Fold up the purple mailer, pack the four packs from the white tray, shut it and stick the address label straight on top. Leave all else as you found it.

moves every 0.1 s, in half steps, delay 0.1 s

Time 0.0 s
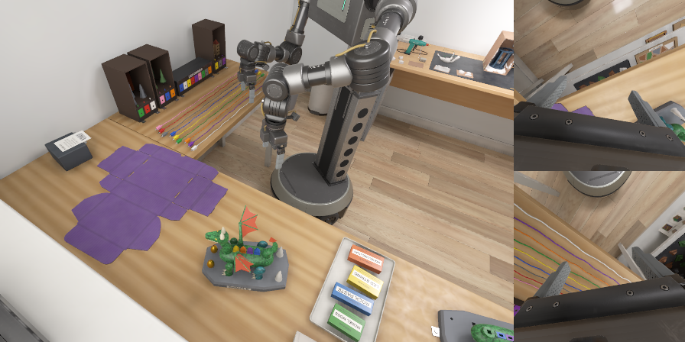C545 R496679552500600500535500406110e548648605 L521670436500600500535500407110e574576421

hold
R497500500499498502500
R489498498499492507500
R470496495498482514500
R450494491498470524500
R431490485497456534500
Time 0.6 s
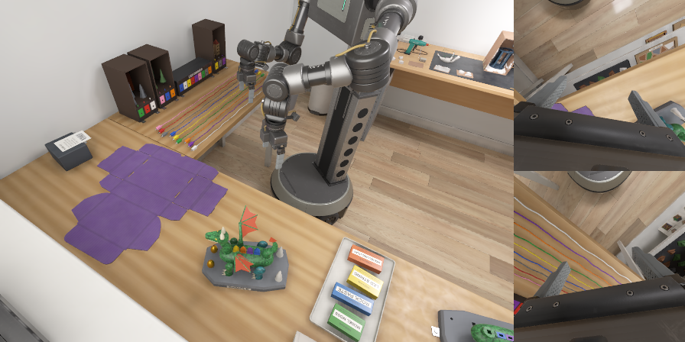C545 R492678551493600499543502410110e545647607 L521670436500600500535500407110e574576421

R416482478499442544500
R406474471501428551500
R404468467504418556500
R408464460509406560500e427476564
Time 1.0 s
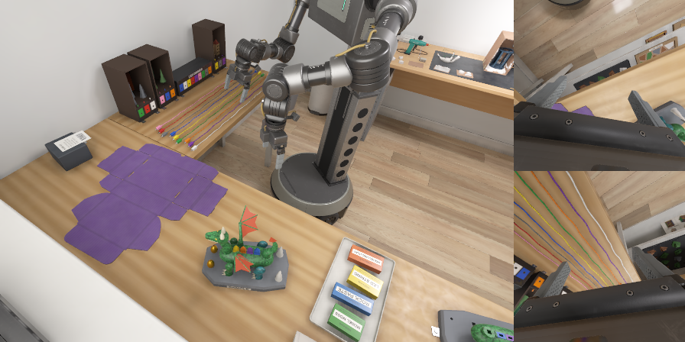C545 R475674547465593490573521435110e534645615 L521670436500600500535500407110e574576421

R419460456516396564500e423470571
R433462455520390565500e423464574
R455468461525386566500e423456577
R475480471529382565500e427448582
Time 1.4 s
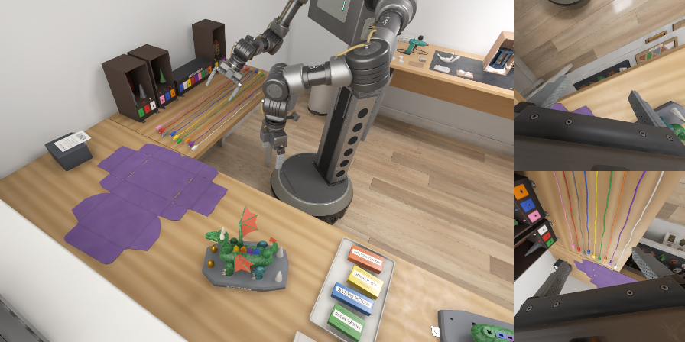C545 R460667538443575467580560499110e519638629 L521670436500600500535500407110e574576421

R496494486533382560500
R515508507532386554500
R528518529530390547500
R538526551529396540500e451430582
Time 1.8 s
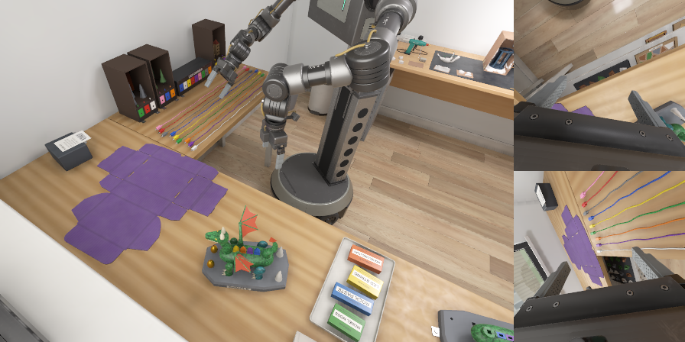C545 R459666536451565442534576556110e509629641 L521670436500600500536500407110e574576421

R543530569527404533500e455426577
R544532583523414525500e465430571
R544528590518422518500e475436563
R542522592514432512500e482442558
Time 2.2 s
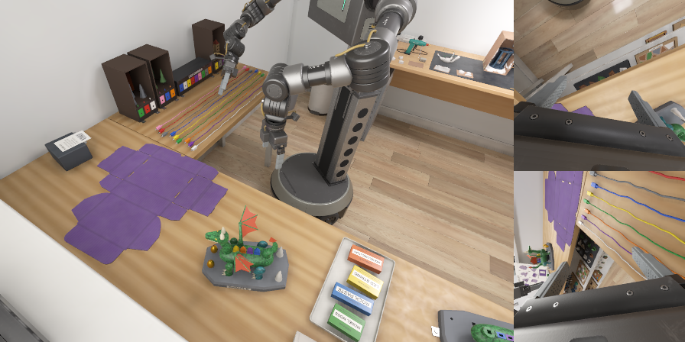C545 R468673550481569430466562570110e500613660 L521670436500600500536500407110e574576421

R539514586510444506500e487450549
R534510577507456504500e492458540
R527506560504466501500
R519504543503476500500
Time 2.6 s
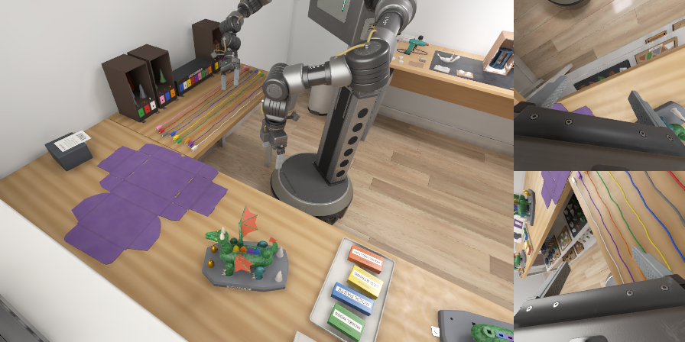C545 R476675567503573432439556557110e498604668 L521670436500600500535500407110e574576421

R510500522
R505500510500496500500
hold
hold
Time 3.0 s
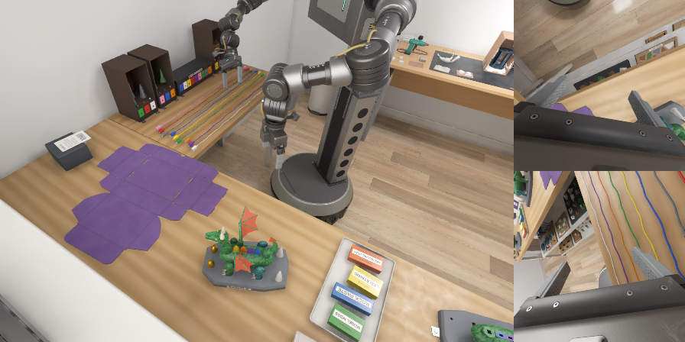C545 R478675571508573433435555552110e499603670 L521670436500600500536500407110e574576421

hold
B502500504
B506500513
B511500525
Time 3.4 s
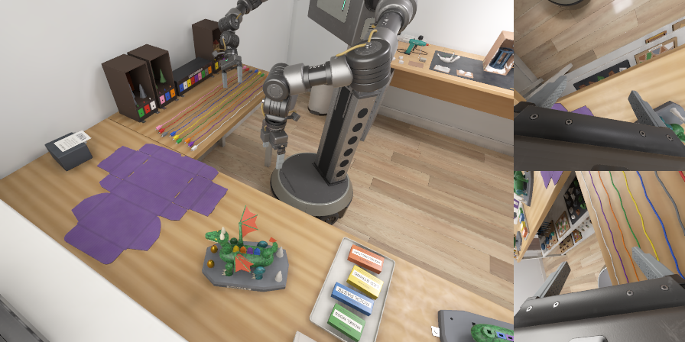C545 R477675569509573432434555551110e496603668 L523670435500600500537500407110e575576420

R498500496 L500502497 B516501537
L501502496 B521501548
R498500493 B524501556
B528502563
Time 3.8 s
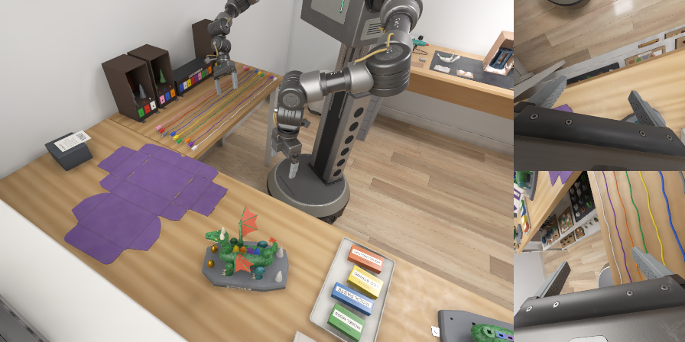C545 R471675547518573434428555542110e476603648 L534670421500600500549500413110e589576414

R501500498 L501500498 B530502571
B532502573
B533502575
R501500498 B534502576
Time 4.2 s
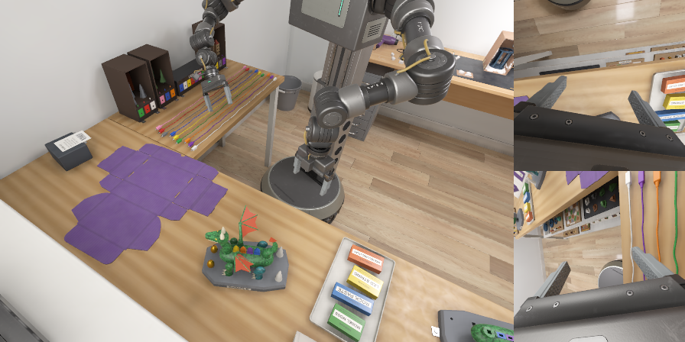C545 R467676511532573440421555525110e450603610 L557670401500600500567500426110e612576407

B533503577
B531502572
B529502565
B526502558
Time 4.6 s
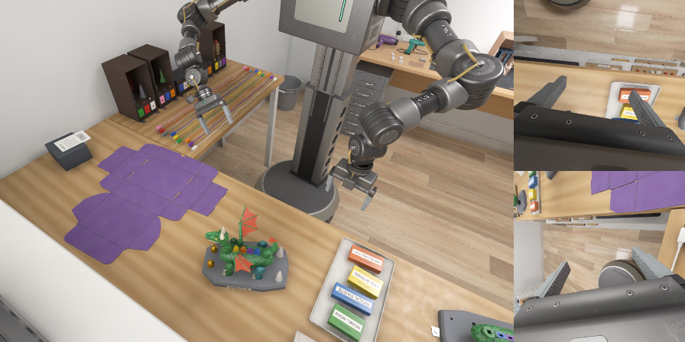C545 R472676474545573449417555507110e433603568 L584670388500600500582500443110e636576405

B522502551
B518501540
R499498504 B513501529
L497498503 B508501518
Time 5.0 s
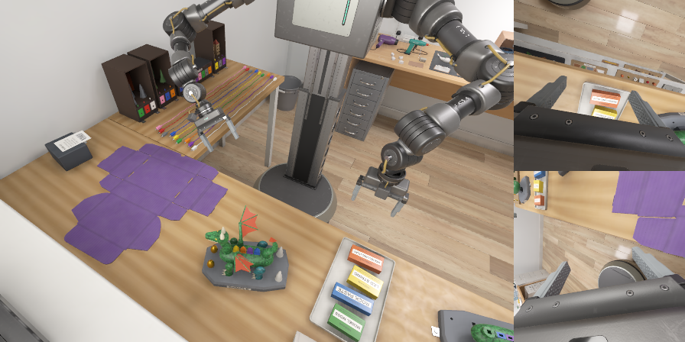C545 R478676454551573455417555496110e428603542 L600670383500600500589500453110e650576407

B505501508
R499498504 L497498503 B510501501
R497500503 B524501499
B539500497
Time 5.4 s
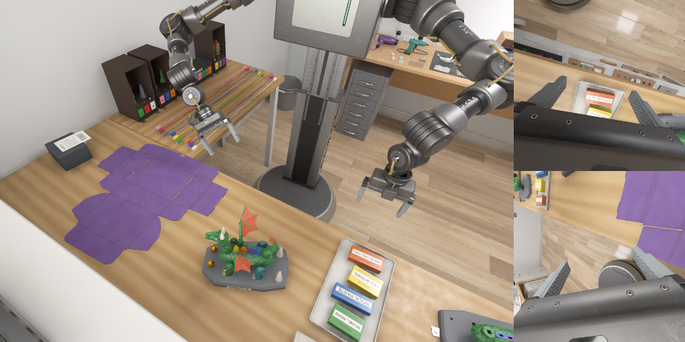C545 R477675449552573455417555494110e425603535 L601669380500600499589500455110e649576403

L495508488 B549500495
B551500496
B547500497
B536500496
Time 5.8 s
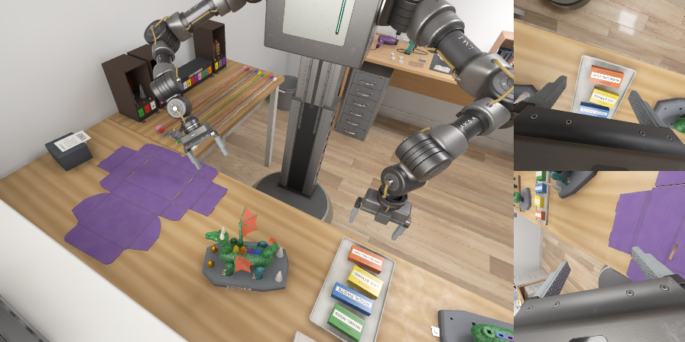C545 R466676429552573456417556495110e416603517 L589671358500600501589500455110e639576384

B519500497
hold
hold
hold
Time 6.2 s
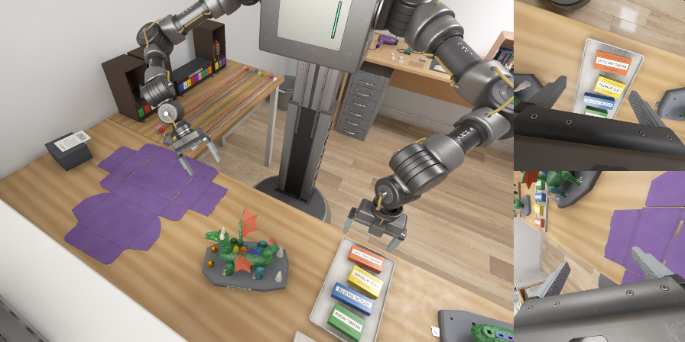C545 R464675427551573455417555496110e413603514 L586670355500600500589500454110e635576379

hold
hold
hold
hold
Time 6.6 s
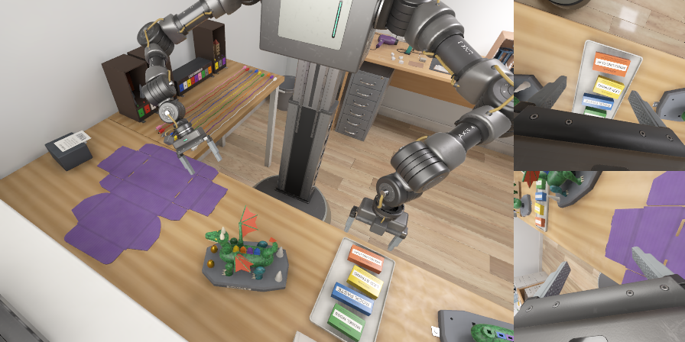C545 R464676426551573455417555496110e413603514 L586670354500600500589500454110e636576379

hold
L500498503
hold
hold
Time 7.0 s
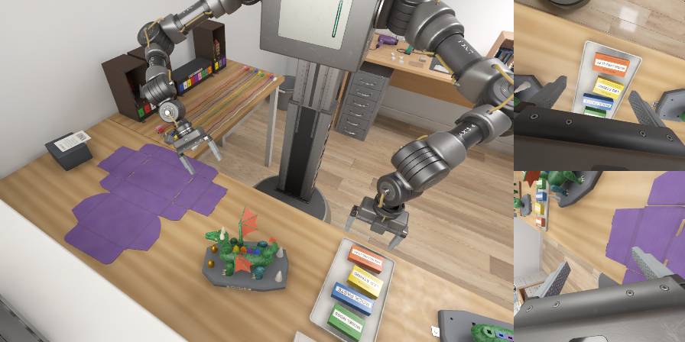C545 R464675426551573455417555495110e413603514 L586670355500600500589500454110e636576379

R475500502507504498460 L480502517499510502460
R448496505512506495460 L456502539498520506460
R420494507518510494460 L431502562495532509460
R401496510524512494460 L417502571495538509500
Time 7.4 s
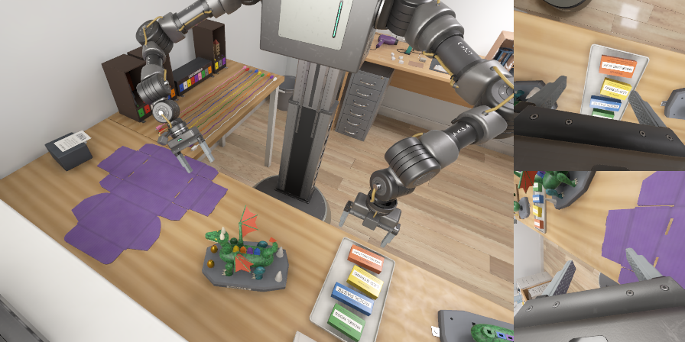C545 R455675427552575459418558503076e412600513 L579671362497600498583502444096e634578379

R392496509526514494460 L409504578492542509464
R389496510528514492460 L408506576492544509500e451514492
R389494510526516494460 L408506579492544509500e443514493
R392494509528516495467 L409504578492542509500e436516495
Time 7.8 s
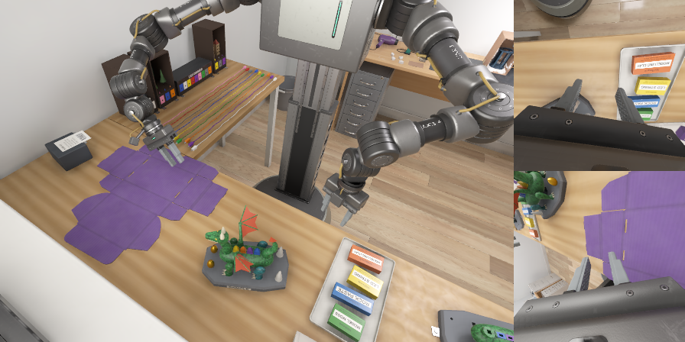C545 R433674429552579468423560522018e410593507 L561671377490599495562502422060e625581378

R400496509524514497500 L409504580489542509500e430522498
R413496506521510497500 L408504579488542508500e421522500
R431496504 L408504579488542508500e414522505
R449496501504502501500 L408504579488542508500e410522509
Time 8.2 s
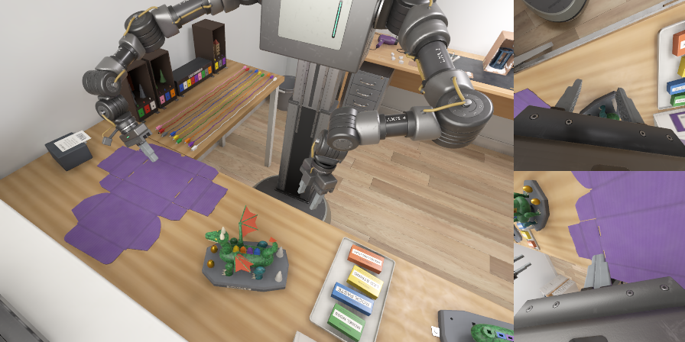C545 R415673431552581475427558535000e413588493 L543672393482598491537498407060e609585378

R472500502 L409504580488542508500e406520514
R490500502 L409504580486542507500
L408502579485542505500
L409504578483540507500
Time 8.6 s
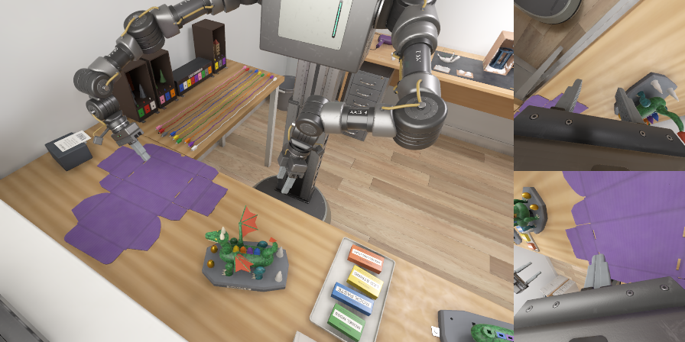C545 R412673431552582475426557536000e414587490 L525673409475596489508490401060e589589382

L409504578483540507500
L409504580482540506500
L411502579480540504500e395506552
L409502580480540504500e398502557
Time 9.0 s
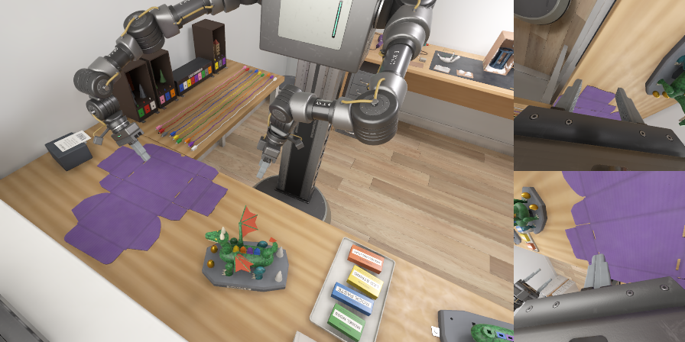C545 R412673431551582475426557536000e414587490 L506674425467593485481478404060e569592391

L409502578480540504500e404500562
L411504579482538503500e410504568
L418502574487526502500e419504570
L427502566e431504567
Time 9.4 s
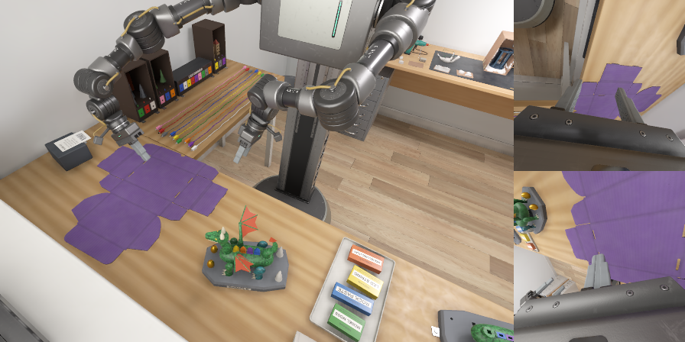C545 R412673431551582475426557536000e414587490 L489675441462591483459467415060e550593405

L440502554499502502500
L459502538
L479500521
hold
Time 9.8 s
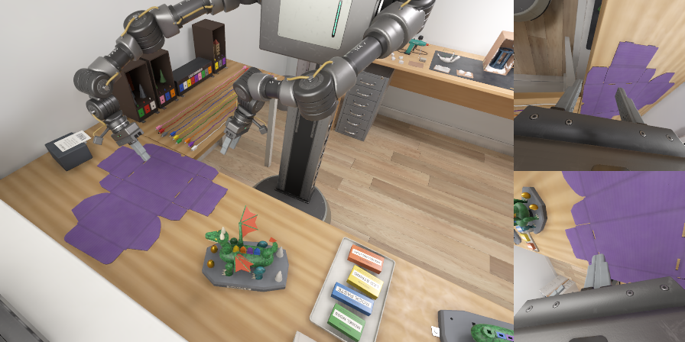C545 R412673431552582475426557536000e414587490 L480675450461590482459466416060e542594414

hold
hold
hold
R500504500 L500504500
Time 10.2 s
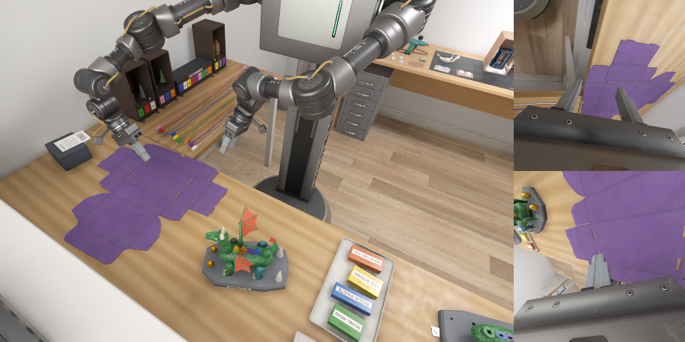C545 R412673431551582475426557536000e414587490 L480675450461590483459466416060e542594414

R500516500e500516500 L500516500e498516499
R500534500e500534500 L501534498e498532499
R500548500e501548498 L500548500e500546500
R498556499e507550492 L498556499e502552501
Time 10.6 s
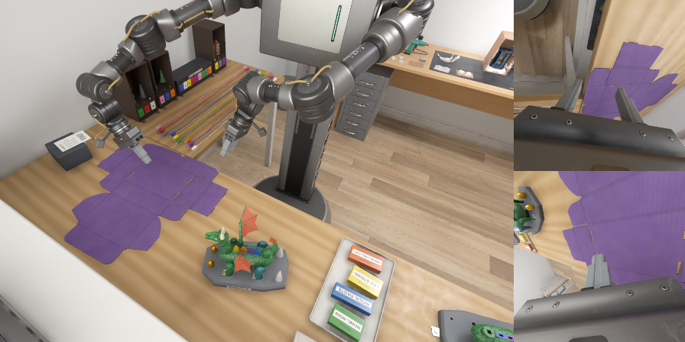C545 R412679431551582475426557536000e414593489 L480681450461590483459466416060e542599414

R500552500e505548494 L500552500e502550501
R502546501e501544498 L502546501e501546498
R502538501e499540502 L502538501e500540500
R502532501e496536505 L500532500e498536499
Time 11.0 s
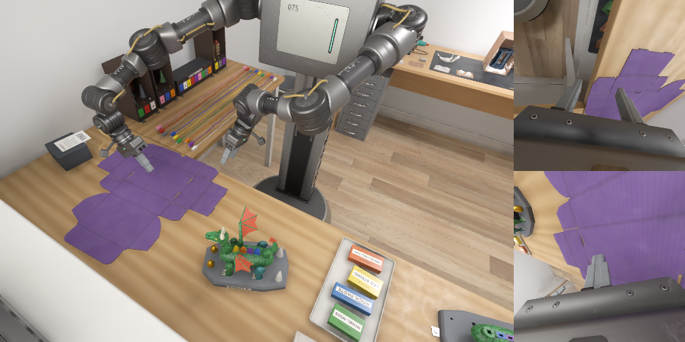C545 R412689431552582475426557536000e415602488 L480691450461590483459466416060e543609415

R500518500e492526509 L500518500e497524497
Re493512508 L500506500
hold
hold
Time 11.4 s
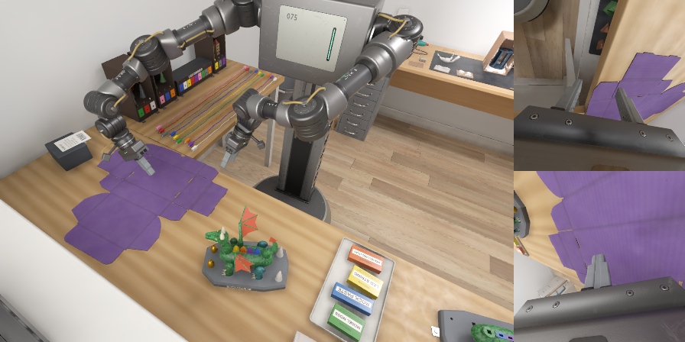C545 R412691431552582475426557536000e414605490 L479693450461590483459466416060e542612414

hold
hold
R497536500
R494566500501502498500
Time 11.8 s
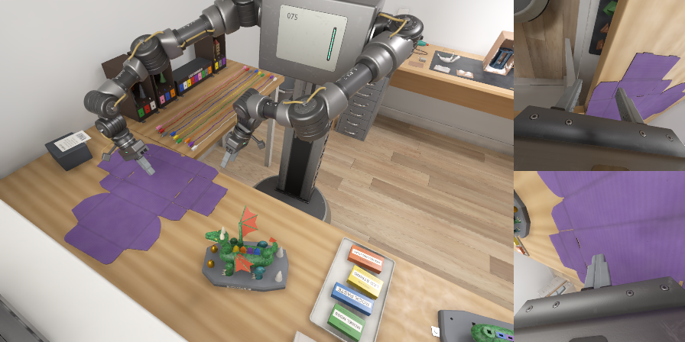C545 R411693431551582475426557536000e415606488 L480693450461590483459466416060e542612414

R494572500
R496550499
R498528499
R503510500
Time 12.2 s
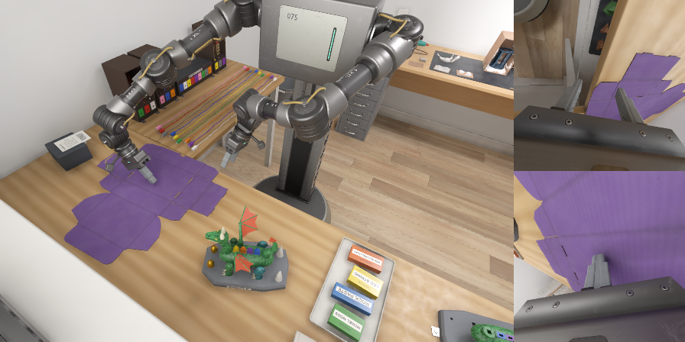C545 R411703431552581475427558537000e423613479 L480693450461590483459466415060e542612414

R518510494
R540512487502502501500
R565512480
R581510477501502498500 L501502498
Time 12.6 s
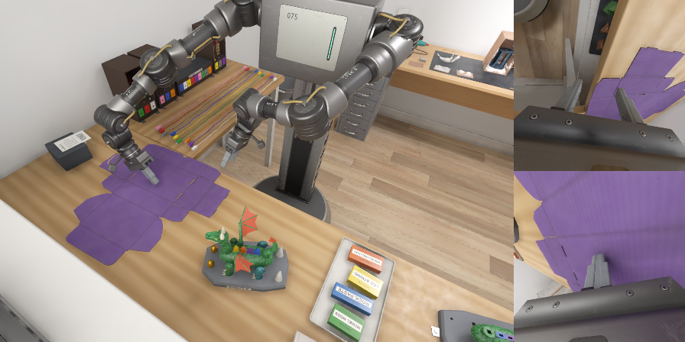C545 R416703429551582474427557538000e421613483 L480693450461590482459466416060e542612414

R586510474500502500500 L498508499500502500500
R584510473500504500500 L497516497
R579510473500504500500 L497522497500504500500
R572510475 L498524499500504500500
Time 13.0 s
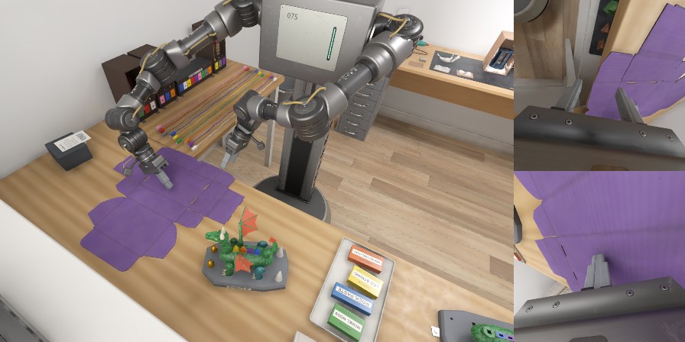C545 R431703424550582472428557539000e419618493 L479696450461590483457466416060e543613414

R562510480501502498500 L498522499500504500500
R547510485 L498520499502504501500
R528514492 L498522499502506501500
R510516498 L498522499e510518501
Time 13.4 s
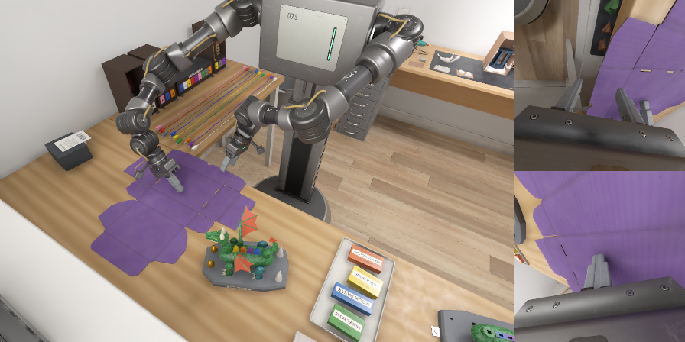C545 R439703421550582472429557540000e420621494 L479700450460590484455466418060e544615414

L498514499500502500500e507516501
hold
hold
hold
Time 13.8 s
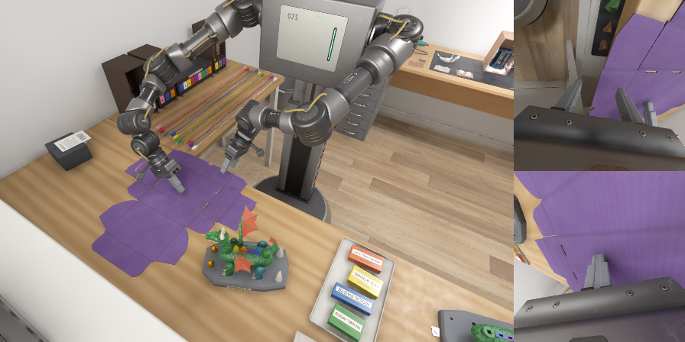C545 R439704421550582472429558540000e420621494 L479702450460590485454466418060e545617415

hold
hold
L500502497
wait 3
L494508489
L490516481
L490520475500502500500
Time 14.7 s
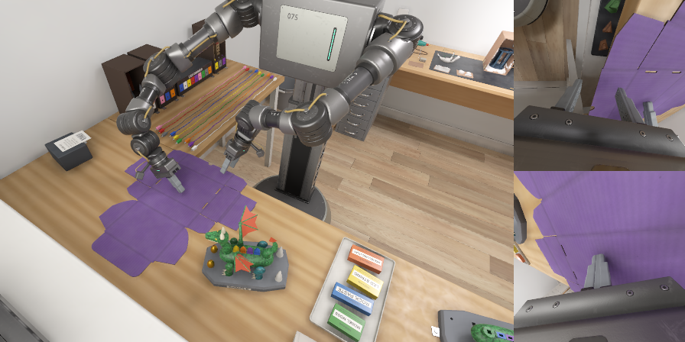C545 R439703421550582472429558540000e420621494 L478703449459590485454465418060e545618414

L490516475
L487510473
L485502474
L489488482
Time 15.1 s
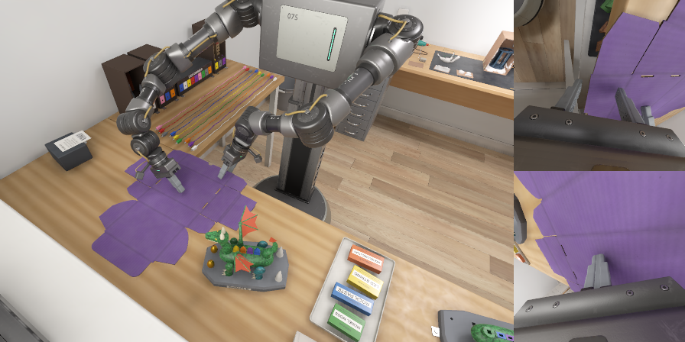C545 R439703421550582472429558540000e420621494 L476706444459590485453465419060e546618414

L494474489
L495466490
L493464486
L490466481503500500500
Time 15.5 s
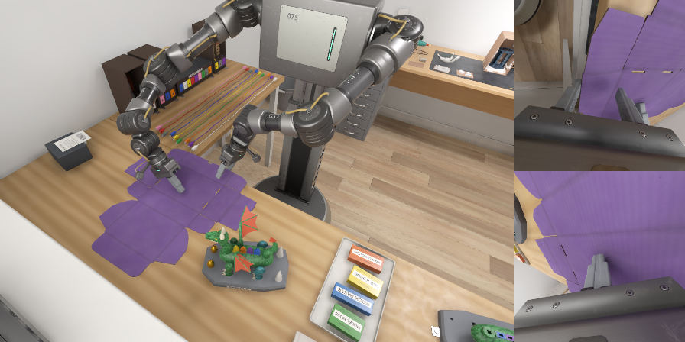C545 R439703421550582472429558540000e420621494 L475701443459590485453466419061e546614412

L486468477504500498500e495470488
L481466467507500495500
L476464461510498495500
L472470452510498495500
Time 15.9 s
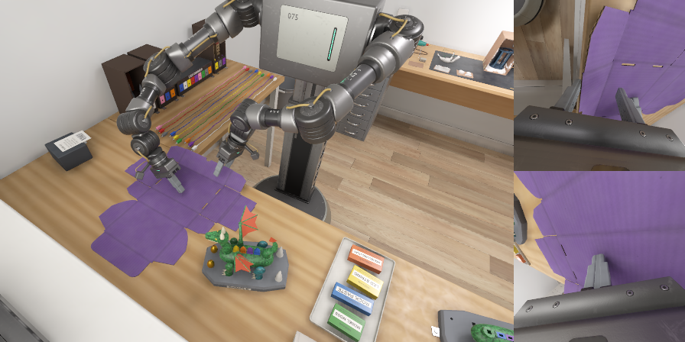C545 R439703421550582471429558540000e420621494 L473694439462592489452470418061e545608409

L471480448510498495500
L469490447510500495500
L470498445510500495500
L469508447508498497500
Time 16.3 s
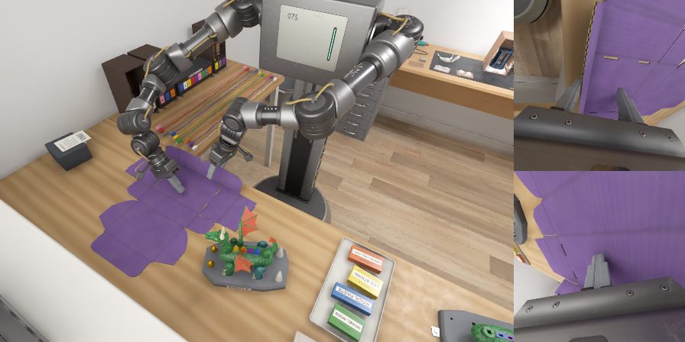C545 R439703421550582471429558540000e420621494 L468690430466594496451478416061e544605408

L471518448505498497500
L477524456
L485524468500500500500
L498514493
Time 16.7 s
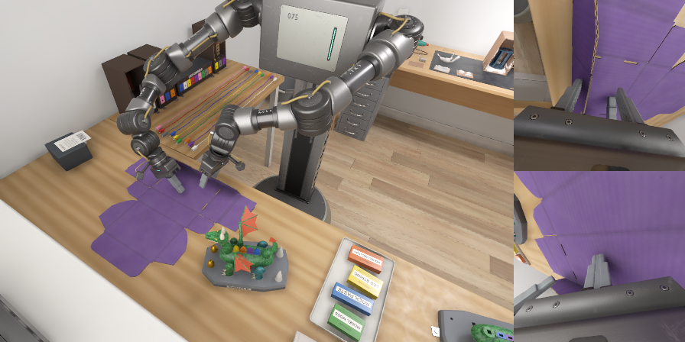C545 R439703421550582471429558540000e420621494 L463692422468595500451483415060e542605411

L511502518
L523502538e510502488
R503512503 L526510546
R503502503 L528522548
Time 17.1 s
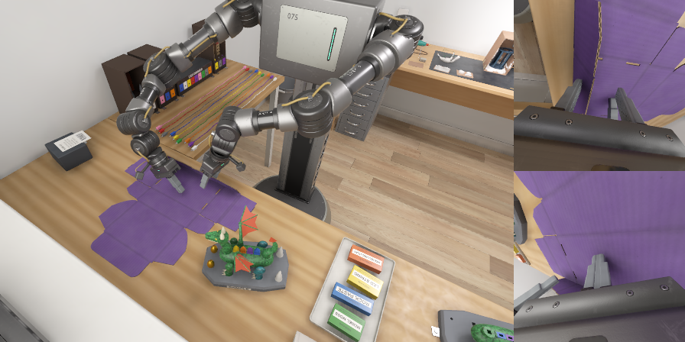C545 R439703421550582471429558540000e420621494 L466693426467595500451483415060e543606409

R503490503 L525528545
R503478503 L520526535
R502470501 L516518527
R500476500 L510510516
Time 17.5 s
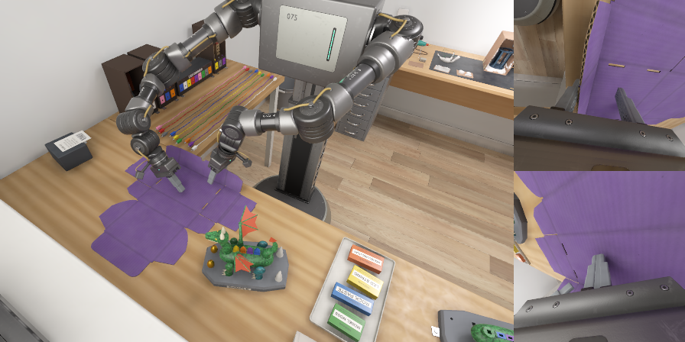C545 R440701421550582472429557540000e418620495 L470698434467595499451482415060e545611410

R500488500 L505504507
hold
hold
hold
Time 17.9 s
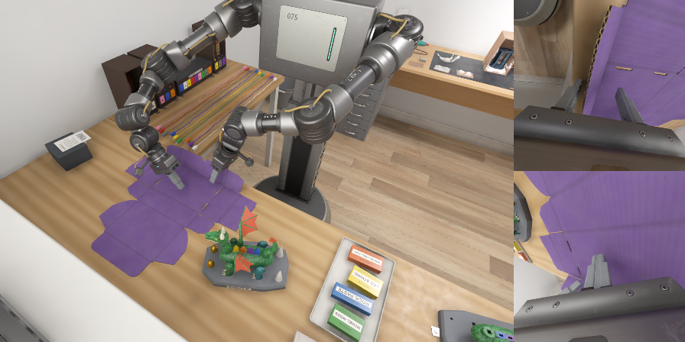C545 R440699421550582472429557540000e418619496 L471699436467595499451482415060e545611410

hold
hold
L502500501
L502500501
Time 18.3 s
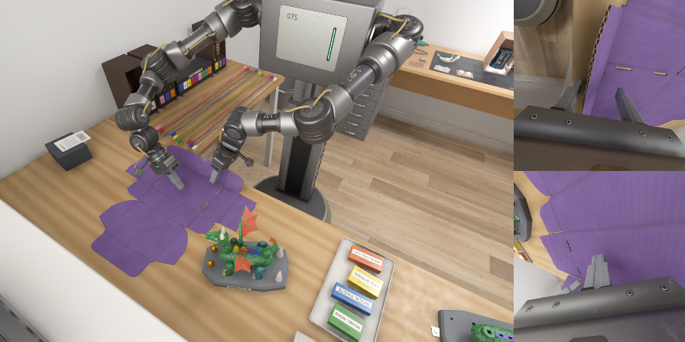C545 R440699421550582472429557540000e418619496 L471699436467595499451482415060e545611410

hold
hold
R479462503498502496536 L503500500500502500460
R458422503498502490500 L503500497500502500460
R445398505497504482500 L503498497500502500460
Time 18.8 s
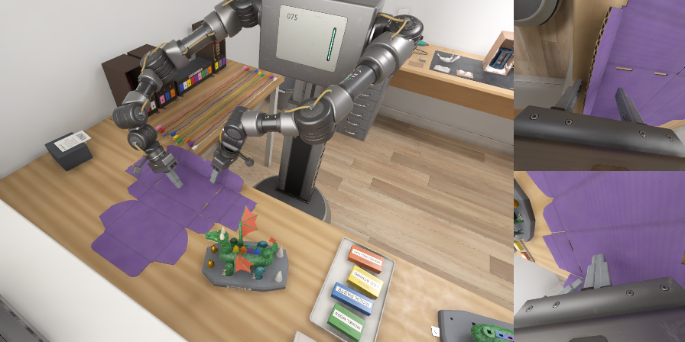C545 R436692421552580471431560540009e415616497 L472699435467595500450483415050e546611410

R449398507498504472500e476436495 L500500500500500500460
R448398511496506465500e474426493 L500500500500500500464
R442402518496506465500e477422490
R439414534496506465500e481428494
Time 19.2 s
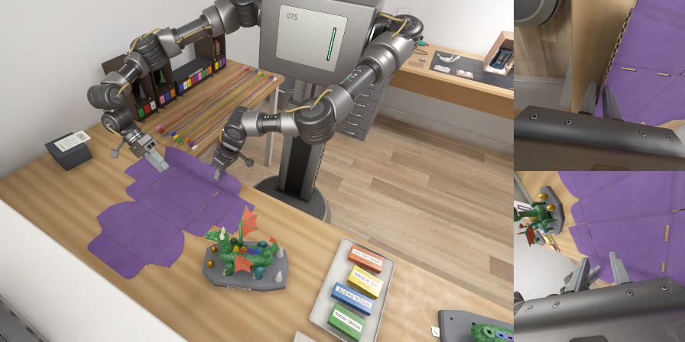C545 R425672424567567467446574541036e410602496 L471698435467594499450482415003e546611409

R434424549496506465500e485436495 L504502501
R434438562494506464500e490450496 L517492499507506501500
R431448570494506464500e494468500 L530480496512512505500
R432460579496506465500e496490507 L538468493516514509500
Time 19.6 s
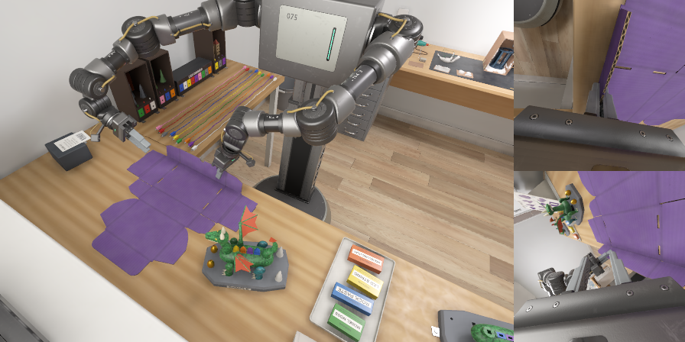C545 R411659435579548461468586540036e408592496 L474696435466594504447484417002e549610405

R439474580496506465500e495516522 L542462494518516510500
R461510564496504470500e500546524 L542460494521516510500
R486548541497502479500e510568516 L541460496521518510500
R504560517499502489500e515564507 L539462494519518511500
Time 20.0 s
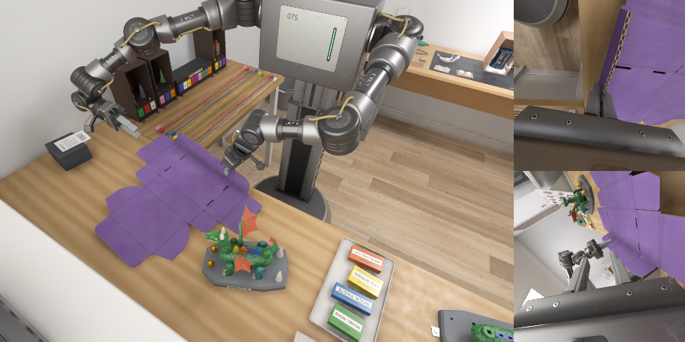C545 R403659448585531458486591538036e408599500 L482689434462590520439491422002e562608394

R511550502e512546508 L542462491519518511500
R511528496e506522505 L543462493521518510500
Re500508506 L542462494521518510500
L537466497518516510500
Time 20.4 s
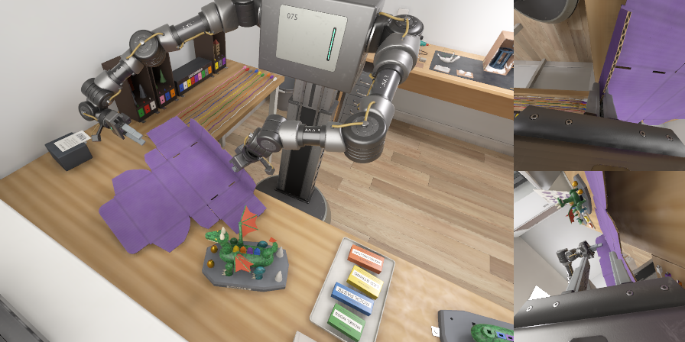C545 R404666448586529457488592538036e410605501 L491681432459584536429496429002e575606387

R500500500 L530472496516514509500
L518484497
L507494498506504502500
L502500501
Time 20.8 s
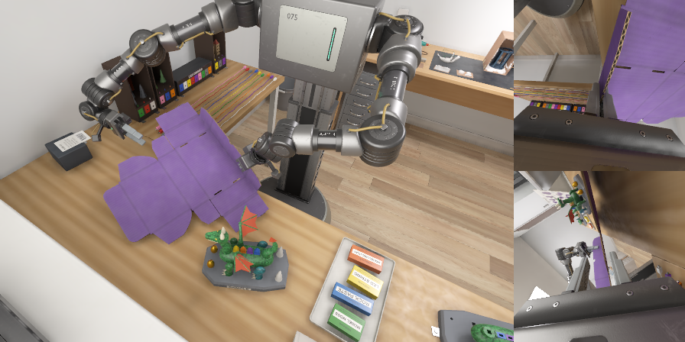C545 R404666448586529457488592538036e409604501 L495677431459579545425498434002e581606384

hold
hold
hold
R518512497
R539524491500502497500
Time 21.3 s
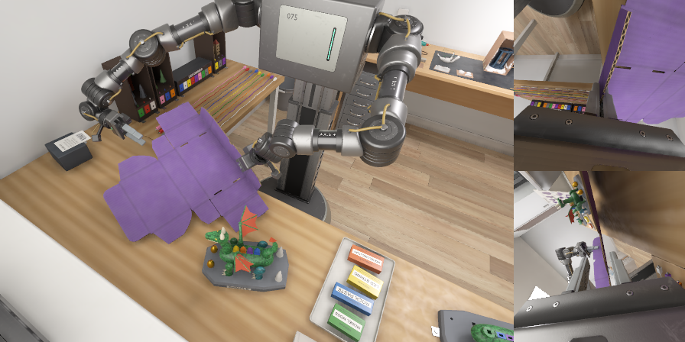C545 R404666448586529457488592538036e409604501 L495677432459579545425498434002e581606384

R561530479
R574530466
R577526463
R570522468
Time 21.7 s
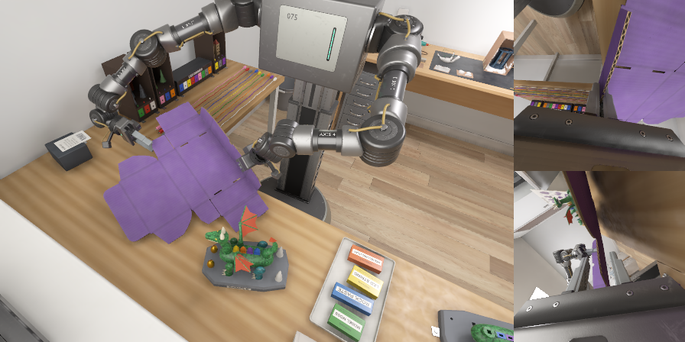C545 R417672443586528456490592538036e409607504 L495677432459579545425498434002e581606384

R553516475
R538512480
R520506489
R508502497
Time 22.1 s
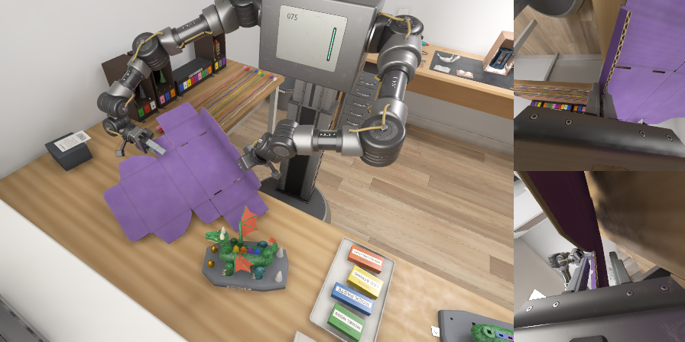C545 R427675438586528456490592538036e410610506 L495677432459579545425498434002e581606384

hold
hold
R500500500500500500464
hold
hold
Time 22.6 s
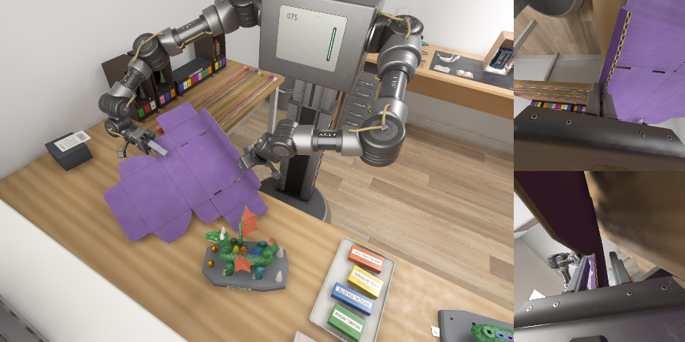C545 R427675438586528456490592538032e410610506 L495677432459579545425498434002e581606384

hold
hold
hold
hold
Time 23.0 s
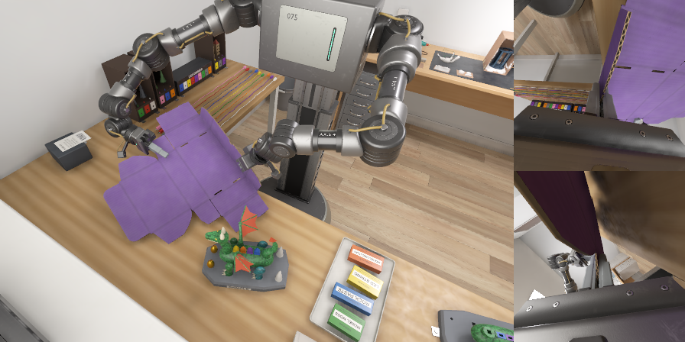C545 R427675438586528456490592538002e410610506 L495677432459579545425498434002e581606384

hold
L500500500500500500540
L500500500500500500540
L500500500500500500540
L502500501500500500540
L502498501500500500528
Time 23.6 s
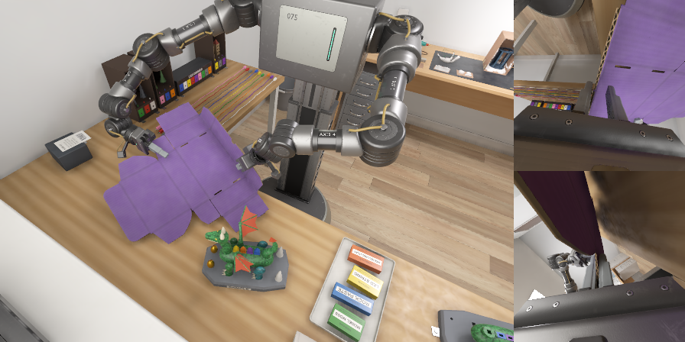C545 R427675438586528456490592538002e410610506 L495677432459579545425498434039e581606384

hold
hold
L500500500
L505490494
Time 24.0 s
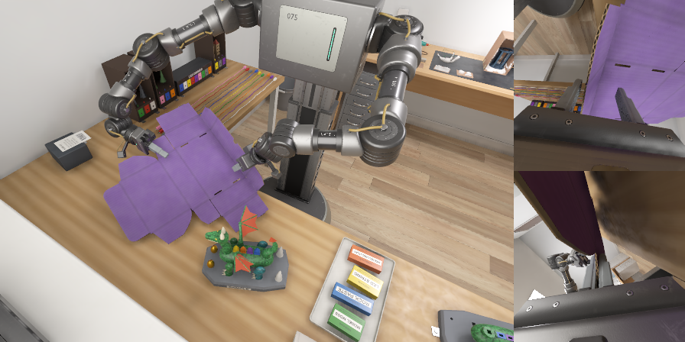C545 R427675438586528456489592538002e410610506 L495677432459579545425498434060e581606384

L517470483
L526452473
L529446470e532456478
R500500497492496506500 L534450466490512512500
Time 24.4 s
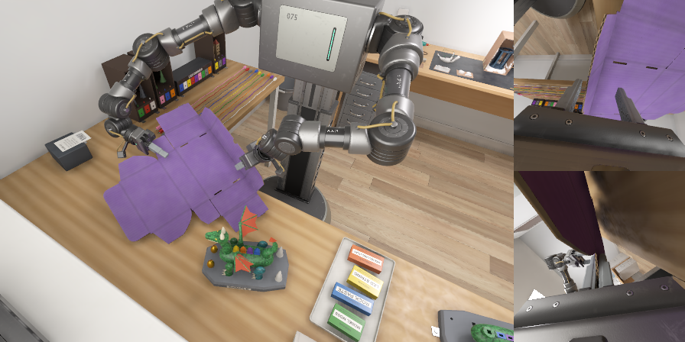C545 R427675438586528456489592538002e410610506 L499669427459579545425498434060e586600381

R497502492478488516500 L542460467471536533500
R496504486470482522500 L548468465454554550500
R497506485466480524500 L553472464446560556500
R497506485466480524500 L554478462443560554500
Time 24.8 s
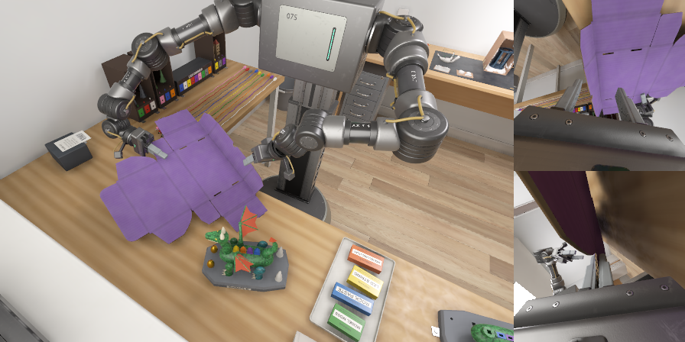C545 R426676436586531460474595520002e410608502 L508662420448577538415460465060e602595376

R499506486466480524500 L552484458440560551500
R499508486466480524500 L545496454437558549500e588498502
R502510486465480522500 L535516451433556548500e579508507
R505510485465480522500 L525534450430554545500
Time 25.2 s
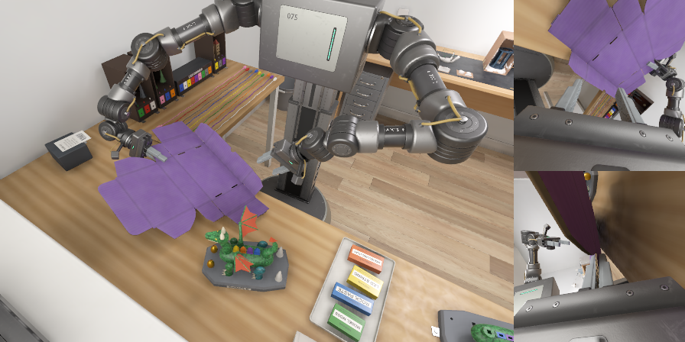C545 R426677433586535464459591492002e411607498 L517661411436571530432430522060e619594376

R507510485465482522500 L512546452427552542500
R509510484465482522500 L502552454422552541500
R510512482465482522500 L494556458420550537500
R513518482463482524500 L490556457419546536500e510542513
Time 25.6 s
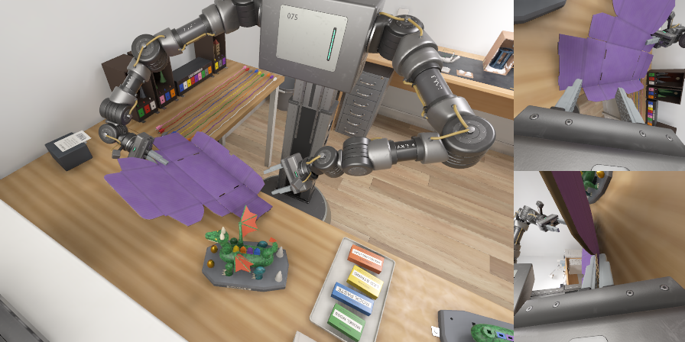C545 R428679429586537465451580464003e412607496 L518671402425564519470442576060e627603379

R514524483463482524500 L487554457417544532500e501542514
R519530484463484524500 L484554457420540529500e494542513
R520530483462484523500 L481552460427534524500
R524532484460484521500 L482550466446524517500
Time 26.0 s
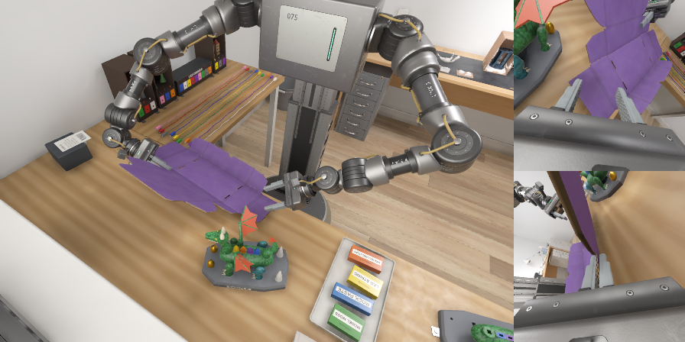C545 R432684426585539464447560440003e414610495 L514682393417555509503488599060e626611382

R527532484460486521500 L485540471472512508500
R530534486459488520500 L489528482
R532534485459488520500
R532534485460488519500 L498502499
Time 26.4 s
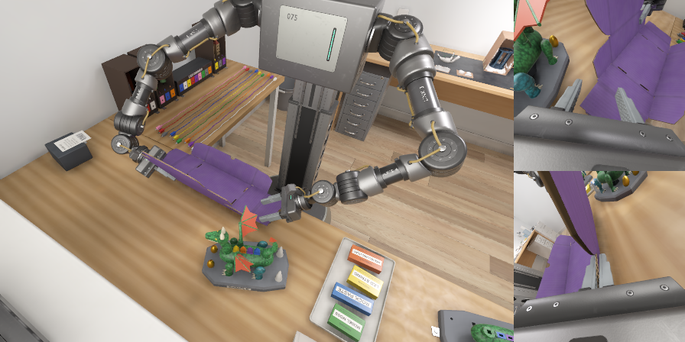C545 R437690423584538462449534421003e416615494 L512688389416553507508500600060e623615383

R532530485463490515500
R523524488472494511500
R511514494486498507500
R503504497
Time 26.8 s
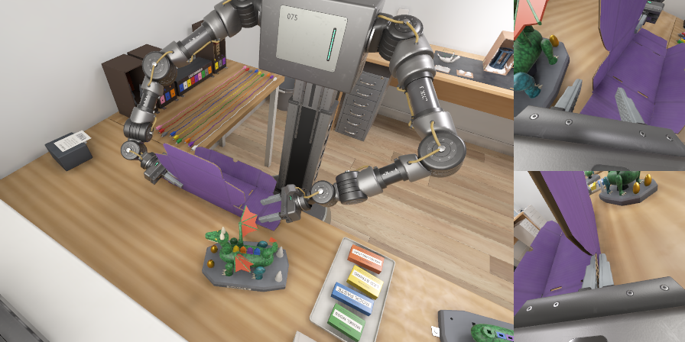C545 R442695421583537459451515414002e419620493 L512688389416553507508500600060e623615383

hold
hold
L486510501502502501500
L470520504500504503500
L457528507500506503500
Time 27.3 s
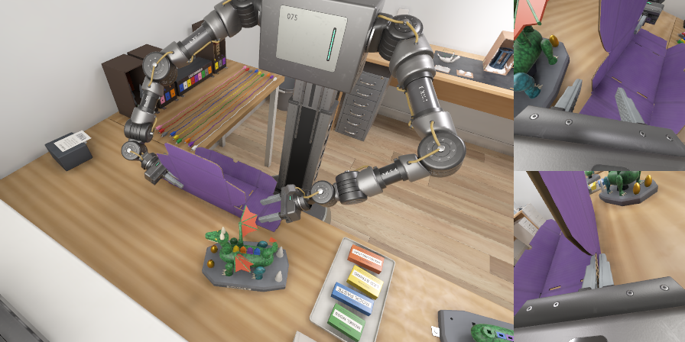C545 R442695421583537459451515414002e419620493 L511689389415553508509500600060e620617383

L451532508500506503500
R500500500 L451534508500508503500
L458532512
L486516528499490489500
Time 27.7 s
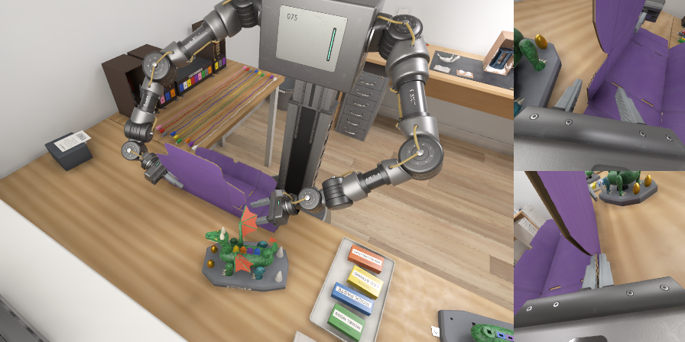C545 R442695421583537459451515414002e419620494 L501696391415551512514500599060e609622386

L517500551499472470500
L519488569500462460500
L501488575501460456500
L474492570504458459500
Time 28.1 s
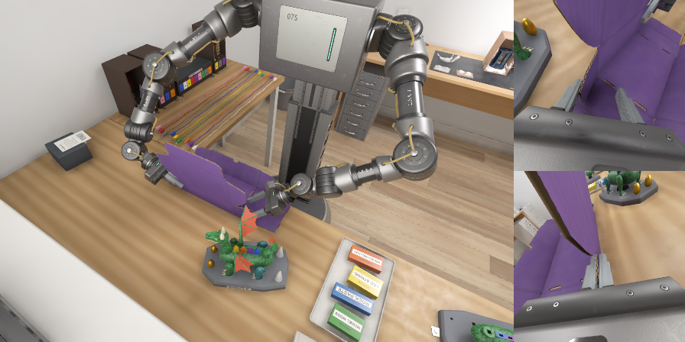C545 R442695421583537459451515414002e419620493 L502696401425566497495499600060e606620385

L453494557505454467500
L437496543504448480500e367514538
L427496529501444493500
L420498510495446506500
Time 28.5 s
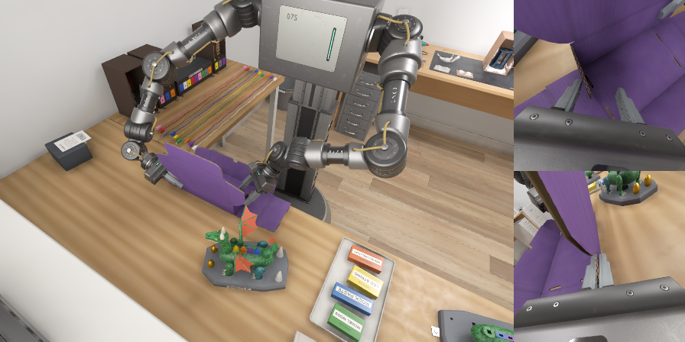C545 R442695421583537459451515414002e419619494 L493695412444580478463500593060e582623392

L420504495490450515500
L433506482487462518500
L452506479488476516500
L475502483491488511500
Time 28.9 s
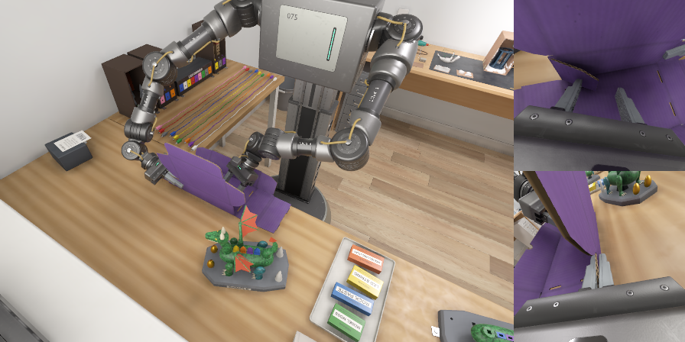C545 R442695421583537459451515414002e419620494 L479696411447572456436500577060e569627401

L491500492
hold
hold
hold
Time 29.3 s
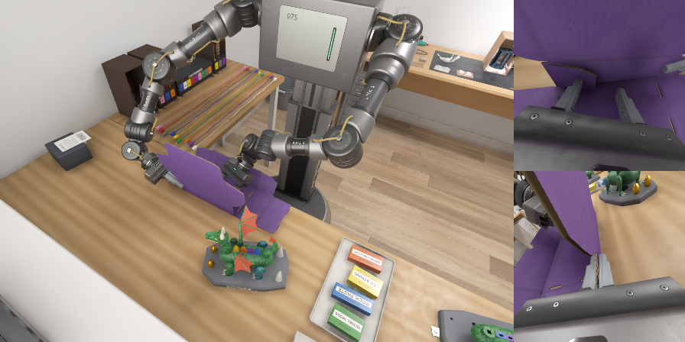C545 R442695421583537459451515414002e419620494 L476696409446569452434500575060e567626402

Le507508501
Le520526507
Le529538512
Le532544517
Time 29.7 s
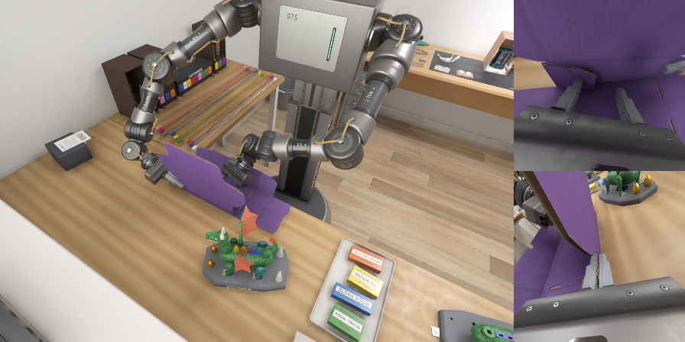C545 R442695421583537459451515414002e419620494 L476696409446570453434500575060e570631403

Le530544520
L500488500500500500460e525534517
L500464500500500500460e519518506
L506440505503500503460e524514502
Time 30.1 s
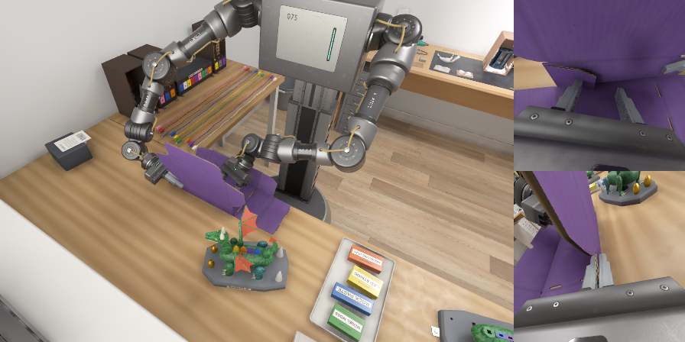C545 R442695421583537459451515414002e419620494 L476693409446570453434500575045e576638406

L519420514512500505460
L543426527520500507470
L572456539525500508500
L592488550528500508500
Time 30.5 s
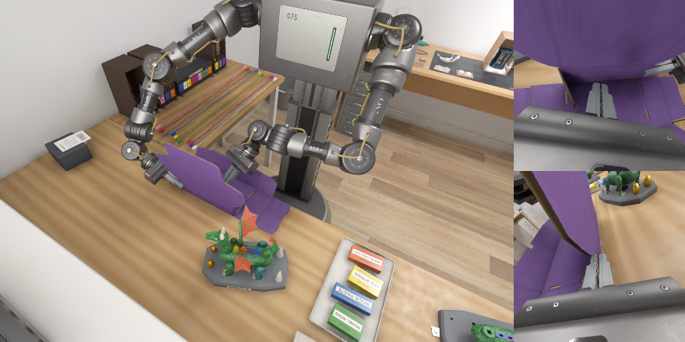C545 R442695421583537459451515414002e419620494 L484680414443573461435489575000e587648412

L598508555528500508500
L599516557528500508500
L598518558528500508500e576568629
L598520558528498508500e562552625
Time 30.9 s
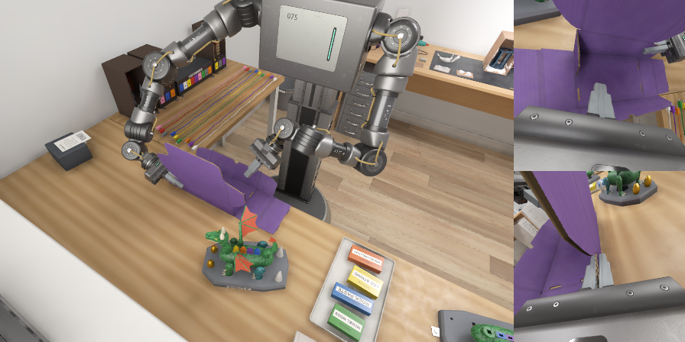C545 R442695421583537459451515414002e419620494 L504682425439576476436471571000e606664433

L599520559529498506500e569528570
L595532553529500506500e599506535
L584552541529500506500
L557574523523500507500
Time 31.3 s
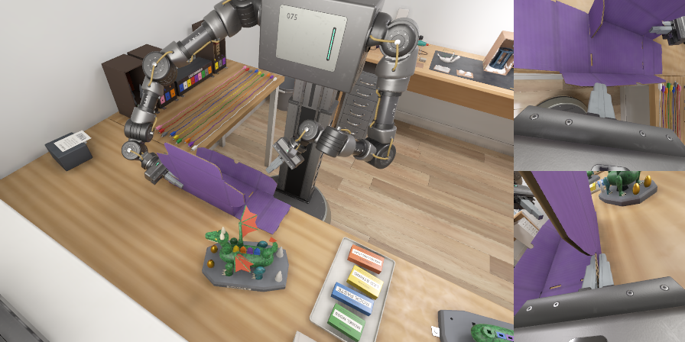C545 R442695421583537459451515414002e419620494 L523688434436576490437455563000e624667446

L520588496
L492574467
L480526443
L472486434498500499500
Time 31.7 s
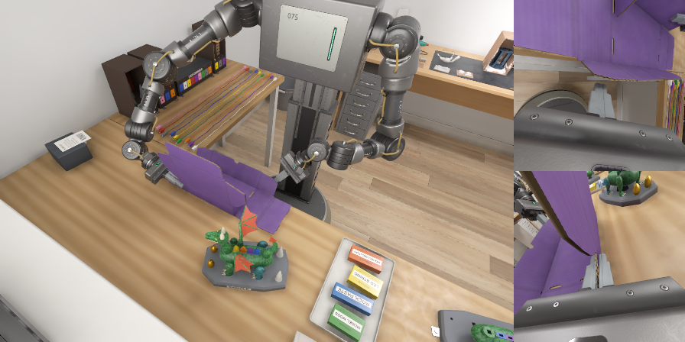C545 R442695421583537458451515414002e419620494 L524701430434575494438451561000e630667453

L459472438498500496500
L444476454498498493500
L429480478497496492500e411500471
L422488501495494490500e410504497
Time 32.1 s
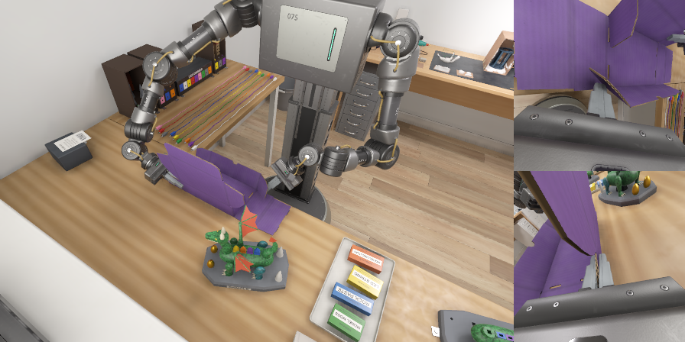C545 R442695421583537458450515414002e419620494 L514696420437577492435454561000e616666441

L425496523495494490500e423504513
L435502539495494490500
L449512553494494489500
L466518558494494489500
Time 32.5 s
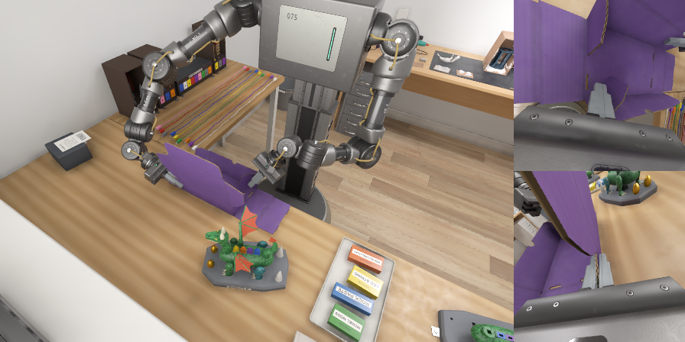C545 R442695421583537459451515414002e419619493 L500697427443581486430461560000e603667443

L485522551494494492500
L497518534497496495500
L503510515
L504494511e502506513
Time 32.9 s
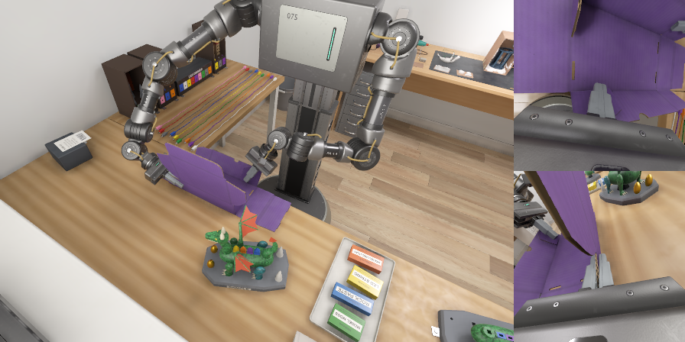C545 R442695421583537460452515414002e419619493 L499700434448583482426466559000e602666439

L508474518e504512535
L513452527e497518561
L519430530e486522593
L521426503494496495500e473514574
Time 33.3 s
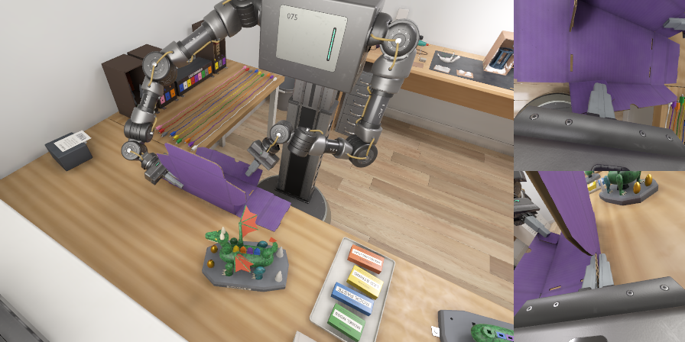C545 R442695421583537459451515414002e419619493 L501691439447583483427466559000e602669451

L513444451481488486500e463494494
L505462412474482481500e456480425
L498474398473482479500
L498480414477484483500
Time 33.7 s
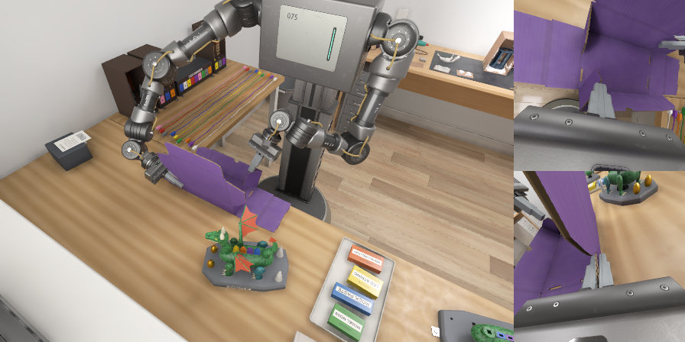C545 R442695421583537459451515414002e419619494 L503683426459585466418483555000e594666444

L498484438482488487500
L500488460488492492500
L500494482
hold
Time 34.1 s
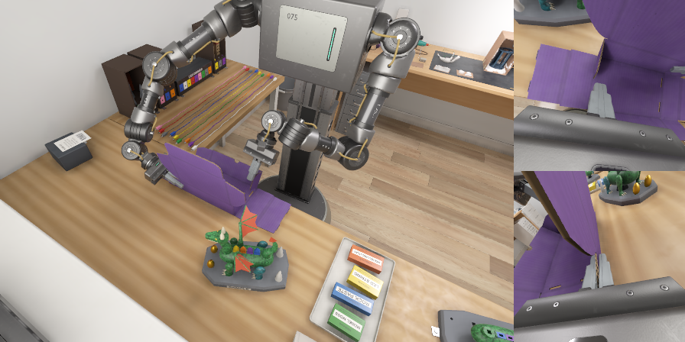C545 R442695421583537459451515414002e419619494 L502680416466583456414493551000e590662436

hold
hold
R502500501495500503500 L503524505496498499540
R503500503490500505500 L508548512489498498540
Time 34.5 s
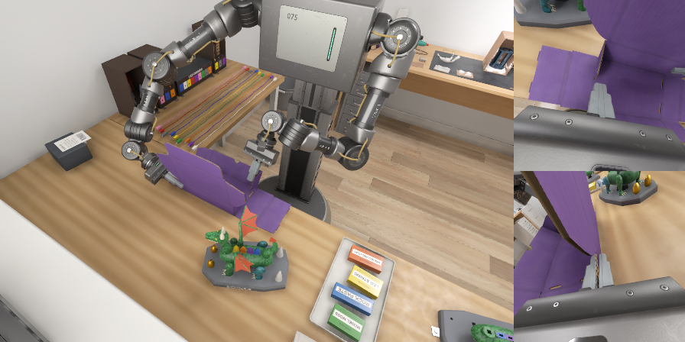C545 R442695421583537459451514414002e419619494 L502681417467583455414493551001e591662434

R503500503489500506500 L512568513486498498540
R503500503489500506500 L512576513487498500500
R500500503489500506500 L512582513490498499500
R502500504489500506500 L508576509493500499500
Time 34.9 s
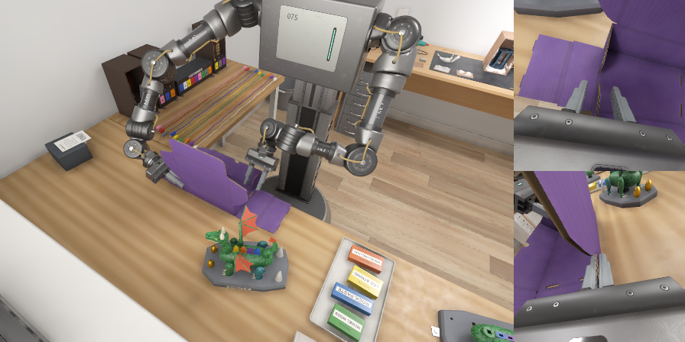C545 R443695422582538456450506413002e417618496 L505696419468578446413499550041e590652417

R502500504489500506500 L500546494494500500500
R502500504490500505500 L490512478496500502500
R500500503493500505500 L484488470495500503500
L481484467495500503500
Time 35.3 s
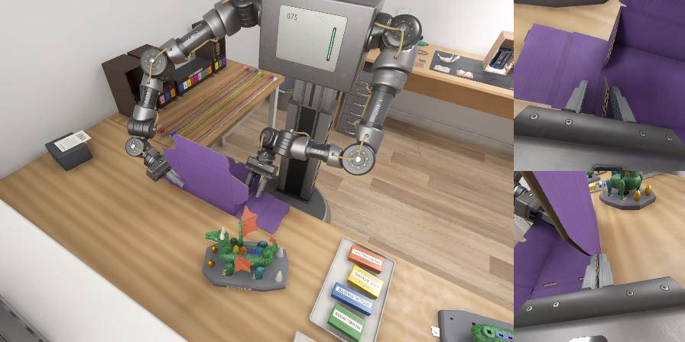C545 R443695422580538453450499414002e416618498 L503701416467576443413500550041e586647411

L479484466493500505500
L478486468492500503500
L479488466492498503500
L481492470493498502500
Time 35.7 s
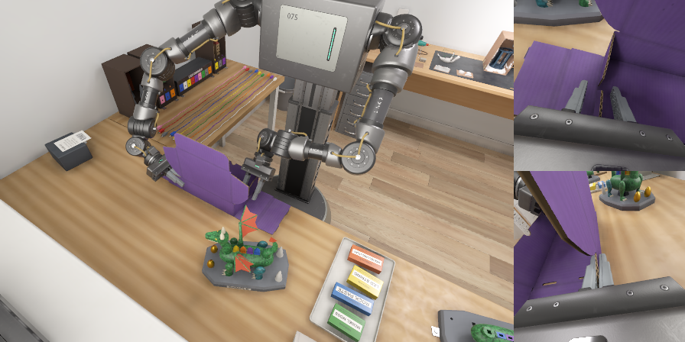C545 R443695422580538453450498413002e416618499 L500697410465572441413500550041e583642407

L487496481
L495500493496500502500
hold
hold
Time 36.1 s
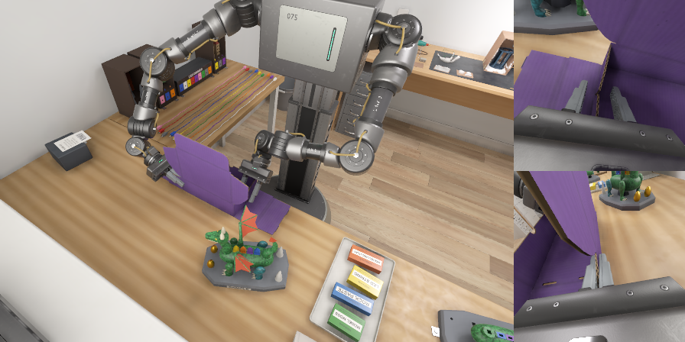C545 R443695422580538453450499413002e416618499 L498697408464571439413499550041e582640405

hold
L501500498498500499460
L501500498498500499460
L501500498500500500460
L498502499499500502471
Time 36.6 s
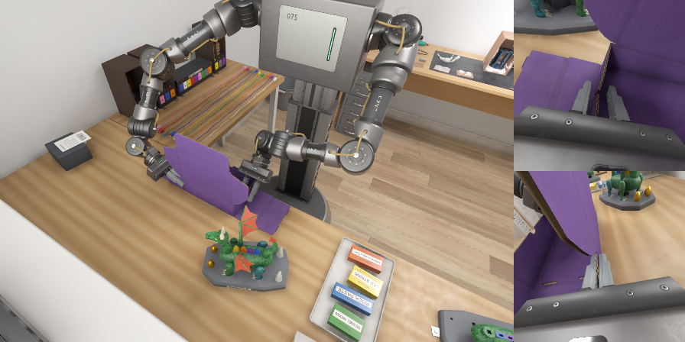C545 R443695422580538453450499413002e416618499 L498697408465571439413500550015e582640406

hold
hold
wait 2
R501500498500498500540
R501500498500498500540
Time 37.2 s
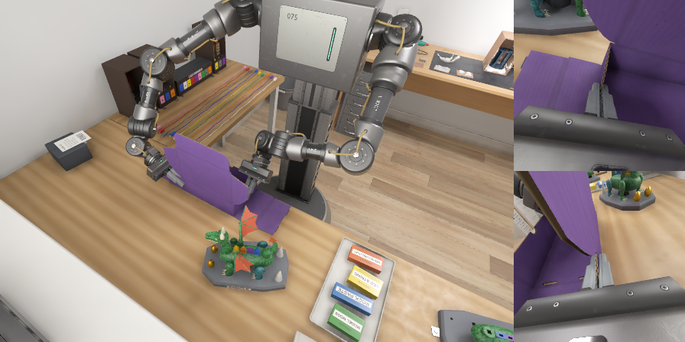C545 R443695422580538453450499413002e416618498 L498697408464571439414500550002e582640405

R501500498500500500540
R502500501500500500540
R499500502500500500540
R499500502500500500529
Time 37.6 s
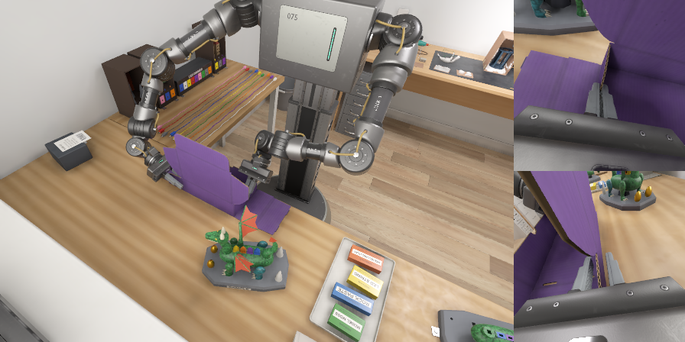C545 R443695422580538454450499413038e416618498 L498697408464571439413500550002e581640405

R498500499
hold
R493500502503506503500
R482502508505518507500 L501500498500500500500
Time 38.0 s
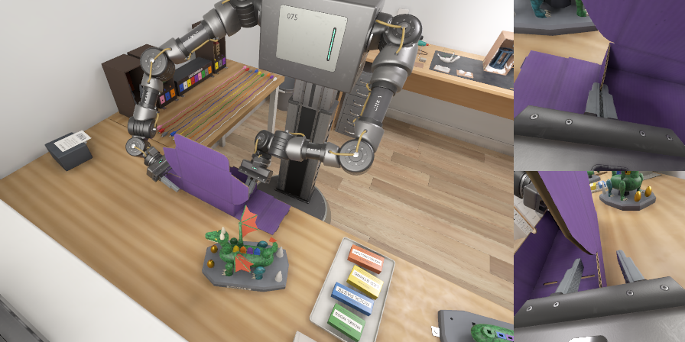C545 R443695422580538453450499413060e416617499 L498697408464571439413500550002e581640405

R473504513508530509500
R467504517509534508500e472482566
R467502517509534508500
R466504518511534509500
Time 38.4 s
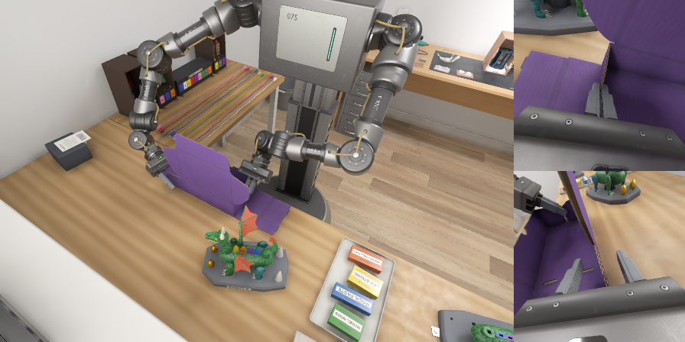C545 R437696425567544441434500425060e410614510 L498697408465571439413500550002e582640405

R481504528515536513500
R506504548523536520500
R535502557530538523500
R556500548536538523500
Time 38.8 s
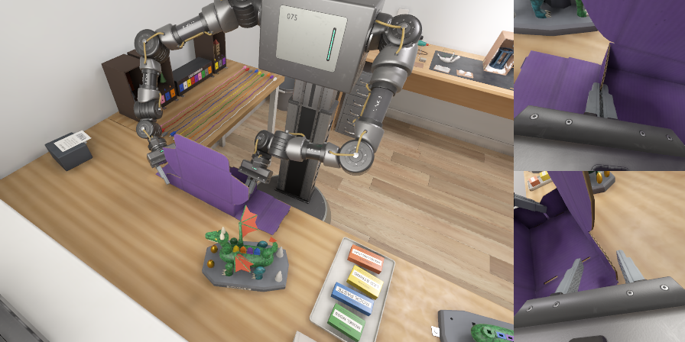C545 R436697432546559433418501443060e406607523 L498697408465571439413500550002e582640405

R569500528537540519500
R575500504535544514500
R572500480525550511500
R568500461512554505500
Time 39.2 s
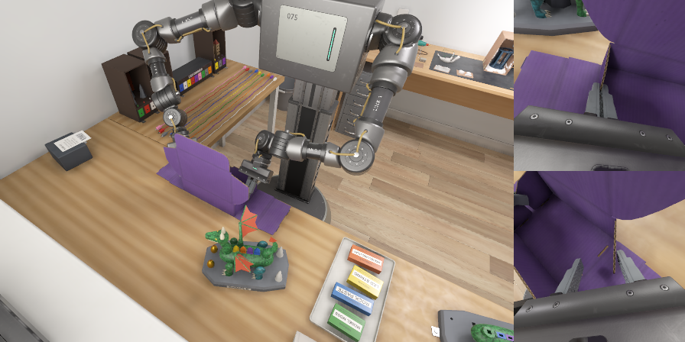C545 R449697436519578440405501470060e406606519 L498697408464571439414500550002e582640405

R558500445497554500500
R547498430486552498500e542558430
R530500428479542500500e541556443
R515500436477530502500e537550463
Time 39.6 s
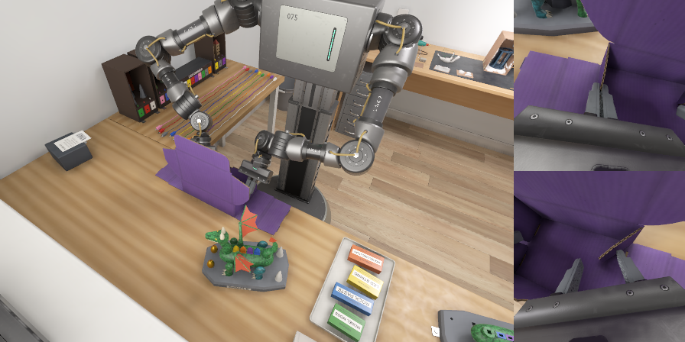C545 R459696425496576435400500506060e413617505 L498697408465571439413500549002e581640406

R504502459485518503500
hold
hold
R500498497497500500500
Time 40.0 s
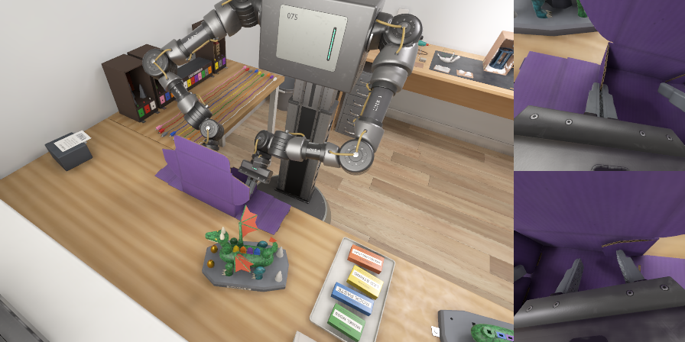C545 R460696418487570430402500518060e416621503 L498697408465571439413500549002e581640406

hold
R500500500
R500500500
R500496500500498500460
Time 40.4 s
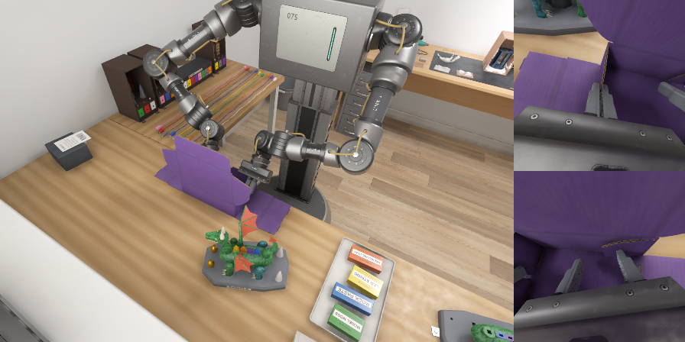C545 R460696418487570429402500518060e417622503 L498697408465571439413500549002e581640406

R500474500500498500460
R500448500501500498460
R501428514509502487460e467430493
R499420531517502475469
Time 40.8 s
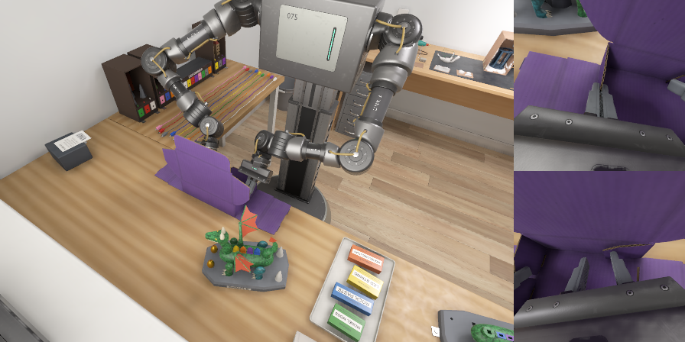C545 R460690418489570430402501517024e413615503 L498697408465571439413500550002e581640405

R489436565524504466500
R481466595530504460500
R477488618532506457500
R478500624534506455500
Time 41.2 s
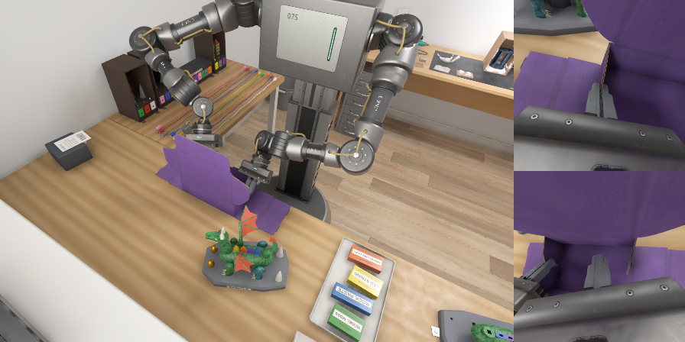C545 R458679432505581442405522522000e405600514 L498697408465571439413500550002e581640405

R481506623534504455500
R481506621532504454500
R483522615531504455500
R486546605531504455500
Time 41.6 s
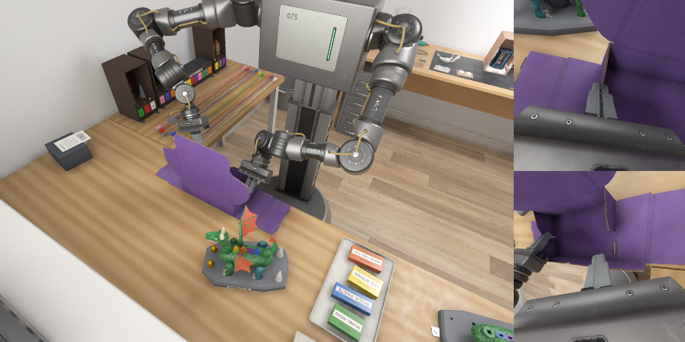C545 R454680456530586459416544532000e402594534 L498697408465571439413500550002e581640405

R491578572523502467500
R495600533512502484500
R487582491504500495500
R466538460e503518457
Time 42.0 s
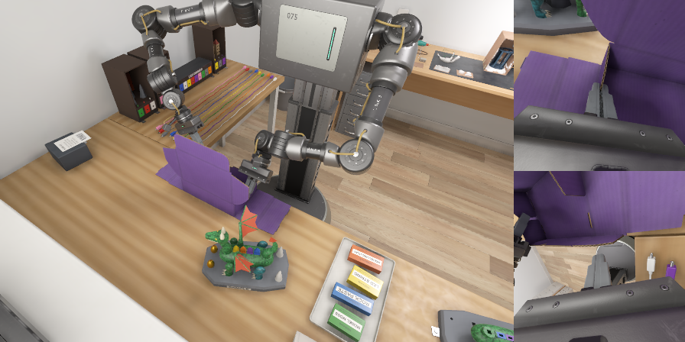C545 R453696467545584469426555539000e404600534 L498697408465571439413500550002e581640405

R461506438500500503500e499500446
R475498428503500505500
R500498423505502507500
R523498425505502510500
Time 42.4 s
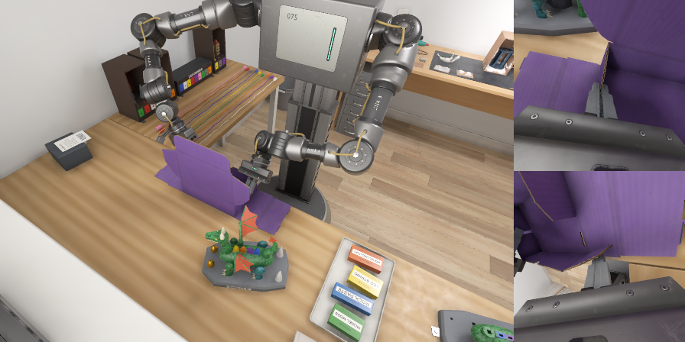C545 R447698455544585470425553540000e404601522 L498697408465571438413500549002e581640406

R544500437505502512500
R560498452505500512500
R570500474505500512500
R573498492505500512500
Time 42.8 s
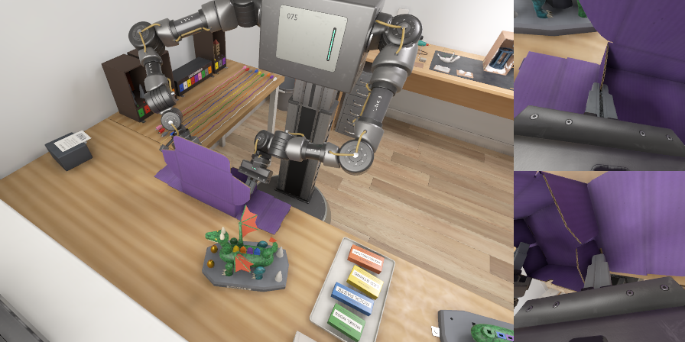C545 R456698444537589473422546542000e407604509 L498697408465571439413500549002e581640406

R563500510506502511500
R547500519505500510500
R527500518503500505500
R512500510
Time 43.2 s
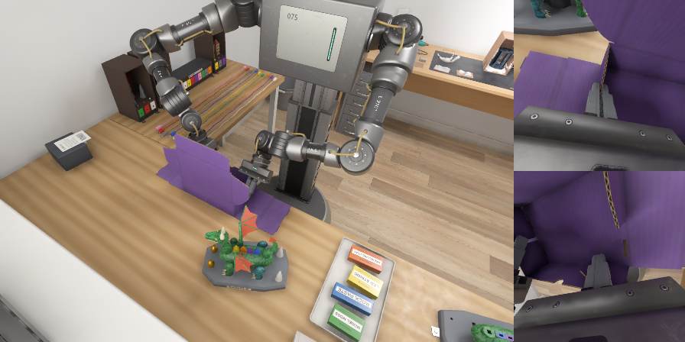C545 R467698445530592477419538544000e409606503 L498697408464571439414500551002e582640405

R505482504
R502456501
R489428504498500499500e481450513
R471414509497500495500
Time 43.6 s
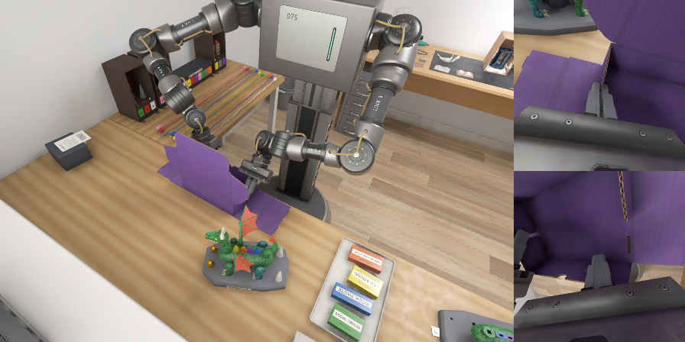C545 R468693446530592477419538545000e407601504 L498697408464571439414500551002e582640405

R442430518494498489500
R417460526489498482500
R399488532486498480500
R393500532486496480500
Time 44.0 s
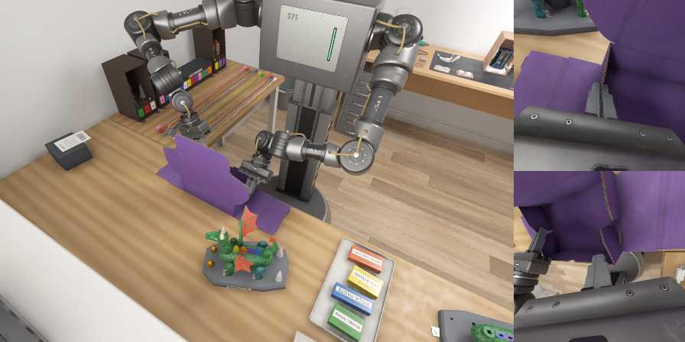C545 R455681450538588472422547541000e402593523 L498697408465571439413500550002e581640405

R393502532486496480500
R394502530486498480500
R396502532486498480500
R396504532486498480500
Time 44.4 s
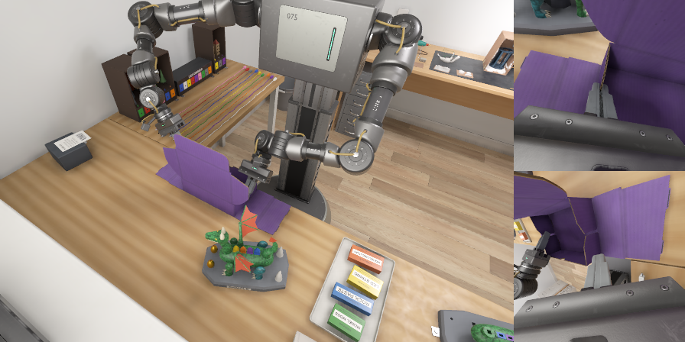C545 R434681457551579464429561534000e402592536 L498697408464571439413500550002e581640405

R400520530486498480500 L501496498502500504500
R415540525486498480500 L503490497505500510500
R446570514490498484500 L504484495508500515500
R478594504495498490500 L504482498510500516500
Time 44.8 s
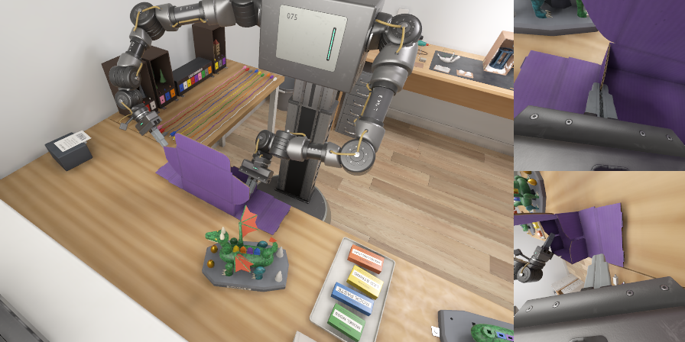C545 R415687463561567458438574526000e403598532 L498696408462571440414496550002e583638403

R515582489498500496500 L504486498508500512500
R544546477 L503492500
R556516469
R560506467499500502500e501504496
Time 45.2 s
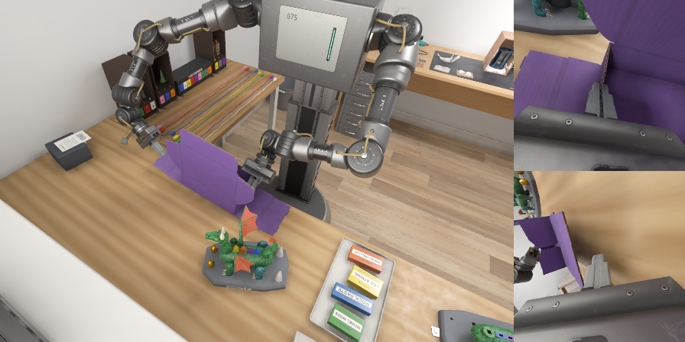C545 R419700460564564457440576525000e406606527 L499693407457571443414488550002e586636400

R561498466
R563484464
R556470469
R548462475
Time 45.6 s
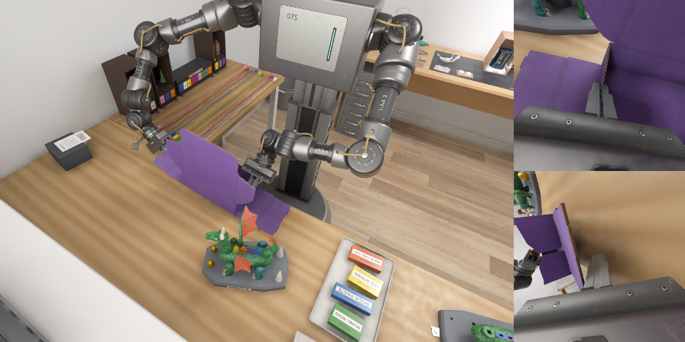C545 R431698453564564457440576524000e405606527 L499693407457570443414488550002e586636400

R534468482498500499500 L499502502497500497500
R525482487498500496500 L496506505497498495500
R518496489497500492500 L493512505497498492500
R516502490495500490500 L493514505494498489500
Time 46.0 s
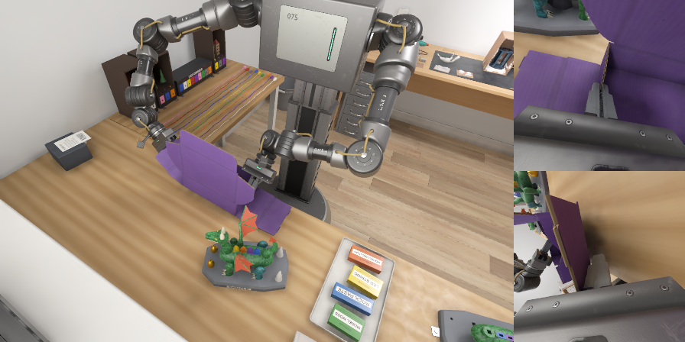C545 R437693450565563456441577524000e405605527 L499694407460570442414492550002e584638402

R518496492494500492500 L493512505494500489500
R519480490495500493500 L496508505497500492500
R515478492497500495500 L499506502497500495500
hold
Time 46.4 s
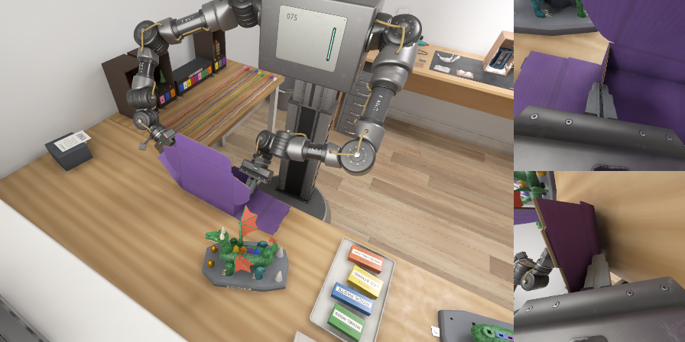C545 R440691448568558455446581522000e405606527 L498696408463571440413498550002e582639405

R503496500
hold
hold
hold
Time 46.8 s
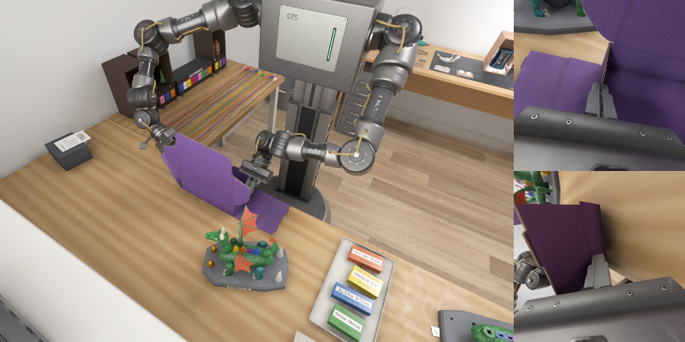C545 R440691448568557454446581522000e405606528 L498697408463571439414498550002e582639404

R495510503498500499540
R490518505497500497540
R504506498497500495540
R520482489497500495540
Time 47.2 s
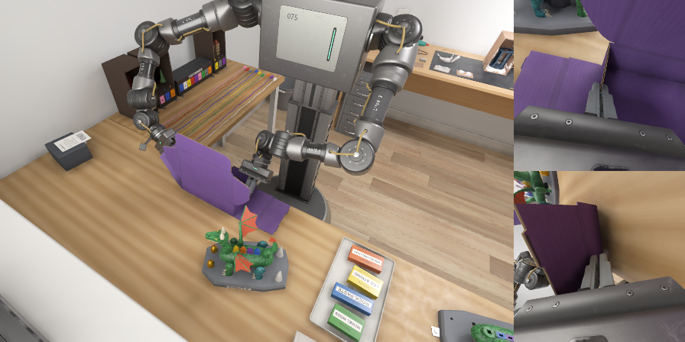C545 R439693448569555454448583521019e406607527 L498697408463570439414498550002e582639405

R534466482497500497540
R538462480500500500531
R539468476500500503500
R538478475501500511500
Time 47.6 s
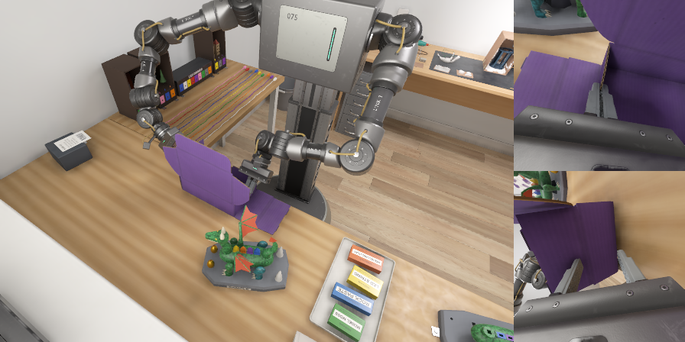C545 R447686444569555453448583520064e405606527 L498697408464570439413499550002e581639405

R536492473502502523500
R536500473505504534500
R531510474508508546500
R521518476508510555500e500490460
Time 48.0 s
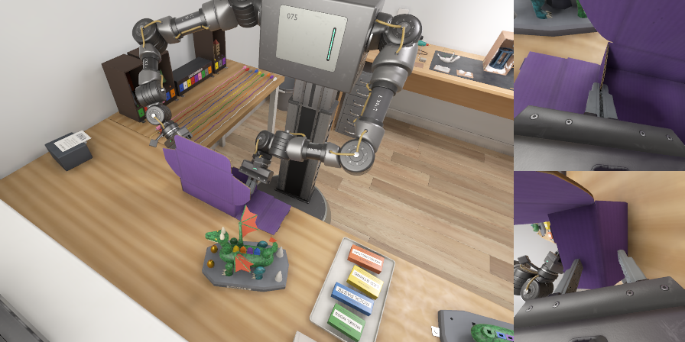C545 R453686439554570453432569524064e405604524 L498697408465570438413500550002e581640405

R510522479508514558500e503494450
R501526480507516559500
R494530482504516559500
R490530481501518557500
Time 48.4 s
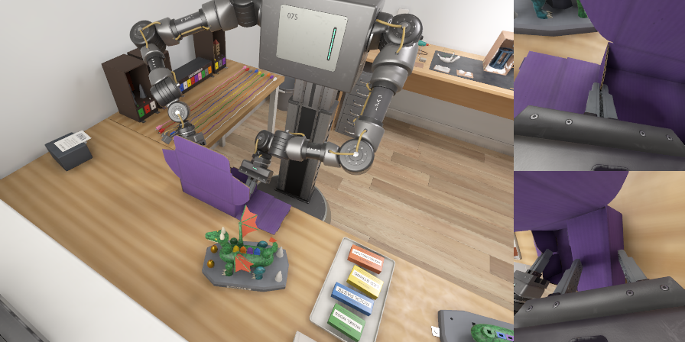C545 R454690435519586453414537535064e406604514 L498697408465570438413500549002e581639405

R483530486497518553500
R475532489495520549500
R469536497495520546500
R467536501494518540500
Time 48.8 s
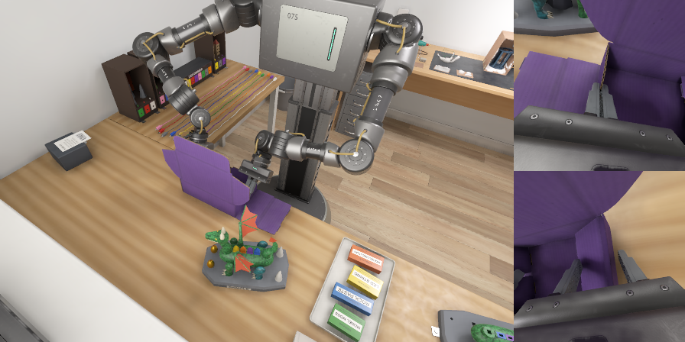C545 R450695432484586451411510545064e411611503 L498697408465570438413500549002e581639405

R476526503496512526500
hold
hold
R497504500500500503500
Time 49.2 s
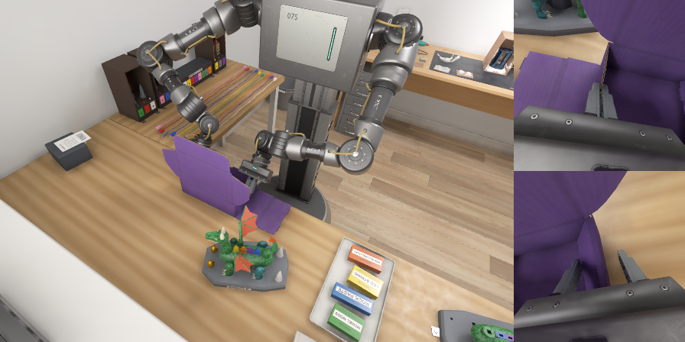C545 R447698433472582450413501550064e413614501 L498697408465570438413500550002e581639405

hold
R497504500
hold
R497504500500500500460
R494506500500500500460
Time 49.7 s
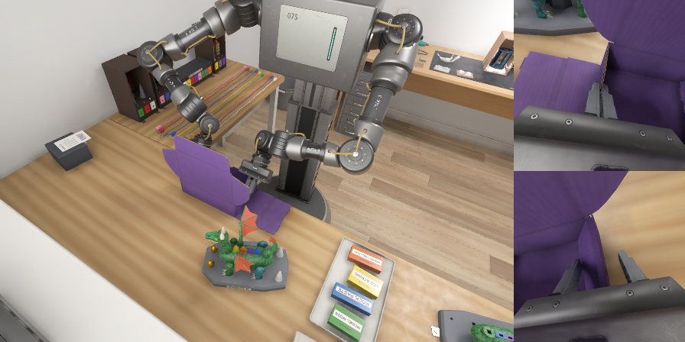C545 R448698433472582450413500550059e413615501 L498697408465570438413500550002e581640405

R493506502499500502460
R493504502499500502460
R494504500500500503470
R494502500
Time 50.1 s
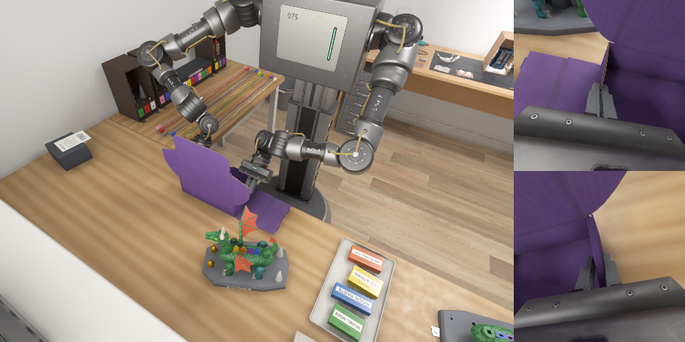C545 R447698433472582451413501550011e413614502 L498696408465570438413500549002e581640405

R498500499499500502500
R500498497
hold
hold
R500498497 L500500500500500500500
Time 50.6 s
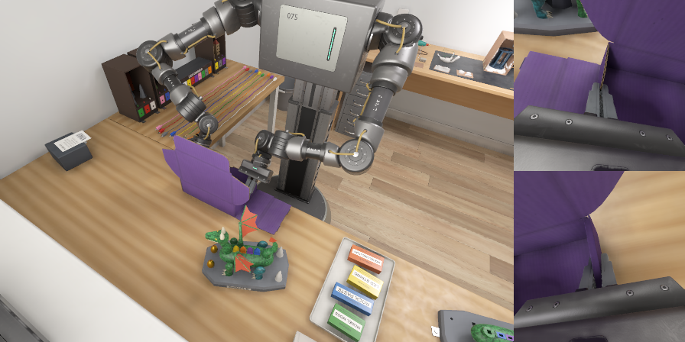C545 R447698433472582451413500549009e413614502 L498696408465570438413500550002e581640405

hold
hold
hold
L500500500
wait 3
R500500500499502502508 L500500500500500500520
R500508500
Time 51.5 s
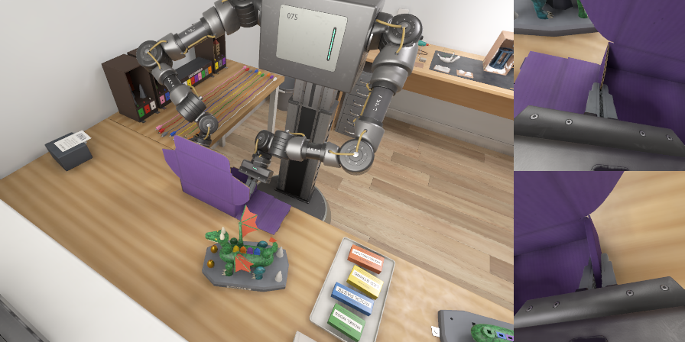C545 R447698433472582451413500549009e413614502 L498696408465570438413500549002e581639405

R498516499
R500516500 L500500500e494498500
L498502499e486494501
Le477492502
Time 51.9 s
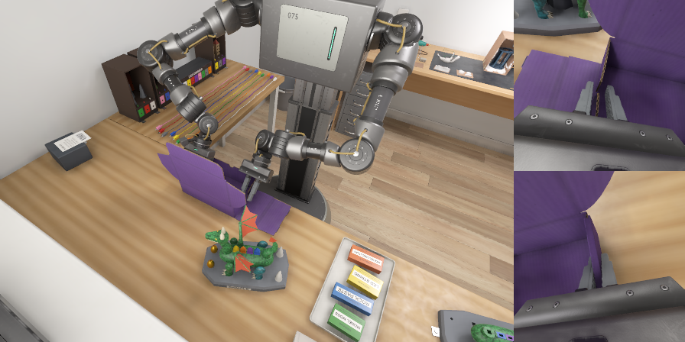C545 R447698433472582451413500550009e413614502 L499696408465570438413500550022e580639405

L497502497501500498500e472490502
R500516500499500502500 Le467488501
Le465482501
R500514500 Le462480501
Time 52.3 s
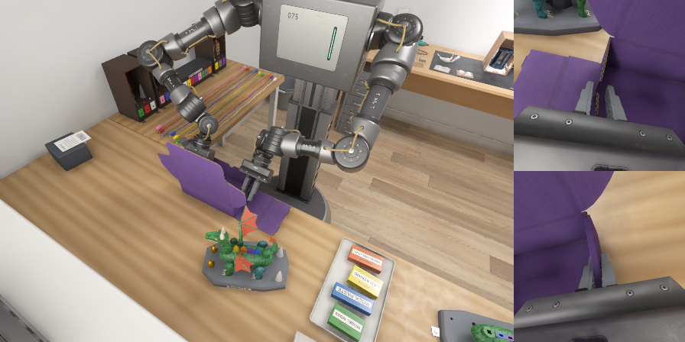C545 R447698433472582451413500550009e413614502 L499696408464571439413500550022e574636405

L497502497e459476499
Le456470499
L497502497500500500500e453458496
Le449450495
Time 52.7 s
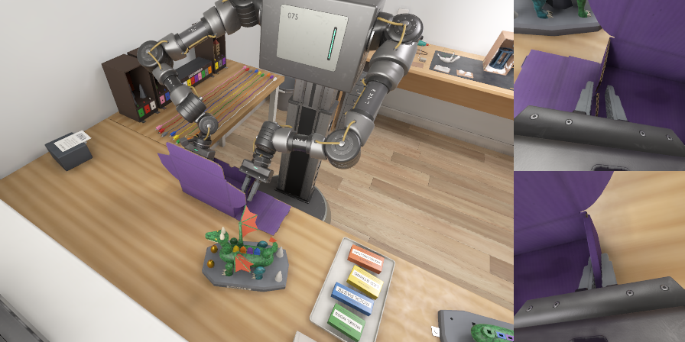C545 R447699433472583451413500550009e413615502 L499696408464570439413500550022e566629405

R500520500 L495488496508502497500e456440486
R500528500 L493468496521504494500e478432468
R500536500 L497444492538506490500e500404442
R500544500 L507426485550508488500e531392424
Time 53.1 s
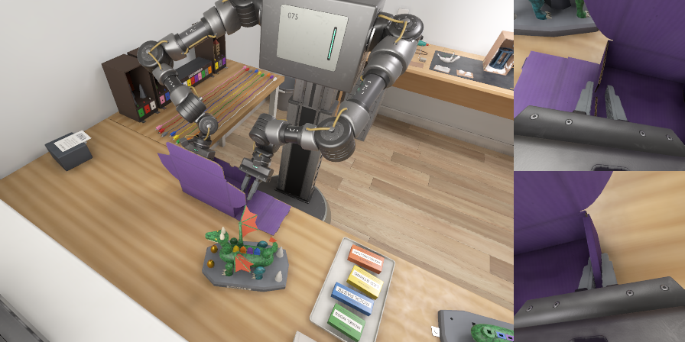C545 R447699433472583452414501550010e413615502 L498692408465576446414497552022e561615399

R498544499496498505508 L530438478555512492500e590420411
R497544500 L561472469556514503500e655470415
R499540502504494511500 L585504460554516517500
R499532520513488516508 L595516458552516529500
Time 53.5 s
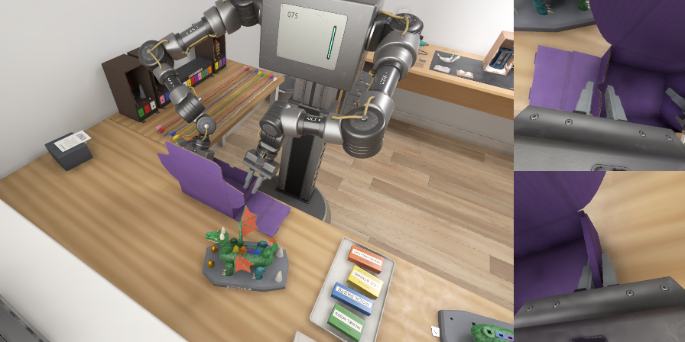C545 R447699430476583449416509554011e414616502 L506682404464591478418481554022e587606382

R498522527514488512500 L594516462548516536500
R499512526510488506508 L590512466545516539500
R496504517502494504508 L584508470543516539500
R496502507 L577506472537514537500
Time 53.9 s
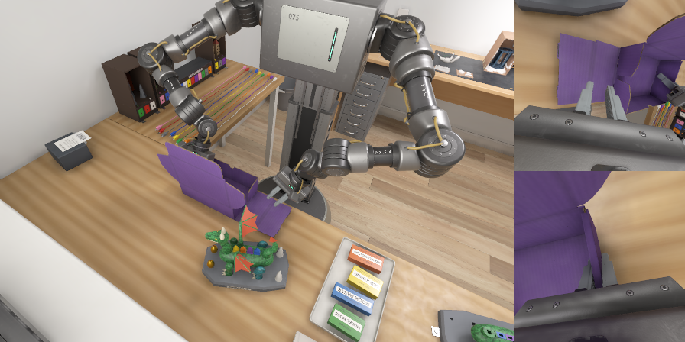C545 R447700433475586456414500550010e414615499 L526686396444582513432446549022e627612383

R497502503 L566506472532510530500
L554506478524508524500
R501504498 L535502488515504513500
R500504500 L515502497506502505500
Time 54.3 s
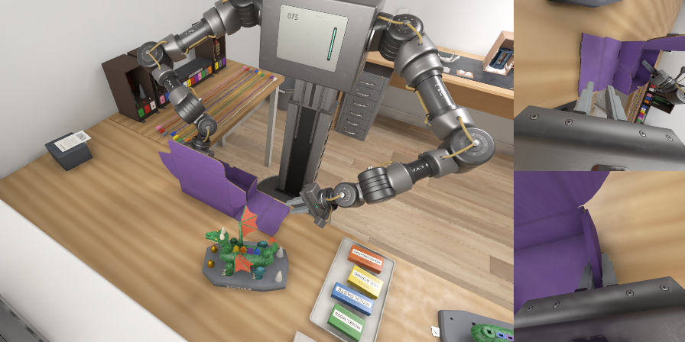C545 R447700433475586456414500550010e414615500 L538687392431565532448425541022e640613387

R500504500497500503508
hold
hold
hold
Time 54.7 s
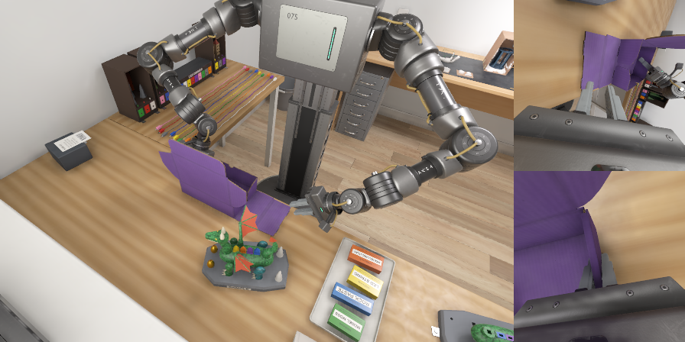C545 R447700433474586456414500550009e414615500 L539687392431564533449424540022e641614387

L498500499
hold
hold
hold
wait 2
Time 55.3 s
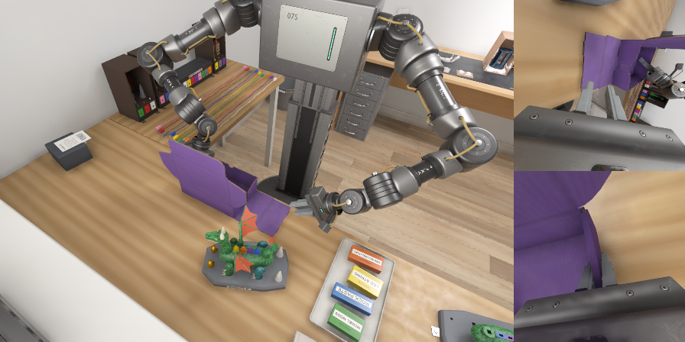C545 R447700433474586456414500550009e414615500 L539687391431564533449424540022e640613387

L497502500
hold
hold
hold
R500502500496498502490 L500518497500500500478
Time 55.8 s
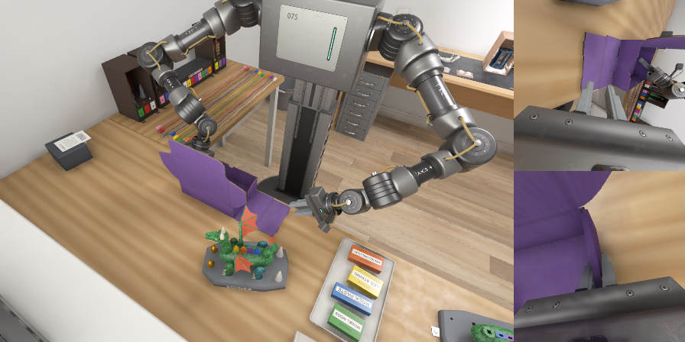C545 R447700433474586456414500550009e414615500 L539687391431564533449424540022e640614387

R500502500497498500500 L498538496
R499498502495500496500 L498560493
R499490502492500491500 L499566492
R497484503490500487500 L500546494
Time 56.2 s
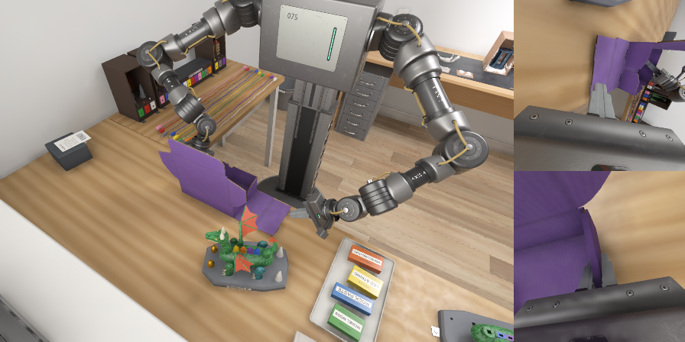C545 R447700433477586454414504550009e413614503 L538697390431564533449424540000e636619388

R497482503492500485500 L496520502
R499488502494500489500 L478506513
R500494500 L457506526
L444508531
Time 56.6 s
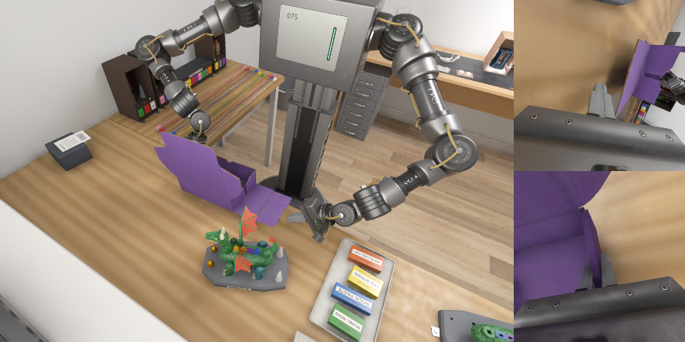C545 R446697434483585450414512550009e410612508 L534700392431564533449424540000e633622389

L440506533e457514497
L439494534
L439480534
L447466531
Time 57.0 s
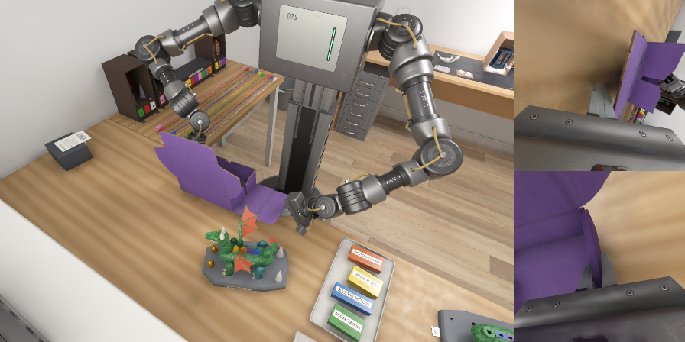C545 R446697434483585450414512550009e410612508 L522699399431564533449424540000e624624388

L457462526502500501500
R502504501502500504500 L470472516503500503500
R504510498503500508500 L480486511503500505500
R507514498506498511500 L485498508503500508500
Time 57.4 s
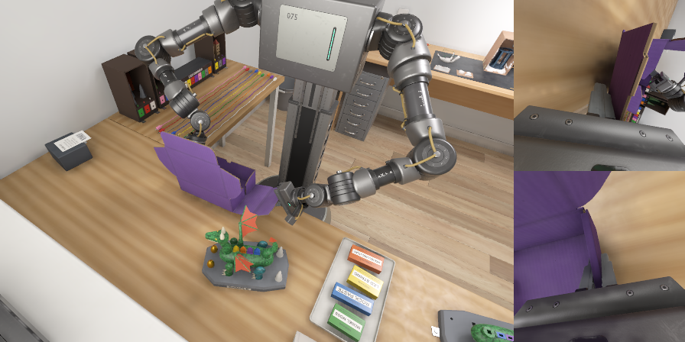C545 R446698434480585451414509550009e411613507 L516694403430563534450423539000e621624388

R507514498508498512500 L487502510503500508500
R504510498506498511500 L484492510503500508500
R501508498505498510500 L482478508503500508500
L488480505
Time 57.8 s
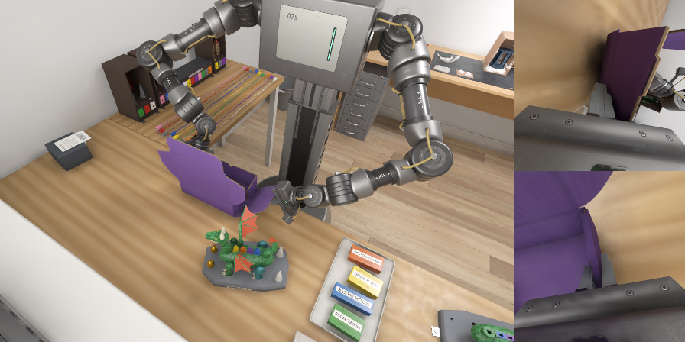C545 R447700433476585454413503550009e413615502 L513692404426558536454419536000e621625389

hold
L500496500
hold
hold
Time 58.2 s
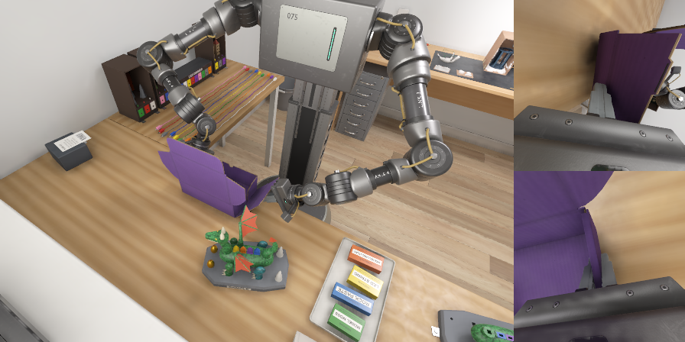C545 R447700433476586454413502550009e413615501 L512691405426557536455419536000e620625388

hold
L505510497502500501540
L510518495502500504540
R499504502 L497508503503500505540
L481484513502500504540
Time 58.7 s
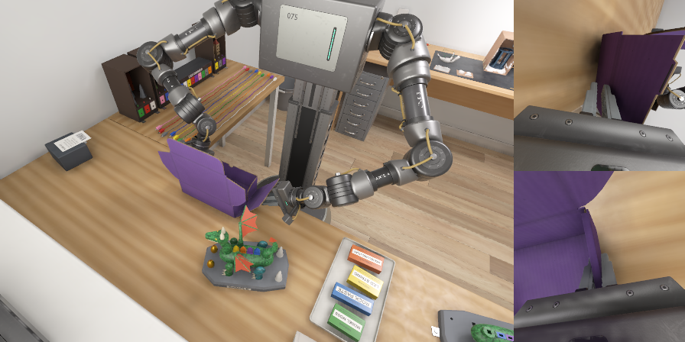C545 R447700433476586455413501549009e414615501 L513693404425555536456417535024e621627389

L465466520500500503540
L460460521
L459470523498500499500
L459478520492500493500
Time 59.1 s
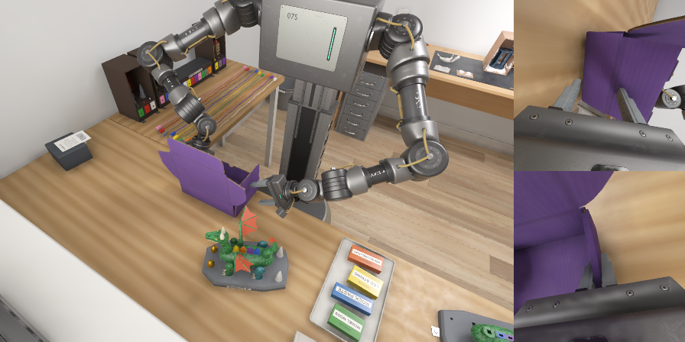C545 R447700433475586455413501550009e414615501 L506686408425555536457417535064e617626389

L459490517483498486500
L459498514473494476500
L463512513464492469500
L469520505459490465500
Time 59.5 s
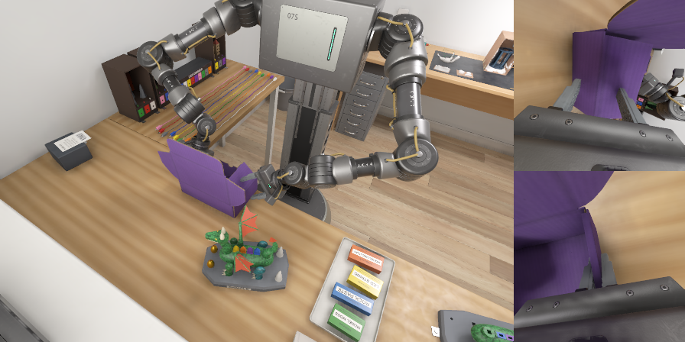C545 R447700434475586456413500550009e414615500 L498686411432570524445431547064e605623387

L476524498455486464500
L482524490452484464500e390468505
R503502497496500502500 L486528485452482467500
L489530480452482469500
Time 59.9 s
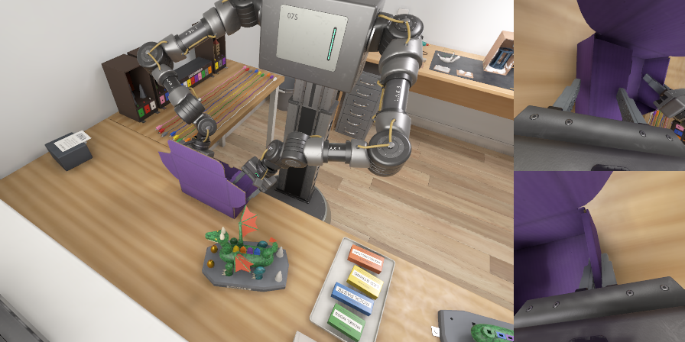C545 R447700434475586456413500550009e414615500 L494690410450586493427462557064e585617388

L495532475454480474500
L504530471453480478500
L512534471458480482500
L515534473463482484500
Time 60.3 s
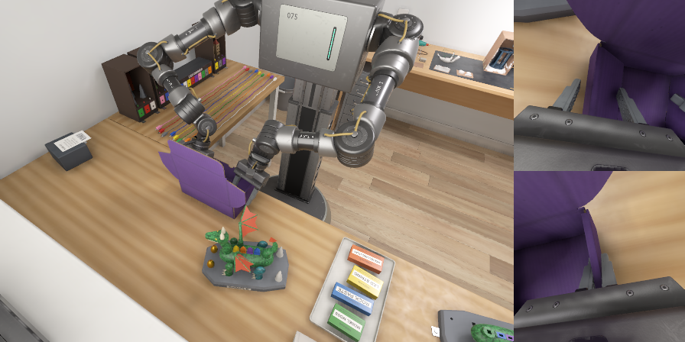C545 R447700434475586456414500550009e414615500 L494696406465585461416490554064e568619396

L513524479477488490500
L506512490488494495500
hold
hold
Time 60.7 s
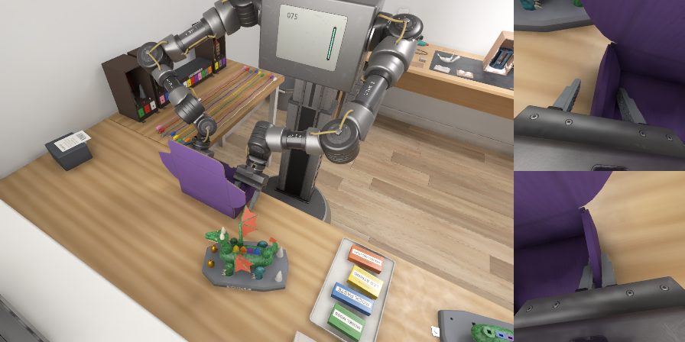C545 R447700434475586456414500550009e414615500 L496699403471582450413499550064e564621401

L503504497500500500460
L504504495500500500460
L505504497498500499460
L505504497498500499460
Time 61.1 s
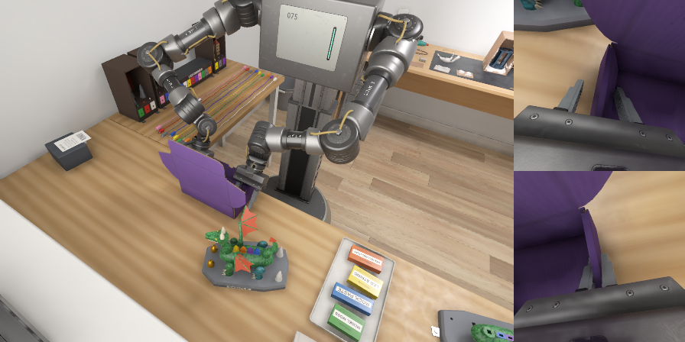C545 R447700433475586456413500550009e414615500 L496699403471582451413499550042e564621400

L503504497498500499460
R496502502 L507502492498500499472
L507500492
hold
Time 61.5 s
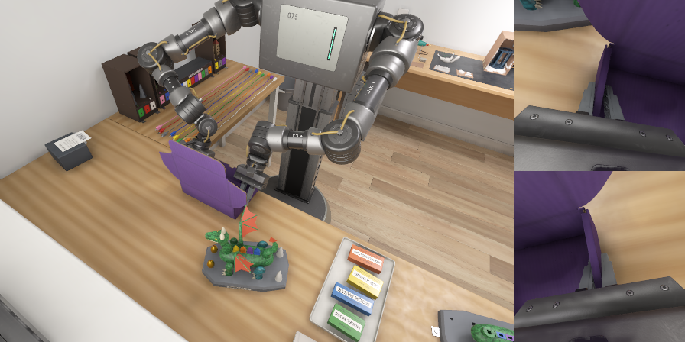C545 R447700433475586456414500550009e414615499 L496698403470582451413498550009e564621400

L498502499
hold
hold
L501512498500500500508
L501520498
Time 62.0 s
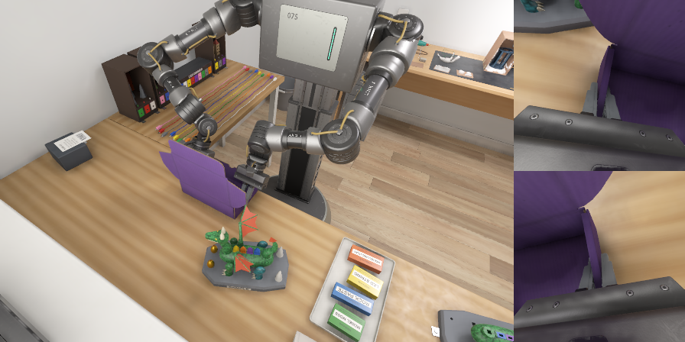C545 R447700434475586456414500551009e414615500 L496698403471582451414500550008e564621400

L501530498
L501536498
L500540497497498500508
L501544496
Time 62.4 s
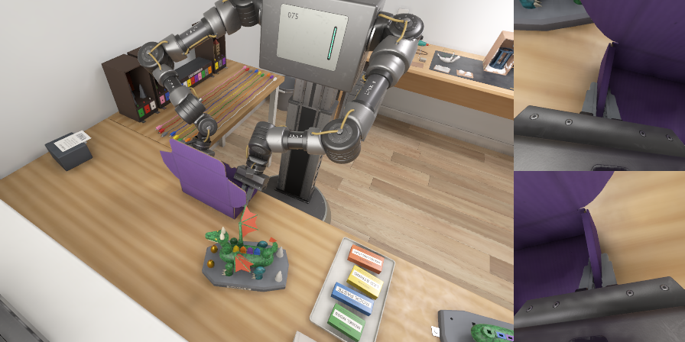C545 R447700434474586456414500551009e414615499 L496700404472584453414500551010e564621400

L500542494
hold
L498528493489498506500
L500518494490498505500
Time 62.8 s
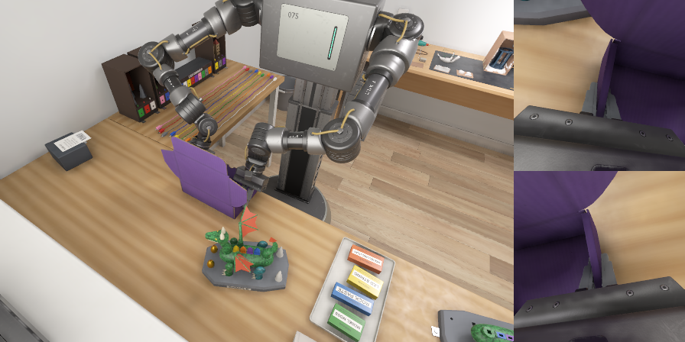C545 R447700434474586456414500551009e414615499 L496701404474586456414500551010e564621400

L500510494495498503500
L500502494496498502500
L500500494
hold
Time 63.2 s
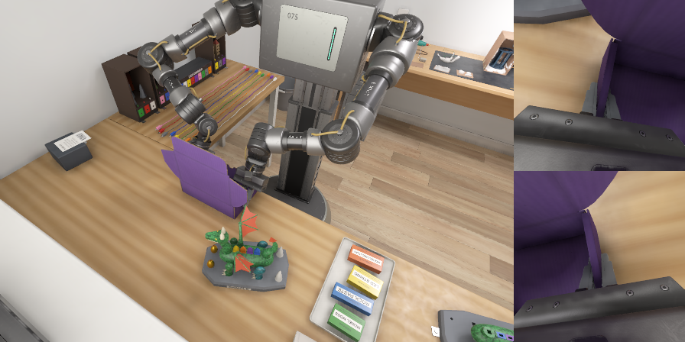C545 R447700434474586456414500551009e414615500 L497701404474586457414500550010e564621400

hold
hold
R494490500 L494488498
R492476503 L493474499
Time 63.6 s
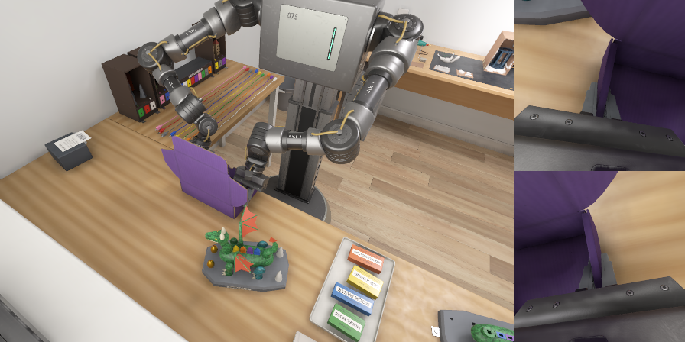C545 R447700434474586455414500550009e414615500 L497700404474586456414500550009e564621400

R492464506 L490464502
R493464508 L492464503
R496476505 L496476502
hold
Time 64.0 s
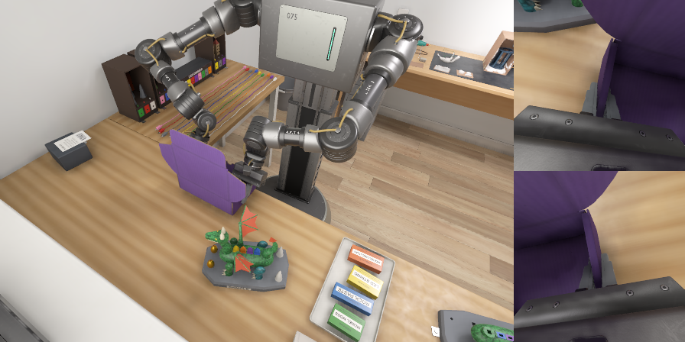C545 R445693434473585454414500551009e412611501 L495694405474585455414500550009e561619400

L500500497
hold
R500500503
B501500496
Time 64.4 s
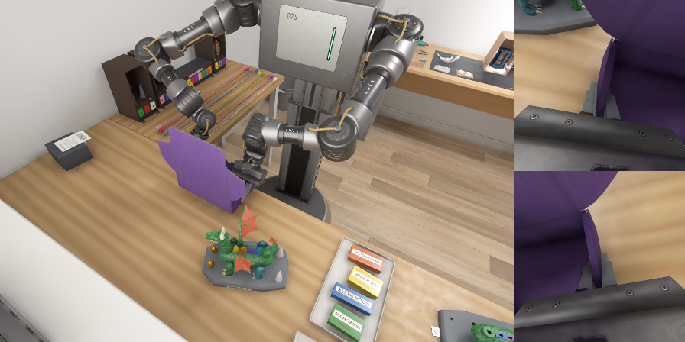C545 R445693434473585454414500551009e412611501 L495693404474586455414500550009e561618400

B502500486
B505500471
R497502503 B508500456
L497500500 B510500445
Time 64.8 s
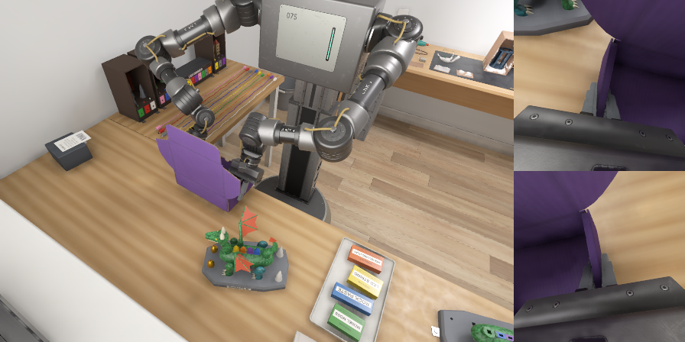C545 R440693440471585456417500556009e411611511 L488693407471586457417500555009e552618399

R496502505 L497500500 B511499436
L499500502 B512499430
B513499429
R502500504 B513499430
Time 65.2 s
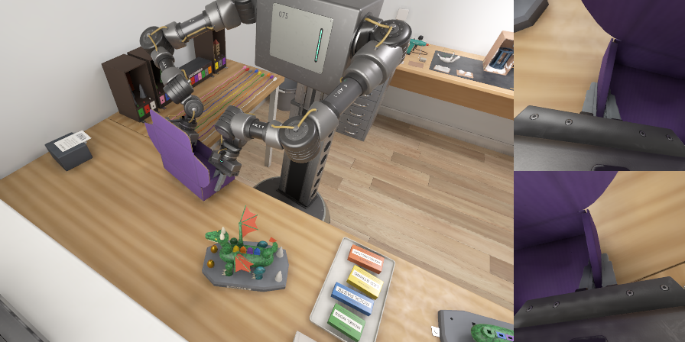C545 R425693461463585463430500571009e410611538 L465693420463586464429500571009e525619399

B512499435
B510499443
B508500453
R503498500 B506500467
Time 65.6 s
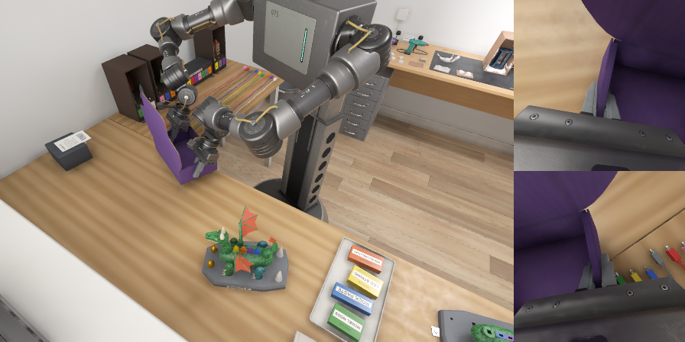C545 R414693484456585470444500583009e414611560 L446693436457586471444500583009e503619404

L502500494 B503500482
R503500497
R503500497
hold
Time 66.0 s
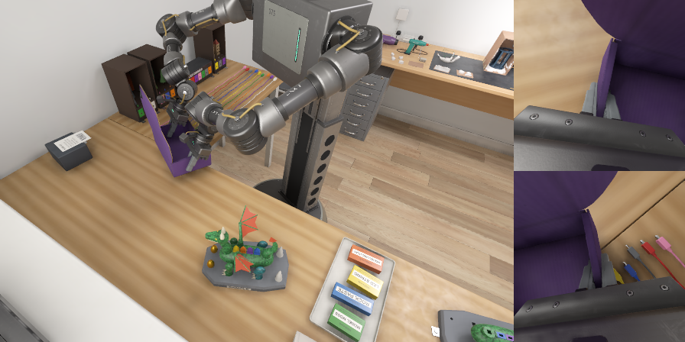C545 R413693490455585473448500586009e416611564 L442693440456586473448500585009e499619405

hold
hold
R494500479500498500500 L498500477500498500500
R491498455500496500500 L498500451500494500500
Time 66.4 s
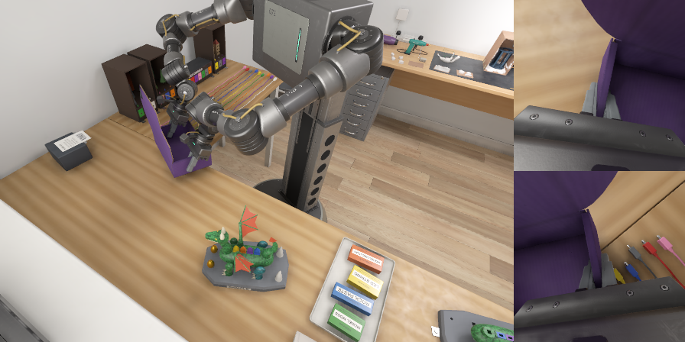C545 R413693489455585472448500585009e415612563 L442693440456586473448500585009e499618404

R487498433500494500500 L497500426500492500500
R484500423500492500500 L498502414500490500500
R483500422500490500500 L495504408500488500500
R480500425500490500500 L496506407499488502500
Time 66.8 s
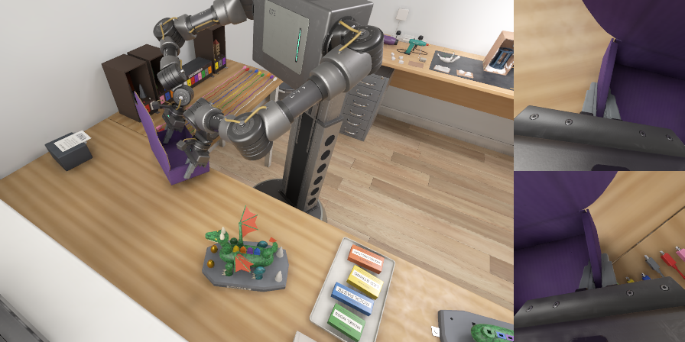C545 R410693475456585471445500584009e415613550 L441694427457586472444499583010e504616395

R482504426500488500500 L497510405497488500500
R482506426500488500500 L499516404497488500500
R480510428500488500500 L499524404497488500500
R481514431498486499500 L500530408497488500500
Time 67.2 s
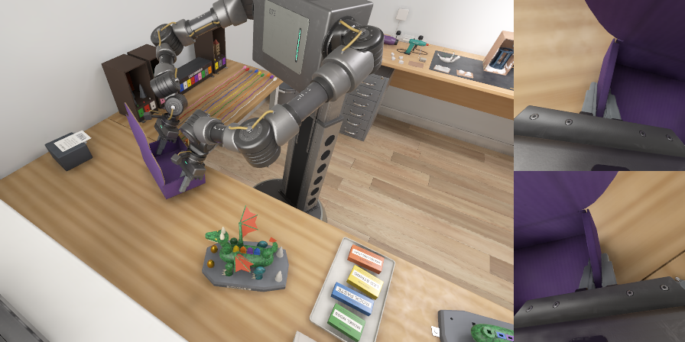C545 R406694459457585470442499581009e416614536 L439695412458586470440498580010e509614386

R482518435498486499500 L503530420496488499500
R483520443497488497500 L504528437
R485518456497488497500 L503518460496492499500
R489516470
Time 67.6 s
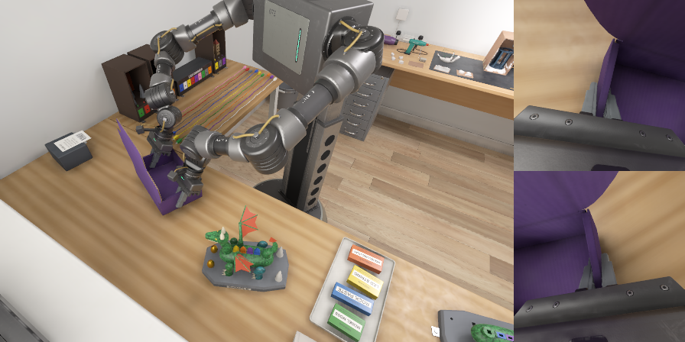C545 R403699445459585468437499578009e419616526 L439700400460586468436499577010e511615384

R493508483
R497506492 L501506496
hold
hold
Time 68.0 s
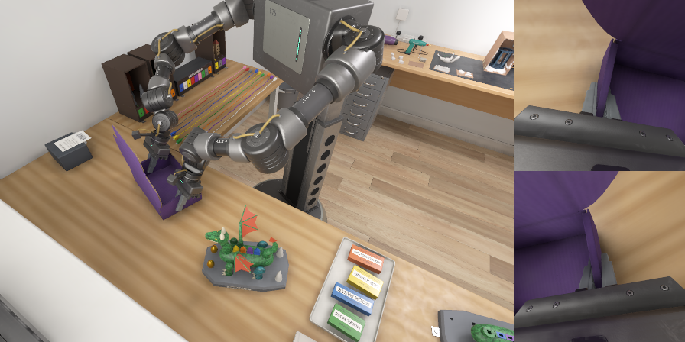C545 R403700443461586467435500576009e420615524 L439700398461586467435500576010e511615384

hold
R498500499500500500500 L498502499500500500500
hold
hold
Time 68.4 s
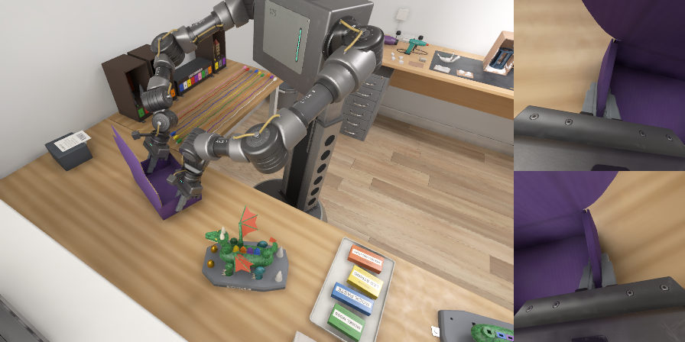C545 R402700443461586467435500576009e419615524 L439700398462586467435500576010e511615384

L500500500
hold
R500500500499500502527 L500500500499500502540
R500502500499500502500 L500502500499500502540
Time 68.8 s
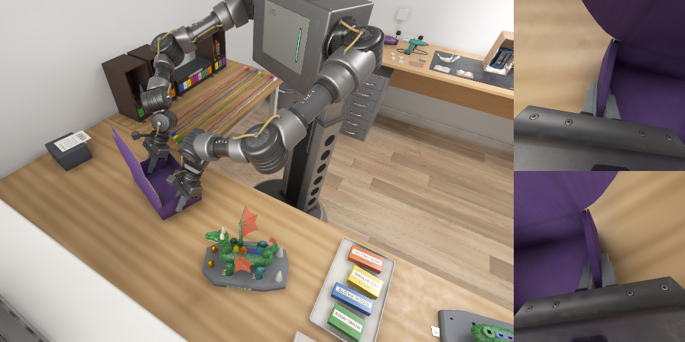C545 R402700443461586467435500576009e419615524 L439700398461586467435499576010e511615384

R500502497497500503500 L503502500499500502540
R500504497 L503504500499500502540
L503504500497500500534
hold
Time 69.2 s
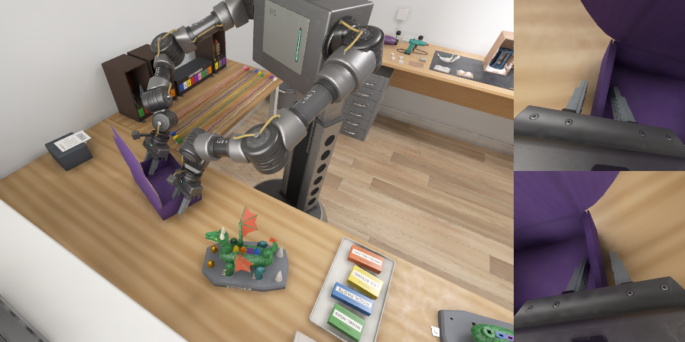C545 R402700442460585466435500576036e419616524 L439700398461586467435499576050e511615384

hold
hold
R502498501 L503498503
R509478508 L509478511
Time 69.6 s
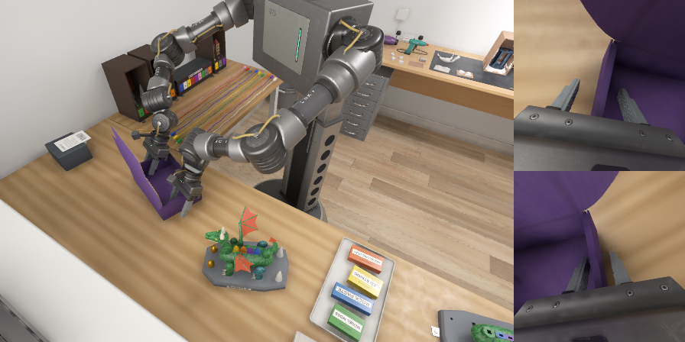C545 R402700442461586466435500576036e419615524 L439700398462586466434500576068e511615384

R518452516 L520452517
R524422524 L535422527
R524404531500494500500 L553410530e494454479
R509396526510474498500 L579416528e485424474
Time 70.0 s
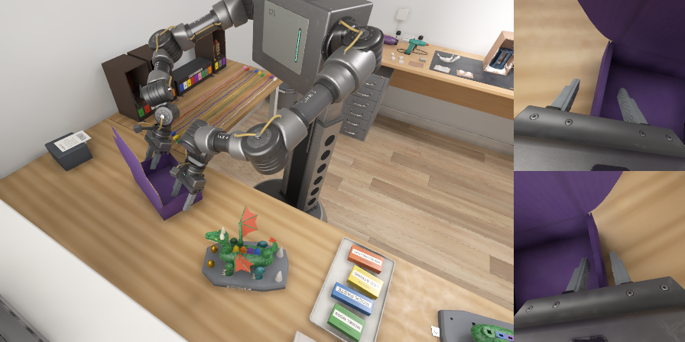C545 R406689446460585466435500576036e416610530 L445690402461586466435500576068e512610380

R487402521520450496500 L603434518500498500500e482400472
R464410511525428495500 L625464508504490498500e486402477
R451420505526412494500 L637484497511478496500e489408485
R443424501522406493500 L641494490515466495500e487412494
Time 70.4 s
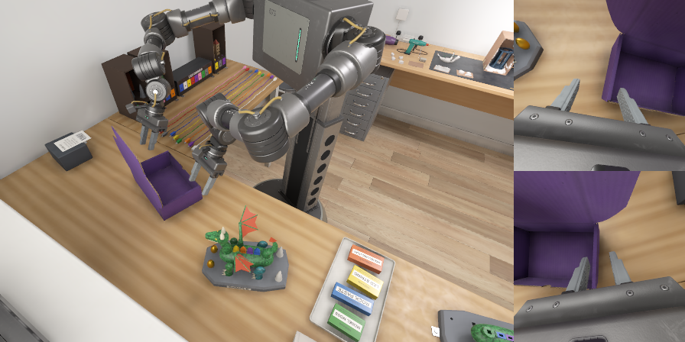C545 R403670450475590465412494546036e410593534 L465678405461586467432497573068e509592376

R440426499515404492500 L642498482518458494500e486410498
R438428499508402491500 L640498473518452494500e498426493
R442432500502404491500 L635500463518452494500e526454473
R450438499497416492500 L623500458515454495500e548484457
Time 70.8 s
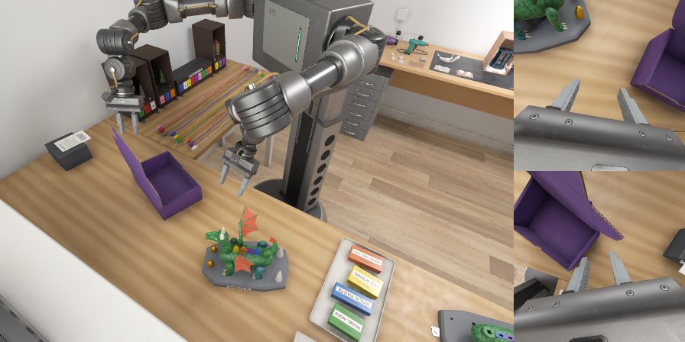C545 R390656450504594467402498481036e410578527 L493677401472590468414491551068e510578373

R459448499494428492500e531444406 L609502459512460495500e560498449
R462452499492444493500e541452398 L606500454511460496500e577498442
R462454499494466498500e536466415 L612502446511456496500e604496431
R472466499497484500500e526484446 L619502439512452495500e645500421
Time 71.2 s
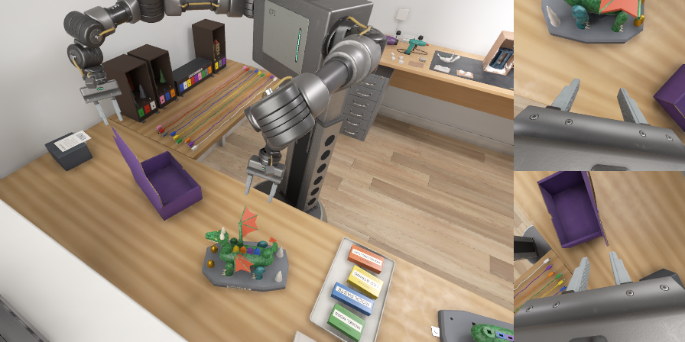C545 R382646450524592469420500439036e416569509 L515677392483594470403490524068e525577361

R486484501e512494476 L623502434511450494500e671502421
L618502427508450494500e688498435
L612504419507450495500e708500458
L603504412504450495500e707502478
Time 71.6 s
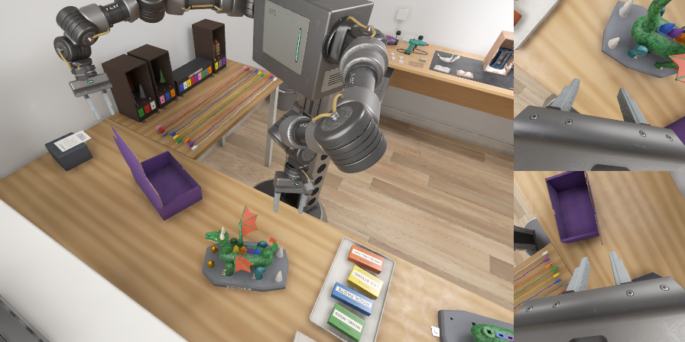C545 R379642450525592470423500436036e418568506 L538678378496596473401493489068e562577347

L596506404502450494500e687504500
L586506394501448493500e655508513
L574510384501448493500e616504518
R499500502 L560510378498450493500e572498515
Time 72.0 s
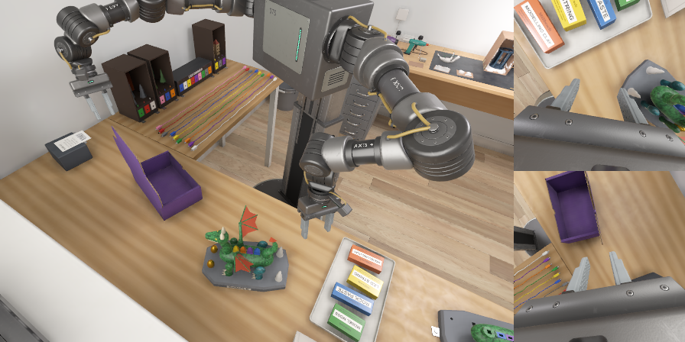C545 R379642450525592470423500436036e418568506 L556679358510597476411498455068e595578348

L545510375495452493500
L535512374495450493500
L528512373494452492500
L521510381494458492500
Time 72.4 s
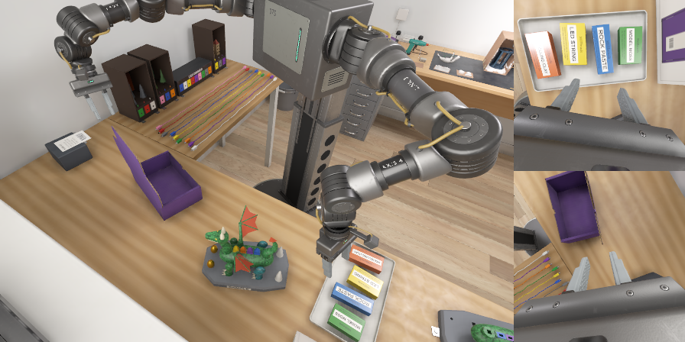C545 R379642450525592470423500436036e418568506 L565682333522596480431500427068e597578349

L516510395494472495500
L511508414495484496500
L508506436
L504504459
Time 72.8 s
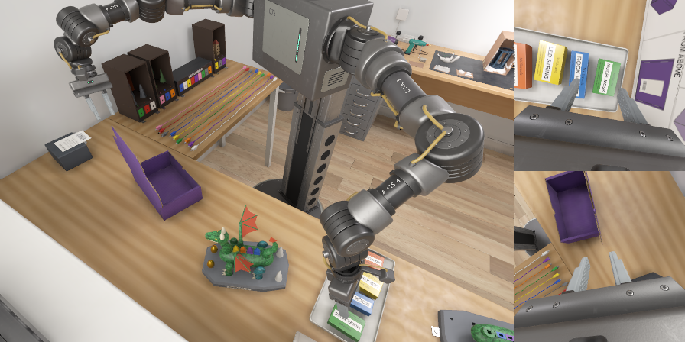C545 R379642450525592470423500436036e418568506 L569684313529594482446501416068e590580348

L501502480
hold
hold
hold
R500500500
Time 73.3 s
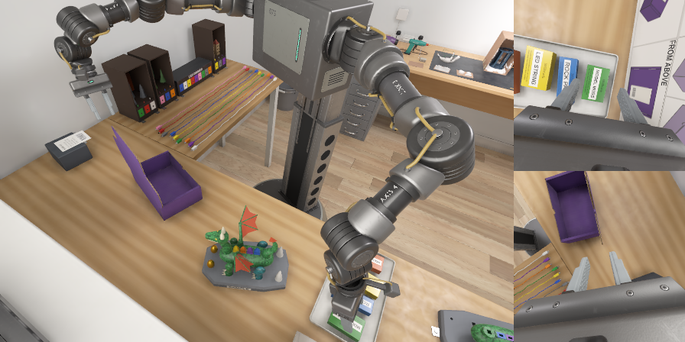C545 R379642450525592470423500436036e418568506 L569684309529594481446500416068e588581348

L500502500
L503520503500498500500
L506540505
L506558505e490542502
L503568503
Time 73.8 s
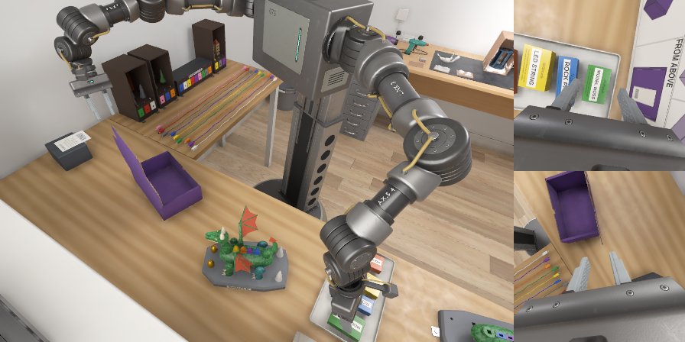C545 R379642450525592470423500436036e418568506 L570689309529594482446500416068e587585348

L503562503
L500546503
L499524502
hold
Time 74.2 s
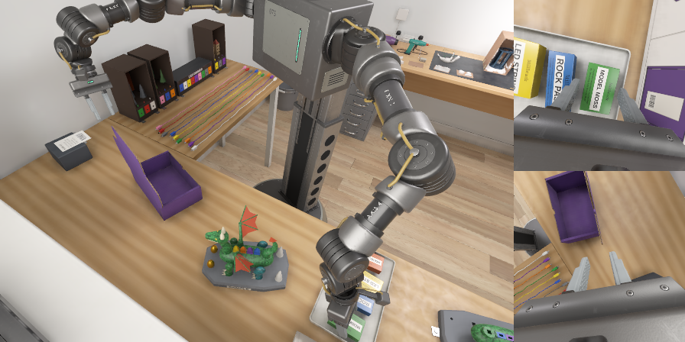C545 R379642450525592470423500436036e418568506 L570701310529594482446500416068e584592348

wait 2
L500500500
hold
L500500500500500500497
hold
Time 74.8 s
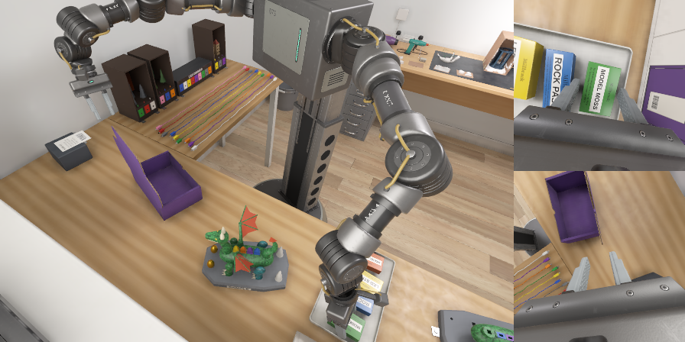C545 R379642450525592470423500436036e418568506 L570701310529594482446500416067e584592348

hold
L500500500500500500497
hold
L502498501500500500497
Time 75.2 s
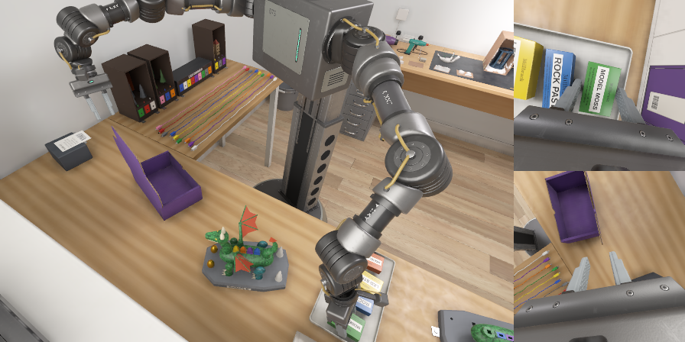C545 R379642450525592470423500436036e418568506 L570701309529594482446500416061e584592348

hold
L500500500500500500497
hold
L499500502500500500497
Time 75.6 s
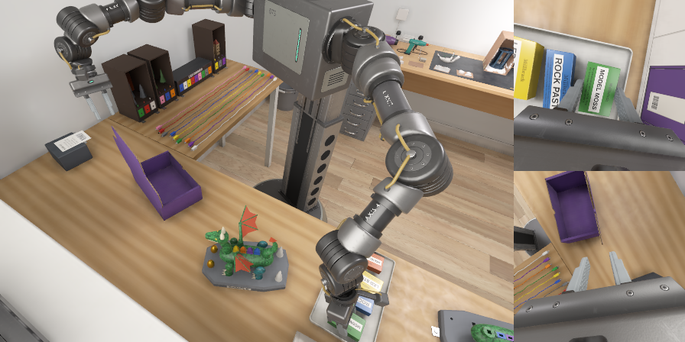C545 R379642450525592470423500436036e418568506 L570701310529594482446500416055e584592348

hold
L500498500500500500497
L500488500
L500464500
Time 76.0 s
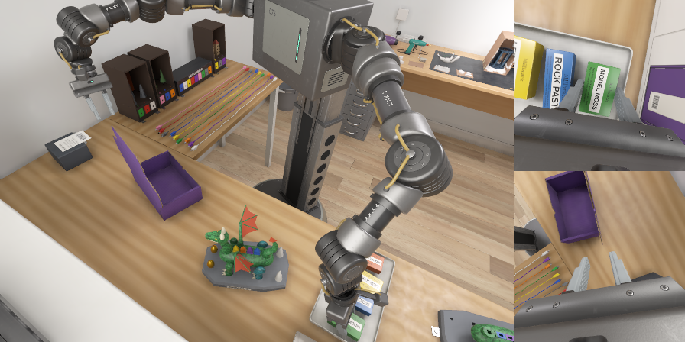C545 R379642450525592470423500436036e418568506 L570701310529594482446500416054e584591348

L499434507500500500497
L498406524
L494404553
L487422589500502500500
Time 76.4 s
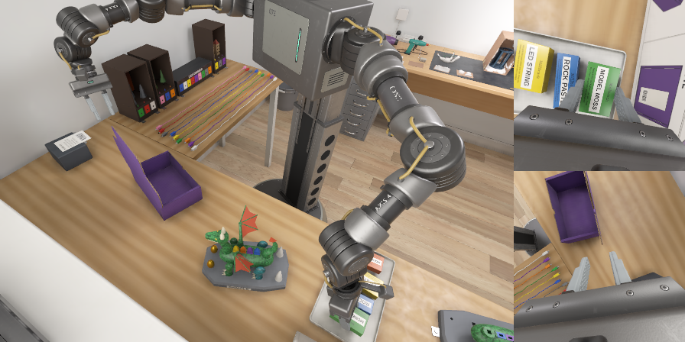C545 R379642450525592470423500436036e418568506 L570687313529594482446500416053e593583348

L482450616502510501500
L478478629506526502500
L473494635510538504500e511496502
L468500639513544503500e489502498
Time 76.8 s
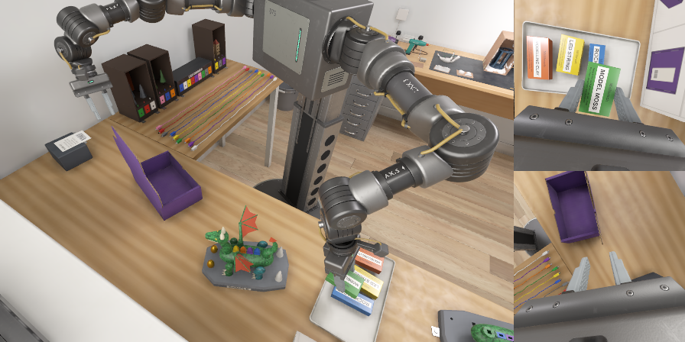C545 R379642450525592470423500436036e418568506 L566678335525595480437500423053e599580350

L456500634510544504500e459500489
L441502629510544504500e419498483
L427502622509544505500e384498484
L413502613507544504500e349496488
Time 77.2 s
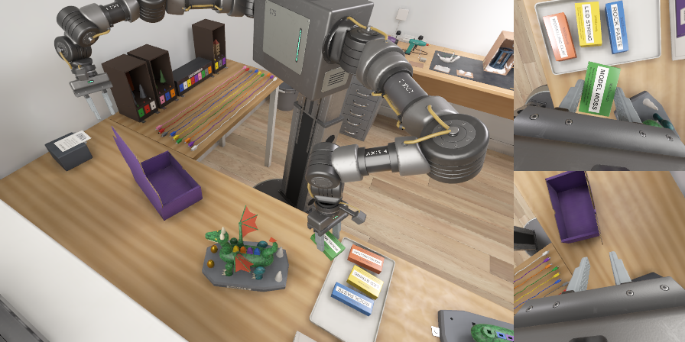C545 R379642450525592470423500436036e418568506 L557678361516596479416502445053e585580347

L403500604506546502500e328500500
L393500593506546502500e318492518
L387500585505544504500e325490534
L382498575502544504500e339492546
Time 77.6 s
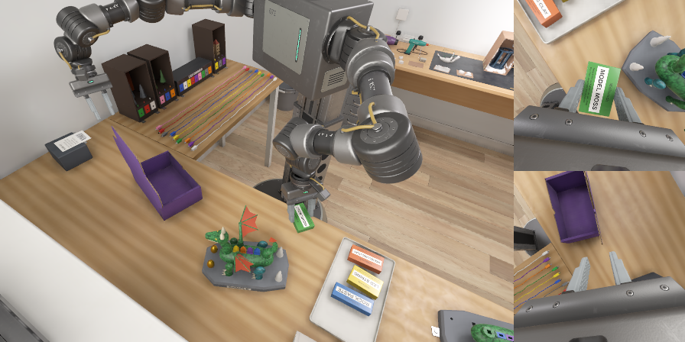C545 R379642450525592470423500436036e418568506 L537678381507597479403502474053e549579350

L380498571502544504500e363498551
L377500569502544504500e375492559
L374500566499544504500e377482569
L374500560496546505500e392484573
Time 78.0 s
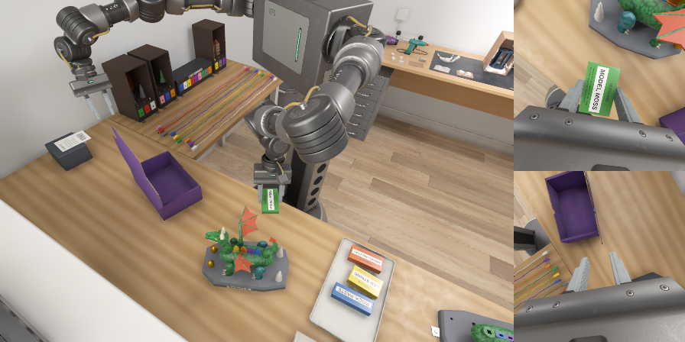C545 R379642450525592470423500436036e418568506 L513678395498598479400499504053e523577363

L374500558496546505500e411490566
L372502556497544503500
L368500552496544505500
L369502548495544503500
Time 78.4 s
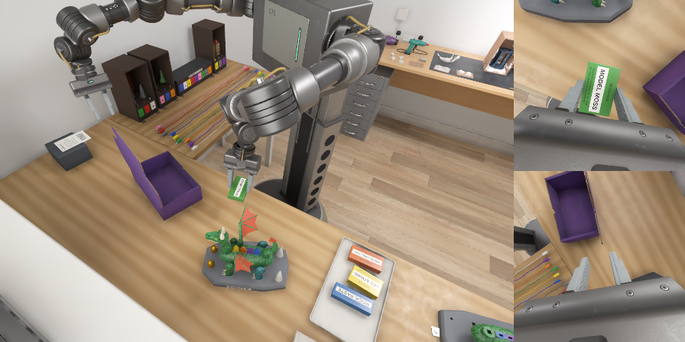C545 R379642450525592470423500436036e418568506 L487678407490597478406498535053e506576376

L367502544493544505500
L366502543492544506500
L367504541490544505500
L367502538490544505500
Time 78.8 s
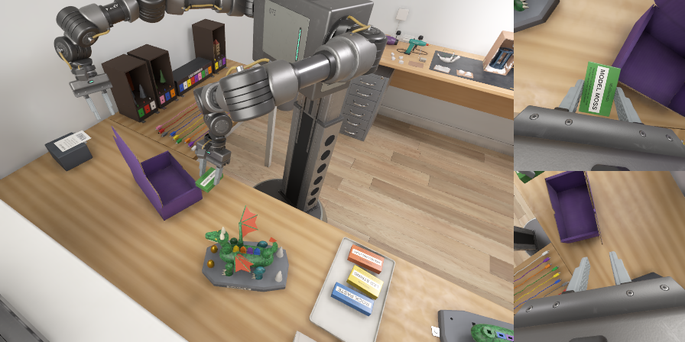C545 R379642450525592470423500436036e418568506 L460679416480595478422498562053e496578390

L368502537492536503500
L371504536495520503500
L382504536
L394502530e469534582
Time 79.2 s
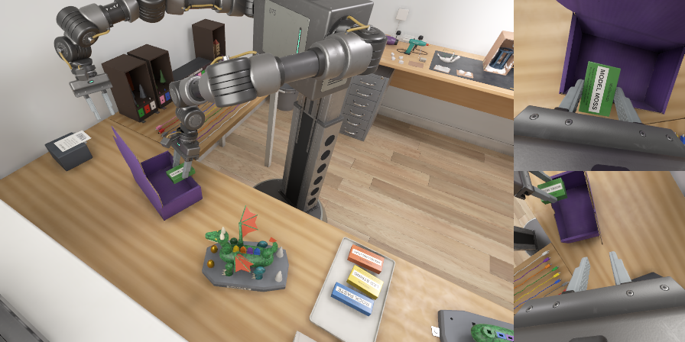C545 R379642450525592470423500436036e418568506 L434679424474594478436501577053e487581407

L415502525e478538571
L437502517e485532561
L459500507e492520543
L482500503
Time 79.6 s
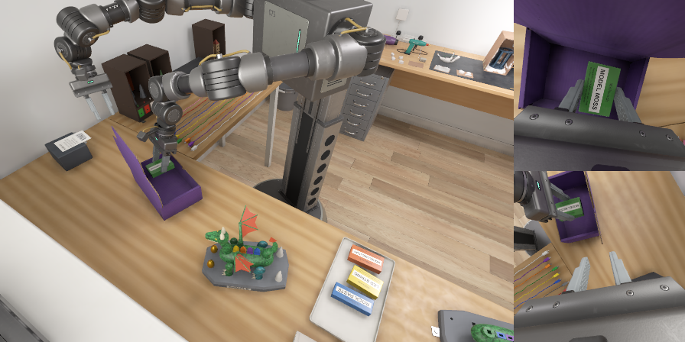C545 R379642450525592470423500436036e418568506 L418680430474594478436500577053e484587420

hold
L500500497
hold
L500502497
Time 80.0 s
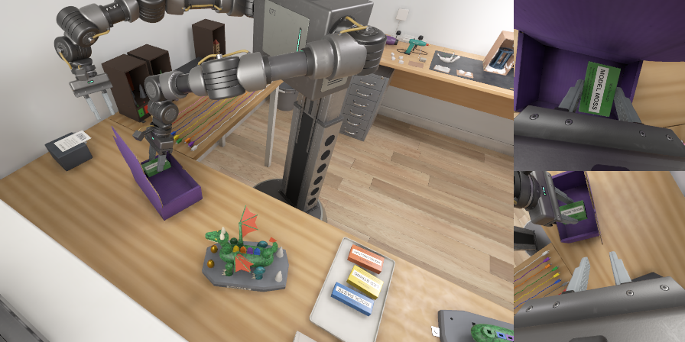C545 R379642450525592470423500436036e418568506 L417680430474594478436500577053e484588420

L498516499
L498534499
L500554500e505552515
L500568500500498500500
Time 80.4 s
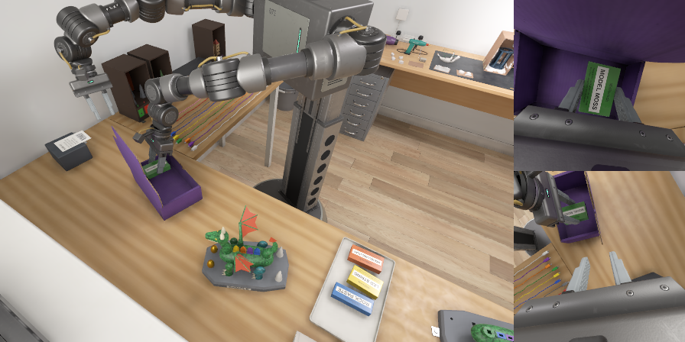C545 R379642450525592470423500436036e418568506 L417684430474594478436500577053e484593422

L500570500
L500562500
L502550501e510546525
L502538501
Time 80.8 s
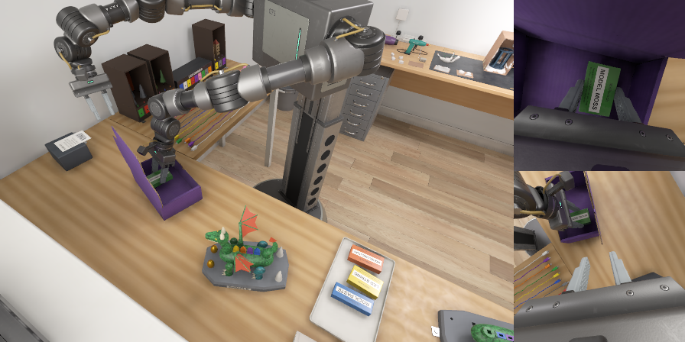C545 R379642450525592470423500436036e418568506 L417697430474594478435500576053e486604429

L500520500
hold
hold
L500500500
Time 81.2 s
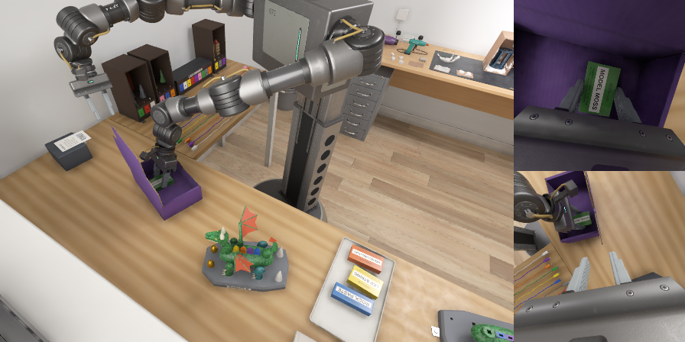C545 R379642450525592470423500436036e418568506 L417701430474594477435500576053e486606431

hold
hold
L502500501500500500512
hold
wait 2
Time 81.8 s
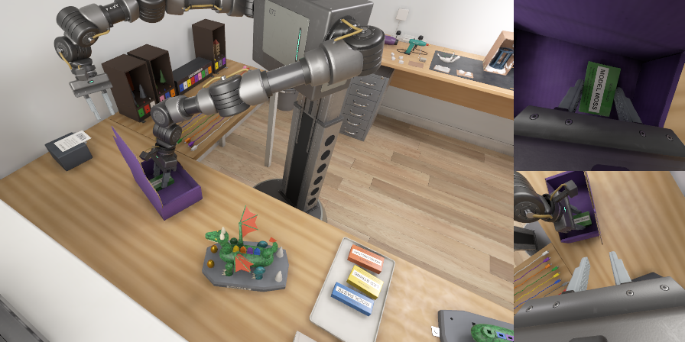C545 R379642450525592470423500436036e418568506 L417701430474594477435500576065e486606431

hold
hold
L501488498
L501462498
L505432497
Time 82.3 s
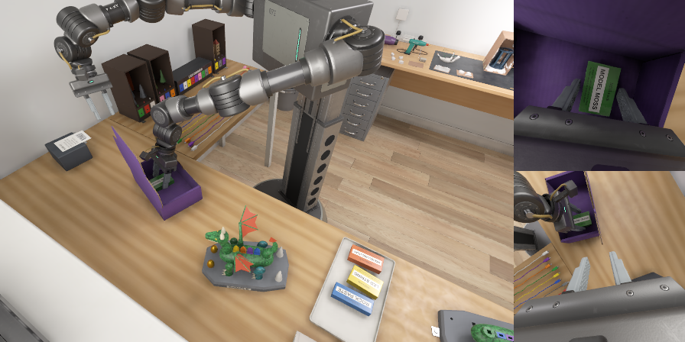C545 R379642450525592470423500436036e418568506 L417700430474594477435500576065e486604428

L518406494
L547402485
L584422473
L614452463503496500500
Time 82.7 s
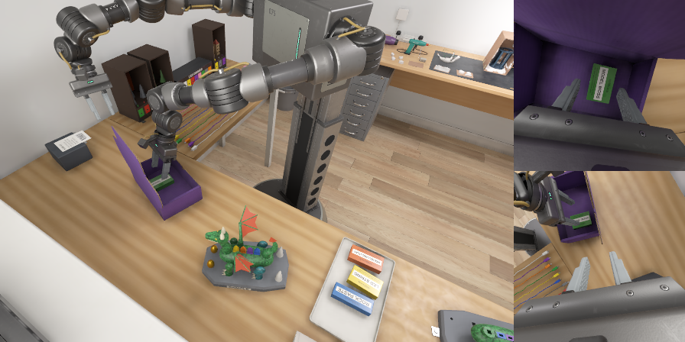C545 R379642450525592470423500436036e418568506 L423683428474594477435500576065e488591409

L629478461503492500500e546468392
L636494459505480497500e540452413
L640500460508466494500e536450431
L642500458511456494500e541460435
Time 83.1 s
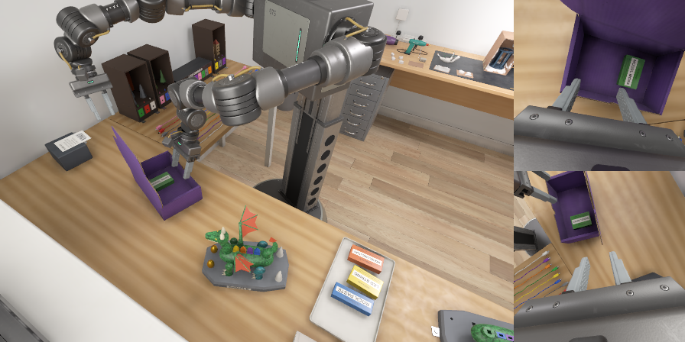C545 R379642450525592470423500436036e418568506 L448678420476594478429498570065e496583390

L642500458510452495500e540464442
L641500456508450494500e540468445
L641502453508450494500e550484442
L640500451508450494500e559492437
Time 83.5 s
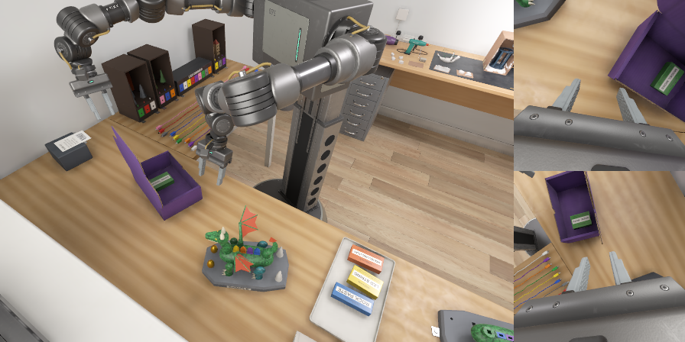C545 R379642450525592470423500436036e418568506 L475678411485596477410496543065e505578378

L637500449505450494500
L635500445504450493500
L633500441502450494500
L632502439502450494500
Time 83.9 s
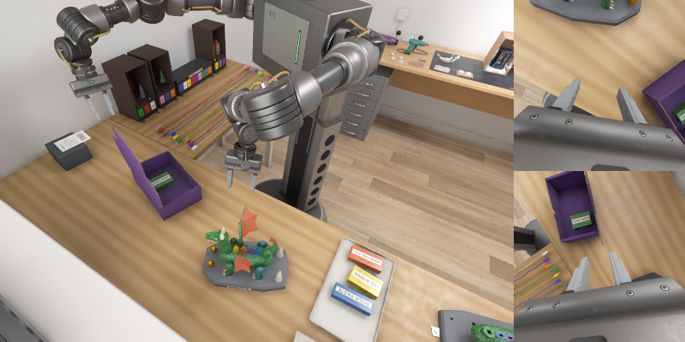C545 R379642450525592470423500436036e418568506 L501677400496597478401498511065e519578365

L633502435500448494500e600500439
L630502432500450494500e611496442
L628502431497450495500e622496447
L625504431497452495500e637498452
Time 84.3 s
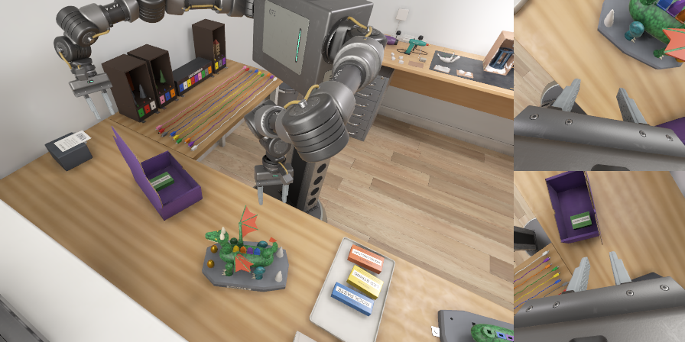C545 R379643450525592470423500436036e418569506 L527678387506597478403501476065e542578353

L621502427495452496500
L621510424494452495500
L618512422494452495500
L613516418491452495500
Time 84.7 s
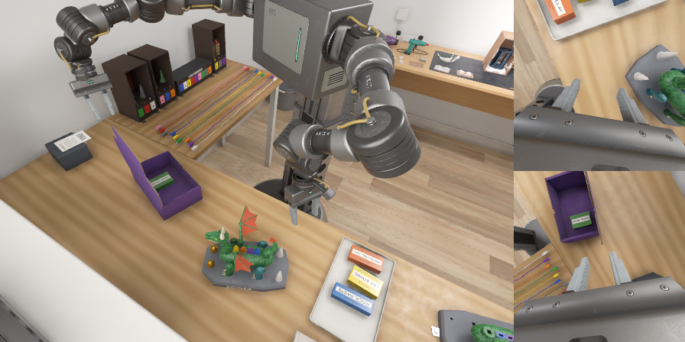C545 R379642450525592470423500436036e418568506 L551679372516596479416502446065e573577347

L613520415490452494500
L607524413491456495500
L600526415493468496500e627522530
L590528417494480498500e607520532
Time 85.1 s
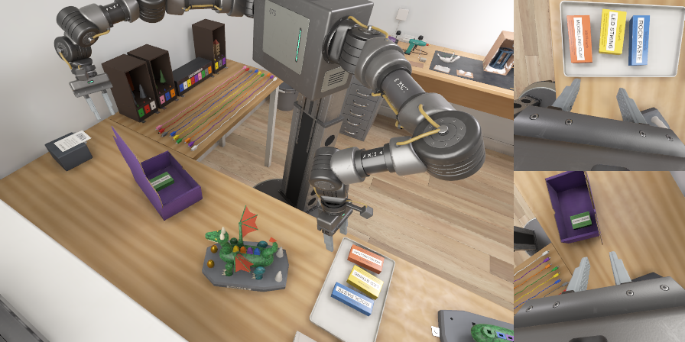C545 R379642450525592470423500436036e418568506 L573683355526595481437501422065e600580350

L581526425e583516532
L559522437497498500500e558508524
L543516453
L527510468
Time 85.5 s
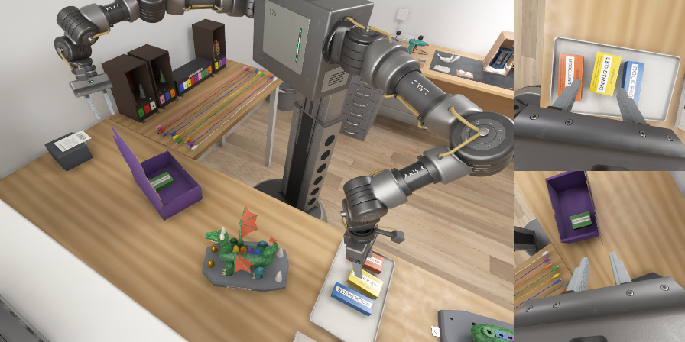C545 R379642450525592470423500436036e418568506 L588689340528594481443500418065e614582355

L513504485
hold
hold
L499500502
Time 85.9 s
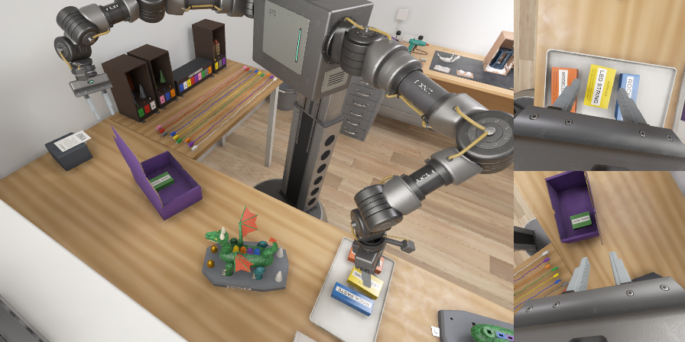C545 R379642450525592470423500436036e418568506 L591689338528594480442500418065e615582355

hold
L500508500
L498522499500498500500
L498536499
L498546499
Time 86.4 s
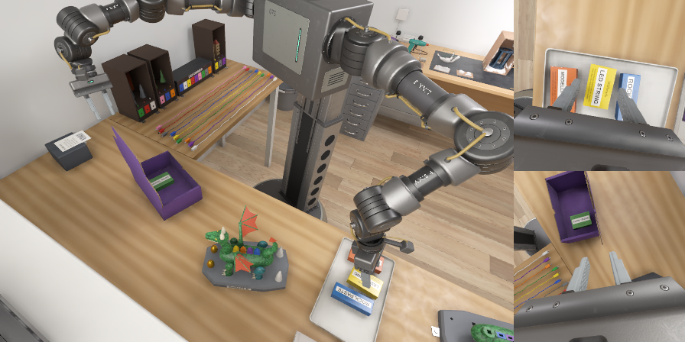C545 R379642450525592470423500436036e418568506 L590692337528594480443500418065e613583354

L500546500
L500538503
L500524503
hold
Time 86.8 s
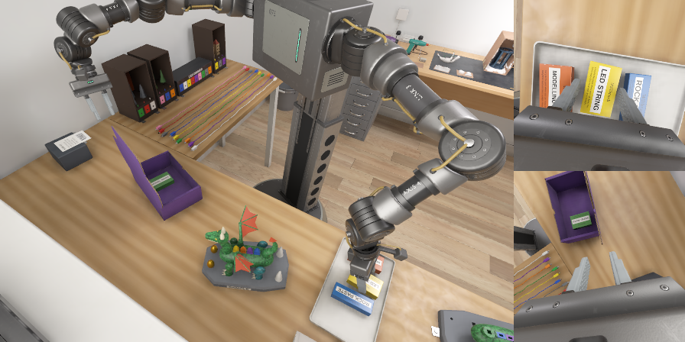C545 R379642450525592470423500436036e418568506 L590701337528594481443500418065e608586353

L500502500
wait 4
L500498500
hold
L500498500
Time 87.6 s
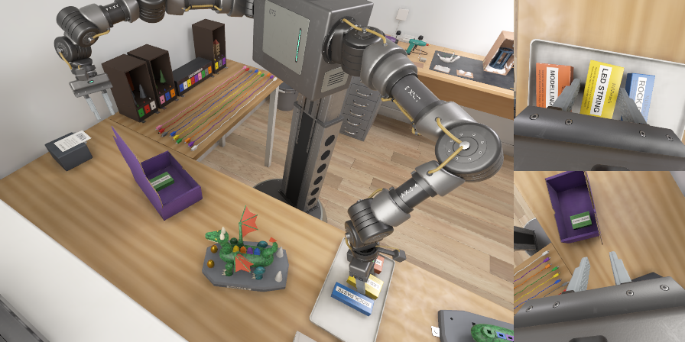C545 R379642450525592470423500436036e418568506 L590701337528594480443500418065e608586353

hold
hold
L500500500500500500497
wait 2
L500498500500500500497
hold
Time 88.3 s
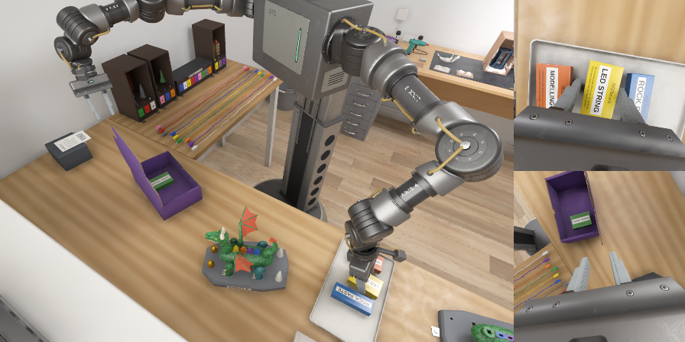C545 R379642450525592470423500436036e418568506 L590701337528594480443500418059e608586353

L500500500500500500497
hold
L500500500500500500497
hold
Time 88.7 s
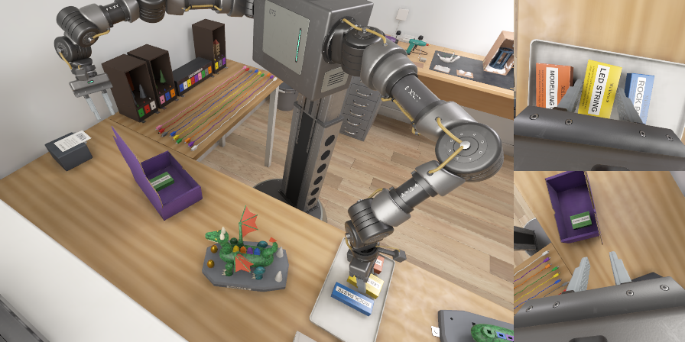C545 R379642450525592470423500436036e418568506 L590701337528594481443500418054e608586353

L500498500500500500497
hold
hold
L499488502500500500497
L499466502
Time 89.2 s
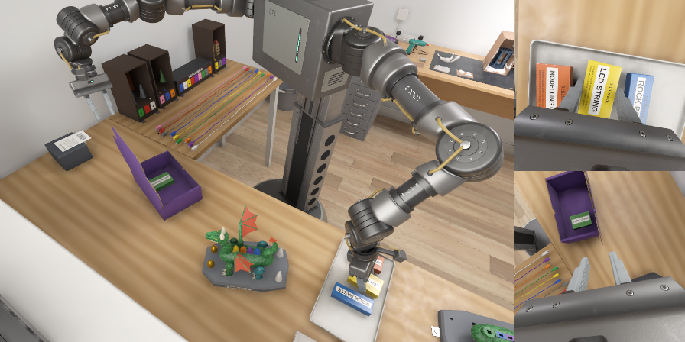C545 R379642450525592470423500436036e418568506 L590701337528594481443500418053e609586353

L495436506
L486408517
L466402537500502500500
L441420563503510500500
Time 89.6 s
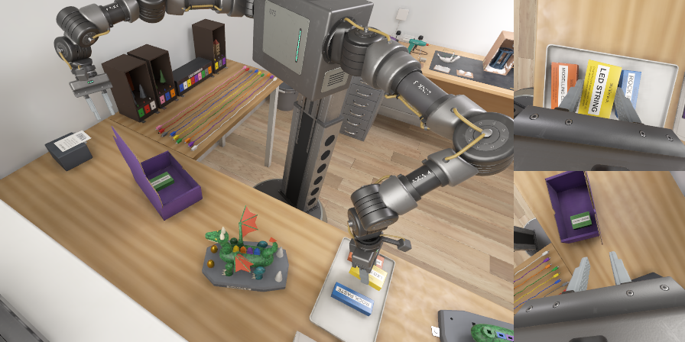C545 R379642450525592470423500436036e418568506 L587685341527594480443500418053e615581355

L421450580504520501500
L403474591509534502500
L398490594510544504500e395504465
L393498593510550504500e364496465
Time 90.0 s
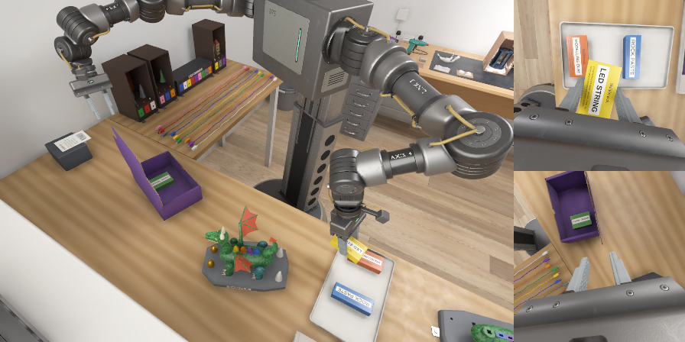C545 R379642450525592470423500436036e418568506 L570678358521595479427502432053e601582350

L390500588509550505500e348492472
L387498582507550504500e331488481
L385498578507548504500e330490498
L382498575505550504500e321484512
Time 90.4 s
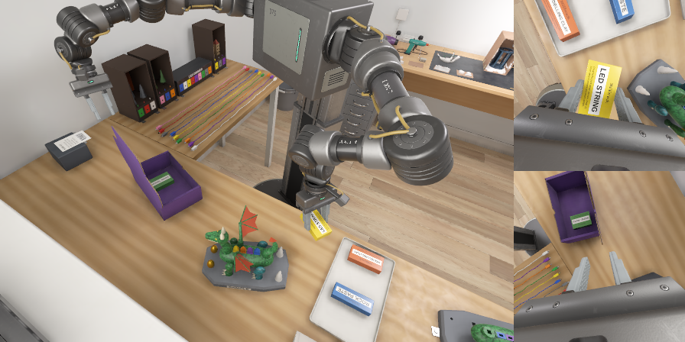C545 R379642450525592470423500436036e418568506 L547678374511597478408502461053e568580347

L383498574505550504500e334490531
L380498571502550504500e347498540
L379498570502550504500e366502545
L376500567502550504500e370484559
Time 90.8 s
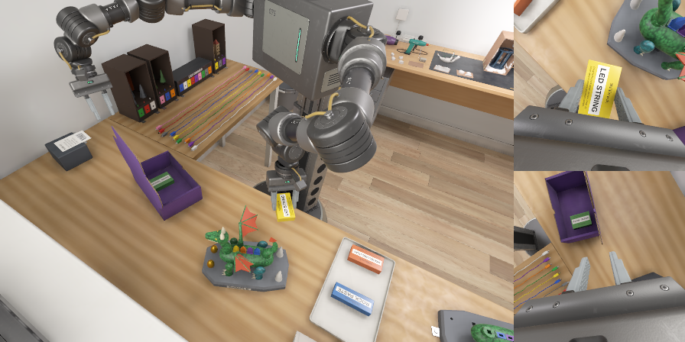C545 R379642450525592470423500436036e418567506 L524677389501597477400500495053e537579355

L375500562499550504500e380480563
Re500500500 L371498555496550505500e400484564
L372500551496548505500e422498557
L369502545496548505500e433500553
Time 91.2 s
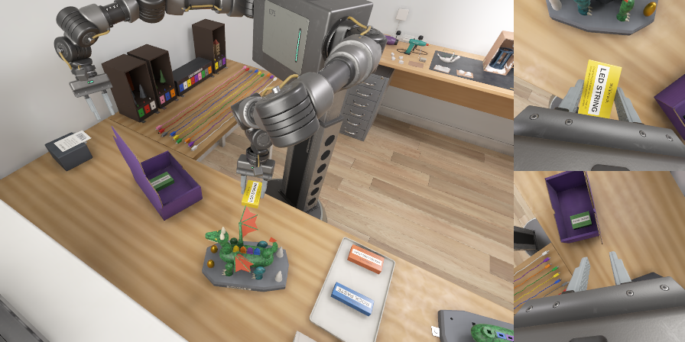C545 R379642450525592470423500436036e418568506 L498678401491597477404498529053e516576368

L370502538493548505500e440502551
Re502498501 L366502533493550505500e452510546
L362502529492550506500e458512543
L364504520490548505500
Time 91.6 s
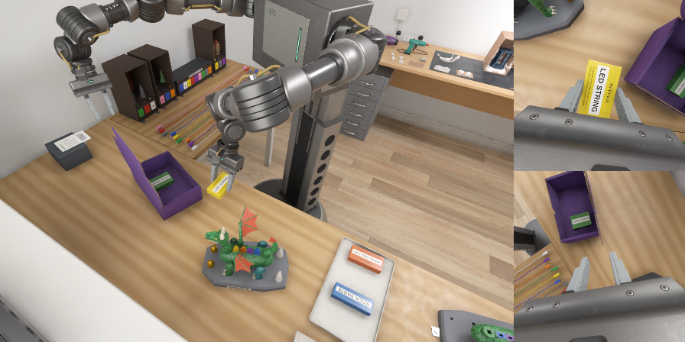C545 R379642450525592470423500436036e418568506 L471678408481596478420498560053e505578378

L365502516490542505500
L368502515492528503500
L378504513496514502500
L396504511
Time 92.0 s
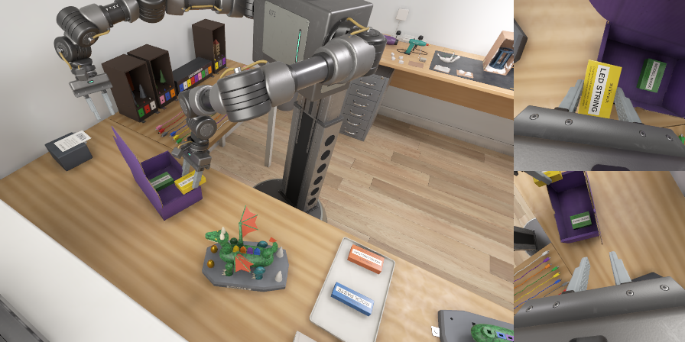C545 R379642450525592470423500436036e418568506 L445679412475594477435501576053e496580390

L414502508
L435502505
L459500502
L482500500
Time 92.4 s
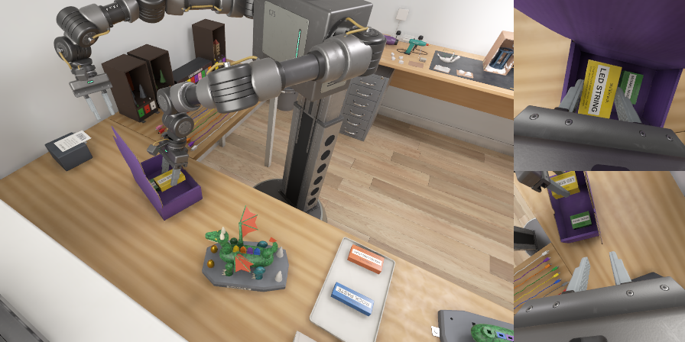C545 R379642450525592470423500436036e418568506 L431680414475594478435501576053e491582399

L496500499
hold
hold
hold
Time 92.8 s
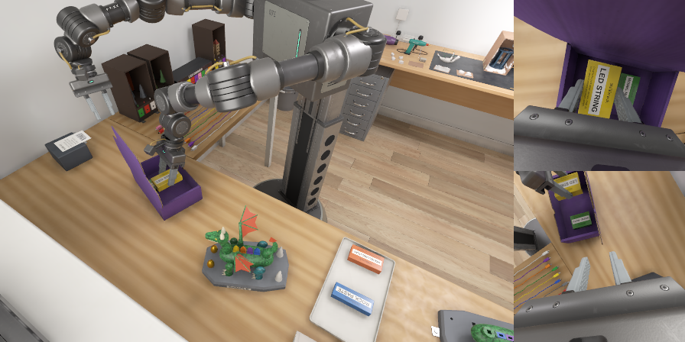C545 R379642450525592470423500436036e418568506 L430680414474594478435500576053e491582399

hold
hold
L503500500
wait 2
L500500500
hold
L500502500
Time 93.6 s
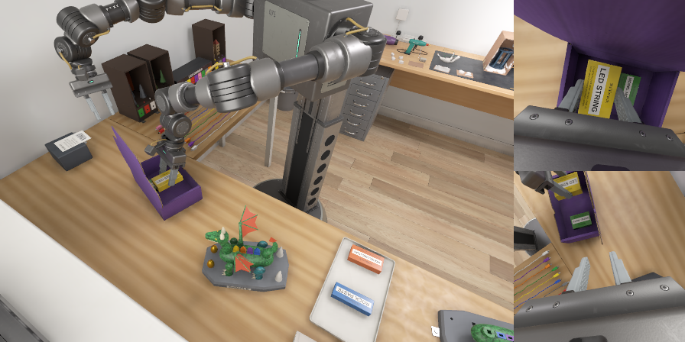C545 R379642450525592470423500436036e418568506 L431680414474594478435500576053e491582399

L500516500
L502534501
L502556501
L500568500
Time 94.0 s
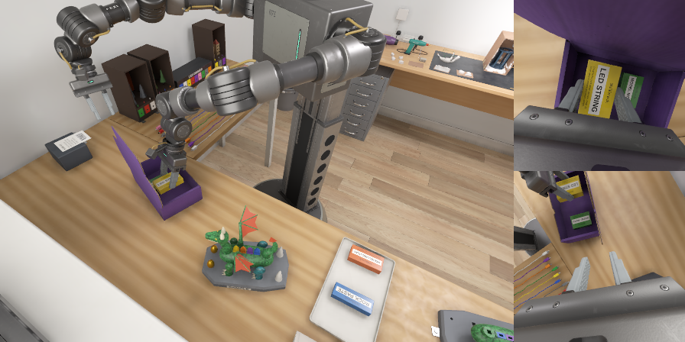C545 R379642450525592470423500436036e418568506 L431686414475594478435500576053e490587400

L500570500
L502564501e501542520
L502550501
L502538501
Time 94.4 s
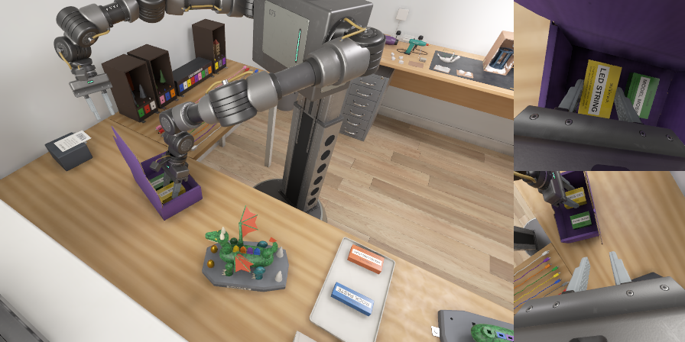C545 R379642450525592470423500436036e418567506 L431699414475594478435500576053e491596404

L500522500
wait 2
L500500500
hold
L500500500502500501512
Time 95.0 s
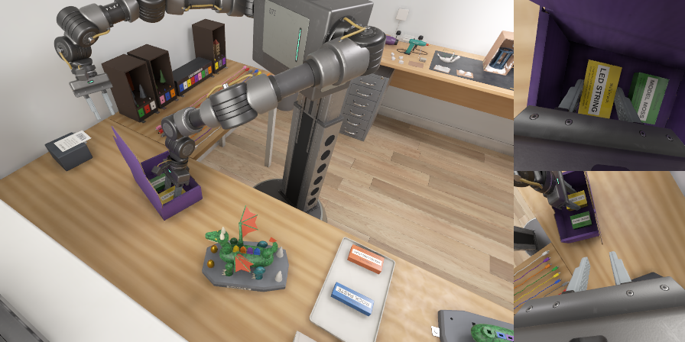C545 R379642450525592470423500436036e418568506 L431702414475594477435500576053e491598405

hold
hold
hold
hold
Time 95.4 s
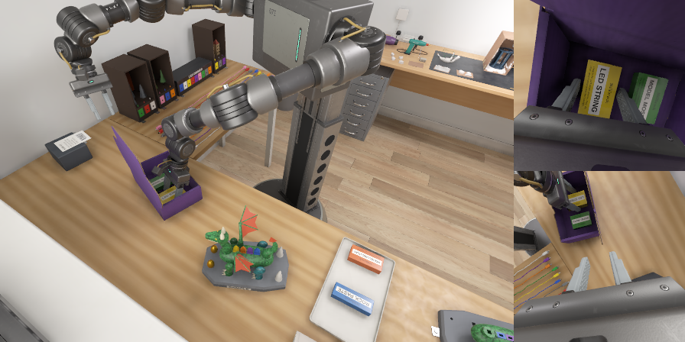C545 R379642450525592470423500436036e418568506 L431702414474594478435500576065e491598405

hold
L500488500
L500462500
L507430498
L521402497
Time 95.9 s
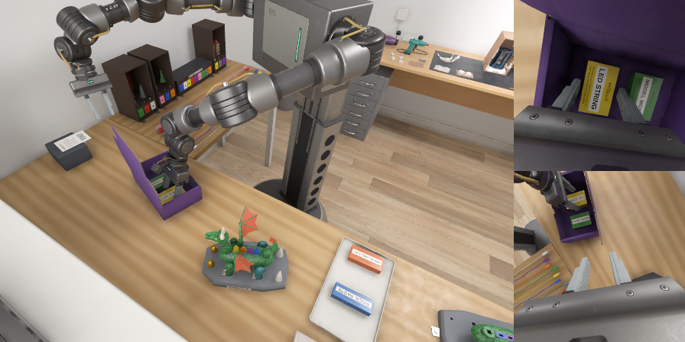C545 R379642450525592470423500436036e418568506 L431695414474594478435500576065e491593402

L548398494
L589422489e534428427
L622454484501494498500e544448424
L642478480505478497500
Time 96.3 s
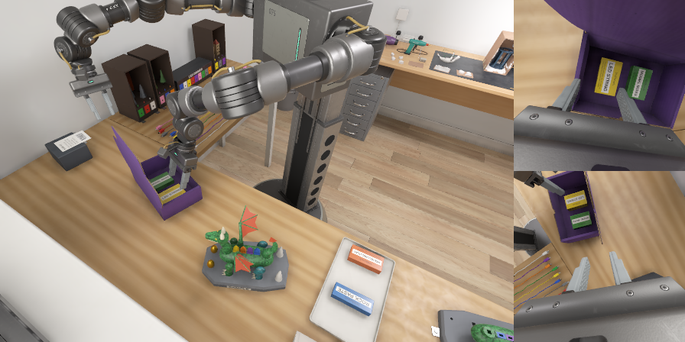C545 R379642450525592470423500436036e418568506 L446679412474594478434499575065e497579388

L646492481510460495500
L646498481512448495500
L649502478512442495500
L648504472511440494500
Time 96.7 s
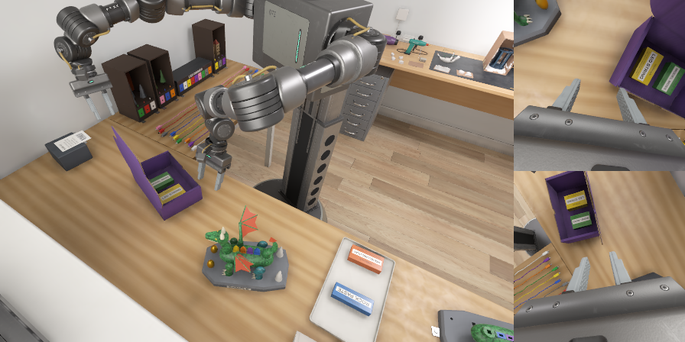C545 R379642450525592470423500436036e418568506 L475678407483596478414496551065e507579376

L648506466511438494500e553488454
L646508462508438494500e550480454
L646508457507438492500e565490453
L644510453504438493500e578506443
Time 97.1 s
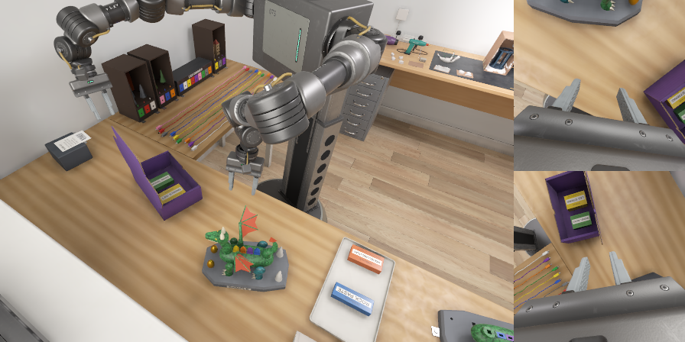C545 R379642450525592470423500436036e418568506 L503679400495598479401497511065e519577365

L641512447504438493500e592510442
L638516442501438493500e609516441
L634516439498438493500e625522444
L632514439497440492500e631514452
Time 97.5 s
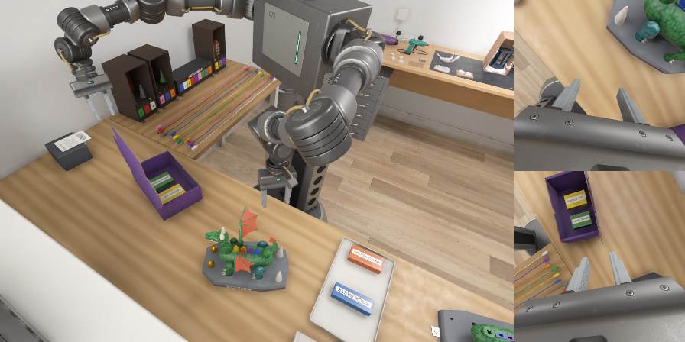C545 R379642450525592470423500436036e418567506 L530681388507598481405501469065e540580353

L634518439495440493500
L633514438492440493500
L631514436491440492500
L630514438489442491500
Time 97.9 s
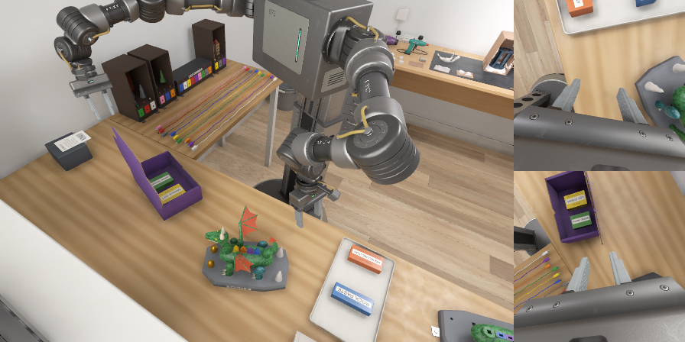C545 R379642450525592470423500436036e418568506 L557685375520596482426503432065e570582347

L629516439490446494500e655506510
L629516439490452494500e662512524
L618514443491466495500e654510533
L603510448e632502540
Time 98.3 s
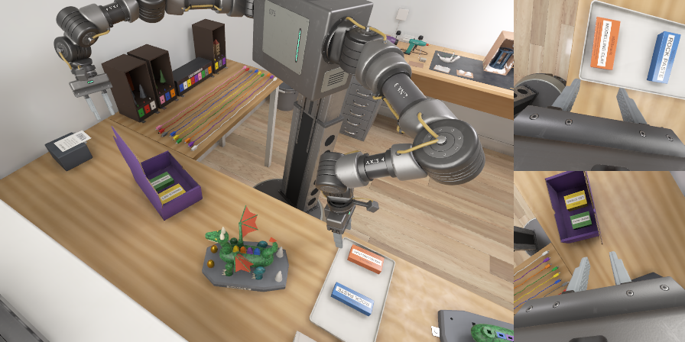C545 R379642450525592470423500436036e418568506 L582688363530594485452501412065e601583350

L583508458498496499500e605498540
L561506469
L541504480
L519502490
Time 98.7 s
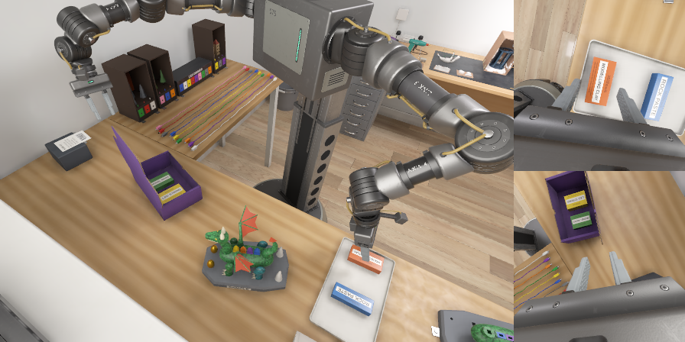C545 R379642450525592470423500436036e418568506 L595689356530594485454500411065e618582357

hold
hold
hold
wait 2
L497498500
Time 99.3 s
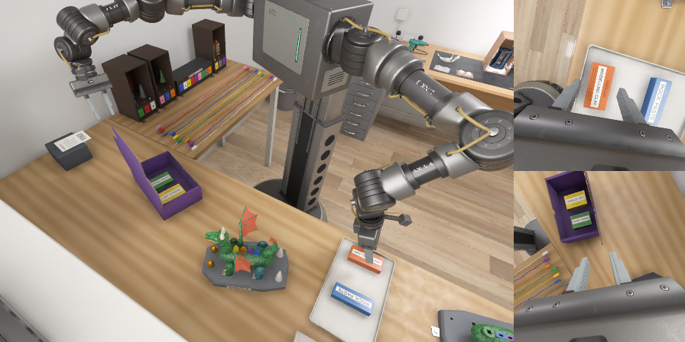C545 R379642450525592470423500436036e418568506 L596689356530594485454500411065e619582357

hold
hold
L499500502
hold
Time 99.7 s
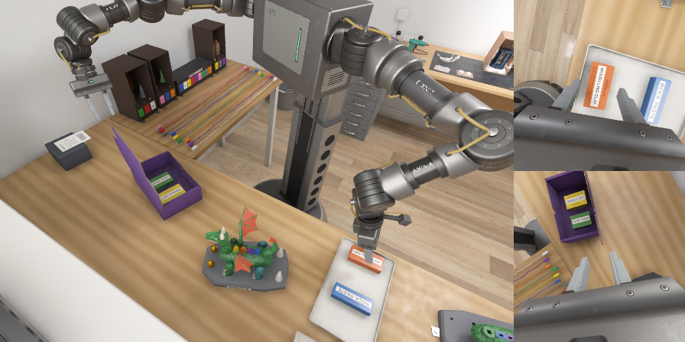C545 R379642450525592470423500436036e418568506 L596689356530594485454500411065e618582357

hold
L500516500
L498530499
L498542499
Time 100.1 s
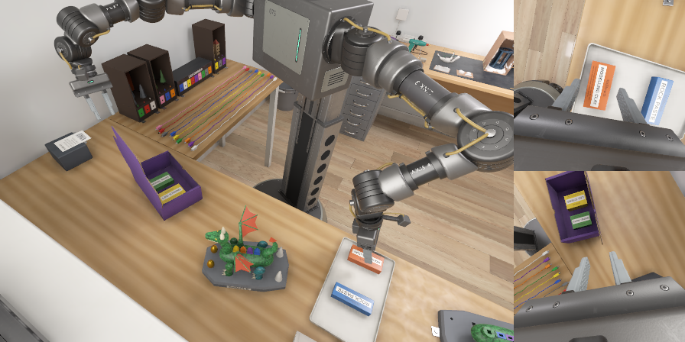C545 R379642450525592470423500436036e418568506 L596692356530594485454500411065e616583356

L498544499
L500538500
L502528501
L500516503
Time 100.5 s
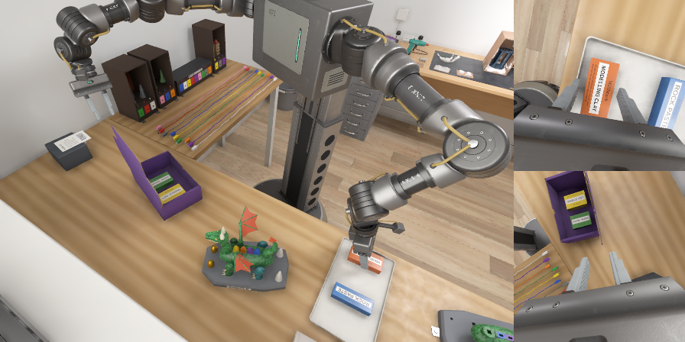C545 R379642450525592470423500436036e418568506 L595700355530594484454500411065e612586354

hold
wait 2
L500500500500500500497
hold
hold
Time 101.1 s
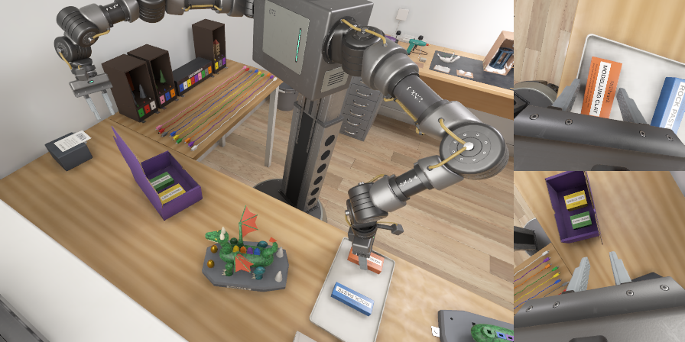C545 R379642450525592470423500436036e418568506 L595701356530594484454500411063e611587354

L500500500500500500497
hold
L500498500500500500497
hold
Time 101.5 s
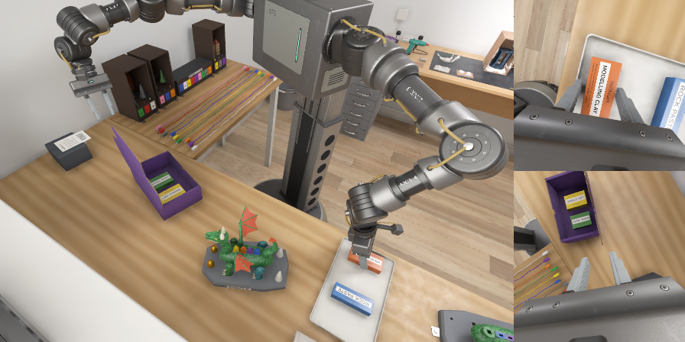C545 R379642450525592470423500436036e418568506 L595701356530594485454500411056e611587354

L500500500500500500497
L500500500
L500500500500500500497
hold
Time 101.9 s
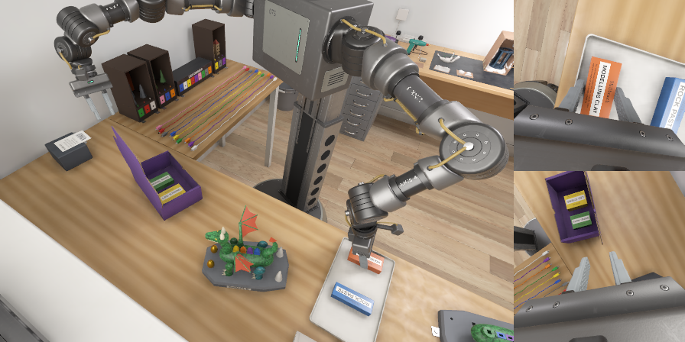C545 R379642450525592470423500436036e418568506 L595701355530594485454500411050e611587354

L500500500500500500497
hold
L500500500500500500497
L500484500
L500458500
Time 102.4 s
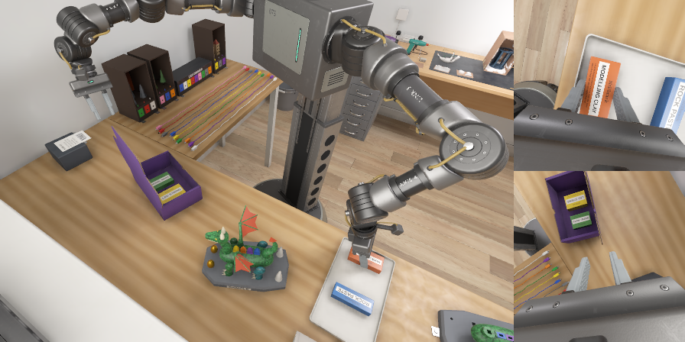C545 R379642450525592470423500436036e418568506 L595700355530594485454500411049e612586354

L489428506
L473400516
L443400530500504500500
L411428545502512501500
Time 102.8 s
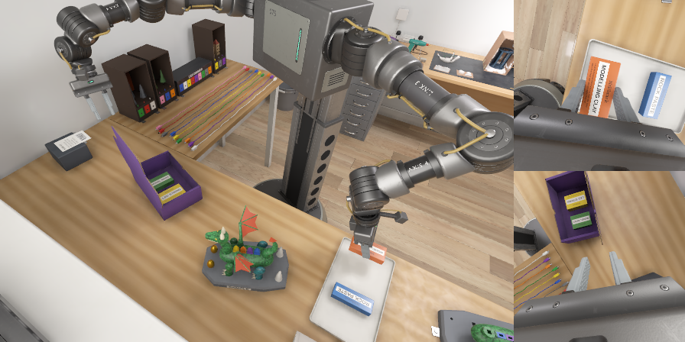C545 R379642450525592470423500436036e418568506 L590683358530594485453500412049e616582356

L382460557506524502500e375500453
L370484562509538502500e337496450
L367494562509548505500e320484461
L370498565510552506500e318484481
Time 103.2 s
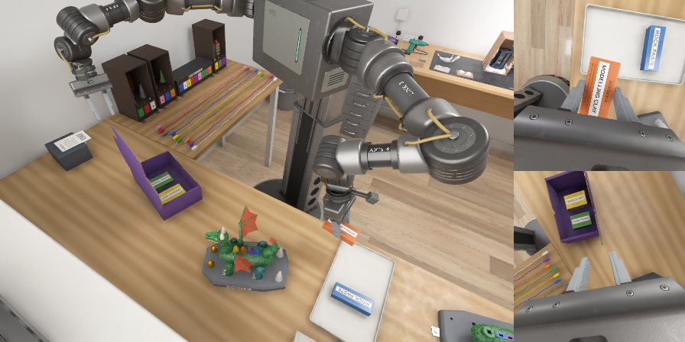C545 R379642450525592470423500436036e418568506 L566678370523596483434503425049e587581347

L370496565509552505500e318490499
L369496566508552507500e320486516
L369498566506552505500e331488531
L370498565505554507500e350492539
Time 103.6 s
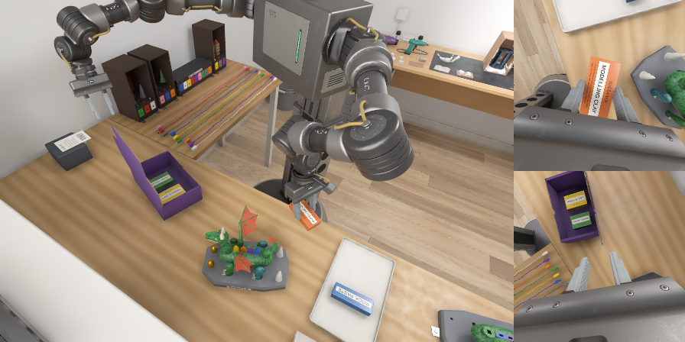C545 R379643450525592470423500436036e418568506 L540678383513597481411503454049e551579350

L367496565503554505500
L370500565503552505500e371488561
Re500500500 L368498561500552506500e380478566
L365498558499554507500e396482566
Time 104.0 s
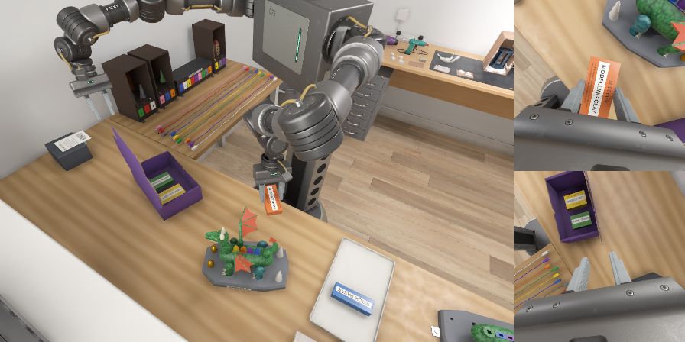C545 R379642450525592470423500436036e418568506 L514678396503598480401500489049e524576362

L364498557498554506500e410492565
L364498554496552505500
L365500550496552505500
L363502548493552505500
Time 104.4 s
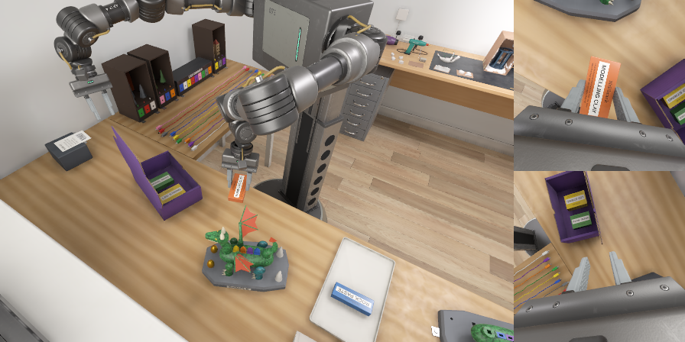C545 R379642450525592470423500436036e418568506 L486678408492597479404498526049e507576375

L363502546493552505500
L361502544490552505500
L360500540489552506500
L360502540488552505500
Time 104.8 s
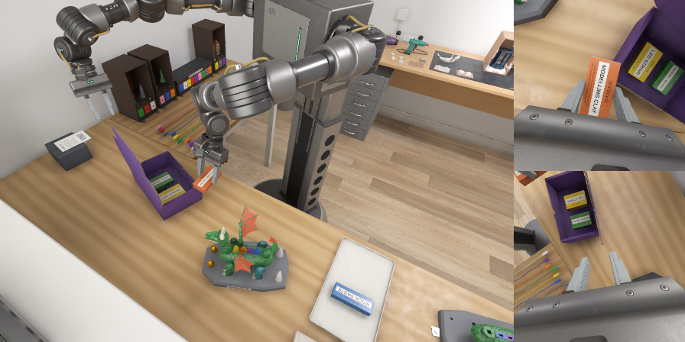C545 R379642450525592470423500436036e418568506 L458679417481596478419498559049e496577390

L361502539490544505500
L364502538492530503500
L375502535495514503500
L390500529e469536585
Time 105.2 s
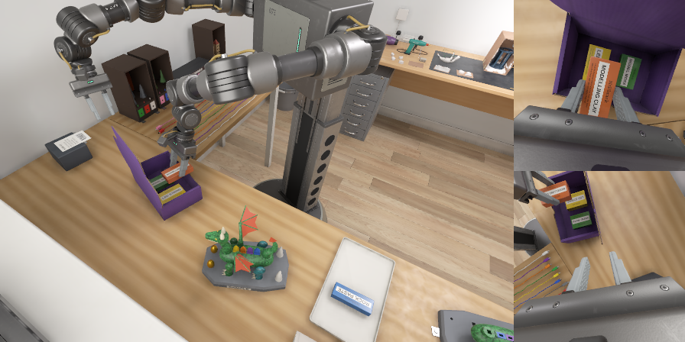C545 R379642450525592470423500436036e418567506 L432679426475594478435501576049e487580407

L411500524500500503500e478542571
L436500516e484540558
L461500506
L483500498
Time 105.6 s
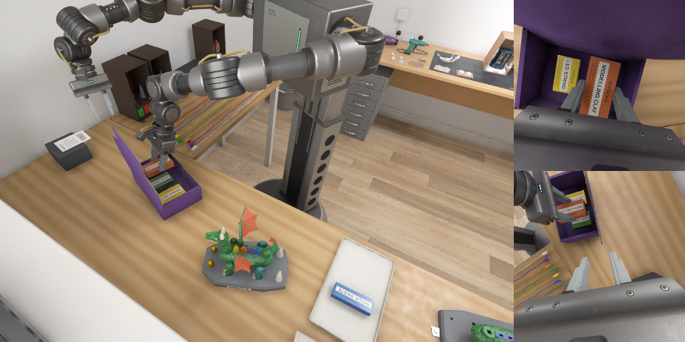C545 R379642450525592470423500436036e418568506 L417679430474594478435500576049e484587420

hold
L501498498
hold
hold
hold
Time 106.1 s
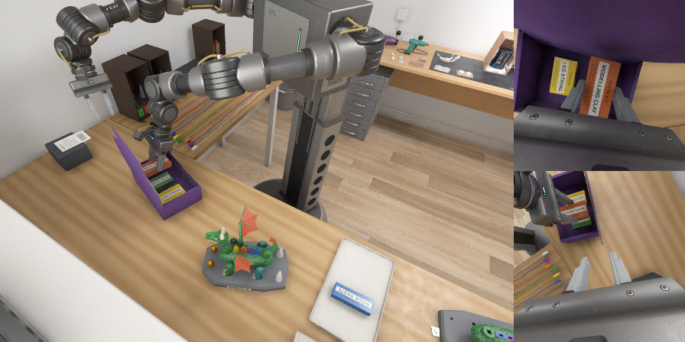C545 R379642450525592470423500436036e418568506 L417680430474594478435500576049e484588421

L501498498
hold
L501500498
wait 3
L500518500
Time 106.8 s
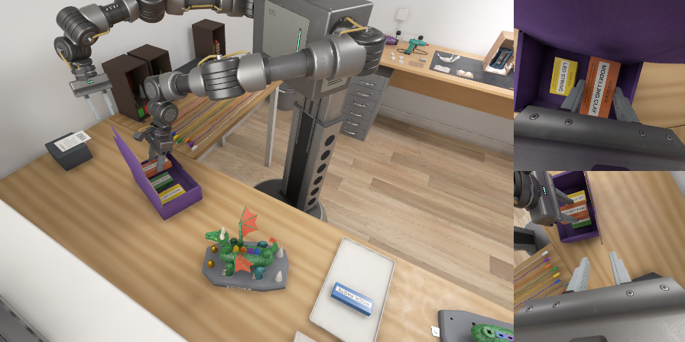C545 R379642450525592470423500436036e418568506 L417680430474594478435500576049e484588420

L500540500
L500560500e506558518
L500564500
L503558500
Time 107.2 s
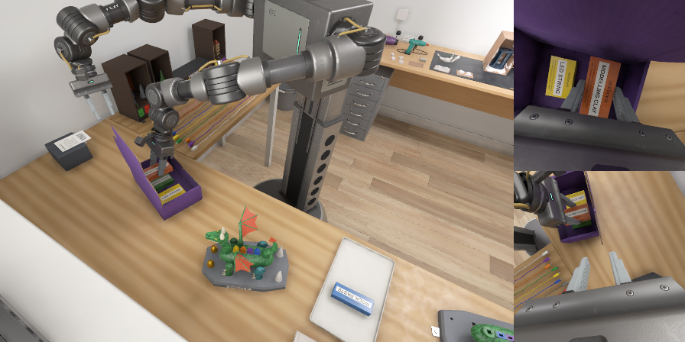C545 R379642450525592470423500436036e418568506 L417689430474594478435500576049e485597424

L500540500
L500522500
hold
hold
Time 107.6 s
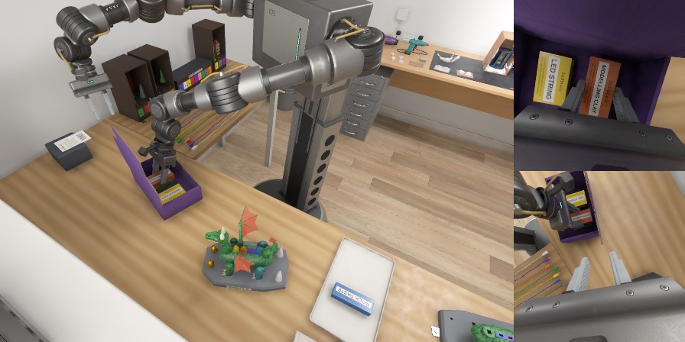C545 R379642450525592470423500436036e418568506 L417696429474594478435500576049e485602426

hold
L500500500500500500512
hold
hold
hold
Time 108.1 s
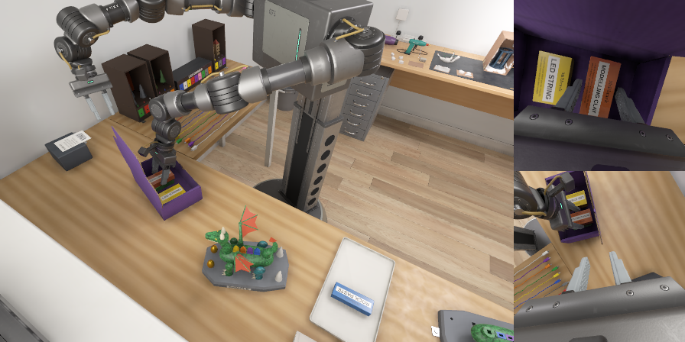C545 R379642450525592470423500436036e418568506 L417696430474594478435500576061e485602427

L503486500
L503462500
L518436494
L541418486
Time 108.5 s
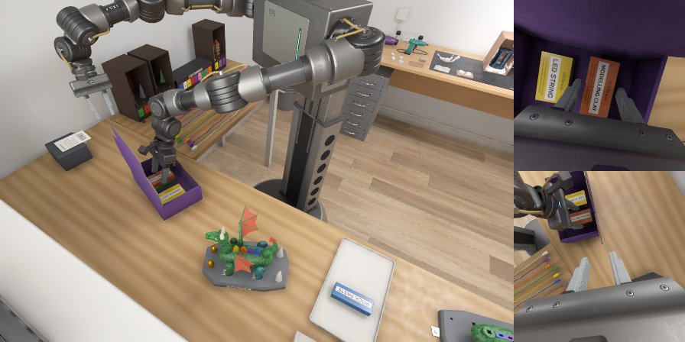C545 R379642450525592470423500436036e418568506 L417691430474594478435500576061e485596421

L573422476
L605450467
L626478461501496498500
L633492459503490497500e549474400
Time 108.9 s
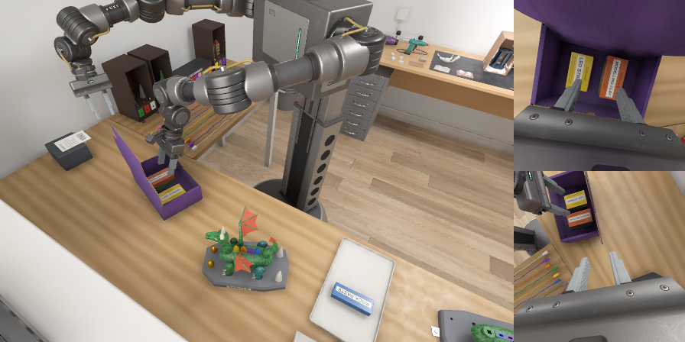C545 R379642450525592470423500436036e418568506 L433679425473594477435500576061e492588399

L633496459505478497500e541462425
L639500459510464495500e540456432
L640500460512454495500e542464439
L642500458512448495500e544468443
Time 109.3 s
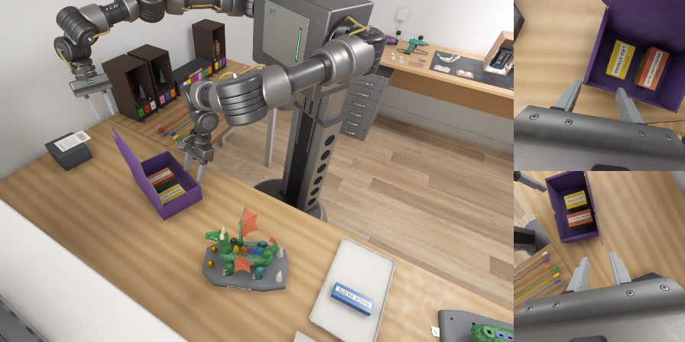C545 R379642450525592470423500436036e418568506 L459678416478595478423497563061e500580384

L640500454511446494500e548476444
L638500453508446494500
L635502450507446492500
L636502446505446494500
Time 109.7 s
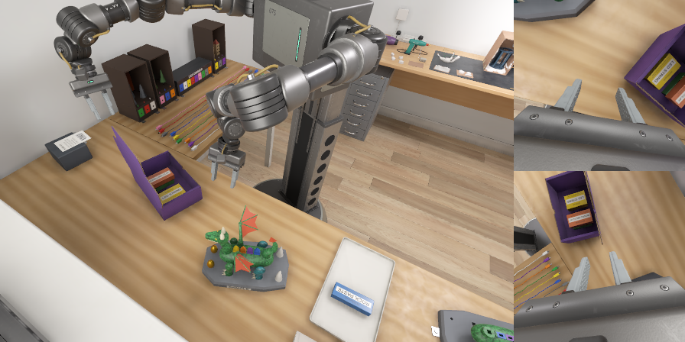C545 R379642450525592470423500436036e418568506 L486677407489597478405496532061e511577372

L633502443505448494500
L632502442505448494500e590494435
L630502438502446494500e598494439
L627500435500446494500
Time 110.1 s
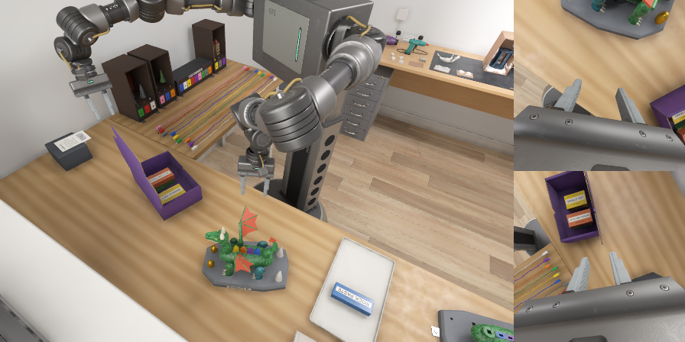C545 R379642450525592470423500436036e418568506 L512678395500598480400499496061e528577359

L624500433498448493500
L621500430498450493500
L618504425497448495500
L615508419495448493500
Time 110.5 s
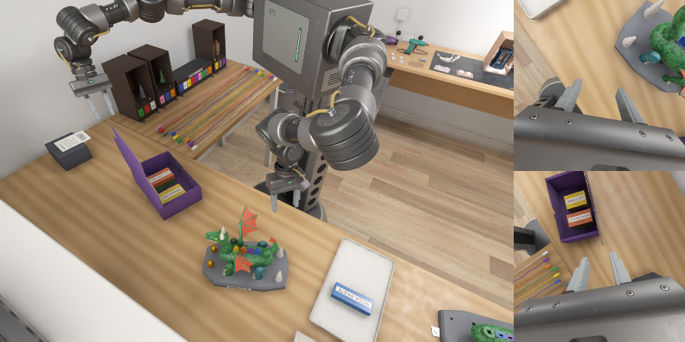C545 R379642450525592470423500436036e418568506 L537678381510598481408502461061e556577349

L608510411492448493500
L601512405492448493500
L593516398492450493500
L584522393490450494500
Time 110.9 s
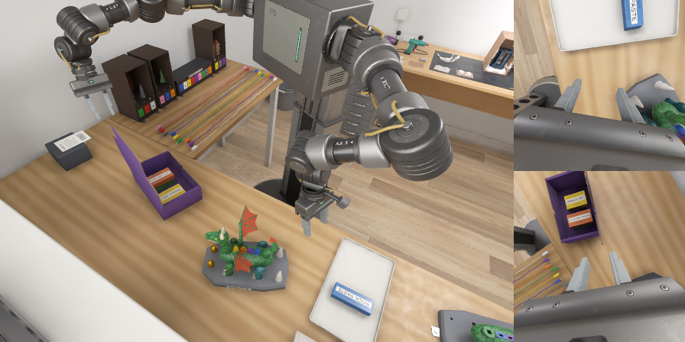C545 R379642450525592470423500436036e418568506 L558680363521596483429503430061e585577347

L573524388490456494500
L562528385491466495500
L550526390494480498500e536516510
L538524404496492499500e528520508
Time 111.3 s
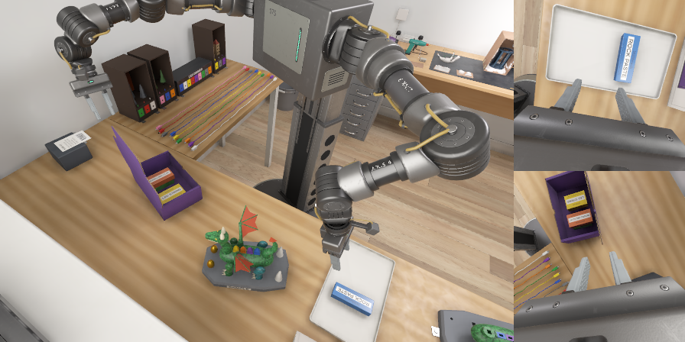C545 R379642450525592470423500436036e418568506 L572685340529594484451501413061e597580349

L528520421e515516505
L520516440e506512502
L509508462e497508500
L503504484e496502499
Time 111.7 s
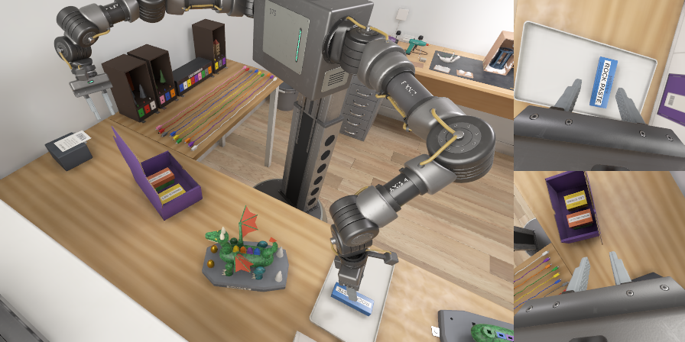C545 R379642450525592470423500436036e418568506 L578689326530594484453500412061e599582350

Le496500499
hold
hold
hold
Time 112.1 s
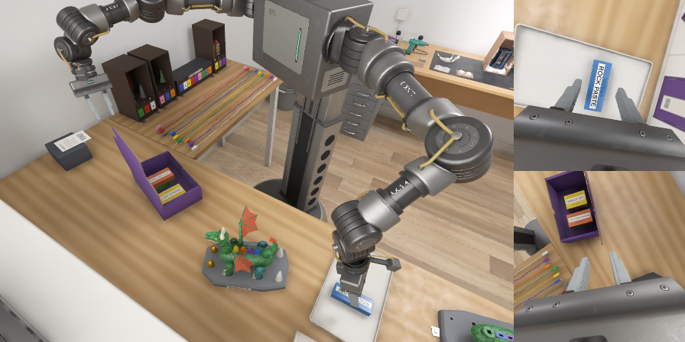C545 R379642450525592470423500436036e418568506 L578689325530594484452500412061e599582350

hold
hold
L497498500
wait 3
L500516503500500500494
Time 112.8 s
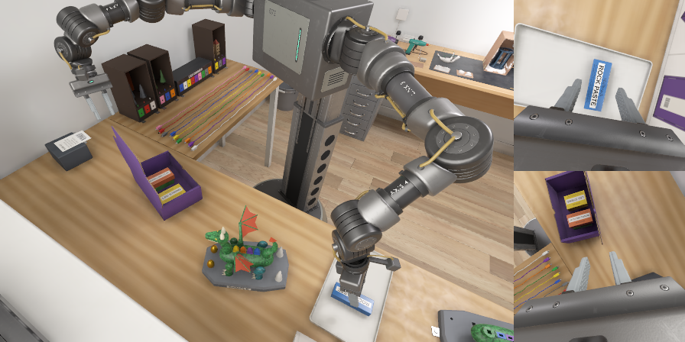C545 R379642450525592470423500436036e418568506 L578689325530594484452500412061e598582350

L502532504e494522500
L502544504
L502548501
L500542500
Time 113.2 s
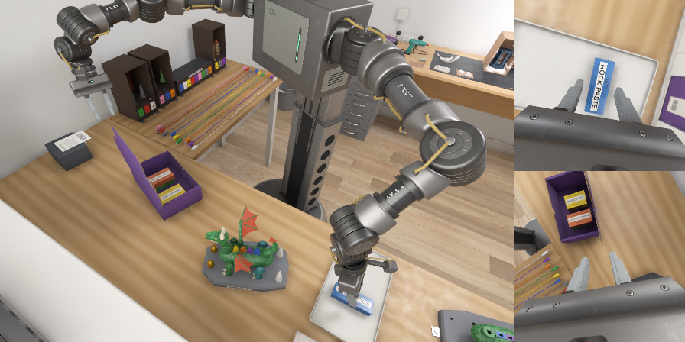C545 R379642450525592470423500436036e418568506 L578696325530594484452500412055e596587349

L502532501
hold
L500504500
L500500500
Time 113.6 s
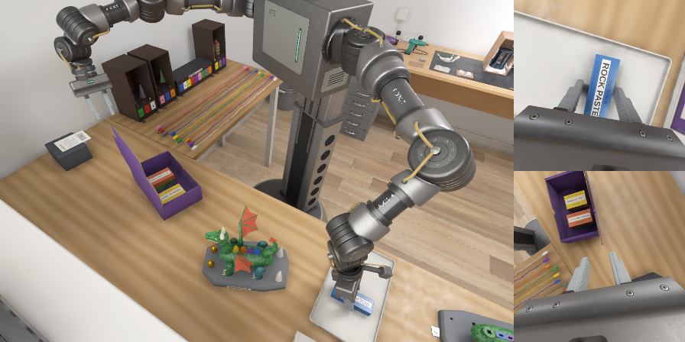C545 R379642450525592470423500436036e418568506 L578701325530594484452500412055e594589349

hold
hold
L502500501500500500497
hold
L500500500500500500497
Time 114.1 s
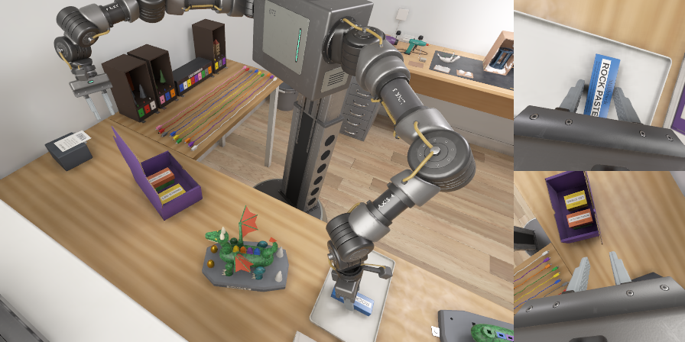C545 R379642450525592470423500436036e418568506 L578701325530594484452500412052e594589349

hold
L500498500500500500497
hold
L500500500500500500497
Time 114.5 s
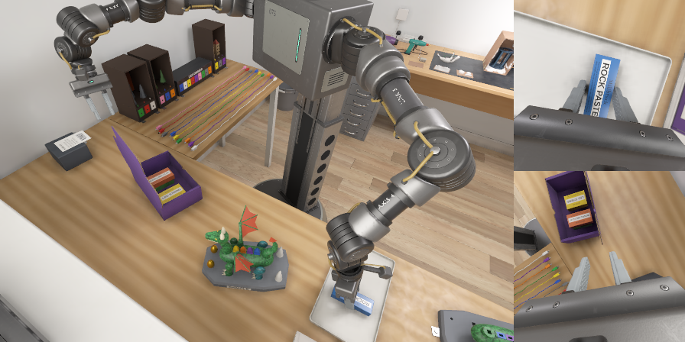C545 R379642450525592470423500436036e418568506 L578701325530594484452500412046e594589349

L499500502
L499500502500500500497
hold
L500500500500500500497
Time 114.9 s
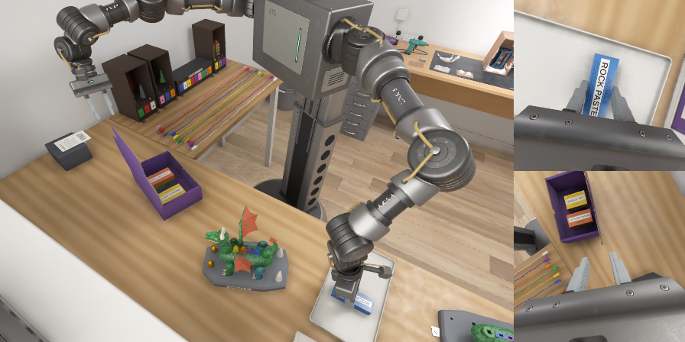C545 R379642450525592470423500436036e418568506 L578701325530594484452500412039e594589349

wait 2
L502500501500500500497
L502486501
L500462500
L496430507
L490402523
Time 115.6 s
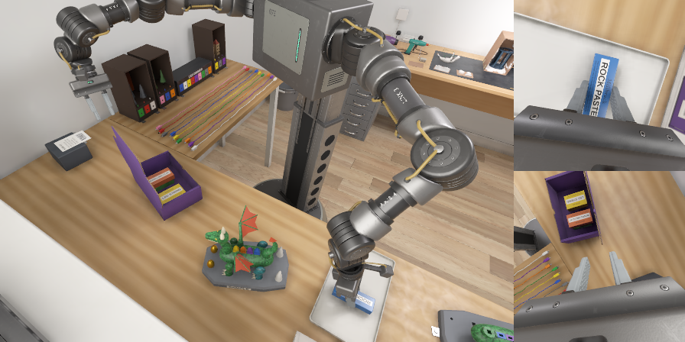C545 R379642450525592470423500436036e418568506 L578697325530594484452500412039e598586350

L480402551500504500500
L467422585503510500500
L456452610506524502500
L445478622510538504500e475496492
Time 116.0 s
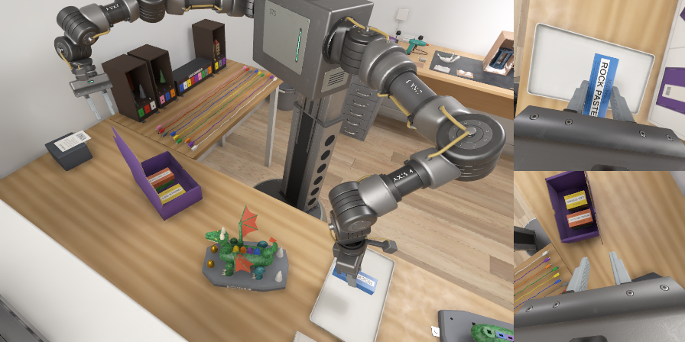C545 R379642450525592470423500436036e418568506 L573680337528594483448500415039e602581351

L437492622512548505500e448500487
L425498620512552505500e412496480
L415498611509552505500e384498479
L401498605508552507500e354496485
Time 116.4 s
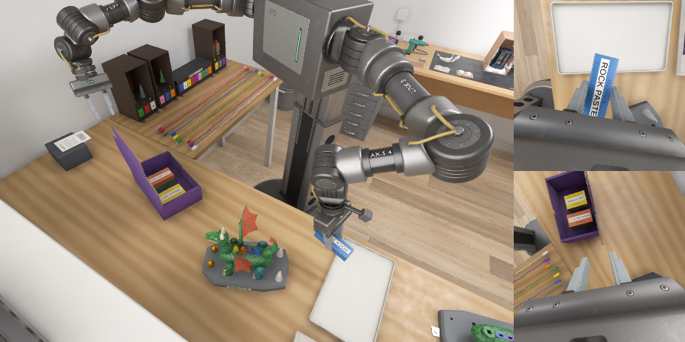C545 R379642450525592470423500436036e418568506 L560678361519596481423503436039e587580347

L394498596506552505500e335496495
L388498591506554505500e328496510
L384500582505554504500e325490526
L381498577505552504500e338488540
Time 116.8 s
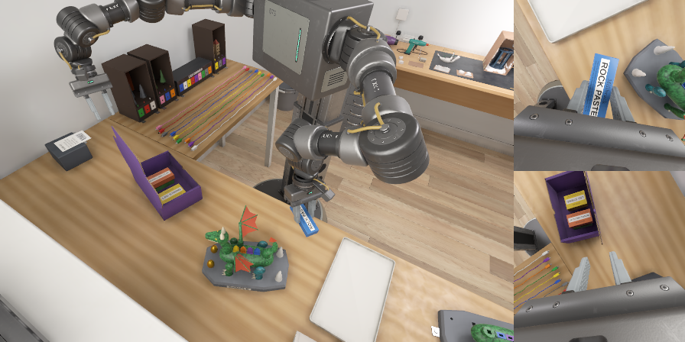C545 R379642450525592470423500436036e418568506 L539678380508598480405502468039e553579349

L379498570502552504500e355492549
L376498564500552506500e376496554
L375500562498552506500
L372500556496554505500
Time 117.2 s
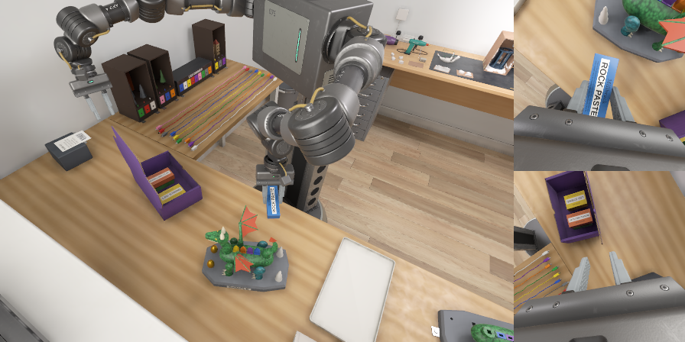C545 R379642450525592470423500436036e418568506 L515678394498598479400499504039e526578360

L368500552496554505500
L366500545493552505500
L365500540492552506500
L366502533492552506500e446498551
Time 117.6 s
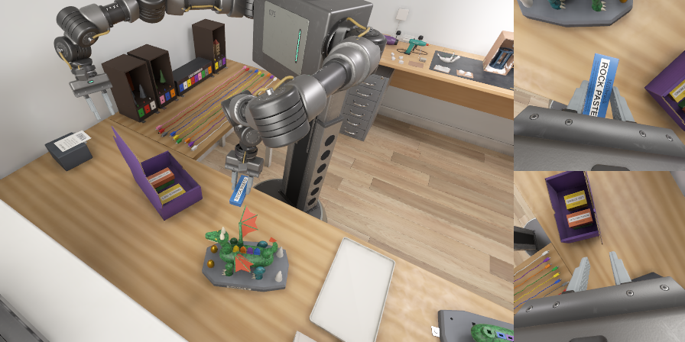C545 R379642450525592470423500436036e418568506 L488678404488597478408498540039e511579372

L363502527490552505500e448496551
L361504520488552505500e454508550
L364504517489542504500e457514550
L366504514493528502500
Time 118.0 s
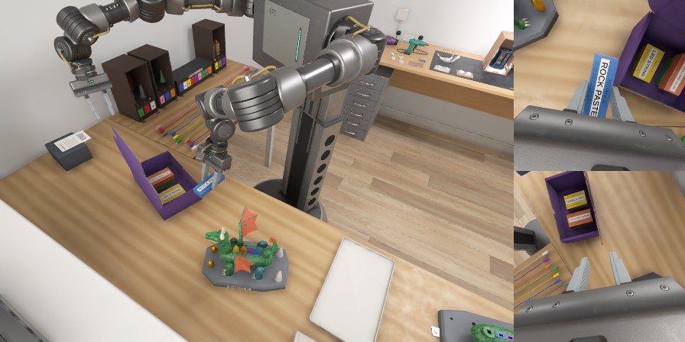C545 R379642450525592470423500436036e418568506 L461679410477595478428499569039e501580383

L378502513497514503500
L393502511
L414502508
L436502503
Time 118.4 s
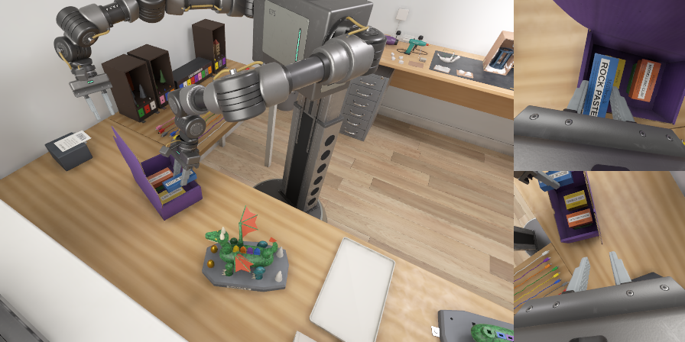C545 R379642450525592470423500436036e418568506 L437679413475594478435500576039e493583395

L460500500
L483500498
hold
hold
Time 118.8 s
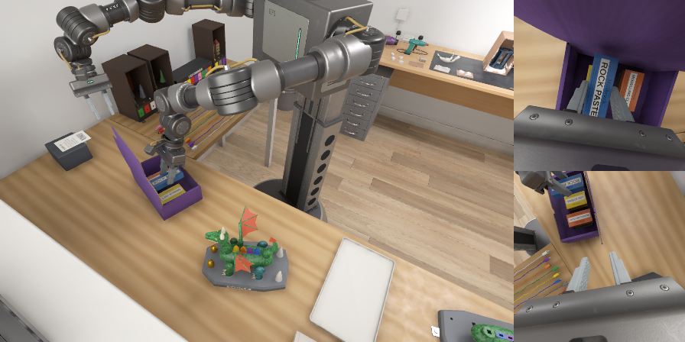C545 R379642450525592470423500436036e418568506 L430680414474594478435500576039e491584399

hold
hold
hold
L500520500
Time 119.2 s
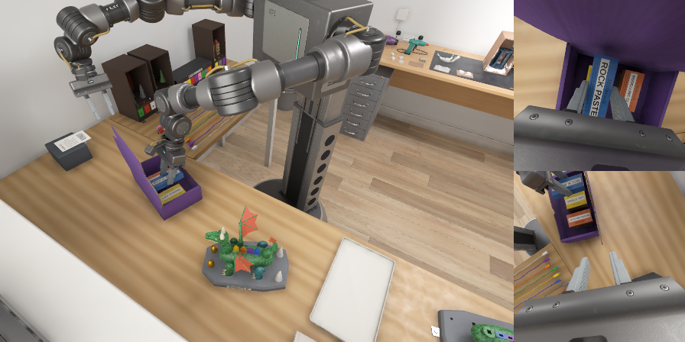C545 R379642450525592470423500436036e418568506 L430680414474594478435500576039e491584398

L502542501
L502562501
L500564500
L500556500
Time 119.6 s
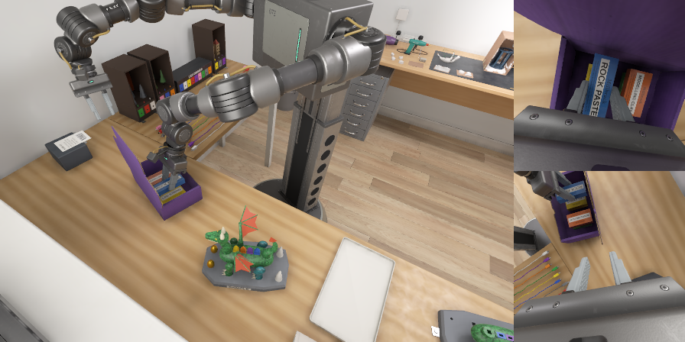C545 R379642450525592470423500436036e418568506 L430690414474594478435500576039e491592401

L500542500
L500522500
hold
hold
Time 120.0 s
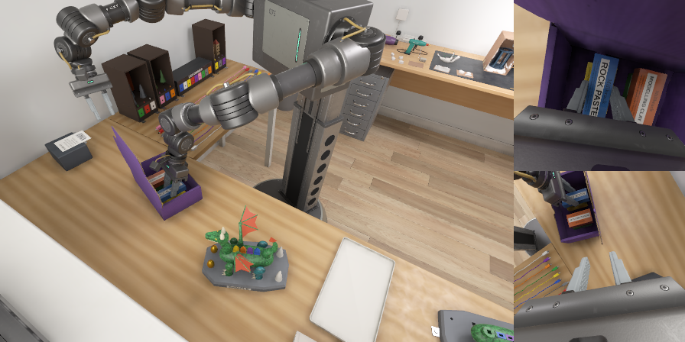C545 R379642450525592470423500436036e418568506 L430696414474594478435500576038e491596403

hold
hold
L502500501
hold
L503500500
hold
hold
hold
L500500500500500500512
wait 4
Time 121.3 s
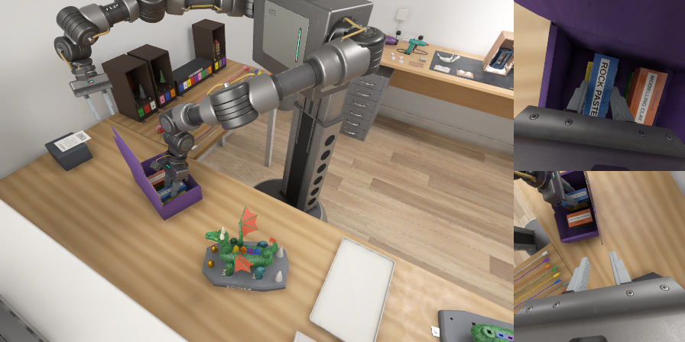C545 R379642450525592470423500436036e418568506 L431696414474594478435500576039e491596402

hold
hold
hold
L503486503
L509464508
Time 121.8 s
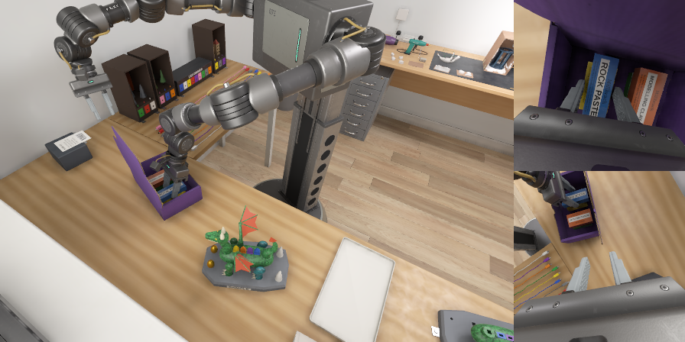C545 R379642450525592470423500436036e418568506 L431696414474594478435500576051e491596402

L511434512
L511410515e497432482
L504396517499500502500e494424492
L497392519496500502500e494422498
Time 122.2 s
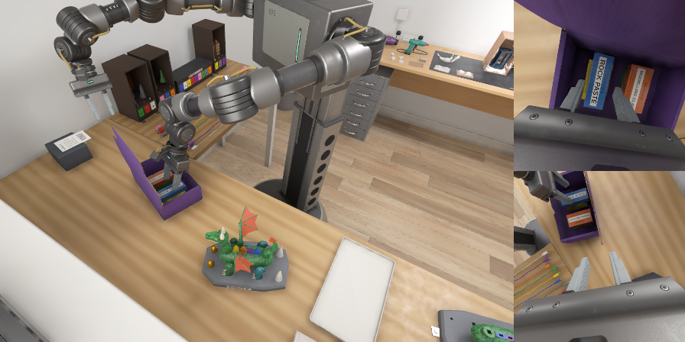C545 R379642450525592470423500436036e418568506 L432682416474594478435499576051e491584399

Re498500499 L486390517491500508500e492424509
L477388514484500515500e493426518
R503510497 L470388514482500521500e491426526
R509528489 L468390512479500524500e489418541
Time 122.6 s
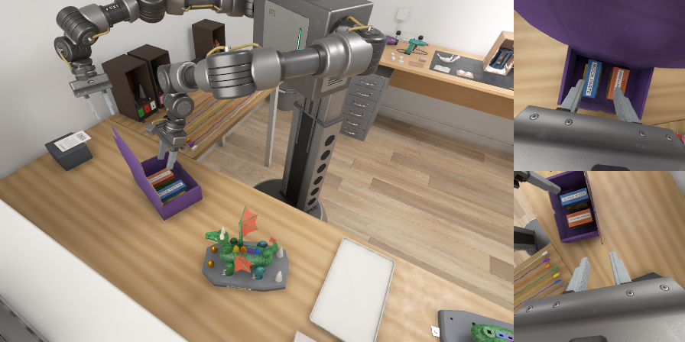C545 R379642450525592470423500436036e418568506 L429660420466590471435500576051e490569401

R513550479 L465388512479500524500e491410550
R518568470500498500500 L467388511478500523500e494416553
R519576469 L458394503478500523500
R518570470500498500500 L444406489479500524500
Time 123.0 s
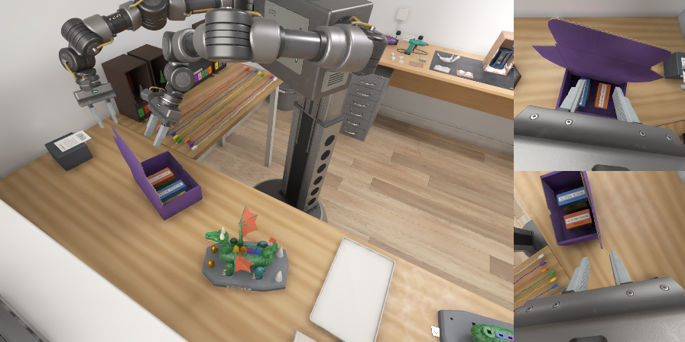C545 R382653446525592470423500436036e420577501 L422637422452578459435500576051e488553411

R515560476 L434432469482500521500
R513548479 L427466456486500517500
R506530487 L436496452491500511500
L452510461
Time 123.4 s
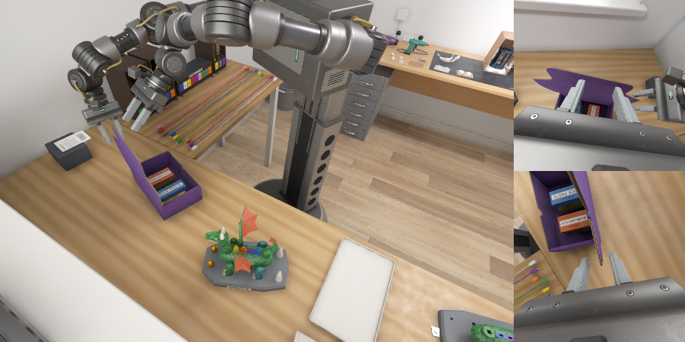C545 R385664441526592470424500435036e423585497 L409626416443566451435500576051e488552414

L473510474
L489506488
R502498501
hold
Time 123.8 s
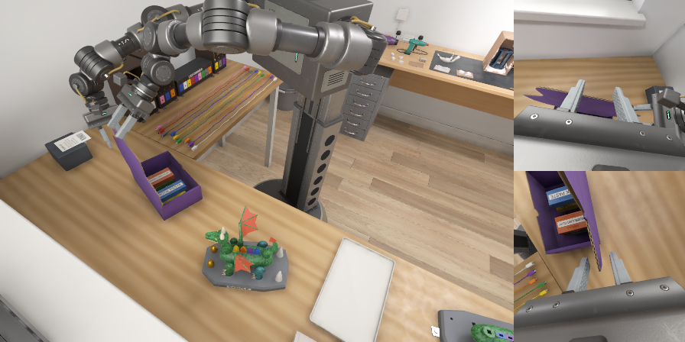C545 R385665441526592470424500435036e423585497 L404628411442564450435500576051e487554414

hold
R500500500500498500464 L500508500500500500460
L502518501500500500460
L503522503500502500460
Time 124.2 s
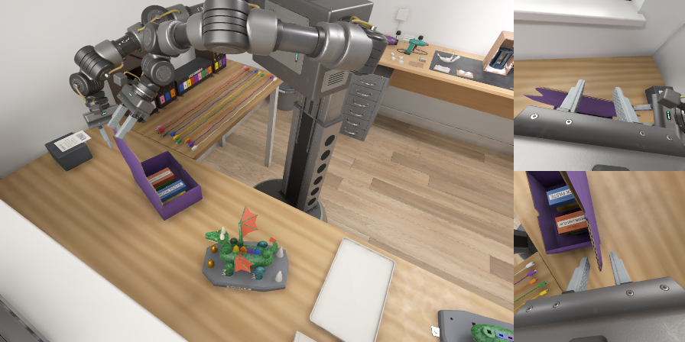C545 R385665441526592470424500435034e423585497 L404629411442564450435500576051e487555414

L502522501
L503522500500500500463
L505522504500500500500
L518522516
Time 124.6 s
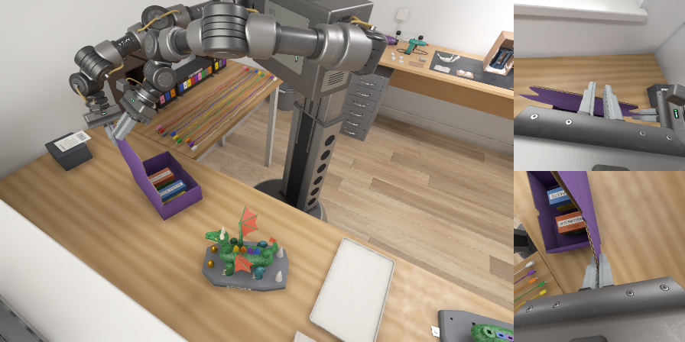C545 R385665441526592471424500435002e423585497 L404633412442564450435500576011e486558414

L533528529
L538542533
L535554530
L530560526
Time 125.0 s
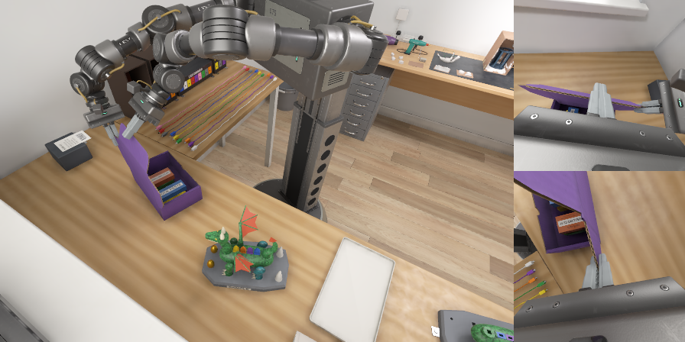C545 R385665441525592470425499434002e423585497 L410637417441564450436500576000e486561414

L527558521
L518560516
L509564508
L491562492e498554496
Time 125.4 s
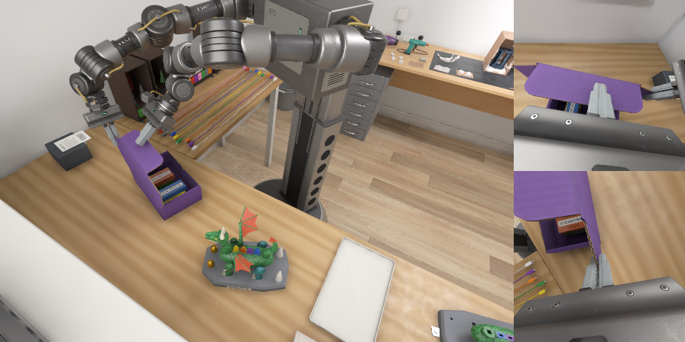C545 R385665441525592470425500434002e423585497 L415648421441564450436500576000e484568416

L479556482e503562484
L474542475e504552480
L479526479e507542480
L498500496
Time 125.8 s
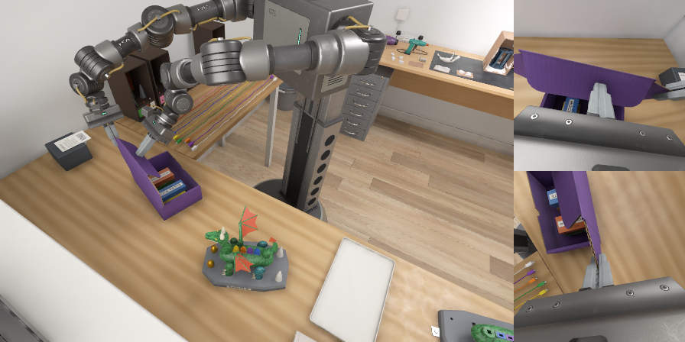C545 R385665441526592470424500435002e423585496 L411657417441564450436500576000e485578413

L522476508
L546456505500508500500
L564454484501518498500
L566470448501524496500
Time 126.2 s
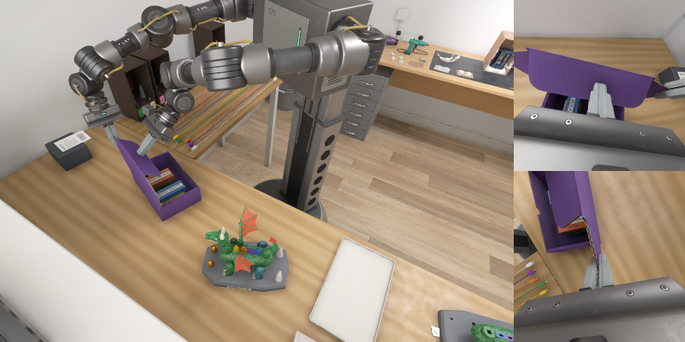C545 R385665441526592470424500435002e423585496 L416652418440564453438500579000e488573405

L559490419501526496500
L553502405502528494500
L552506403502528494500e602480369
L554506404503530497500e613480378
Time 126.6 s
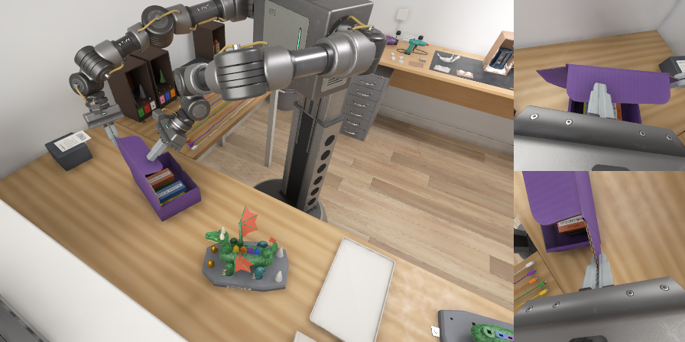C545 R385665441526592470424500435002e423585496 L427650403434567465454501589000e503567380

L554506404503530497500e622488389
L554506404501530496500e627500401
L551506404501530496500e632524411
L544512406503530497500
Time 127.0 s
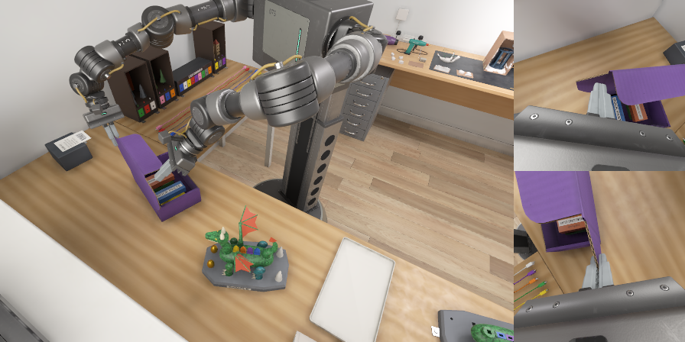C545 R385665441526592470424500435002e423585497 L437652384431569479472501596000e528568360

L533522410503528497500
L502538433501518498500
L473550461
L461550484
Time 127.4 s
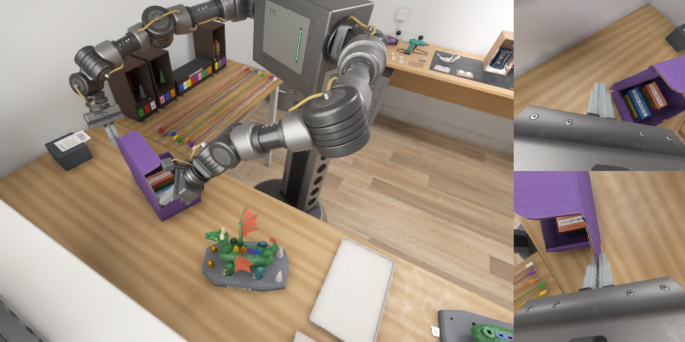C545 R385665441526592470424500435002e423585496 L441657369430570491487500599000e538574354

L464536496
L480518499500500500500
hold
hold
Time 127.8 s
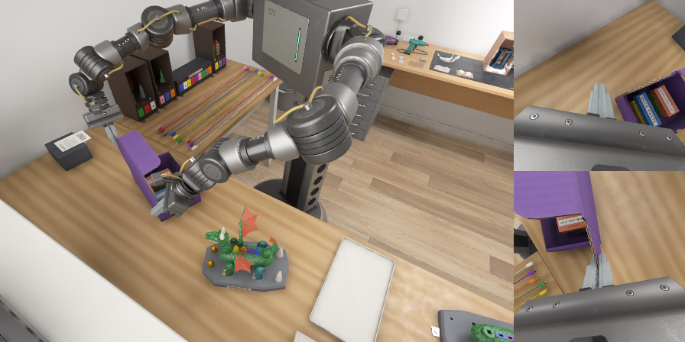C545 R385665441526592470424500435002e423585496 L435664367430571491488500599000e533578356

hold
hold
R509504508502518501500e471484543 L489500506
R518504513502536501500e444480589 L478500513500502500500
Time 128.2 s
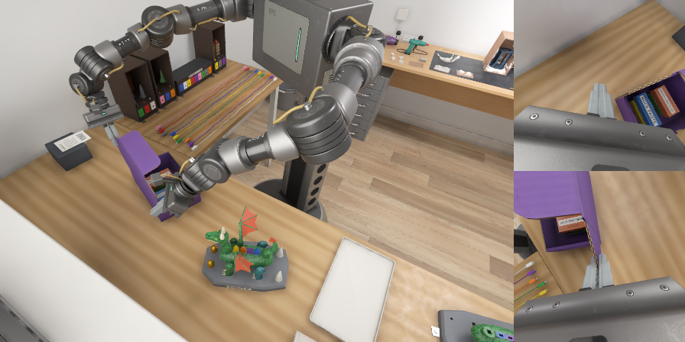C545 R385665441524592469421500438002e422584499 L435664367430571491488500599000e533578357

R524502515501546498500e440490612 L473500522500504500500
R524502512500550497500e454510605 L474500527500504500500
R525502511500556497500 L486502528500504500500
R528502508500558497500 L509500529
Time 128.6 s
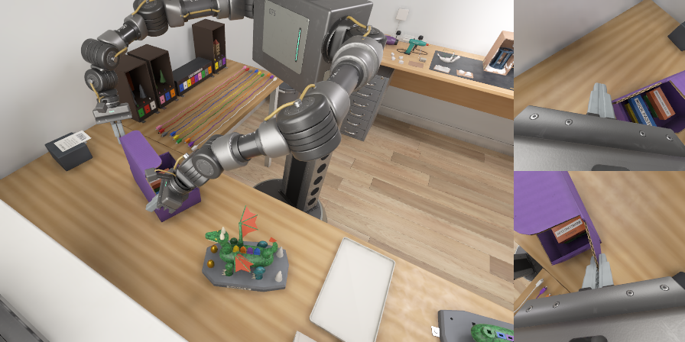C545 R389665444511592463405499468002e412584520 L430664373430571493490500600000e529579359

R529500506498560496500 L528500529500500500500
R530500502498560496500 L531498535
R527500499500558497500 L525498538500498500500
R527500497498558499500 L519498543e493492505
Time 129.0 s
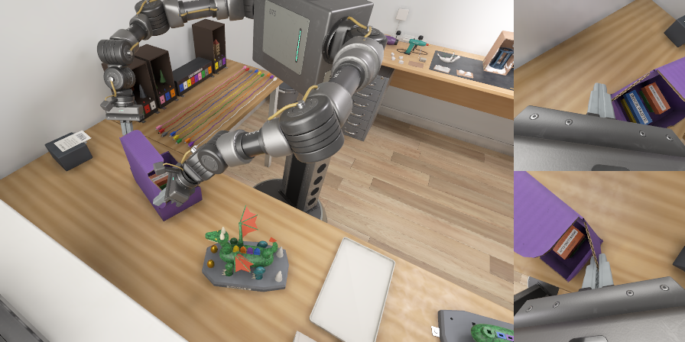C545 R395665444496592462400499509002e410588530 L436664378430571492490500599000e531579358

R528500492498558499500 L512500547500498500500e488496505
R529500488498558499500 L505500549e482500508
R529500485498556499500 L501500548502498501500e478502513
R528500482500556497500 L496498547502496501500e474502515
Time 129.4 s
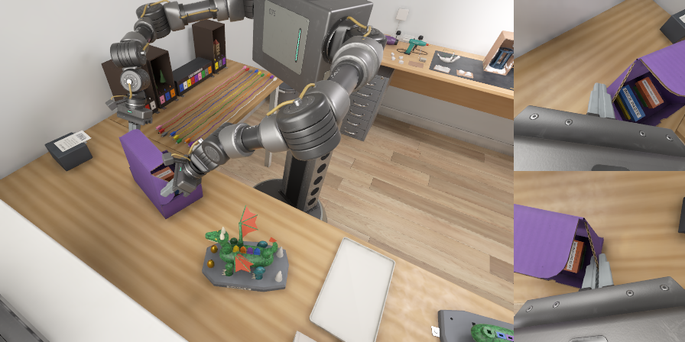C545 R399665443480592466412499548002e411591527 L438664387430571492489500599000e528578359

R527500481500558497500 L494498547e470502519
R525500480501558498500e521492433 L489498549500498500500
R521500481500550500500e520484438 L492500540500498500500
R513500488500528500500e514480456 L492500528
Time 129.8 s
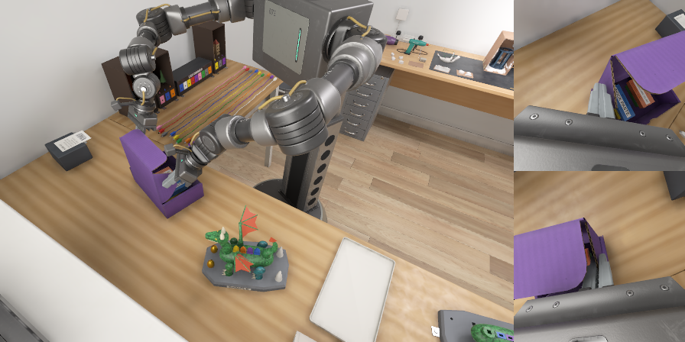C545 R403665440469592475438500578002e414590515 L437664396430571490486500599000e522578363

Re506488481
hold
hold
hold
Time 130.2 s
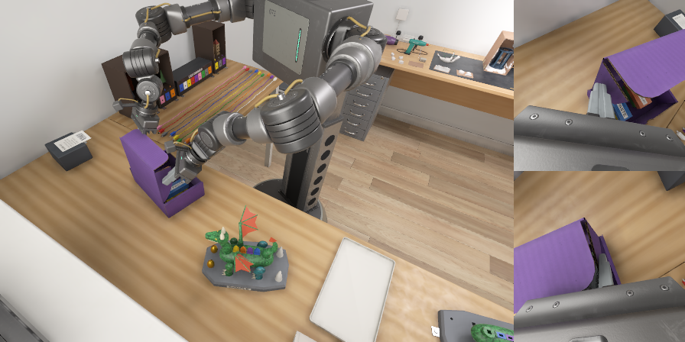C545 R404665439468592476441500581002e415589514 L436664397430571490486500599000e522578363

R505508510492490509500 L516504524500494500500
R510516522480486520500 L532510543500486500500
R515522529475488526500 L535516548
R517522526475494526500 L525516538
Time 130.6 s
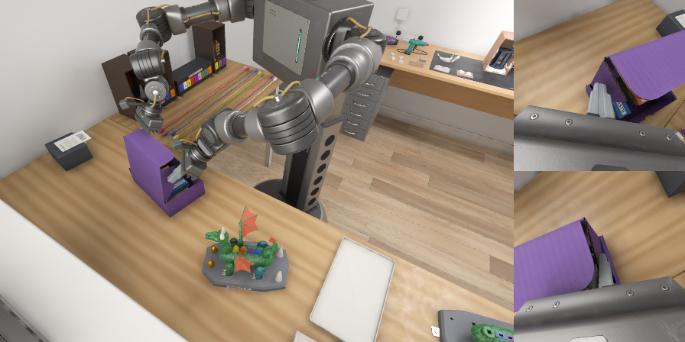C545 R405668442460584464437502577002e412594523 L441666402431570485480500598000e519581365

R520524517475498526500 L522520527
R519526511475498526500 L520522520
R516526509478498526500 L517522517
R515526510480498523500e499512526 L514520517
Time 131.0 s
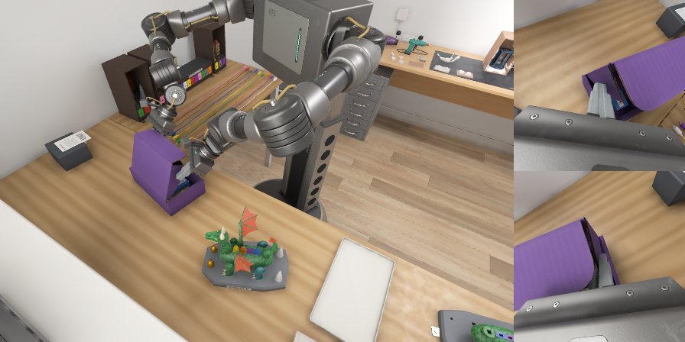C545 R409672445446568450436505576002e412602535 L445669406431571485480500598000e518584366

R513526509482498521500e498484490 L511520515
R512526508483500520500 L511520512
R510526506486500519500 L511520509
R505520507490500518500 L513514503
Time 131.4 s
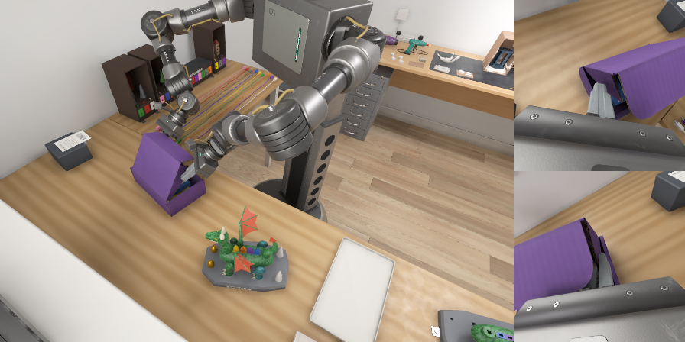C545 R411676447438553442435507576002e412597527 L447673409431571485480501598000e518588367

Re513490445 L522500487
R499506502 L526476473501500498500
L522440469e528442477
L511416472502500494500e513412485
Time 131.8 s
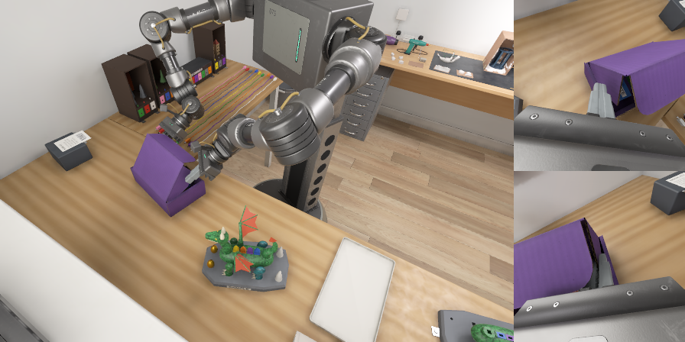C545 R411677448436548440435506575002e414595520 L452669405431571486480500598000e523583363

R497504500502500501500 L504404477506500484500e500392497
L492412482507500477500e490390512
L468438491508500472500
L443472499508500472500
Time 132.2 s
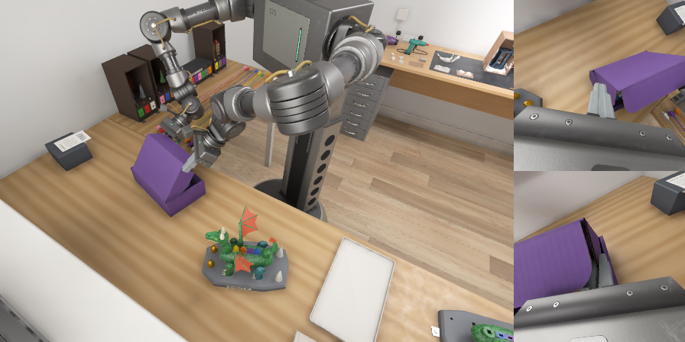C545 R411678448436548440434506575002e414594520 L450652402441580489480498598000e521564364

L427512511508500472500
L419542517508500472500
L415556522508502472500
L424554524507502477500
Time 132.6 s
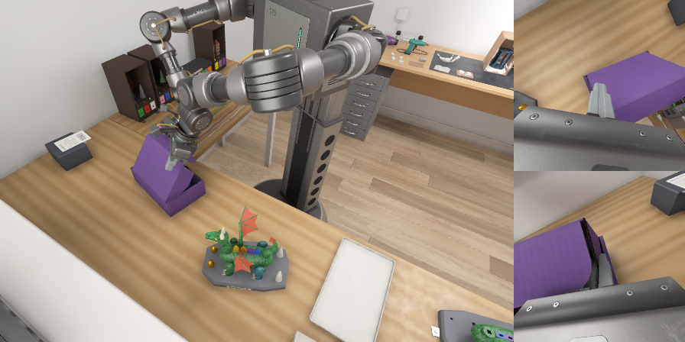C545 R411678448436548440434506575002e414594519 L435658405457590494480497598000e507565376

L440554527504500483500
L464552527504500490500
L489542525502500494500
L504528520
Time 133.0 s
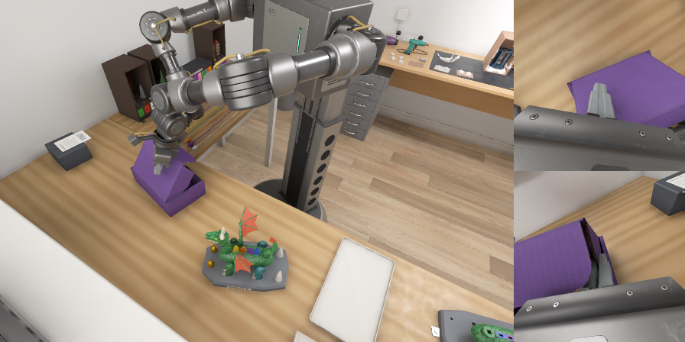C545 R411678448436548440434506575002e414594519 L426668410466594497480496598000e498573387

L508512512
L505504504
hold
hold
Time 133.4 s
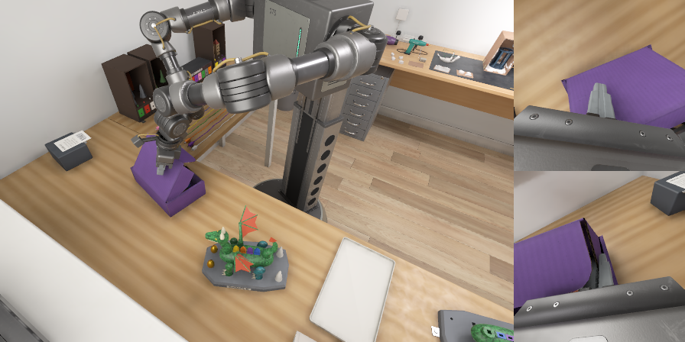C545 R411678448436548440434506575002e414594519 L428670412466594497480496598000e498574387

hold
L498500499
L497500497
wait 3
R497504500503500500516e497512516
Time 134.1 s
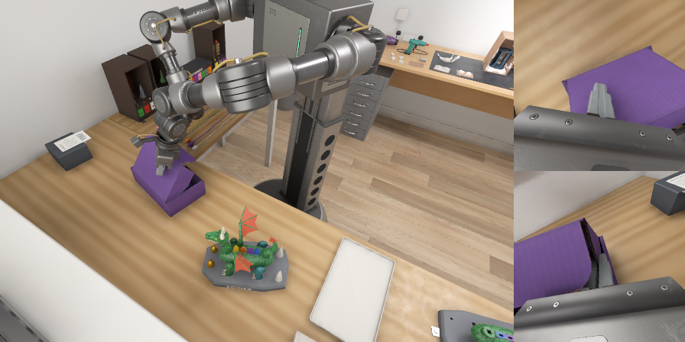C545 R411678448436548440434506575002e414594519 L427670411466594497480496598000e498574387

Re496516520
R494504500e496518523
R496502502e497516521
R503510505504500495500e497524531
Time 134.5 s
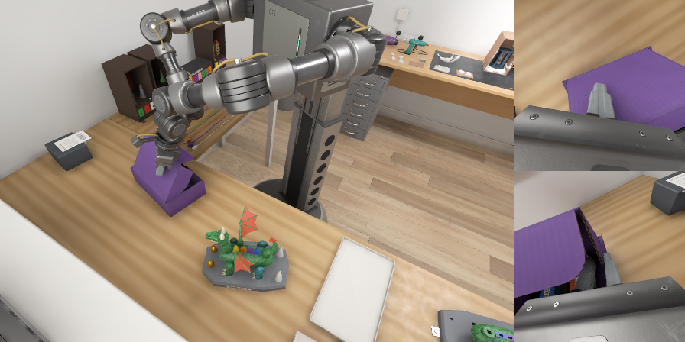C545 R411678448436549441434505575018e413597523 L427670411466594497480496598000e498574387

R509518508507500492500e498538546
R512526510511500491500e500544555
R514522517511500491500e501540551
R534504537508498494500e497510531
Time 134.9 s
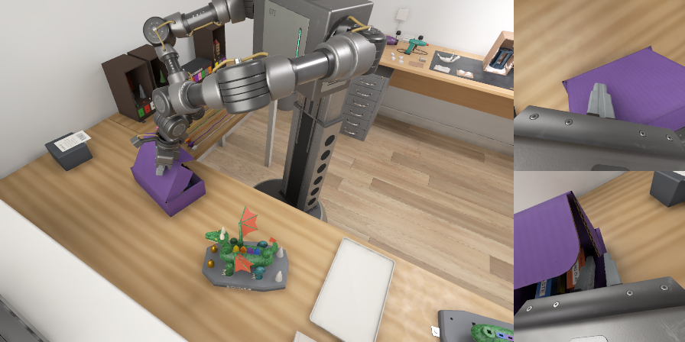C545 R413682450439556444435505576018e413605533 L427670411466594497480496598000e498574387

R555484555507496495500e493486515 L502502501
R560468549507492495500e490482523 L505502504
R559464533511488494500e496510560 L509504505500498500500
R552462513511486494500e506542585 L509504505500496500500
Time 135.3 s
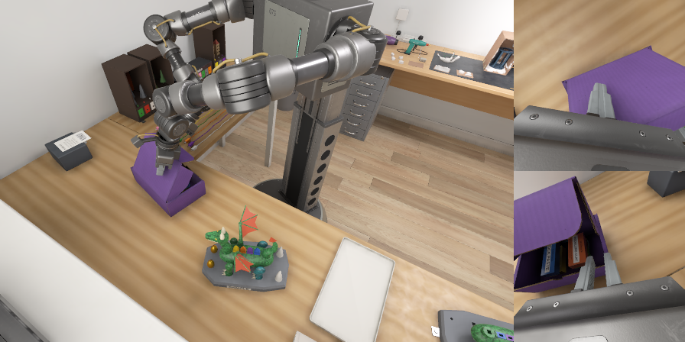C545 R424678459444562444431503572018e412604539 L428670412466594497479496598000e498575387

R534468500508490494500e519566579 L506504505
R518474489504492495500e530578557 L505504504
R509476484504494498500e541590535 L503504503
R505480485504494498500e549588511
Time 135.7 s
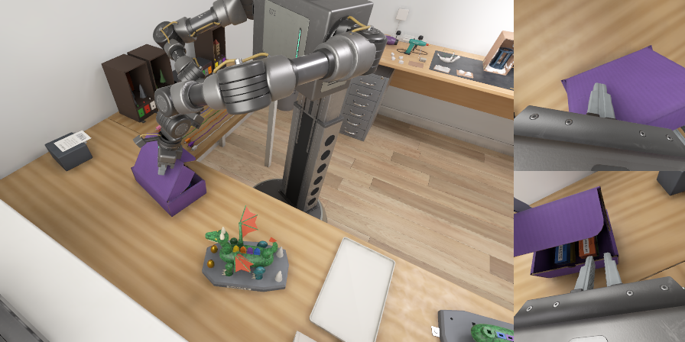C545 R430672458450566444427503568018e418619552 L428670412466594496478496597000e498575386

R503478487504494498500e550580479 L503504503
R505478488504496498500e533550449
R506480487504496498500e500490426
R507476480507494498500e463424405 L503504503
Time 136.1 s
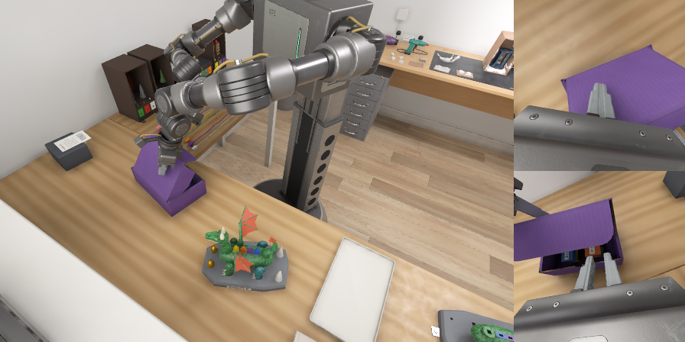C545 R431668456453568444425503566018e423628544 L429670412466594496478496597000e498575387

R507466467510490498500e448378392 L505506504
R504466459512490495500e462382406 L505508504
R499486462512490495500e478422449 L506508505
R494506471510492495500e489462485 L506508505
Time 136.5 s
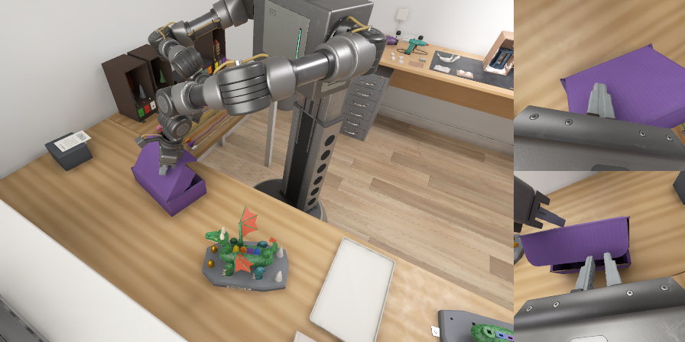C545 R432663449459573445421501561018e415609528 L429671413465594496478496597000e498575387

R495510485e496488499 L505508504
R497502495e499494502
Re499498502
L502504501
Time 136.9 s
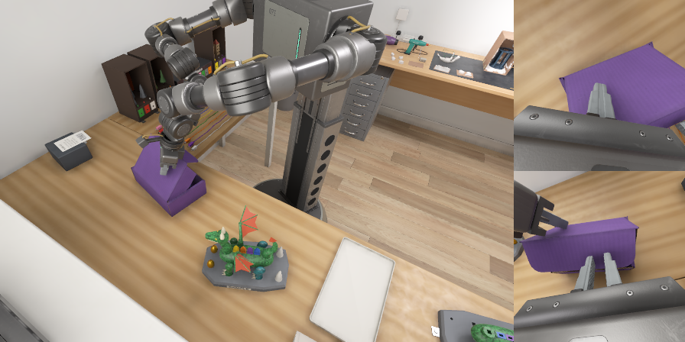C545 R431664447461575446419500559018e415607528 L429671413466594496478496597000e498576386

R500500500500500500520
R507516495500498500500 L505506504
R515538489 L508510507
R516548490500498500500 L511512509500498500500
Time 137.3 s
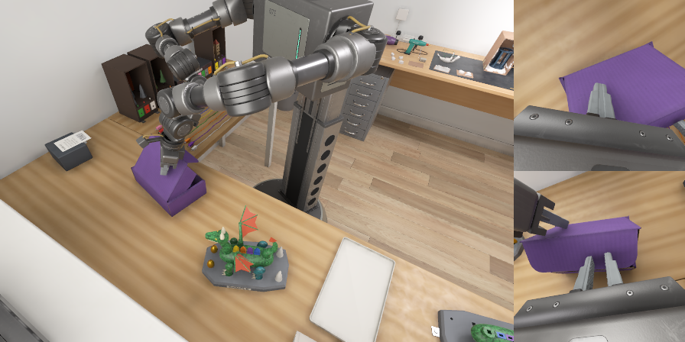C545 R433667446461575446419500559035e416610529 L430672414466594496478496597000e498576386

R513542498 L509510508
R508536499 L508508507
R504534498 L505508507
R501532496 L505508507
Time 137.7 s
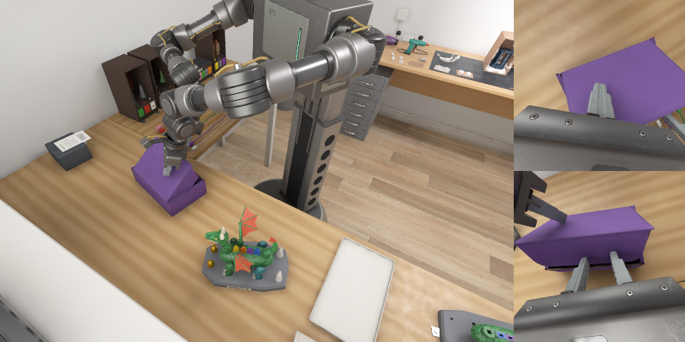C545 R434675445461574446419500558038e418616532 L431674415466594496477496597000e498577387

R498530493 L503510505
R498522493 L503510505
R500516497 L503510505
R500510500 L503510505
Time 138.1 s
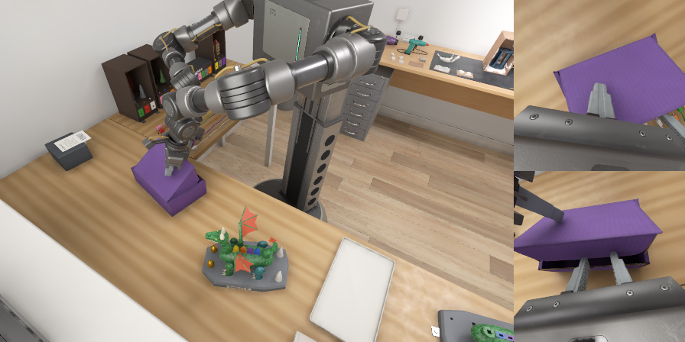C545 R434680444461575446419500558038e419618534 L432675416465594496477496597000e498578387

R499508502 L505512507
R502510501 L505514507e496500505
R503512503 L505514507e495502509
R503510503 L505514507e497504503
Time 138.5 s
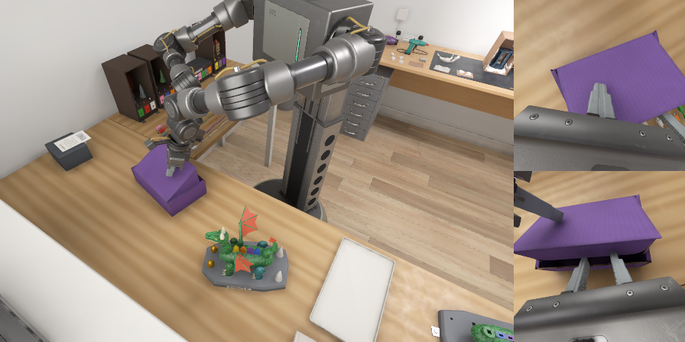C545 R435682445461575446419500558038e419619534 L433678417465594496477496597000e497579388

R502508501 L505514507e498510506
R510500513 L503514505e499510502
R518482528 Le499506502
R507468551494508498500 L503510505
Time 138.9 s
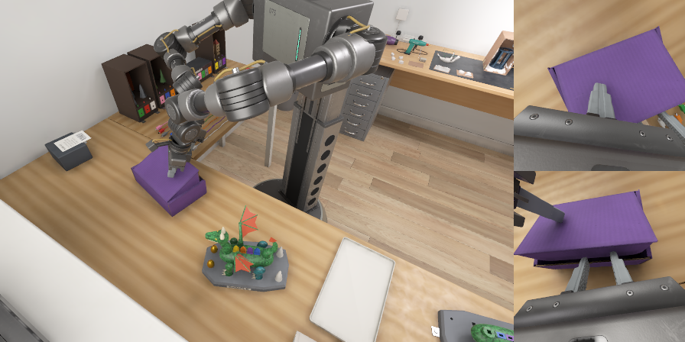C545 R437682448461575446419500558038e419620536 L433679418465594496477496597000e497580388

R479458564487522494500 L503514508
R448468558478534489500e496502597 L504522511
R423484537472544486500e502510605 L502522510
R403496524466550484500e507506596 L502522510
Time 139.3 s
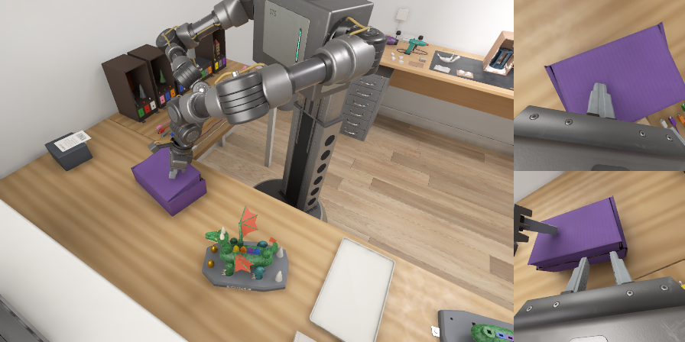C545 R428676458455570445433514573038e418620552 L434682419465594496477496597000e497583389

R388498520459554483500 L502524510
R378498519453556484500 L502526507
R374498521449556482500 L503526505
R374498521446554483500 L503524505
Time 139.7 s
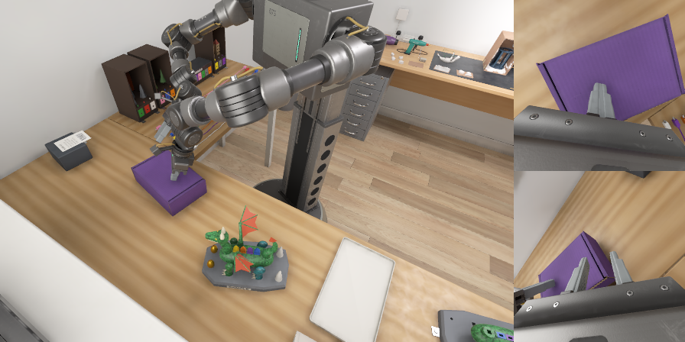C545 R406675462442560445467544583038e420621565 L434686420465594496477496597000e496586390

R374498521443552483500 L502518504
R372498519442550482500
R375500519439546482500
R375502519438544483500 L502512504504502495500
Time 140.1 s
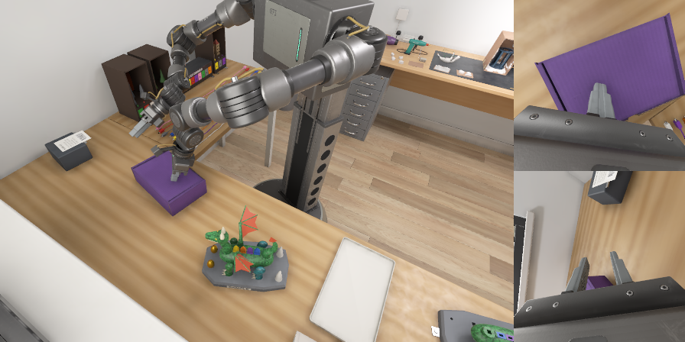C545 R381675467430546446501576565038e423625569 L434686420465593495477496597000e496586390

R375504522438542483500e515526489 L503494503507502492500
R377504526442538484500e512522484 L501476498511502491500
R385508535458524490500e503510487 L494464479511502491500
R397516540478512495500 L491464461511502491500
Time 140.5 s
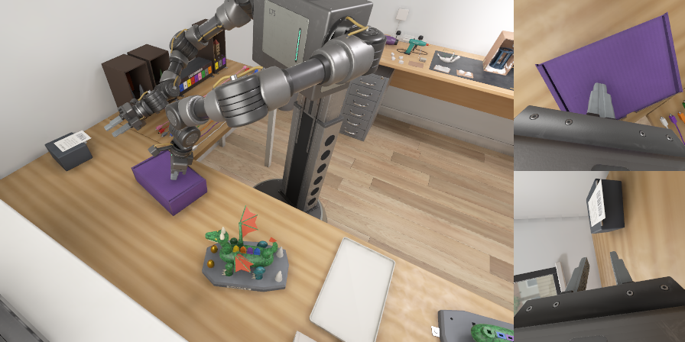C545 R357676472421534449521593530038e426629567 L434683419470595501478492597000e497583388

R412520543493504499500 L488472450512502489500
R428522541 L486480449512500489500
R447520534 L488488455509500492500
R465512525 L492490467507502495500
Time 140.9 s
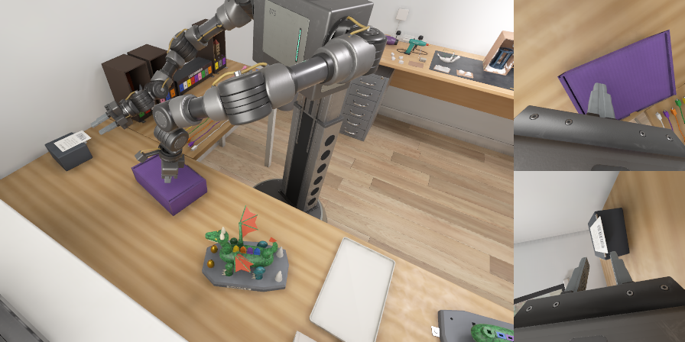C545 R342680481420533450522594526038e425628566 L431679410476597508478487597000e499580386

R484506513 L496494483
L500498494501500498500
hold
hold
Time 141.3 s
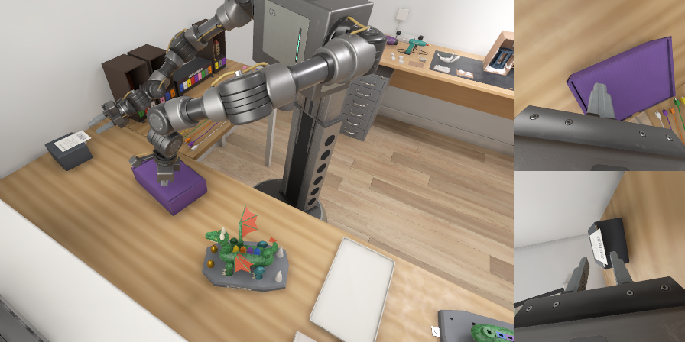C545 R340681482420533450522594526038e425628565 L431678407478597510478485596000e499580386

L500500500
hold
hold
L502498501
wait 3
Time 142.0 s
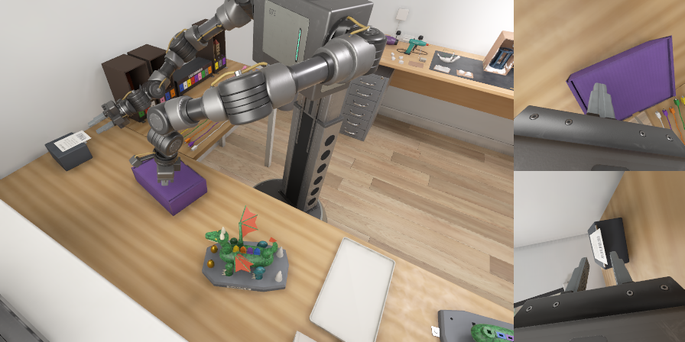C545 R340681482420533450522594526038e425628565 L431678408478597510478485597000e499580386

R487506494
R472510486
R461514477
R460516476
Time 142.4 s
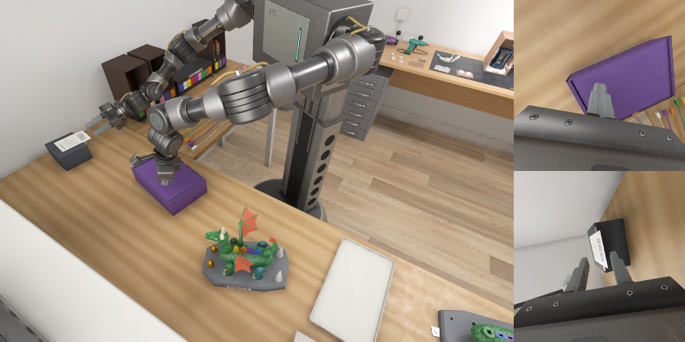C545 R335683480420533450522594526038e425629559 L431678408478597510478486597000e499580386

R466516478
R472510484
R487506491
hold
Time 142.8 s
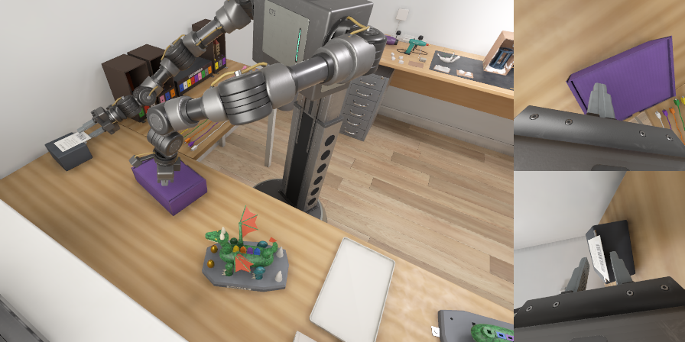C545 R330685476420533450522594526038e425630549 L431678407478597510478485597000e499580386

R500500500
hold
hold
R500498500500500500462
hold
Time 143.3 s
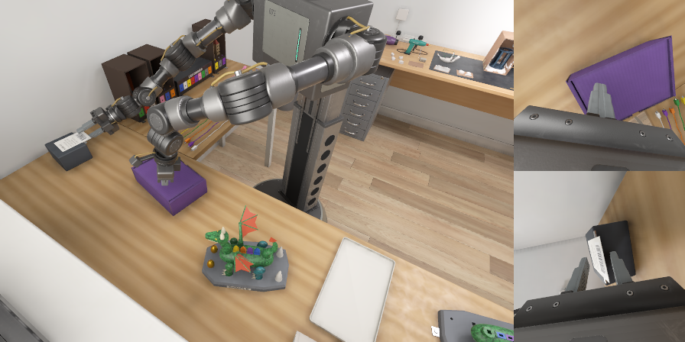C545 R330685476420533450522594526037e425630549 L431678408478597510478485597000e499580386

hold
hold
hold
hold
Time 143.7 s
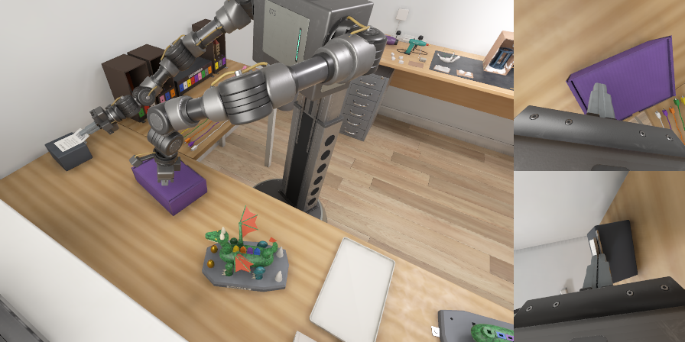C545 R329684476420532450521594526000e425630549 L431678408478597510478485597000e499580386

R502498501
R502486501
R502470501
R502460501
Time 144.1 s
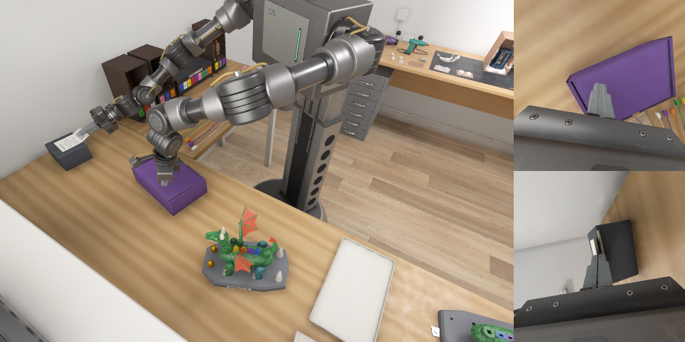C545 R329682476420533450522594526000e423629551 L431678407478597510478485596000e499580386

R502458501
R501462498
R510450498
R530428496e484462555
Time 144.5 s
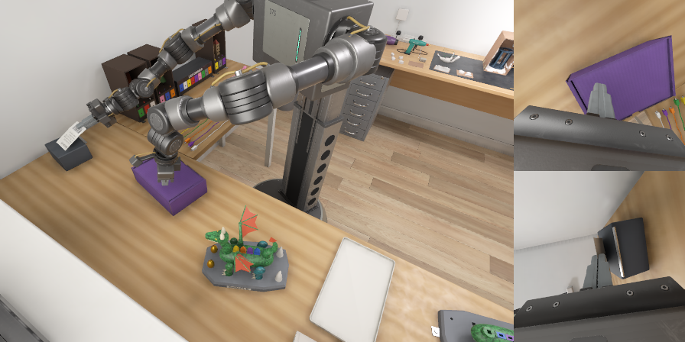C545 R330674476420533450522594526000e421625557 L431678408478597510478485597000e499580386

R559426487
R589454476500502500500
R607484465
R612500459
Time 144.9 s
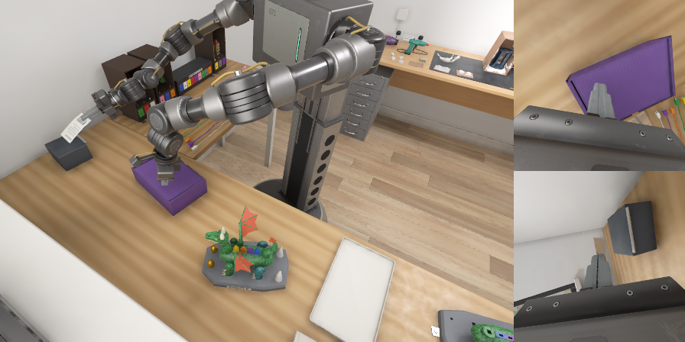C545 R346663472419533451522594526000e421622566 L431678408478597510478485597000e499580386

R612506459
R612508459e514528483
R613506460e514530472
R612504462500502500500e517534462
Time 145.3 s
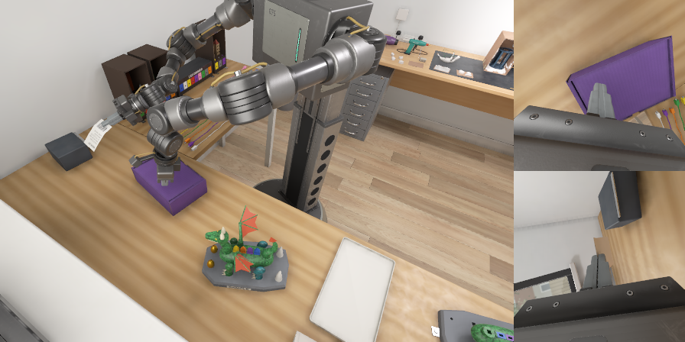C545 R368664464419533451522594526000e424627564 L431678408478597510478485597000e499580386

R611506461e520540449
R612506459e525544434
R611506461499502502500e533548422
R612506459e553562414
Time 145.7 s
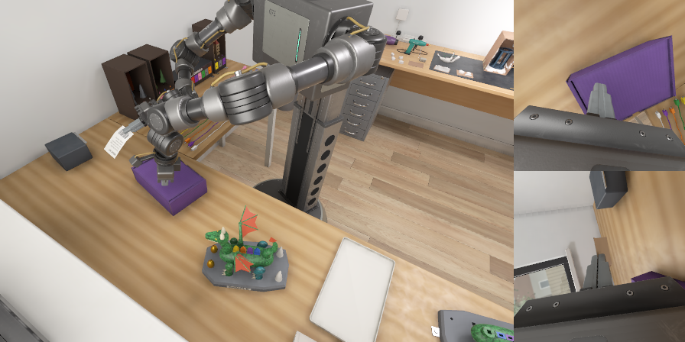C545 R390666456419533451523594526000e429636552 L431678408478597510478485597000e499580386

R613506458e584582414
R612506456e615598422
R606508451500504500500e636598428 L503500503
R599512443e646584428 L506500505500498500500
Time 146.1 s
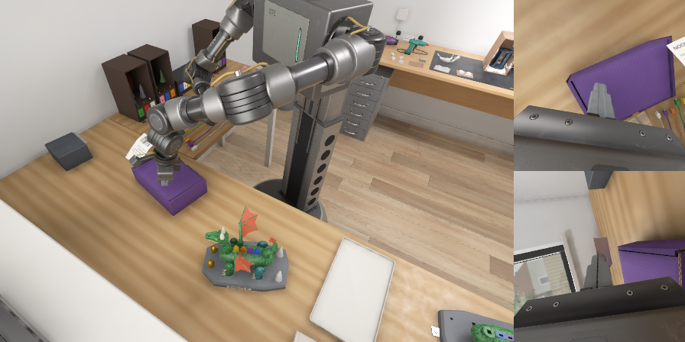C545 R412667447419533452524594525000e449653537 L431678408478597510478485597000e499580386

R588514441e638560434 L506498505500496500500
R574514442500502503500e621542443 L506500502
R559512450e600526454 L502500501
R544510461e580516466
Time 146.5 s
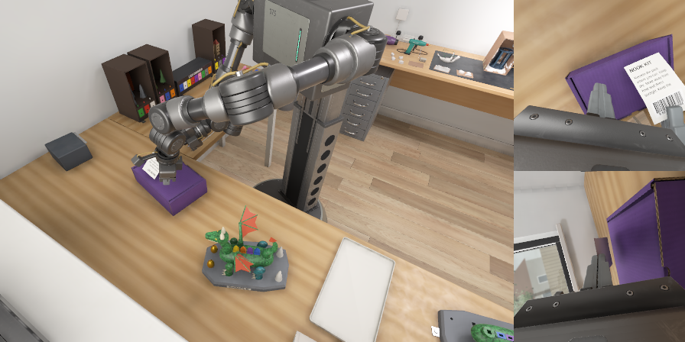C545 R428670435418533453523594525000e473663525 L432678408478597509476485596000e499580385

R528506477e552508479
R512504489500500500500e525504490
hold
hold
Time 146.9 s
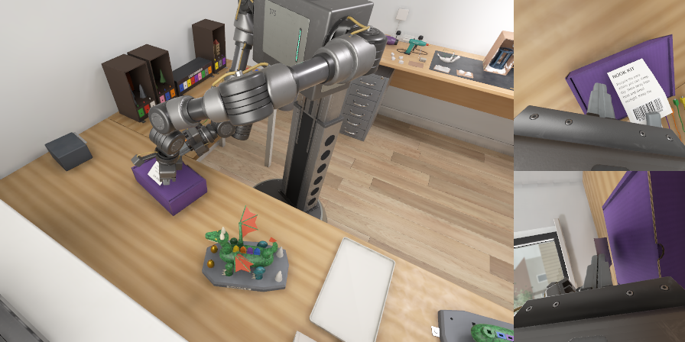C545 R431671432418533454523594525000e480664522 L432678408478597509477485596000e499580385

hold
R502512501e513506506
R503524503e529510512 L497500503
R506532508e540514518 L484502518
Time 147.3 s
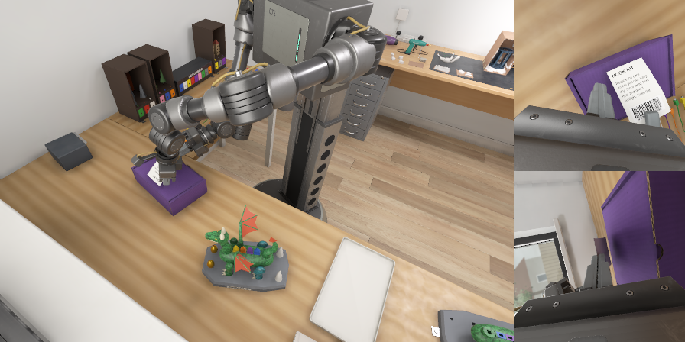C545 R431673432418533453523594525000e482665523 L432678408478597509476485596000e499580385

R511532512e540512521 L466506537
R511534515e530510520 L451514550
R508534512 L444520552
R505534510 L455524543
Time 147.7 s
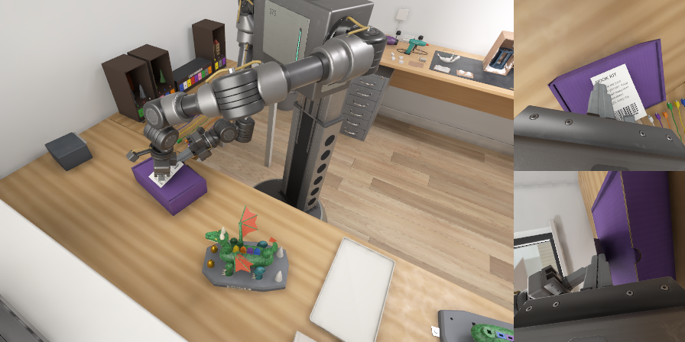C545 R433679434418533453523594525000e488667527 L424680417478597509477485596000e492584397

R506532505 L467524529
R504520501 L484526515
R501510498 L493522505
L500520500
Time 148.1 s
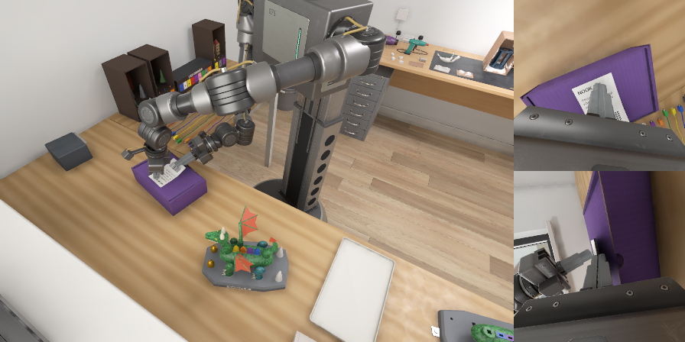C545 R434684435418533453523594525000e489667528 L419685421478597509477485596000e489589405

L501516498
hold
hold
R498500499500500500513
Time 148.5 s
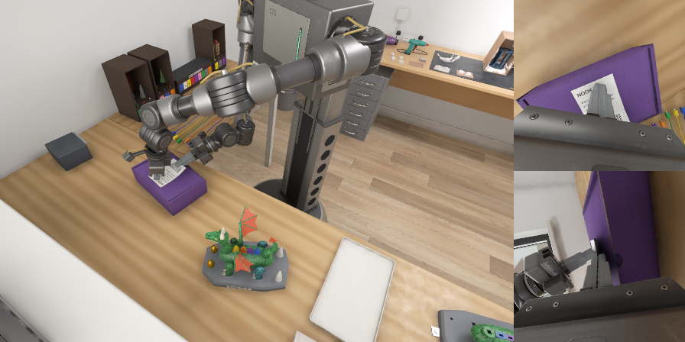C545 R434684435418533453523594525000e489667528 L419686421477597509477485596000e489590405

hold
hold
hold
R502504501
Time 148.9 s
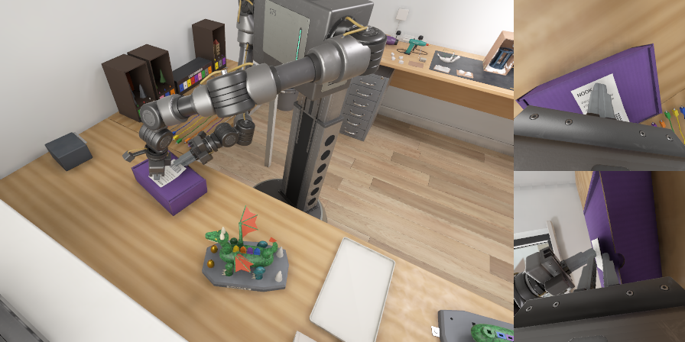C545 R434684435418532453523594525013e489667528 L419686421477597509477485596000e489590405

R505500504
R508494509
R520488523e523506517
R529480533e545510528
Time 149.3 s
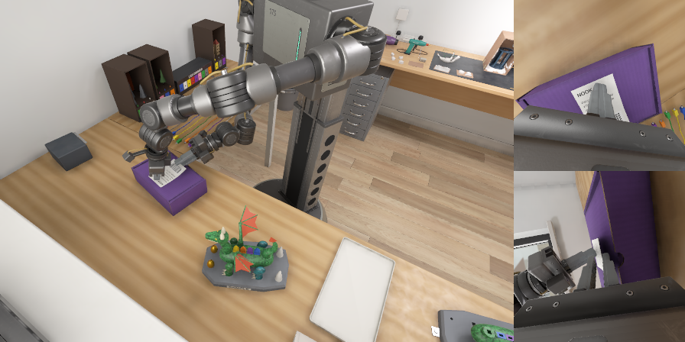C545 R435682437418533453523594525013e491668529 L419686421477597509477485596000e489590405

R533472550e566514543
R529460565e573512553 L501508498
R501450572e551508554 L503498500
R470444572e511504549 L506490505
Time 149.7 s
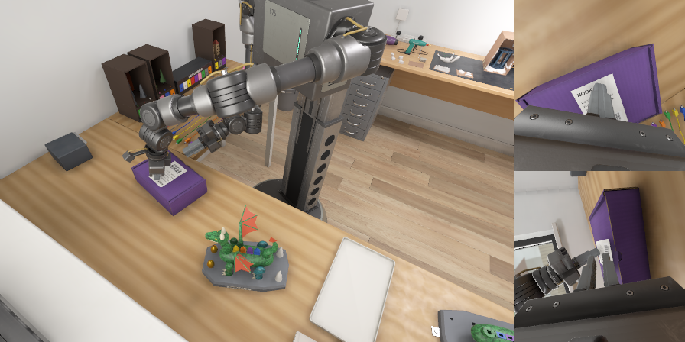C545 R441675449418533453524594525013e503670539 L419686421477597509477485596000e489590405

R450442568 L523490525
R448442563 L539494544
R453448557 L535508539
R463454550 L518518518
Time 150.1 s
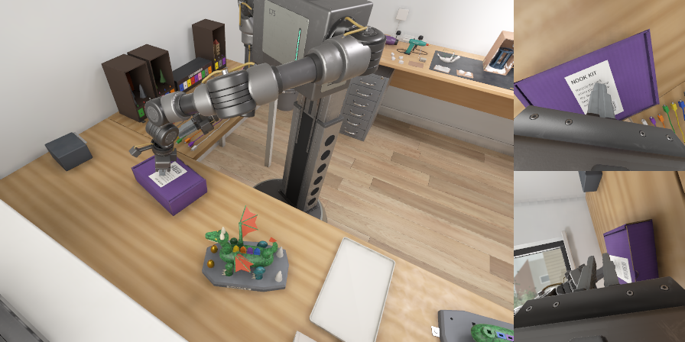C545 R431664461418533453523594525013e498670546 L425685427478597509477486596000e491588401

R470466538 L505518504
R476476527 L500510500
R485488514e503500503
L500508500
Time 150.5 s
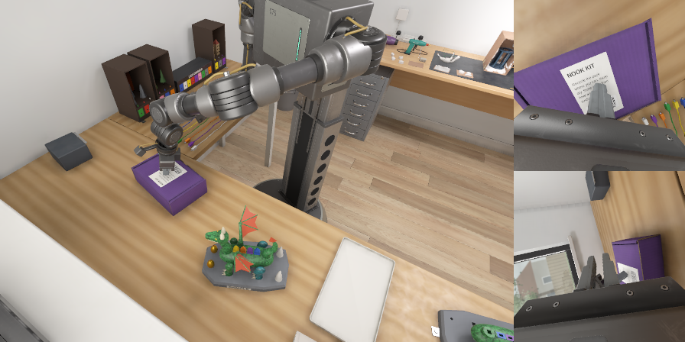C545 R427658468418533453523594525013e496670549 L425687428477597509477486596000e491589401

L500498500
L506490505
L525488529
L545494549
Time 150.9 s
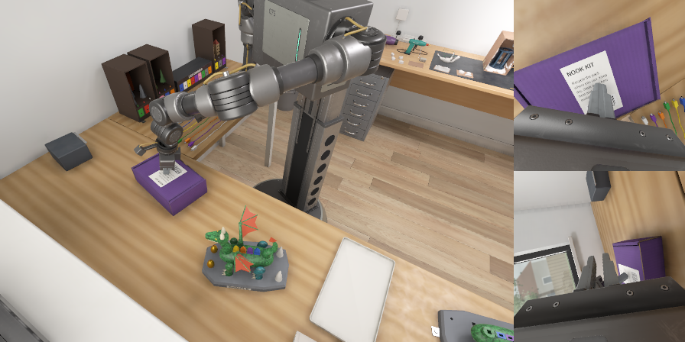C545 R426658467418533453523594525013e497670549 L427685430478597509476486596000e491587399

L540508542
L520520520
L502518504
L497510500
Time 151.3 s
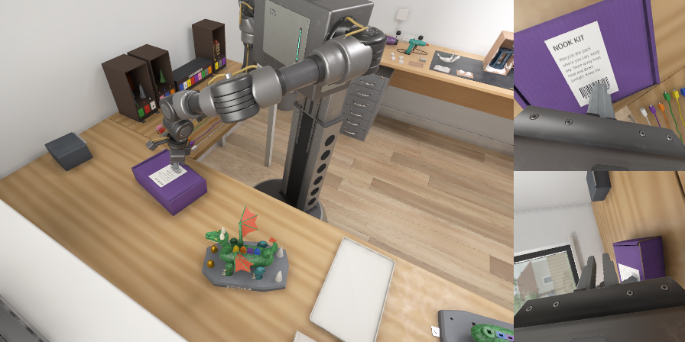C545 R427658468418533453523594525013e497670549 L433687435478597509476486596000e492589398

hold
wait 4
R496502499
hold
hold
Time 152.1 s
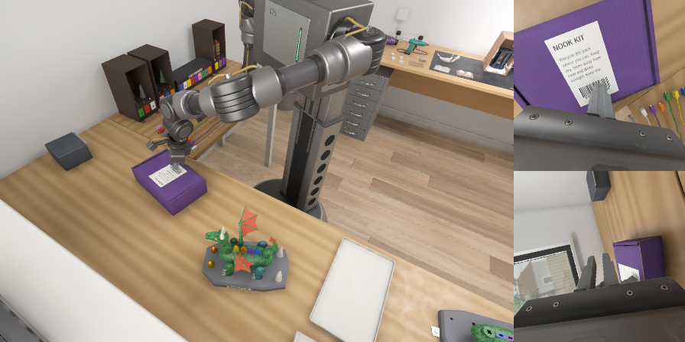C545 R426658468418533453523594525013e496670549 L433687435478597509476486596000e492589399

hold
R498500499500500500532 L500488500500500500540
L504466495500500500540e503466487
L516438487500500500540
L534426476500500500540
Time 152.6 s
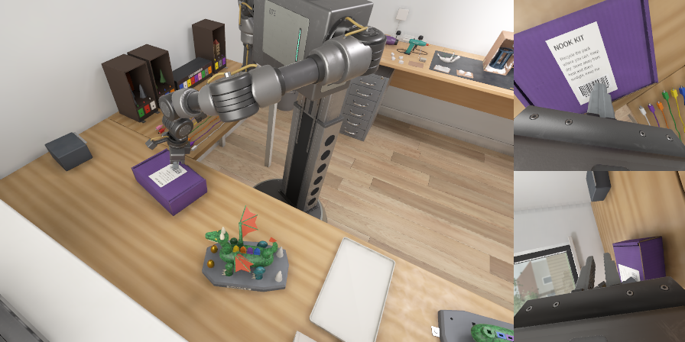C545 R426658467418533453523594525031e496670549 L433683435478597509476486596004e492583396

L553430466500500500533
L565440458
L573450452
L572456451
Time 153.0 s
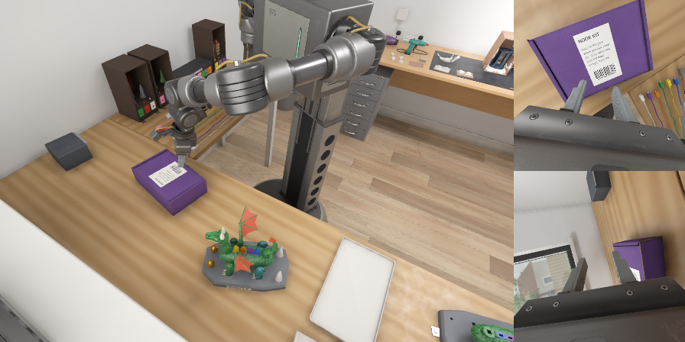C545 R426658467418533453523594525045e496670549 L444669428477597509476486596045e501573383

L568464455
L558470463
L545476473e539476465
L533484481e529478475
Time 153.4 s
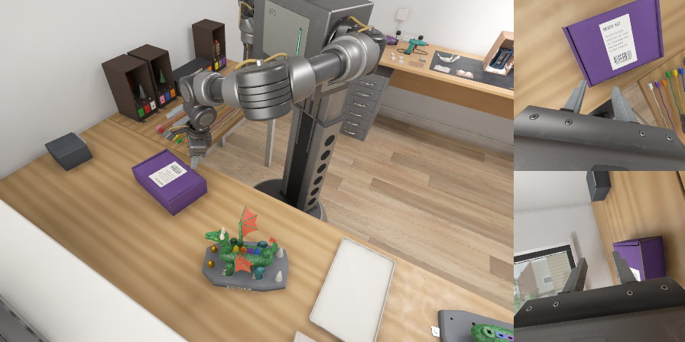C545 R426658467418533453523594525045e496670549 L457662419477597509476486596045e511568372

L518492489
L507498495500500500500
hold
hold
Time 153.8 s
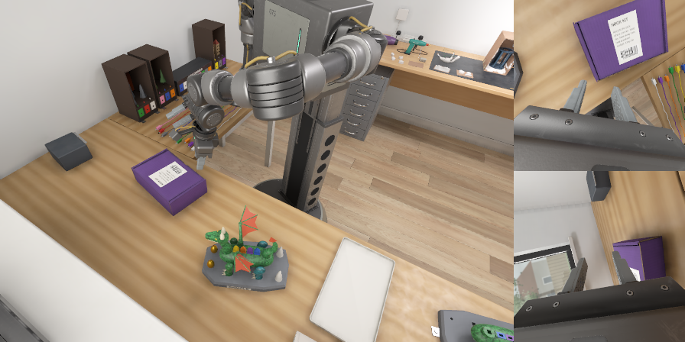C545 R426658467418533453523594525045e497670549 L460660417477597509476486596045e513566370

hold
hold
R502500501
hold
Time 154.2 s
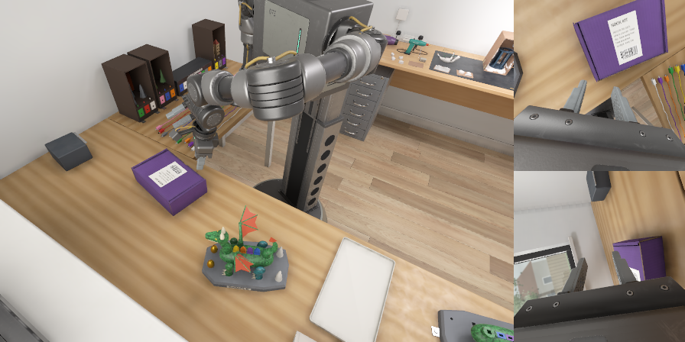C545 R426658467418533453523594525045e497670549 L460661417477597509476486596045e513566371

R502500501
hold
hold
hold
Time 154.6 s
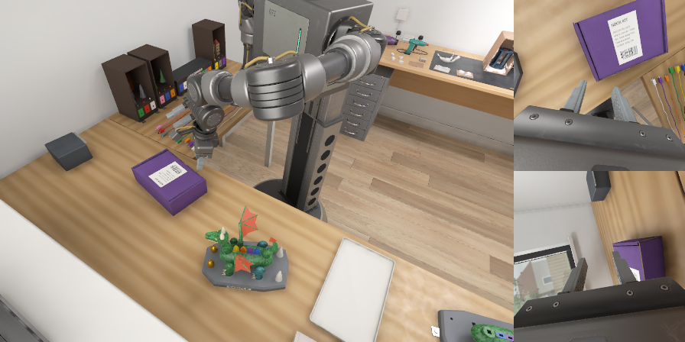C545 R426658468418533453523594525045e497670549 L460661417477597509476486596045e513566371

done
